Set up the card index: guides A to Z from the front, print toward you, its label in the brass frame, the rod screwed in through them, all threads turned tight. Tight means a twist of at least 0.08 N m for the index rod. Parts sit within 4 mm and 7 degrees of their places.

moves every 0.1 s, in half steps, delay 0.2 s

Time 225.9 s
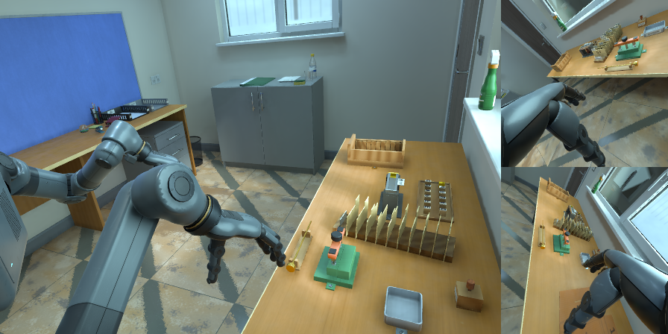C524 R485600369501600500589499546096t517487622i529606624m506607625r482607621e423602292 L427612475499600501411500454096t517513622i529394623m506393625r482393621e336613495

hold
B503500504
B512500513
B524501526
R506504508 L505504507 B536501540
B546502550
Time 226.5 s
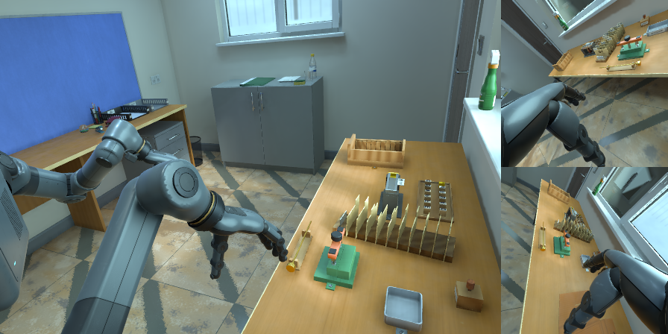C524 R489599376501600501587499550096t517487622i529606624m506607625r482607621e431602298 L427611480500600501413500451096t517513622i529394623m506393625r482393621e337613498

B554503558
R500500503 B560504565
L497502503 B563504567
R499500504 B564504567
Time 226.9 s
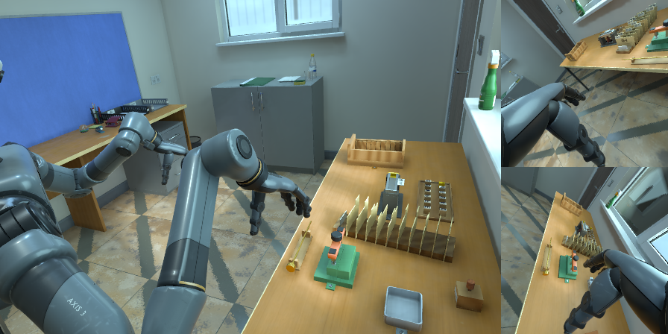C524 R507600416501600501577499564096t517487622i529606624m506607625r482607621e463602328 L428611507499600501423500436096t517513622i529394623m506393625r482393621e335613508

L499500502 B563504566
B560504563
B554503556
B546502547
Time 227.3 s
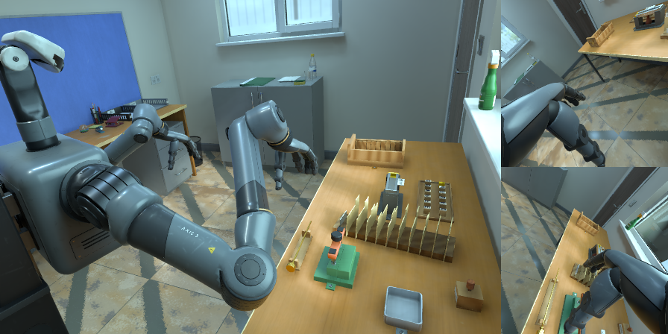C524 R519600466500600500562500578096t517487622i529606623m506607625r482607621e493601371 L423612539499600500437499422096t517513622i529394623m506393625r482393621e331613521

R497496495 B536502537
R498496493 B524501526
R498496493 L499496494 B512501511
R499496492 L501496493 B506500501
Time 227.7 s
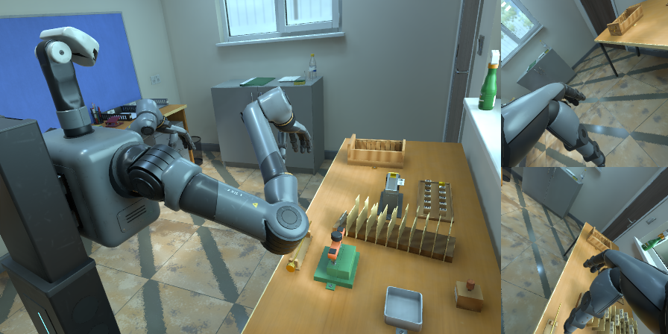C524 R521600497500600500552500585096t517487622i529606623m506607625r482607621e507601398 L417612558499600500447499415096t517513622i529394623m506393625r482393621e328613528

B508500499
B516500500
B526501501
B534501501
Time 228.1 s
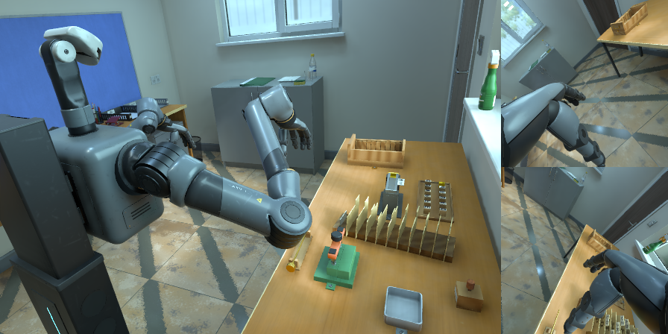C524 R523599498501600501552499585096t517487622i529606623m506607625r482607621e509601402 L419611559499600501447500415096t517513622i529394623m506393625r482393621e331613532

B541500499
B548500497
B555500498
B560500499
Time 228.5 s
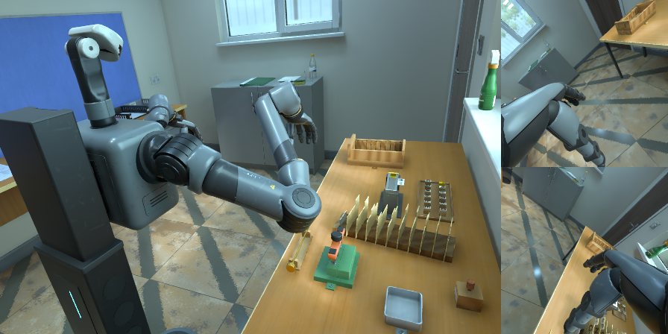C524 R532599514501600501552499585096t517487622i529606623m506607625r482607621e519601417 L427611575499600500448500415096t517513622i529394623m506393625r482393621e340613546

B564500499
B567500499
B570500500
B570500500
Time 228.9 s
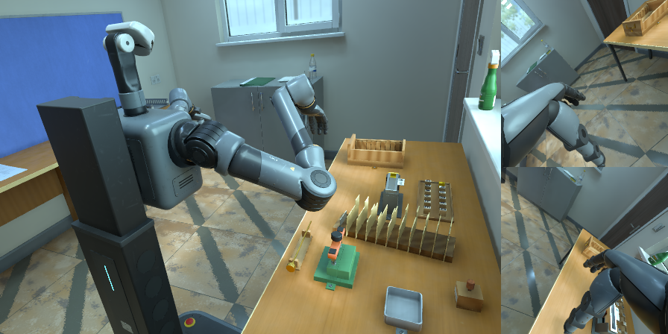C524 R547600538501600500552499585096t517487622i529606623m506607625r482607621e533601440 L442612599499600500448500415096t517513622i529394623m506393625r482393621e354613570

R500500500 B570500500
B569500499
B566500499
B563500500
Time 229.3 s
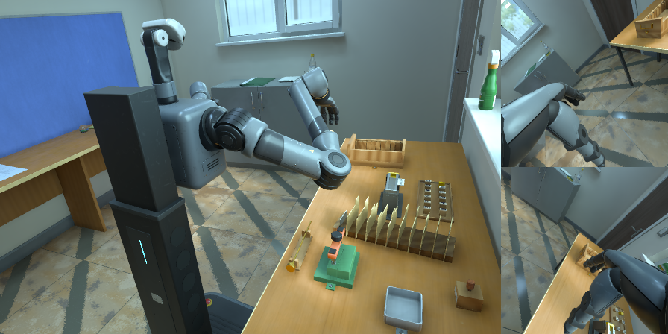C524 R563600564500600500552499585096t517487622i529606623m506607625r482607621e549601466 L458612625499600500448499415096t517513622i529394623m506393625r482393621e370613596

B559500500
B553500500
B547500500
B540500500
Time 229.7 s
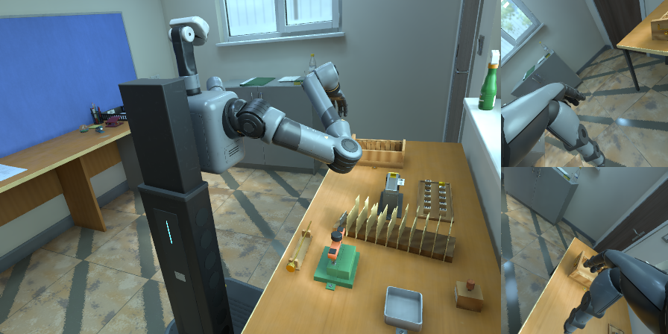C524 R577600586500600500552500585096t517487622i529606623m506607625r482607621e563601488 L472612647499600500447499415096t517513622i529394623m506393625r482393621e384613618

B533500500
B525500500
B516500500
hold
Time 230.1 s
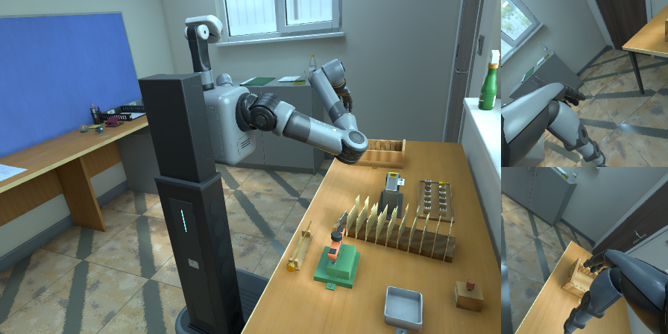C524 R584600599500600500552500585096t517487622i529606623m506607625r482607621e571601501 L480612660499600500447499415096t517513622i529394623m506393625r482393621e392613630

B501500498
B500500494
B500500486
B500500478
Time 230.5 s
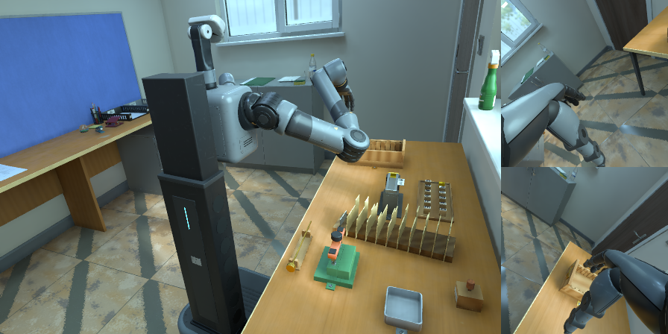C524 R586599598501600501553499585096t517487622i529606623m506607625r482607621e571601501 L482611660499600500447500416096t517513622i529394623m506393625r482393621e394613632

R503502500 B500500470
R501500496 L501498498 B500500464
B500500457
L501500498 B500500451
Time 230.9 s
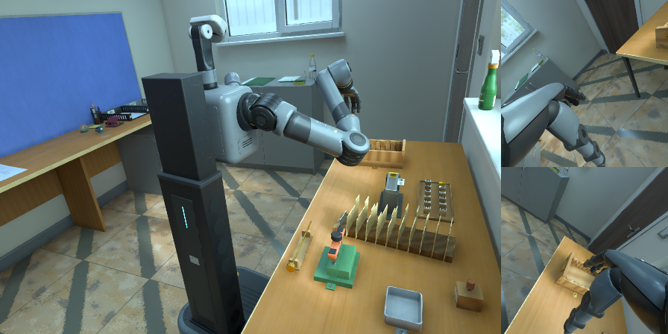C524 R591600587501600500560499580096t517487622i529606623m506607625r482607621e568602491 L493612657499600500440500420096t517513622i529394623m506393625r482393621e403613637

B500500446
R501500498 L501500498 B500500441
B500500436
B500500431
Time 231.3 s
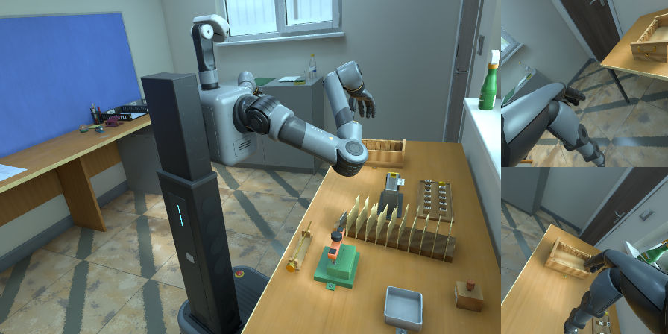C524 R598600563501600500572499569096t517487622i529606623m506607625r482607621e560602472 L513612649499600500428499431096t517513622i529394623m506393625r482393621e420613643

B500500427
B500500424
L501500498 B500500421
R498500499 B500500418
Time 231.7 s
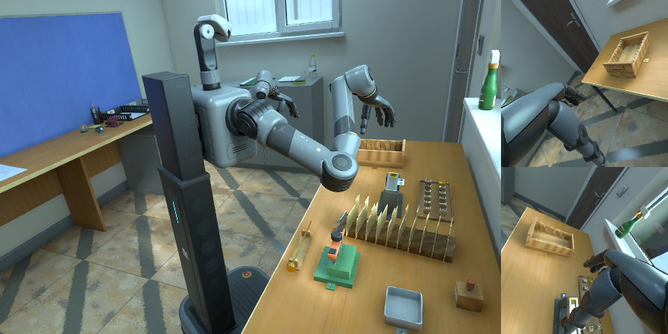C524 R602600531501600500585499552096t517487622i529606623m506607625r482607621e545602450 L537612633499600500415499448096t517513622i529394623m506393625r482393621e445613647

B500500416
B500500415
B500500415
B500500414
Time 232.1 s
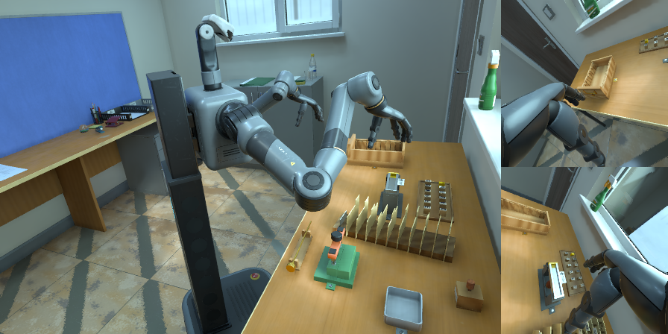C524 R597600493501600500596499530096t517487622i529606623m506607625r482607621e522602429 L559612608499600501404499471096t517513622i529394623m506393625r482393621e474613645

B501500415
B501500417
B500500419
B500500421
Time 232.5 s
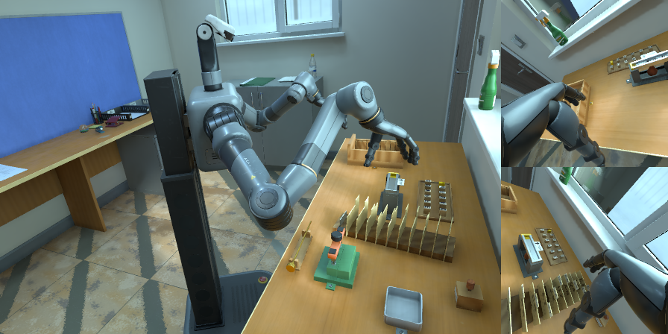C524 R583600457501600500600499504096t517487622i529606623m506607625r482607621e494602414 L575612578499600501400499496096t517513622i529394623m506393625r482393621e502613635

B500500424
B500500427
B500500432
B500500436
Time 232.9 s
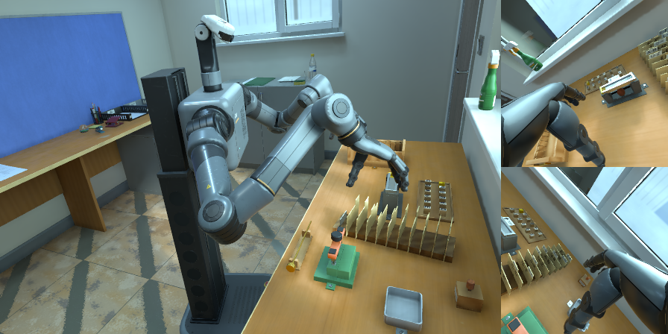C524 R562600429501600500598499481096t517487622i529606623m506607625r482607621e466602408 L583612548500600501402499519096t517513622i529394623m506393625r482393621e525613620

B500500441
B500500446
L500500503 B500500453
R502500501 B500500459
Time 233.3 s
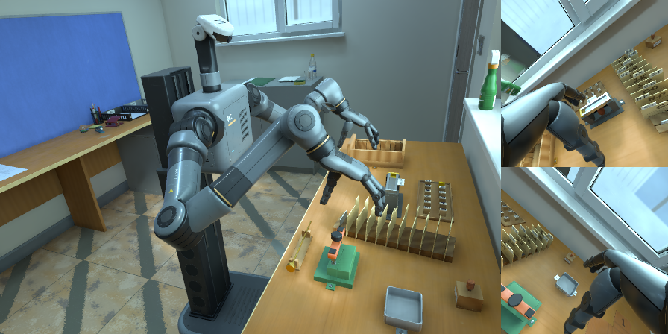C524 R542600410501600500593499464096t517487622i529606623m506607625r482607621e443602407 L583612524500600501407500536096t517513622i529394623m506393625r482393621e540613605

B500500465
B500500472
B500500478
R502500501 L500498503 B500500485
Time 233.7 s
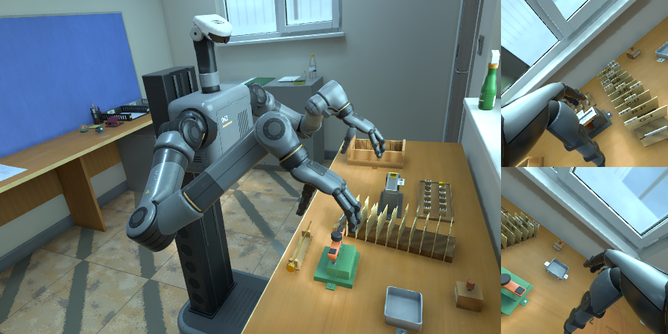C524 R528600401501600500589499454096t517487622i529606623m506607625r482607621e430602408 L582612509500600501411500546096t517513622i529394623m506393625r482393621e547613595

R503500503 B500500492
L500500503
hold
hold
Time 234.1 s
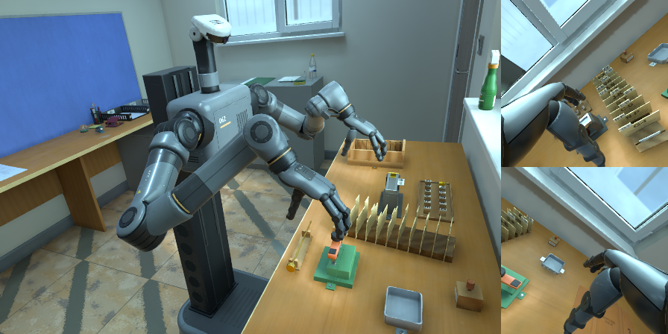C524 R525600399501600500587499451096t517487622i529606623m506607625r482607621e427602409 L581611506500600501413500549096t517513622i529394623m506393625r482393621e549613592

hold
hold
R500510500e500510500 L500510500e500510500
R500526500e500526500 L500526500e500526500
R500542500e499540502 L500542500e499540502
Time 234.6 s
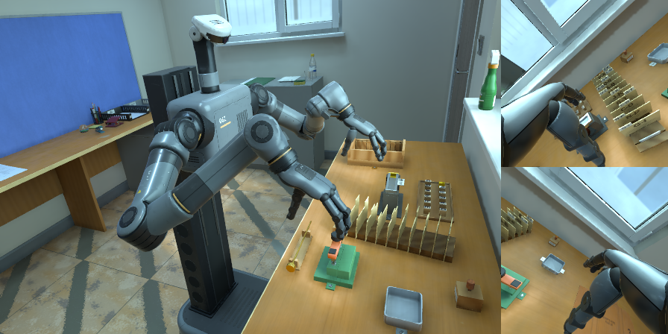C524 R525601399501600499587499451096t517487622i529606623m506607625r482607621e427602409 L581612506500600501413500549096t517513622i529394623m506393625r482393621e549613593

R500548500e497544503 L500548500e497544503
R500548500e497544503 L500548500e497544503
R500542500e499542502 L500542500e499542502
R498532499e501536498 L500532500e503538497
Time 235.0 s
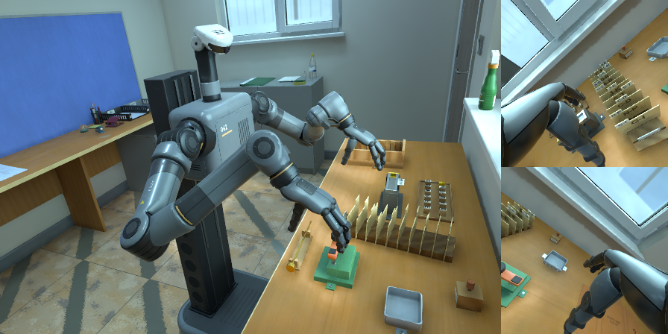C524 R525611399500600500587499451096t517487622i529606623m506607625r482607621e426612409 L581622506500600501413500549096t517513622i529394623m506393625r482393621e548622593

R498516499e504524495 L500516500e507526495
hold
hold
hold
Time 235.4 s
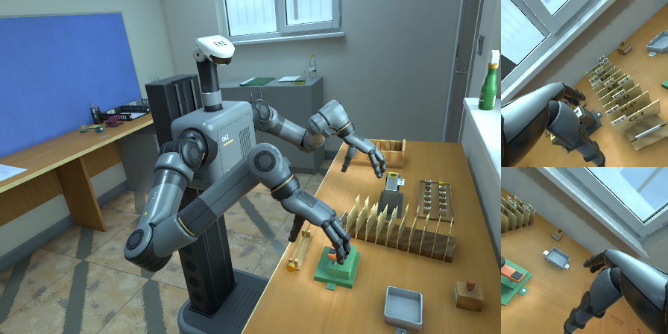C524 R525615399500600499587499451096t517487622i529606623m506607625r482607621e427617409 L581627506500600501413500549096t517513622i529394623m506393625r482393621e549628593

hold
hold
hold
Lr501516502
Lr504543493
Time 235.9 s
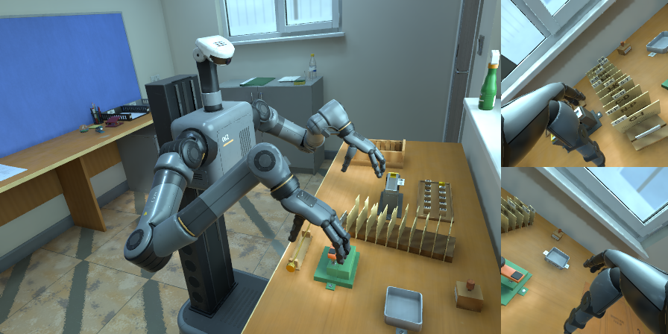C524 R525615399500600500587499451096t517487622i529606623m506607625r482607621e427617409 L581627506500600501413500549096t517513622i529394623m506393625r482393621e549628593

Lr505562466
Lr503548449
hold
hold
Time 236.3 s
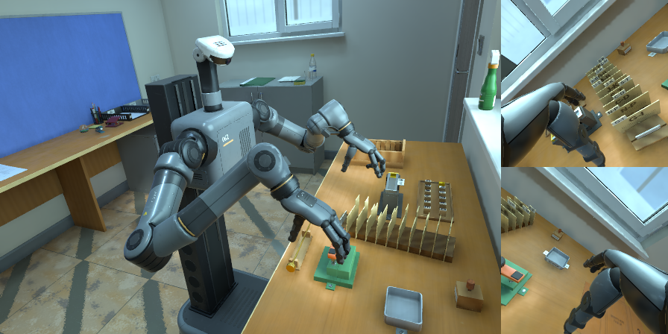C524 R525615399500600500587499451096t517487622i529606623m506607625r482607621e427617409 L581627506500600501413500549096t517513622i529394623m506393625r487456590e549628593

Lr500501493
L501500498t500499501i500501501m500502500r500500495
L510498488t500493502i499507501m500507500
L522496474500502500500t500489502i499511501m500512500r500499498
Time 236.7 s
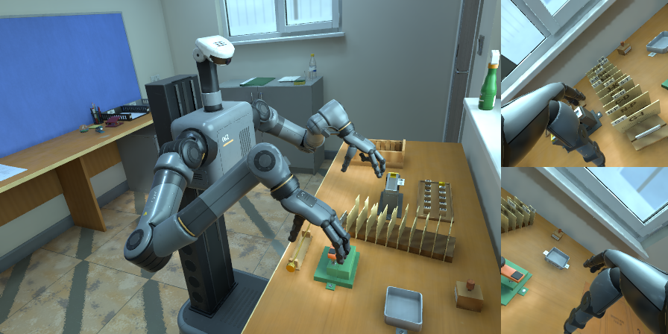C524 R525615399500600500587499451096t517487622i529606623m506607625r482607621e427617409 L581627506500600501413500549096t517513622i529394624m506393625r487461569e549628593

L536494457t500490501i499514500m500512500
L547492443500502497500t500489500i499512500m500512500
L557490433498504496500t500490500i499512500m500512500
L561490426t500489500i499513500m500512500
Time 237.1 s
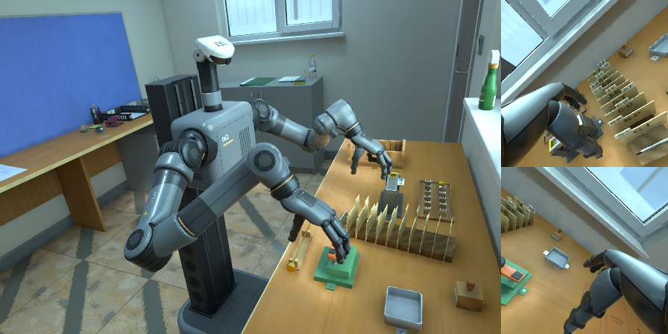C524 R525615399500600499587499451096t517487622i529606623m506607625r482607621e427617409 L589625497500600501413500550075t517500624i527410624m506408625r487460567e554625585

L565492421497504497500t500488500i499512500m500512500
L565496421t500489500i499512500m500512500
L565500421498504496500t500490500i499512500m500512500
L564504418497504495500t500491500i499512500m500512500
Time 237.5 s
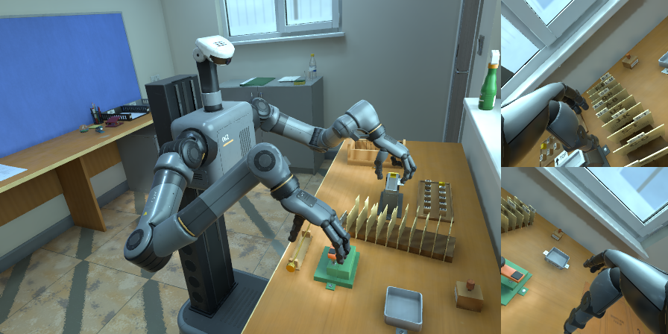C524 R525615399500600499587499451096t517487622i529606623m506607625r482607621e427617409 L603624481501600500415501552046t517486624i526425625m506423625r487460567e560619570

L564508418497504495500t500490500i500505500m500512500
L563512420497504495500t500490500i499505500m500505500
L559518422497504495500t500495500i500502500
L557526425497504495500t500493498i499507499m500505498r500500499
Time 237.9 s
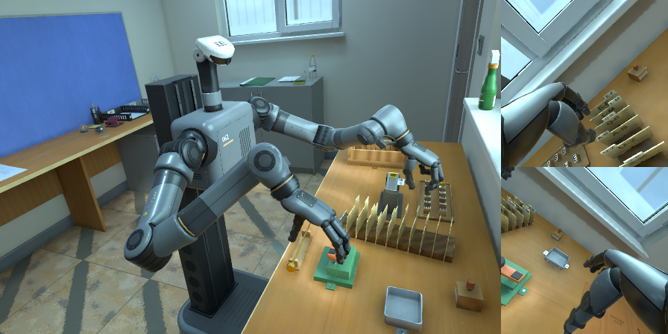C524 R525615399500600499587499451096t517487622i529606623m506607625r482607621e427617409 L617626463503600499416503555023t517475624i525435625m506437625r487460567e562612554

L546538437t500497500i500502500m500502500r500501500
L535546454495502496500t500496499i500502499m500502499r500500499
L522546474497502497500t501489497i500504498m500504498r500500498
R500500503 L509542492t500498500i500499500m500500501r500499500
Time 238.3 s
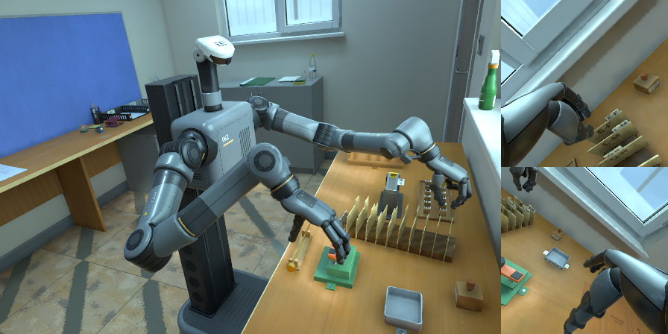C524 R525615399500600500587499451096t517487622i529606623m506607625r482607621e427617409 L627633449504600497418505557014t517470623i525440624m506439624r487460567e559606540

L501528498t500497499i500501500m500501500r500499500
L500514500t500495499i500503500m500503500r500500498
L500504500498500499500t499503501i500498501m500499500r500501501
L498502499
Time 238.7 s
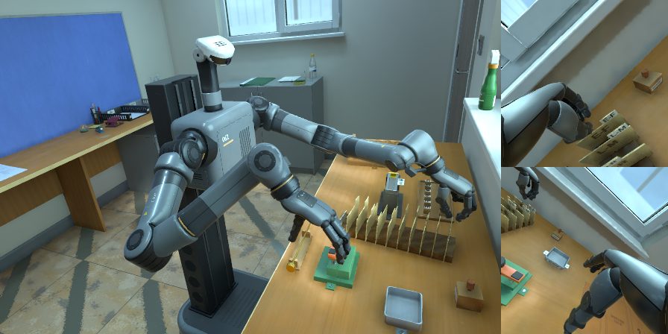C524 R525615399500600500587499451096t517487622i529606623m506607625r482607621e427617409 L628639448505600497418506557006t518463622i525442624m506441624r487459565e558608538

L500500500r500500502
hold
L500500500
L494500492
L486500483500502500500
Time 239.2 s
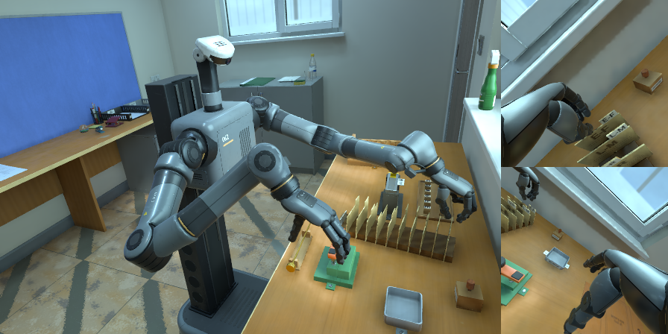C524 R525615399500600500587499451096t517487622i529606623m506607625r482607621e427617409 L628640448505600496418506557012t516468623i525439625m506439624r487460567e558608538

L476500473e496494489
L468502466501504498500
L474512471
L484526482
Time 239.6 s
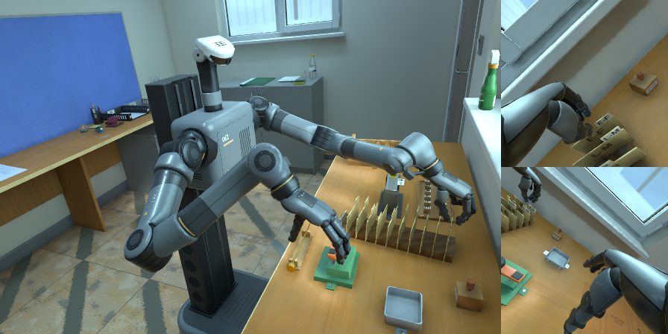C524 R525615399500600500587499451096t517487622i529606623m506607625r482607621e427617409 L625640443505600496419506558012t516468623i525439625m506439624r487460567e557607536

L492530491
L497526497
L499514502
L500504503
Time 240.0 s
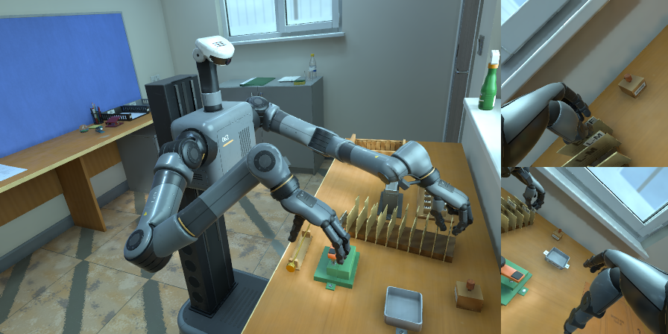C524 R525615399500600500587499451096t517487622i529606623m506607625r482607621e427617409 L622645440505600497419506559012t516468623i525439625m506439624r487460567e555609534

hold
L500500500
Lt500499500i500502500m500501500
Lt500495500i499505500m500504500
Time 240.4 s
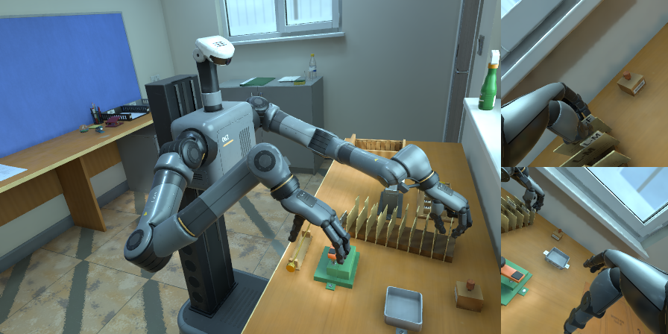C524 R525615399500600500587499451096t517487622i529606623m506607625r482607621e427617409 L622646440506600497419506559012t516468623i525439625m506439624r487460567e555610534

Li499505500
Li499506499m500504500
L500500500t500496500i499506499m500504500
Lt500496500i500505500m500504500
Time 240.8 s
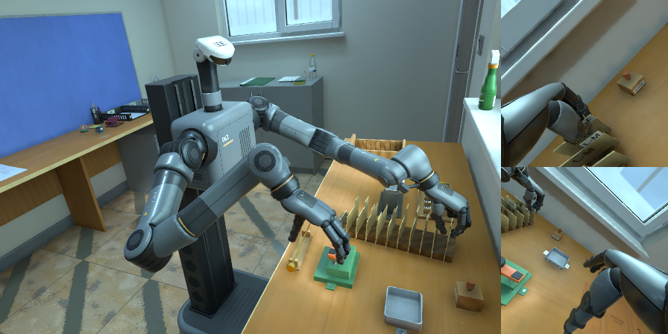C524 R525615399500600500587499451096t517487622i529606623m506607625r482607621e427617409 L621646440505600497419506559004t516464623i524443625m506442624r487460567e555610534

Lt500501500i500499500m500504500
Lt501497499i500501499m500501500
Lt502486495i499507497m500504497r500500498
Lt503476490i499512495m500508495r500500497
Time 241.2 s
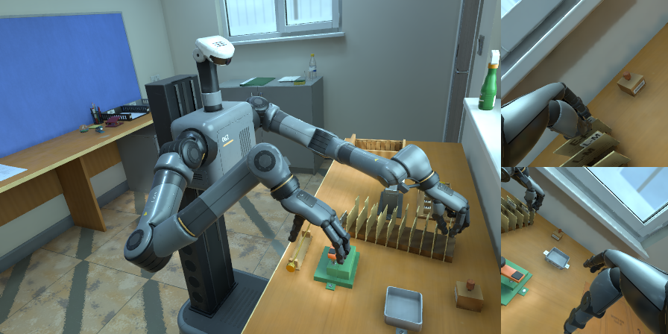C524 R525615399500600500587499451096t517487622i529606623m506607625r482607621e427617409 L621646440506600497419506559000t516463624i524446625m506447624r487460567e555610534

Lt503475488i499513494m500510494
L500490500t504476489i499514494m500510494r500500497
L500478500r500500497
L500460500r500500497
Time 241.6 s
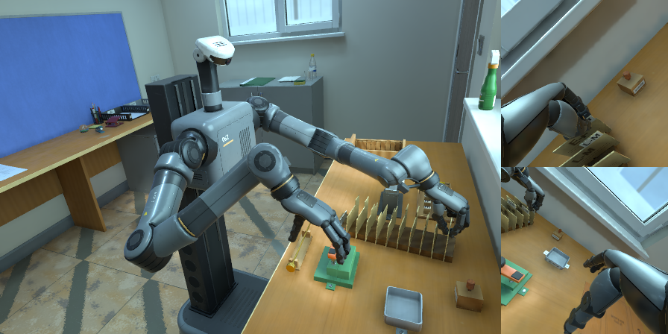C524 R525615399500600500587499451096t517487622i529606623m506607625r482607621e427617409 L622646440505600497419506559000t516459622i524447624m506447623r487460564e555609534

L500444500m500510495r500500497
L500424503
L501410508r500499497
L498404524499500502500
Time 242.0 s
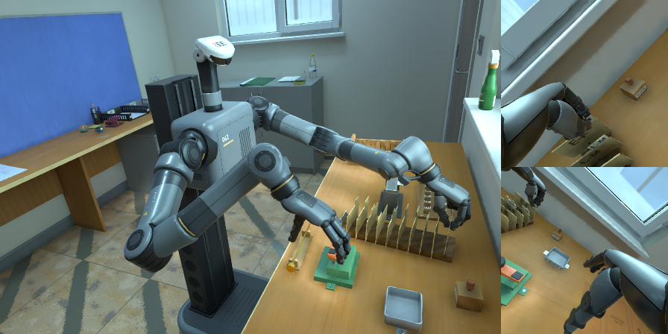C524 R525615399500600500587499451096t517487622i529606623m506607625r482607621e427617409 L622636440506600497419506559000t516459623i524447624m506447623r487460560e557605534

L499410546499498502500
L500430572r500499499e527496558
L501456594499498502500e526514578
L499480605e520528586
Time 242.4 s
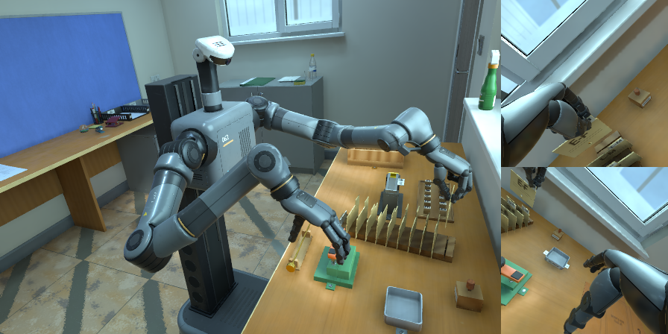C524 R525615399500600500587499451096t517487622i529606623m506607625r482607621e427617409 L621617447505600496419507558000t516459623i524447624m506447623r487459558e562602541

L499494608500496503500e510532591
L499498608499496504500
L498500607
L499500608500498503500
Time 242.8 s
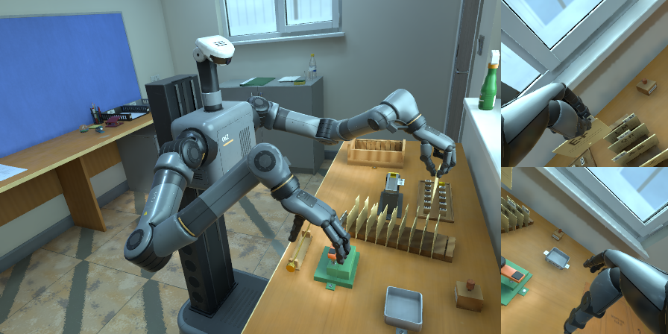C524 R525615399500600500587499451096t517487622i529606623m506607625r482607621e427617409 L621612469506600495418508556000t516459623i524447624m506447623r487458557e564608561

L500500611500496503500
L500500611
L498502610499498504500
L500502611497498503500
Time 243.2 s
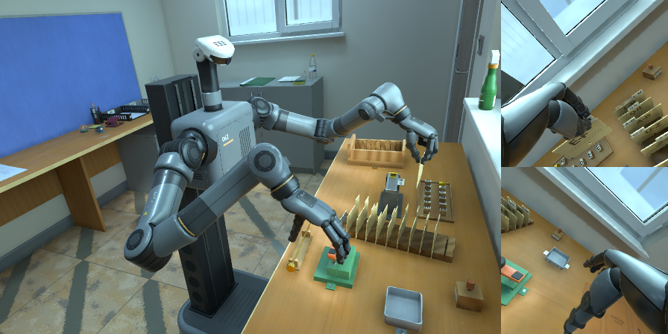C524 R525615399500600500587499451096t517487622i529606623m506607625r482607621e427617409 L620612493505600494417507555000t516459623i524447624m506447624r487458557e561613579

L500500611499496502500
L500500611500496503500
L501500609
L501500609499498502500
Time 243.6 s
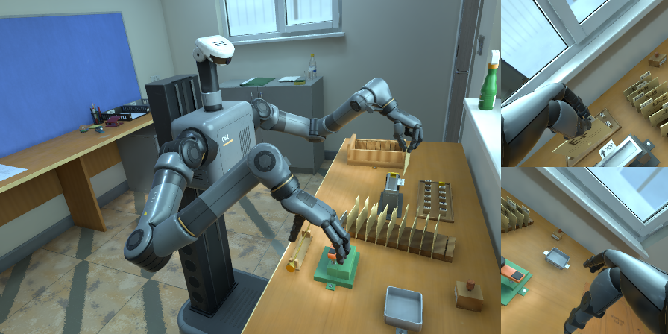C524 R525615399500600500587499451096t517487622i529606623m506607625r482607621e427617409 L620611516504600492416508553000t516459623i524447624m506447624r487458557e555617596

L500500611499496502500
L500500611500496503500
L498500610500496503500
L499500608499496502500
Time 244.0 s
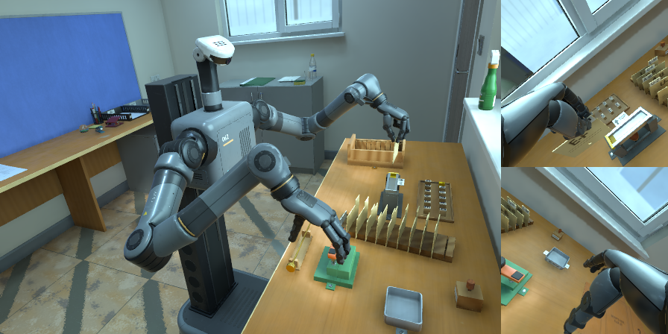C524 R525615399501600500587499451096t517487622i529606623m506607625r482607621e427617409 L619611540504600491414508551000t516459623i524447624m506447624r487458557e545619610

L499498608499498502500
L500498611500498503500
L500500611500496503500
L499500608499496502500
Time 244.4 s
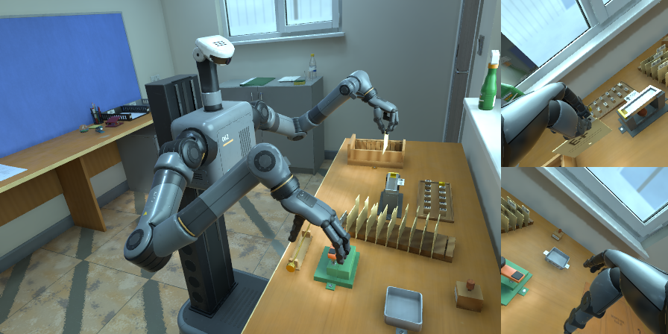C524 R525615399501600500587499451096t517487622i529606623m506607625r482607621e427617409 L619610563503599490414507550000t516459623i524447624m506447624r487458557e536621618

L498498607499498502500
L498498610499498502500t503477490i499515493r500499499
L499500608499496502500
L499502608500496503500
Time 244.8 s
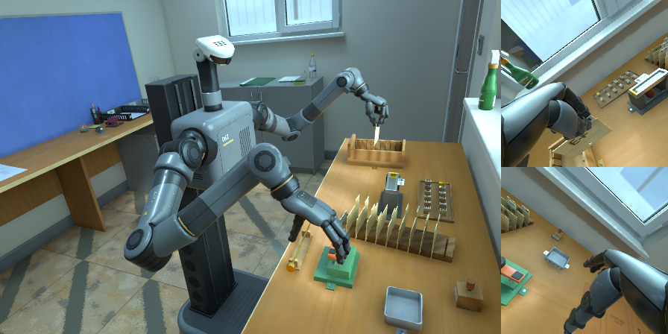C524 R525615399501600500587499451096t517487622i529606623m506607625r482607621e427617409 L618610587502599489413507548000t516459623i524447624m506447624r487458557e530622622

L499502605
L497518588502498501500
L498536566500498500500
L500546538500498500500
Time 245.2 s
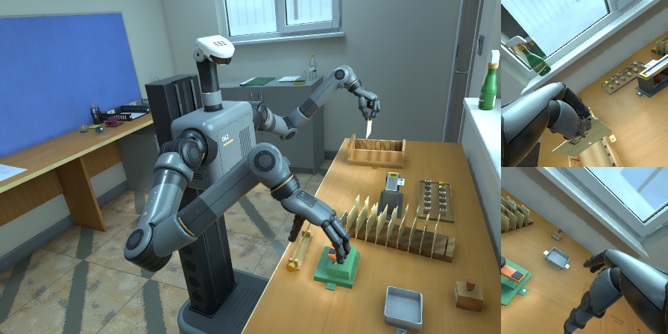C524 R525615399501600500587499451096t517487622i529606623m506607625r482607621e427617409 L618611610501599488412507546000t516460623i524447624m506447624r486457556e527620625

L500542516
L500528503
L500512500
L498504499
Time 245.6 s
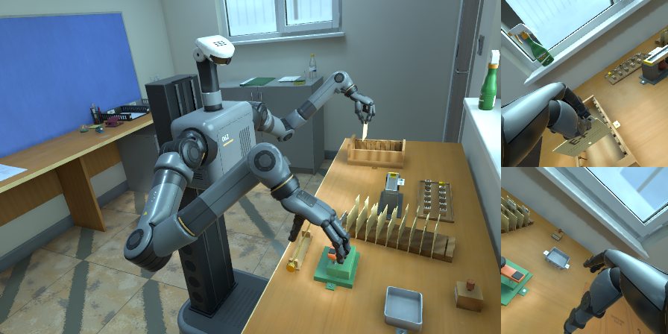C524 R525615399500600500587499451096t517487622i529606623m506607625r482607621e427617409 L618620617501599488411507545000t516460623i524447624m506447624r486457556e524623624

hold
hold
L498504499501498498500
L500506497501496496500
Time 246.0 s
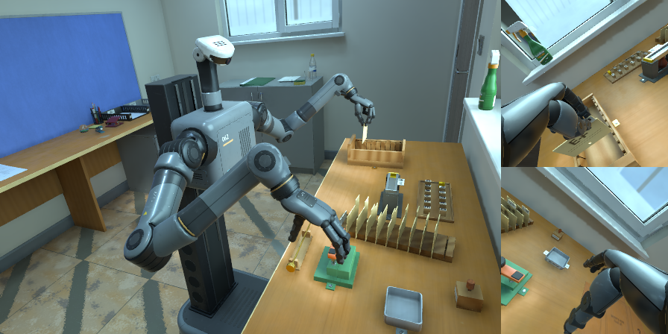C524 R525615399500600500587499451096t517487622i529606623m506607625r482607621e427617409 L618620617502599488411507545000t516460623i524447624m506447624r486457556e524624624

L500508497499496494500
L500506497499496494500
L498510499
L500512500
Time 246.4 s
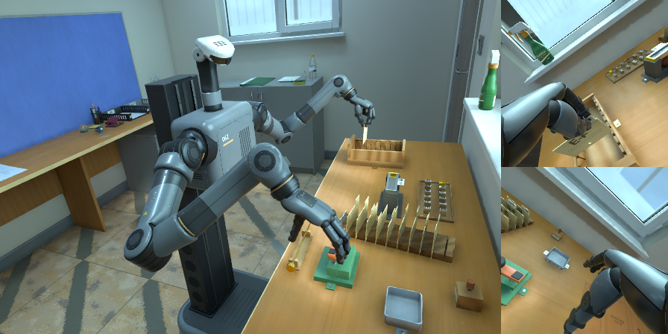C524 R525615399500600500587499451096t517487622i529606623m506607625r482607621e427617409 L618622617505599488410510543000t516460623i524447624m506447624r486457556e522626624

L500516500
L500518500
L500516503
L500516503504500498500
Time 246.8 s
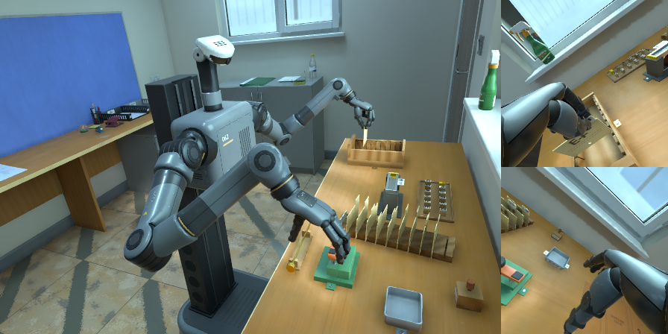C524 R525615399500600500587499451096t517487622i529606623m506607625r482607621e427617409 L618625617506599488410510542000t516460623i524447624m506447624r486457556e520628623

L498526496509500495500
L495536488514500493500
L493542486512500495500
L495542491508500496500e479524488
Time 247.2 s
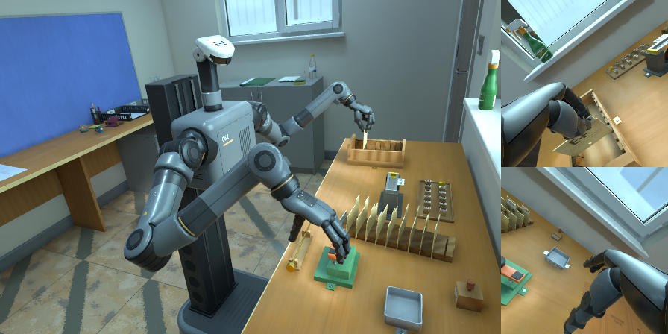C524 R525615399500600500587499451096t517487622i529606623m506607625r482607621e427617409 L618630616508599493410510543000t516460623i524447624m506447624r486457556e517631622

L498538496
L498532499
L499516502
hold
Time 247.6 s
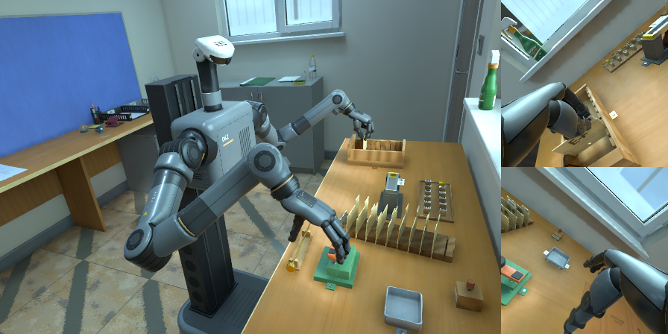C524 R525615399500600500587499451096t517487622i529606623m506607625r482607621e427617409 L617639615510599498410510543000t516460623i524447624m506447624r486457556e513635620

L500502500
hold
Lt503483493i499511495m500507496
Lt501494498i500504499m500503499
Lt500501500i500499500m500499500
Lt500501500i500499500m500499500
Lt500501500i500498500m500498500
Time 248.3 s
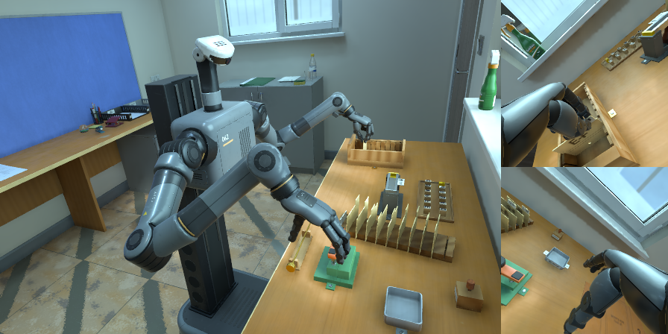C524 R525615399501600500587499451096t517487622i529606623m506607625r482607621e427617409 L617640615510599498410510543000t516461623i524447624m506447624r486457556e513635620

Lt500502500i500498500m500498500
Lt500505500i501494500m500494500r500501502
Lt501506500r500501505
Lt501504500r500501505
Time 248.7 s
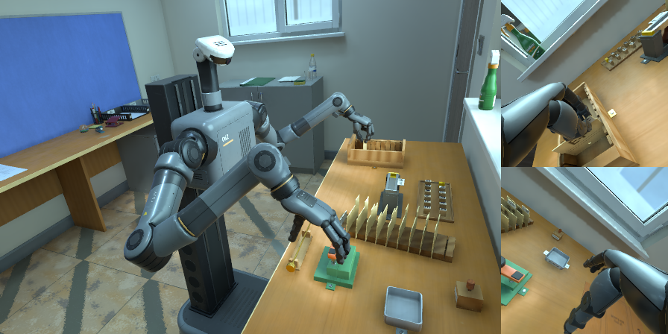C524 R525615399500600500587499451096t517487622i529606623m506607625r482607621e427617409 L617640615510599498410510543002t516463623i524444624m506444624r486457556e513635620

Li500498500r500501505
L500496500r500501505
L500478500r500501504
L501458496r500501503
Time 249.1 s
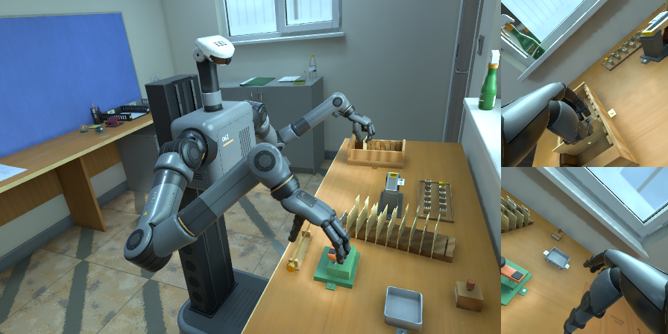C524 R525615399500600500587499451096t517487622i529606623m506607625r482607621e427617409 L617640615510599498410510543012t517467623i525439624m506439624r487459562e513635620

L502444478500502500500m500499501
L504436457
L506442430
L507452410499502502500
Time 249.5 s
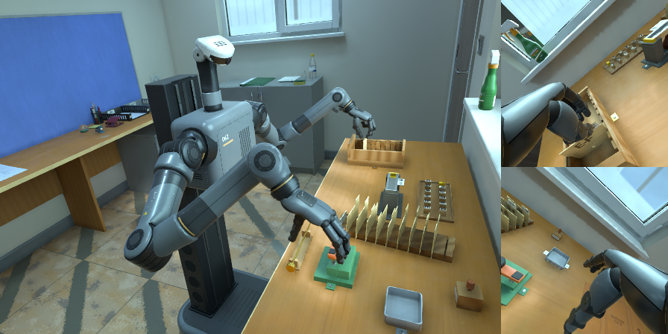C524 R525615399500600499587499451096t517487622i529606623m506607625r482607621e427617409 L617631612510599498411510544012t517468623i525439624m506439624r487460566e517631622

L506458401499504502500
L506458399500504500500
L507460397500504500500
L507464397
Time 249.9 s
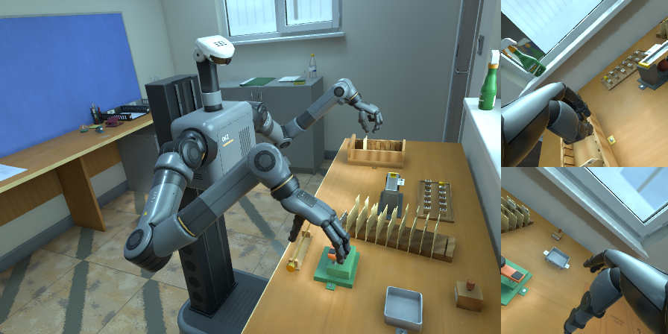C524 R525615399500600499587499451096t517487622i529606623m506607625r482607621e427617409 L619620593509600497411510545013t517468623i525439624m506438625r487460566e526628620

L504468397499504502500
L503472396
L504476394500504500500
L502482393500504500500
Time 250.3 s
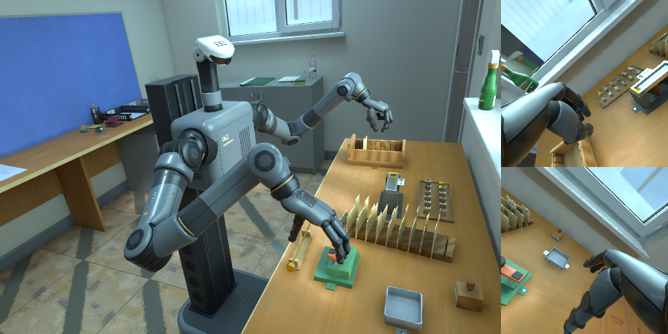C524 R525615399500600499587499451096t517487622i529606623m506607625r482607621e427617409 L620613570508600497412509548013t517468623i525439624m506438625r487460566e536624615

L501486392
L501490392497504500500
L501492392
L499496391500504500500
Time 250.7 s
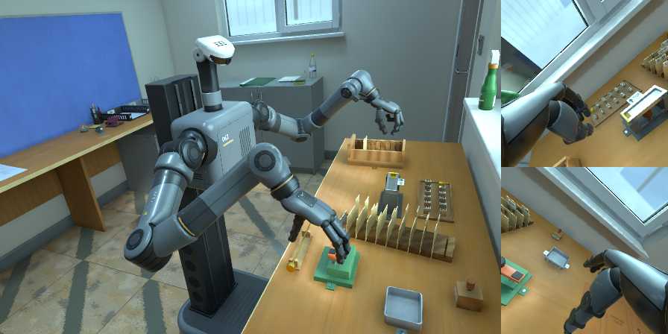C524 R525615399500600499587499451096t517487622i529606623m506607625r482607621e427617409 L621609547508600498413508549013t517468623i525439624m506438625r487460566e547619607

L496500391500504500500
L496504391498504499500
L495508392498504499500
L495510392500504500500
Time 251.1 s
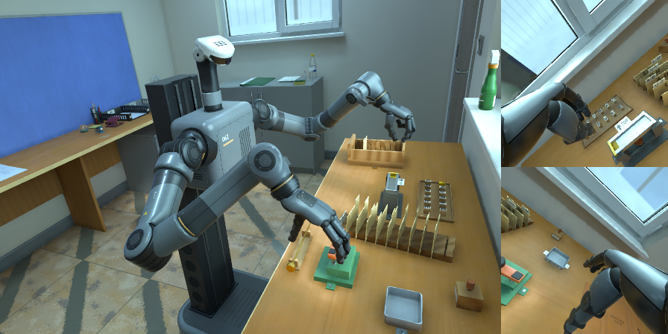C524 R525615399500600499587499451096t517487622i529606623m506607625r482607621e427617409 L621609523507600498415507552013t517468623i525439624m506438625r487460566e556616594

L494514394500504500500
L492518393498504499500
L491524394497504500500
L491528397497504500500
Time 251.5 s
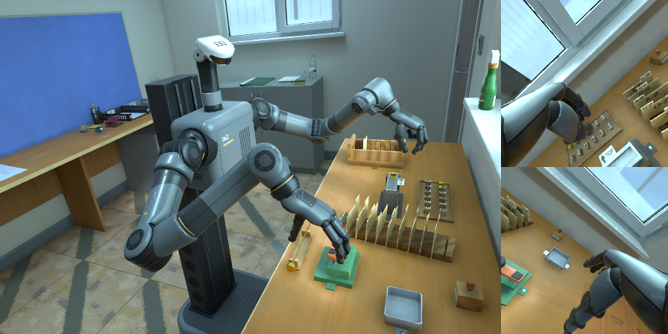C524 R525615399500600499587499451096t517487622i529606623m506607625r482607621e427617409 L620612500507600498416507554013t517468623i525439624m506438625r487460566e561615578

L491532397500504500500
L490536399
L490542401498502499500
L489544403498504499500
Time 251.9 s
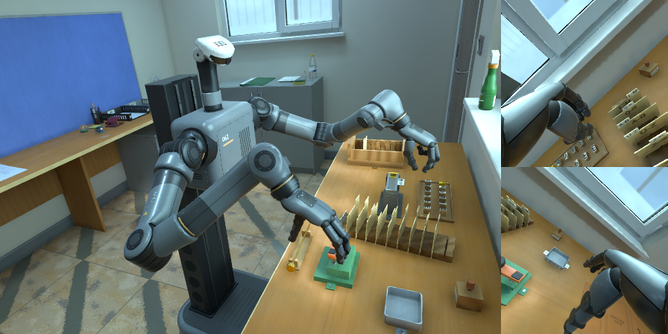C524 R525615399500600499587499451096t517487622i529606623m506607625r482607621e427617409 L618618477505600497417506556013t517468623i525439624m506438625r487460566e562614562

L489546406
L490550409497504500500
L491552423
L494550441498502499500
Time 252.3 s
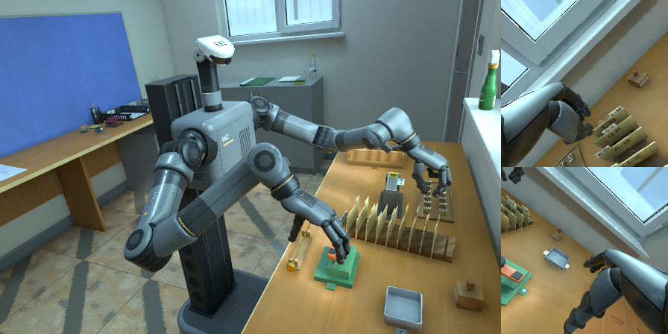C524 R525615399500600499587499451096t517487622i529606623m506607625r482607621e427617409 L616628456505600497418506558013t517468623i525439624m506438625r487460566e559613547

L498546465
L500540484
L500526497
L500512500
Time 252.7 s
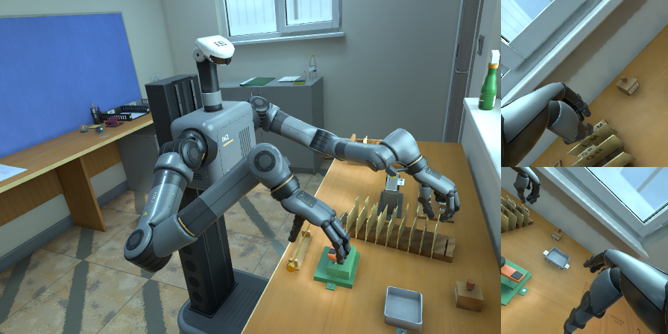C524 R525615399500600500587499451096t517487622i529606623m506607625r482607621e427617409 L615638444505600497419506559013t517468623i525439624m506438625r487460566e556613540

hold
L500502500
hold
hold
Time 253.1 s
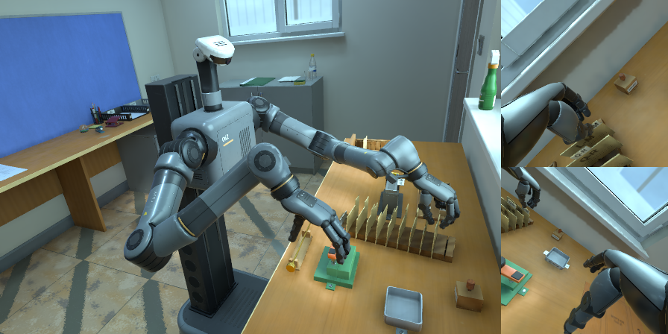C524 R525615399500600500587499451096t517487622i529606623m506607625r482607621e427617409 L615641444505600496419506559013t517468623i525439624m506438625r487460566e556614540

L499512502e502500507
L499524504
L501526506
L500522503
L500512500
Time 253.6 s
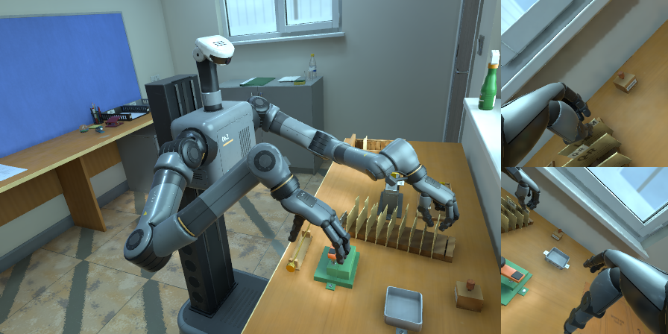C524 R525615399500600500587499451096t517487622i529606623m506607625r482607621e427617409 L615644444505600496419506559013t517468623i525439624m506438625r487460566e556615541

hold
hold
Lt500499501i500502501m500503500
Lt500497501i500504501m500506500
Lt500496501i499505500
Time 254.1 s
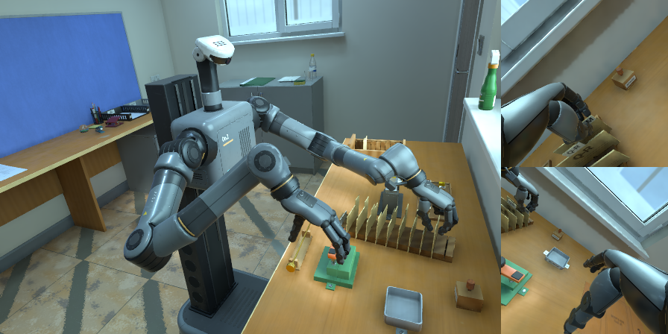C524 R525615399500600500587499451096t517487622i529606623m506607625r482607621e427617409 L615646445505600496419506559013t517468623i525439624m506438625r487460566e556616541

Lt500494500i499508499m500506500
Lt500494499i499507499m500506499
Lt500494500
Lt501490497i500504498m500504498r500500499
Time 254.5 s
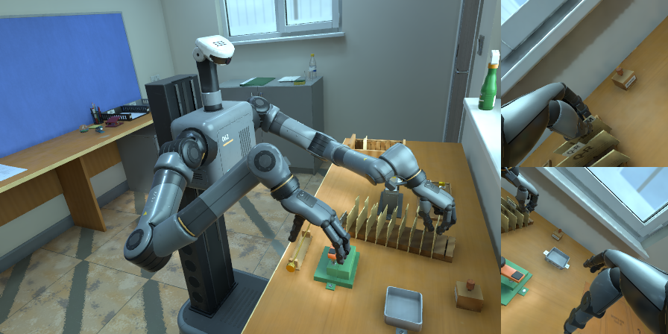C524 R525615399500600500587499451096t517487622i529606623m506607625r482607621e427617409 L615646445505600496419506559001t517463624i524445625m506445625r487460566e556616541

Lt503480492i499509496m500507496r500500497
Lt504473487i499513494m500511493
L499490502r500500497
L499474502t503474488i499515493m500513493r500500497
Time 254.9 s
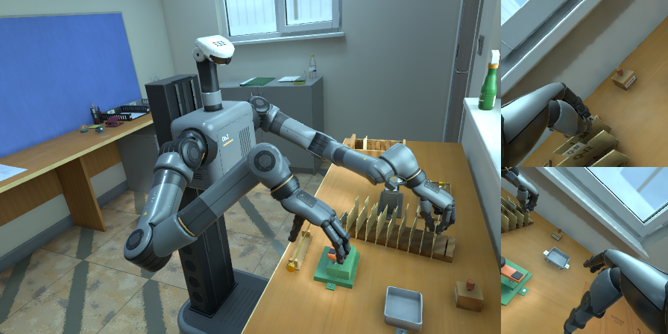C524 R525615399500600500587499451096t517487622i529606623m506607625r482607621e427617409 L615646444505600496419506559000t517460624i524446625m506447624r487460564e556616541

L500454500
L502438501r500500497
L502420504
L502406510t504474488r500499497
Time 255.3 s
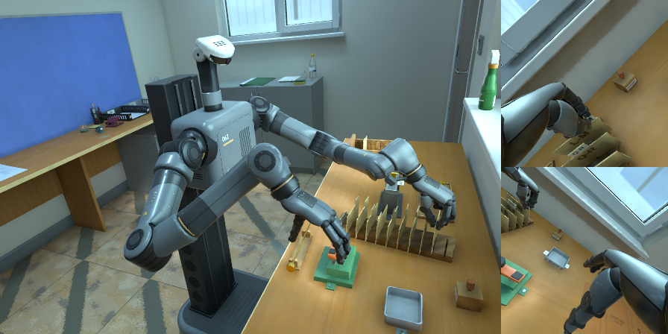C524 R525615399500600500587499451096t517487622i529606623m506607625r482607621e427617409 L615639444505600496419507559000t516460623i524447624m506448624r487460561e557613541

L504404529
L507414552499498502500
L509438577r500499499e522494555
L513462598499498502500
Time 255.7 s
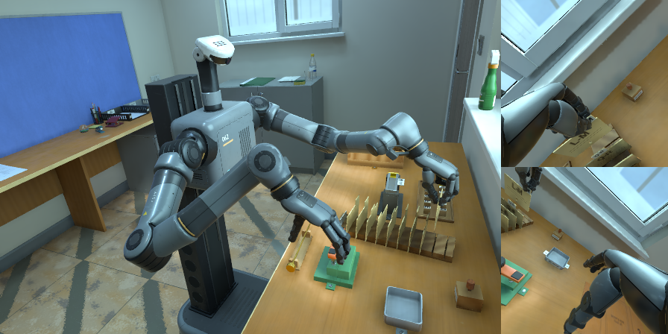C524 R525615399500600500587499451096t517487622i529606623m506607625r482607621e427617409 L616620449506600496419507559000t516460623i524447624m506448624r487459558e560607543

R502498501 L515484608499496502500
L514494610
L514500610500498503500
R498500499 L512500608497498503500
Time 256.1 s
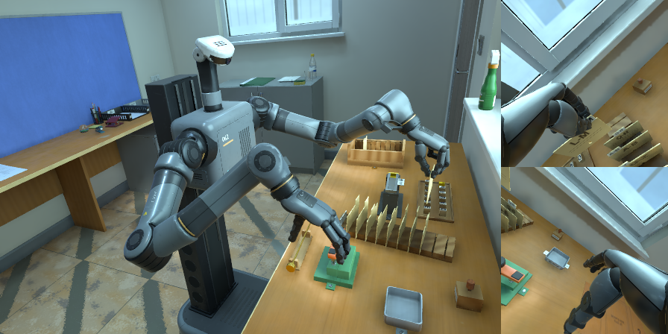C524 R525615399500600500587499451096t517487622i529606623m506607625r482607621e427617409 L618612470506600494418508557000t516460623i524447624m506448624r487458557e563611560

L514502610497496503500
L514502610499496502500
L514502610
L514500610499496502500
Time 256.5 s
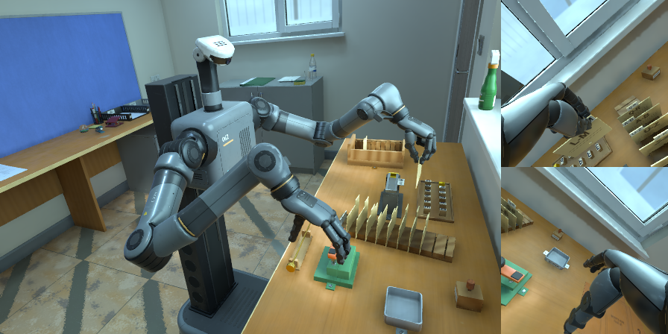C524 R525615399501600500587499451096t517487622i529606623m506607625r482607621e427617409 L620612493505600493417508555000t516460623i524447624m506448624r487458557e560616578

L512498611
L514500610499496502500
L514500610
L514500610499498502500
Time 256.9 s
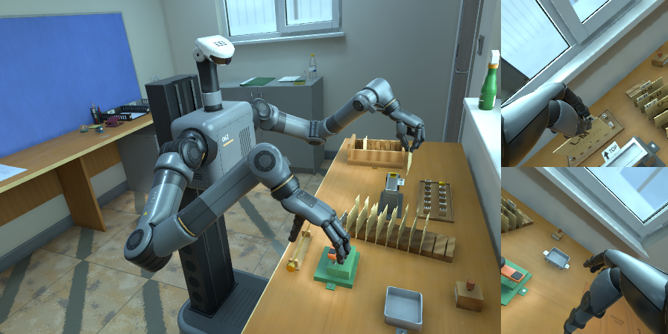C524 R525615399501600500587499451096t517487622i529606623m506607625r482607621e427617409 L623611517505600492416509553000t516460623i524447624m506448624r487458557e555619594

L512498608499496502500
L512498608499496502500
L514498610
L514500610499496502500
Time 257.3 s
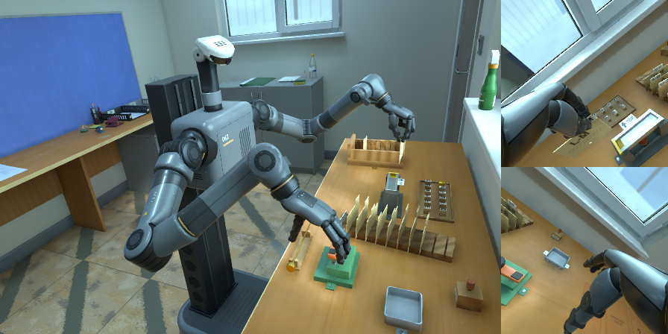C524 R525615399501600500587499451096t517487622i529606623m506607625r482607621e427617409 L625611541505599490414509551000t516460623i524447624m506448624r487458557e547620606

L514500610
L512500608499496502500
L512498608
L512498608499496502500
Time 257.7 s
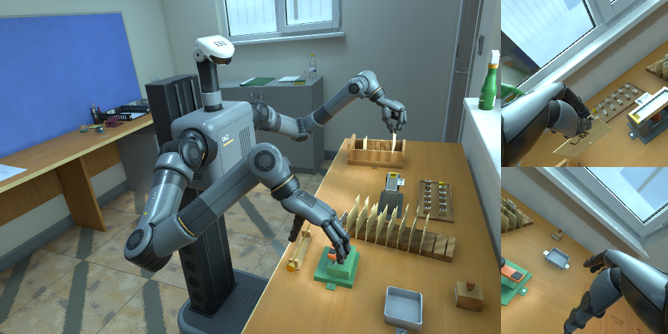C524 R525615399501600500587499451096t517487622i529606623m506607625r482607621e427617409 L628611564505599489413510549000t516460623i524447624m506448624r487458557e541620613

L513500607
L514500610500496500500
L512502608
L512508603499498502500
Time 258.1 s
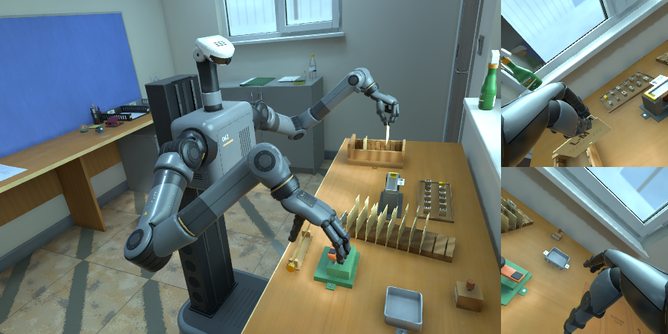C524 R525615399501600500587499451096t517487622i529606623m506607625r482607621e427617409 L631611588504599487412510547000t516460623i524447624m506448624r487458557e538618618

L508528582499498502500
L505546553500498500500
L503550528
L502542510
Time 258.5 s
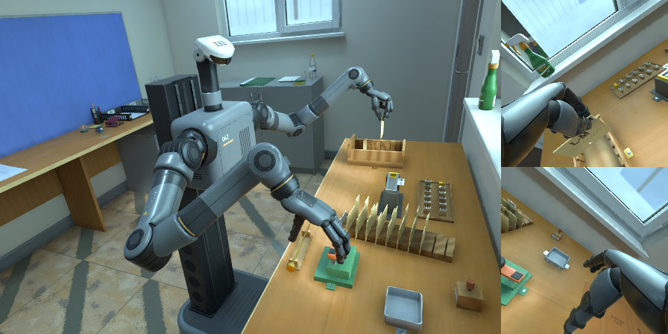C524 R525615399501600500587499451096t517487622i529606623m506607625r482607621e427617409 L633615608504599486412510546000t516460623i524447624m506448624r487458557e535618620

L499524502
L498512499
hold
hold
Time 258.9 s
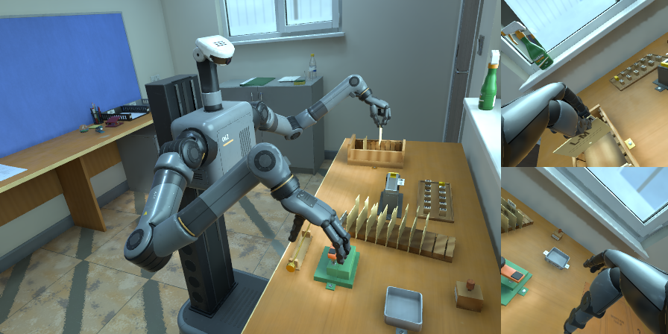C524 R525615399500600500587499451096t517487622i529606623m506607625r482607621e427617409 L633622610504599486411510545000t516460623i524447624m506448624r487458557e534620620

hold
L500504500503500500500
L500510500506502502500
L499516502
L500516503
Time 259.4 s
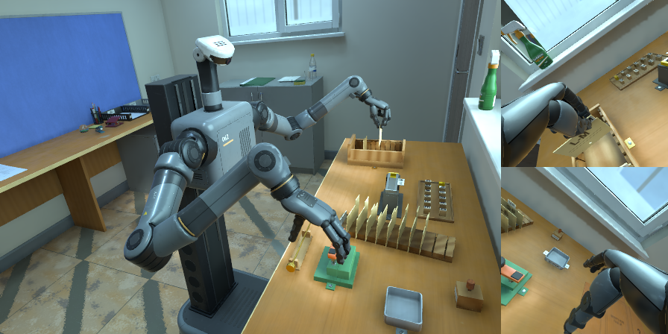C524 R525615399500600500587499451096t517487622i529606623m506607625r482607621e427617409 L633623610504599488411509545000t516460623i524447624m506448624r487458557e534620620

L500516503501500498500
L500516503504500498500t505474488r500499499
L497526495509500495500
L493536486514500493500
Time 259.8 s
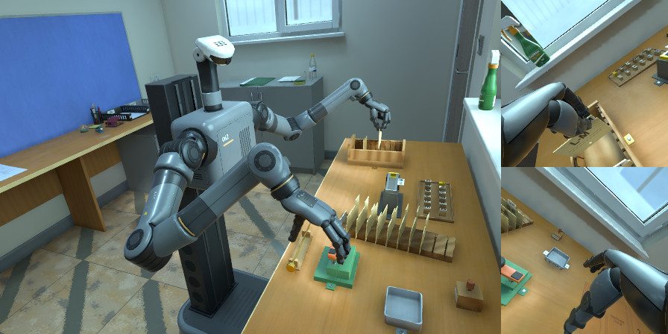C524 R525615399500600500587499451096t517487622i529606623m506607625r482607621e427617409 L633627611504599490412508546000t516460623i524447624m506448624r487458557e533622620

L493542486512500495500
L496544492508500496500
L500538497
L498532499
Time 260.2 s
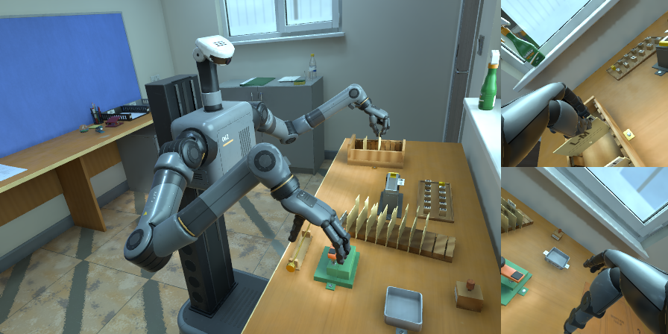C524 R525615399500600500587499451096t517487622i529606623m506607625r482607621e427617409 L632634609508600498412508547000t517460623i524447624m506448624r486457556e528626620

L500516500
hold
hold
Lt502487495i499508497m500506497
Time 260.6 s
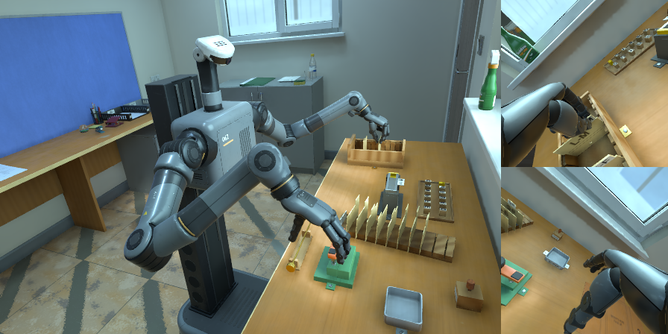C524 R525615399501600500587499451096t517487622i529606623m506607625r482607621e427617409 L632640609508600499412508547000t517460623i524447624m506448624r486457556e527628619

Lt501500500i500501500m500501500
Lt500501500i500499500m500499500
Lt500501500i500498500m500498500
Lt500501500i500498500m500498500
Lt500502500i500497500m500497500
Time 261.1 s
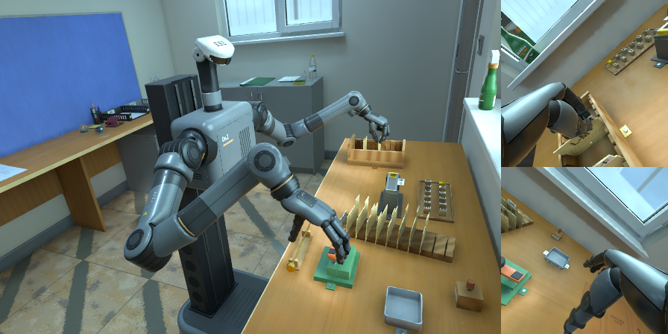C524 R525615399500600500587499451096t517487622i529606623m506607625r482607621e427617409 L632640609508600499412508547000t517462624i524445625m506446625r486457556e527628619

Lt500506500i501494500m500493500r500502504
Lr500503506
Lr500502507
Lt500501500r500501506
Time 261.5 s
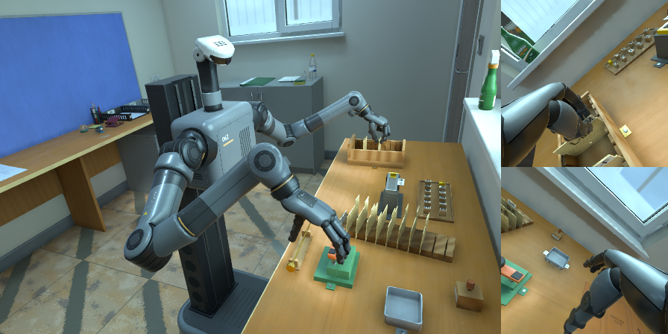C524 R525615399500600500587499451096t517487622i529606623m506607625r482607621e427617409 L632640609508600499412508547010t517467624i525440625m506440624r487459560e527628619

L500488500r500500504
L498468499r500500503
L499448486
L497436466
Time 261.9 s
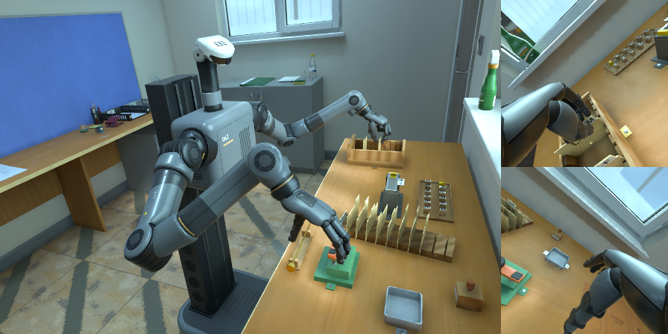C524 R525615399500600500587499451096t517487622i529606623m506607625r482607621e427617409 L632637609508600499412508547013t517468624i525439625m506439625r487460566e527627620

L493438442500502500500
L490446417
L489454400499504502500
L488458397
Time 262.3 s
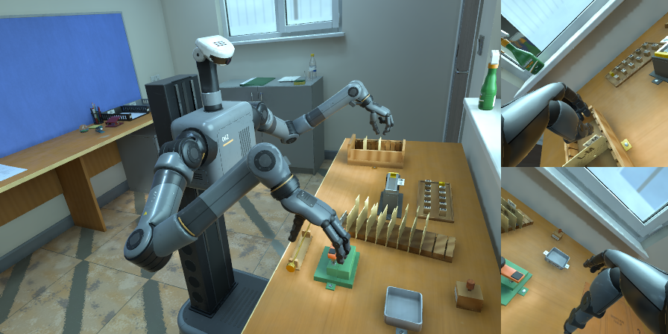C524 R525615399500600499587499451096t517487622i529606623m506607625r482607621e427617409 L631624597508600499412508547013t517468624i525439625m506439625r487460567e531624619

L488462397499504502500
L487466396
L485470395
R502500501 L487474393498504499500
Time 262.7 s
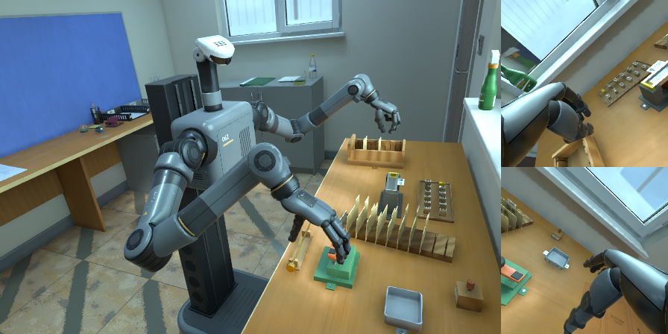C524 R525615399500600499587499451096t517487622i529606623m506607625r482607621e427617409 L628616574507600499413507550013t517468624i525439625m506439625r487460567e538622615

L487480393
R498500499 L486486390499504502500
L486490388499504502500
L486494388
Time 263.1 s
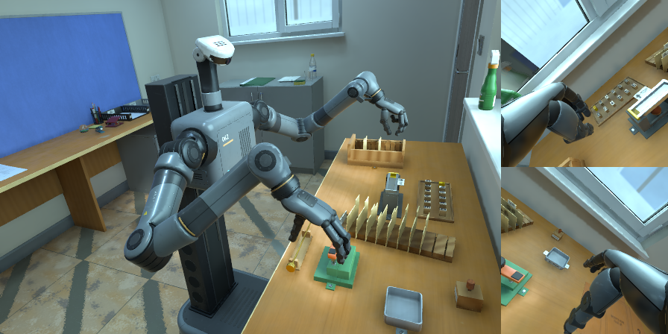C524 R525615399500600499587499451096t517487622i529606623m506607625r482607621e427617409 L626612551507600498414507551013t517468624i525439625m506439625r487460567e546620608

L485500389498504499500
L485504389
L485506392499504502500
L485510392499504502500
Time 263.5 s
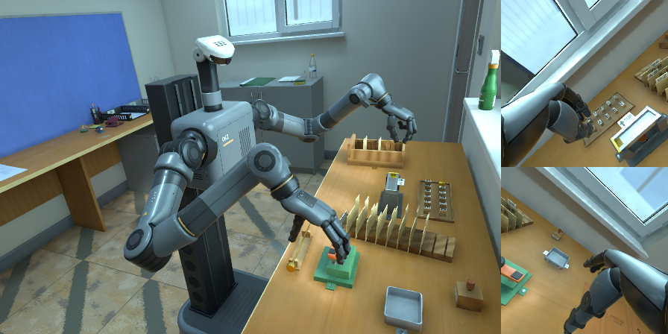C524 R525615399500600499587499451096t517487622i529606623m506607625r482607621e427617409 L623612526507600498416507553013t517468624i525439625m506439625r487460567e554618597

L485516392498504499500
L485520392498504499500
L484526394
L485530395500504500500
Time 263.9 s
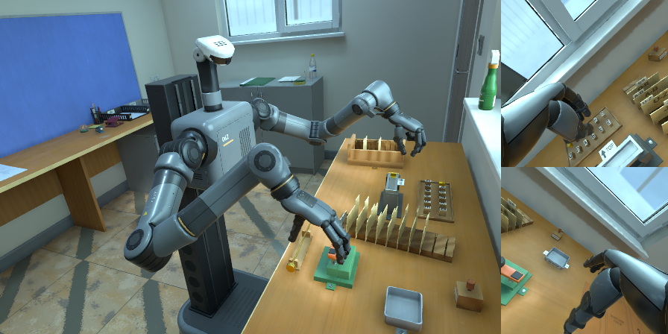C524 R525615399500600499587499451096t517487622i529606623m506607625r482607621e427617409 L620615503506600497417506555013t517468624i525439625m506439625r487460567e559618583

L486536398
L486540398498504499500
L486544400
L486546403498502499500
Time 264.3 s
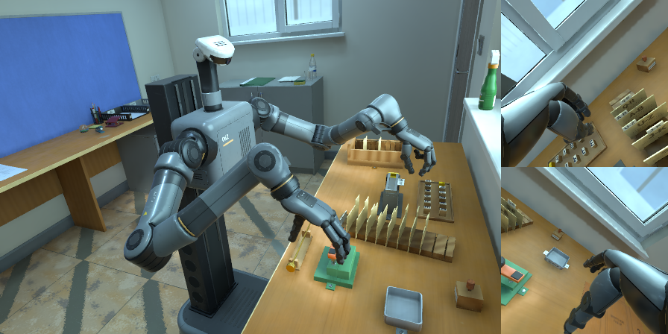C524 R525615399500600499587499451096t517487622i529606623m506607625r482607621e427617409 L617623480505600498418506557013t517468624i525439625m506438625r487460567e560618567

L489550413498502499500
L490552430497502500500
L494550451
R500500503 L498544475
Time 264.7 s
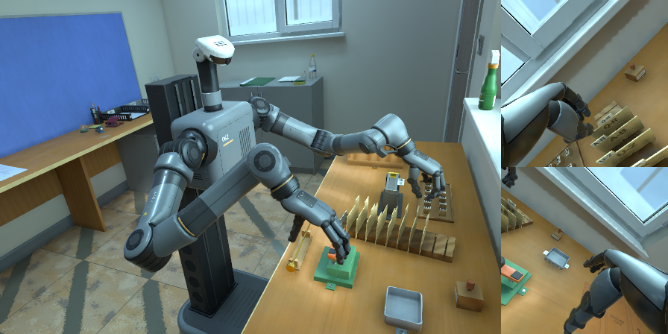C524 R525615399500600500587499451096t517487622i529606623m506607625r482607621e427617409 L615633461505600497419506558013t517468624i525439625m506438625r487460567e558618554

L499532492
L500518500
L500508500
hold
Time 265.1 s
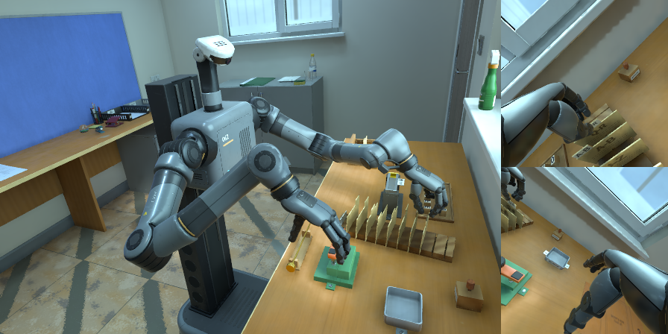C524 R525615399500600500587499451096t517487622i529606623m506607625r482607621e427617409 L614640457505600496419506558013t517468624i525439625m506438625r487460567e557620552

L498500499500502500500
hold
hold
L502510501
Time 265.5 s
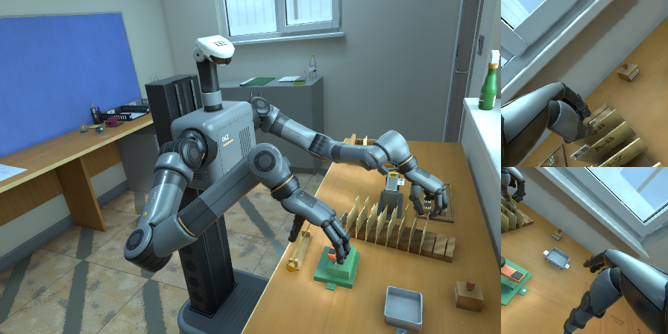C524 R525615399500600500587499451096t517487622i529606623m506607625r482607621e427617409 L614641457505600496420506559013t517468624i525439625m506438625r487460567e557621552

L502522501500502500500
L500526500
L498520499e499504507
L497512500
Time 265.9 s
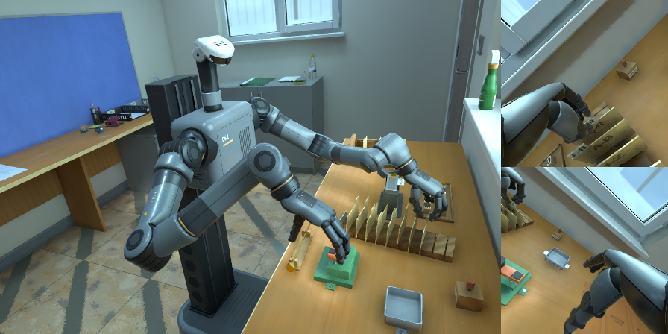C524 R525615399500600500587499451096t517487622i529606623m506607625r482607621e427617409 L614644457505600496420506560013t517468624i525439625m506438625r487460567e556622552

hold
L502500501
L502500501
hold
hold
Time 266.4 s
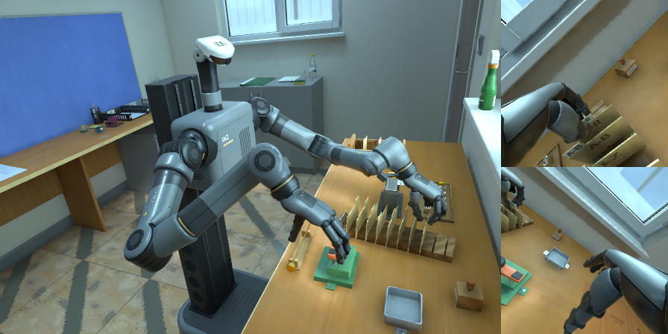C524 R525615399500600500587499451096t517487622i529606623m506607625r482607621e427617409 L614646457505600496420506560013t517468624i525439625m506438625r487460567e556622553

Lt500494500i500505500m500505500
hold
Lt500494500i499506500m500505500
Lt500495500i499506500m500505500
Lt500495500i499505500m500505500
Lt501495498i500503499m500502499
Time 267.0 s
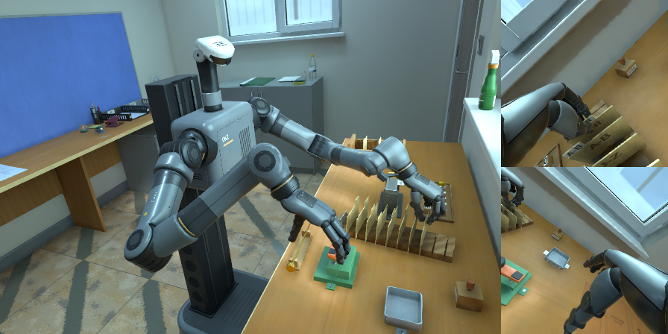C524 R525615399500600500587499451096t517487622i529606623m506607625r482607621e427617409 L614646457505600496420506560002t517462624i524444625m506444625r487460567e556622553

Lt502485493i499507496m500505496r500500498
Lt503476489i499512494m500509494r500500497
L500494500t503475488i499513494m500511494
L500482500i499514494r500500497
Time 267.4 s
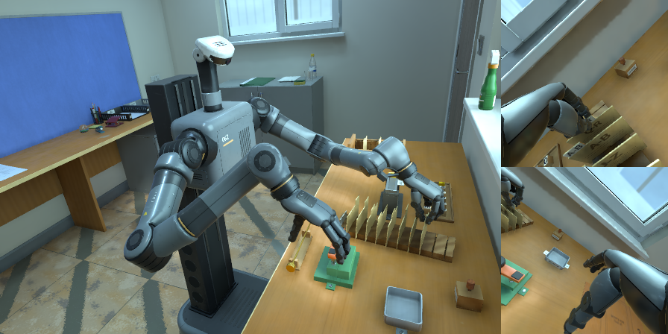C524 R525615399500600500587499451096t517487622i529606623m506607625r482607621e427617409 L614646457505600496420506560000t517459623i524446625m506446624r487460566e556622553

L500464500r500500497
L500446500
L502426501r500500497
L502410507
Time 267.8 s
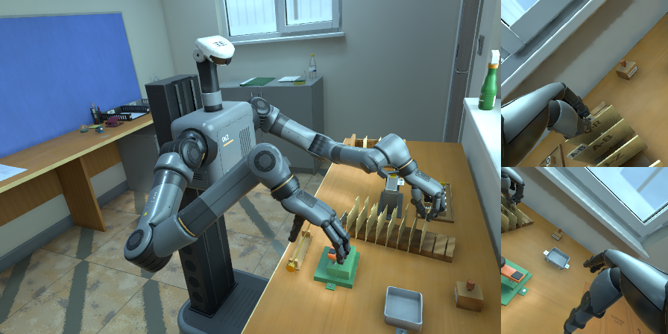C524 R525615399500600500587499451096t517487622i529606623m506607625r482607621e427617409 L614641457505600496420506560000t516459623i524446624m506446624r487460562e557619552

L503402521501500498500
L509408543r500499498
L515426567501498498500
R502498501 L520452592503496500500e513492560
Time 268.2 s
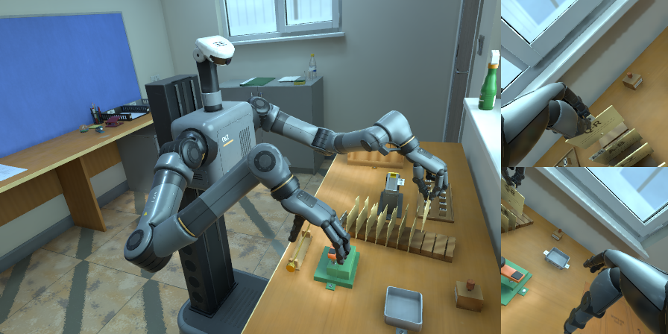C524 R525615399500600500587499451096t517487622i529606623m506607625r482607621e427617409 L615622460506600496420507560000t516458623i524446624m506446624r487460559e561613553

L523478604r500499499e507502573
L525492608502496501500
L525498608
R497500500 L523500607503498500500
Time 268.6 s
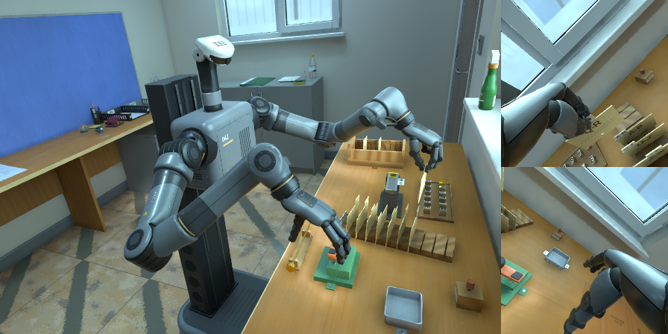C524 R525615399500600500587499451096t517487622i529606623m506607625r482607621e427617409 L619612480506600498419507558000t516458623i524446624m506446624r487458557e563613567

L523500607504496498500
L523500607
R500500500 L523500607501496498500
L523500607
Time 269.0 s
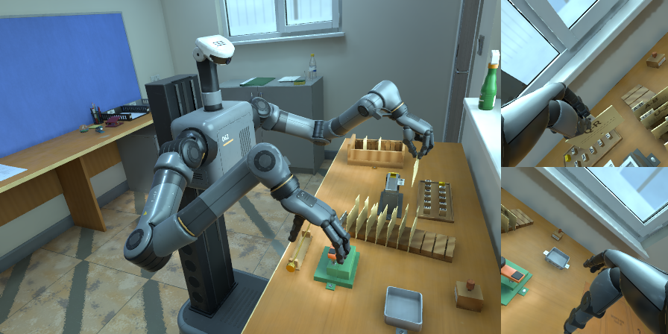C524 R525615399501600500587499451096t517487622i529606623m506607625r482607621e426617409 L624612504508600499418507556000t516458623i524446624m506446624r487458557e560616583

L522500609503496500500
L522500609503496500500
L525500608503496500500
L525500608503496500500
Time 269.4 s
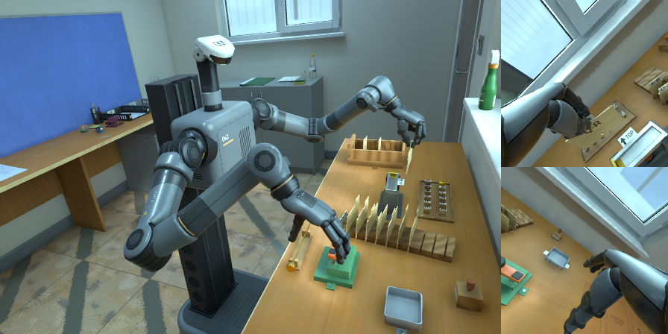C524 R525615399501600500587499451096t517487622i529606623m506607625r482607621e426617409 L629612527509600500416507554000t516458623i524446624m506446624r487458557e554616597

L523500607503496500500
L522500609501496498500
L522498609501496498500
L524500610503496500500
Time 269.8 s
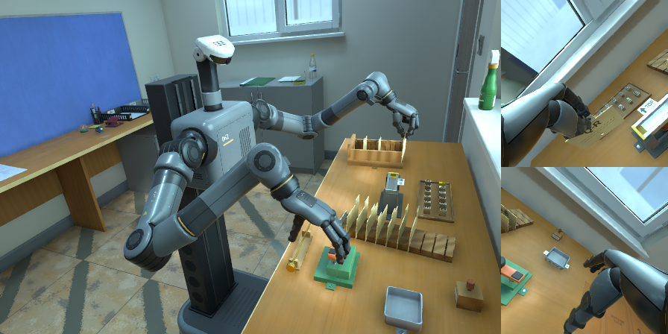C524 R525615399501600500587499451096t517487622i529606623m506607625r482607621e426617409 L634612551510600502415507552000t516458623i524446624m506446624r487458557e548616608

L523500607503496500500
L523500607504496498500
L522500609
L522500609501496498500
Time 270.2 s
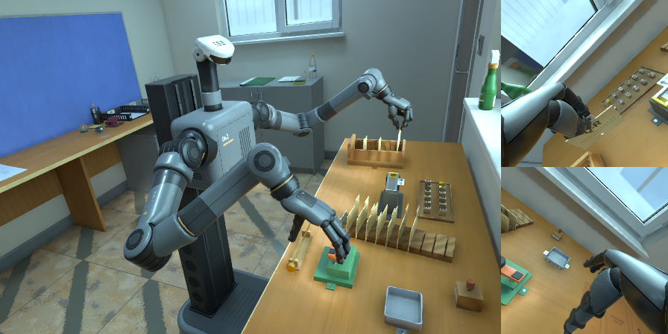C524 R525615399501600500587499451096t517487622i529606623m506607625r482607621e426617409 L639612575510599503414507550000t516458623i524446624m506446624r487458557e544614614

L522502609501496498500
L523502607504496498500
L519516593
L514538568501498498500
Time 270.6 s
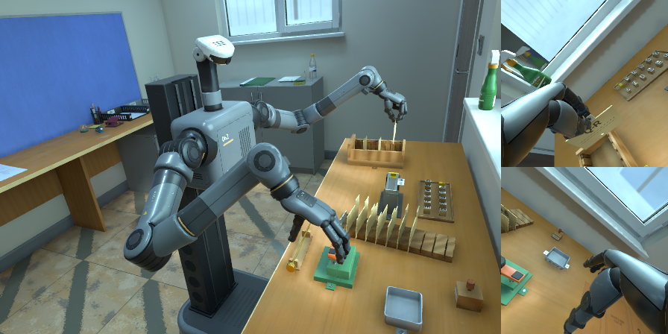C524 R525615399501600500587499451096t517487622i529606623m506607625r482607621e426617409 L643612598512599504413508549000t516458623i524446624m506446624r487458557e542611618

L507552542501498498500
L503548518
L501534506t504477490i499515494m500510495r500499499
L500516500
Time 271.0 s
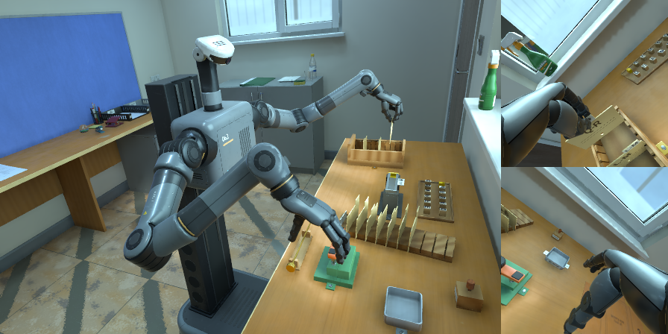C524 R525615399500600500587499451096t517487622i529606623m506607625r482607621e427617409 L646620611512599505412508548000t516458623i524446624m506446624r487458557e540613619

L500504500
hold
hold
L497508500
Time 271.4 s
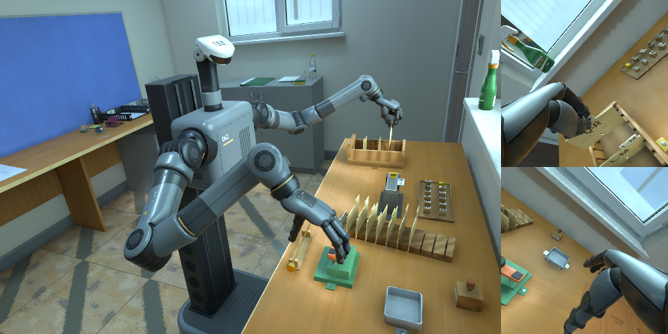C524 R525615399500600500587499451096t517487622i529606623m506607625r482607621e427617409 L646623612512599506412508547000t516459623i524446625m506446624r486457556e540614619

L496514499498500499500
L497516497
L497516497
L498518496
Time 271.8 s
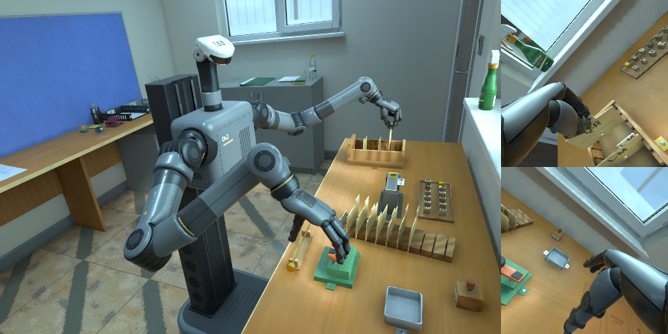C524 R525615399500600500587499451096t517487622i529606623m506607625r482607621e427617409 L646626612513599505412509547000t516459623i524446625m506446624r486457556e538616619

L498518496497500500500
L502522504491500505500
L505528512486500507500
L505536512488500505500
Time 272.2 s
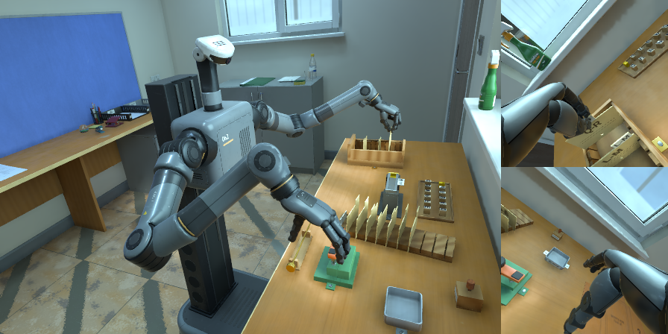C524 R525615399500600500587499451096t517487622i529606623m506607625r482607621e427617409 L646630611511599502412509547000t516459623i524446625m506446624r486457556e538617618

L504542508492500504500
L500536503
L500528500
L500516500
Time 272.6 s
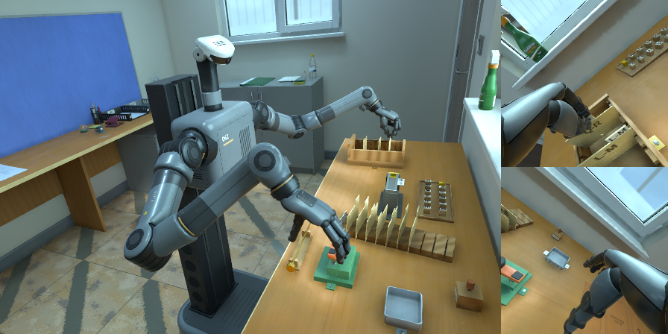C524 R525615399500600500587499451096t517487622i529606623m506607625r482607621e427617409 L646638613508600495412510546000t516459623i524446625m506446624r486457556e538619617

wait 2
Lt504482493i499511495m500507497
Lt501494498i500504499m500503499
Lt500501500i500499500m500499500
Lt500501500i500499500m500499500
Lt500501500i500498500m500498500
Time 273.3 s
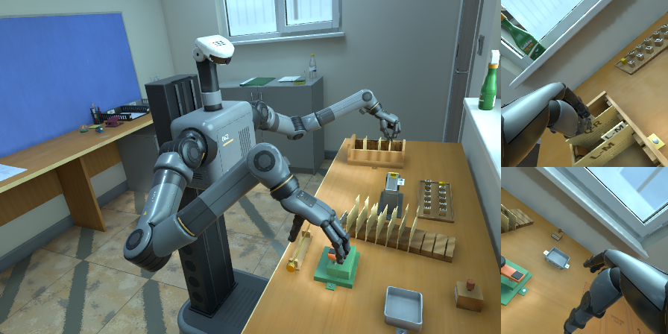C524 R525615399501600500587499451096t517487622i529606623m506607625r482607621e426617409 L646640613509600495412510546000t517460623i524445625m506446624r486457556e538619617

Lt500502500i500498500m500498500
Lt500506500i501493500m500494500r500501502
Lt500506500i501495500r500501505
Lr500501505
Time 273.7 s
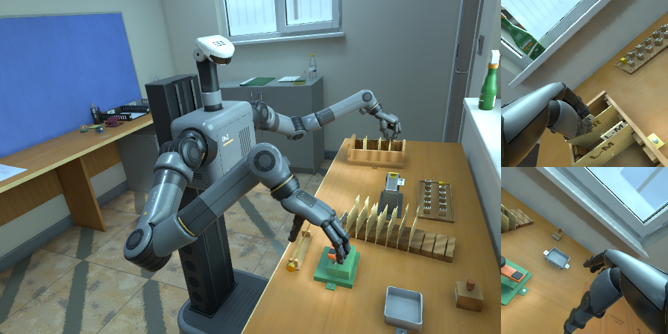C524 R525615399500600500587499451096t517487622i529606623m506607625r482607621e427617409 L646640613508600496412510546002t517462623i524443625m506444624r486457556e538620617

Lr500501505
L500496500r500501505
L498480499r500501504
L498460496r500501503
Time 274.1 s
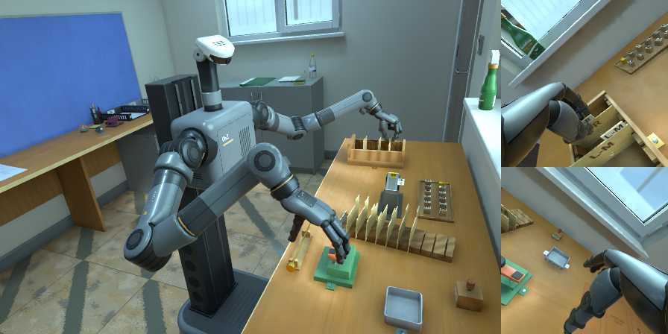C524 R525615399500600500587499451096t517487622i529606623m506607625r482607621e427617409 L646640613508600496412510546012t516467623i525438625m506439624r487459562e538619617

L497442485t500501500
L493432468500502500500
L487432443
L483438424500502500500
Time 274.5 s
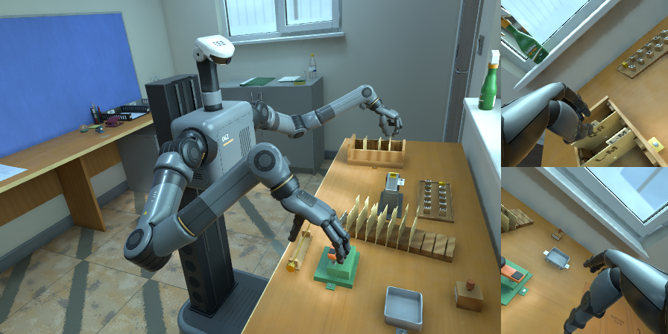C524 R525615399500600499587499451096t517487622i529606623m506607625r482607621e427617409 L646631611509600496412510547013t516468623i525438625m506439624r487460566e539616617

L480442414499504502500
L481442412499504502500
L480446411
L480450408500504500500
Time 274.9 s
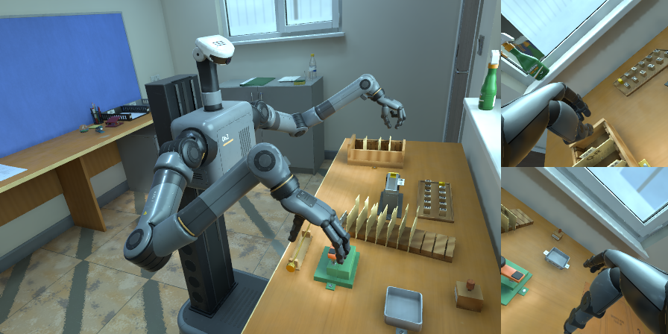C524 R525615399500600500587499451096t517487622i529606623m506607625r482607621e427617409 L642617594508600495413510548013t516468623i525438625m506439624r487460566e542615616

L478456407
L478462404499504502500
L478470401499504502500
L477476399500504500500
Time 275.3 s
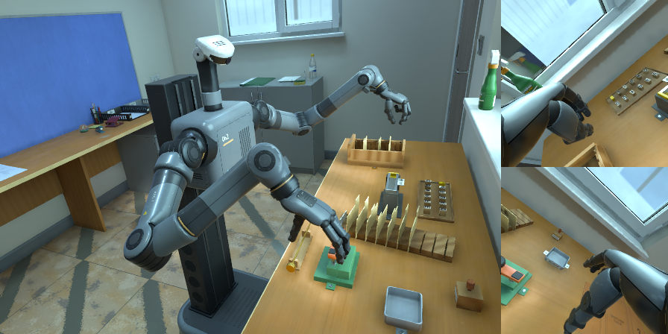C524 R525615399500600499587499451096t517487622i529606623m506607625r482607621e427617409 L637607574508600496414509550013t516468623i525438625m506439624r487460566e546613612

L476482397500504500500
L476488397
L476496397499504502500
L474500396
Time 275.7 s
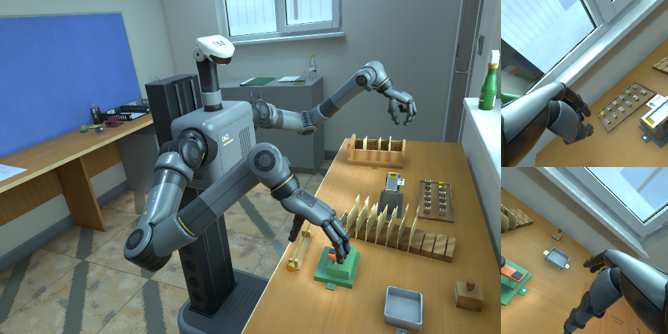C524 R525615399500600499587499451096t517487622i529606623m506607625r482607621e427617409 L633603552507600496415508552013t516468623i525438625m506439624r487460566e552612606

L476506397500504500500
L476512397500504500500
L474518399500504500500
L474522399500504500500
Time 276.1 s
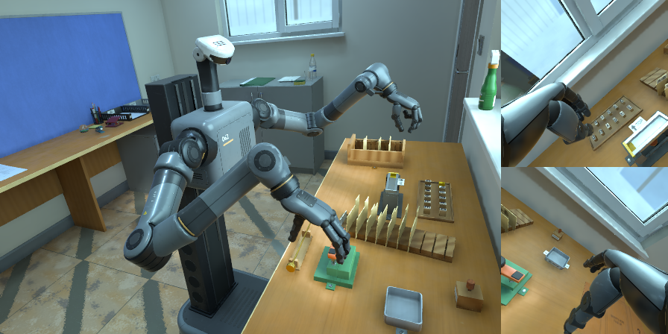C524 R525615399500600499587499451096t517487622i529606623m506607625r482607621e427617409 L627603530506600496416507554013t516468623i525438625m506439624r487460566e557612596

L475530402500504500500
L477536406
L478544407500504500500
L478548410
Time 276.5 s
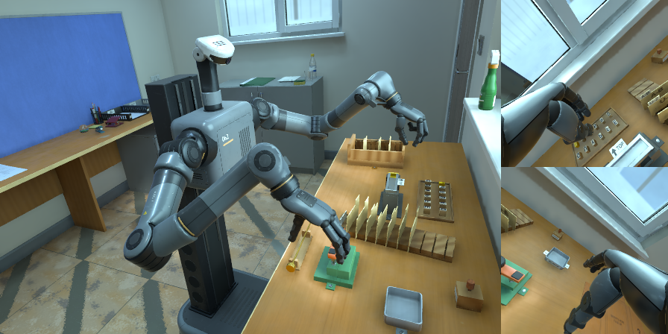C524 R525615399500600499587499451096t517487622i529606623m506607625r482607621e427617409 L622609508506600497418507556013t516468623i525438625m506439624r487460566e560614585

L477552411
L477556414498504499500
L479560418
L480562424500502500500
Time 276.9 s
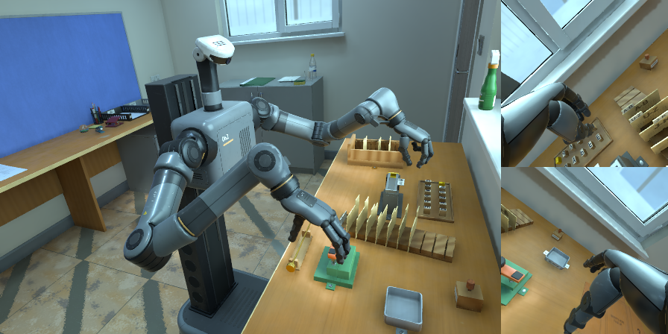C524 R525615399500600499587499451096t517487622i529606623m506607625r482607621e427617409 L618620488505600497419506558013t516468623i525438625m506439624r487460566e560617573

L482560434500502500500e495512465
L487556450
L493550471
L496538486
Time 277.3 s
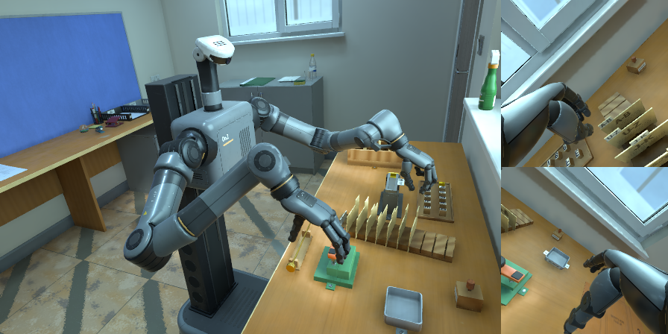C524 R525615399500600500587499451096t517487622i529606623m506607625r482607621e427617409 L614633473505600497420506559013t516468623i525438625m506439624r487460566e559620565

R502500501 L498524499
R502500501
L502502501500502500500
L500500500
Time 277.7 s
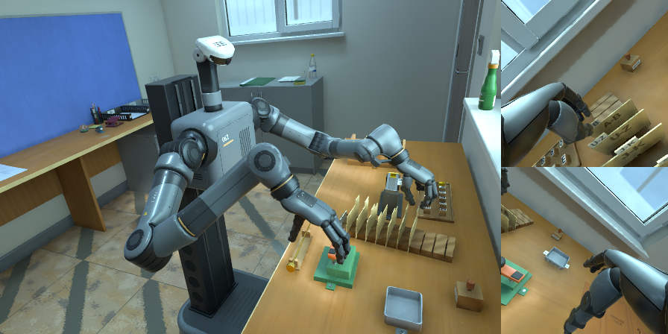C524 R525615399500600500587499451096t517487622i529606623m506607625r482607621e427617409 L613641470505600497420506559013t516468623i525438625m506439624r487460566e557623565

R498500499
hold
L500502500
L500510500
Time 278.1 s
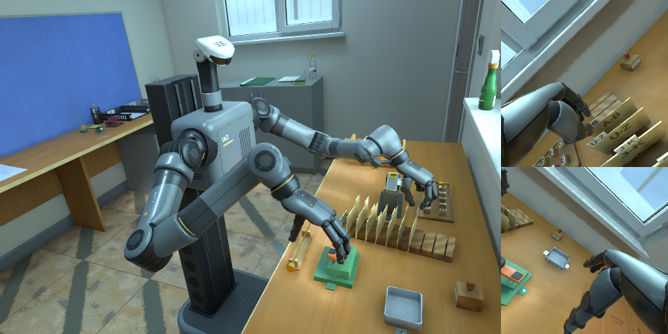C524 R525615399500600500587499451096t517487622i529606623m506607625r482607621e427617409 L613641470505600497420506560013t516468623i525438625m506439624r487460566e557623565

L499520502
L499522502500498500500
L499520502
L499512502
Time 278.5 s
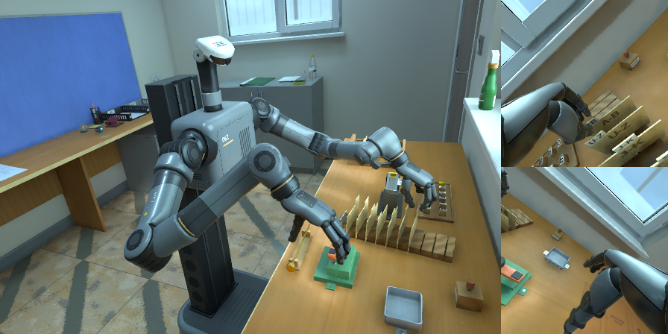C524 R525615399500600500587499451096t517487622i529606623m506607625r482607621e427617409 L613643470505600497420506560013t516468623i525438625m506439624r487460566e557624565

hold
hold
hold
hold
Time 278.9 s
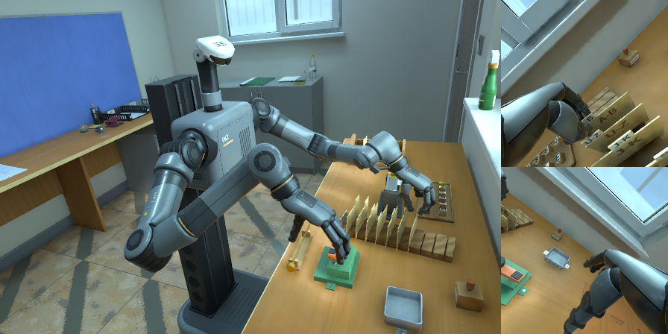C524 R525615399500600500587499451096t517487622i529606623m506607625r482607621e427617409 L613646470505600497420506559013t516468623i525438625m506439624r487460566e556625565

Lt500498500i500504499m500502500
Lt500496500i499506499m500504500
Lm500504500
Lt500496500i500504500m500505500
Lt500496500i500503500m500505500
Lt500496500i500504500m500505500
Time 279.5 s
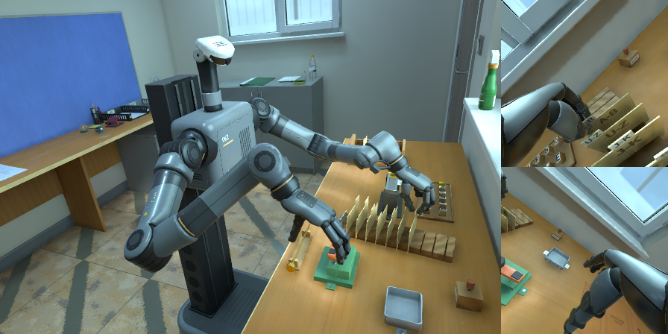C524 R525615399500600500587499451096t517487622i529606623m506607625r482607621e427617409 L613646470505600497420506559005t516465623i524444624m506442624r487460566e556625565

Lt500496500i500504500m500504500
Lt501496499i500502499m500501499
Lt502486494i500506497m500505496r500500498
Lt503476489i499510495m500510494r500500497
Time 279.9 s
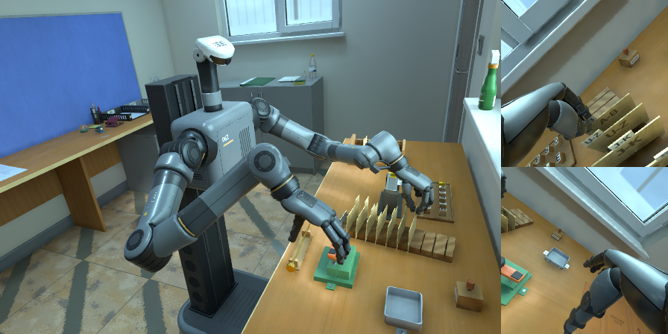C524 R525615399500600500587499451096t517487622i529606623m506607625r482607621e427617409 L613645470505600497420506559000t516462624i524446625m506447625r487460566e556625565

L500498500t503475489i499512495m500511494
L500488500i499513494m500511494r500500497
L500474500r500500497
L500456500
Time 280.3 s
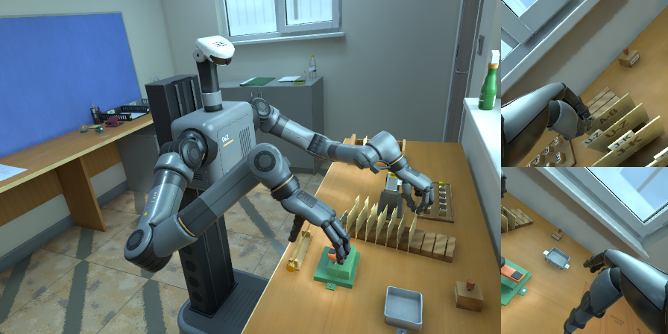C524 R525615399500600500587499451096t517487622i529606623m506607625r482607621e427617409 L613645470505600497420506559000t516459623i524446624m506447624r487460563e556624565

L500440500r500500497
L500420503
L501406511
L501404530r500499498
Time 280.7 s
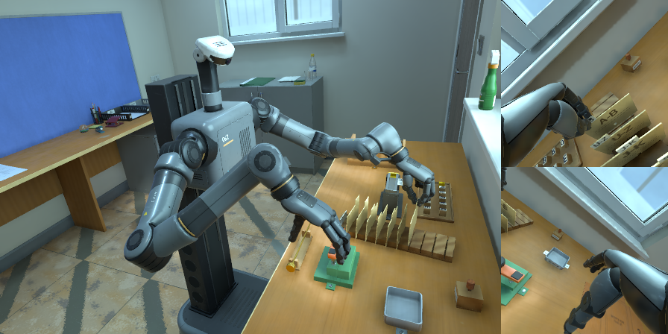C524 R525615399500600500587499451096t517487622i529606623m506607625r482607621e427617409 L613635470505600497420506559000t516459623i524447624m506447624r487460560e559620564

L501414552500498500500
L503438578e509482549
R500498503 L504462599501498498500r500499499
L504484609503496500500
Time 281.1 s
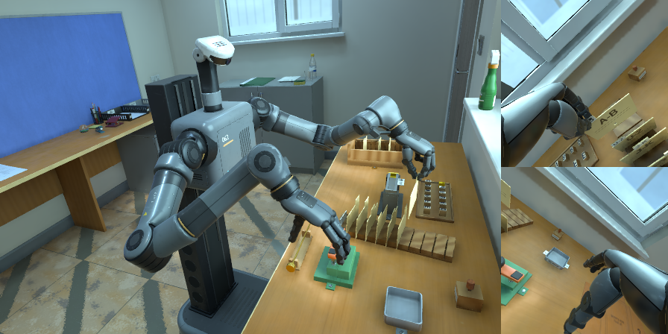C524 R525615399500600500587499451096t517487622i529606623m506607625r482607621e427617409 L613615478506600496419507559000t516459623i524447624m506447624r487459558e562614569

L504496609
L504500609503498500500
L504500609503498500500
L502500611503496500500
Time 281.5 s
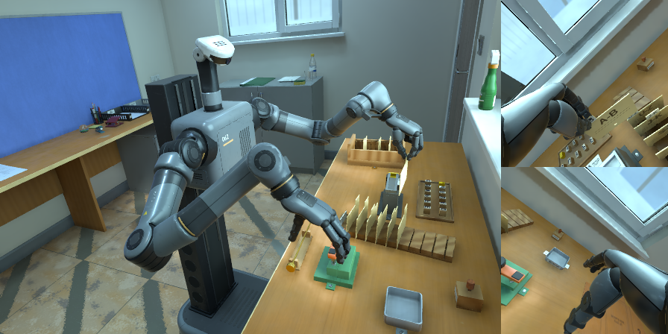C524 R525615399500600500587499451096t517487622i529606623m506607625r482607621e427617409 L614611502507600498418507557000t516459623i524447624m506447624r487458557e558617586

L502502611
L504502609501496498500
L504500609
L502500611503498500500
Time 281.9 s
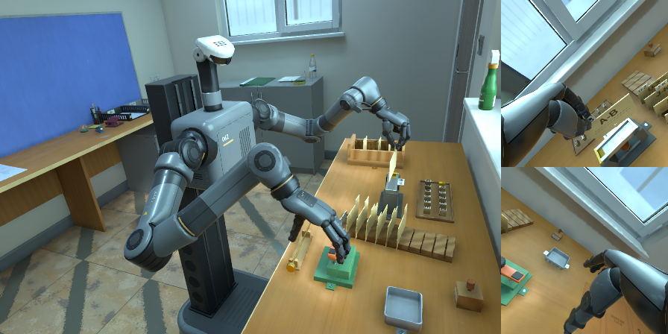C524 R525615399501600500587499451096t517487622i529606623m506607625r482607621e427617409 L614611525508600499417507556000t516459623i524447624m506447624r487458557e550619602

L504500612503496500500
L504500609
L504500609503496500500
L504500609
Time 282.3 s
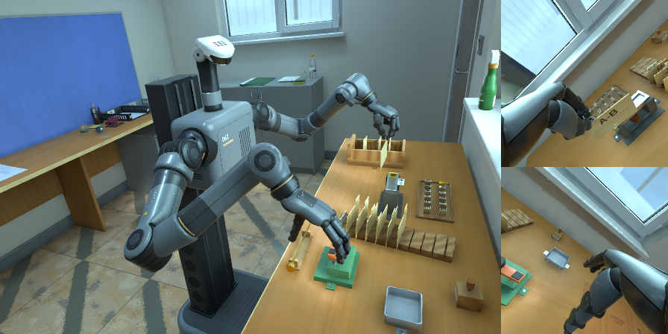C524 R525615399501600500587499451096t517487622i529606623m506607625r482607621e427617409 L615611549510600500416508554000t516459623i524447624m506447624r487458557e540621614

L502500611503496500500
L502500611e465514518
L502500608503498500500
L502500608503496500500
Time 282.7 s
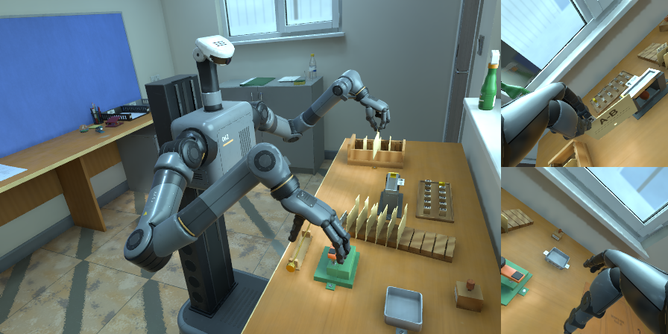C524 R525615399501600500587499451096t517487622i529606623m506607625r482607621e427617409 L615611573510599501415508552000t516459623i524447624m506447624r487458557e531624619

L504500609504496498500
L504500609
L501498609501496498500
L502498608501496498500
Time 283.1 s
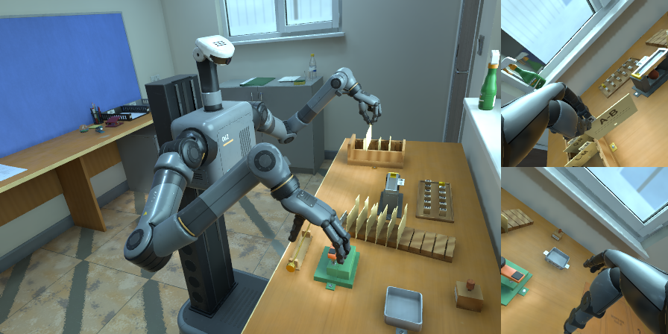C524 R525615399500600500587499451096t517487622i529606623m506607625r482607621e427617409 L616611597512599503414509551000t516459623i524447624m506447624r487458557e525624623

L502500608503496500500
L502502608504496498500
L502510602
L501528581
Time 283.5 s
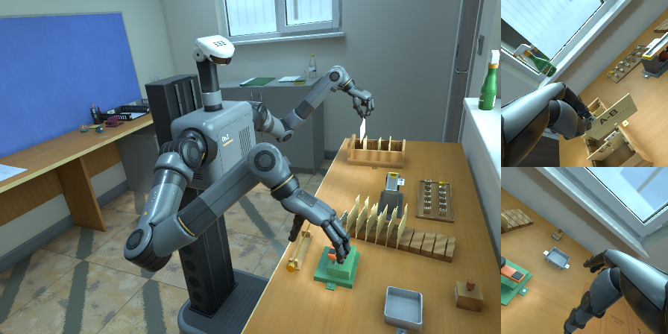C524 R525615399501600500587499451096t517487622i529606623m506607625r482607621e427617409 L616610620512599504413509549000t516459623i524447624m506447624r487458557e523622626

L500546557503498500500
L500550528
L500540510
L500524500
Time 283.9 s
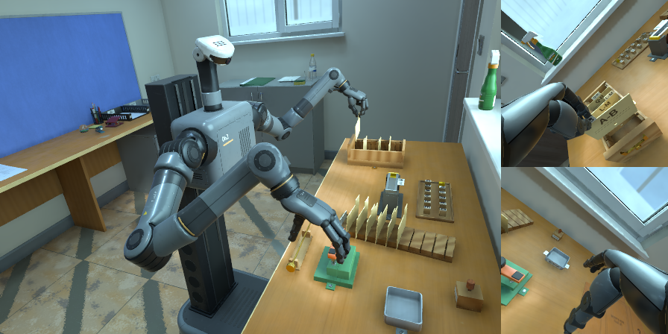C524 R525615399500600500587499451096t517487622i529606623m506607625r482607621e427617409 L616618636513599505413509548000t516459623i524447624m506447624r487458557e520623627

L500510500
hold
hold
hold
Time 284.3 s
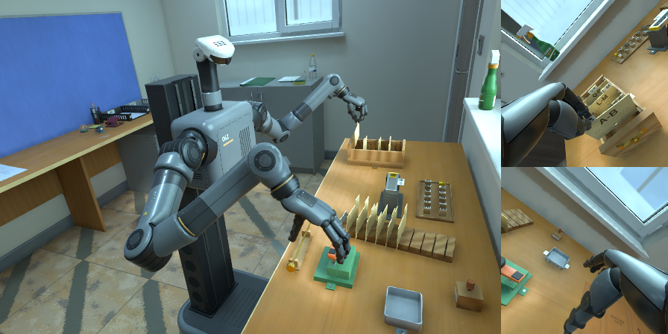C524 R525615399500600500587499451096t517487622i529606623m506607625r482607621e427617409 L616622637513599506413509548000t516459623i524447624m506447624r487458557e519625626

L496498499499500502500
L491498498499500504500
L494502498
L498510499
L500516500
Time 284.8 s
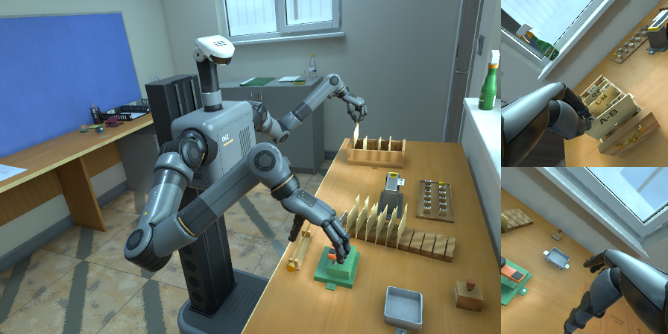C524 R525615399500600500587499451096t517487622i529606623m506607625r482607621e427617409 L615622637511599505413508548000t516459623i524447624m506447624r487458557e519624626

L498518499
L498516496t504477490i499513494m500510495r500499499
L498516496497500500500
L502526504491500505500
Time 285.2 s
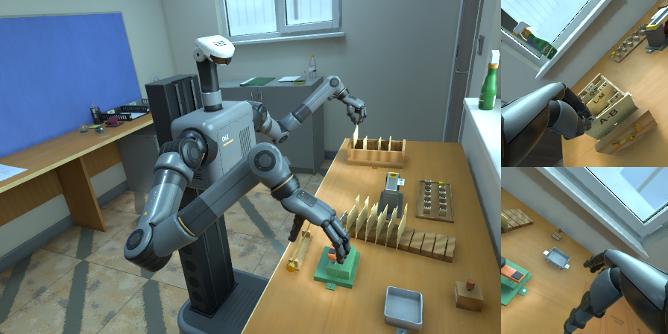C524 R525615399500600500587499451096t517487622i529606623m506607625r482607621e427617409 L615625637511599505412507548000t516459623i524447624m506447624r487458557e518626626

L505536512486500507500
R500500500 L505542512488500505500
L504544508492500504500
L502538501
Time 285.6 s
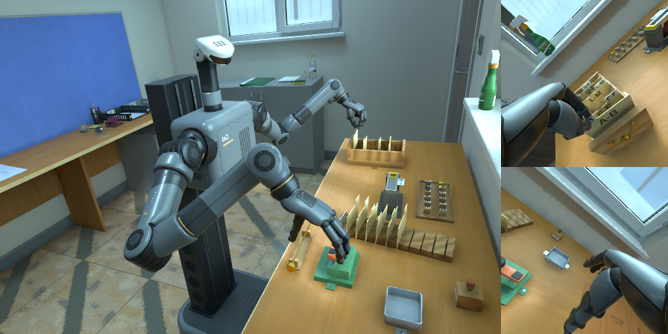C524 R525615399500600500587499451096t517487622i529606623m506607625r482607621e427617409 L615632638508600498412508547000t516459623i524447624m506447624r486457556e519627625

L500526500
L500514500
hold
hold
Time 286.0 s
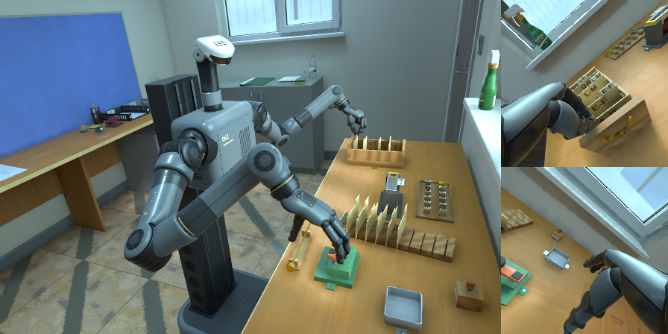C524 R525615399500600500587499451096t517487622i529606623m506607625r482607621e427617409 L616639638507600496412508547000t516459623i524447624m506447624r486457556e518629623

Lt503483493i499510496m500508497
Lt501494498i500504499m500503499
Lt500501500i500499500m500499500
Lt500501500i500499500
Lt500501500i500498500m500498500
Lt500502500i500498500m500497500
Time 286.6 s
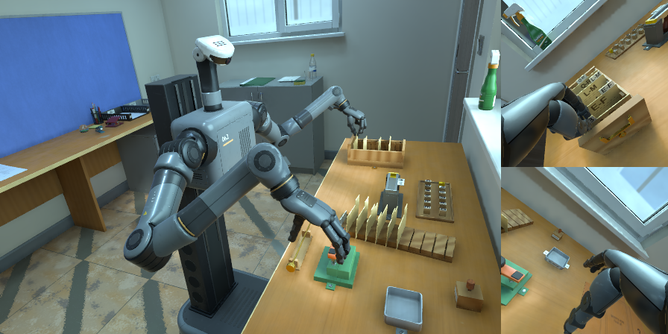C524 R525615399500600500587499451096t517487622i529606623m506607625r482607621e427617409 L616639638507600496412508547000t516462623i524445624m506446624r486457556e518629623

Lt500505500i501495500m500494500r500501502
Lt500506500i500495500m500494500r500501505
Lt501507500r500501505
Li500498500r500501505
L499496502t501505501r500501505
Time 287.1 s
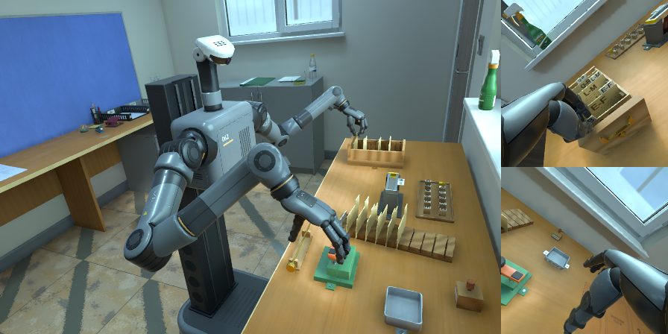C524 R525615399500600500587499451096t517487622i529606623m506607625r482607621e427617409 L616639638507600496412508547010t516466623i525440624m506440624r487458559e518629623

R502500501 L499480502t500503501r500501505
L500458497t500500501
L502440481t500497500
R498500499 L506430461
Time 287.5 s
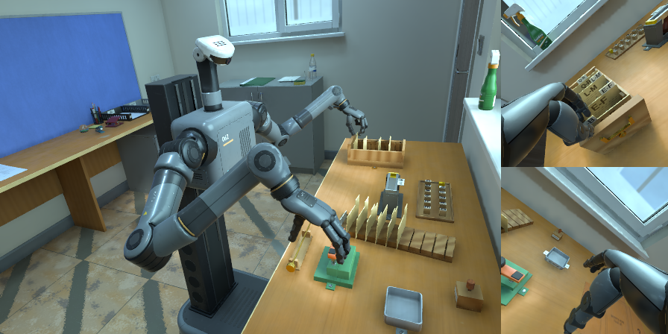C524 R525615399500600500587499451096t517487622i529606623m506607625r482607621e427617409 L616636638507600496412508547016t517471624i525439624m506439624r487459565e519627624

L511430436500502500500
L512434416
L512438409500502500500
L512440406500504500500
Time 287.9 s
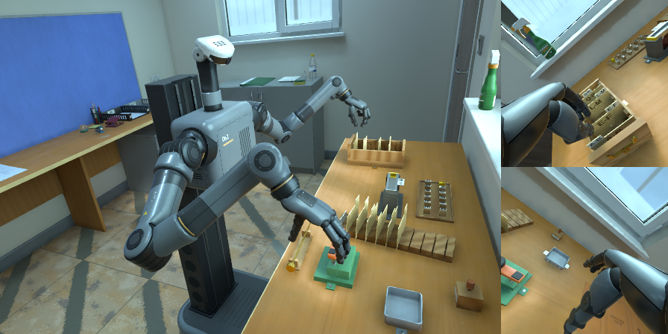C524 R525615399500600499587499451096t517487622i529606623m506607625r482607621e427617409 L617622628507600496412508548013t517469624i525439624m506439624r487460566e523624624

L511444405
L509448404
L509452401500504500500
L506458399
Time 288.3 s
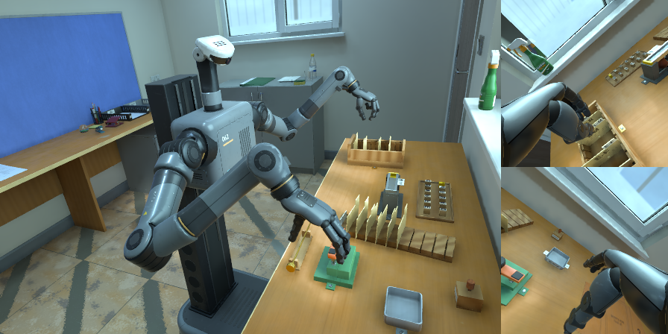C524 R525615399500600499587499451096t517487622i529606623m506607625r482607621e427617409 L620609607506600496413507549013t517469624i525439624m506439624r487460566e530620622

L505464396497504500500
L504470394
L501478392498502499500
L499486391500504500500
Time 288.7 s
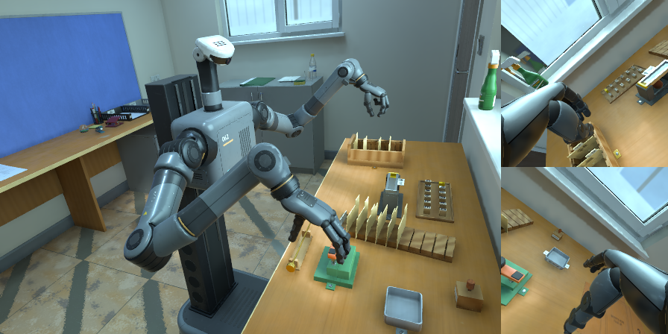C524 R525615399500600499587499451096t517487622i529606623m506607625r482607621e427617409 L621601585506600496415507551013t517469624i525439624m506439624r487460566e538616619

L498492389500504500500
L495496390498504499500
L494502391
L491506391500504500500
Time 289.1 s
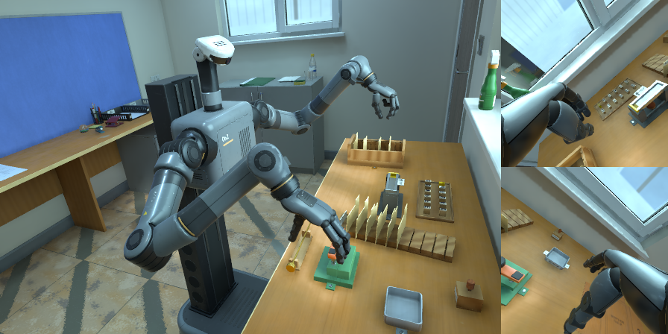C524 R525615399500600499587499451096t517487622i529606623m506607625r482607621e427617409 L621598561506600497415506553013t517469624i525439624m506439624r487460566e546612614

L489512390
L488518392498502499500
L484524394498504499500
L483530395
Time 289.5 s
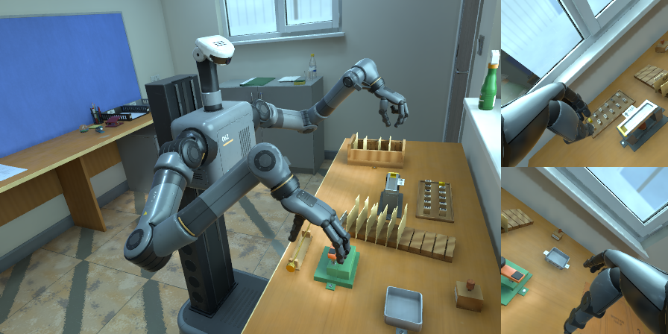C524 R525615399500600499587499451096t517487622i529606623m506607625r482607621e427617409 L619600537505600497417506555013t517468624i525439624m506439624r487460566e553611605

L483536398498504499500
L482542399
L479548403500502500500
L479552405500504500500
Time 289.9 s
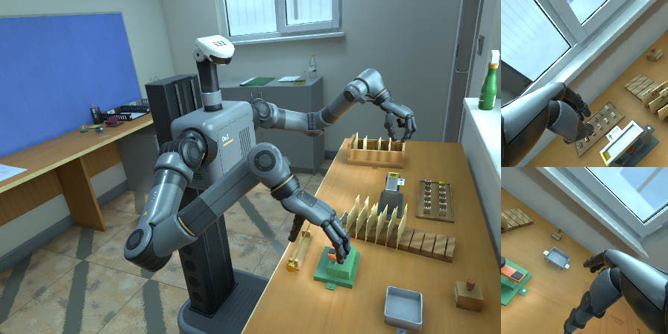C524 R525615399500600499587499451096t517487622i529606623m506607625r482607621e427617409 L616607515506600497418506557013t517468624i525439624m506439624r487460566e558613594

L480556408
L478560410
L476560413498502499500
L478562417500504500500
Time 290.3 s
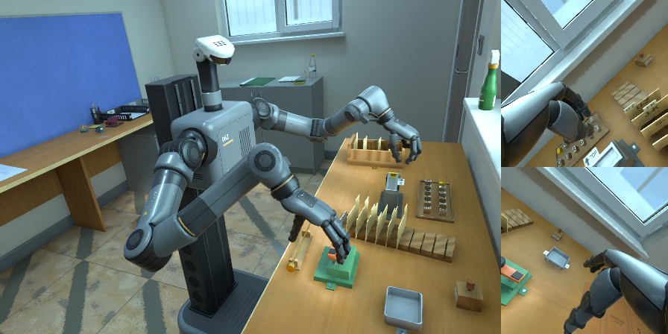C524 R525615399500600499587499451096t517487622i529606623m506607625r482607621e427617409 L612619494505600497419506558013t517468624i525439624m506439624r487460566e559617582

L482562431
L485560446498502499500
L491550467
L496540486e494510498
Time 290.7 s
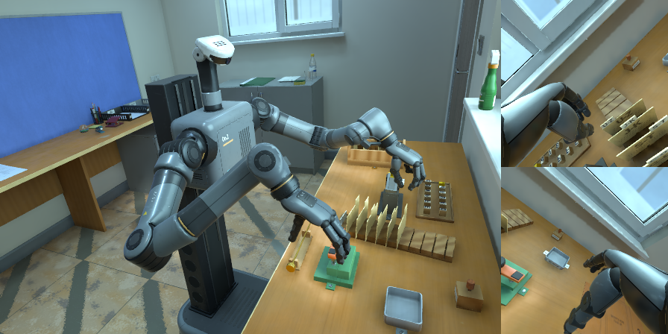C524 R525615399500600500587499451096t517487622i529606623m506607625r482607621e427617409 L608633478504600497420505559013t517468624i525439624m506439624r487460566e558621572

L500524497
L500512500
hold
hold
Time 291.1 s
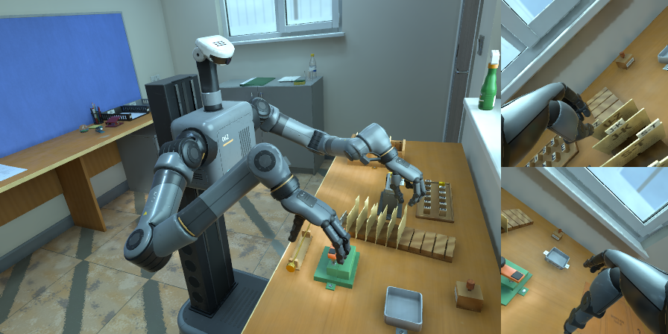C524 R525615399500600500587499451096t517487622i529606623m506607625r482607621e427617409 L607640474505600496420506560013t517468624i525439624m506439624r487460566e557623572

hold
L500512500
L497524500
L497526500500498500500
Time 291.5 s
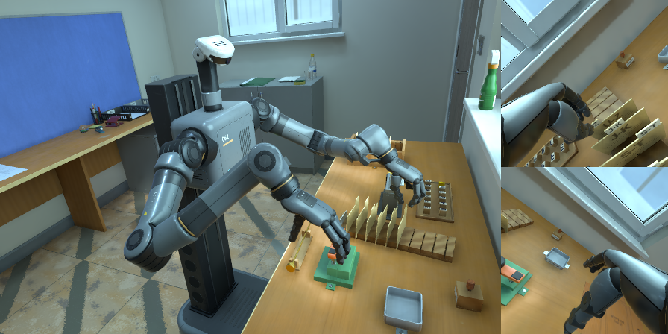C524 R525615399500600500587499451096t517487622i529606623m506607625r482607621e427617409 L607641474505600496420506560013t517468624i525439624m506439624r487460566e557623572

L500520500
L500512500
hold
hold
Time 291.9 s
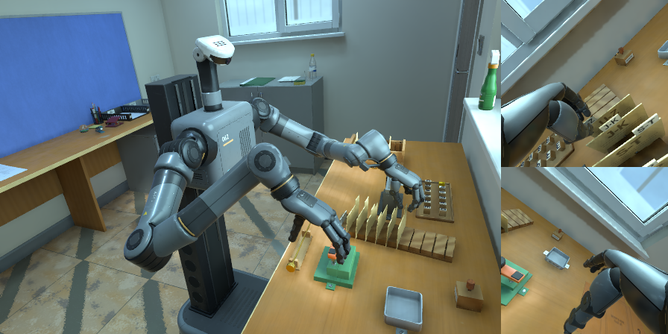C524 R525615399500600500587499451096t517487622i529606623m506607625r482607621e427617409 L607646474505600497419506559013t517468624i525439624m506439624r487460566e556625572

Lt500497500i500502500m500502500
Lt500495500i500504500m500504500
Lm500504500
Lt499495500i500504500m500504500
Lt499495500i500504500m500504500
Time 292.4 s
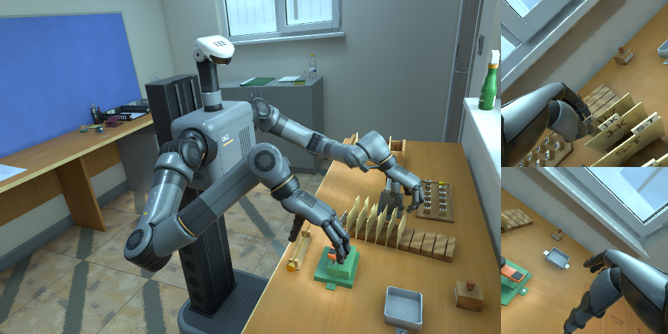C524 R525615399500600500587499451096t517487622i529606623m506607625r482607621e427617409 L607646474505600496419506559006t517465624i524442624m506442624r487460566e556625572

Lt500495500i500504500m500504500
L500498500t500496500i500505500m500505500
L500490500t501491496i500504498m500503498r500500499
L500476500t503481492i499508496m500507496r500500497
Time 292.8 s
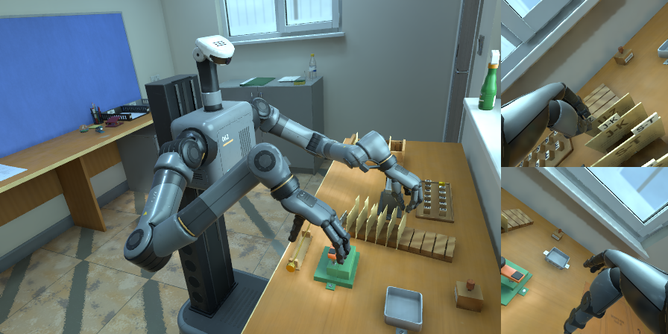C524 R525615399500600500587499451096t517487622i529606623m506607625r482607621e427617409 L607646474505600496419506559000t516461624i524445625m506446625r487460566e556625572

L500458500t504473487i499512494m500510493
L500442500t504475488r500500497
L502422504m500511494r500500497
L504408508i499513494
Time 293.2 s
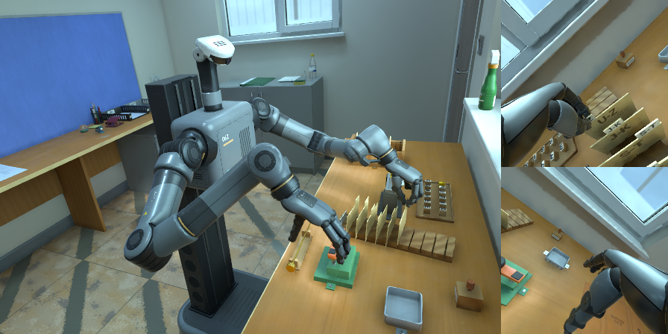C524 R525615399500600500587499451096t517487622i529606623m506607625r482607621e427617409 L607637474505600496419506559000t517459623i524445624m506447624r487459563e558622571

L510404526r500500497
L519412546503498500500e519460518
L528434570r500499497e512470539
L536458589501498498500e503484557
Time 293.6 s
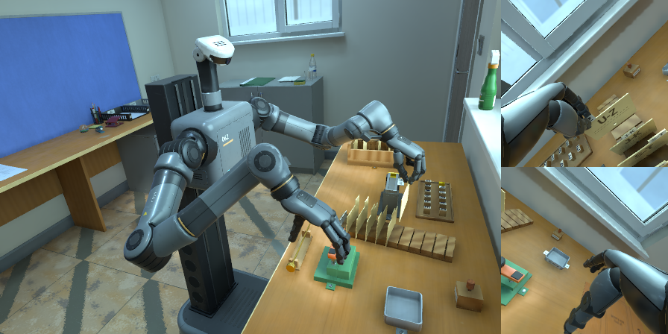C524 R525615399500600500587499451096t517487622i529606623m506607625r482607621e427617409 L609618480506600497419506559000t517458623i524445624m506446624r487459560e562614571

L538482599501496498500
L538492601t503476489r500499498
L537498600503498500500
L538498599503496500500
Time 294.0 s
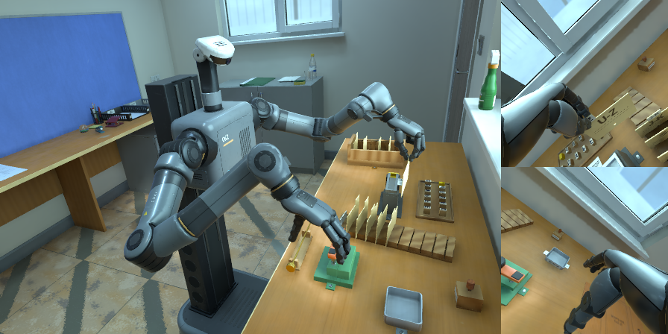C524 R525615399500600500587499451096t517487622i529606623m506607625r482607621e427617409 L617612500507600498418507557000t517458623i524445624m506446624r487458557e561613585

L539498597
L540500600501496498500
L538500601
L537498600504498498500
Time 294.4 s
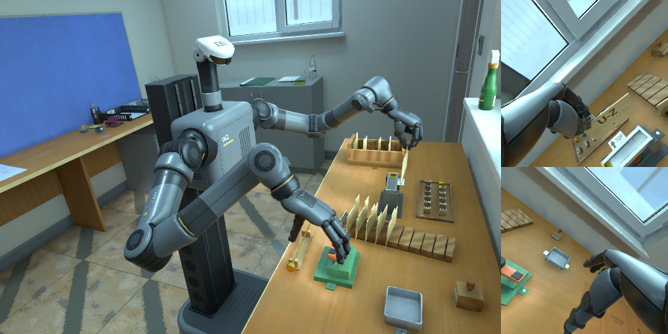C524 R525615399501600500587499451096t517487622i529606623m506607625r482607621e427617409 L625612522508600499417507555000t516458623i524446624m506446624r486458556e556612598

L537498600504496498500
L540500600
L538500601503496500500
L538498601503496500500
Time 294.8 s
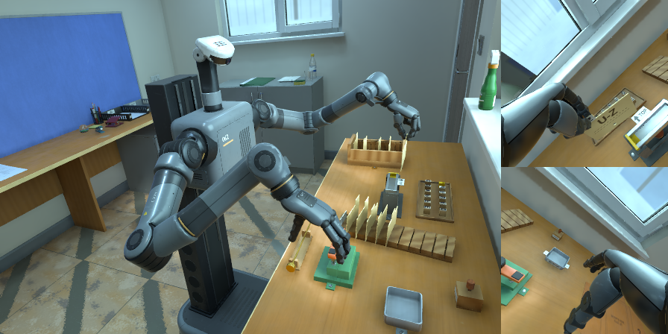C524 R525615399501600500587499451096t517487622i529606623m506607625r482607621e427617409 L633611544509600501416507554000t516458623i524446624m506446624r486458556e551611608

L537498600503496497500
L537498600
L537498600501496498500
L537500600503496500500
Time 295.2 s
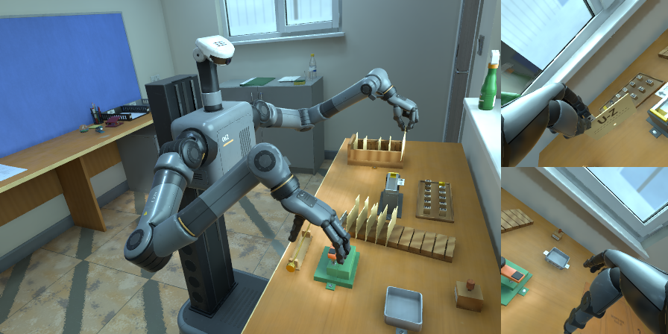C524 R525615399501600500587499451096t517487622i529606623m506607625r482607621e427617409 L641611566510599502415508552000t516458623i524446624m506446624r486458556e547609614

L538500601504496498500
L538498601
L537498600503496497500
L537498600
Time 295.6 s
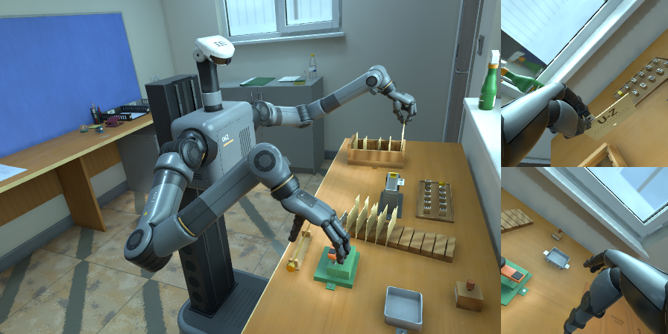C524 R525615399501600500587499451096t517487622i529606623m506607625r482607621e427617409 L649611588511599504414507550000t516458623i524446624m506446624r486458556e547605616

L537502597504496498500
L535508593
L527528574
L519544549501498498500
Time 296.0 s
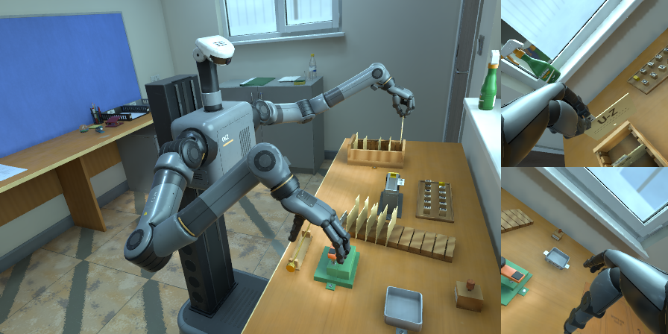C524 R525615399501600500587499451096t517487622i529606623m506607625r482607621e427617409 L657611609512599505413508549000t516458623i524446624m506446624r486458556e550599615

L509548523
L502540510
L499526502
L501510498501500498500
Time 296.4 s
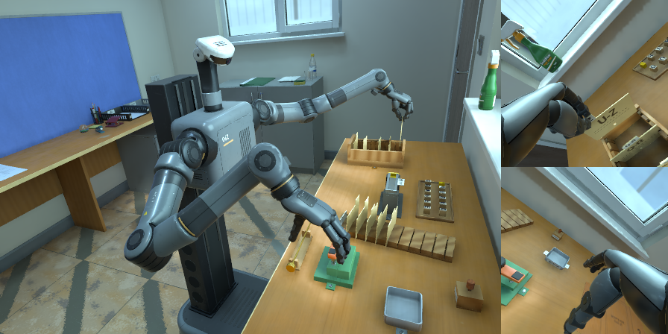C524 R525615399500600500587499451096t517487622i529606623m506607625r482607621e427617409 L660621616512599505413508548000t516458623i524446624m506446624r486458556e550601614

L500502500
hold
hold
hold
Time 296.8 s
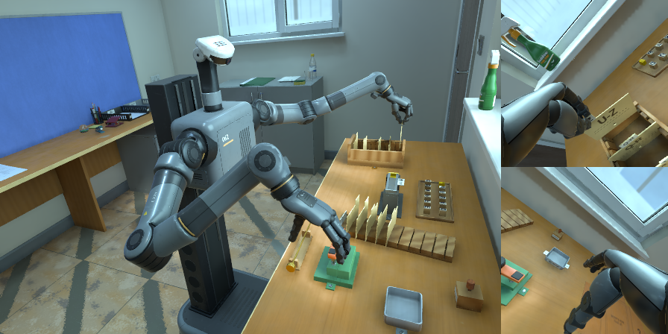C524 R525615399500600500587499451096t517487622i529606623m506607625r482607621e427617409 L660622616513599506413508548000t516458623i524446624m506446624r486458556e550601614

L500506500496500502500
L500512500495502503500
L501516498496502502500
L500518500
L497518497t504477489i499514494r500499500
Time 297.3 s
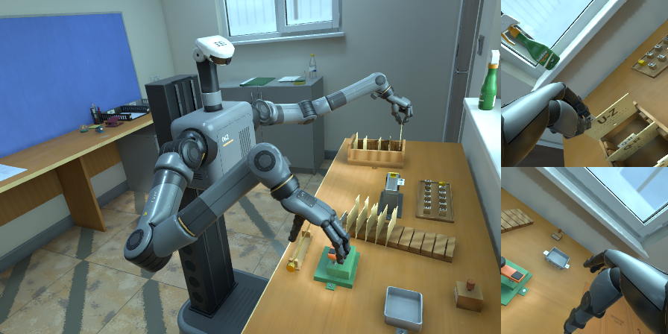C524 R525615399500600500587499451096t517487622i529606623m506607625r482607621e427617409 L660624616511599503413508549000t516458623i524446624m506446624r486458556e551602613

L498518496496500502500
L503526505491500505500
L505534512486500507500
L504542511488500505500
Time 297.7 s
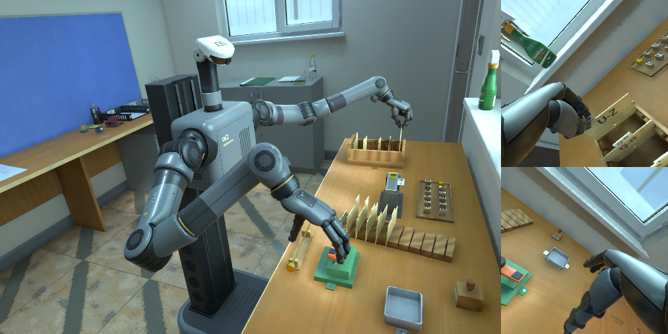C524 R525615399500600500587499451096t517487622i529606623m506607625r482607621e427617409 L660628616510599501413509548000t516458623i524446624m506446624r486457556e551603612

L502542507
L500536503497500500500
L502528501
L500516500
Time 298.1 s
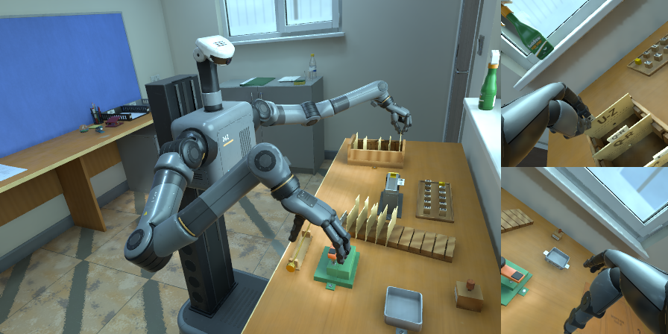C524 R525615399500600499587499451096t517487622i529606623m506607625r482607621e427617409 L660637618507600494413509548000t516458623i524446624m506447624r486457556e553603609

hold
hold
hold
Lt503482493i499511496m500508496
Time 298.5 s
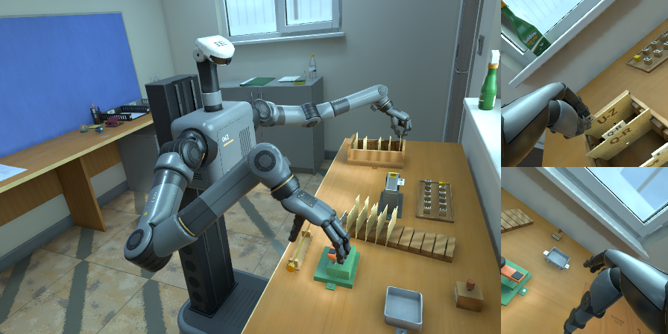C524 R525615399500600500587499451096t517487622i529606623m506607625r482607621e427617409 L660640618507599493413510548000t516458623i524446624m506447624r486457556e553604609

Lt501494498i500504499m500503499
Lt500501500i500499500m500499500
Lt500501500
Lt500501500i500498500m500498500
Lt500502500i500498500m500498500
Lt500505500i501495500m500495500r500501502
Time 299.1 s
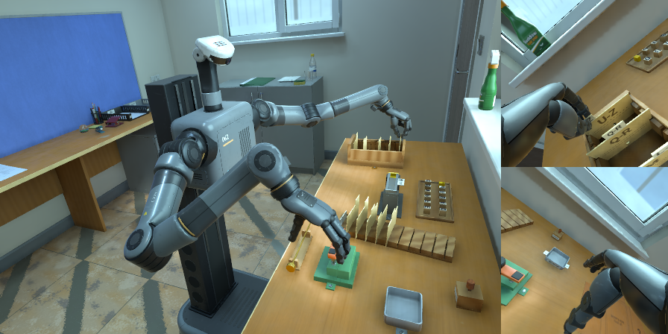C524 R525615399500600500587499451096t517487622i529606623m506607625r482607621e427617409 L660640618507600493413510548001t516461623i524443625m506444624r486457556e553604609

Lt500506500i500495500m500495500r500501505
Li500497500r500501505
Lt501503500i500499500r500501505
L500496503r500501505
L499478502r500501504
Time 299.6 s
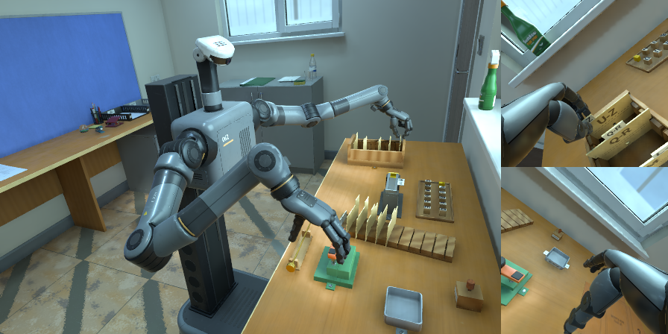C524 R525615399500600500587499451096t517487622i529606623m506607625r482607621e427617409 L661640618507600493413510548011t516467623i525439624m506439624r487458561e553604609

L498458496r500501503
L493440484r500501502
L485432467
L475434446
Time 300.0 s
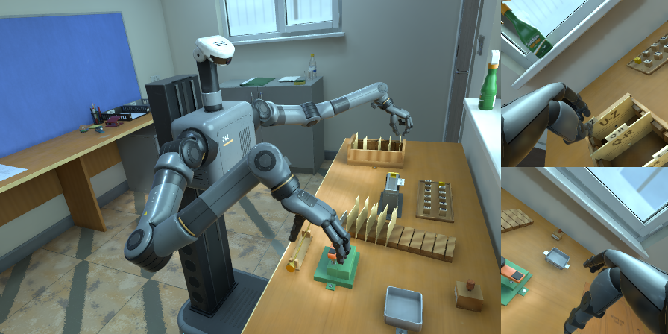C524 R525615399500600500587499451096t517487622i529606623m506607625r482607621e427617409 L660634617507600493413510548012t517468623i525439624m506439624r487459566e553602610

L468438425499502502500
L465440417e481506520
L463442416499502502500
L462446414500504500500
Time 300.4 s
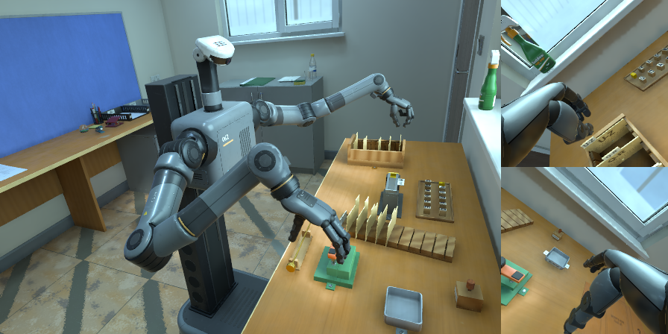C524 R525615399500600500587499451096t517487622i529606623m506607625r482607621e427617409 L655620604507600494413509548012t517468623i525439624m506439624r487460567e548605615

L461450411
L461452409499504502500
L461458409
L460464407
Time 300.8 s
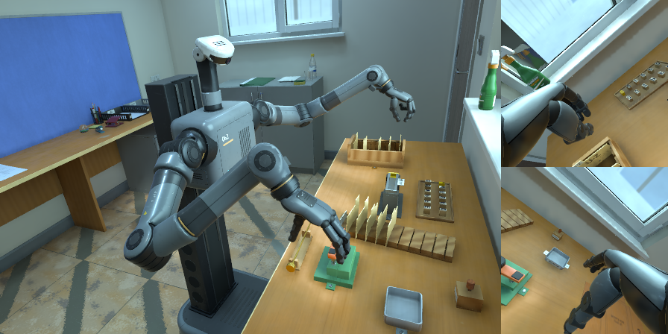C524 R525615399500600500587499451096t517487622i529606623m506607625r482607621e427617409 L646608585507600494414509550012t517468623i525439624m506439624r487460567e547605616

L457470405500504500500
L455478404
L456484402500504503500
L456490402
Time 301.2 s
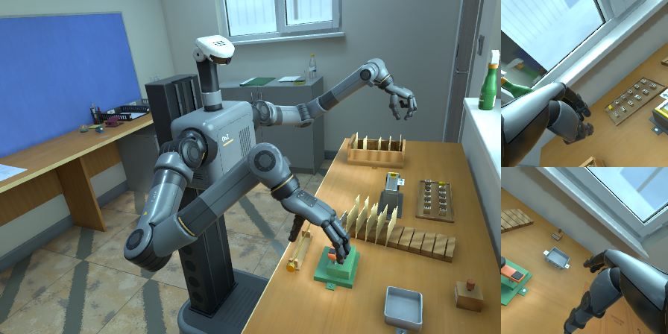C524 R525615399500600499587499451096t517487622i529606623m506607625r482607621e427617409 L637601565507600495415509552012t517468623i525439624m506439624r487460567e548605614

L456494402500502500500
L456500402500504500500
L456504402
L455512401500504500500
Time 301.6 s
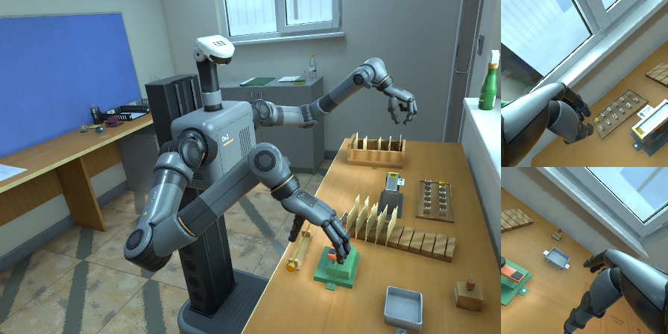C524 R525615399500600499587499451096t517487622i529606623m506607625r482607621e427617409 L628599543506600495416508553012t517468623i525439624m506439624r487460567e553606609

L456516402
L457522405500502500500
L457528405500504500500e519508458
L457536408e516510459
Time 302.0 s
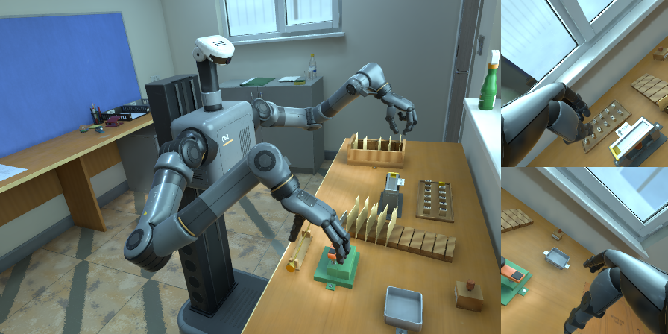C524 R525615399500600499587499451096t517487622i529606623m506607625r482607621e427617409 L618602522506600496417507555012t517468623i525439624m506439624r487460567e557607600

L458542409500502500500
L459546412500502500500
L460550413500504500500
L462556417
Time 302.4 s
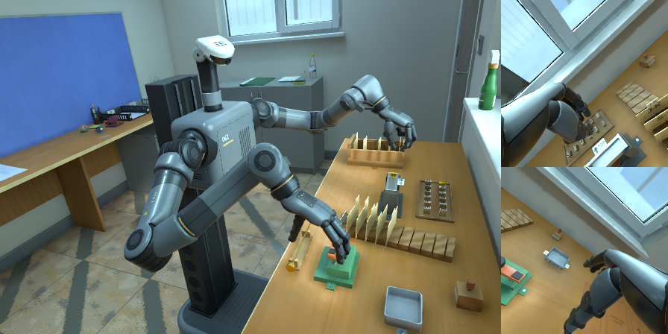C524 R525615399500600499587499451096t517487622i529606623m506607625r482607621e427617409 L609610502506600496418507556012t517468623i525439624m506439624r487460567e560610590

L462560420500502500500
L462562420500504500500
L464562424
L470562436
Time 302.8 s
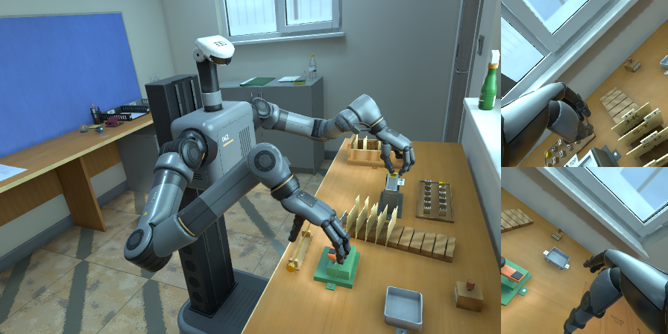C524 R525615399500600499587499451096t517487622i529606623m506607625r482607621e427617409 L601623484505600497419506558012t517468623i525439624m506439624r487460567e561616578

L477558453
L486550473
L493540486498502499500
L497524497
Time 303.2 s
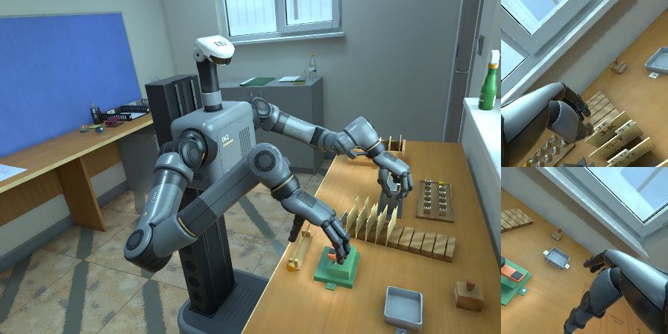C524 R525615399500600500587499451096t517487622i529606623m506607625r482607621e427617409 L595636471505600497419506559012t517468623i525439624m506439624r487460567e559621571

L499510502
L500502500
hold
hold
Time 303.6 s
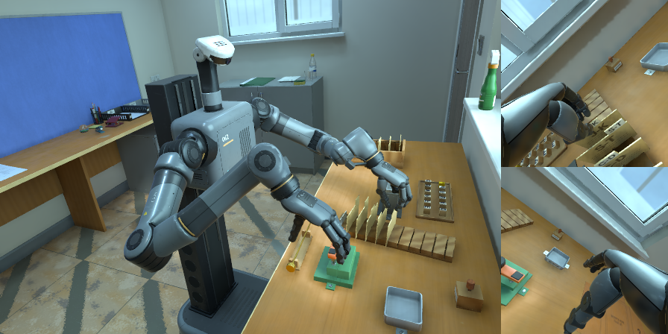C524 R525615399500600500587499451096t517487622i529606623m506607625r482607621e427617409 L595641470505600496420506559012t517468623i525439624m506439624r487460567e558622571

hold
L500510500
L500522500
L499526502
L499520502
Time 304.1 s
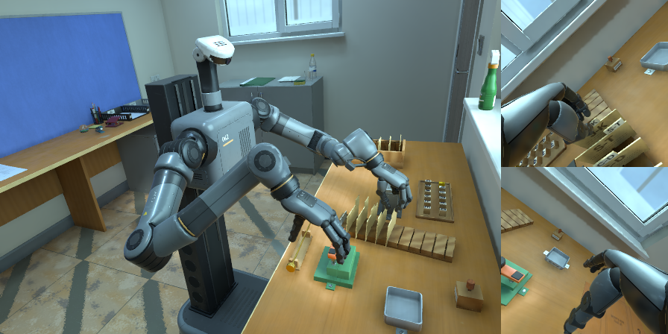C524 R525615399500600500587499451096t517487622i529606623m506607625r482607621e427617409 L595643470505600496420506559012t517468623i525439624m506439624r487460567e557623571

L500512500
hold
hold
hold
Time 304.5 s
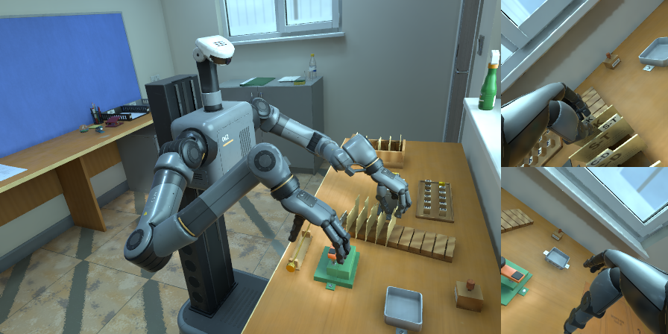C524 R525615399500600500587499451096t517487622i529606623m506607625r482607621e427617409 L595646470505600496420506559012t517468623i525439624m506439624r487460567e557624572

Lt500496500i500504500m500504500
hold
Li500504500
Lt500497500i500505500m500504500
Lt500497500m500504500
Lt500497500i500505500m500504500
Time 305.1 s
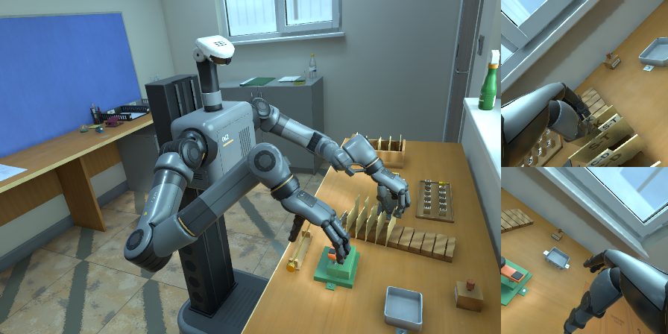C524 R525615399500600500587499451096t517487622i529606623m506607625r482607621e427617409 L595646470505600496420506559005t517464623i524443625m506443624r487460567e557624572

Lt500497500m500504500
Lt500496499i500503499m500501500
Lt501485495i499507497m500505497r500500498
Lt503476489i499511494m500509494r500500497
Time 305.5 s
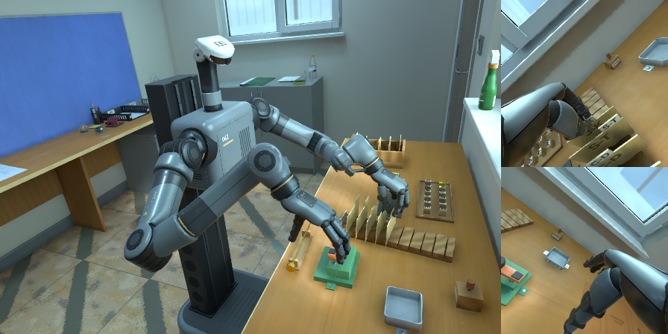C524 R525615399500600500587499451096t517487622i529606623m506607625r482607621e427617409 L595645470505600496420507559000t517462624i524447625m506447625r487460567e557624572

L499494502t503475488i499513494m500510493
L499482502t504475489i499514494m500511494r500500497e507488501
L500466500t503477489r500500497
L500450500i499515494r500500497
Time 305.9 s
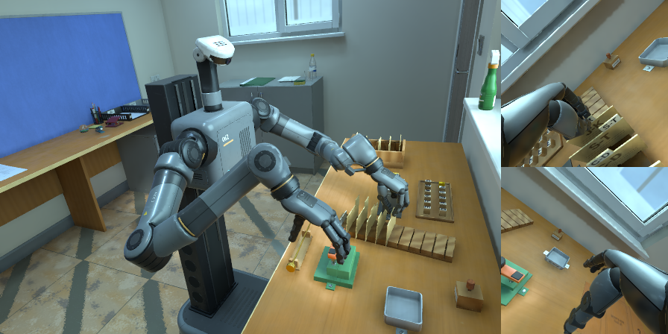C524 R525615399500600500587499451096t517487622i529606623m506607625r482607621e427617409 L595644470505600496420507559000t517459623i524447624m506447623r487460563e557623572

L502430501t504476489r500500497
L502412504
L504404517r500499497
L510406539502500501500
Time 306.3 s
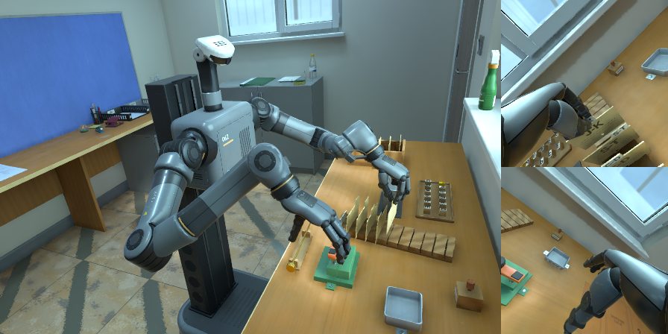C524 R525615399500600500587499451096t517487622i529606623m506607625r482607621e427617409 L595630470506600496420507559000t517460623i524447625m506448624r487460560e560618570

L516424562502498501500
L521448585501498498500r500499499e504480558
L527474600501496498500e494490580
L527488605503496500500
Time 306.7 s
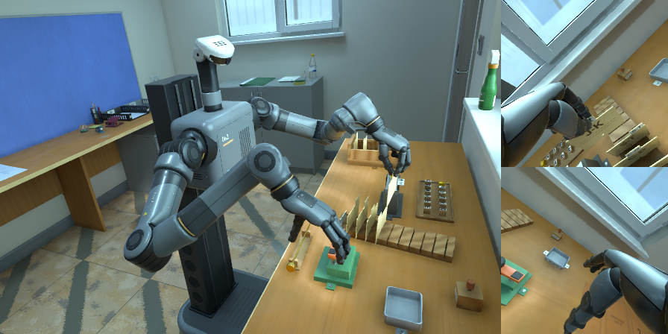C524 R525615399500600500587499451096t517487622i529606623m506607625r482607621e427617409 L598613483506600497419507559000t517460623i524447625m506448624r487459557e563612577

L527496605
L526500604503498500500
L526500604501496498500
L526500604501496498500
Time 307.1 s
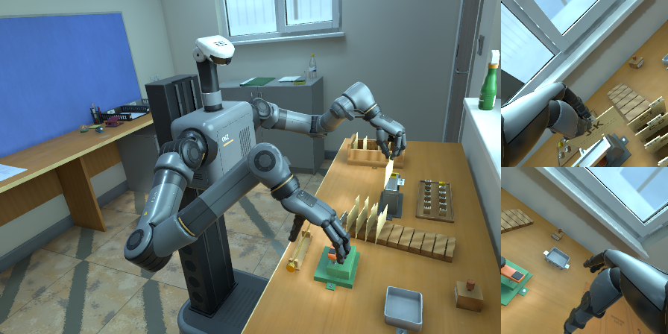C524 R525615399501600500587499451096t517487622i529606623m506607625r482607621e427617409 L604612506507600498418507557000t517460623i524447625m506448624r487458557e558612595

L527500605503496500500
L527500605503496500500
L527500605504496498500
L527500605
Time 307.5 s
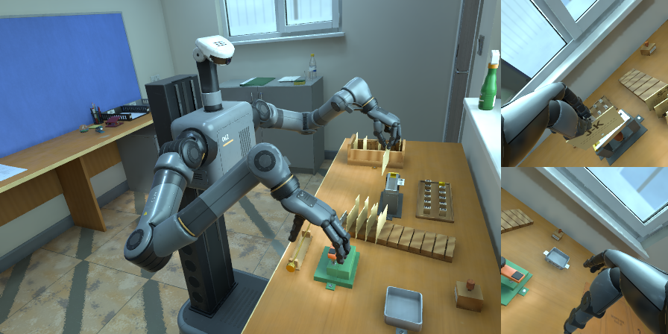C524 R525615399501600500587499451096t517487622i529606623m506607625r482607621e427617409 L609612529508600499417507555000t517460623i524447625m506448624r487458557e548612611

L527500605501498498500
L525500606501496498500
L525500606504496498500e464512525
L526500604504496498500e469512519
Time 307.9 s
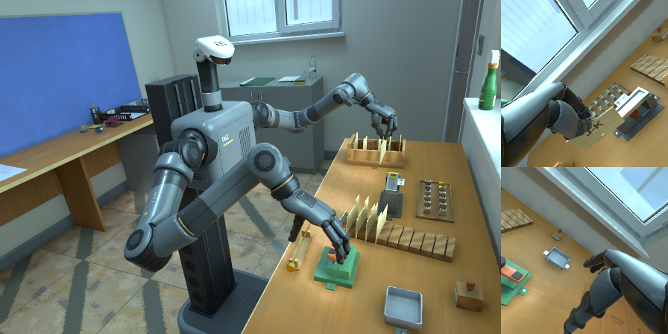C524 R525615399501600500587499451096t517487622i529606623m506607625r482607621e427617409 L615612552510600500416508553000t517460623i524447625m506448624r487458557e538614620

L526500604503496500500
L526500604503496500500
L527500605
L526500604504496498500
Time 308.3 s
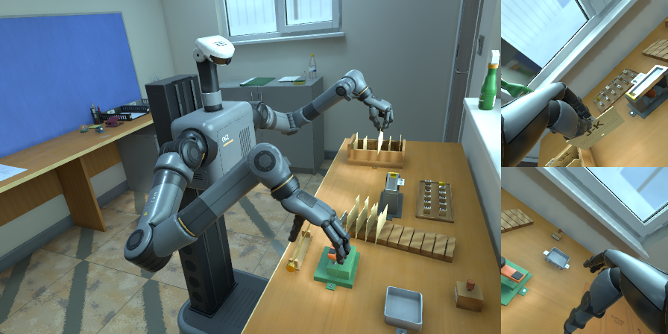C524 R525615399500600500587499451096t517487622i529606623m506607625r482607621e427617409 L620611574510599502415508551000t517460623i524447625m506448624r487458557e532616624

L526500604
L526500604501496498500
L526500604501496498500
L524504603504496498500
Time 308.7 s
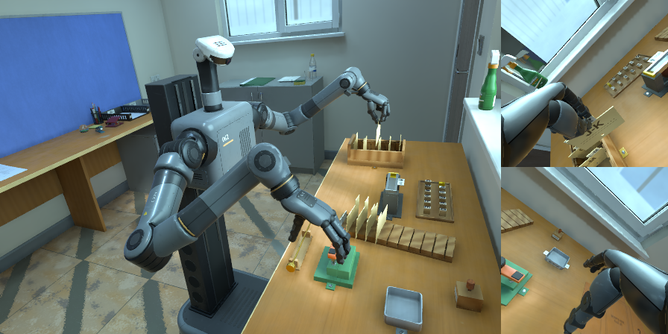C524 R525615399501600500587499451096t517487622i529606623m506607625r482607621e427617409 L626611597511599503414508550000t517460623i524447625m506448624r487458557e529615626

L520518589
L515540567
L510550539501498498500
L504548517
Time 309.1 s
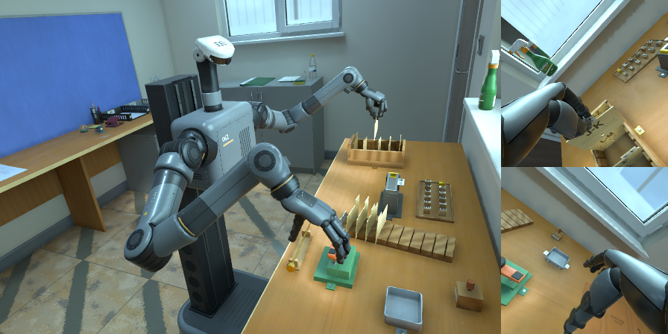C524 R525615399501600500587499451096t517487622i529606623m506607625r482607621e427617409 L631615616512599505413508549000t517460623i524447625m506448624r487458557e528614627

L501534506
L500516500
L498504499
hold
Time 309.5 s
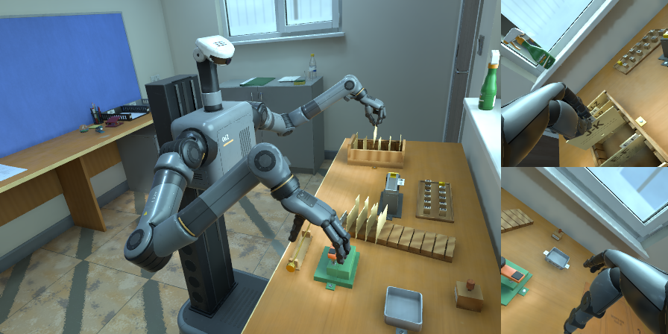C524 R525615399500600500587499451096t517487622i529606623m506607625r482607621e427617409 L631623619513599505413509548000t517460623i524447625m506448624r487458557e526618627

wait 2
L500500497
L498500496497500500500
L498504496
L498510499
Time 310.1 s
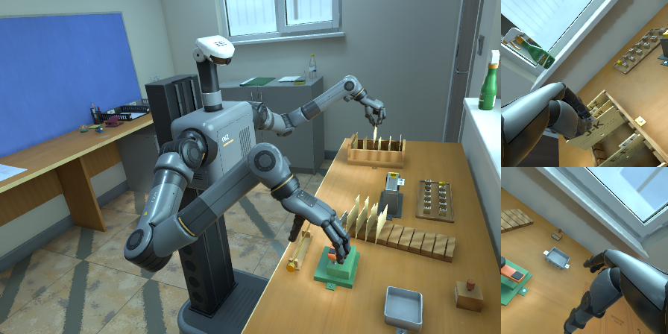C524 R525615399500600500587499451096t517487622i529606623m506607625r482607621e427617409 L631623618513599505413509548000t517460623i524447625m506448624r487458557e526618627

L498516499
L498518499t505476489i499516493m500510495r500499499
L500516497
L500516497497500500500
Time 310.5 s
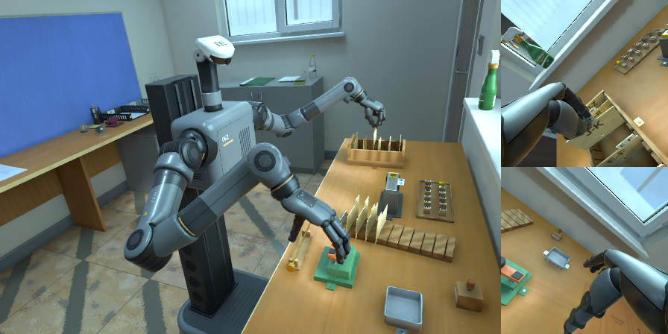C524 R525615399500600500587499451096t517487622i529606623m506607625r482607621e427617409 L631626618513599504413509548000t517460623i524447625m506448624r487458557e525619626

L502522504491500505500
L505530512486500507500
L505538512488500505500
L502542507492500504500
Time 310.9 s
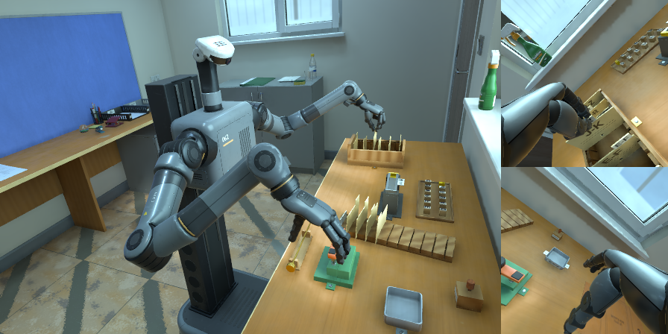C524 R525615399501600500587499451096t517487622i529606623m506607625r482607621e427617409 L631630618510599500412509547000t517460623i524447625m506448624r486457556e526621625

L500536503
L500528500
L498516499
hold
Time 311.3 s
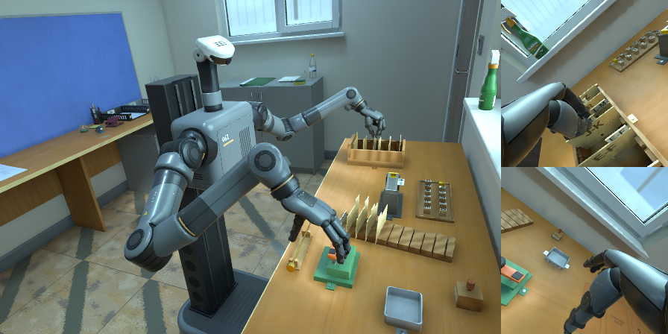C524 R525615399500600500587499451096t517487622i529606623m506607625r482607621e427617409 L632638620508600494412510547000t517460623i524447625m506448624r486457556e525623624

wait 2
Lt502488496i499508497m500505498
Lt501500500i500501500m500501500
L500502500t500501500i500499500m500499500
Lt500501500i500498500m500498500
Lt500501500i500497500m500498500
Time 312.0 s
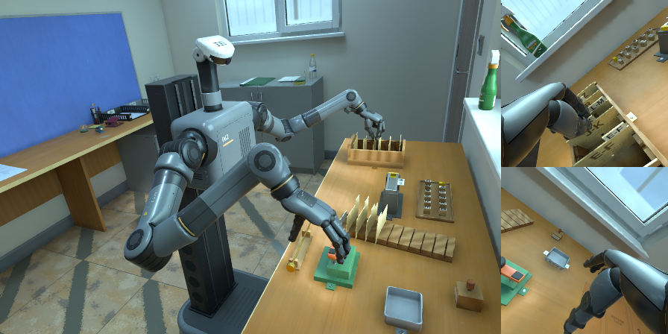C524 R525615399500600500587499451096t517487622i529606623m506607625r482607621e427617409 L631639620508600495412510547000t517462623i524446625m506447624r486457556e525623624

Lt500502500m500497500
Lt500506500i501493500m500494500r500501504
Lm500494500r500501505
L499498502t500503500i500496499r500501505
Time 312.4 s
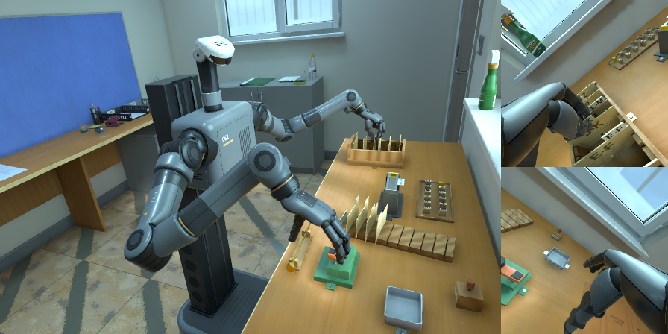C524 R525615399500600500587499451096t517487622i529606623m506607625r482607621e427617409 L632640620508600495412510547003t517463623i524443625m506444624r486457556e525623624

Lt500501500r500501505
L500488500r500501505
L500468500r500501504
L500448490
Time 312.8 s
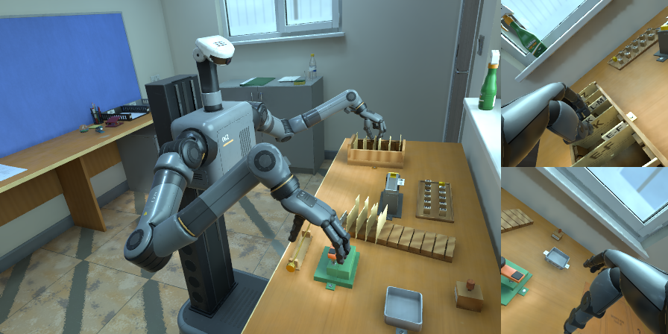C524 R525615399500600500587499451096t517487622i529606623m506607625r482607621e427617409 L631639620508600495412510547012t517468623i525439624m506439624r487459563e525623624

L500434472r500500501
L502428450500502500500r500500501
L503434424
L503438412500502500500
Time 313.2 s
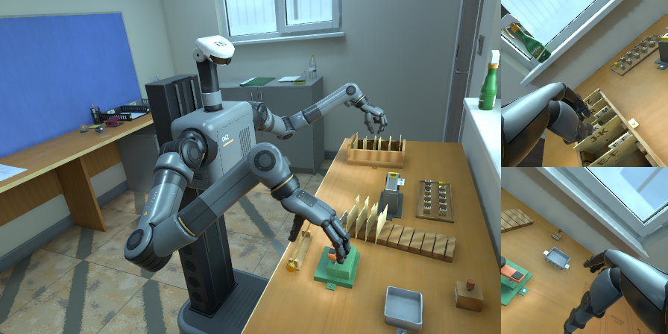C524 R525615399500600499587499451096t517487622i529606623m506607625r482607621e427617409 L632627616508600495412510547013t517468623i525439624m506439624r487460566e528619625

L502440409500502500500
L499440406500504500500
L499444403
L496450401499502502500
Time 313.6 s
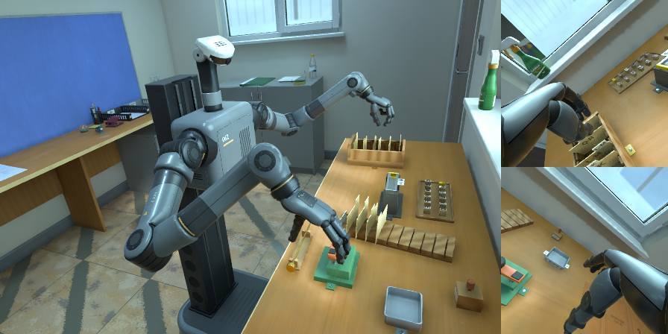C524 R525615399500600499587499451096t517487622i529606623m506607625r482607621e427617409 L632614597508600495413509549013t517468623i525439624m506439624r487460567e534615623

L492456400499504502500e531472487
L488462397500504500500
L486468398
L481476394500504500500
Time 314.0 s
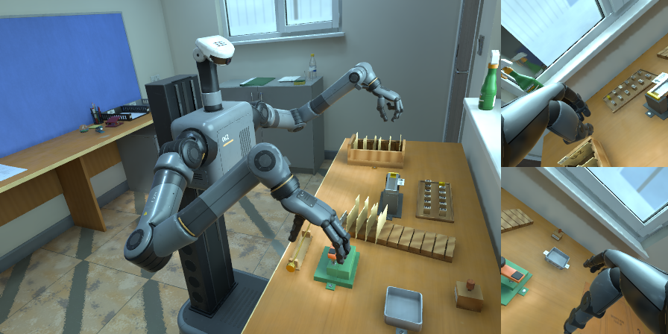C524 R525615399500600499587499451096t517487622i529606623m506607625r482607621e427617409 L631604575507600495414508551013t517468623i525439624m506439624r487460567e542609620

L478484394
L474490393500504500500
L471494393
L467500395
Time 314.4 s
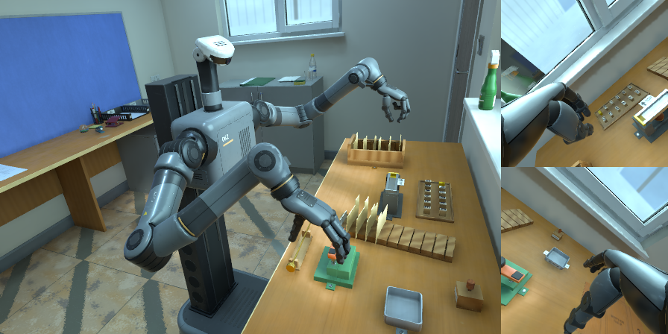C524 R525615399500600499587499451096t517487622i529606623m506607625r482607621e427617409 L627599552507600496415508552013t517468623i525439624m506439624r487460567e549606614

L463506397500504500500
L460510397
L459516399497504500500
L456522402497504500500
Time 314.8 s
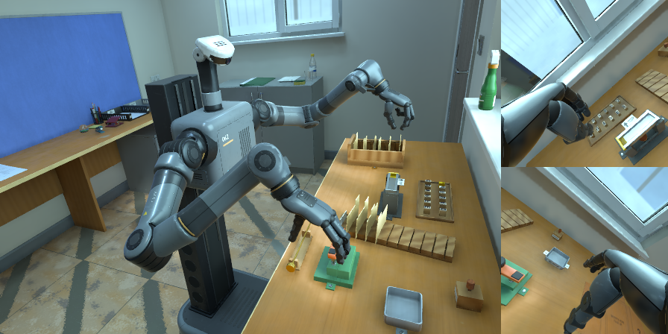C524 R525615399500600499587499451096t517487622i529606623m506607625r482607621e427617409 L619600530506600497416507554013t517468623i525439624m506439624r487460567e555605605

L452528407500504500500
L451534408
L450540410500502500500
L447544413500504500500
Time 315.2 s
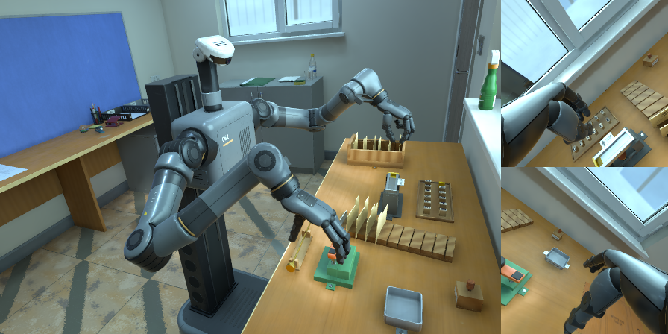C524 R525615399500600499587499451096t517487622i529606623m506607625r482607621e427617409 L610605508506600496417507556013t517468623i525439624m506439624r487460567e560608594

L448548416
L447552420500502500500
L447554423500502500500e501520452
L448558424500504500500e498520452
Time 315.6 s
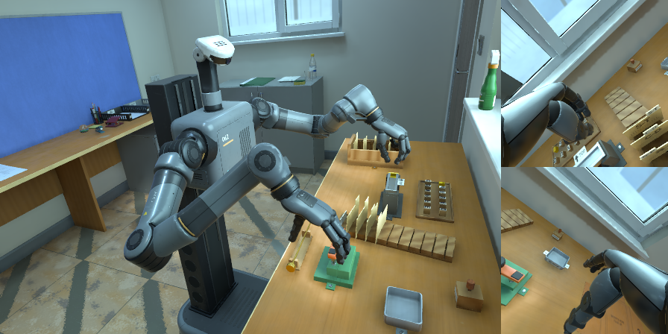C524 R525615399500600499587499451096t517487622i529606623m506607625r482607621e427617409 L599615490506600497418507557013t517468623i525439624m506439624r487460567e561613582

L447558426e495522449
L452560432499502502500
L460560444
L474554463500502500500
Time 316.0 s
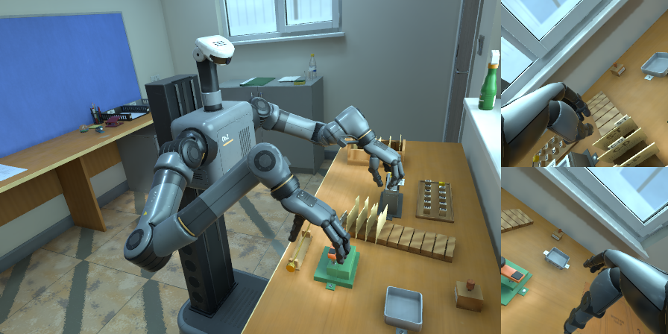C524 R525615399500600499587499451096t517487622i529606623m506607625r482607621e427617409 L588628473505600497419506559013t517468623i525439624m506439624r487460567e560617571

L485544480
L494532492
L497518500
hold
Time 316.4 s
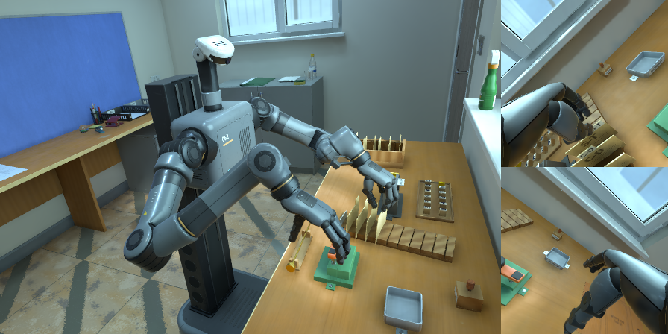C524 R525615399500600500587499451096t517487622i529606623m506607625r482607621e427617409 L583639466505600497420506559013t517468623i525439624m506439624r487460567e558621568

L500500500
hold
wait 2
L502510501
L502522501
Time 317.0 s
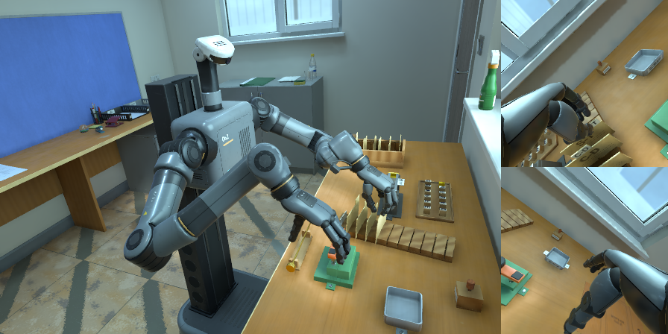C524 R525615399500600500587499451096t517487622i529606623m506607625r482607621e427617409 L583640466505600497420506559013t517468623i525439624m506439624r487460567e558622568

L502526501
L500520500
L500512500
hold
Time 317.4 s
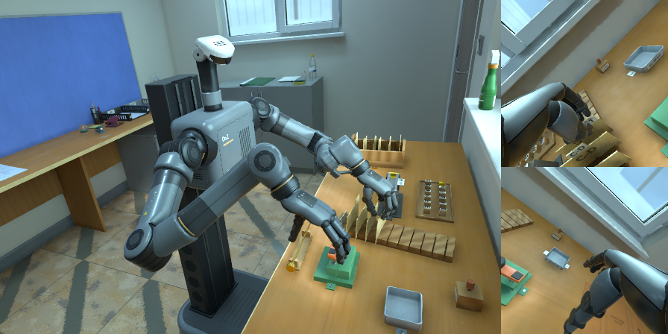C524 R525615399500600500587499451096t517487622i529606623m506607625r482607621e427617409 L583645466505600497420506559013t517468623i525439624m506439624r487460567e557623569

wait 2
Lt500496500i500503500m500504500
hold
Lt500496500i500503500m500504500
Lt500496500i500504500m500504500
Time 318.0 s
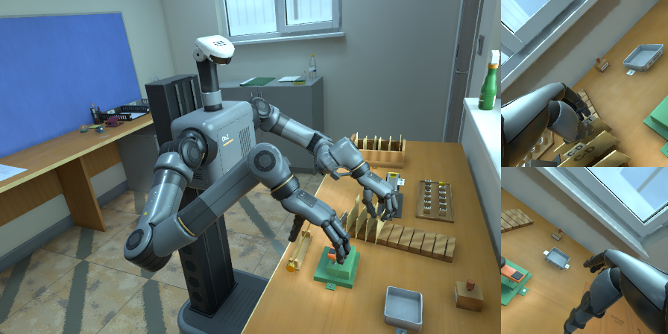C524 R525615399500600500587499451096t517487622i529606623m506607625r482607621e427617409 L583646466505600497420506559009t517466623i525440624m506441624r487460567e557624569

Lm500504500
Lt500497500i500504500m500505500
Lt500496500i500504500
Lt500501500i500504500m500499500
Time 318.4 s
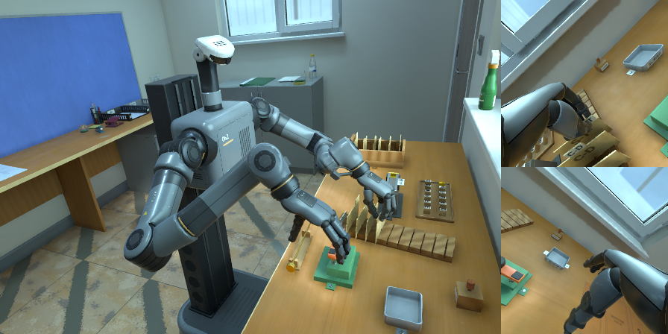C524 R525615399500600500587499451096t517487622i529606623m506607625r482607621e427617409 L583646466505600497420506559001t517462623i524444624m506445625r487460567e557624569

Lt501495498i500501499m500502498
Lt502485494i500505497m500507496r500500497
Lt503475489i499510495m500512494
Lt503475489i499512495m500512494r500500497
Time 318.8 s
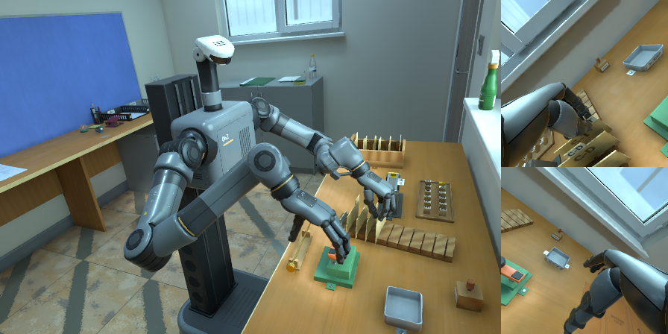C524 R525615399500600500587499451096t517487622i529606623m506607625r482607621e427617409 L583645466505600497420506559000t517462623i524446624m506447624r487460567e557624569

L500494500r500500497
L500482500r500500497
L500466500r500500497
L500450500r500500497
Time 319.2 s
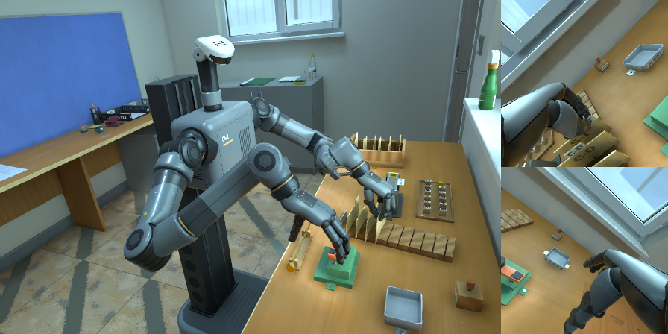C524 R525615399500600500587499451096t517487622i529606623m506607625r482607621e427617409 L583645466505600497420506559000t517459623i524446624m506447624r487460562e557623569

L500432500e517472488
L502414504r500499497e521462487
L507406516500498500500e521462494
L516406534
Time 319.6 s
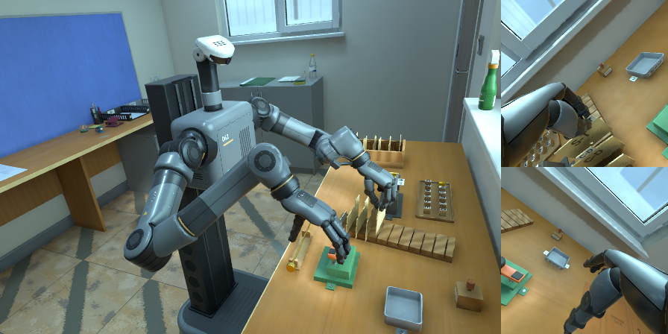C524 R525615399500600500587499451096t517487622i529606623m506607625r482607621e427617409 L583632466505600497420506559000t517459623i524446624m506448624r487459559e560617567

L528422557499498502500r500499499
L537446577497498500500
L544472591499496502500
L548486596499496502500
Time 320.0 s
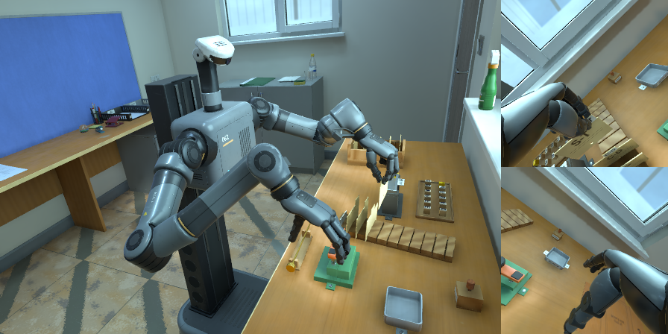C524 R525615399501600500587499451096t517487622i529606623m506607625r482607621e427617409 L588614475505600496419507558000t517459623i524446624m506448624r487458557e563612573

L548496596
L546498595499498502500
L546498595497496500500
L548500599
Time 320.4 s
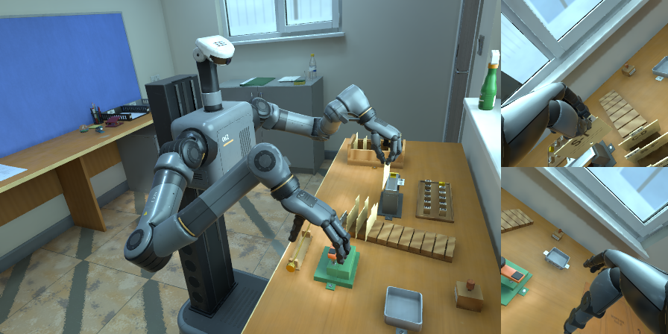C524 R525615399501600500587499451096t517487622i529606623m506607625r482607621e427617409 L597612496505600494418507556000t517459623i524446624m506448624r487458557e559613590

L548500599499496502500
L547498598
L547498598500496500500
L547500598500496500500
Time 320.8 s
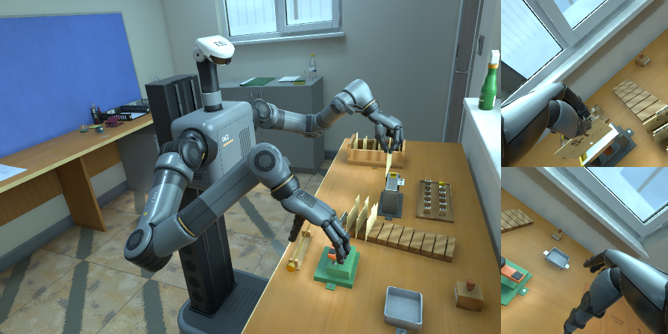C524 R525615399501600500587499451096t517487622i529606623m506607625r482607621e427617409 L607611517504600492416508554000t517459623i524446624m506448624r487458557e552614605

L547500598497496500500
L547500598
L548498596500498500500
L548498596500496500500
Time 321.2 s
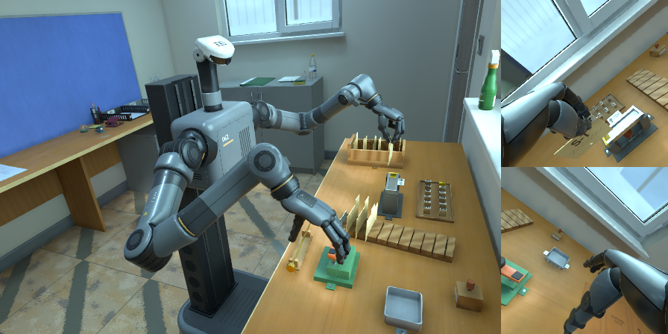C524 R525615399501600500587499451096t517487622i529606623m506607625r482607621e427617409 L617611538504599491415509552000t517459623i524446624m506448624r487458557e545614614

L547500598499496502500
L547500598499496502500
L547498598
L547500598500496500500
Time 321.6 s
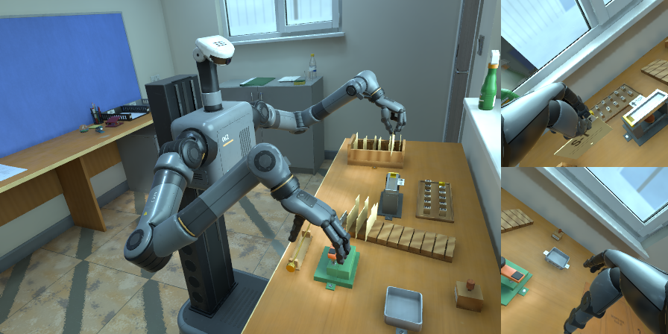C524 R525615399501600500587499451096t517487622i529606623m506607625r482607621e427617409 L627611559504599490414509551000t517459623i524446624m506448624r486458557e541613618

L545500596498496499500
L545498596497496500500
L545500596
L545504596500496500500
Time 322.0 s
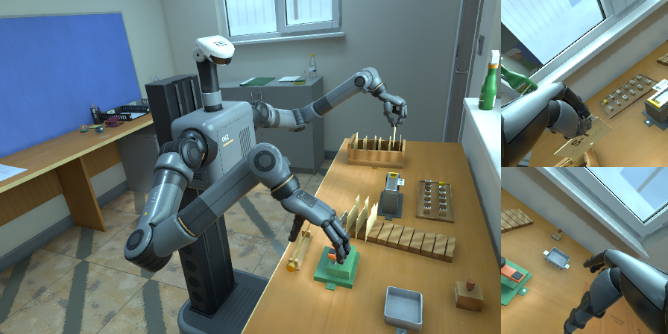C524 R525615399501600500587499451096t517487622i529606623m506607625r482607621e427617409 L637610580504599488413509549000t517459623i524446624m506448624r486458557e542610619

L539518581
L527538558
L516550534500498500500
L507548516
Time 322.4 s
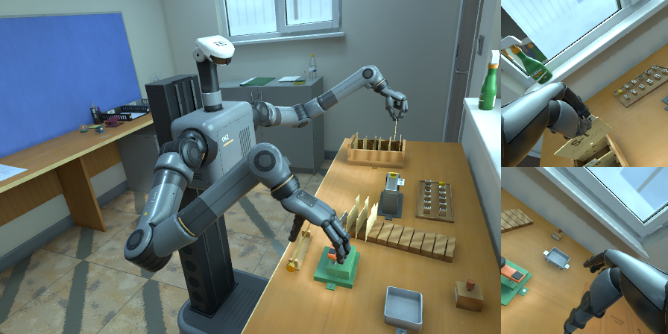C524 R525615399501600500587499451096t517487622i529606623m506607625r482607621e427617409 L646613599504599487412509547000t517459623i524446624m506448624r486458557e544606618

L502532504
L500516500
L500504500
hold
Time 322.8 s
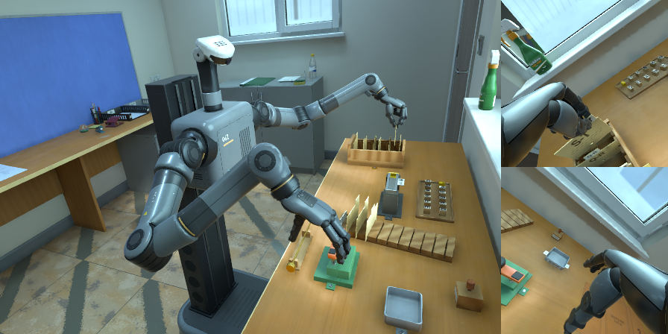C524 R525615399500600500587499451096t517487622i529606623m506607625r482607621e427617409 L648622603503599486412509546000t517459623i524446624m506448624r487458557e543609618

L498500499
hold
hold
L500502503503504497500
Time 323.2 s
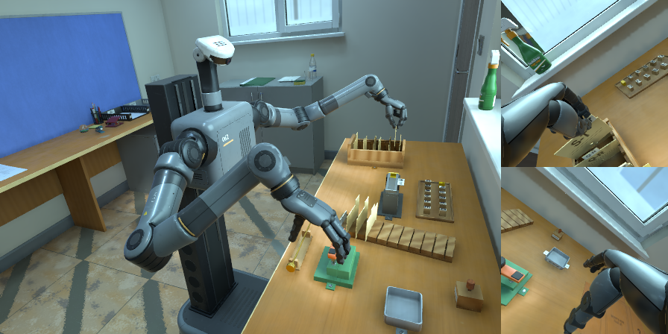C524 R525615399500600500587499451096t517487622i529606623m506607625r482607621e427617409 L648622603504599487412509546000t517459623i524446624m506448624r486458557e543609618

L499506504503506497500
L499512504501506498500
L500516503
L502518501503500500500
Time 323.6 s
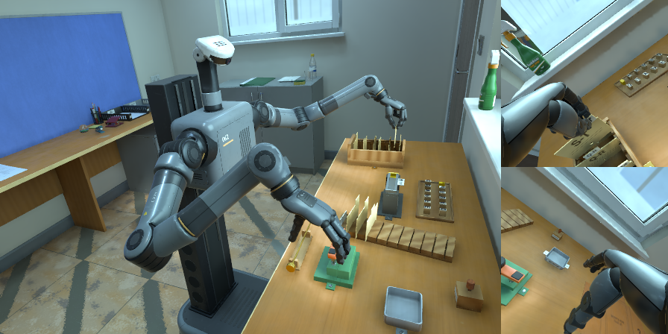C524 R525615399500600500587499451096t517487622i529606623m506607625r482607621e427617409 L648623603505599488414510549000t517459623i524446624m506448624r486458557e543609618

L500518503504498498500
L497526495508500496500
L493534486514500493500
L493542486512500495500
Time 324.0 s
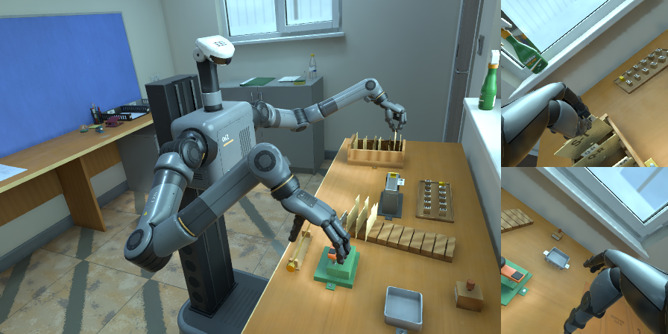C524 R525615399500600500587499451096t517487622i529606623m506607625r482607621e427617409 L648628603506599491414510550000t517459623i524446624m506448624r487458557e541612619

L496544492508500496500
L498538496
L498530499
L500516500
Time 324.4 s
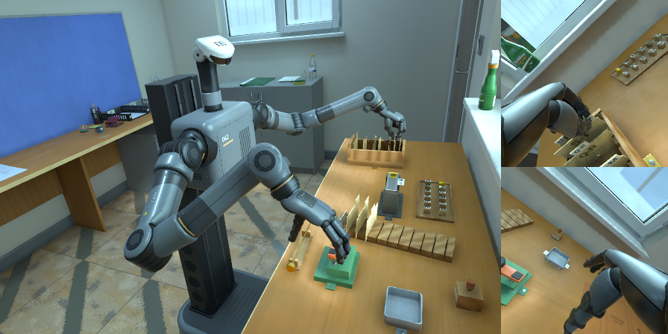C524 R525615399500600500587499451096t517487622i529606623m506607625r482607621e427617409 L647637602509600498414509550000t517459623i524446624m506448624r486458557e538616619

hold
hold
hold
hold
hold
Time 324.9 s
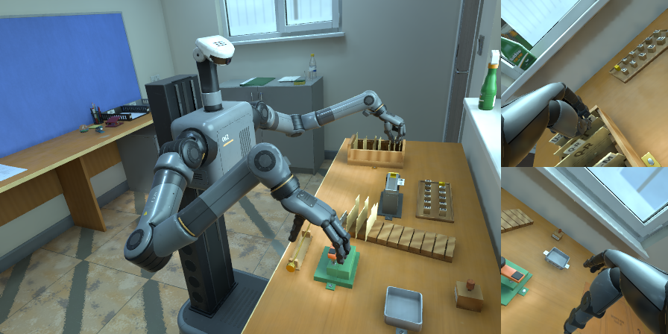C524 R525615399500600500587499451096t517487622i529606623m506607625r482607621e427617409 L647639602509600498414509550000t517459623i524446624m506448624r486458557e538617619

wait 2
Lt502488496i499506498m500506497
Lt500501500i500501500m500501500
Li500499500m500499500
Lt500501500i500498500m500498500
Lt500501500i500497500m500497500
Lt500502500i500497500m500497500
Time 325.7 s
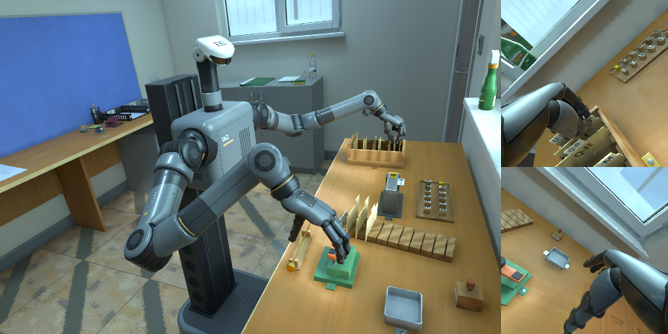C524 R525615399500600500587499451096t517487622i529606623m506607625r482607621e427617409 L647639602509600498414509550000t517462623i524445624m506446624r487458557e538617619

Lt500505500i500495500m500494500r500501504
Lr500501505
Lt500504500m500496500r500501505
Lr500501505
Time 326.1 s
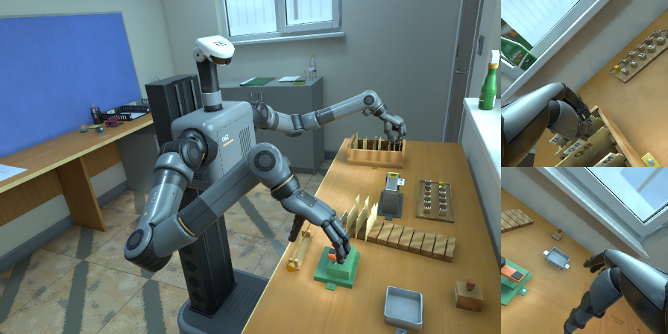C524 R525615399500600500587499451096t517487622i529606623m506607625r482607621e427617409 L647639602509600498414509550008t517465623i525440624m506441624r487458559e538617619

L500488500r500501505
L498470499
L497456485r500500502
L496452461500502500500
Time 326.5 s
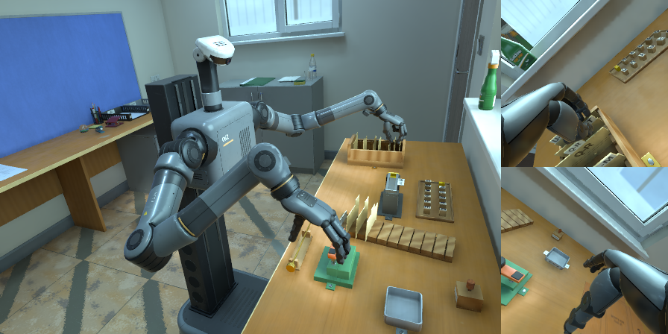C524 R525615399500600500587499451096t517487622i529606623m506607625r482607621e427617409 L647637602509600498414509550012t517468623i525439624m506439624r487460565e538616619

L494464435
L493484411500502500500
L488498397499502502500
L484502394499504502500
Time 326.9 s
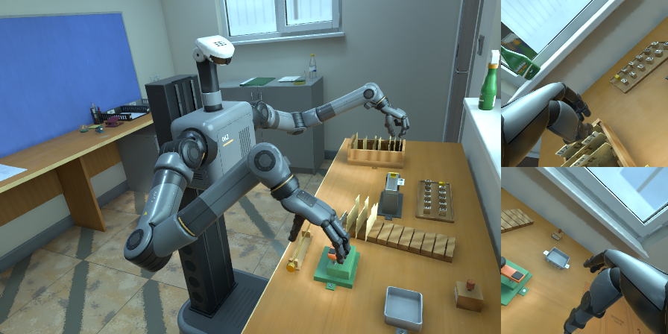C524 R525615399500600500587499451096t517487622i529606623m506607625r482607621e427617409 L646629591509600498414509551012t517468623i525439624m506439624r487460566e540615618

L478504394
L475504394500502500500
L471502396499502502500
L466502400499504502500
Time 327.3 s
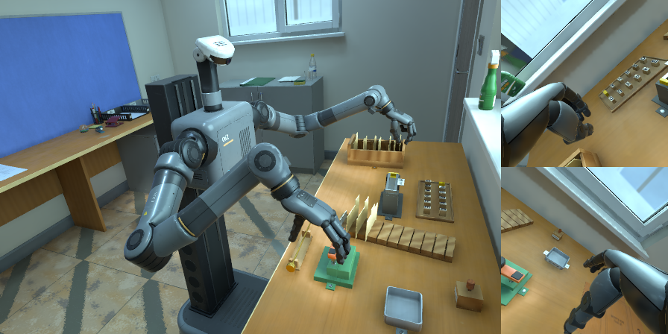C524 R525615399500600499587499451096t517487622i529606623m506607625r482607621e427617409 L642630568508600498415508552012t517468623i525439624m506439624r487460566e543618613

L461502403
L457502405500502500500
L452502404499502502500
L449504404499504502500e510508475
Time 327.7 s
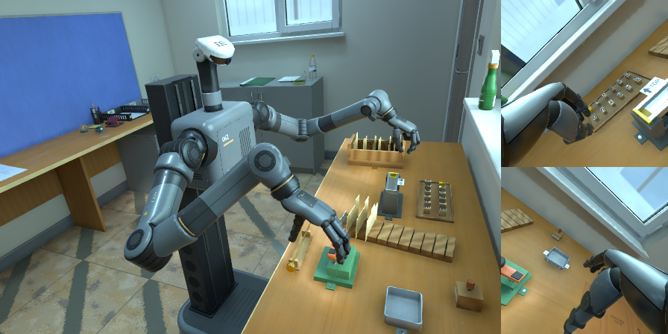C524 R525615399500600499587499451096t517487622i529606623m506607625r482607621e427617409 L635630547508600498416508554012t517468623i525439624m506439624r487460566e545622607

L445502406
L443502409500504500500
L440502412
L438502415499502502500
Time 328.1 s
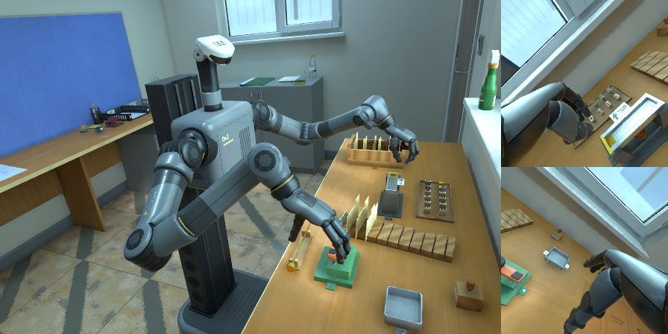C524 R525615399500600499587499451096t517487622i529606623m506607625r482607621e427617409 L624631526507600497417507555012t517468623i525439624m506439624r487460566e547624601

L434502417499502502500
L431502417499504502500
L428502420
L427502422
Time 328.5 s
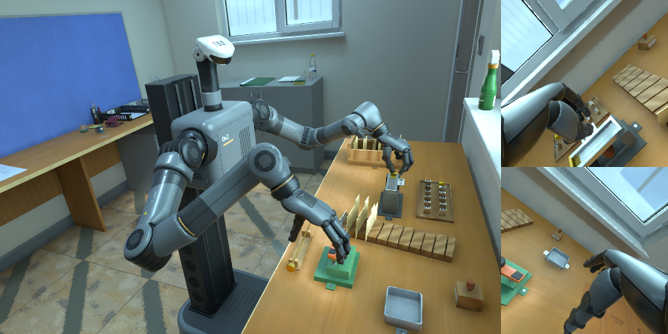C524 R525615399500600499587499451096t517487622i529606623m506607625r482607621e427617409 L610632507506600497418507557012t517468623i525439624m506439624r487460566e549627592

L426502423500502500500
L426504426
L431510433499504502500
L440518443
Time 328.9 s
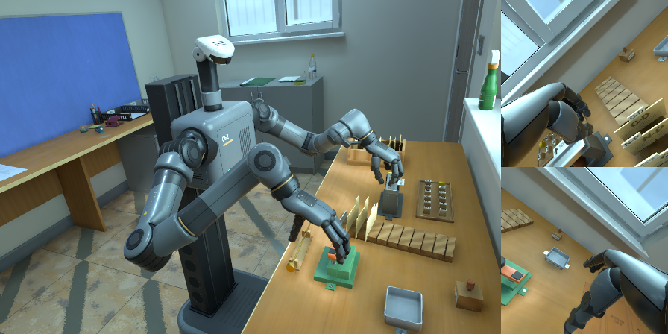C524 R525615399500600499587499451096t517487622i529606623m506607625r482607621e427617409 L594632490506600497419507558012t517468623i525439624m506439624r487460566e551630581

L456526459e499508473
L475530477
L490528490
L497516497
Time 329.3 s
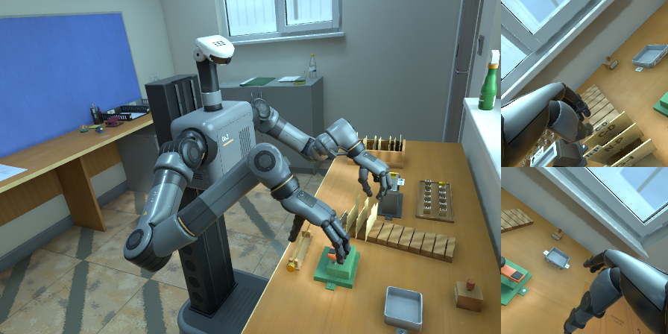C524 R525615399500600500587499451096t517487622i529606623m506607625r482607621e427617409 L583637479506600496419507559013t517468623i525439624m506439624r487460566e550632575

L499506502
L500502500
hold
hold
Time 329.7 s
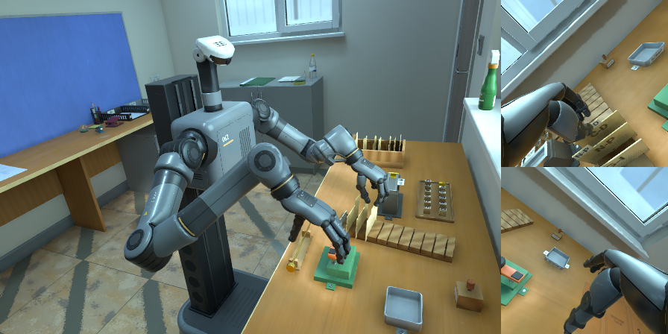C524 R525615399500600500587499451096t517487622i529606623m506607625r482607621e427617409 L582640479505600496419507559013t517468623i525439624m506439624r487460566e549633576

hold
L499510502
L499522502502502501500
L499526502
L500522500500500500500
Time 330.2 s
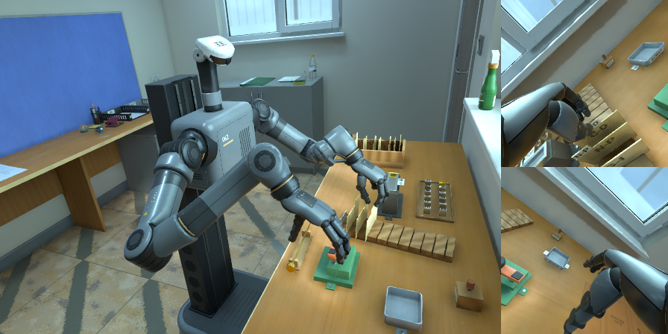C524 R525615399500600500587499451096t517487622i529606623m506607625r482607621e427617409 L582642479505600496420506559013t517468623i525439624m506439624r487460566e549634576

L500514500
hold
hold
hold
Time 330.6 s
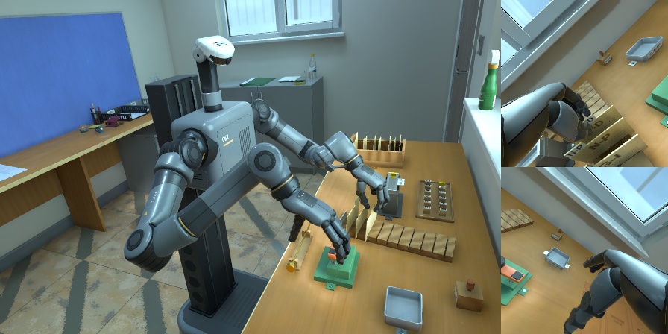C524 R525615399500600500587499451096t517487622i529606623m506607625r482607621e427617409 L582645479505600497420506559013t517468623i525439624m506439624r487460566e548635577

Lt500496500i500504500m500504500
hold
Li500504500m500505500
Lt500496500i500505500m500505500
Lm500505500
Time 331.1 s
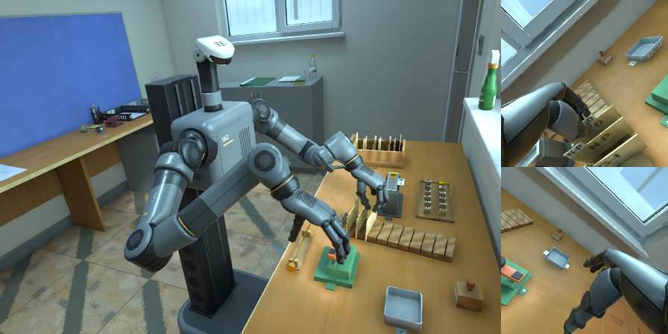C524 R525615399500600500587499451096t517487622i529606623m506607625r482607621e427617409 L582645479505600497420506559005t517464623i524442624m506443624r487460566e548635577

Lt500497500i500505500m500505500
Lt500501500i500501500m500501500
Lt501490497i500504498m500503498r500500499
Lt503480492i499509496m500507495r500500497
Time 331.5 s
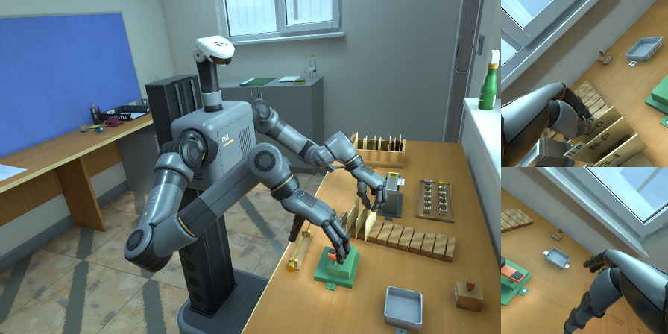C524 R525615399500600500587499451096t517487622i529606623m506607625r482607621e427617409 L582645479505600497420506559000t517463624i524446625m506447625r487460566e548634577

Lt504474488i499512494m500511493
L500494500t503476489r500500497
L500484500i499513494m500511494r500500497
L500466500
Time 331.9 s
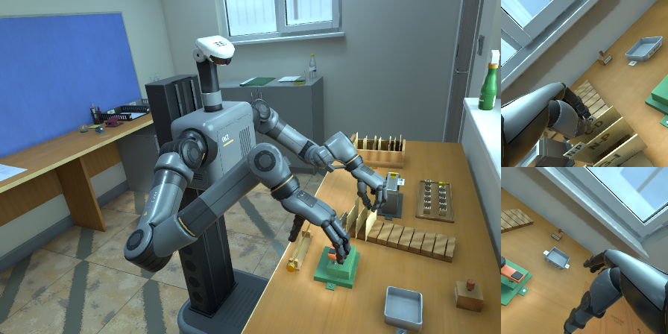C524 R525615399500600500587499451096t517487622i529606623m506607625r482607621e427617409 L582645479505600497420506559000t517459622i524447624m506448624r487460563e548634577

L500450500r500500497
L502432501
L503414503r500499497
L511406515
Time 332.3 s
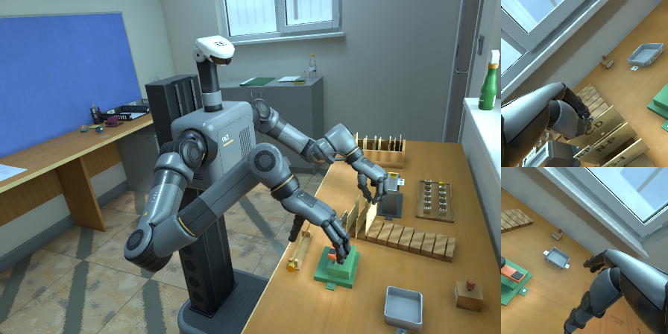C524 R525615399500600500587499451096t517487622i529606623m506607625r482607621e427617409 L582635479505600496420506559000t517460623i524447624m506448624r487460560e551632574

L523408529501498498500
L539424547r500499498e524464512
L553446564503498500500
L563468578
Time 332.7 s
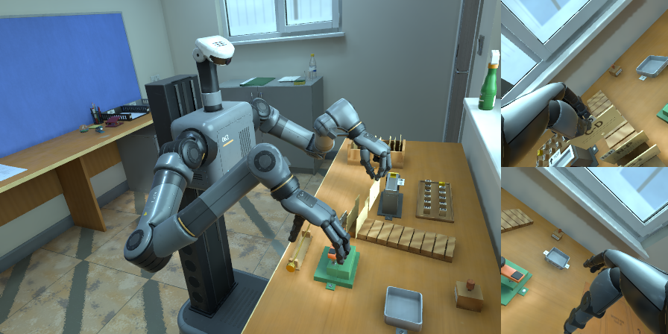C524 R525615399501600500587499451096t517487622i529606623m506607625r482607621e427617409 L587616485506600497419507559000t517460622i524447624m506448624r487458558e556624572

L566488583501498498500
L565498585501496498500
L564500586501496498500
L561498586
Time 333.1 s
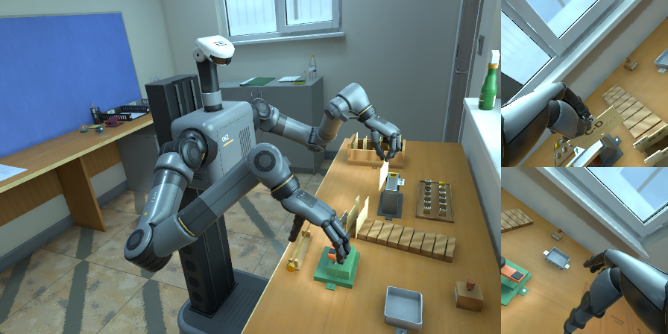C524 R525615399501600500587499451096t517487622i529606623m506607625r482607621e427617409 L601612502506600498418506558000t517460622i524447624m506448624r487458556e556623583

L558500587501498498500
L554500591501496498500
L552500594503496497500
L548498596503496497500
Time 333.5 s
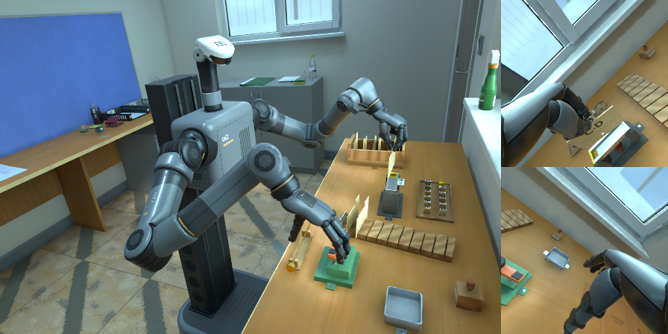C524 R525615399501600500587499451096t517487622i529606623m506607625r482607621e427617409 L613612521507600499418507556000t517460622i524447624m506448624r487458556e552622594

L541500598
L535500599503496500500
L533500602
L527498602503496497500
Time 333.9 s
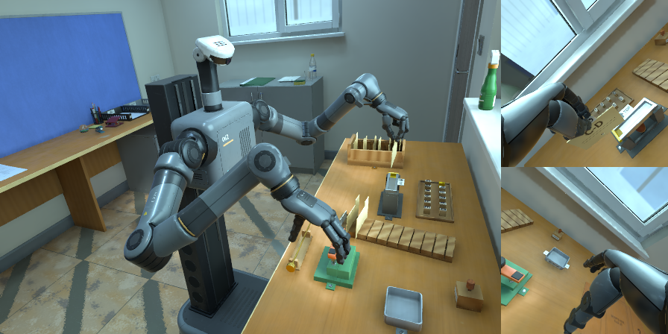C524 R525615399501600500587499451096t517487622i529606623m506607625r482607621e427617409 L622611543509600500416507554000t517460622i524447624m506448624r487458556e548622604

L521498603
L515498605503496500500
L511500607503496500500
L503500606503496497500
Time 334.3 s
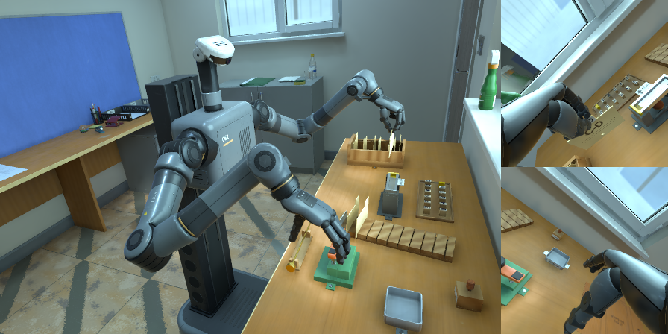C524 R525615399501600500587499451096t517487622i529606623m506607625r482607621e427617409 L627611565510600502415507553000t517460622i524447624m506448624r487458556e542621611

L496500606
L491498606503496500500
L485498607503496500500
L479500604503496500500
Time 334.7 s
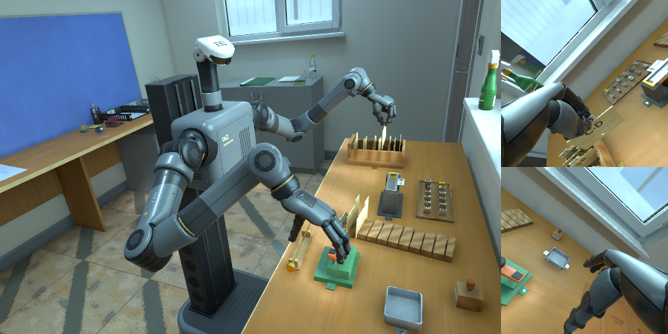C524 R525615399500600500587499451096t517487622i529606623m506607625r482607621e427617409 L626611589511599503414508551000t517460622i524447624m506448624r487458556e535622618

L474500601
L470500600503498500500
L467504600503496500500
L471518585
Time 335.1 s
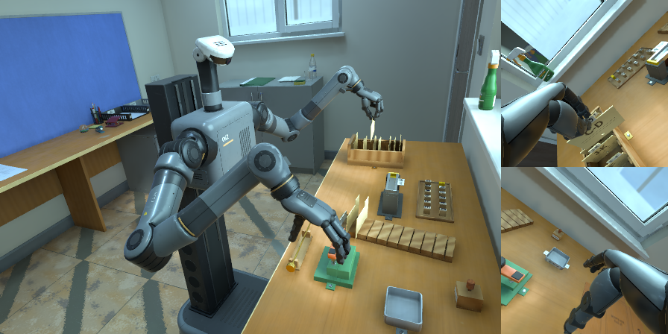C524 R525615399500600500587499451096t517487622i529606623m506607625r482607621e427617409 L621611611512599504413508549000t517460622i524447624m506448624r487458556e528623622

L480540562501498498500
L489550535e477526494
L494546516e484524492
L497532503e489514494
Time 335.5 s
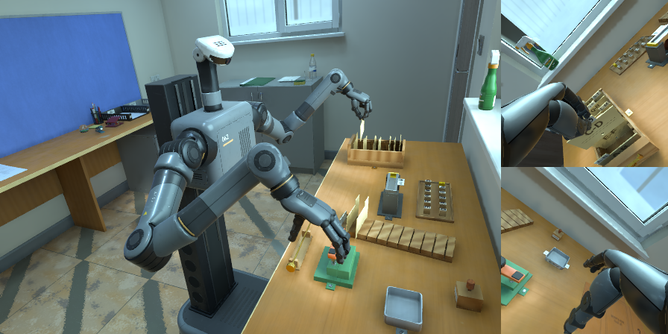C524 R525615399500600500587499451096t517487622i529606623m506607625r482607621e427617409 L616618625513599505413509548000t517460622i524447624m506448624r487458556e522627623

L498516499502500501500
L500504500
L500502500
hold
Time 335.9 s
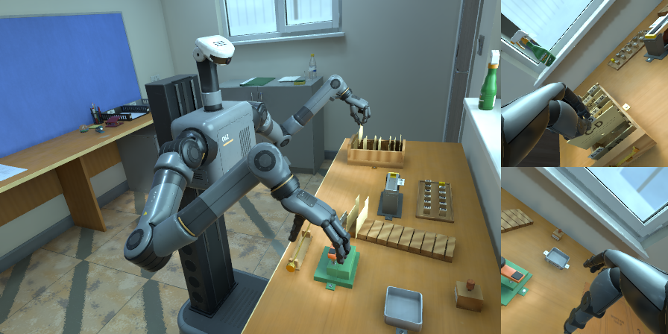C524 R525615399500600500587499451096t517487622i529606623m506607625r482607621e427617409 L616622626513599506413508548000t517459622i524447624m506448624r487458556e520629622

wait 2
L498504499
L498512496500502500500
L498516496
L498516499
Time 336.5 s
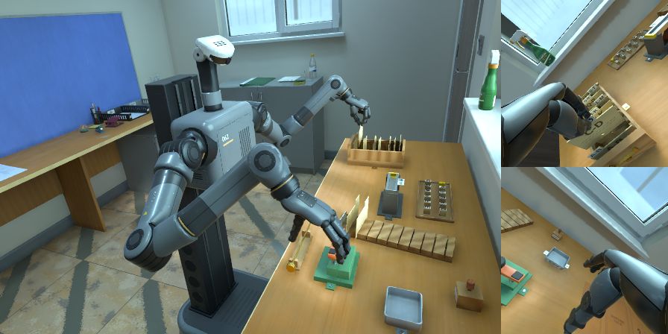C524 R525615399500600500587499451096t517487622i529606623m506607625r482607621e427617409 L616623626513599506413508548000t517459622i524447624m506448624r487458556e520629622

L497516497499500502500
L498518496497500503500
L502524504492500504500
L505530512486500507500
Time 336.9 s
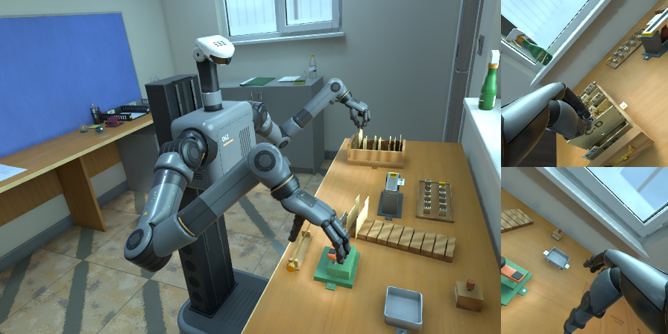C524 R525615399500600500587499451096t517487622i529606623m506607625r482607621e427617409 L615627625512599505413508549000t517460622i524447624m506448624r487458556e519631621

L505536512488500505500
L504540508492500504500
L502538504
L500528500
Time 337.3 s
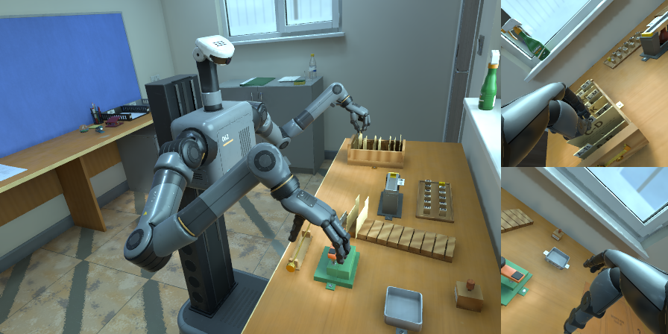C524 R525615399500600499587499451096t517487622i529606623m506607625r482607621e427617409 L616634627508600497413509548000t517459622i524447624m506448624r487458556e519632620

L500516500
hold
L500500500
hold
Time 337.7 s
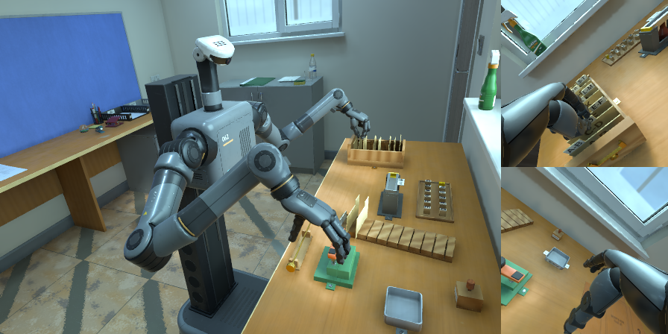C524 R525615399500600500587499451096t517487622i529606623m506607625r482607621e427617409 L617639627507600496413508548000t517459622i524447624m506448624r487458556e518633619

Lt503482493i499510496m500508496r500499500
Lt501494498i500503499m500503499r500499500
Lt500501500i500499500m500499500r500501500
Lt500501500i500499500m500499500r500501500
Lt500501500i500498500m500498500
Lt500502500i500498500m500498500
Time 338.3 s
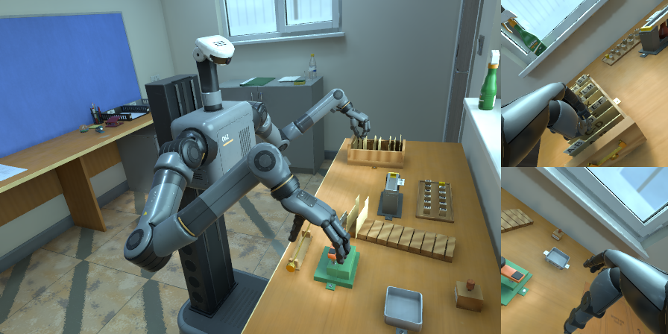C524 R525615399500600500587499451096t517487622i529606623m506607625r482607621e427617409 L617639627508600496413508548000t517462623i524444624m506446624r487458556e518633619

Lt500505500i500495500m500494500r500500502
Lt500506500m500494500r500501505
Lt500504500i500496500r500501507
Lr500502506
L500496500r500501505
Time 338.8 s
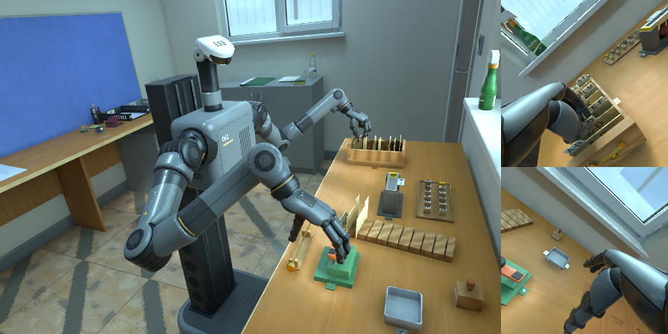C524 R525615399500600500587499451096t517487622i529606623m506607625r482607621e427617409 L617639627508600496413508548011t517467623i525440624m506439624r487459561e518633619

L500478500
L504458495r500500502
L512442479
L521436458500502500500
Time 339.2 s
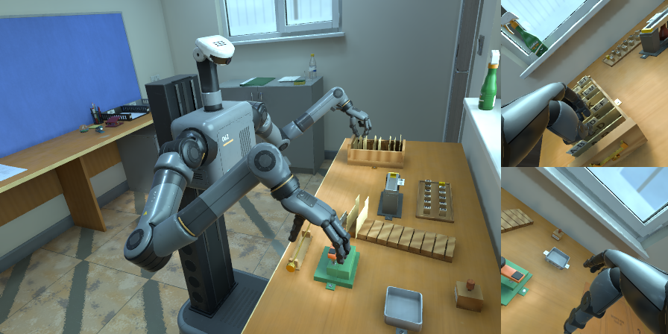C524 R525615399500600500587499451096t517487622i529606623m506607625r482607621e427617409 L617634627508600496413509548012t517467623i525439624m506439624r487460566e519632620

L536442434
L544452417502502501500
L548456407500504500500
L543460403500504500500
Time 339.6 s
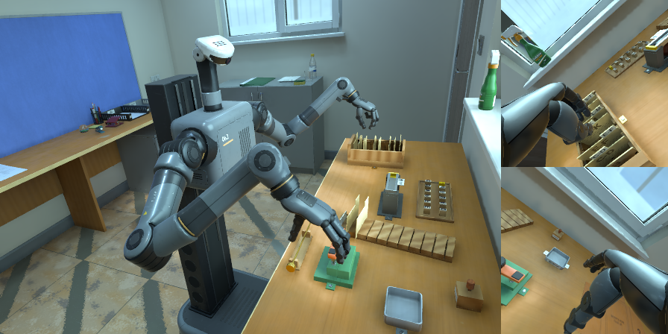C524 R525615399500600499587499451096t517487622i529606623m506607625r482607621e427617409 L624622614507600497413508549012t517467623i525439624m506439624r487460566e529626619

L536464400
L528470399500502500500
L519476394498504499500
L509482391498504499500
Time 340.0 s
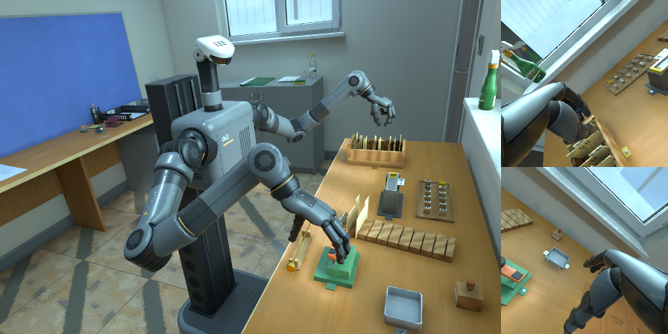C524 R525615399500600499587499451096t517487622i529606623m506607625r482607621e427617409 L632615592506600497414507551012t517467623i525439624m506439624r487460566e539621614

L498488389500504500500
L489494390500504500500
L479500390498504499500
L470504392498504499500
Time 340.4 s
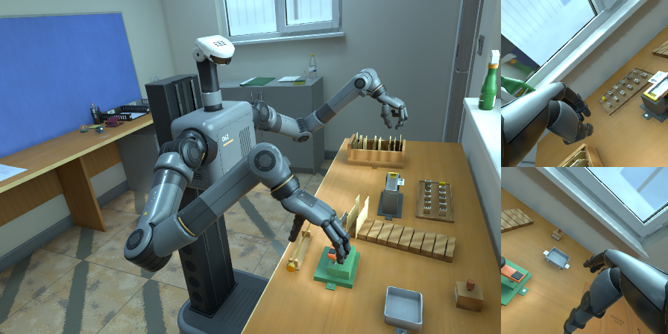C524 R525615399500600499587499451096t517487622i529606623m506607625r482607621e427617409 L633612568506600497416507553012t517467623i525439624m506439624r487460566e545621608

L460506397
L454510398500502500500
L449514401500504500500
L442518403
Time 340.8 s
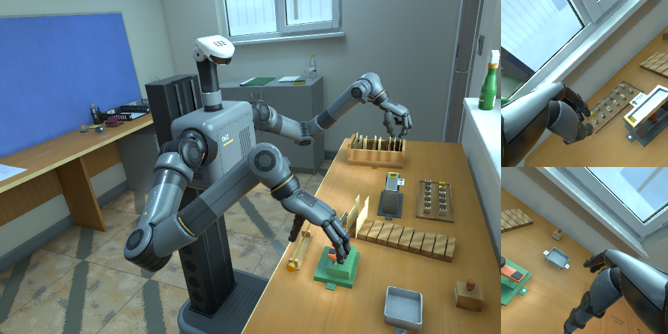C524 R525615399500600499587499451096t517487622i529606623m506607625r482607621e427617409 L625614545506600497417507555012t517467623i525439624m506439624r487460566e547624602

L440522409499504502500
L436524414
L432528416
L429530419500502500500
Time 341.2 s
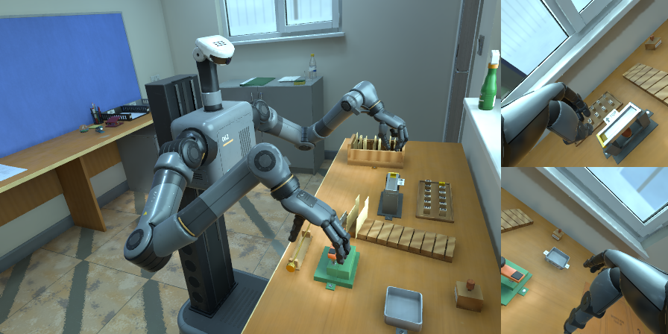C524 R525615399500600499587499451096t517487622i529606623m506607625r482607621e427617409 L612618525506600497418507557012t517467623i525439624m506439624r487460566e547628596

L427532419500504500500
L427532422
L427534425499504502500
L429536426
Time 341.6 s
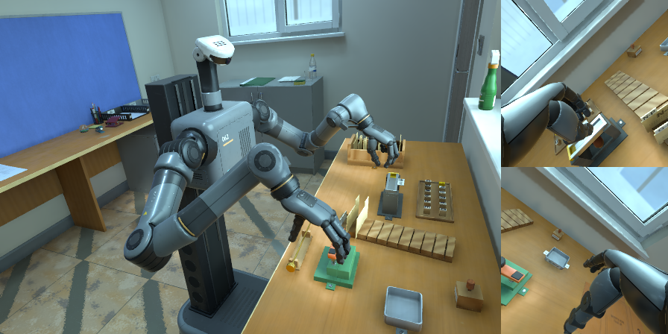C524 R525615399500600499587499451096t517487622i529606623m506607625r482607621e427617409 L597625507506600497419507558012t517467623i525439624m506439624r487460566e546632590

L438540436
L450544451500502500500
L469544469
L484538484
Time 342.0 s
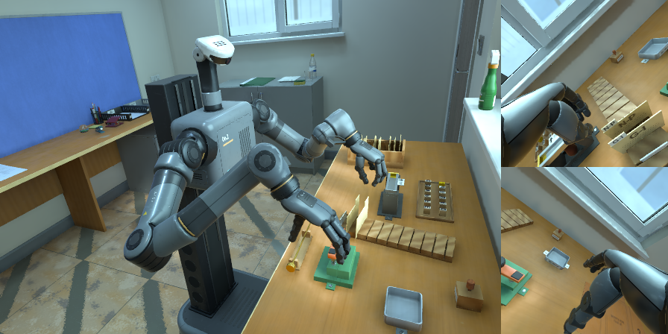C524 R525615399500600500587499451096t517487622i529606623m506607625r482607621e427617409 L583634494506600497420506559012t517467623i525439624m506439624r487460566e544636584

L494524495
L498510499
L500504500
hold
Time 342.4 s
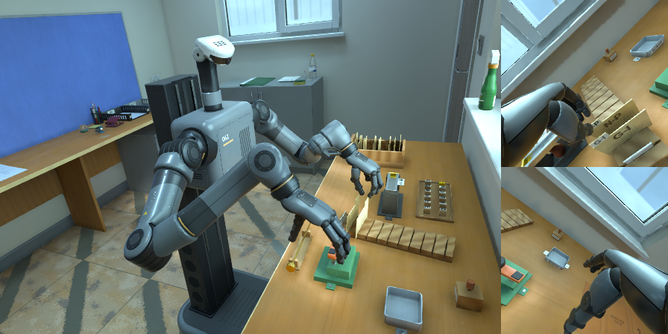C524 R525615399500600500587499451096t517487622i529606623m506607625r482607621e427617409 L581640491505600497420506559012t517467623i525439624m506439624r487460566e542638584

hold
hold
L499512502
L499524502
L499526502
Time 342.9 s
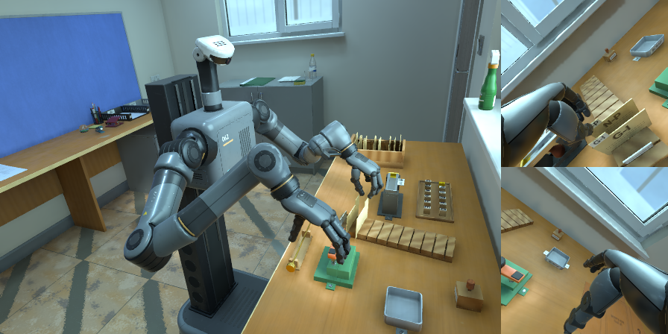C524 R525615399500600500587499451096t517487622i529606623m506607625r482607621e427617409 L581640491505600497420506559012t517467623i525439624m506439624r487460566e542638584

L500522503
hold
L500504500
hold
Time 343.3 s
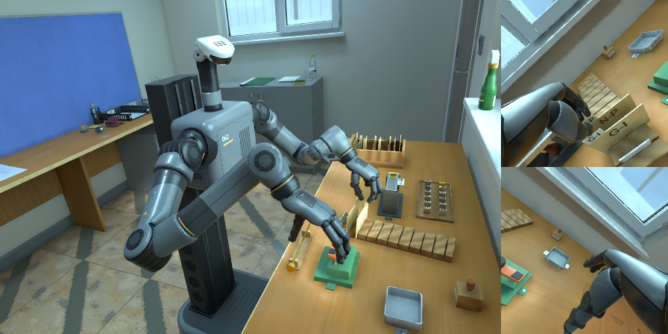C524 R525615399500600500587499451096t517487622i529606623m506607625r482607621e427617409 L581645492505600497420506559012t517467623i525439624m506439624r487460566e540639586

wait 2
Lt500499500i500502500m500502500
Lt500497500i500504500m500504500
Lm500504500
Lt500497501i500504500m500505500
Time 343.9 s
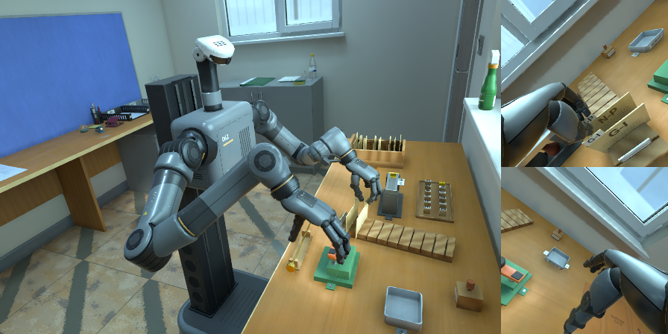C524 R525615399500600500587499451096t517487622i529606623m506607625r482607621e427617409 L581645492505600497420506559011t517467623i525440624m506440624r487460566e540639586

Lt500497501i500504500m500505500
Lt500497500i500504500m500505500
Lt500495500i500505500m500504500
Li500502500m500501500
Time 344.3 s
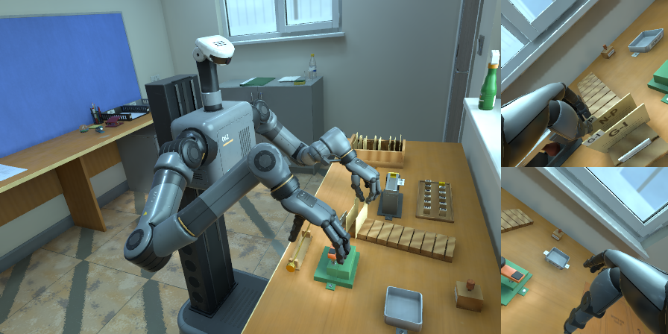C524 R525615399500600500587499451096t517487622i529606623m506607625r482607621e427617409 L581645492505600497420506559002t517463624i524445625m506446624r487460566e540639586

Lt501490496i500504498m500504497r500499499
Lt503480492i499508496m500508495r500500497
L500500500t504474488i499513494m500512493
L500490500r500500497
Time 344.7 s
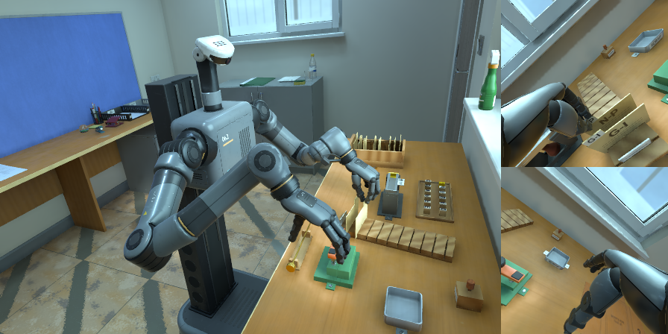C524 R525615399500600500587499451096t517487622i529606623m506607625r482607621e427617409 L581645492505600497420506559000t517461624i524446625m506447624r487460566e540639586

L500474500m500512493r500500497
L500456500r500500497
L500440500r500500497
L502420501
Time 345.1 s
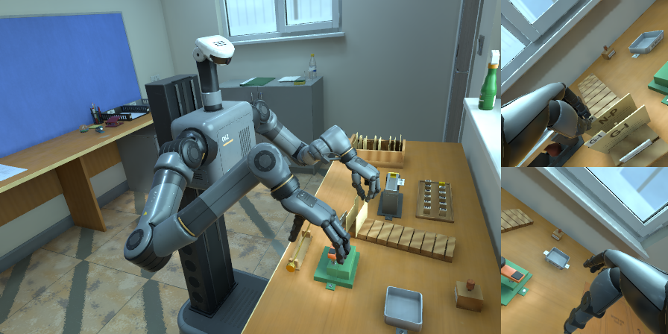C524 R525615399500600500587499451096t517487622i529606623m506607625r482607621e427617409 L581642492505600497420506559000t517460623i524447624m506448624r487460562e542638584

L508406506i499513494m500512494r500499497
L522404521
L538412536e538460492
L556436554503498500500r500499499
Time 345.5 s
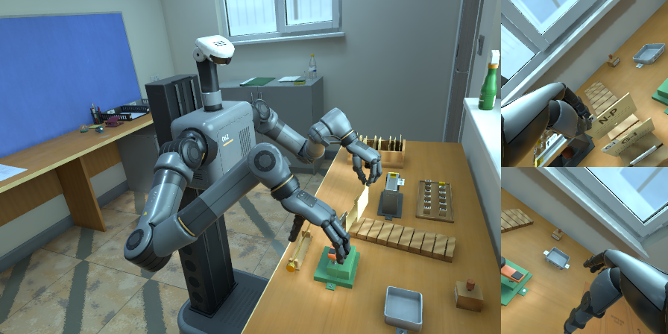C524 R525615399500600500587499451096t517487622i529606623m506607625r482607621e427617409 L582624493505600496420507559000t517460623i524447624m506448624r487459558e549633578

L570462566
L577482573501498498500
L577494576501496498500
L576498578
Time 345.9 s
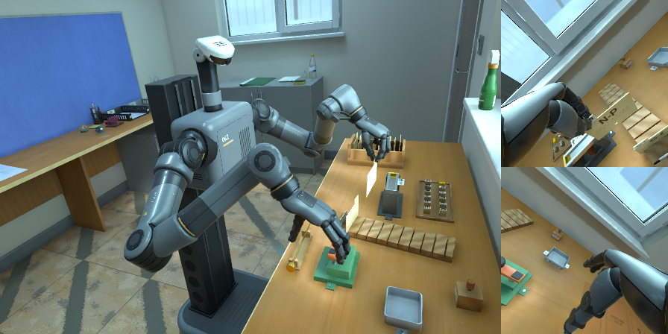C524 R525615399500600500587499451096t517487622i529606623m506607625r482607621e427617409 L595612505506600498419506559000t517460623i524447624m506448624r487458557e552627584

L576498578501498498500
L575498579503496497500
L572498582
L568500584501496498500
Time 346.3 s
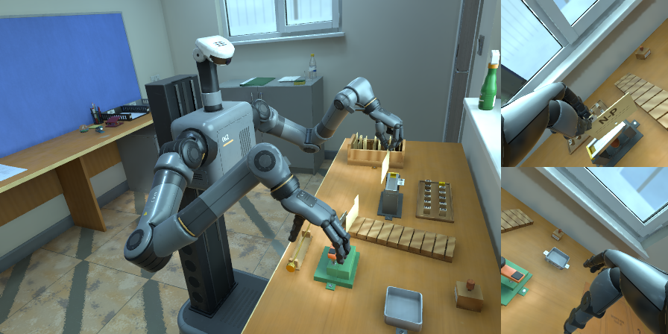C524 R525615399501600500587499451096t517487622i529606623m506607625r482607621e427617409 L612611522506600499418506557000t517460623i524447624m506448624r487458557e551625592

L567500586
L563498588501498496500
L559498589503496497500
L555498594503496497500
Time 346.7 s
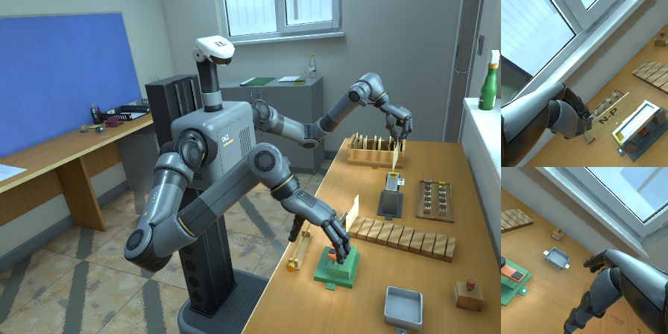C524 R525615399501600500587499451096t517487622i529606623m506607625r482607621e427617409 L626611540507600499417507556000t517460623i524447624m506448624r487458557e550622598

L551498596503496497500
L547498598
L542498600501496498500
L536498602503496497500
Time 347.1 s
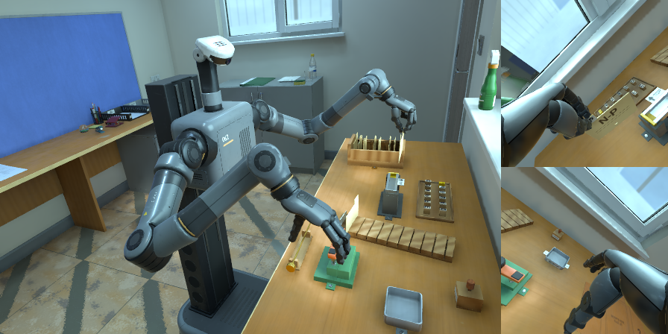C524 R525615399501600500587499451096t517487622i529606623m506607625r482607621e427617409 L638611561509600501416507554000t517460623i524447624m506448624r487458557e550618603

L529498604504496498500
L522496606503496497500
L516496606503496497500
L508498607504496498500
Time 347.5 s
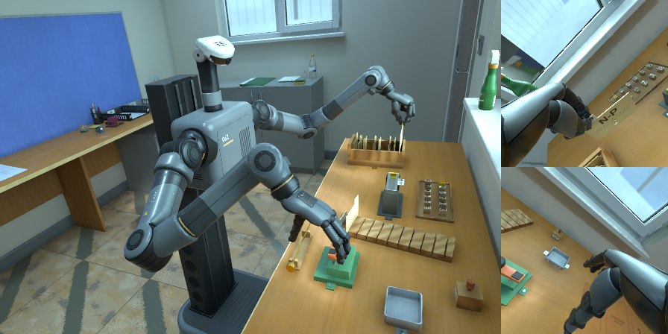C524 R525615399501600500587499451096t517487622i529606623m506607625r482607621e427617409 L645610583510599503415507552000t517460623i524447624m506448624r487458557e549614609

L501498609504496498500
L495500607501496498500
L492508602501496498500
L494526580
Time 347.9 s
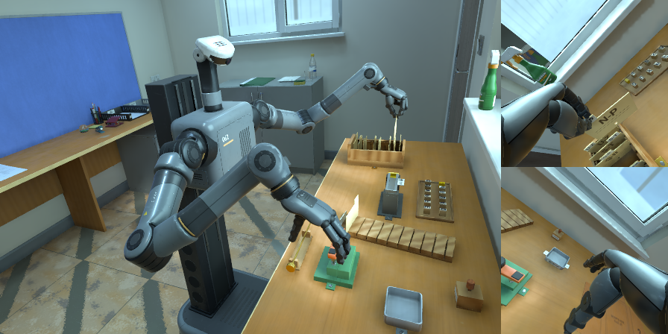C524 R525615399500600500587499451096t517487622i529606623m506607625r482607621e427617409 L646609607512599504414508550000t517460623i524447624m506448624r487458557e546610614

L497546554503498500500
L497550529503498500500
L500542510
L499524502
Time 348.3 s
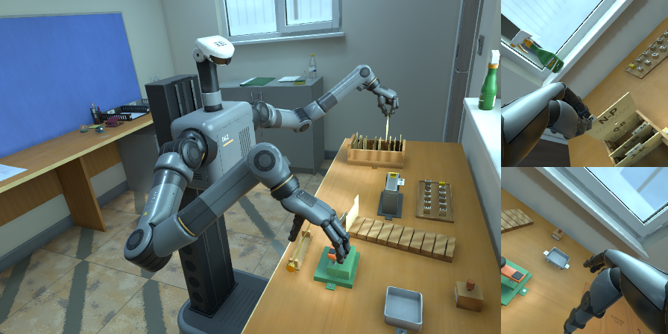C524 R525615399501600500587499451096t517487622i529606623m506607625r482607621e427617409 L645616622513599505413508548000t517460623i524447624m506448624r487458557e543612617

L498510499
hold
hold
hold
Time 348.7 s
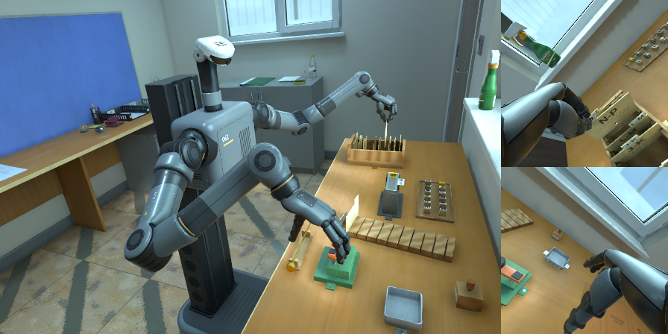C524 R525615399500600500587499451096t517487622i529606623m506607625r482607621e427617409 L645621623513599506413508548000t517460623i524447624m506448624r487458557e542614617

L502506501500502503500
L500514503499504504500
L500518500500504503500
L498518499
L498516499499500502500
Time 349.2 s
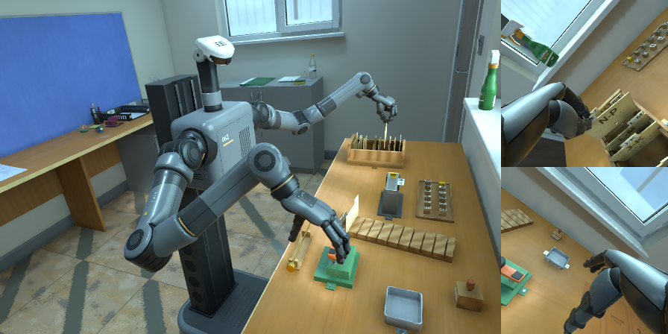C524 R525615399500600500587499451096t517487622i529606623m506607625r482607621e427617409 L645623623511599505414507550000t517460623i524447624m506448624r487458557e542614617

L498516499496500502500
L502526504492500504500
L505536512486500507500
L505542512488500505500
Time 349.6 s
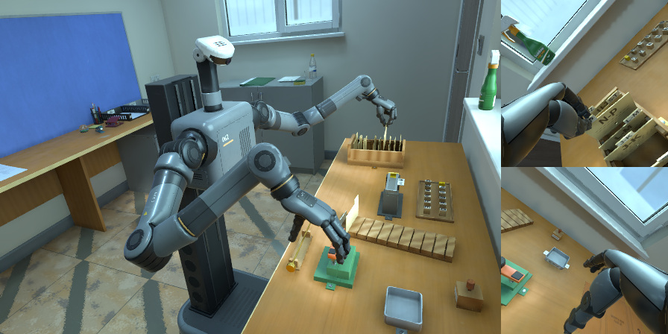C524 R525615399500600500587499451096t517487622i529606623m506607625r482607621e427617409 L645627623510599504414507550000t517460623i524447624m506448624r487458557e542615616

L503544505493500502500
L500540503
L500528500
L500514500
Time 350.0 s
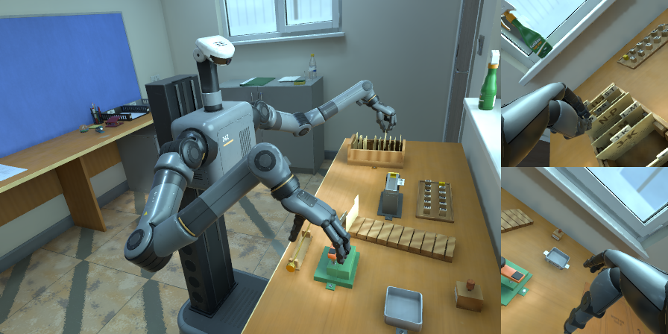C524 R525615399500600500587499451096t517487622i529606623m506607625r482607621e427617409 L646636625507600496414508550000t517460623i524447624m506448624r487458557e543616615

hold
L498500499
hold
L500500500
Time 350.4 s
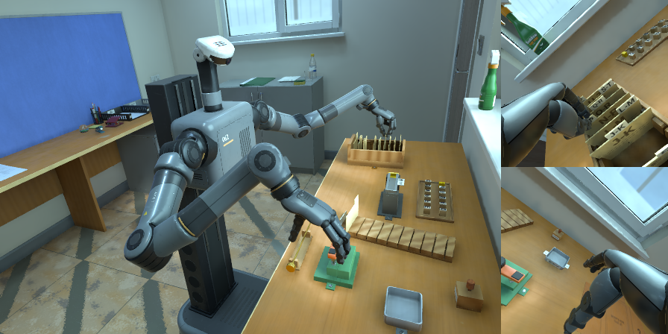C524 R525615399500600500587499451096t517487622i529606623m506607625r482607621e427617409 L646639625507600496413508550000t517460623i524447624m506448624r487458557e542617614

hold
Lt502481492i499510496m500509495r500499500
Lt501494498i500503499m500503499
Lt500501500i500499500m500499500r500501500
Lt500501500i500499500m500499500r500501500
Lt500501500i500498500m500498500
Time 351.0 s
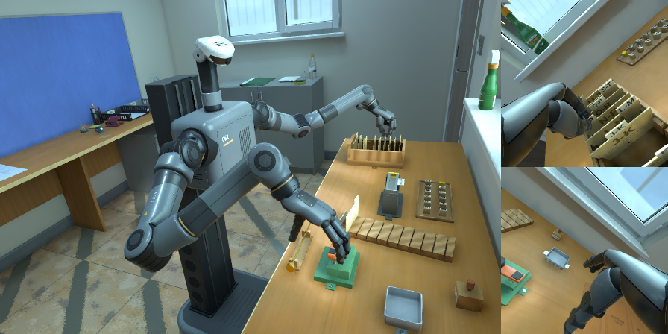C524 R525615399500600500587499451096t517487622i529606623m506607625r482607621e427617409 L646639625507600496413508550000t517461623i524446624m506447624r486458557e542617614

Lt500502500i500498500m500498500
Lt500505500i501494500m500493500r500500502
Lt500506500m500493500r500501505
Lt500504500r500501505
Lr500501506
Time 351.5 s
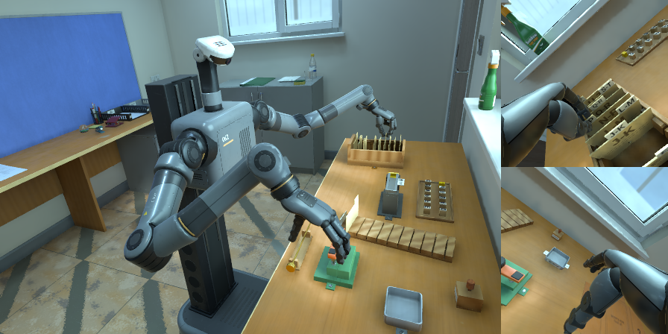C524 R525615399500600500587499451096t517487622i529606623m506607625r482607621e427617409 L646639625507600496413508550007t516465623i525441624m506442624r487459558e542617614

L499496502r500500505
L499478502r500500504
L501458496
L506444474
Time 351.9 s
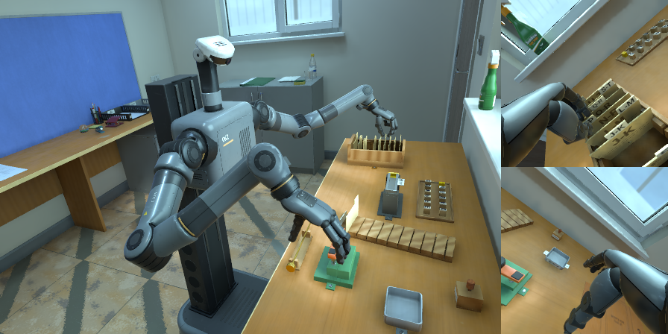C524 R525615399500600500587499451096t517487622i529606623m506607625r482607621e427617409 L646638625507600496413508550013t516468623i525439624m506439624r487460565e543616615

L511444449499502502500
L518454422
L519466402500502500500
L515476393500504500500
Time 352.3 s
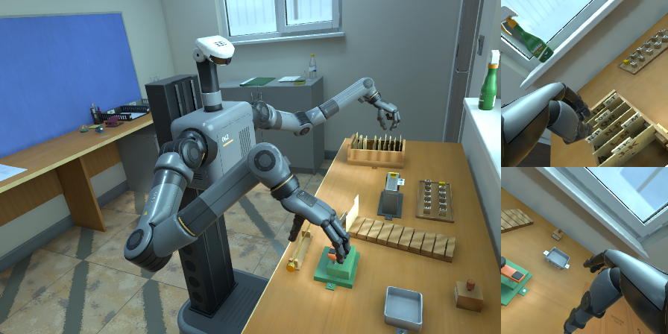C524 R525615399500600499587499451096t517487622i529606623m506607625r482607621e427617409 L648627617506600496414507550013t516468623i525439624m506439624r487460566e546613613

L506480391500504500500
L496484391500504500500
L485488392500504500500
L475492394
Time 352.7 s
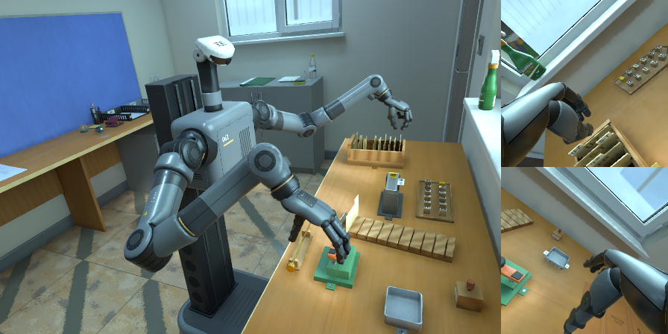C524 R525615399500600499587499451096t517487622i529606623m506607625r482607621e427617409 L650622594506600496415507552013t516468623i525439624m506439624r487460566e549616607

L466494397500502500500
L457498398500504500500
L452502401
L445504406499502502500
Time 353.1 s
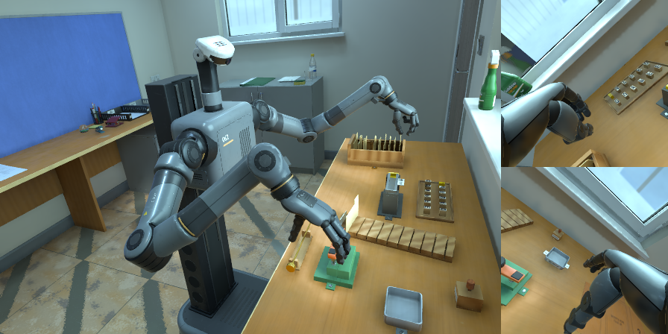C524 R525615399500600499587499451096t517487622i529606623m506607625r482607621e427617409 L644620571506600497416507554013t516468623i525439624m506439624r487460566e548622602

L440504409499504502500
L436506408
L433508411
L429510416500504500500
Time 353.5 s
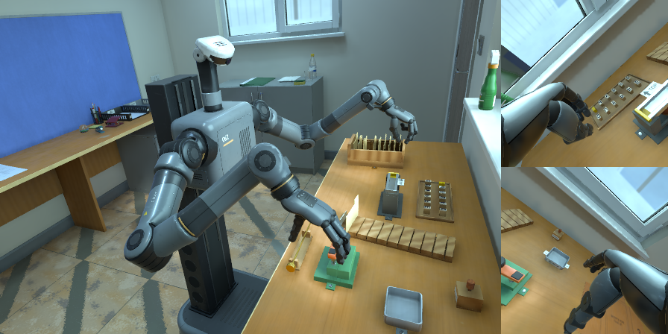C524 R525615399500600500587499451096t517487622i529606623m506607625r482607621e427617409 L632621551506600497417507555013t516468623i525439624m506439624r487460566e546628599

L427510419
L424512422499502502500e486526476
L423514424499502502500e486526473
L420514424
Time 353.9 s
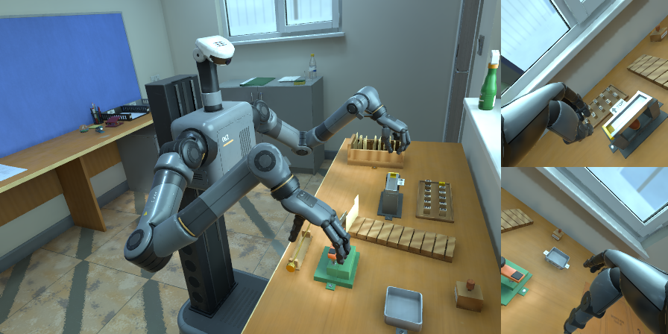C524 R525615399500600500587499451096t517487622i529606623m506607625r482607621e427617409 L617624532506600497418507557013t516468623i525439624m506439624r487460566e542634595

L418516427500504500500
L416516429
L417516431
L417518431500502503500
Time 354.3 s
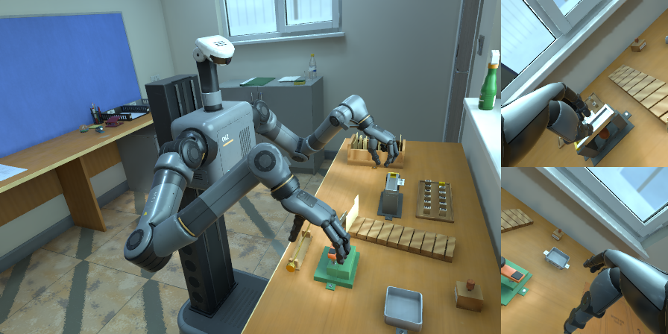C524 R525615399500600500587499451096t517487622i529606623m506607625r482607621e427617409 L599627516506600497419507558013t516468623i525439624m506439624r487460566e540638590

L420522434
L429526442500502500500
L442532455500502500500
L462536471
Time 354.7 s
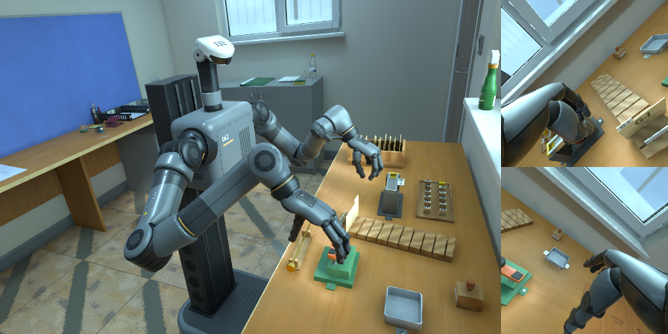C524 R525615399500600500587499451096t517487622i529606623m506607625r482607621e427617409 L582632501505600497419506559013t516468623i525439624m506439624r487460566e538642584

L481536485
L494524495
L498510499
hold
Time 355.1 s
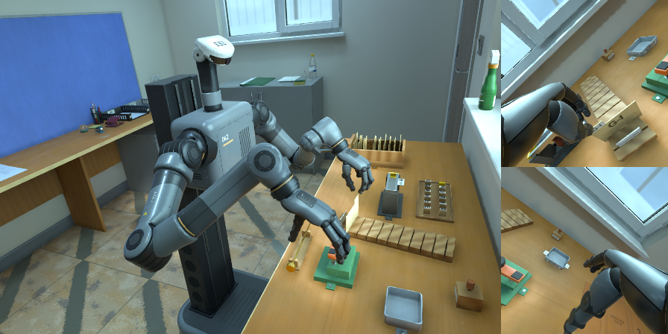C524 R525615399500600500587499451096t517487622i529606623m506607625r482607621e427617409 L575639496505600497420506559013t516468623i525439624m506439624r487460566e535644584

hold
hold
L499514502
L499526502499502502500
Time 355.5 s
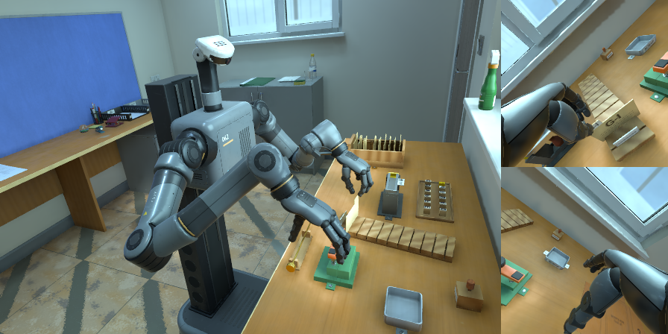C524 R525615399500600500587499451096t517487622i529606623m506607625r482607621e427617409 L575640496505600497420506559013t516468623i525439624m506439624r487460566e535644584

L499528502
L499522502
L499514502
L500504500
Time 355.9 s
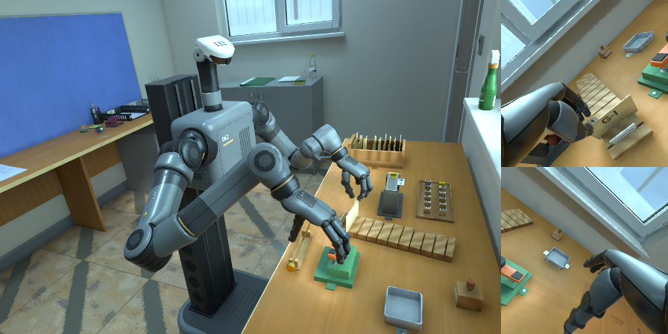C524 R525615399500600500587499451096t517487622i529606623m506607625r482607621e427617409 L574645496504600496420506560013t516468623i525439624m506439624r487460566e532645587

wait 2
Lt500498500i500502500m500503500
Lt500495500i500504500m500505500
Li500504500
Lt500496500i500505500m500505500
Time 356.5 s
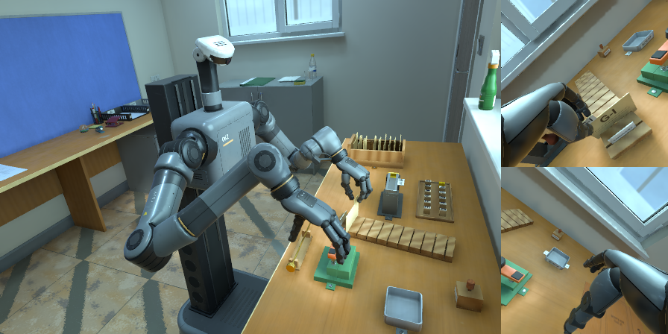C524 R525615399500600500587499451096t517487622i529606623m506607625r482607621e427617409 L574646496505600496420506560011t516467623i525440625m506440625r487460566e532645587

Lt500496500i500505500m500505500
Lt500496500i500505500m500505500
L500498500t500496500i500504500
L500488500t501491497i500504498m500504498r500500499
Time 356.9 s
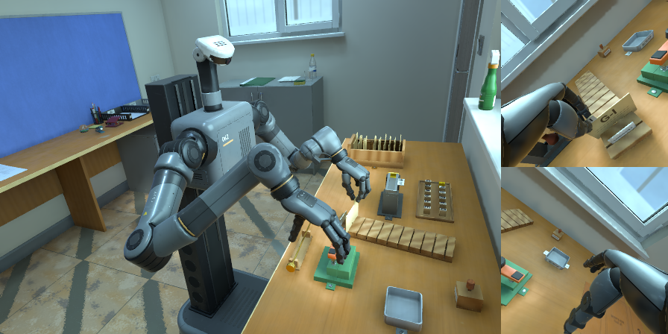C524 R525615399500600500587499451096t517487622i529606623m506607625r482607621e427617409 L574646496505600496420506560000t516462624i524445625m506446625r487460566e532645587

L500474500t503481492i499509496m500508495r500500497
L500454500t504474487i499513493m500512492
L500436500t504475488i499513494m500511493r500500497
L503418503t504475489i499514494m500512494r500500497
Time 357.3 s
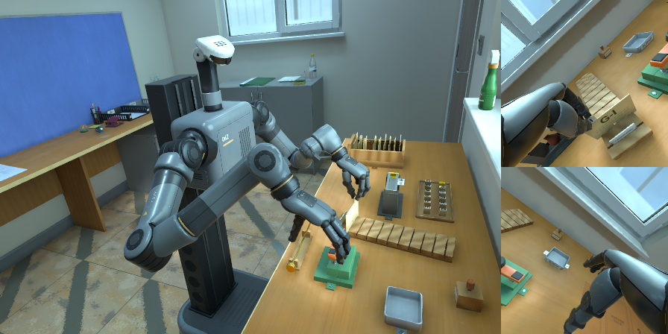C524 R525615399500600500587499451096t517487622i529606623m506607625r482607621e427617409 L574642496505600496420506560000t516460623i524446625m506448624r487460564e534644584

L509404508
L526404522501498498500r500500497
L544414538
L562440556m500512493r500499497
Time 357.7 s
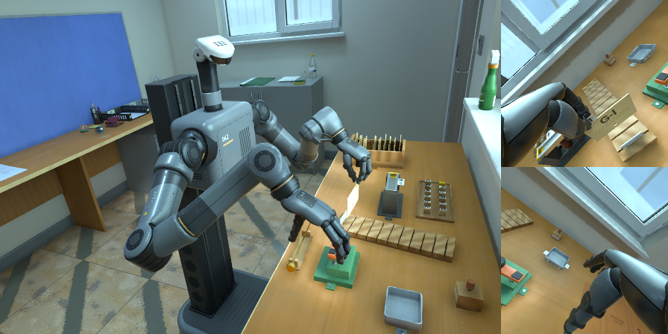C524 R525615399500600500587499451096t517487622i529606623m506607625r482607621e427617409 L576623497505600496420506560000t516460623i524447624m506448624r487460561e543639576

L576466568501498498500e518476535
L583486576e514472565
L583494579501496498500r500499498e505476566
L581498577
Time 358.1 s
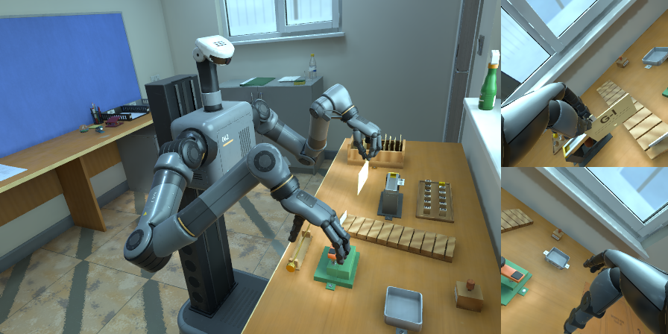C524 R525615399501600500587499451096t517487622i529606623m506607625r482607621e427617409 L590612510506600497419507559000t516460623i524447624m506448624r487459558e548633583

L580498576501498498500
L577500579503498497500
L575498582503496497500
L572500585
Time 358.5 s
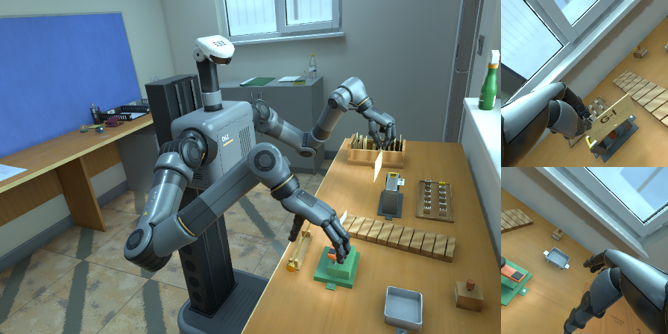C524 R525615399501600500587499451096t517487622i529606623m506607625r482607621e427617409 L607611527506600498419506558000t516460623i524447624m506448624r486458556e548630591

L571500587501496498500
L567498589
L562498592503496497500
L556498595
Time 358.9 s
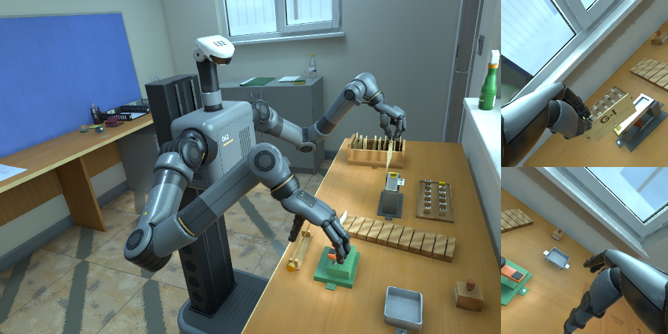C524 R525615399501600500587499451096t517487622i529606623m506607625r482607621e427617409 L623611546507600499417506556000t516460623i524447624m506448624r486458556e548626597

L551498599503496497500
L544498601503496497500
L537498606503496497500
L529498607503496497500
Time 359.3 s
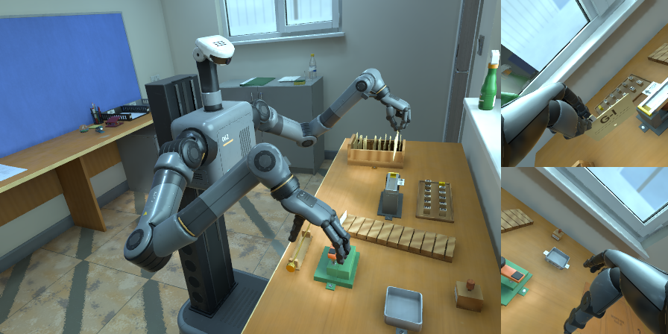C524 R525615399501600500587499451096t517487622i529606623m506607625r482607621e427617409 L635611567509600501416507554000t516460623i524447624m506448624r486458556e548622603

L519496609503496497500
L508496610503496497500
L498498610504496498500
L485498609503496500500
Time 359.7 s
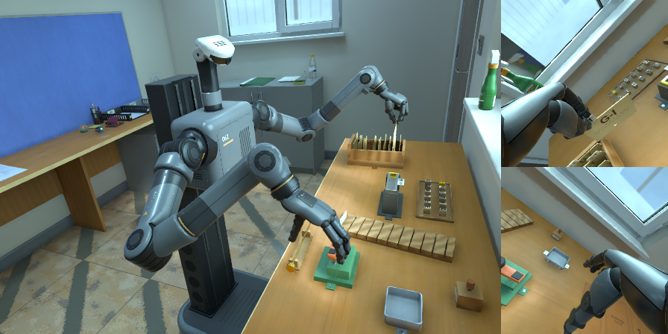C524 R525615399500600500587499451096t517487622i529606623m506607625r482607621e427617409 L640610590511599502415508552000t516460623i524447624m506448624r486458556e546618609

L475498609501496498500
L468498605503496497500
L463506599504496498500
L468526580503496500500
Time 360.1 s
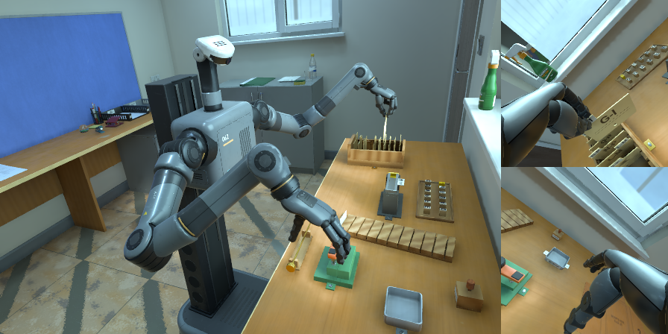C524 R525615399500600500587499451096t517487622i529606623m506607625r482607621e427617409 L637609614512599504414509550000t516460623i524447624m506448624r486458556e541617616

L477546556
L489550530
L497542510
L499526502
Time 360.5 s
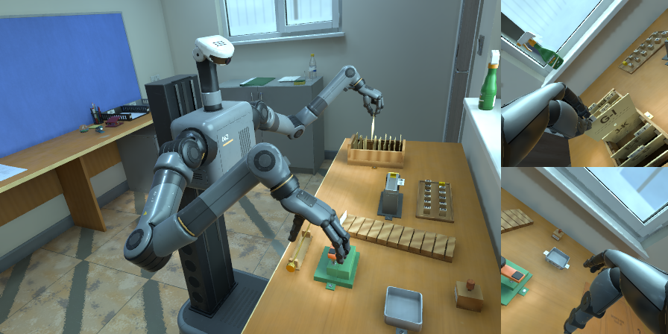C524 R525615399501600500587499451096t517487622i529606623m506607625r482607621e427617409 L630616629513599505413509548000t516460623i524447624m506448624r486458556e535621619

R498500499 L498510499
hold
hold
hold
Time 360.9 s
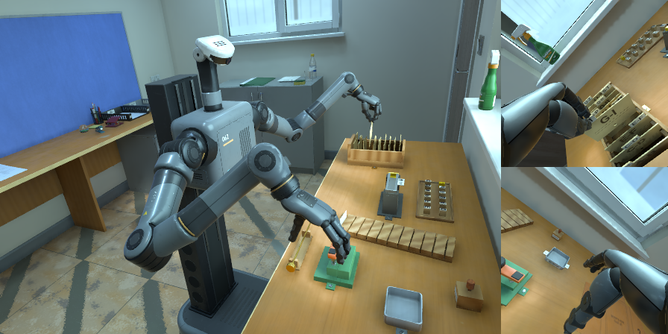C524 R525615399500600500587499451096t517487622i529606623m506607625r482607621e427617409 L630621630513599505413509548000t516460623i524447624m506448624r486458556e534622619

L499510502496504502500
L497518503492506504500
R502500501 L497520503493504502500
L497518500
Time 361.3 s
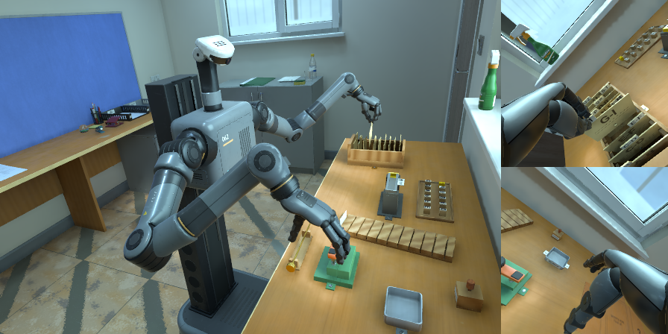C524 R525615399500600500587499451096t517487622i529606623m506607625r482607621e427617409 L630623630511599502414509550000t516460623i524447624m506448624r486458556e534622618

L497518497499500502500
L498518496499500502500
R498498499 L503526503492500504500
L505536512486500507500
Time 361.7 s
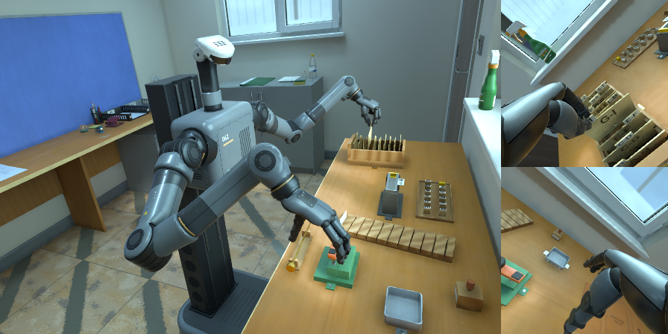C524 R525615399500600500587499451096t517487622i529606623m506607625r482607621e427617409 L630627630511599501414509551000t516460623i524447624m506448624r486458556e533624618

L505542512488500505500
L504542508492500504500
L500538503
L500530500
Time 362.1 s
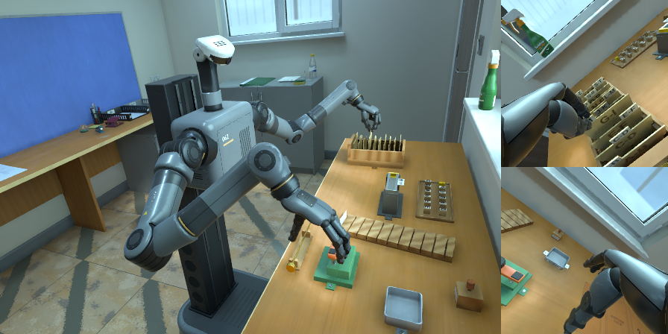C524 R525615399500600499587499451096t517487622i529606623m506607625r482607621e427617409 L631635632507599492414510550000t516460623i524447624m506448624r486458556e534624617

L500516500
hold
hold
hold
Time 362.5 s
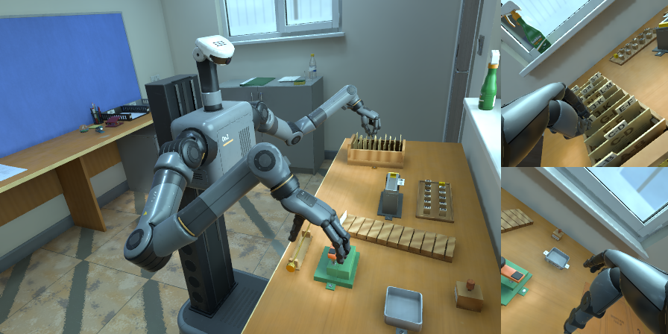C524 R525615399500600500587499451096t517487622i529606623m506607625r482607621e427617409 L631639632507599492414510550000t516460623i524447624m506448624r486458556e533625616

Lt501487495i499507497m500506497
Lt500501500i500501500m500501500
Li500499500m500499500
Lt500501500i500498500m500498500
Lt500501500i500498500m500498500
Lt500502500i500497500m500497500
Lt500507500i501494500m500493500r500501504
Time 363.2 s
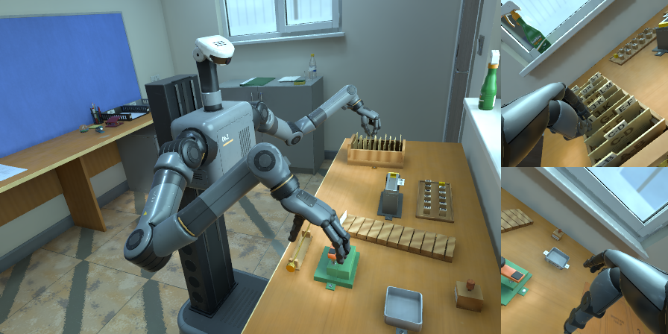C524 R525615399500600500587499451096t517487622i529606623m506607625r482607621e427617409 L631639632507599492414510550000t516462623i524445625m506446624r486458556e533626616

Lt501505500r500501505
Lr500500506
Lr500501506
L500488500r500501505
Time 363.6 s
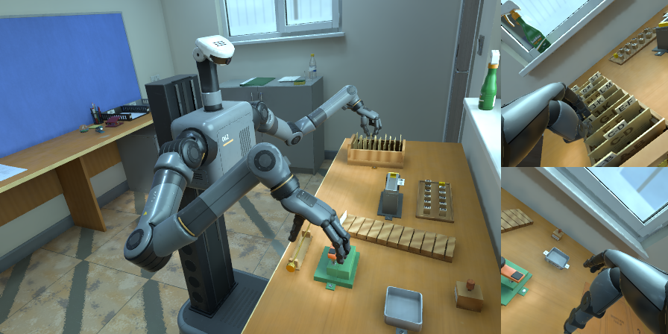C524 R525615399500600500587499451096t517487622i529606623m506607625r482607621e427617409 L631639632507599492414510550012t517468623i525439625m506440624r487459560e533626616

L501468498
L507450485r500500502e518486497
L516442464500502500500
L528448438
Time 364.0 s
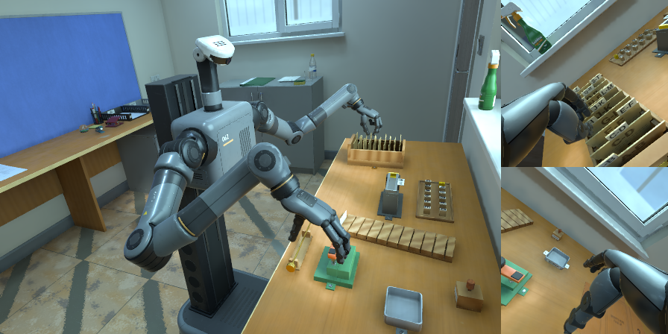C524 R525615399500600499587499451096t517487622i529606623m506607625r482607621e427617409 L631635631507599492414510550013t517468623i525438625m506439624r487460566e535624616

L539460415502502501500
L542472402503502500500
L535478397501502498500
L525480394500504500500
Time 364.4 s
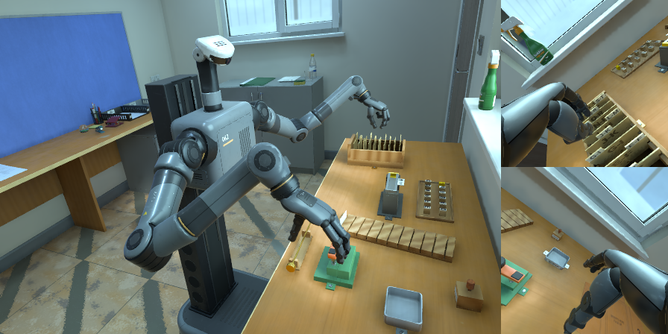C524 R525615399500600499587499451096t517487622i529606623m506607625r482607621e427617409 L638625617506600493414509551013t517468623i525438625m506439624r487460567e542621612

L513482389500504500500
R500500500 L499488391
L486492390501502498500
L475494392
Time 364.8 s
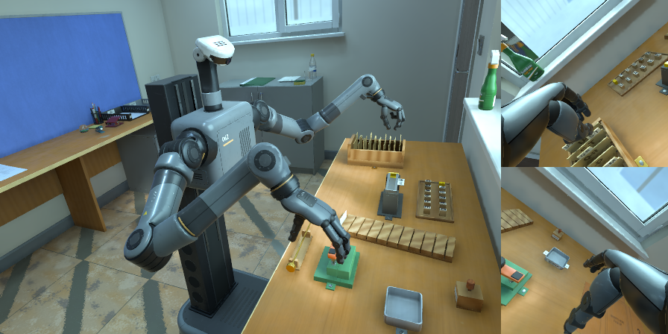C524 R525615399500600499587499451096t517487622i529606623m506607625r482607621e427617409 L642621593505600493416508553013t517468623i525438625m506439624r487460567e546623605

L465498394500504500500
L456500396
L448502400500502500500
L443504402500504500500
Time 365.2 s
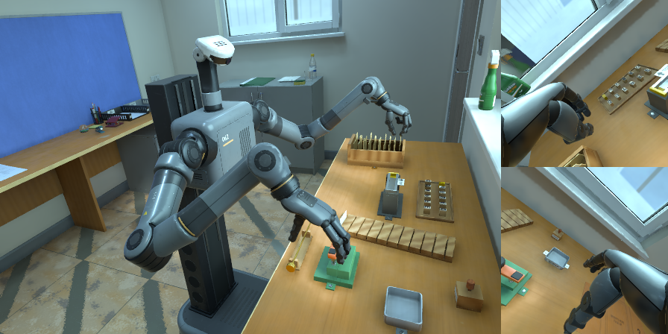C524 R525615399500600499587499451096t517487622i529606623m506607625r482607621e427617409 L636621570506600494416508554013t517468623i525438625m506439624r487460567e545628600

L438506405
L434508410
L429508413499502502500
L426508416502504501500
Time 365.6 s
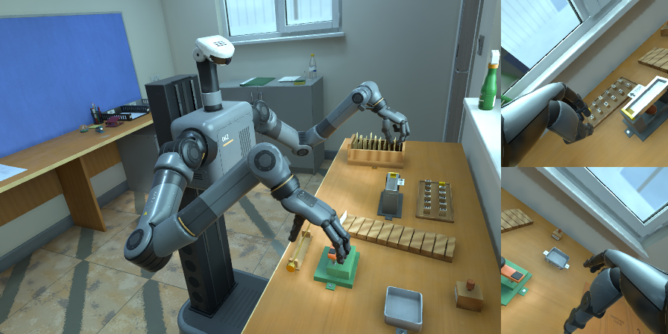C524 R525615399500600500587499451096t517487622i529606623m506607625r482607621e427617409 L624622549506600495417508556013t517468623i525438625m506439624r487460567e541635595

L424510419
L423512421
L421514422499502502500
L417514424
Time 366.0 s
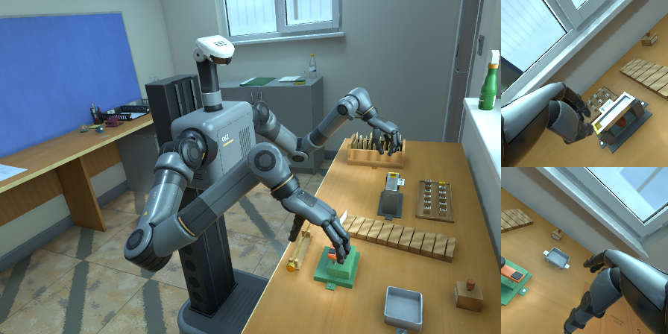C524 R525615399500600500587499451096t517487622i529606623m506607625r482607621e427617409 L608624531506600496418507557013t517468623i525438625m506439624r487460567e538639591

L416514426500502500500
L416516429502502501500
L413516429
L415516430500502500500
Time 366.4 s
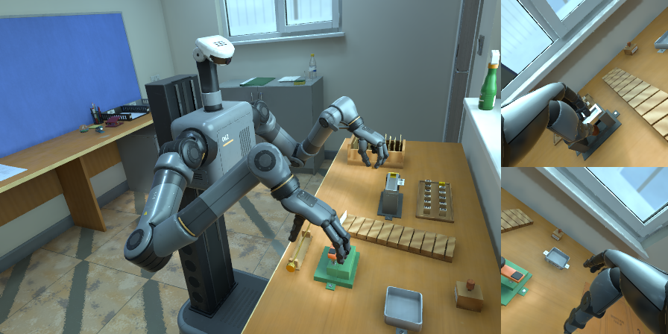C524 R525615399500600500587499451096t517487622i529606623m506607625r482607621e427617409 L590627514506600496419507558013t517468623i525438625m506439624r487460567e536643587

L415518430500504500500
L418532436
L428552443
L447568457
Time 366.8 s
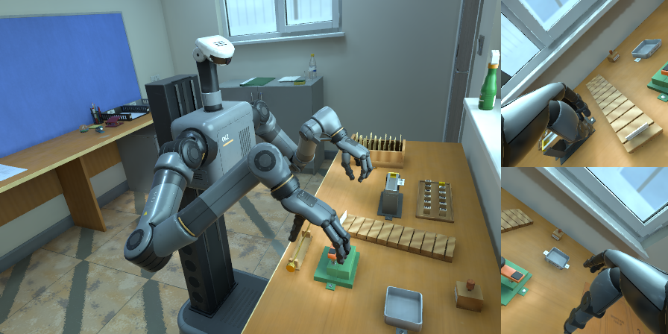C524 R525615399500600499587499451096t517487622i529606623m506607625r482607621e427617409 L572631499506600496419507559013t517468623i525438625m506439624r487460567e534645580

L469578475
L486572491499502502500
L496556499
L500536500
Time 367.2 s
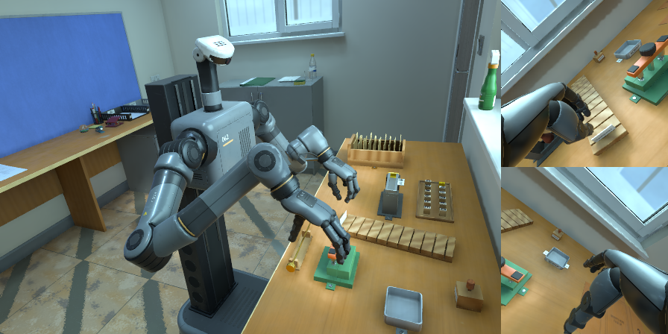C524 R525615399500600500587499451096t517487622i529606623m506607625r482607621e427617409 L562647491505600497419506559013t517468623i525438625m506439625r487460567e528648583

L500518500
L500506500
hold
hold
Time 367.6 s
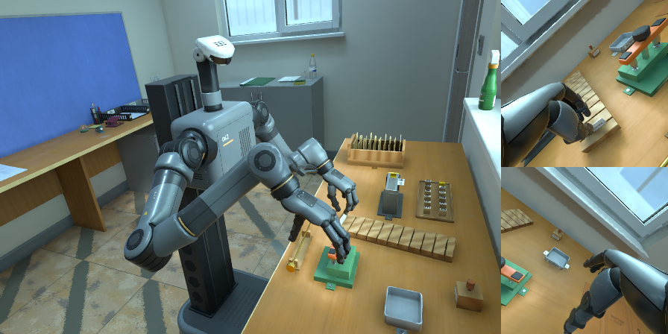C524 R525615399500600500587499451096t517487622i529606623m506607625r482607621e427617409 L562653491505600496420506559013t517468623i525438625m506439625r487460567e526649585

hold
L499512502
L497524503
L497528503
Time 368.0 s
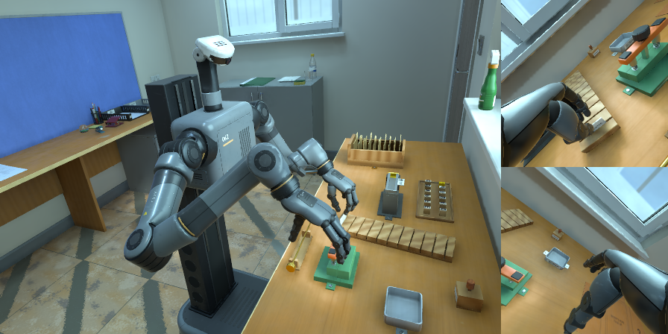C524 R525615399500600500587499451096t517487622i529606623m506607625r482607621e427617409 L562654491505600496420506559013t517468623i525438625m506439625r487460567e525649586

L499524502
L500514500
hold
L500500500
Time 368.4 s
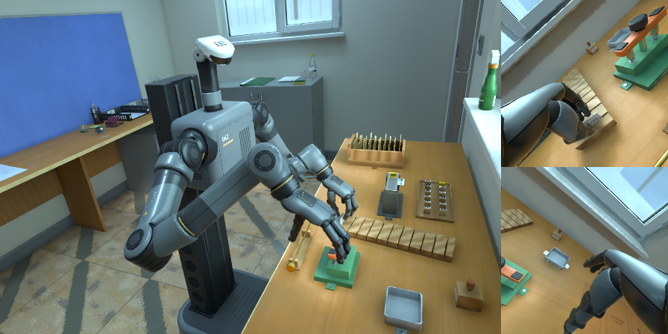C524 R525615399500600500587499451096t517487622i529606623m506607625r482607621e427617409 L561659491505600496420506559013t517468623i525438625m506439625r487460567e523649588

hold
Lt500498500i500503500m500503500
Lt500496500i499505500m500505500
Li499506500m500505500
Lt500496500i499506500m500505500
Lt500496500i499506500m500505500
Lt500496500i500501499m500505500
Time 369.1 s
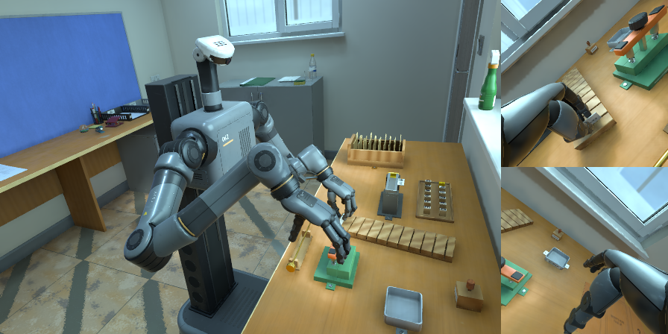C524 R525615399500600500587499451096t517487622i529606623m506607625r482607621e427617409 L561659491505600496420506559005t517464623i524443625m506444625r487460567e523649588

L499498502t500496500i500500499m500500499
R499500502 L499490502t500499500i500501499m500502499
L499476502t501492497i499509498m500507497r500500499
L500456500t502483492i499515495m500512494r500500497
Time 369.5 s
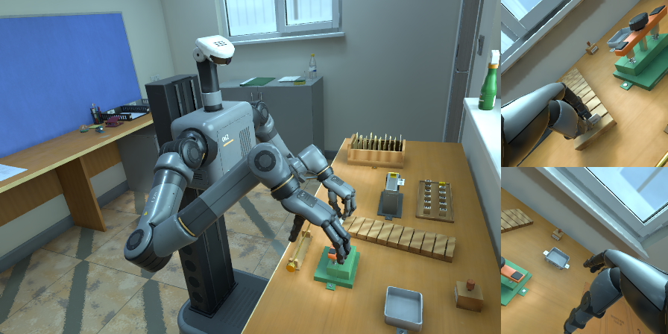C524 R525615399500600500587499451096t517487622i529606623m506607625r482607621e427617409 L561659491505600496420506559000t517461624i524444625m506445625r487460567e523649588

L503440500t502480491i499514495m500511494
L506420502t503480491i499513495r500500497
L511406509t503480491m500508496r500500497
L525406523501498498500t503480491i499513494r500500497
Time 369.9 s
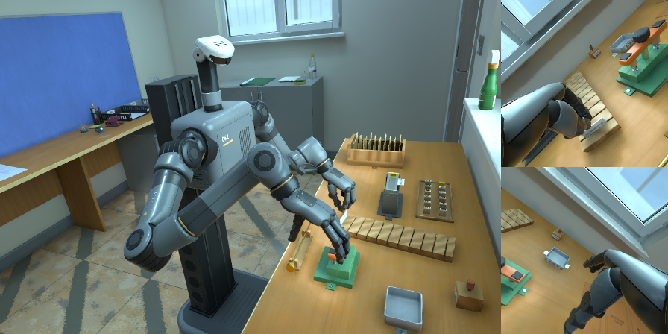C524 R525615399500600500587499451096t517487622i529606623m506607625r482607621e427617409 L562648491505600496420506559000t517457622i524448624m506452622r487459564e528649582

L542416540t503478490i499514494m500508496r500500497
L561440555503498500500r500500497
L573464568t503485494i499510496m500505497
L580484573501498498500t501493497i499506497m500502499r500499497
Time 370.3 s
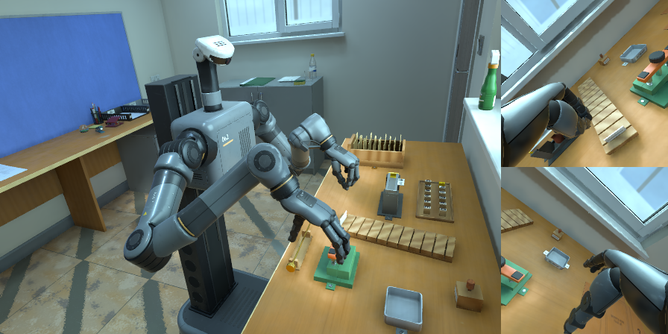C524 R525615399501600500587499451096t517487622i529606623m506607625r482607621e427617409 L568629498506600496419507559000t517456622i524449625m506452623r487459560e535645578

L581494574503498497500t500501500i500502499m500498501
L578498575503496497500t500502500i500501500
L577500576i500501500m500498501r500499501
L576502581503498497500r500500502
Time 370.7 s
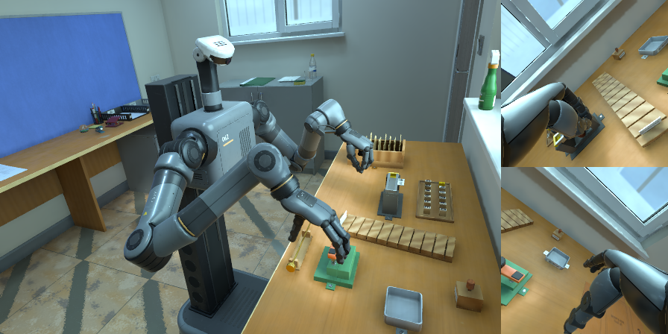C524 R525615399501600500587499451096t517487622i529606623m506607625r482607621e427617409 L585626514507600498419506558000t517459622i524448625m506451623r487459557e535643586

L573502581503498497500r500500503
L571500584503496497500
L567500586t500498499
L561498589503496497500i500502499m500501500r500500501
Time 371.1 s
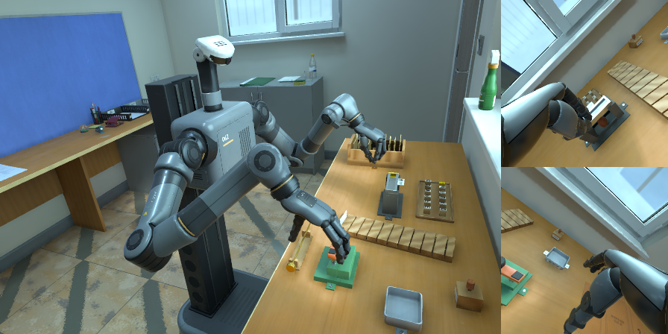C524 R525615399501600500587499451096t517487622i529606623m506607625r482607621e427617409 L602626531508600499418507557000t517460623i524448625m506450624r487458559e535641593

L559498592503496497500
L552500597503496497500t500498500
L547500598503496497500
L538498601503496497500
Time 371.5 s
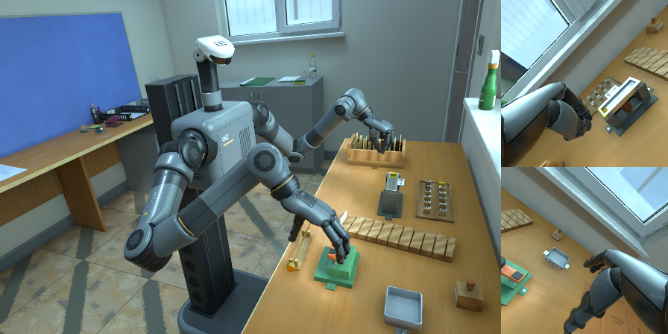C524 R525615399501600500587499451096t517487622i529606623m506607625r482607621e427617409 L615625551509600501417507555000t516460622i524448625m506450624r487458561e534638599

L530498605503496497500
L522500606504496498500
L512500608504496498500i500503499
L499498608503496497500
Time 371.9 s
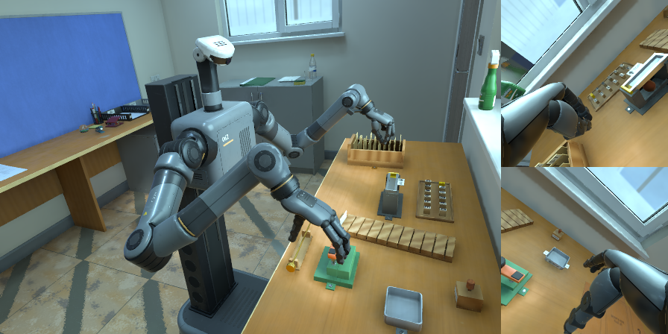C524 R525615399501600500587499451096t517487622i529606623m506607625r482607621e427617409 L623625573511599503415508553000t516460623i524448625m506450624r487458561e532636606

L486498608503496497500
L475498606504496498500
L465498603504496498500
L454498597504496498500e461508519
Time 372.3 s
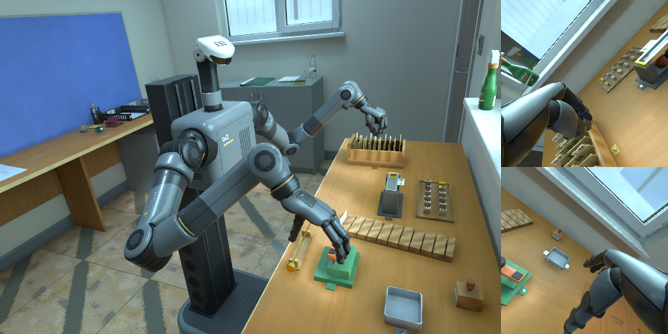C524 R525615399500600500587499451096t517487622i529606623m506607625r482607621e427617409 L621625597513599505414509551000t516460623i524449625m506450624r487458561e526635613

L447500593504496498500e459510515
L442498592
L442502587503498500500
L454518568501498498500
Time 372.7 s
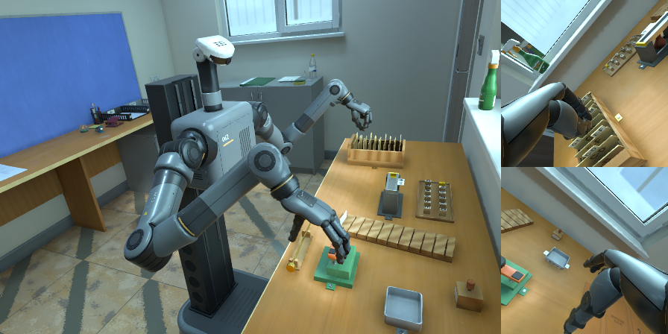C524 R525615399500600500587499451096t517487622i529606623m506607625r482607621e427617409 L611624618515599508413509549000t516460623i524449625m506450624r487458561e517636617

L470536546501498498500
L488544521
L499540504
L501526498
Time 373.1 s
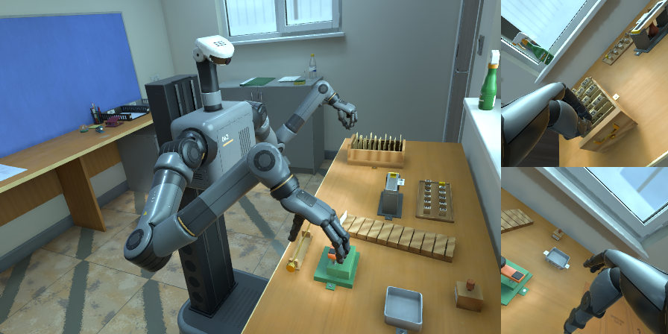C524 R525615399501600500587499451096t517487622i529606623m506607625r482607621e427617409 L602629631516598509413510548000t516460623i524449625m506450624r487458561e509639617

L501510498
L500502500
hold
hold
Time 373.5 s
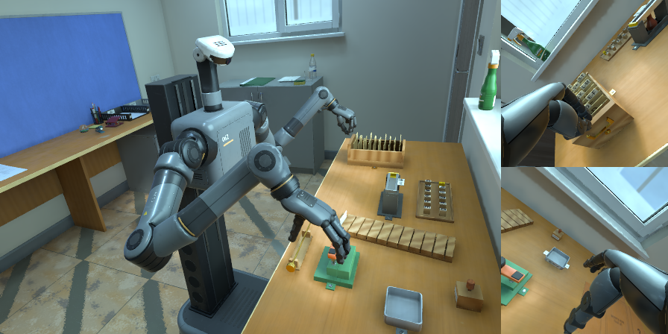C524 R525615399500600500587499451096t517487622i529606623m506607625r482607621e427617409 L603634631516598509413510548000t516460623i524449625m506450624r487458561e508640616

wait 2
L512494482t501498500i500501500m500499500r500501501
L526488462t501502500i500497500m500495500r500501503
L538484441499502502500t500507501i501492501m500490501r500501505
L546482429497502503500t500508501i501491500m500490501r500501505
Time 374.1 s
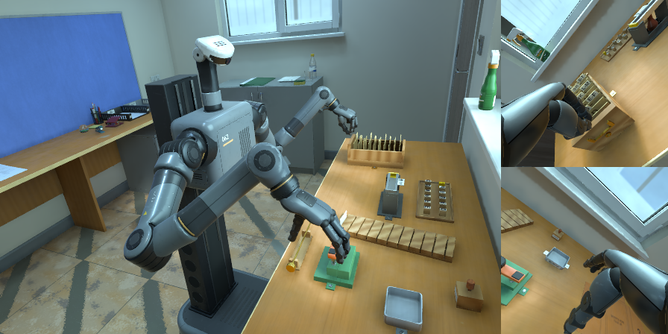C524 R525615399500600499587499451096t517487622i529606623m506607625r482607621e427617409 L605633628516598509413509548000t517460623i524448625m506449624r487459562e510640616

L549480418497502503500
L550478411499504502500t500503500m500497500
L547478404497504500500
L542478402497504500500
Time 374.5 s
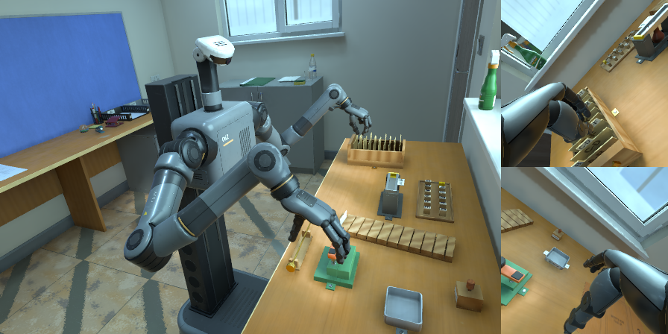C524 R525615399500600499587499451096t517487622i529606623m506607625r482607621e427617409 L616629610514599508414508550012t517467624i525439625m506439625r487460567e520637614

L534480399496504502500
L527484398
L514488395496504502500
L499490393
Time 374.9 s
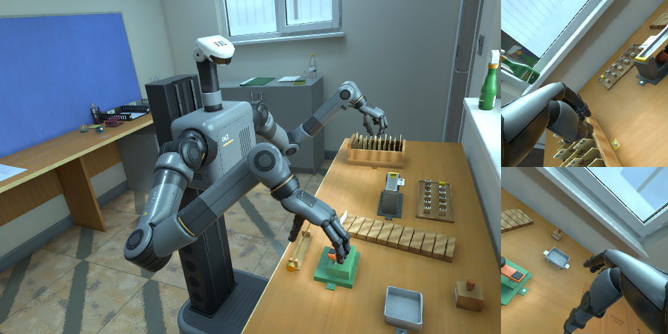C524 R525615399500600499587499451096t517487622i529606623m506607625r482607621e427617409 L624625588512599505414508551013t517468624i525439625m506439625r487460567e531635609

R500500500 L485492392496504502500e519510464
L475494392496504502500
L467498395496504502500
L458500400499504502500
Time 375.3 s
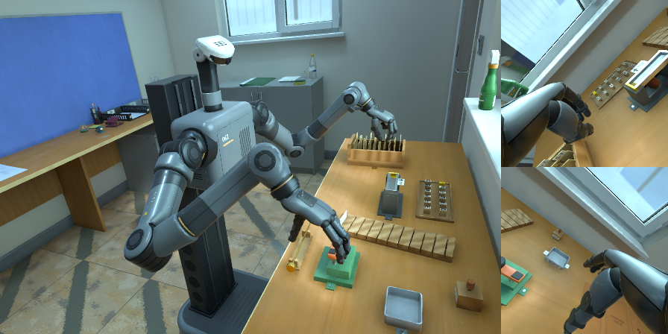C524 R525615399500600499587499451096t517487622i529606623m506607625r482607621e427617409 L621623565511599503416508553013t517468624i525439625m506439625r487460567e535636601

L449502404497504503500
L445502406
L440504409496504502500
L436506411
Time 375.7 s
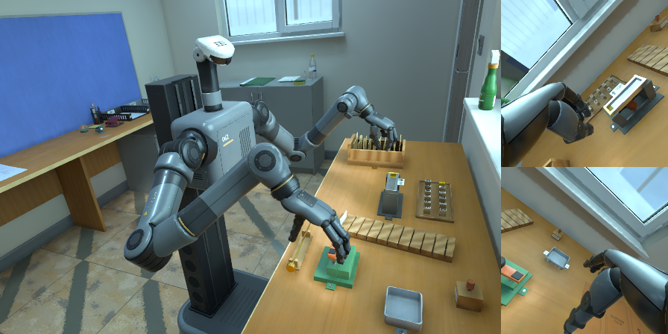C524 R525615399500600499587499451096t517487622i529606623m506607625r482607621e427617409 L611624544509600501417507555013t517468624i525439625m506439625r487460567e536639595

L432508416497502503500
L428510418497502503500
L425510421497504503500
L424510422
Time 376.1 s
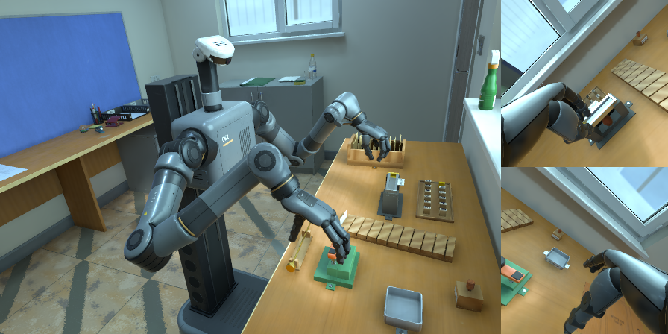C524 R525615399500600499587499451096t517487622i529606623m506607625r482607621e427617409 L597626525508600499418507556013t517468624i525439625m506439625r487460567e535642590

L422512425499502502500
L420514427497504503500
L422520428
L422528431
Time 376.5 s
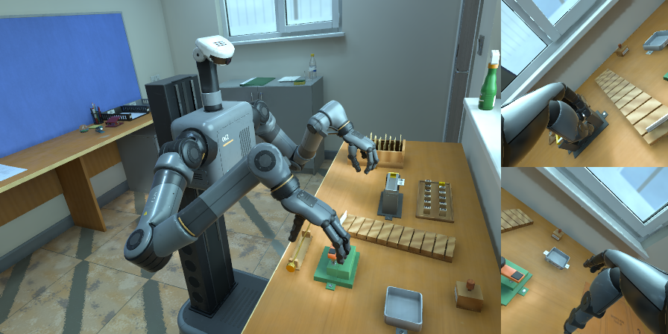C524 R525615399500600499587499451096t517487622i529606623m506607625r482607621e427617409 L580628508507600498419507558013t517468624i525439625m506439625r487460567e534645583

L430548437499502502500
L441564446
L458574463499502502500
L475572480
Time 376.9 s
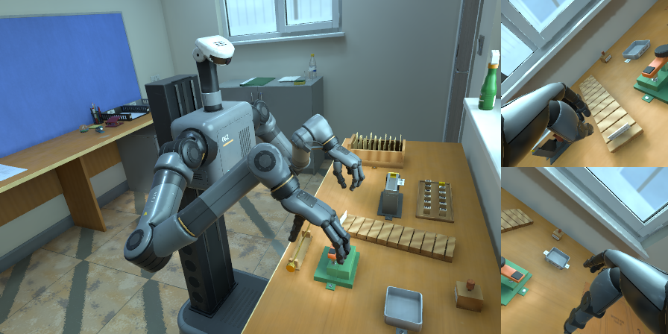C524 R525615399500600500587499451096t517487622i529606623m506607625r482607621e427617409 L565638494506600497419506559013t517468624i525439625m506439625r487460567e531648579

L488564493499502502500
L497548497
L500526500
L500510500
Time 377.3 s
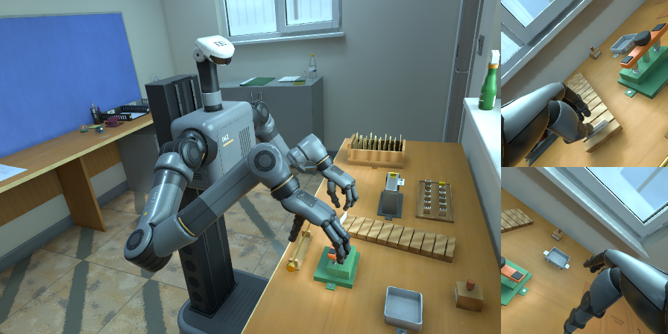C524 R525615399500600500587499451096t517487622i529606623m506607625r482607621e427617409 L562652491505600497420506559013t517468624i525439625m506439625r487460567e525650584

hold
hold
L500500500
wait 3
L501514498
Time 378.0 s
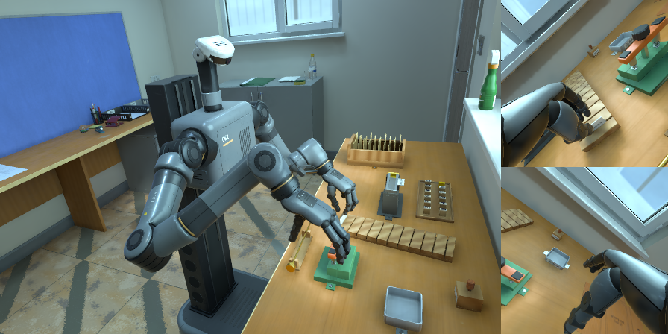C524 R525615399500600500587499451096t517487622i529606623m506607625r482607621e427617409 L562653491505600497420506559013t517468624i525439625m506439625r487460567e524650585

L504526498
L503530500
L500524500
L499514502
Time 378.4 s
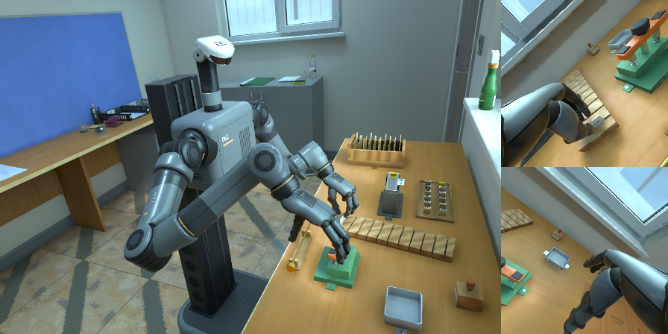C524 R525615399500600500587499451096t517487622i529606623m506607625r482607621e427617409 L562658491505600497420506559013t517468624i525439625m506439625r487460567e523650586

hold
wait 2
Lt500494500i499506500m500506500
hold
Lt500494500i499506500m500506500
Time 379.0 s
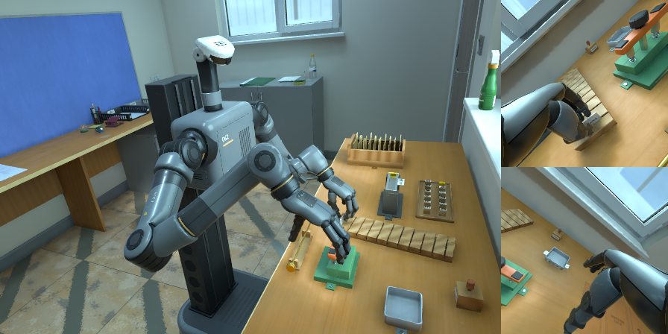C524 R525615399500600500587499451096t517487622i529606623m506607625r482607621e427617409 L562659491505600497420506559013t517468624i525439625m506439625r487460567e522650587

Lt500495500i499506500m500506500
L500498500t500495500
L500492500t501495498i500504498m500503498
L500486500t502485494i499508496m500506496r500500498
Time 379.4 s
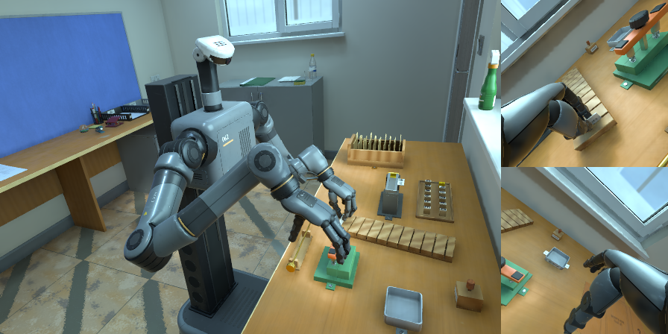C524 R525615399500600500587499451096t517487622i529606623m506607625r482607621e427617409 L562659491505600497420506559000t516462624i524445626m506446625r487460567e522650587

L500476500t503475488i499512493m500510493r500500497
L500466500t504474488i499514494m500511494
L500454500m500512493r500500497
L500450500i499515494r500500497
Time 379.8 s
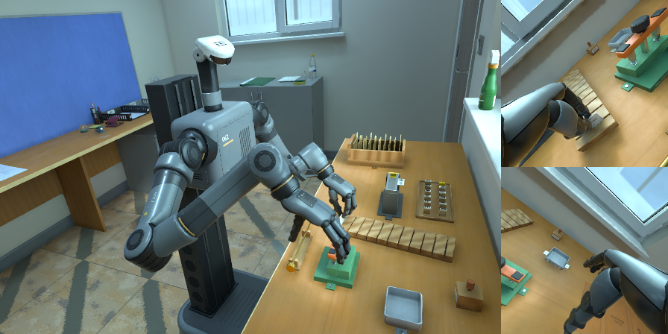C524 R525615399500600500587499451096t517487622i529606623m506607625r482607621e427617409 L562655491505600497420506559000t516459623i524446625m506447624r487460565e523650585

L500456500r500500497
L500468500r500500497
L500484500
L500494500r500499497
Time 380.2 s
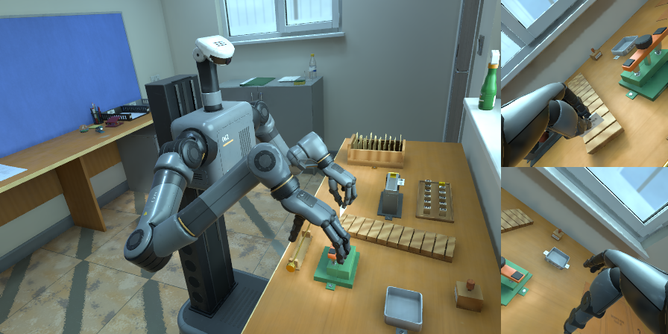C524 R525615399500600500587499451096t517487622i529606623m506607625r482607621e427617409 L562646491505600496420506559000t516459623i524446625m506447624r487460561e527649580

hold
hold
Lm500512494r500499499
hold
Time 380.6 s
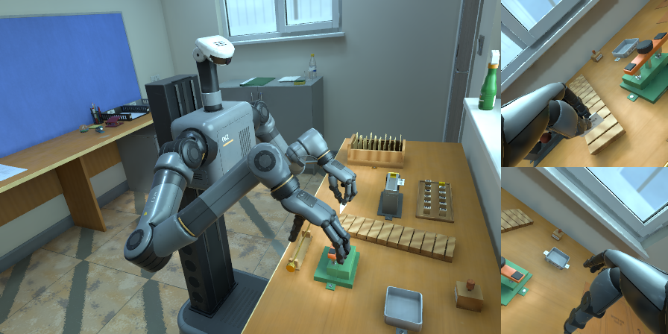C524 R525615399500600500587499451096t517487622i529606623m506607625r482607621e427617409 L562644491505600497420506559000t516459623i524446625m506447624r487459558e527649580

hold
Lr500499499
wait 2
L504486514
L510470529500498500500
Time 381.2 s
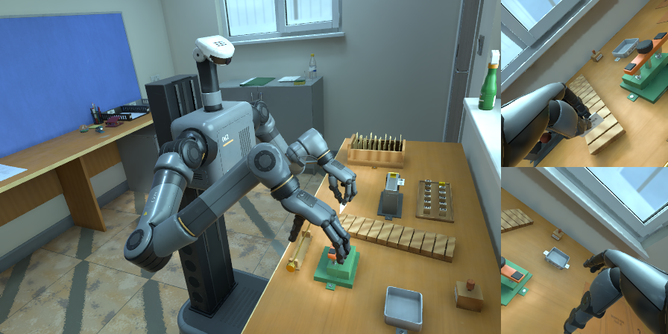C524 R525615399500600500587499451096t517487622i529606623m506607625r482607621e427617409 L562645491505600497420506559000t516459623i524446625m506447624r486458556e527649580

L517458545
L523448557501498498500
L534444569503498497500e504494514
L546446579503498497500e472518472
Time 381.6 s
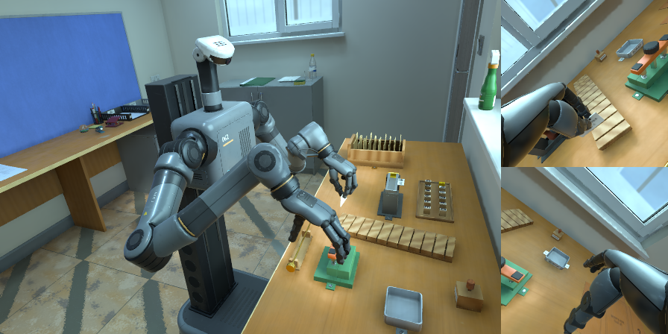C524 R525615399500600500587499451096t517487622i529606623m506607625r482607621e427617409 L565638498505600497419506559000t516459623i524446625m506447624r486458556e529648582

L557460585501498498500e462526458
R498500499 L564474586503496500500e484512484
L572486585504496498500e501498514
L575494585503498497500e505494525
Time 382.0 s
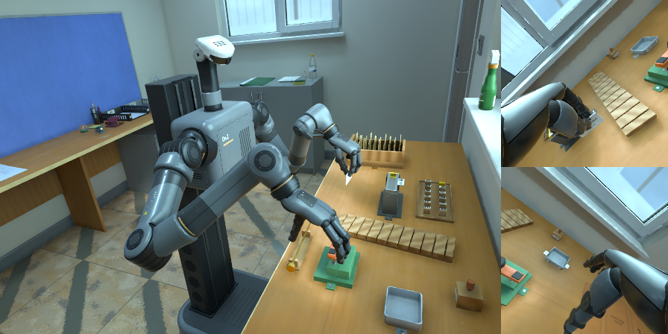C524 R525615399501600500587499451096t517487622i529606623m506607625r482607621e427617409 L575628516507600497419507558000t516459623i524446625m506447624r486458556e524651578

L575498585503498497500
L572500585503498497500
L571500587503496497500
L569500590503496497500
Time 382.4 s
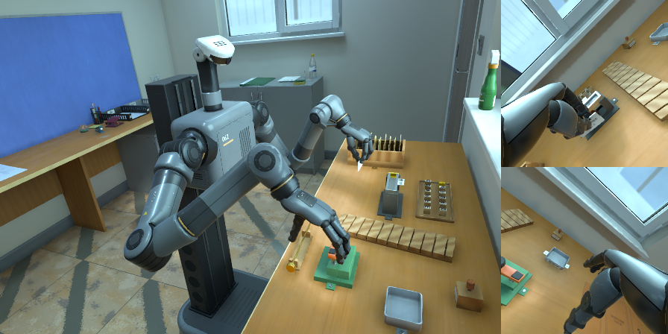C524 R525615399501600500587499451096t517487622i529606623m506607625r482607621e427617409 L591626534508600499418507557000t516459623i524446625m506447624r486458556e525649583

L564500592504498495500
L560500594503498497500
L555500597503496497500
L550498600503496497500
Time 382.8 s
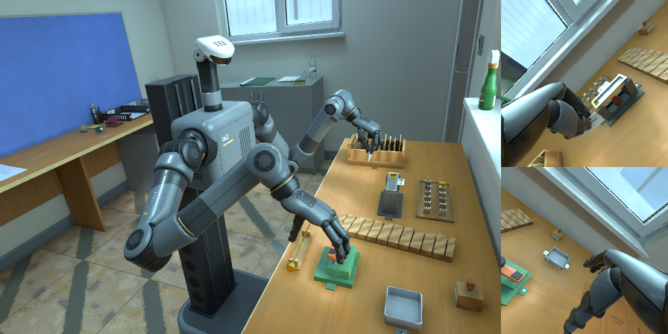C524 R525615399501600500587499451096t517487622i529606623m506607625r482607621e427617409 L605626554510599501417508555000t517459623i524446625m506447624r486458556e528646590

L541500604504496495500
L535500606504496495500e504486527
L525498608503496497500
L514498610503496497500
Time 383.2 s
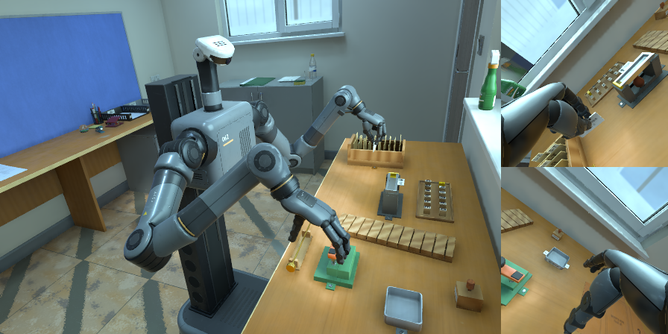C524 R525615399501600500587499451096t517487622i529606623m506607625r482607621e427617409 L615626576512599503416509554000t517459623i524446625m506447624r486458556e530643596

L501498609504496495500
L487498611504496495500
L472498606504496495500
L459498604504496498500
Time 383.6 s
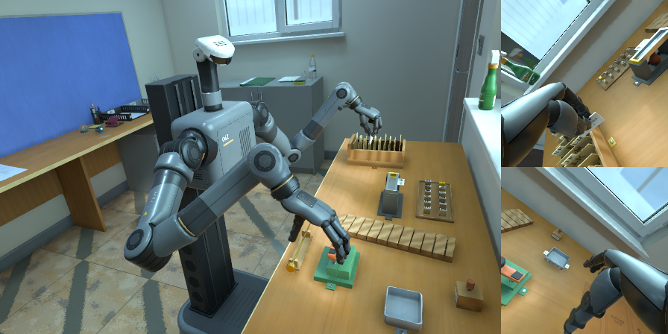C524 R525615399500600500587499451096t517487622i529606623m506607625r482607621e427617409 L617625600515599505415510552000t517459623i524446625m506447624r486458556e527641603

L450498599504496498500
L444502591504496498500e457502530
L452520572e446504531
L468536551501498498500e452508518
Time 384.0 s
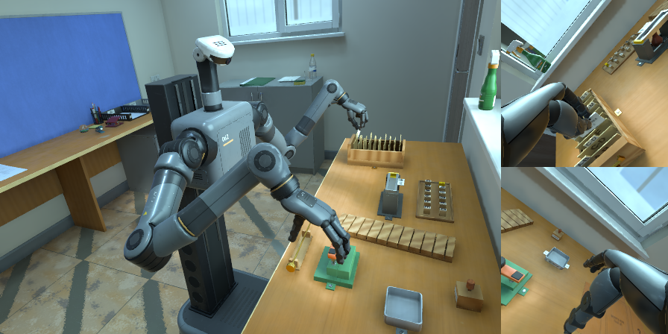C524 R525615399500600500587499451096t517487622i529606623m506607625r482607621e427617409 L608625623517598508414511550000t517459623i524446625m506447624r486458556e520641610

L486542527
L498540506
L503526497
L501510498
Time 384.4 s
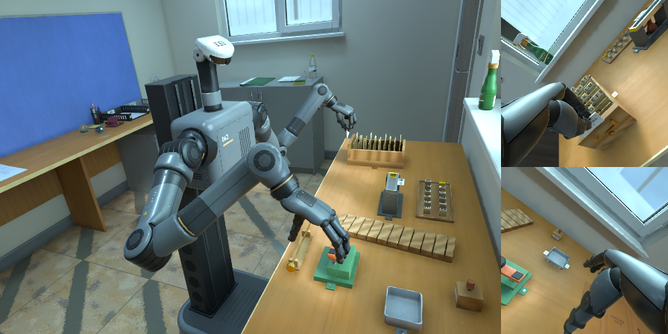C524 R525615399500600500587499451096t517487622i529606623m506607625r482607621e427617409 L602632632518598509413512549000t517459623i524446625m506447624r486458556e512643611

hold
L500502500
hold
Li499516493
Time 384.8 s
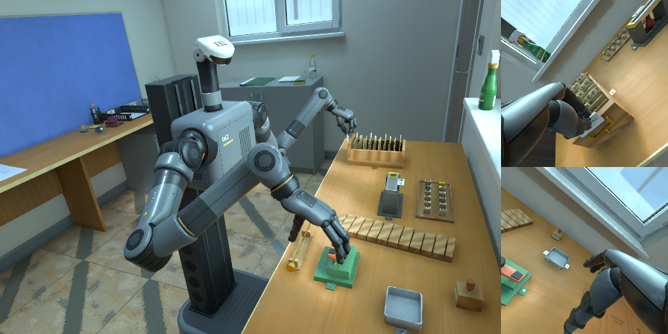C524 R525615399500600500587499451096t517487622i529606623m506607625r482607621e427617409 L602634632518598509413511549000t517459623i524446625m506447624r486458556e511643611

hold
R502500501 L499498502
hold
R500500500
L501500498
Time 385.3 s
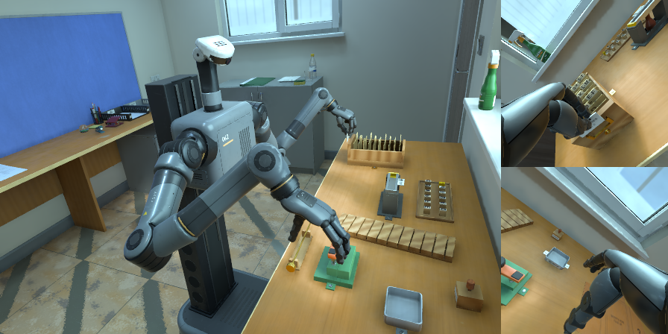C524 R525615399500600500587499451096t517487622i529606623m506607625r482607621e427617409 L602634632518598509413511549000t516459623i524447625m506447624r486458556e511643611

L506504499
L511508496500500497500
L509508495
L505508497
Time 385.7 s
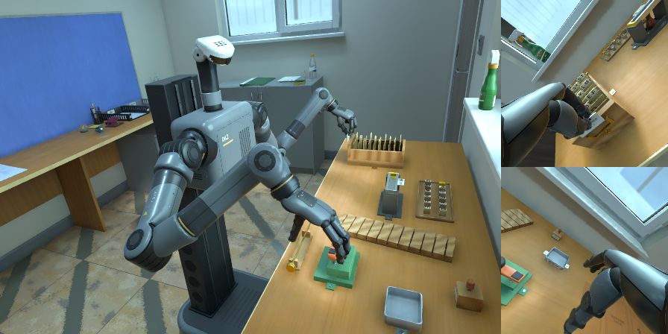C524 R525615399500600500587499451096t517487622i529606623m506607625r482607621e427617409 L603635631519598509414512549000t516459623i524447625m506447624r486458556e512643611

L503508500
L501510498
L500508497
L498504496
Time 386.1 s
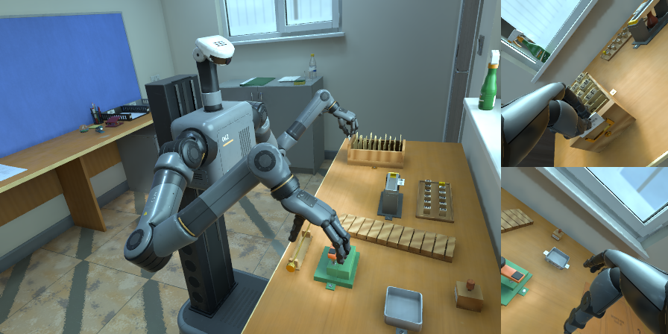C524 R525615399500600500587499451096t517487622i529606623m506607625r482607621e427617409 L604637631519598509414512549000t516459623i524447625m506447624r486458556e511644610

R498500499 L498504499495500503500
L502506504488500505500
L504506508484500507500
L504506508482500509500
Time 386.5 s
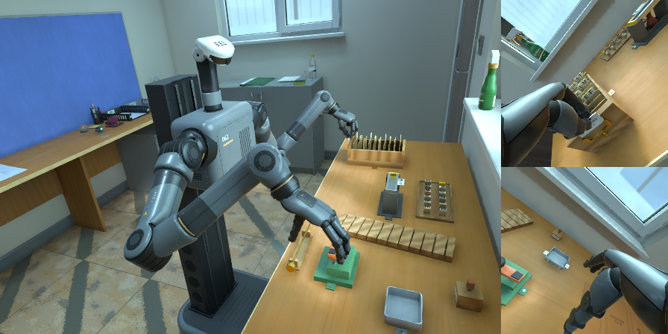C524 R525615399501600500587499451096t517487622i529606623m506607625r482607621e427617409 L604638631517598505413513548000t516459623i524447625m506447624r486458556e512644610

L502504507488500505500
L501500506493500502500
hold
L500500500
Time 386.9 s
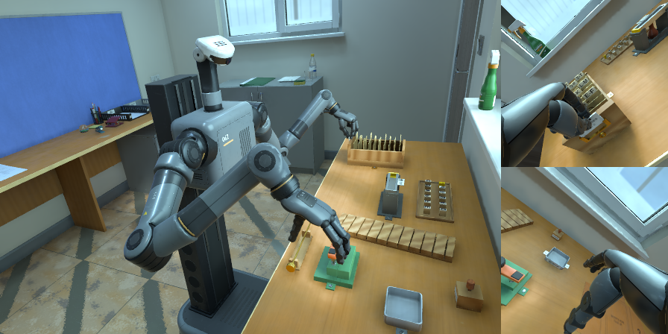C524 R525615399500600500587499451096t517487622i529606623m506607625r482607621e427617409 L605639632513599495413514547000t516459623i524447625m506447624r486458556e515642611

hold
hold
L500498500t503481492i499512495m500509495
Lt501494498i500504499m500503499
L500498500t500501500i500499500m500499500
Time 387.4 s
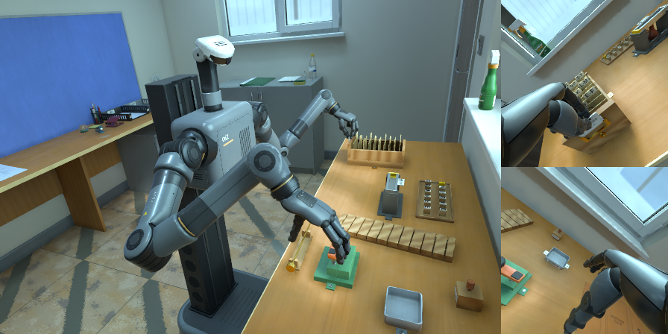C524 R525615399500600500587499451096t517487622i529606623m506607625r482607621e427617409 L605639632513599495413514547000t516459623i524447625m506447624r486458556e515642611

L500498500t500501500i500499500
Lt500501500i500498500m500498500
L500496500t500502500i500498500m500498500
L500486500t500505500i501494500m500493500r500501502
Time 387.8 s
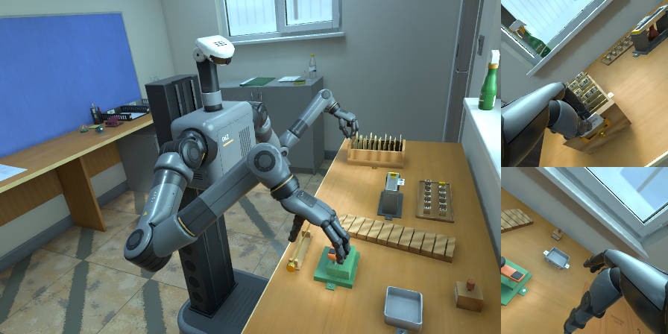C524 R525615399500600500587499451096t517487622i529606623m506607625r482607621e427617409 L605639632513599495413514547000t516462623i524444625m506445625r486458556e515642611

L500474500t500511500i501489500m500489500r500501505
L500462500t500516500i501489499m500485500r500501505
L499454502t500515500i501486500m500486500r500501506
L499452502i501490500r500501505e509476523
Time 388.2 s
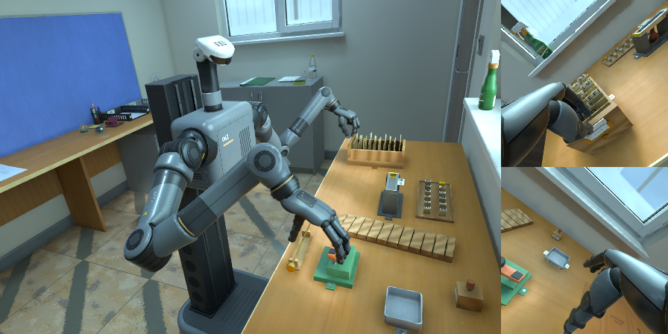C524 R525615399500600500587499451096t517487622i529606623m506607625r482607621e427617409 L605634632513599495413514547021t516472623i525435625m506434625r487459561e516640612

L500460500r500501504e499474530
L500478500e495484522
Lr500500501
Lr500500501
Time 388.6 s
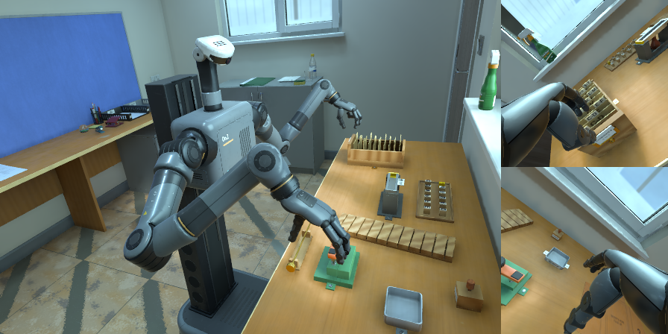C524 R525615399500600500587499451096t517487622i529606623m506607625r482607621e427617409 L605626632513599495413513547040t516481623i526425625m506425625r487460566e517636617

hold
R502500501 L499500502 B500500499
B497500495
B492500487
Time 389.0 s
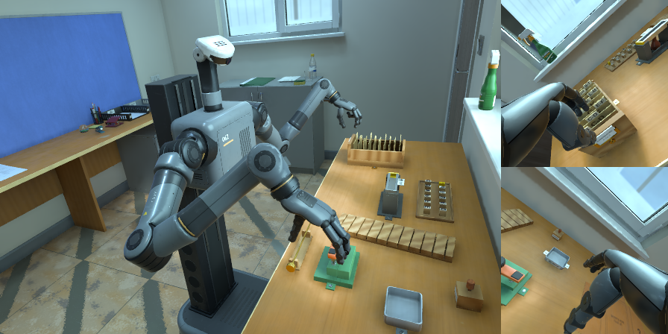C524 R525615399500600500587499451096t517487622i529606623m506607625r482607621e427617409 L605626632513599495413514547040t516482623i526425625m506425625r487460567e517636617

R497498500 B486500477
B481501468
R496498499 L498498499 B476501461
R496498499 B471501454
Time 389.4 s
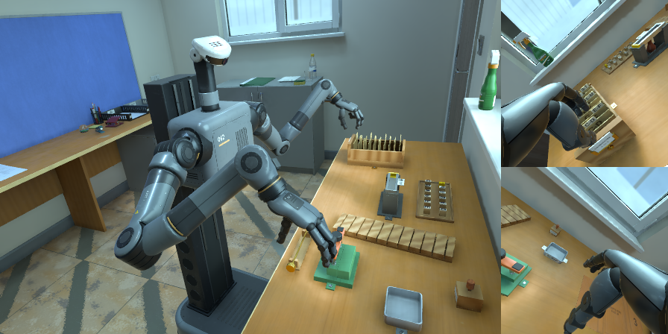C524 R512615398500600500584500446096t517487622i529606623m506607625r482607621e414617413 L606626625512599494416513553040t516482623i526425625m506425625r487460567e517636616

B466502448
L497498500 B462502440
B458502435
R497500500 B455503430
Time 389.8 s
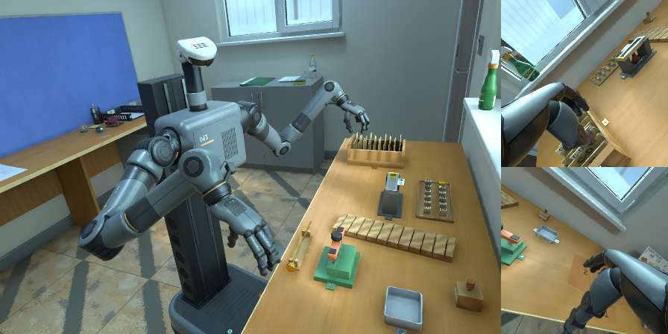C524 R478615397500600500574500433096t517487622i529606623m506607625r482607621e384617429 L607626606511599493425513565040t516482623i526425625m506425625r487460567e518636612

L500500500 B453503424
L501500498499502502500 B451504421
B449504421
L502500501500500500500 B448504420
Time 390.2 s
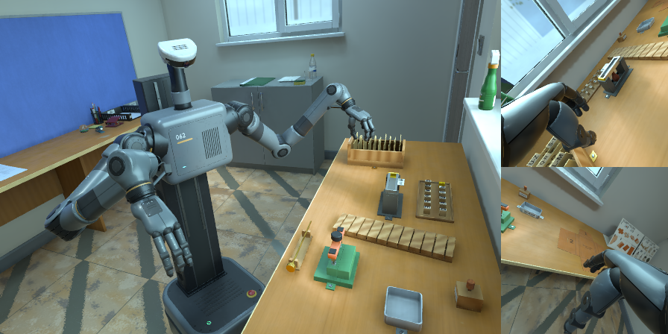C524 R430615406500600500558499418096t517487622i529606623m506607625r482607621e346617458 L604626581509599490442513581040t516482623i526425625m506425625r487460567e518636606

B449504421
B450504420
B451504422
B453504426
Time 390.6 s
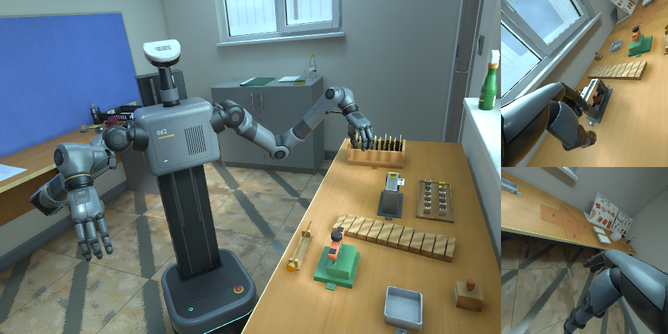C524 R382615429500600499536499407096t517487622i529606623m506607625r482607621e313617499 L593626555506599488464513592040t516482623i526425625m506425625r487460567e517636601

B455503430
B458503435
L502502501 B462503441
B466502446
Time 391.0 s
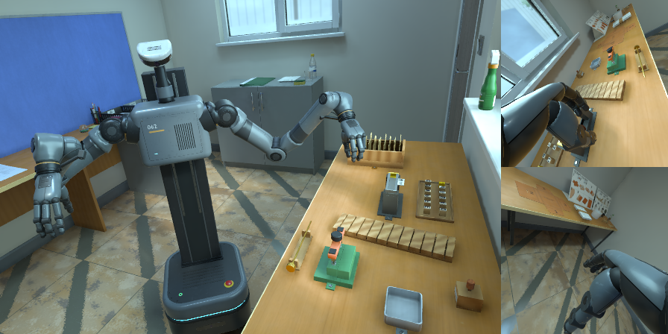C524 R345615458500600499515499401096t517487622i529606623m506607625r482607621e294617542 L579625535504599487485513598040t516482623i526425625m506425625r487460567e514636596

B470502455
L502500501 B475502462
R504500498 B480501470
B486501479
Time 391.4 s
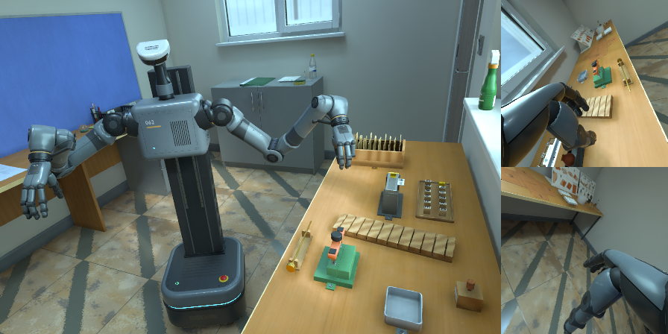C524 R325615482500600499500499400096t517487622i529606623m506607625r482607621e286617572 L567626524501599487499513599040t516482623i526425625m506425625r487460567e512636593

B492501487
L503502500
hold
R501500498
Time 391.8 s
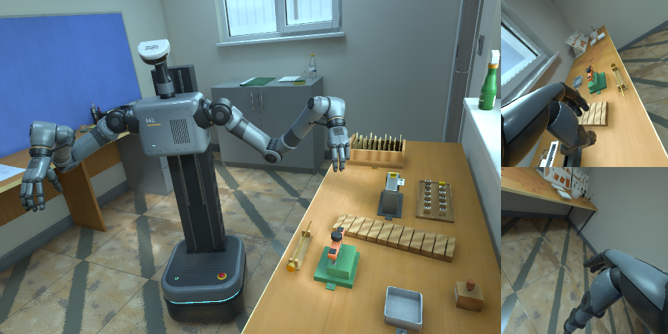C524 R320615489500600499496499400096t517487622i529606623m506607625r482607621e285617581 L564626522501599487503513599040t516482623i526425625m506425625r487460567e512636593

hold
R500500500
hold
hold
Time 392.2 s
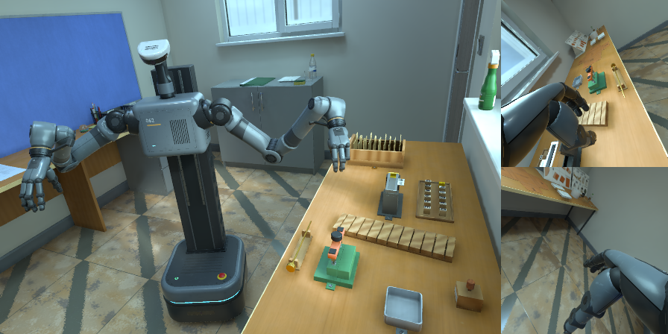C524 R320615489500600499496499400096t517487622i529606623m506607625r482607621e285617581 L564626521501599487504513599040t516482623i526425625m506425625r487460567e511636593

hold
hold
hold
L490488481500492500500 B500500500
L479474459500484500500
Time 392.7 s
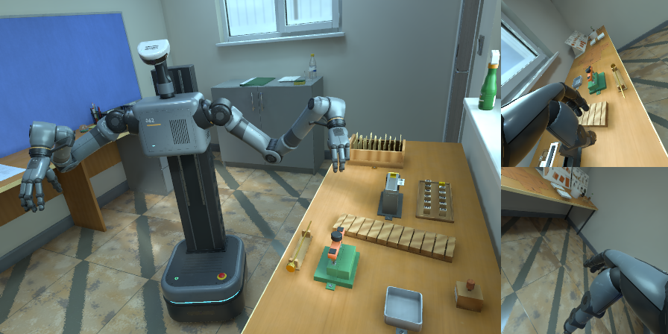C524 R320615489500600499495499400096t517487622i529606623m506607625r482607621e284617581 L564626521501599487504513599040t516482623i526425625m506425625r487460567e511636593

L470464442500478500500
L462458430500474500500
L455454422500470500500
L452454417498466499500
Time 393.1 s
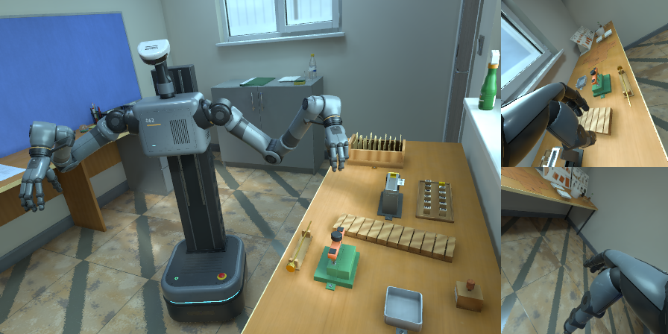C524 R320615489500600499495499400096t517487622i529606623m506607625r482607621e284617581 L559620511502599487491513599040t516482623i526425625m506425625r487460567e512635587

L450462413498464499500
L447468413500464500500
L446480414500464500500
L445490419498464499500
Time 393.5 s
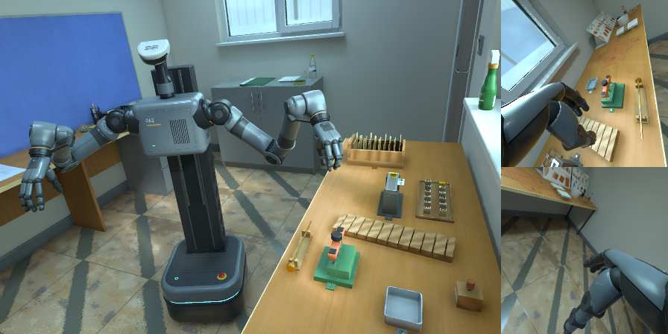C524 R320615489500600499495499400096t517487622i529606623m506607625r482607621e284617581 L549611493506599488466513593040t516482623i526425625m506425625r487460567e514630576

L445500422498464499500
L444508423497464500500
L442518426497464500500
L440526428498464499500
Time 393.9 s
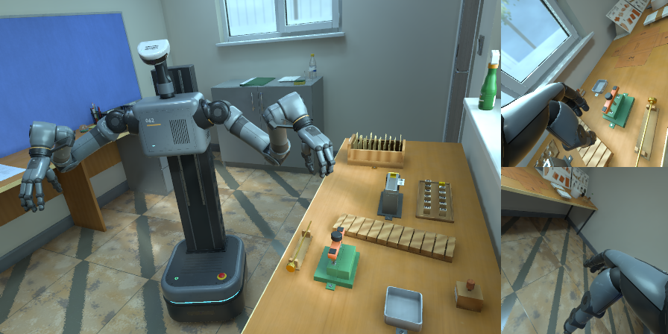C524 R320615489500600499495499400096t517487622i529606623m506607625r482607621e284617581 L537610475509599490441513580040t516482623i526425625m506425625r487460567e511627563

L439536432498464499500
L438550436498464499500
L442564442498468499500
L448576447499472502500
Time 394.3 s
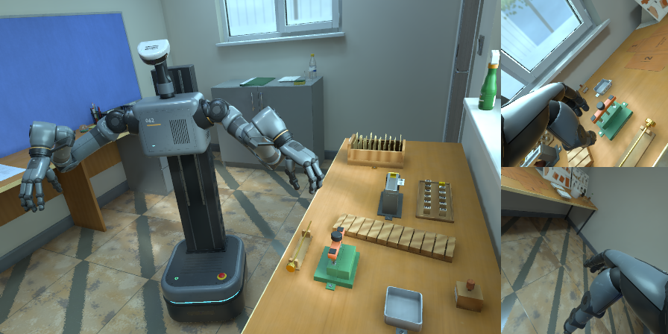C524 R320615489500600499495499400096t517487622i529606623m506607625r482607621e284617581 L525616460511599492421514560040t516482623i526425625m506425625r487460567e503626550

L459588461499478502500
L473596476498486499500e474522500
L486592486498492499500e485522511
L492580494
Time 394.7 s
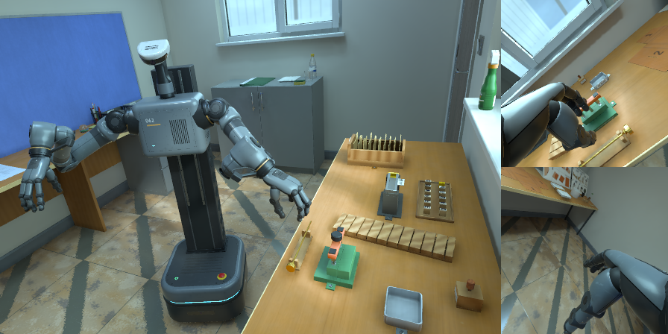C524 R320615489500600499495499400096t517487622i529606623m506607625r482607621e284617581 L515634450512599494411514544040t516482623i526425625m506425625r487460567e494629545

L496564499
L500546500500500500500
L500526500
L500512500
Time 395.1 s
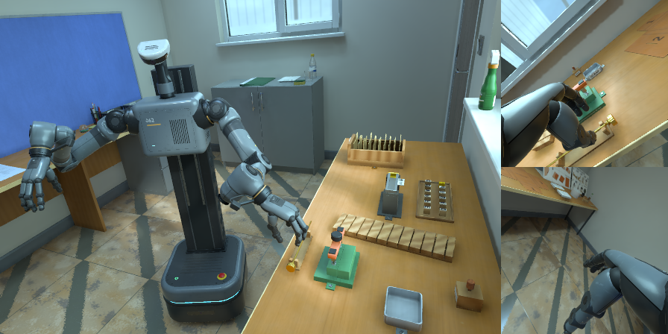C524 R320615489500600499495499400096t517487622i529606623m506607625r482607621e285617581 L513650448513599494410514541040t516482623i526425625m506425625r487460567e492633548

hold
hold
hold
hold
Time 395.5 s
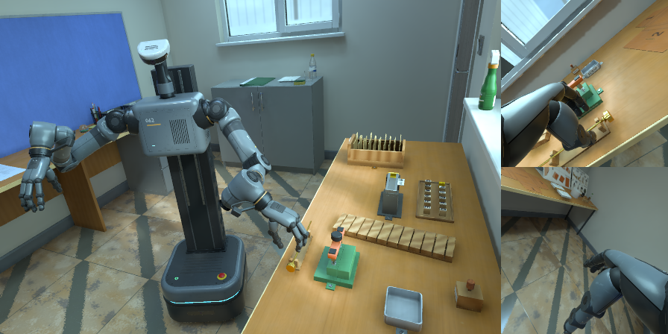C524 R320615489500600499495499400096t517487622i529606623m506607625r482607621e285617581 L513653448513599494410514541040t516482623i526425625m506425625r487460567e492633548

hold
L497502487t501498500i500502500m500501500
L496508473t501494499i500504499m500503499r500500499
L496516461t500498500i500501500m500501500r500499500
L496524455t500495500i500503500m500503500r500500499
L496536471t500501500i500499500m500500501r500500501
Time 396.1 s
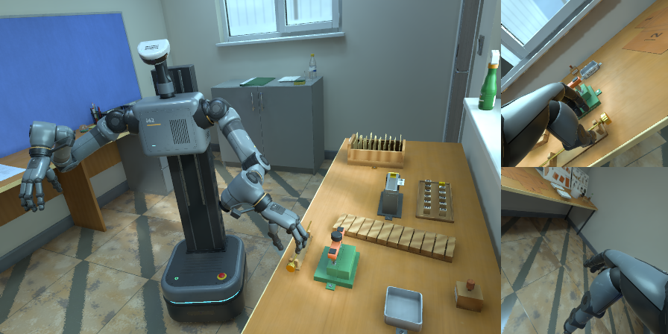C524 R320615489500600499495499400096t517487622i529606623m506607625r482607621e285617581 L513654444513599494410514541035t517478623i526427624m506427624r487460566e489631544

L499542489t500502500
L501536498i500499500m500499500
L500524500
L499512502
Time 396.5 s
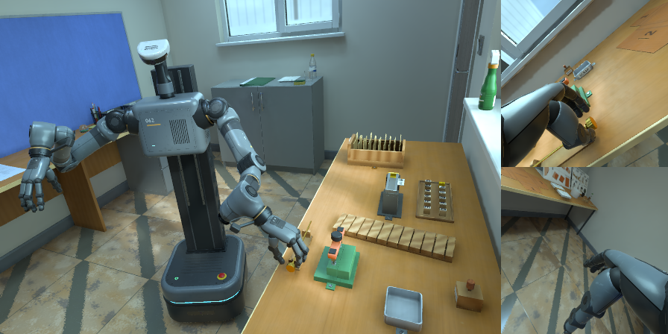C524 R320615489500600499495499400096t517487622i529606623m506607625r482607621e284617581 L512662439513599495410514541035t517479623i526427624m506427625r487460567e486630542

hold
hold
hold
Lt500498500i500503500m500503500
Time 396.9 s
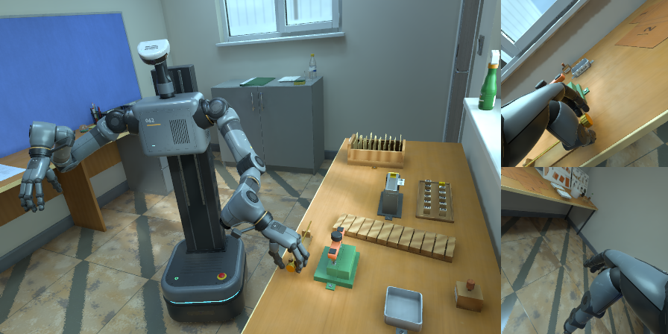C524 R320615489500600499495499400096t517487622i529606623m506607625r482607621e284617581 L512664439513599494410514541036t517480623i526427625m506427625r487460567e486631542

Lt500496500i500505500m500505500
Lt500496500m500505500
Lt500496501i500505500m500505500
Li500505500m500505500
Lt500496500i500505500m500505500
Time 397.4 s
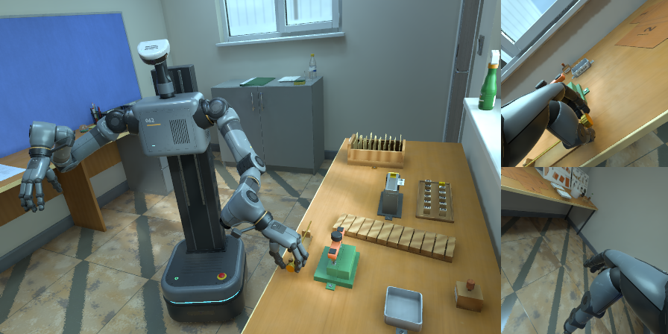C524 R320615489500600499495499400096t517487622i529606623m506607625r482607621e285617581 L512664439513599494410514541027t517476623i525432625m506433625r487460567e486631542

Lt500495500i500501500m500506500
Lt500499500m500506500
Lm500506500
Lm500506499
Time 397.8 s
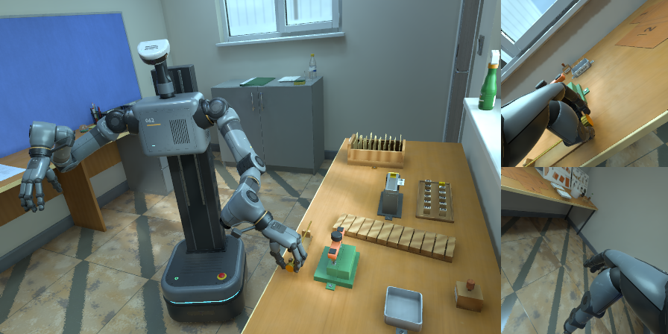C524 R320615489500600499495499400096t517487622i529606623m506607625r482607621e285617581 L512664439513599494410514541021t517474624i525434625m506439625r487460567e486631542

Lm500506499
Lt500491498i500504499m500503498r500500499
Lt502480494i499509497m500507496r500500497
Lt503471490i499513496m500511494
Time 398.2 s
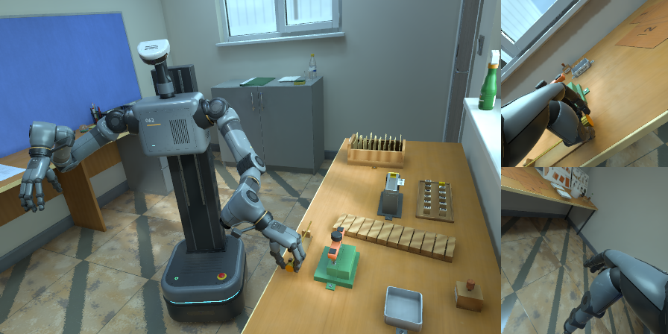C524 R320615489500600499495499400096t517487622i529606623m506607625r482607621e285617581 L512664439513599494410514541019t517475624i525435625m506443625r487460567e486631542

L500498500t502478493i499510497m500509495r500500497
L500494500t502480494r500500497
L500486500r500500497
L500478500m500509496r500500497
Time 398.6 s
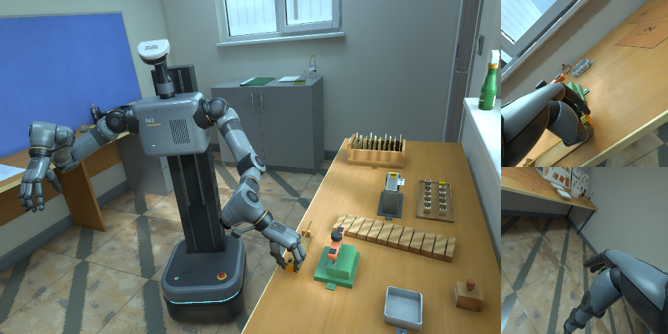C524 R320615489500600499495499400096t517487622i529606623m506607625r482607621e284617581 L512664439513599494410514541017t517472623i525435624m506442624r487460563e486631542

L500474500
L500478500t502479494m500510496r500500497
L500486500t503476492i499512496m500511494
Lt503474491i499513496m500513494r500499498
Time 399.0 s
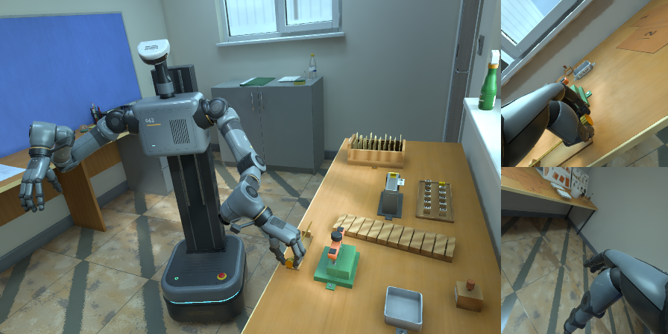C524 R320615489500600499495499400096t517487622i529606623m506607625r482607621e284617581 L512659439513599494410514541017t517472623i525435624m506442625r487460560e487630542

Lt503473490i499514496m500513493
Lr500499499
Lr500499499
L502496501
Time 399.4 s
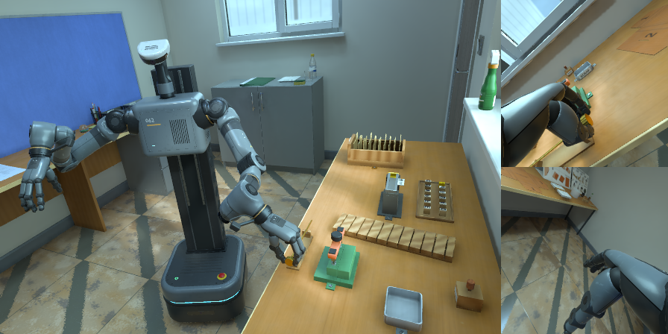C524 R320615489500600499495499400096t517487622i529606623m506607625r482607621e284617581 L512658439513599494410514541016t517471623i525435625m506442625r487459558e487630541

L502482501
L500464500
L500440500e512482489
L500424500
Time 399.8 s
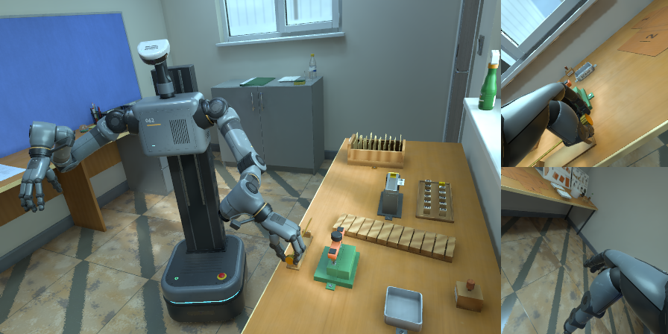C524 R320615489500600499495499400096t517487622i529606623m506607625r482607621e285617581 L512655439513599494410514541016t517471623i525435625m506442625r487458557e487629541

L500414500
L500412500503500500500
L500422500
L499440502
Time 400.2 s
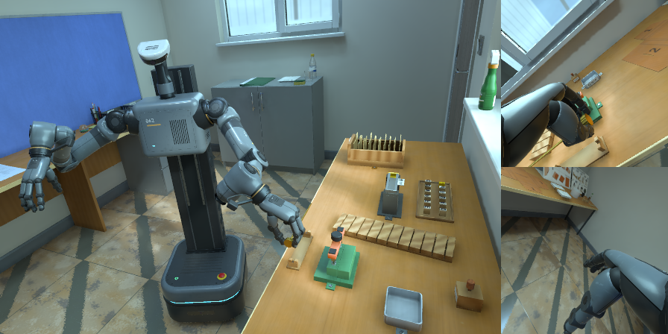C524 R320615489500600499495499400096t517487622i529606623m506607625r482607621e284617581 L512637439513599494410514541016t517471623i525435625m506442625r487458557e489623537

L502466501
L502488501
hold
hold
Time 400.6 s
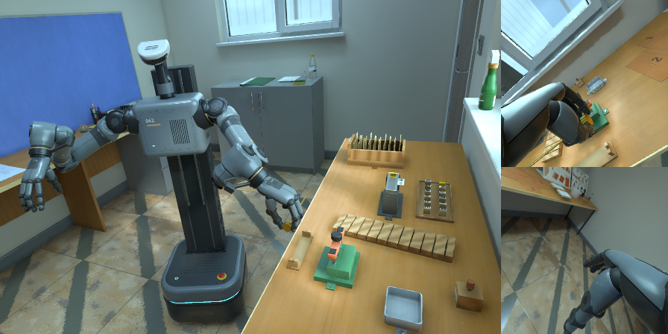C524 R320615489500600499495499400096t517487622i529606623m506607625r482607621e284617581 L512629439513599495410514541016t517471623i525435625m506442625r487458557e489620535

B497500504
B487500515
B473499532
R505494507 L505494509 B460498549
B450497561
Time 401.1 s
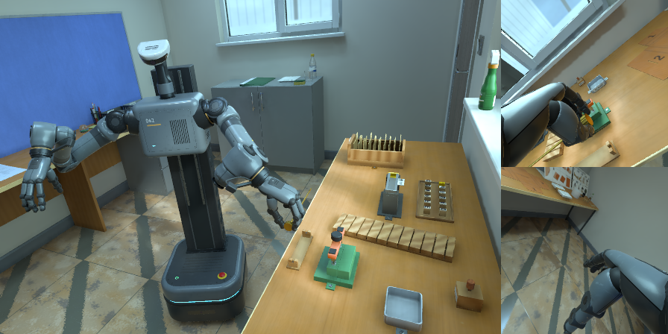C524 R322616490500600500498500400096t517487622i529606623m506607625r482607621e286617582 L516630445513599496409514539016t517471623i525435625m506442625r487458557e492620544

L505496507 B444496567
R499500502 B441496570
B441496568
B445496562
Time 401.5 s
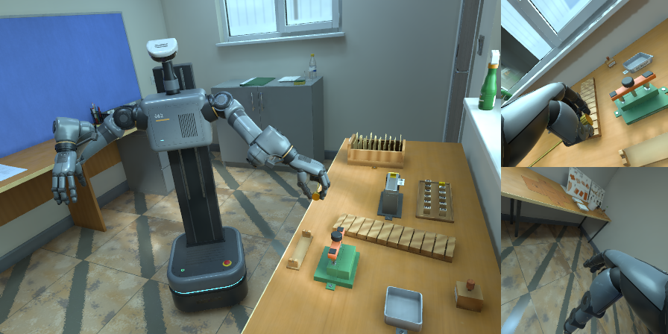C524 R347615500500600499516500401096t517487622i529606623m506607625r482607621e294617582 L546629492513599498403514522016t517471623i525435625m506442625r487458557e504620586

B453497553
B465498539
L496502492 B478499522
R496504492 B491499507
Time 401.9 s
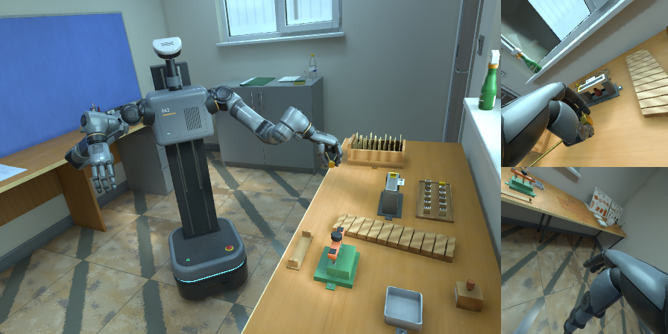C524 R368615514500600499534499406096t517487622i529606623m506607625r482607621e300617585 L565629543514599500401514504016t517471623i525435625m506442625r487458557e506621624

R497504495 L498502490
hold
R500500500
hold
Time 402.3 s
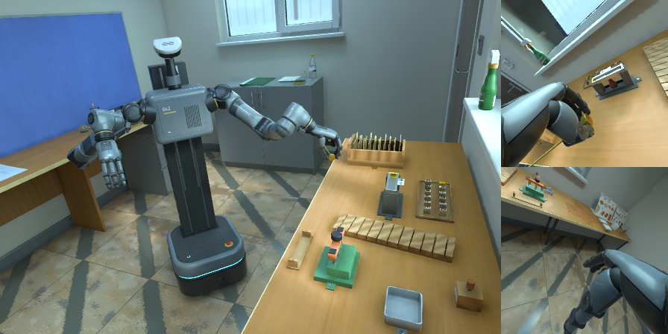C524 R369615516500600499536499407096t517487622i529606623m506607625r482607621e300617586 L566629548514599500401514502016t517471623i525435625m506442625r487458557e506620627

hold
hold
hold
hold
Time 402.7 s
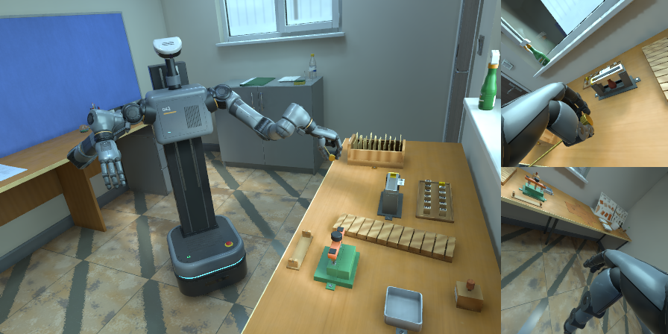C524 R370615516500600499536499407096t517487622i529606623m506607625r482607621e300617586 L566629549514599500401514501016t517471623i525435625m506442625r487458557e506620627

hold
L504498511500508500500
L508500519500516500500
L514502527502524501500
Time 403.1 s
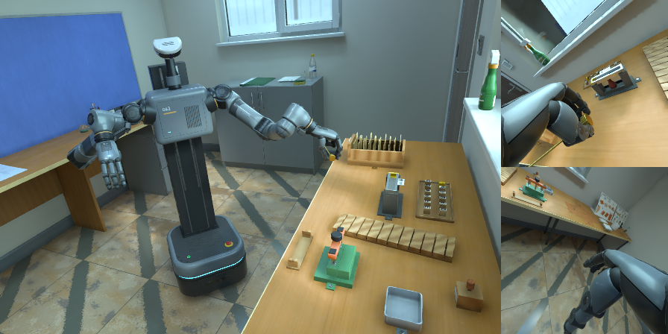C524 R370615516500600499536499407096t517487622i529606623m506607625r482607621e300617586 L566629549514599500401514502016t517471623i525435625m506442625r487458557e506621628

L515500533502528501500t504474491i499515495r500499499
L515500538500532500500
L514500543500534500500
L514500545503536500500
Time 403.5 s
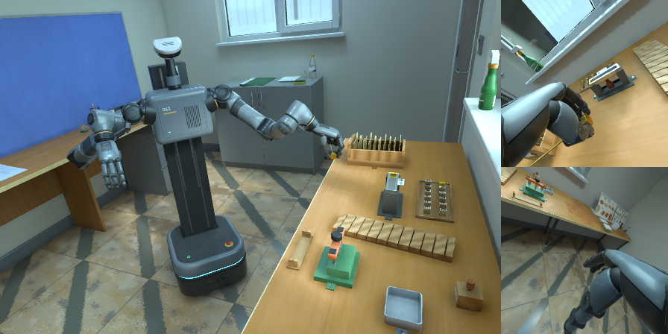C524 R370615516500600499536499407096t517487622i529606623m506607625r482607621e300617586 L569629555513599498403513521016t517471623i525435625m506442625r486457556e510625639

L513500547503538500500
L509500549500538500500
L507500552500536500500
L502500554502536501500
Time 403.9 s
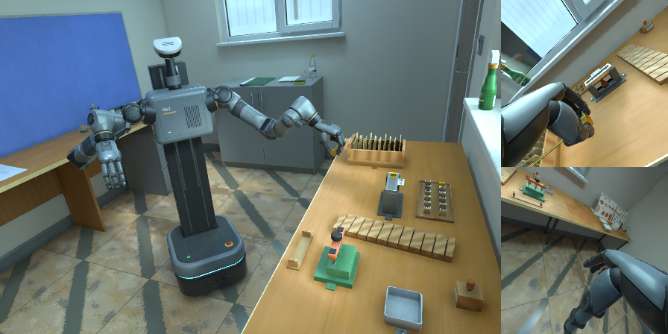C524 R370615516500600499536499407096t517487622i529606623m506607625r482607621e300617586 L572629565513599496413514547016t517471623i525435625m506442625r486457556e512629653

L500500557502536501500
L495500560500536500500
L490500562500536500500
L485500565500536500500
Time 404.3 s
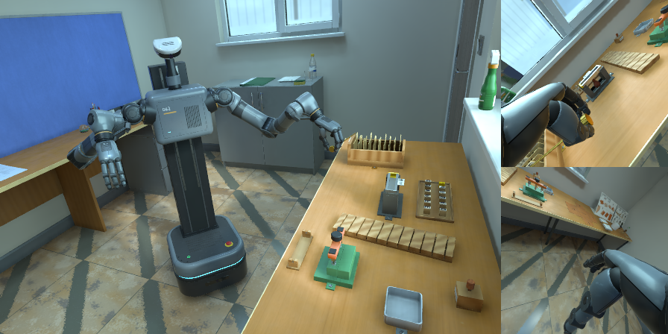C524 R370615516500600499536499407096t517487622i529606623m506607625r482607621e300617586 L572629576512599492429514569016t517471623i525435625m506442625r486457556e512631667

L483500571502536501500
L480500574502536501500
L476500576500536500500
L474502579502536501500
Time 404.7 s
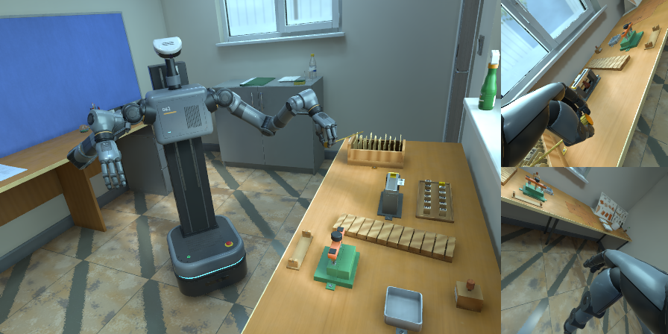C524 R370615516500600499536499407096t517487622i529606623m506607625r482607621e300617586 L568629591510599489451514586016t517471623i525435625m506443625r486457556e509633681

L470500584503536500500
L467500587502538501500
L465502590502538501500
L464502595502536501500
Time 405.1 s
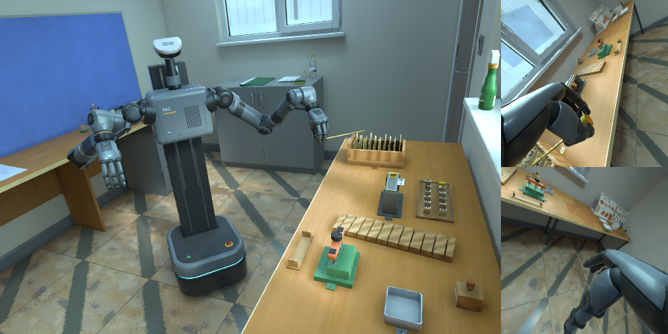C524 R370615516500600499536499407096t517487622i529606623m506607625r482607621e300617586 L562629608508599487477514596016t517471623i525435625m506443625r486457556e503634693

L461502598502536501500
L462500600502536501500
L460502602502536501500e465494549
L458504605500536503500e463472573
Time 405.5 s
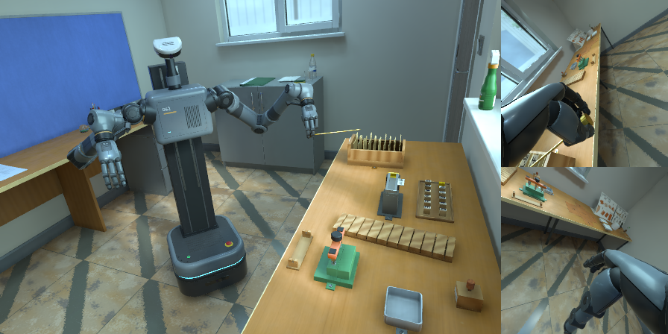C524 R370615516500600499536499407096t517487622i529606623m506607625r482607621e300617586 L553629629506599486505514599016t517471623i525435625m506443625r486457556e495635703

L459504604500534503500e461450592
L462516600502532501500e455440593
L465536590502530501500e453456570
L479568560502520501500e456490534
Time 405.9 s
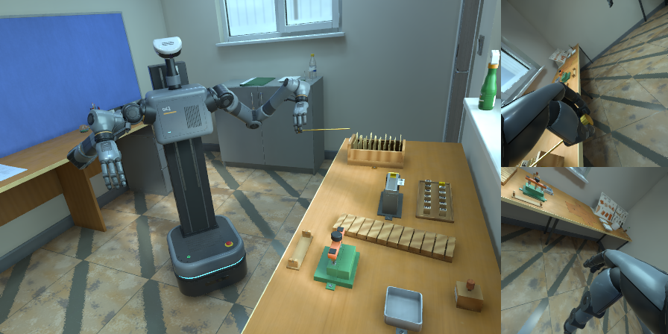C524 R370615516500600499536499407096t517487622i529606623m506607625r482607621e300617586 L544630651502599485531514594016t517471623i525435625m506443625r486457556e486627721

L496592527500510503500t502474491e468514505
L505596509
L506584502502502501500
L504564498
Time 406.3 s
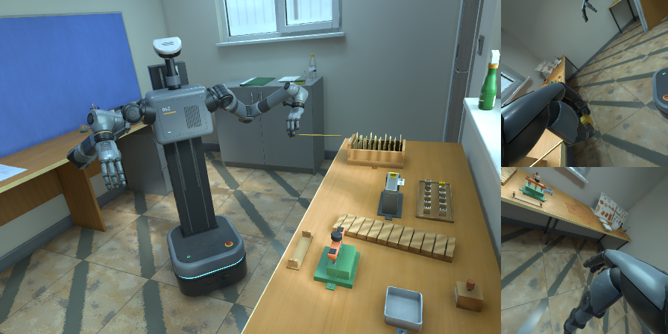C524 R370615516500600499536499407096t517487622i529606623m506607625r482607621e300617586 L541645661500599484543514589016t517471623i525435625m506443625r486457556e478627724

L503544497
L501524498
L500510500
hold
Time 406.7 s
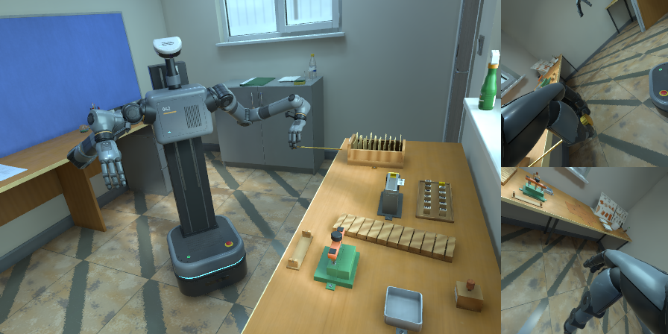C524 R370615516500600499536499407096t517487622i529606623m506607625r482607621e300617586 L542658661499599485544514589016t516471623i525435625m506442625r486457556e477630723

hold
hold
L507500498
L515500494
L522500492500502497500
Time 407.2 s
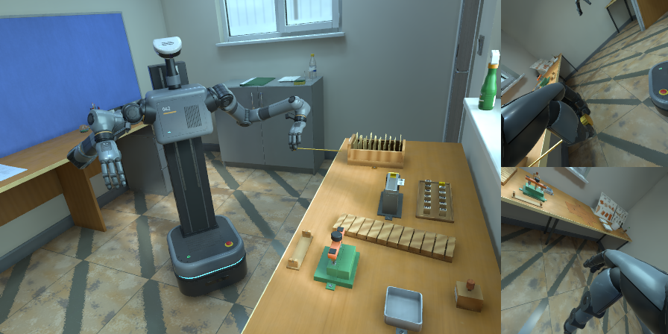C524 R370615516500600499536499407096t517487622i529606623m506607625r482607621e300617586 L542659661499599485543514589016t516471623i525435625m506442625r486457556e478630723

L528498492
L524498493
L517498496
L510500498
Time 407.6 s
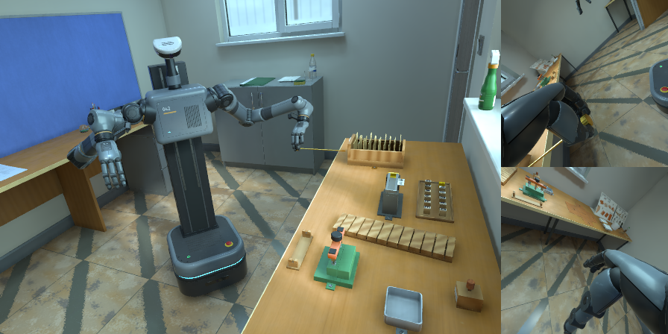C524 R370615516500600499536499407096t517487622i529606623m506607625r482607621e300617586 L547659659500599485544514589016t516471623i525435625m506442625r486457556e482629721

hold
hold
hold
L501498498
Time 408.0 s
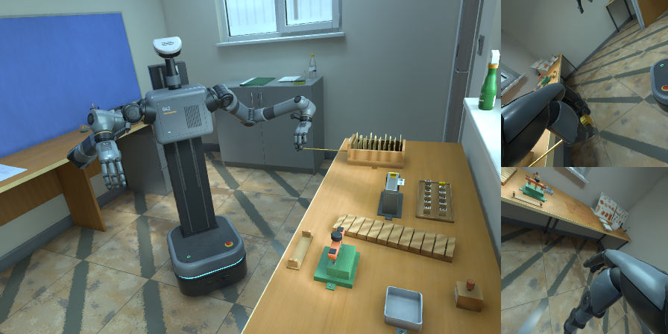C524 R370615516500600499536499407096t517487622i529606623m506607625r482607621e300617586 L549659659500599485544514589016t516471623i525435625m506442625r486457556e483629720

L504498495500502500500
L504500495
L504500495500500500500
L507500495
L508498496
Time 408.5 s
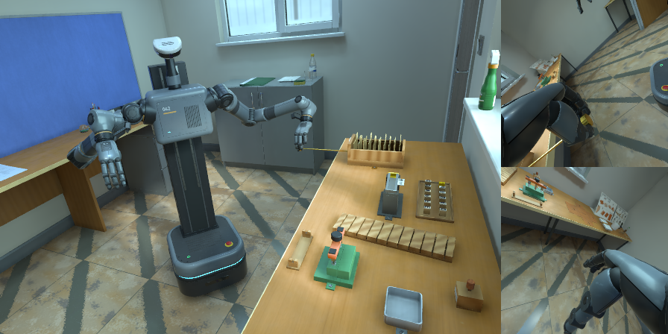C524 R370615516500600499536499407096t517487622i529606623m506607625r482607621e300617586 L550659658500599485545514588016t516471623i525435625m506442625r486457556e485629719

L508498496
L505500497
hold
L501498498
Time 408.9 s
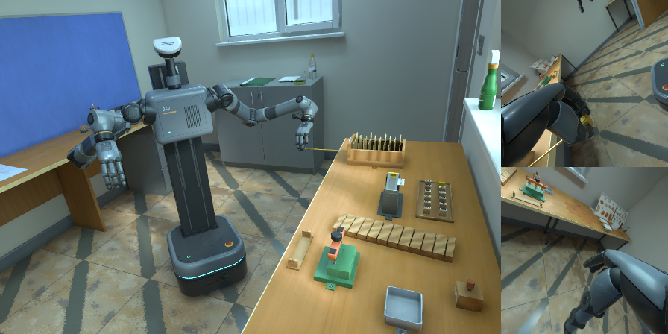C524 R370615516500600499536499407096t517487622i529606623m506607625r482607621e300617586 L551659657500599485545514588016t517471623i525435625m506443625r486457556e486629718

L500498500
hold
L502500501
L506498499
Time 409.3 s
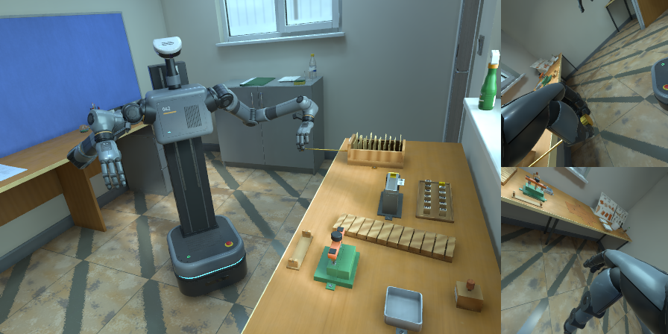C524 R370615516500600499536499407096t517487622i529606623m506607625r482607621e300617586 L552659657500599485545514588016t517471623i525435625m506443625r486457556e486629718

L513496497500502500500
L519498495
L522498492
L527498489502500501500
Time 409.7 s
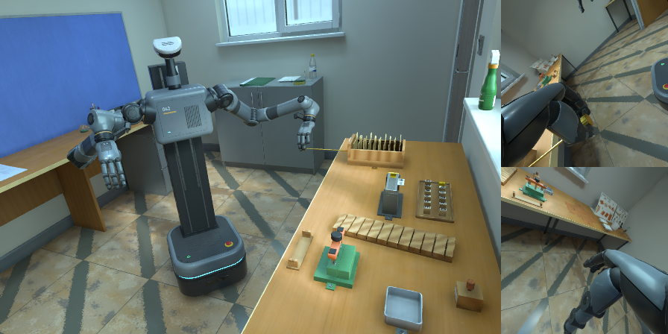C524 R370615516500600499536499407096t517487622i529606623m506607625r482607621e300617586 L554658656500599485545514588016t517471623i525435625m506443625r486457556e489628717

L535498485
L547500477
L556500473
L556498473
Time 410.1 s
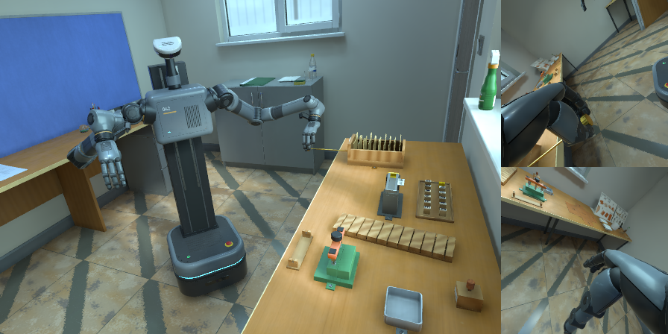C524 R370615516500600499536499407096t517487622i529606623m506607625r482607621e300617586 L562658653498599485545514588016t516471623i525435625m506443625r486457556e497627712

L552498475
L542498480
L530498486
L516498493
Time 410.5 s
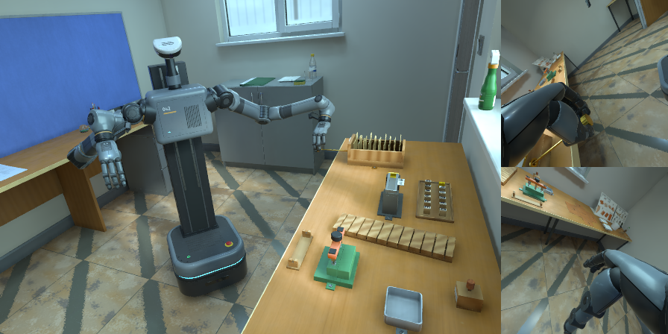C524 R370615516500600499536499407096t517487622i529606623m506607625r482607621e300617586 L573658648498599485545514588016t517471623i525435625m506443625r486457556e506623704

hold
hold
hold
hold
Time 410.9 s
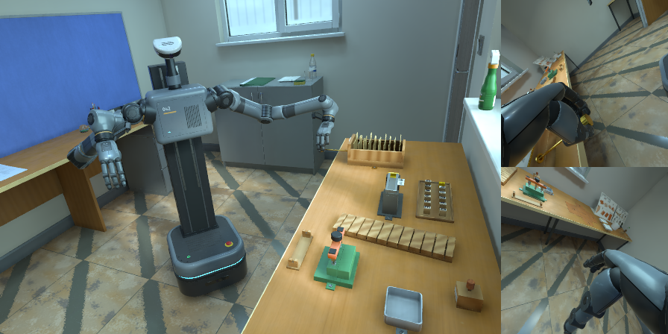C524 R370615516500600499536499407096t517487622i529606623m506607625r482607621e300617586 L575658647499599485545514588016t516471623i525435625m506443625r486457556e508622702

hold
L498500499
Lt504474491i499516494
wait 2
L509498495
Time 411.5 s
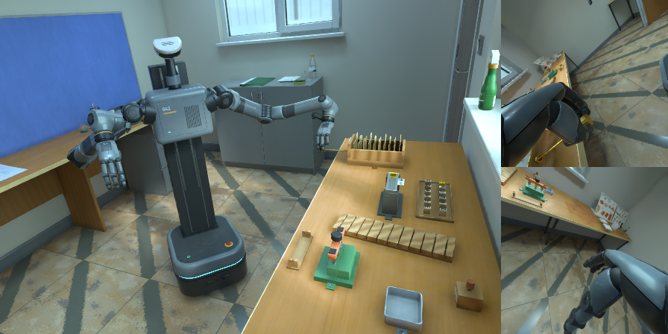C524 R370615516500600499536499407096t517487622i529606623m506607625r482607621e300617586 L575658647499599485545514588016t517472623i525436624m506443624r486457556e508623702

L520498491
L529498487
L533498485
L533498485
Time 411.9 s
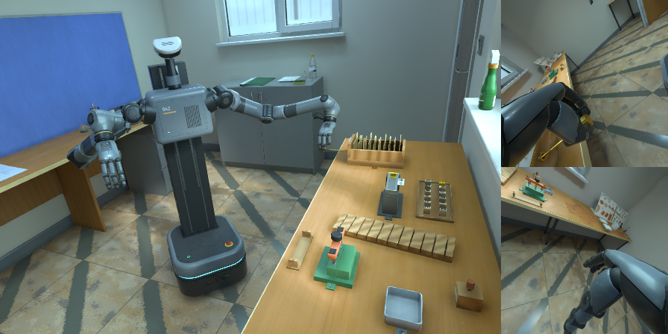C524 R370615516500600499536499407096t517487622i529606623m506607625r482607621e300617586 L579658645499599485545514588016t517472623i525436624m506443624r486457556e511621698

L531498484501500498500
L531500484
L530500486
L519498492
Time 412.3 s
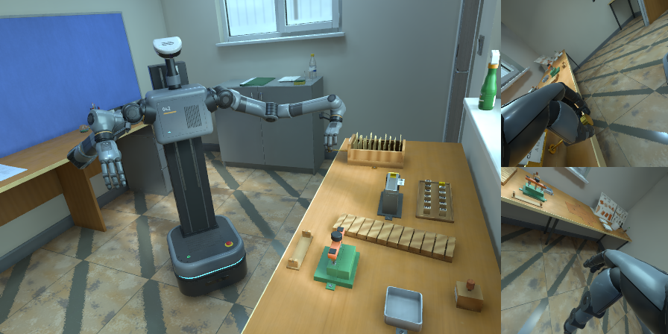C524 R370615516500600499536499407096t517487622i529606623m506607625r482607621e300617586 L586658642498599485545514588016t517472623i525436624m506443624r486457556e517617691

hold
hold
hold
L500500500t502480494i499512496m500509496
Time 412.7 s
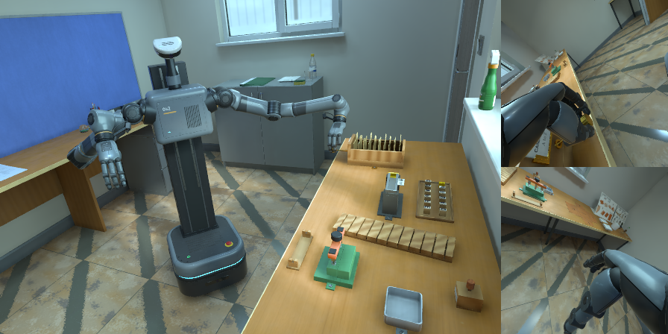C524 R370615516500600499536499407096t517487622i529606623m506607625r482607621e300617586 L588658641499599485545514588016t517472623i525436624m506443624r486457556e518615688

Lt501493499i500504499m500503499
Lt500501500i500499500m500499500
Lt500501500i500499500m500499500
Lt500501500i500498500m500498500
Lt500501500i500498500m500498500
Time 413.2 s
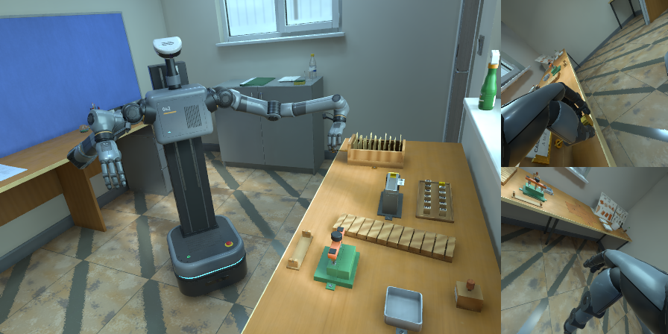C524 R370615516500600499536499407096t517487622i529606623m506607625r482607621e300617586 L588658641499599485545514588020t517474624i525434624m506442625r486457556e518615688

Lt500504500i501494500m500493500r500501502
Lt500507499i501492500m500487499r500501505
Lt500505499i501494500r500501505
Lt500502500i500498500m500492500r500501505
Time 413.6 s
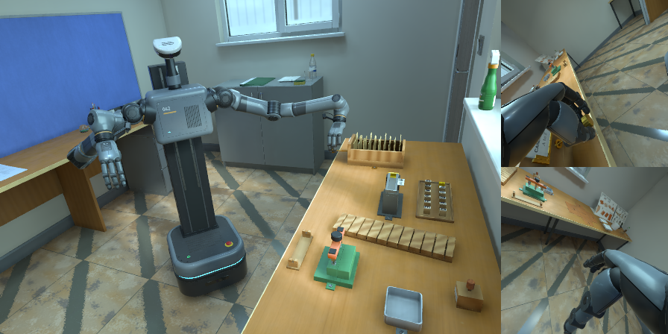C524 R370615516500600499536499407096t517487622i529606623m506607625r482607621e300617586 L588658641499599485545514588027t517477624i526430624m506437625r486458557e518615688

L500500500498500499500i500501500r500501505
L497500500495498493500r500501505
L492502504490496484500
L488502505485494475500
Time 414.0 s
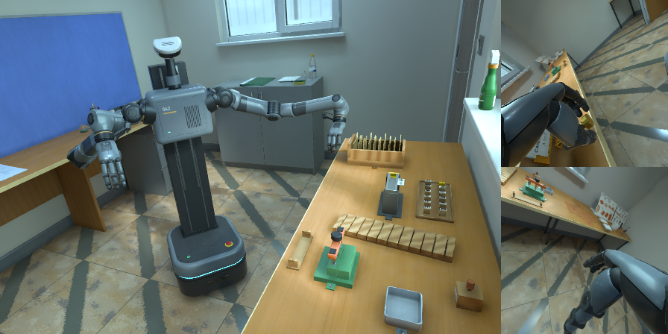C524 R370615516500600499536499407096t517487622i529606623m506607625r482607621e300617586 L588658640500599484545514588037t517480624i526426624m506427624r487459564e517616689

L484502507480492468500
L482504509475490461500
L482504509472490459500
L481504508473488457500e413558540
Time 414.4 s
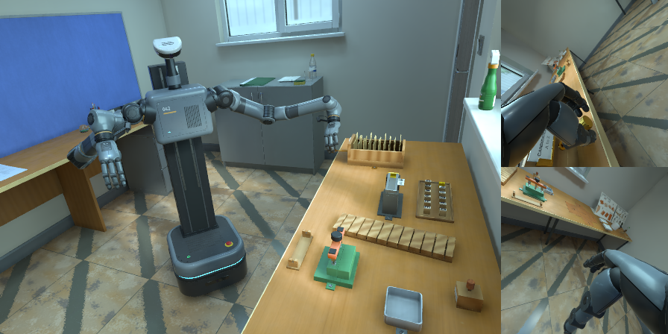C524 R370615516500600499536499407096t517487622i529606623m506607625r482607621e300617586 L586658641521594473544515589037t517480624i526427624m506426625r487459566e504627701

L481506508473488457500
L481506508473490457500
L482508506472490456500
L481506498473488457500
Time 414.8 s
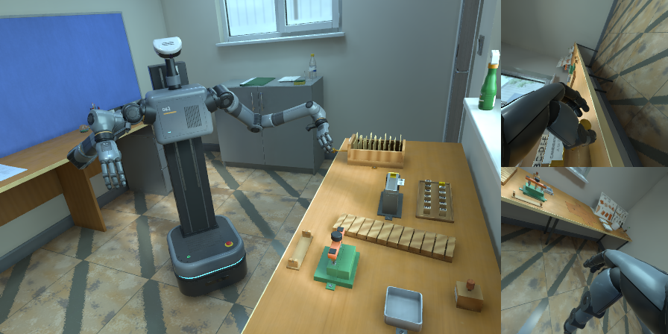C524 R370615516500600499536499407096t517487622i529606623m506607625r482607621e300617586 L584658643552575459542519589037t517480624i526427624m506426625r487459566e485639707

L480504489475488458500
L481500482476490463500
L481500479481492469500
L487500481485494477500
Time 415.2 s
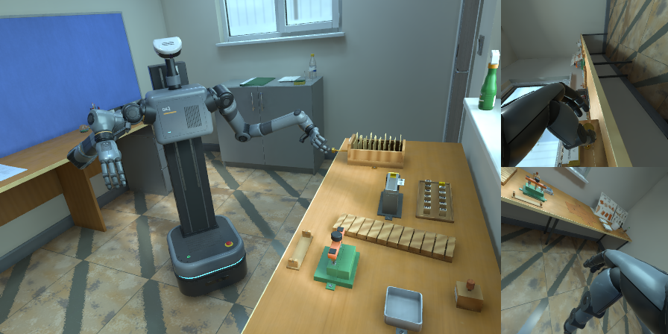C524 R370615516500600499536499407096t517487622i529606623m506607625r482607621e300617586 L580658642576545453541523588037t517480624i526427624m506426625r487459566e468649702

L492500488490496484500
L495500493495498491500
hold
L498500499498500499500
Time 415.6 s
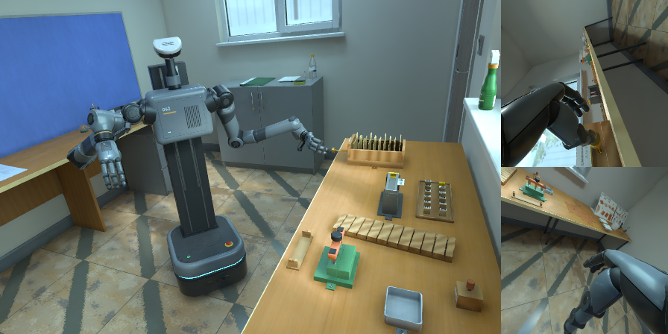C524 R370615516500600499536499407096t517487622i529606623m506607625r482607621e300617586 L578658639584528453541525588037t517480624i526427624m506426625r487459566e462653696

hold
hold
hold
L506498499500498500500
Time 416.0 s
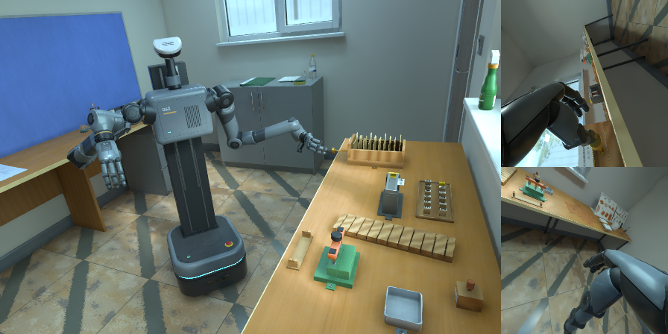C524 R370615516500600499536499407096t517487622i529606623m506607625r482607621e300617586 L578658639584527453541526587037t517480624i526427624m506426625r487459566e462653696

L510498498
L512498495500498500500
L515498494
L519496492
L523494491
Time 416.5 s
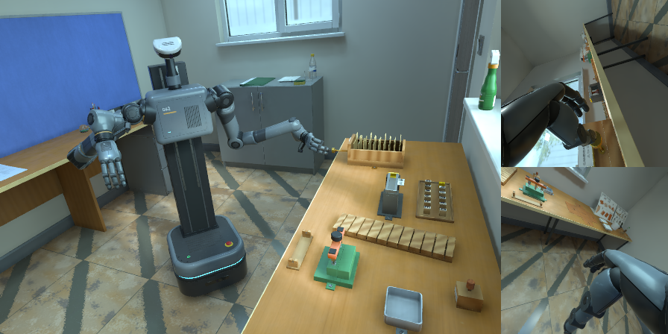C524 R370615516500600499536499407096t517487622i529606623m506607625r482607621e300617586 L580657638585526454540526588037t517480624i526427624m506426625r487459566e464653695

L525496489
L525498489
L522500489
L522500489
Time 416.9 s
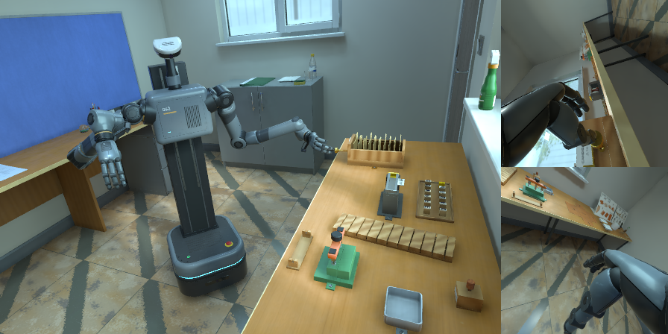C524 R370615516500600499536499407096t517487622i529606623m506607625r482607621e300617586 L585656636585527454540526588037t517480624i526427624m506426625r487459566e469652694

L523500491
L525500489
L523500488
L522500489
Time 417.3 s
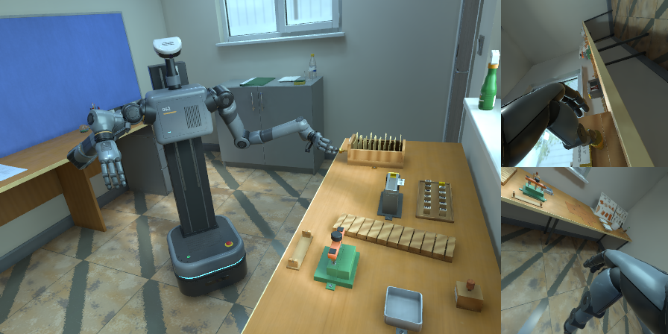C524 R370615516500600499536499407096t517487622i529606623m506607625r482607621e300617586 L590656634585526454540526588037t517480624i526427624m506426625r487459566e474652692

L516498493
L509500495
L504500498
hold
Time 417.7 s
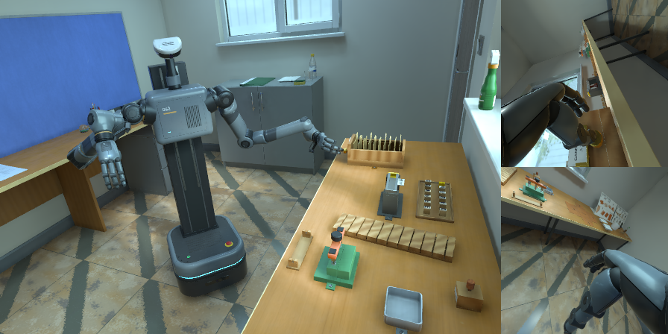C524 R370615516500600499536499407096t517487622i529606623m506607625r482607621e300617586 L594656632585526454540526588037t517480624i526427624m506426625r487459566e478651690

L494502508
L492504516
L502510525
L517512530
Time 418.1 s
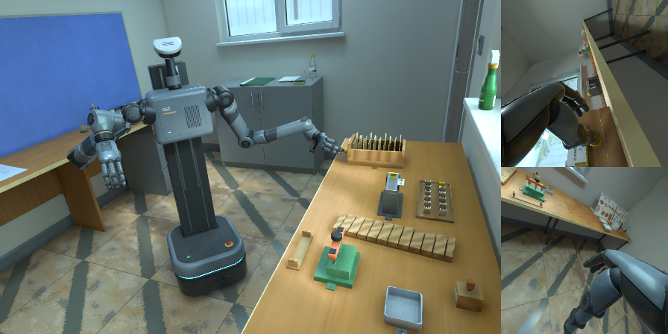C524 R370615516500600499536499407096t517487622i529606623m506607625r482607621e300617586 L594657632585527454540526588037t517480624i526427624m506426625r487459566e477651691

L527510517
L530504501
L521502497
L510500498
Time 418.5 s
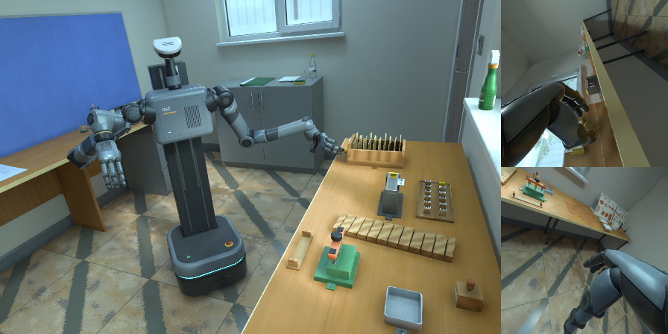C524 R370615516500600499536499407096t517487622i529606623m506607625r482607621e300617586 L598659637585526454540526588037t517480624i526427624m506426625r487459566e481650690

hold
hold
hold
L505478504
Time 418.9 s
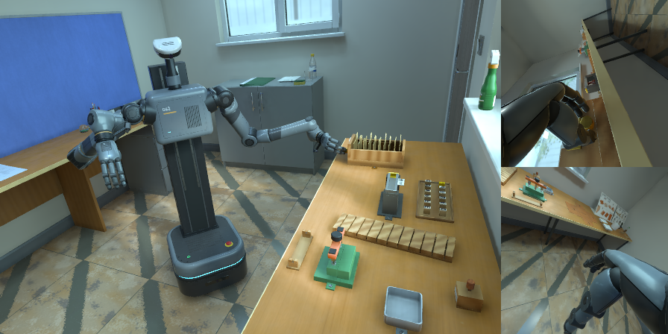C524 R370615516500600499536499407096t517487622i529606623m506607625r482607621e300617586 L600659636585526454540526588037t517480624i526427624m506426625r487459566e483649690

L511460509502498501500
L515474520
L514502524501500498500
L505528512m500501500
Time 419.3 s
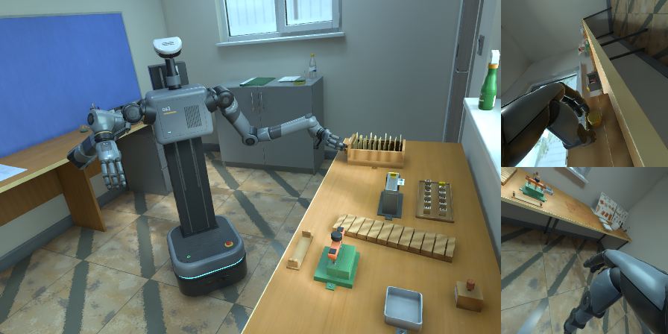C524 R370615516500600499536499407096t517487622i529606623m506607625r482607621e300617586 L602654638585527455539526589037t517480624i526427624m506426625r487459566e484648692

L498544496
L495558491
L496552489503500500500i499506500
L493534484
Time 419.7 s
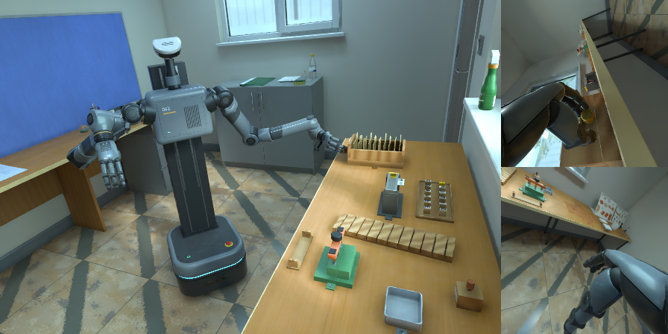C524 R369615516500600499536499407096t517487622i529606623m506607625r482607621e300617586 L602660638585526454540525588039t517480624i526425625m506424625r487459566e485649689

L489508475i500501500m500505499
L486484470
L486470473i500499500m500501500
L496452489m500499500
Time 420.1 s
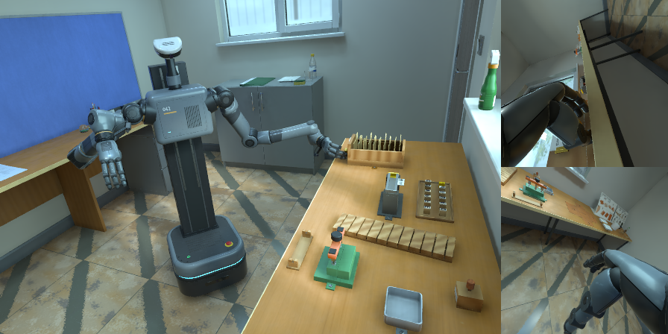C524 R370615516500600499536499407096t517487622i529606623m506607625r482607621e300617586 L600664634585527455540524589036t517480624i526428625m506428624r487459566e483650688

L505442509m500499500
L512450523
L511476527t498495499
R497502500 L514502530
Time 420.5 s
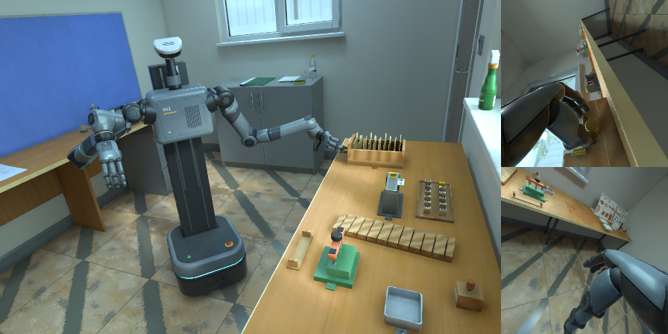C524 R370615516500600499536499407096t517487622i529606623m506607625r482607621e300617586 L600653635585527455540524589038t517481624i526427625m506427624r487459566e483649691

R500500500 L516514528t500499500
L507530514
L497544500
L495556493
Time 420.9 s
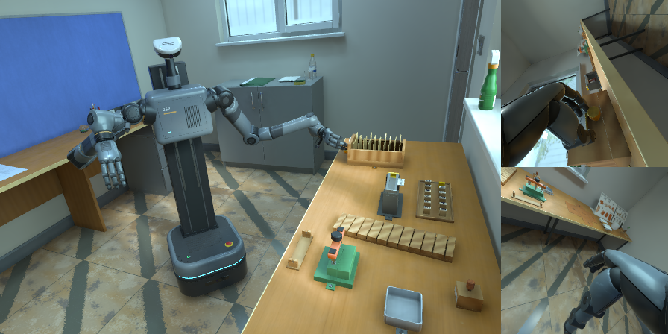C524 R370615516500600499536499407096t517487622i529606623m506607625r482607621e300617586 L603655639585526454540524588037t517479624i526424625m506427624r487459566e485648691

R503500500 L496552489i499506499
L493534484
L489508475i500501500m500505499
L486484470i500499500m500502500
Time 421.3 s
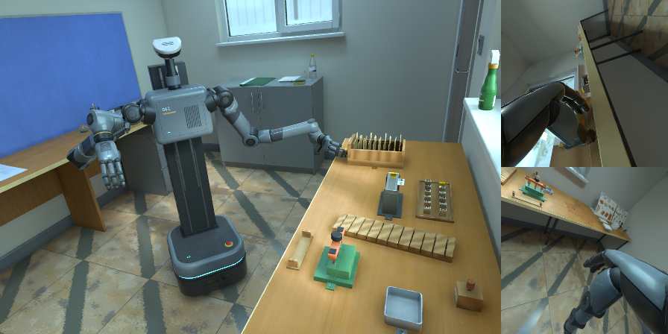C524 R370615516500600499536499407096t517487622i529606623m506607625r482607621e300617586 L601665637585527454540524588036t517479624i526428624m506426625r487459566e484649688

L486470473
R500500500 L495454491
L505442509e507490524
L511448522498500499500
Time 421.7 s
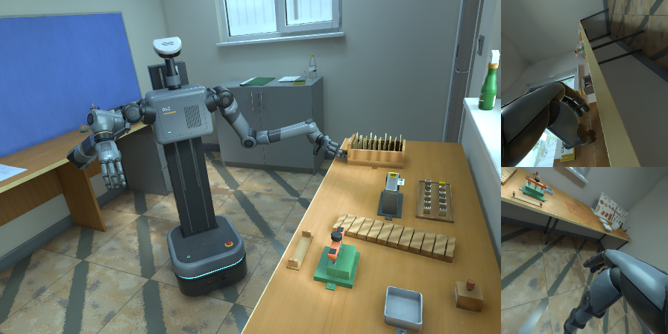C524 R370615516500600499536499407096t517487622i529606623m506607625r482607621e300617586 L599660633585527455539524589039t519482624i526427624m506427625r487459566e482650688

L510476526t497495499m500499500
L514502530t499498500
R500500500 L516514528
L509530515t501500500
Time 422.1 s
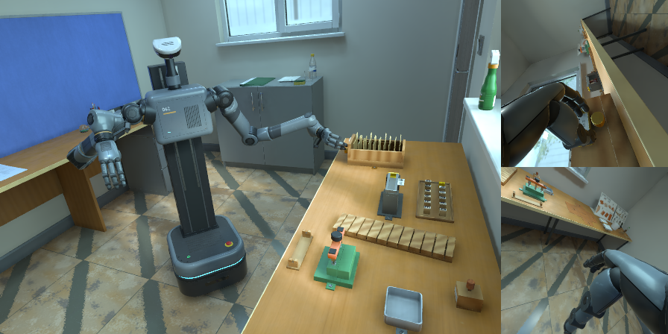C524 R370615516500600499536499407096t517487622i529606623m506607625r482607621e300617586 L602653638585527455540524589036t516479624i526427624m506427625r487459566e485648692

R500500500 L498544499
L495556493
L496552489i499506500
L493534484i500503500m500504500
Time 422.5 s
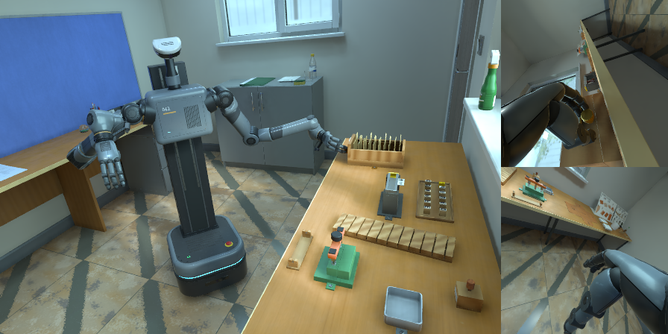C524 R369615516500600499536499407096t517487622i529606623m506607625r482607621e300617586 L602660638585526454540525588038t517479624i526425625m506424625r487459566e485648689

R502498501 L489506475i500501500m500505499
L486484470i500499500
L486470473
L495454491m500499500
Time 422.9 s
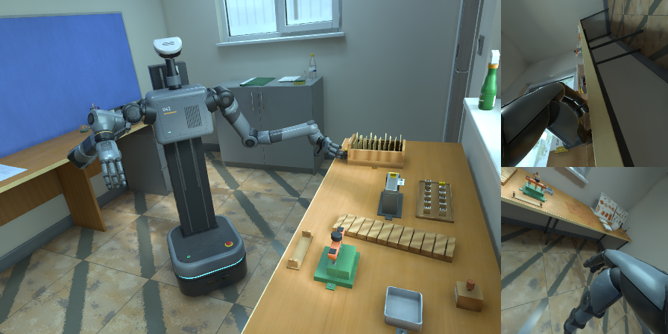C524 R370615516500600499536499407096t517487622i529606623m506607625r482607621e300617586 L600663634585527455540524589035t517479624i526428625m506428624r487459566e483650688

L505442509
L512448523t497497499
L510474526t497495499
R497502500 L514500530
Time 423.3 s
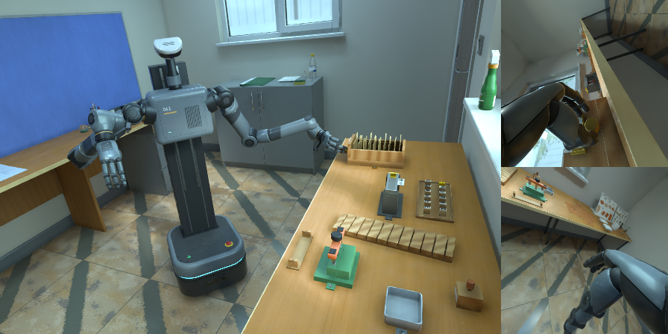C524 R370615516500600499536499407096t517487622i529606623m506607625r482607621e300617586 L601653635585527455539524589037t517481624i526427625m506427624r487459566e483649690

L516514528
L509532515
R501500498 L499542502t501500500
R501500498 L497536497
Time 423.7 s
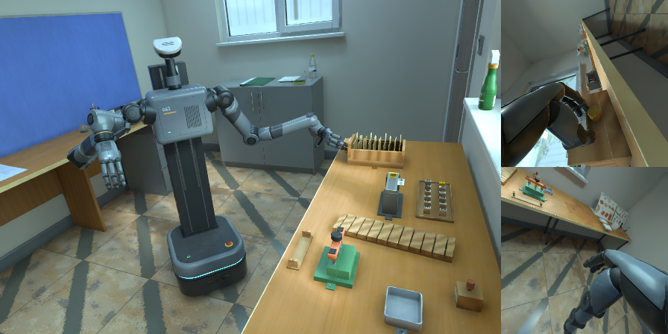C524 R370615516500600499536499407096t517487622i529606623m506607625r482607621e300617586 L603655639585526454540525588037t516479623i526424625m506427624r487459566e485648691

Li499506499
Li500505499
Li500505499m500502500
L500506503m500503500
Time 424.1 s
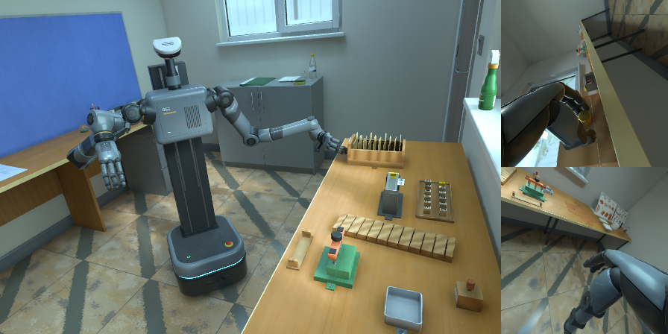C524 R370615516500600499536499407096t517487622i529606623m506607625r482607621e300617586 L602659639585526454540525588038t517479623i526425625m506425625r487459566e485648689

L500524500i499506499
L498540493m500504500
L493532484i500503500
L490508474i500498501m500507499
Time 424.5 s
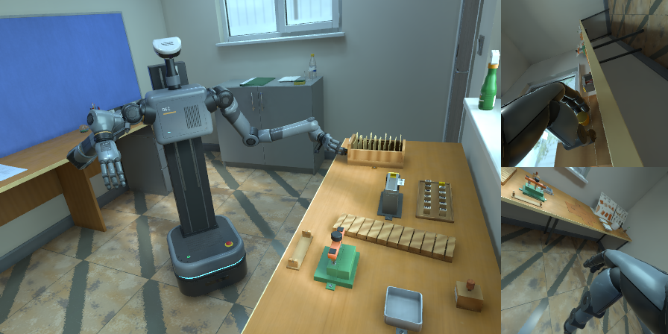C524 R369615516500600499536499407096t517487622i529606623m506607625r482607621e300617586 L602663638585526454540524588036t517479623i526430624m506423625r487459566e485649688

L486484470i500497501m500503499
L486470473m500499500
R497500500 L496454489m500498500
L505442507
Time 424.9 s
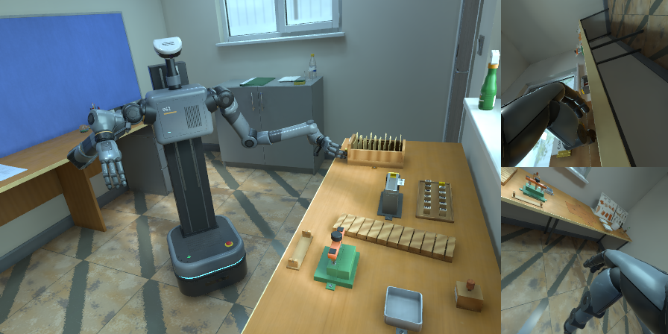C524 R370615516500600499536499407096t517487622i529606623m506607625r482607621e300617586 L599662633585527455539524589034t517479623i526428625m506429624r487459566e482650687

L511450522t497498500m500499500
L511474527t497495500
L515500533t499498500
L516514531
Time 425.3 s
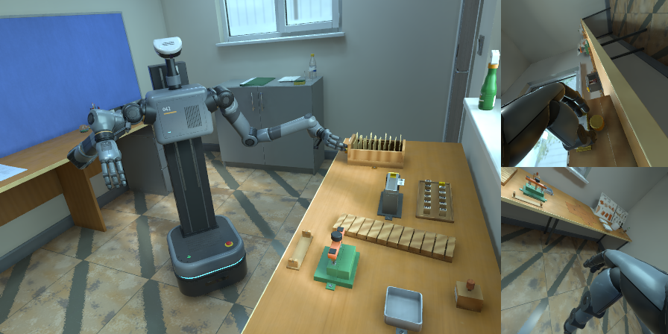C524 R369615516500600499536499407096t517487622i529606623m506607625r482607621e300617586 L601653636585527455540524589036t517480624i526428625m506427625r487459566e484649690

L509532515
R502500501 L498544499
L494556492
L496552489i500506499
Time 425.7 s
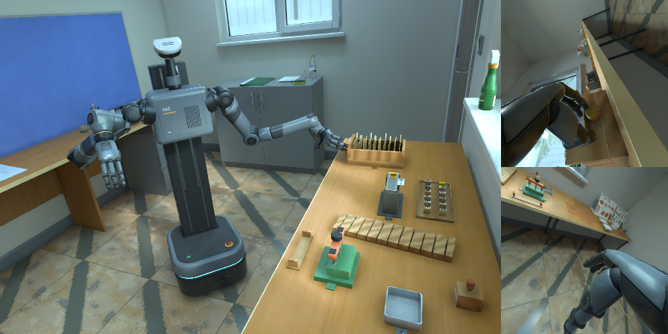C524 R369615516500600499536499407096t517487622i529606623m506607625r482607621e300617586 L602658639585526454540525588038t516479623i526423625m506427625r487459566e485648689

R503498500 L493534484i500502499
L489508475m500505499
L486484470i500499500m500502500
L486470473
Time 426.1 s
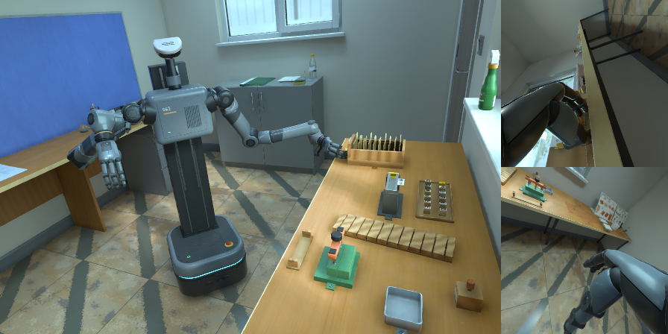C524 R370615516500600499536499407096t517487622i529606623m506607625r482607621e300617586 L601665635585527455540524589035t516479623i526428624m506427625r487459566e483650687

L495452491m500499500e497496516
L505442509
L511450522
R494502501 L511476525t498495499
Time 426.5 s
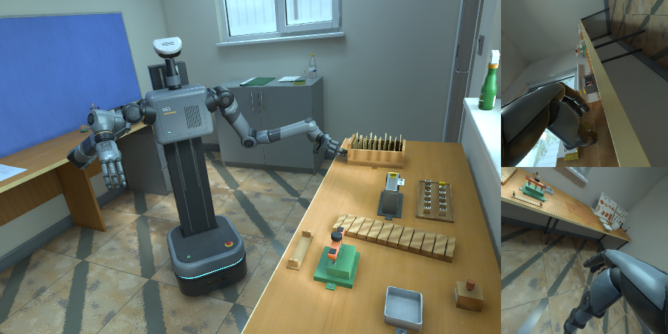C524 R370615516500600499536499407096t517487622i529606623m506607625r482607621e301617586 L600656634585527455539524589040t518484624i526427624m506427625r487459566e483649690

L514500530t500499500
L516514531
L507532516
R503498500 L498544499
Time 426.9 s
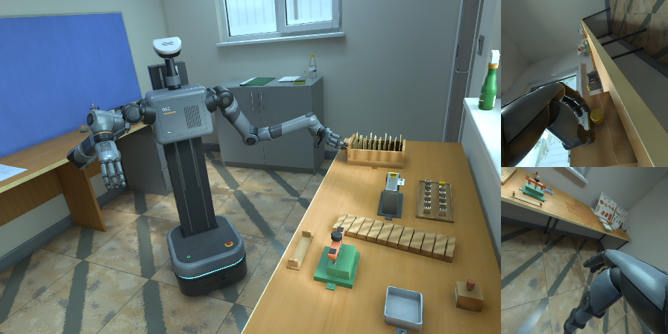C524 R370615516500600499536499407096t517487622i529606623m506607625r482607621e300617586 L603654639585527455540524589036t516479623i526427624m506427624r487459566e485648691

R501500498 L495556493
L496552489i499506500
L491534482m500503500
L489508475i500501500m500505499
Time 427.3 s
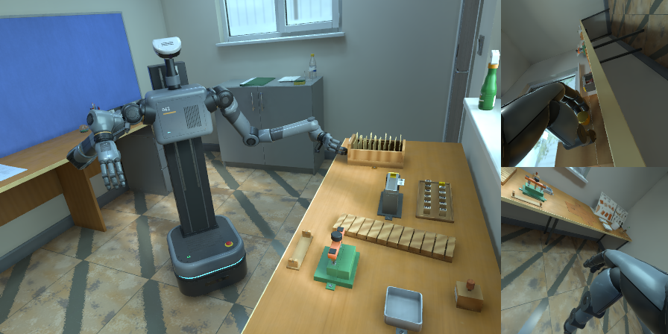C524 R369615516500600499536499407096t517487622i529606623m506607625r482607621e300617586 L602663638585526454540525588038t517480624i526427625m506423625r487459566e485649688

L487484469i500499500
L487470471m500501500
R500500500 L495452491
L504442511
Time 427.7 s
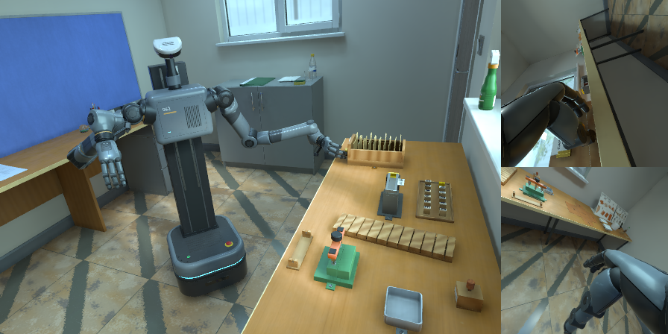C524 R370615516500600499536499407096t517487622i529606623m506607625r482607621e300617586 L600661632585527455539524589036t517480624i526427625m506427624r487459566e482650687

L512450523
L510476526t498494499
L514500530t500498500
R500500500 L517514530
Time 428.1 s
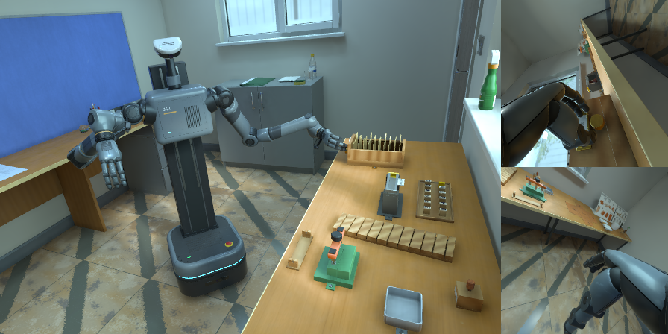C524 R370615516500600499536499407096t517487622i529606623m506607625r482607621e300617586 L601653636585527455540524589036t517480624i526427625m506427625r487459566e484648690

L509532515
R500500500 L497544500
L494556492
L496552489i499506499
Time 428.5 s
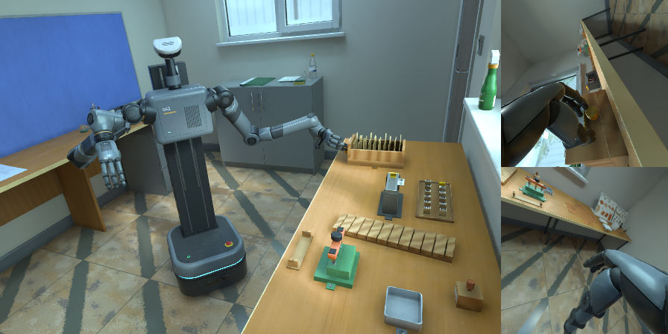C524 R369615516500600499536499407096t517487622i529606623m506607625r482607621e300617586 L603658639585526454540525588038t517479624i526422625m506427625r487459566e485648689

L493536484
L489508475i500501500
L486484470
L484474472i500499500
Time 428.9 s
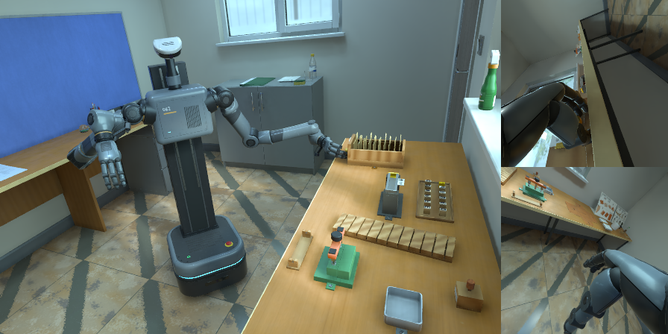C524 R370615516500600499536499407096t517487622i529606623m506607625r482607621e300617586 L601665635585527455540524589035t517479624i526428624m506427625r487459566e484650687

R500500500 L491482482
hold
hold
hold
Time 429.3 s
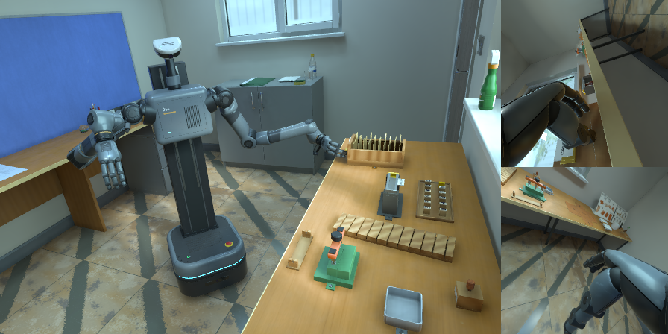C524 R370615516500600499536499407096t517487622i529606623m506607625r482607621e300617586 L599661632585527455539524589036t517480624i526427624m506427625r487459566e482651687

R497500500 L503470505
L507444514
L511446525497500500500t496498499
L513474529493500502500t496494499m500499500
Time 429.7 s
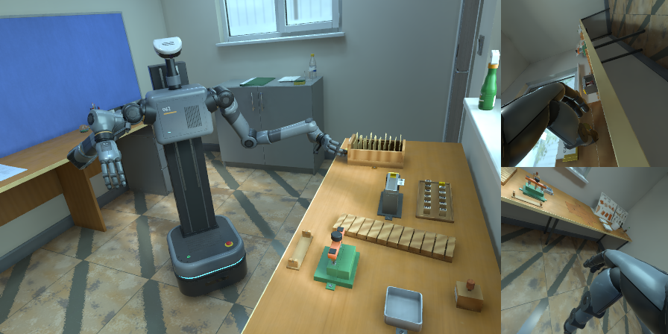C524 R370615516500600499536499407096t517487622i529606623m506607625r482607621e300617586 L600656633585527455539524589041t519484624i526427624m506428625r487459566e483650688

L516502534492500504500t499498499
L514518530491500505500
R503500500 L507532516492500504500t501500500
L497544497492500504500
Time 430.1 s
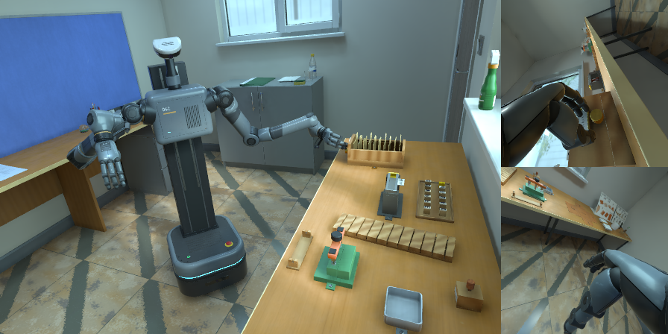C524 R370615516500600499536499407096t517487622i529606623m506607625r482607621e300617586 L603654639584527453539531587036t516479623i526427624m506427625r487459566e486648689

L493556486493500505500i500503500
L494554482493500505500i499506500
L489534478493500505500m500503500
R502498501 L489502475492498504500i500501500m500505499
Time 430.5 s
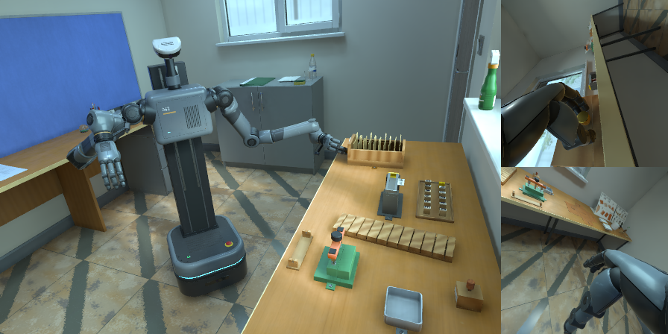C524 R369615516500600499536499407096t517487622i529606623m506607625r482607621e300617586 L602663637583526451538537585038t517479623i526427625m506423625r487459566e485649685

L496472489492500504500i500499500
L504460508492500504500m500501500
L507472511m500499500
L505492504m500499500
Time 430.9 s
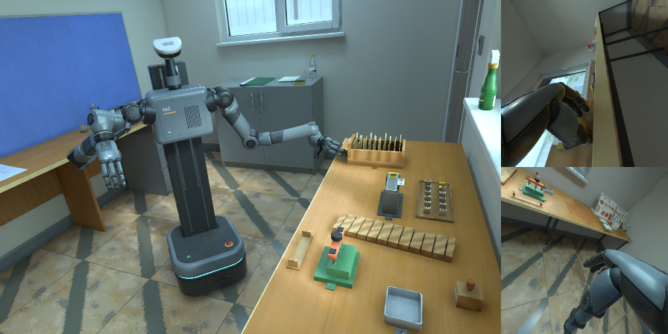C524 R370615516500600499536499407096t517487622i529606623m506607625r482607621e300617586 L601660635583525450537543582035t517479623i526427625m506428624r487459566e484650684

hold
hold
Lt500498500i500503500m500502500
Lt500496500i500505500m500504500
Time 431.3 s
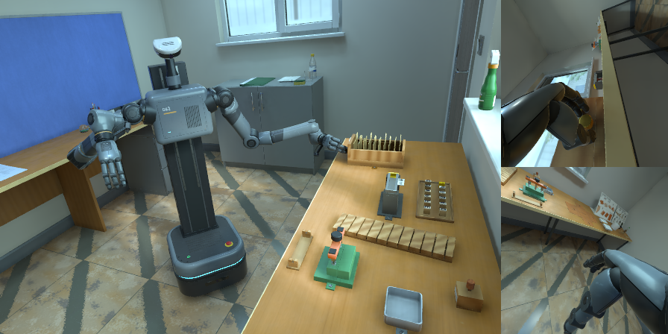C524 R370615516500600499536499407096t517487622i529606623m506607625r482607621e300617586 L602659636583525450537544582036t517479623i526427625m506427624r487459566e485650685

Lt500496500i500505500
Lt500496500i500505500m500504500
Lt500497500i500505500m500504501
Lt500497500i500505500m500504501
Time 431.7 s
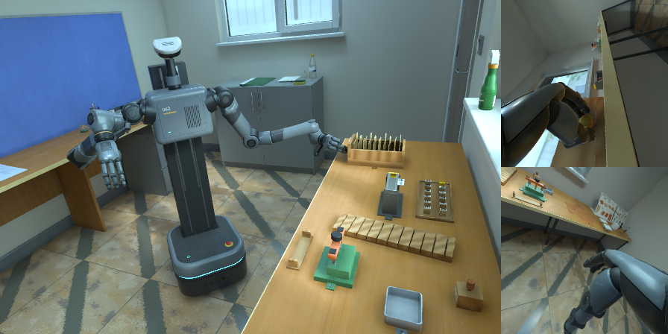C524 R370615516500600499536499407096t517487622i529606623m506607625r482607621e300617586 L602659636583525450537544582027t517475623i525432625m506431624r487459566e485650684

Lt500496500i499505500m500504500
Lt500501500i500501500m500505500
Lm500505500
Lt500499500i500503499m500501500
Lt501488497i499508498m500503498r500500499
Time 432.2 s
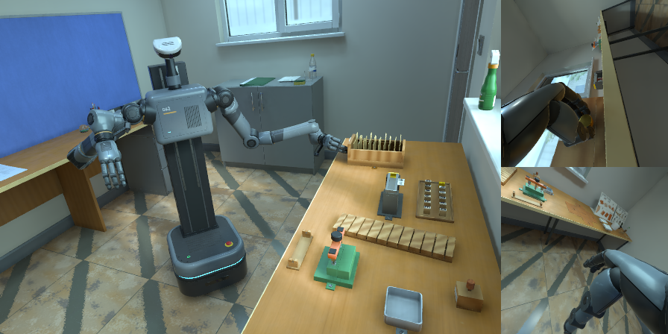C524 R370615516500600499536499407096t517487622i529606623m506607625r482607621e300617586 L602659636583525450537544582022t517475624i525436625m506437625r487459566e485650684

Lt502479494i499511497m500507496r500500497
L500500500503500500500t502479494m500508496
L499498502514500493500t502481495i499511497r500500497e499496517
L499498502526500488500m500508497r500500497
L499496502533500485500t502480494i499512496m500509496
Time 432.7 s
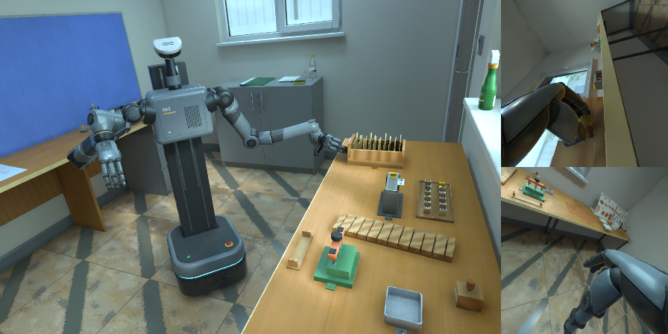C524 R370615516500600499536499407096t517487622i529606623m506607625r482607621e300617586 L602659636583525451537539584018t517472623i525437625m506437624r487459563e485650686

L499498502535500485500t502477492i499514495m500510495r500500497
L499498502537500484500t501476491m500511495
L499498502534500484500t501474490i499516494r500499497
L499498502534500484500t501475491
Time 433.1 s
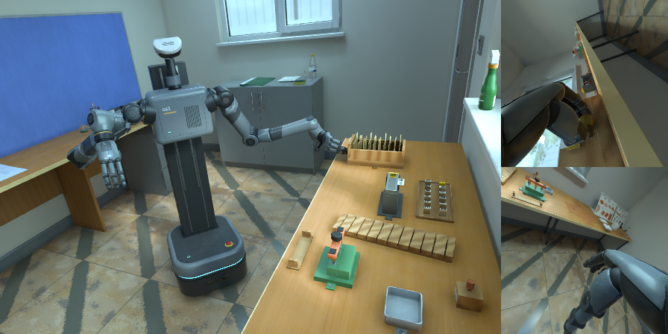C524 R370615516500600499536499407096t517487622i529606623m506607625r482607621e300617586 L602659635586528458540512591017t518471623i525437625m506438624r487459560e484648691

L499498502533500485500r500499498
L499498504520500491500r500499498
L499498504508500496500
hold
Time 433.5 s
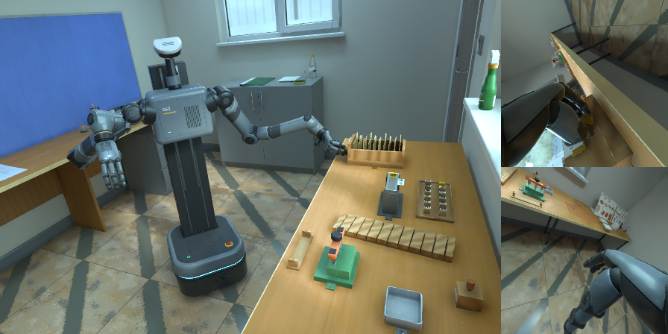C524 R370615516500600499536499407096t517487622i529606623m506607625r482607621e300617586 L602659635589528463541489591017t519471623i525436625m506438624r487458557e484647694

hold
L499498504509500495500
L499498504520500491500t499475491
L499498504525500489500
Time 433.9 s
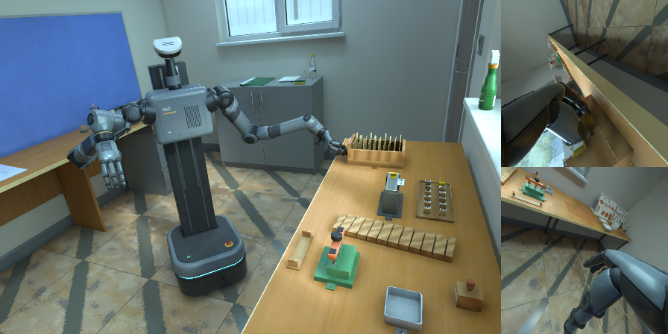C524 R370615516500600499536499407096t517487622i529606623m506607625r482607621e300617586 L602659635589527464541485590017t519471623i525436625m506438624r486458556e485647695

L499500504522498489500
L499500504514498493500
hold
hold
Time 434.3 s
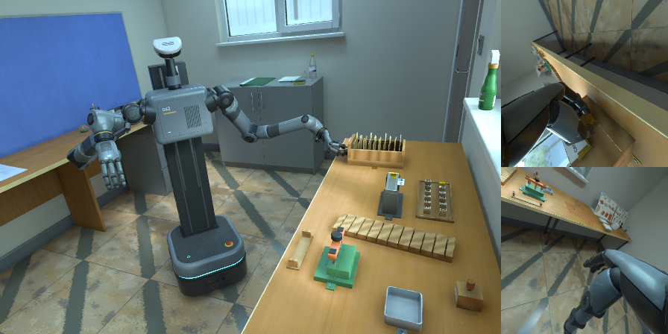C524 R370615516500600499536499407096t517487622i529606623m506607625r482607621e300617586 L602658635591526468539470587017t519470623i525435625m506439624r486458556e485646697

L499500504512500495500t497476491i499518494
L499500504523500491500
L499500504527500489500
L501502506526500488500
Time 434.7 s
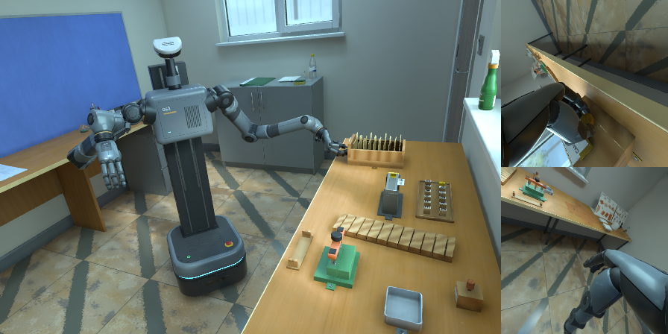C524 R370615516500600499536499407096t517487622i529606623m506607625r482607621e300617586 L602658635592525470538462584016t518470623i525435625m506439623r486458556e485645697

L501504506516500493500t501477492i498520493m500508497
hold
L502506507503498500500t504479492i498521492m500504498
hold
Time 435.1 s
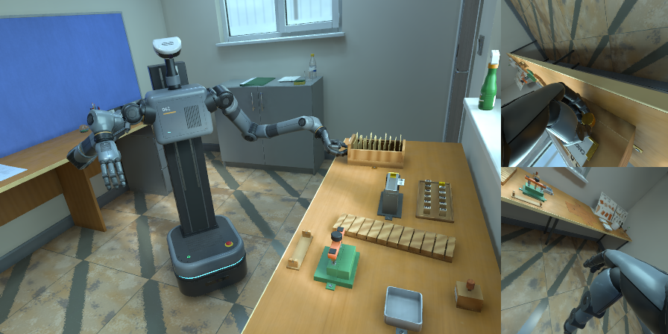C524 R370615516500600499536499407096t517487622i529606623m506607625r482607621e300617586 L602658635593524472536451579013t513468622i525434625m506442623r486458556e485645698

hold
Lt504484495i499516495m500503499
Lt501495499i500506499m500501500
Lt500501500i500499500m500499500
Lt500501500i500499500m500499500
Lt500502500i500499500m500498500
L502506507t500503500i500499500m500498500
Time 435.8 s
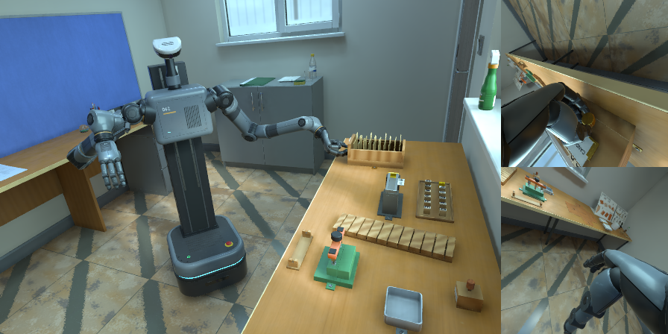C524 R370615516500600499536499407096t517487622i529606623m506607625r482607621e300617586 L602658635593523473535450579016t513469623i525432626m506440623r486458556e485645698

Lt500506500i500496499m500493500r500501502
Lt502507501i500496499m500489501r500501505
Lt503506501i500497498m500488501r500500506
L500504500i500500499m500491501r500501505
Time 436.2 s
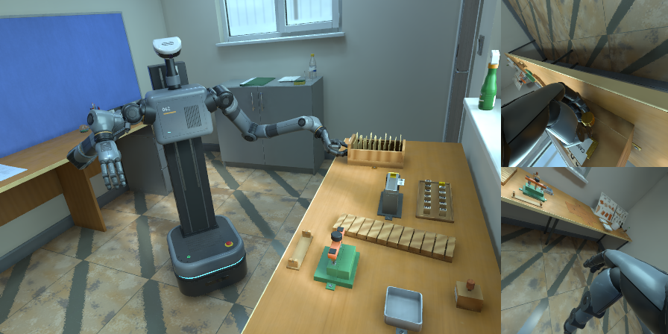C524 R370615516500600499536499407096t517487622i529606623m506607625r482607621e300617586 L602658636594523473535450579025t513473623i526428625m506435623r487458557e485645699

R497500500 L500500497497500503500i500501500m500497501r500501505
L500500497484500507500t501501500m500502500r500501504
L500500500467500515500i500501500m500503500
L500502503454500522500i500501500
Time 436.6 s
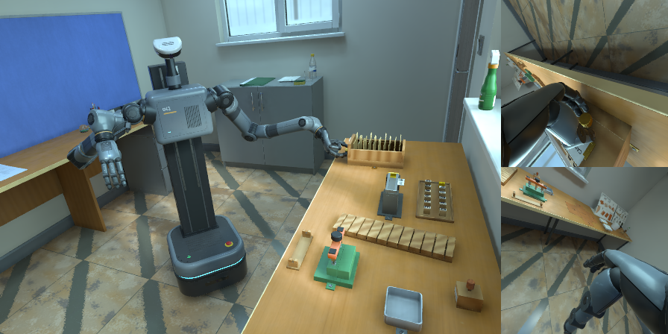C524 R370615516500600499536499407096t517487622i529606623m506607625r482607621e300617586 L602658636593524473536452580035t516478623i526427624m506425625r487459564e485645698

L502500501447500524500m500501500r500500501e497512479
L502500501447500524500
L502502501450500523500
L502502501455500520500
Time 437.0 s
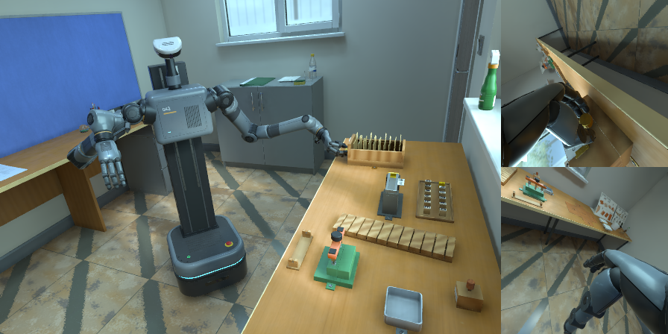C524 R370615516500600499536499407096t517487622i529606623m506607625r482607621e300617586 L602659636589528464540489591033t517478623i526428625m506428624r487459566e484647695

R503500500 L500502503463500516500
L500502503478500511500
L500500500492500504500
hold
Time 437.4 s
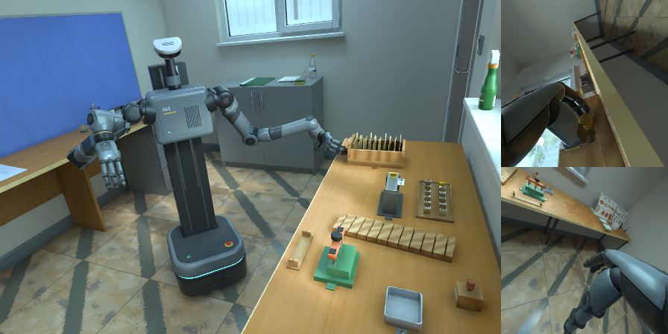C524 R370615516500600499536499407096t517487622i529606623m506607625r482607621e300617586 L602659636585527455540522589033t517478623i526428625m506428624r487459567e485648690

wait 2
Lt500498500i500503500m500502500
Lt500496500i500505500m500504500
Lt500496500m500504500
Lt500496500i500505500m500504500
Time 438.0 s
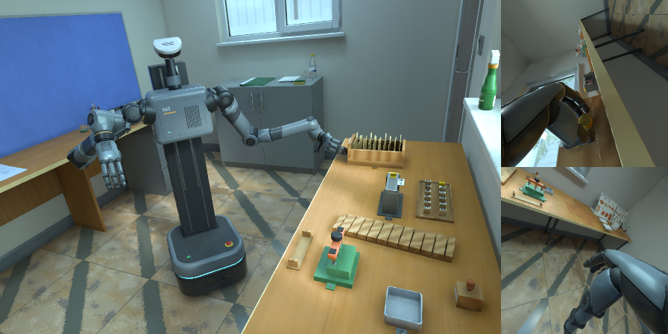C524 R370615516500600499536499407096t517487622i529606623m506607625r482607621e300617586 L602659636585527455539524589031t517477623i526430625m506429624r487459567e484649690

Lt500496500i500505500m500504500
Li500505500m500504500
Lt500496500i500500499m500505500
Lt501496499i500503499m500502499
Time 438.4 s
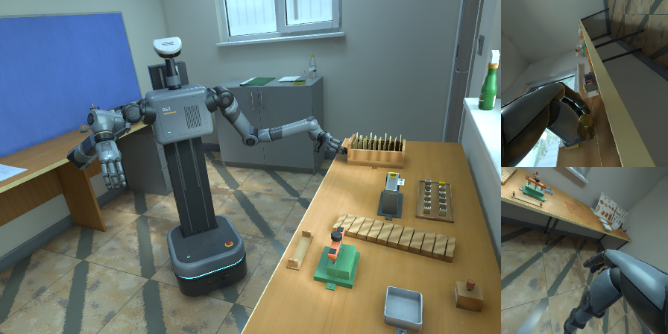C524 R370615516500600499536499407096t517487622i529606623m506607625r482607621e300617586 L602659636585527455540524589022t517473623i525435625m506434624r487459567e484649690

Lt501485496i499508498m500506498r500500498
Lt502482494i499511497m500508496r500500497
L500500500501500498500
L500500500512500495500t502482495i499511497m500509497r500500497
L497500500523500491500m500509497r500500497
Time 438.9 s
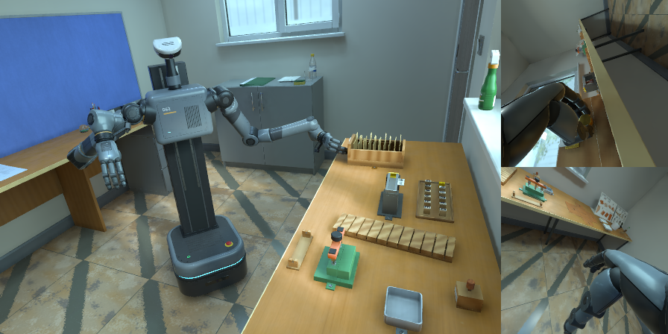C524 R370615516500600499536499407096t517487622i529606623m506607625r482607621e300617586 L602659636585527455540523589018t517470623i525436625m506436624r487459564e484649690

L497502500529500487500
L499502502530500486500t501480493i499513496m500509496r500500497
L499504502530500486500t501477492i499514496m500510496
L499504502529500487500t500475490i499515495m500511495r500499497
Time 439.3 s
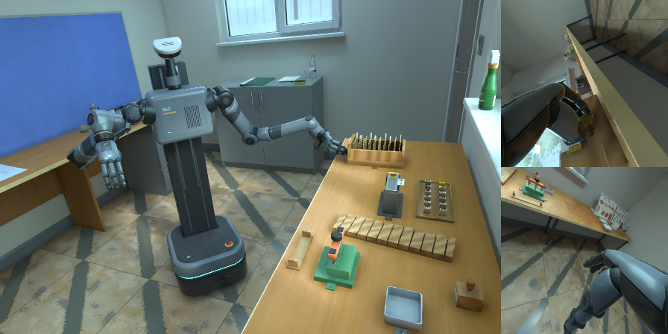C524 R370615516500600499536499407096t517487622i529606623m506607625r482607621e300617586 L602659636588527460541502591017t519470623i525436625m506437624r487459561e484647693

L497506503529500487500
L499506504527500489500m500510496r500499498
L499506504518500494500t497475491r500499498
hold
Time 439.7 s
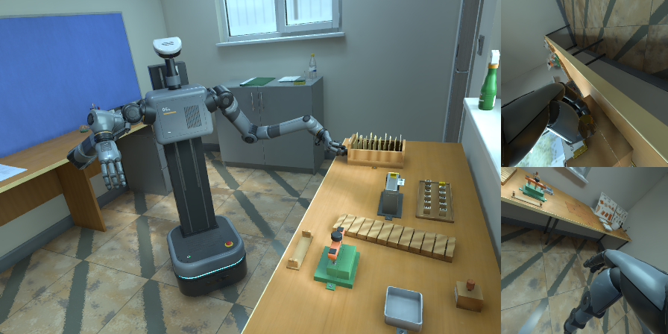C524 R370615516500600499536499407096t517487622i529606623m506607625r482607621e300617586 L602659635590526465540481590016t522470623i525437625m506438623r487458558e485646696

Lt495475490m500509497r500499499
hold
Lt498481493i499510497m500509497
Lt499494498i500503499m500503499
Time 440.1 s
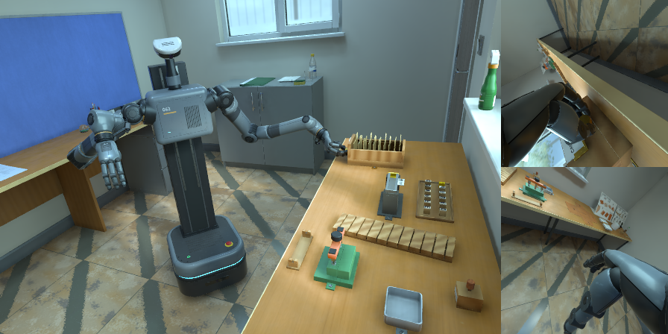C524 R370615516500600499536499407096t517487622i529606623m506607625r482607621e300617586 L602660635590527466540478589016t520470623i525438625m506436624r486457556e484646697

Lt501501500i500499500m500501500
Lt501501500i500498500m500499500
Lt500502500i500498500m500499500
Lt500502500i500498500m500499499
L499502502t499506500i501494500m500496499r500501502
Lt498510500i501489500m500490500r500502506
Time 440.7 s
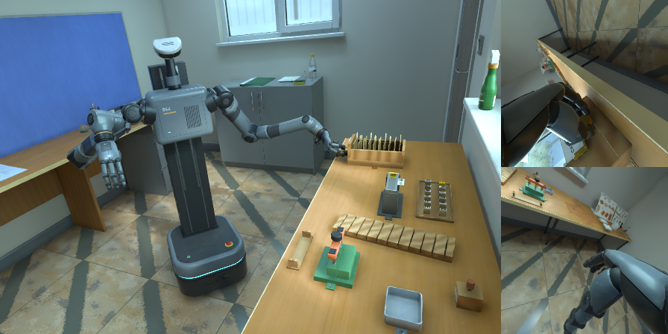C524 R370615516500600499536499407096t517487622i529606623m506607625r482607621e300617586 L602660636590527466540478589021t520472623i525435625m506433624r486457556e484646697

Lt498508500i501491500m500488500r500503507
Lt498505500m500494501r500502506
R499500502 Lt498502500i500499500m500501500r500500505
hold
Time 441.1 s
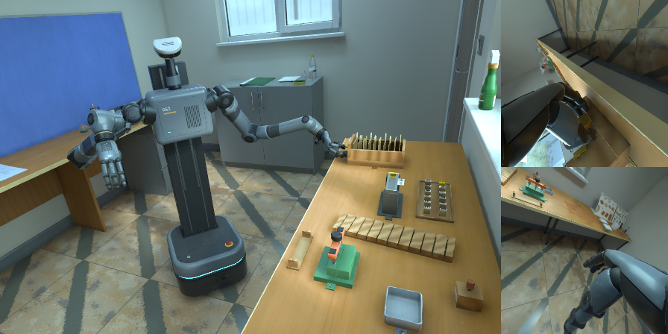C524 R370615516500600499536499407096t517487622i529606623m506607625r482607621e300617586 L602660636590527466540477589040t519480623i526425625m506422624r487460562e484646697

L498500499m500502500
L490500502r500500501
L482498509
L472488516497500500500
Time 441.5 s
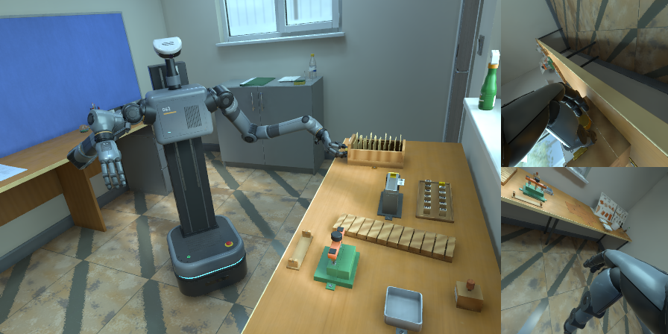C524 R370615516500600499536499407096t517487622i529606623m506607625r482607621e300617586 L601660636590527466540478589041t517482623i526425625m506425624r487459566e483646697

L461476519493500502500
L455464523489500507500
L457452521486500507500
L465452518485500506500
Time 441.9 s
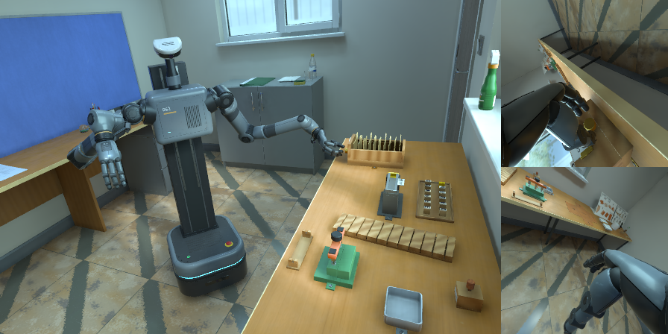C524 R370615516500600499536499407096t517487622i529606623m506607625r482607621e300617586 L594657639590527466540481590041t517482623i526425625m506425624r487460567e476647702

R501500498 L471462513488500505500
L484478507
hold
hold
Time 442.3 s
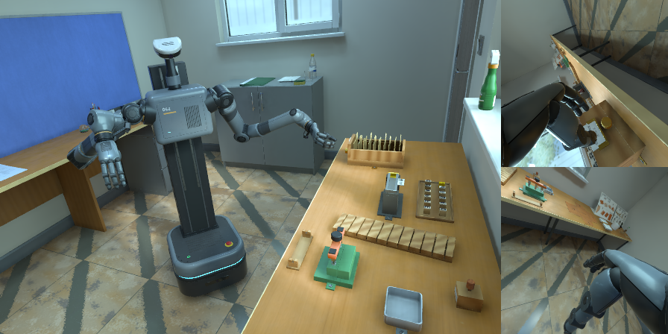C524 R370615516500600499536499407096t517487622i529606623m506607625r482607621e300617586 L586647643589528463540491591041t517482623i526425625m506425624r487460567e471647705

hold
hold
hold
hold
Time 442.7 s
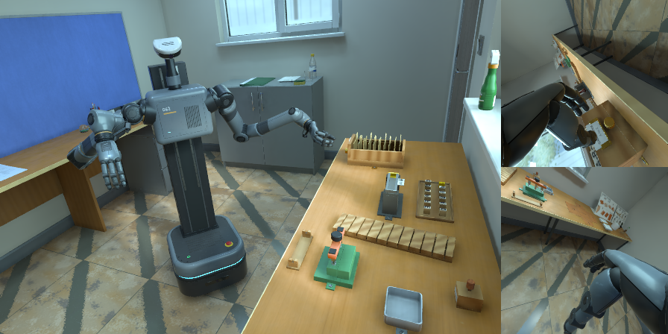C524 R370615516500600499536499407096t517487622i529606623m506607625r482607621e300617586 L586647643589528463541491591041t517482623i526425625m506425624r487460567e471647705

hold
hold
hold
hold
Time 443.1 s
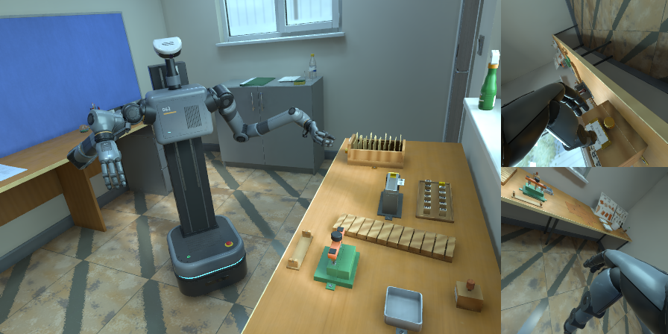C524 R370615516500600499536499407096t517487622i529606623m506607625r482607621e300617586 L586647643589528463541491591041t517482623i526425625m506425624r487460567e471647705

done
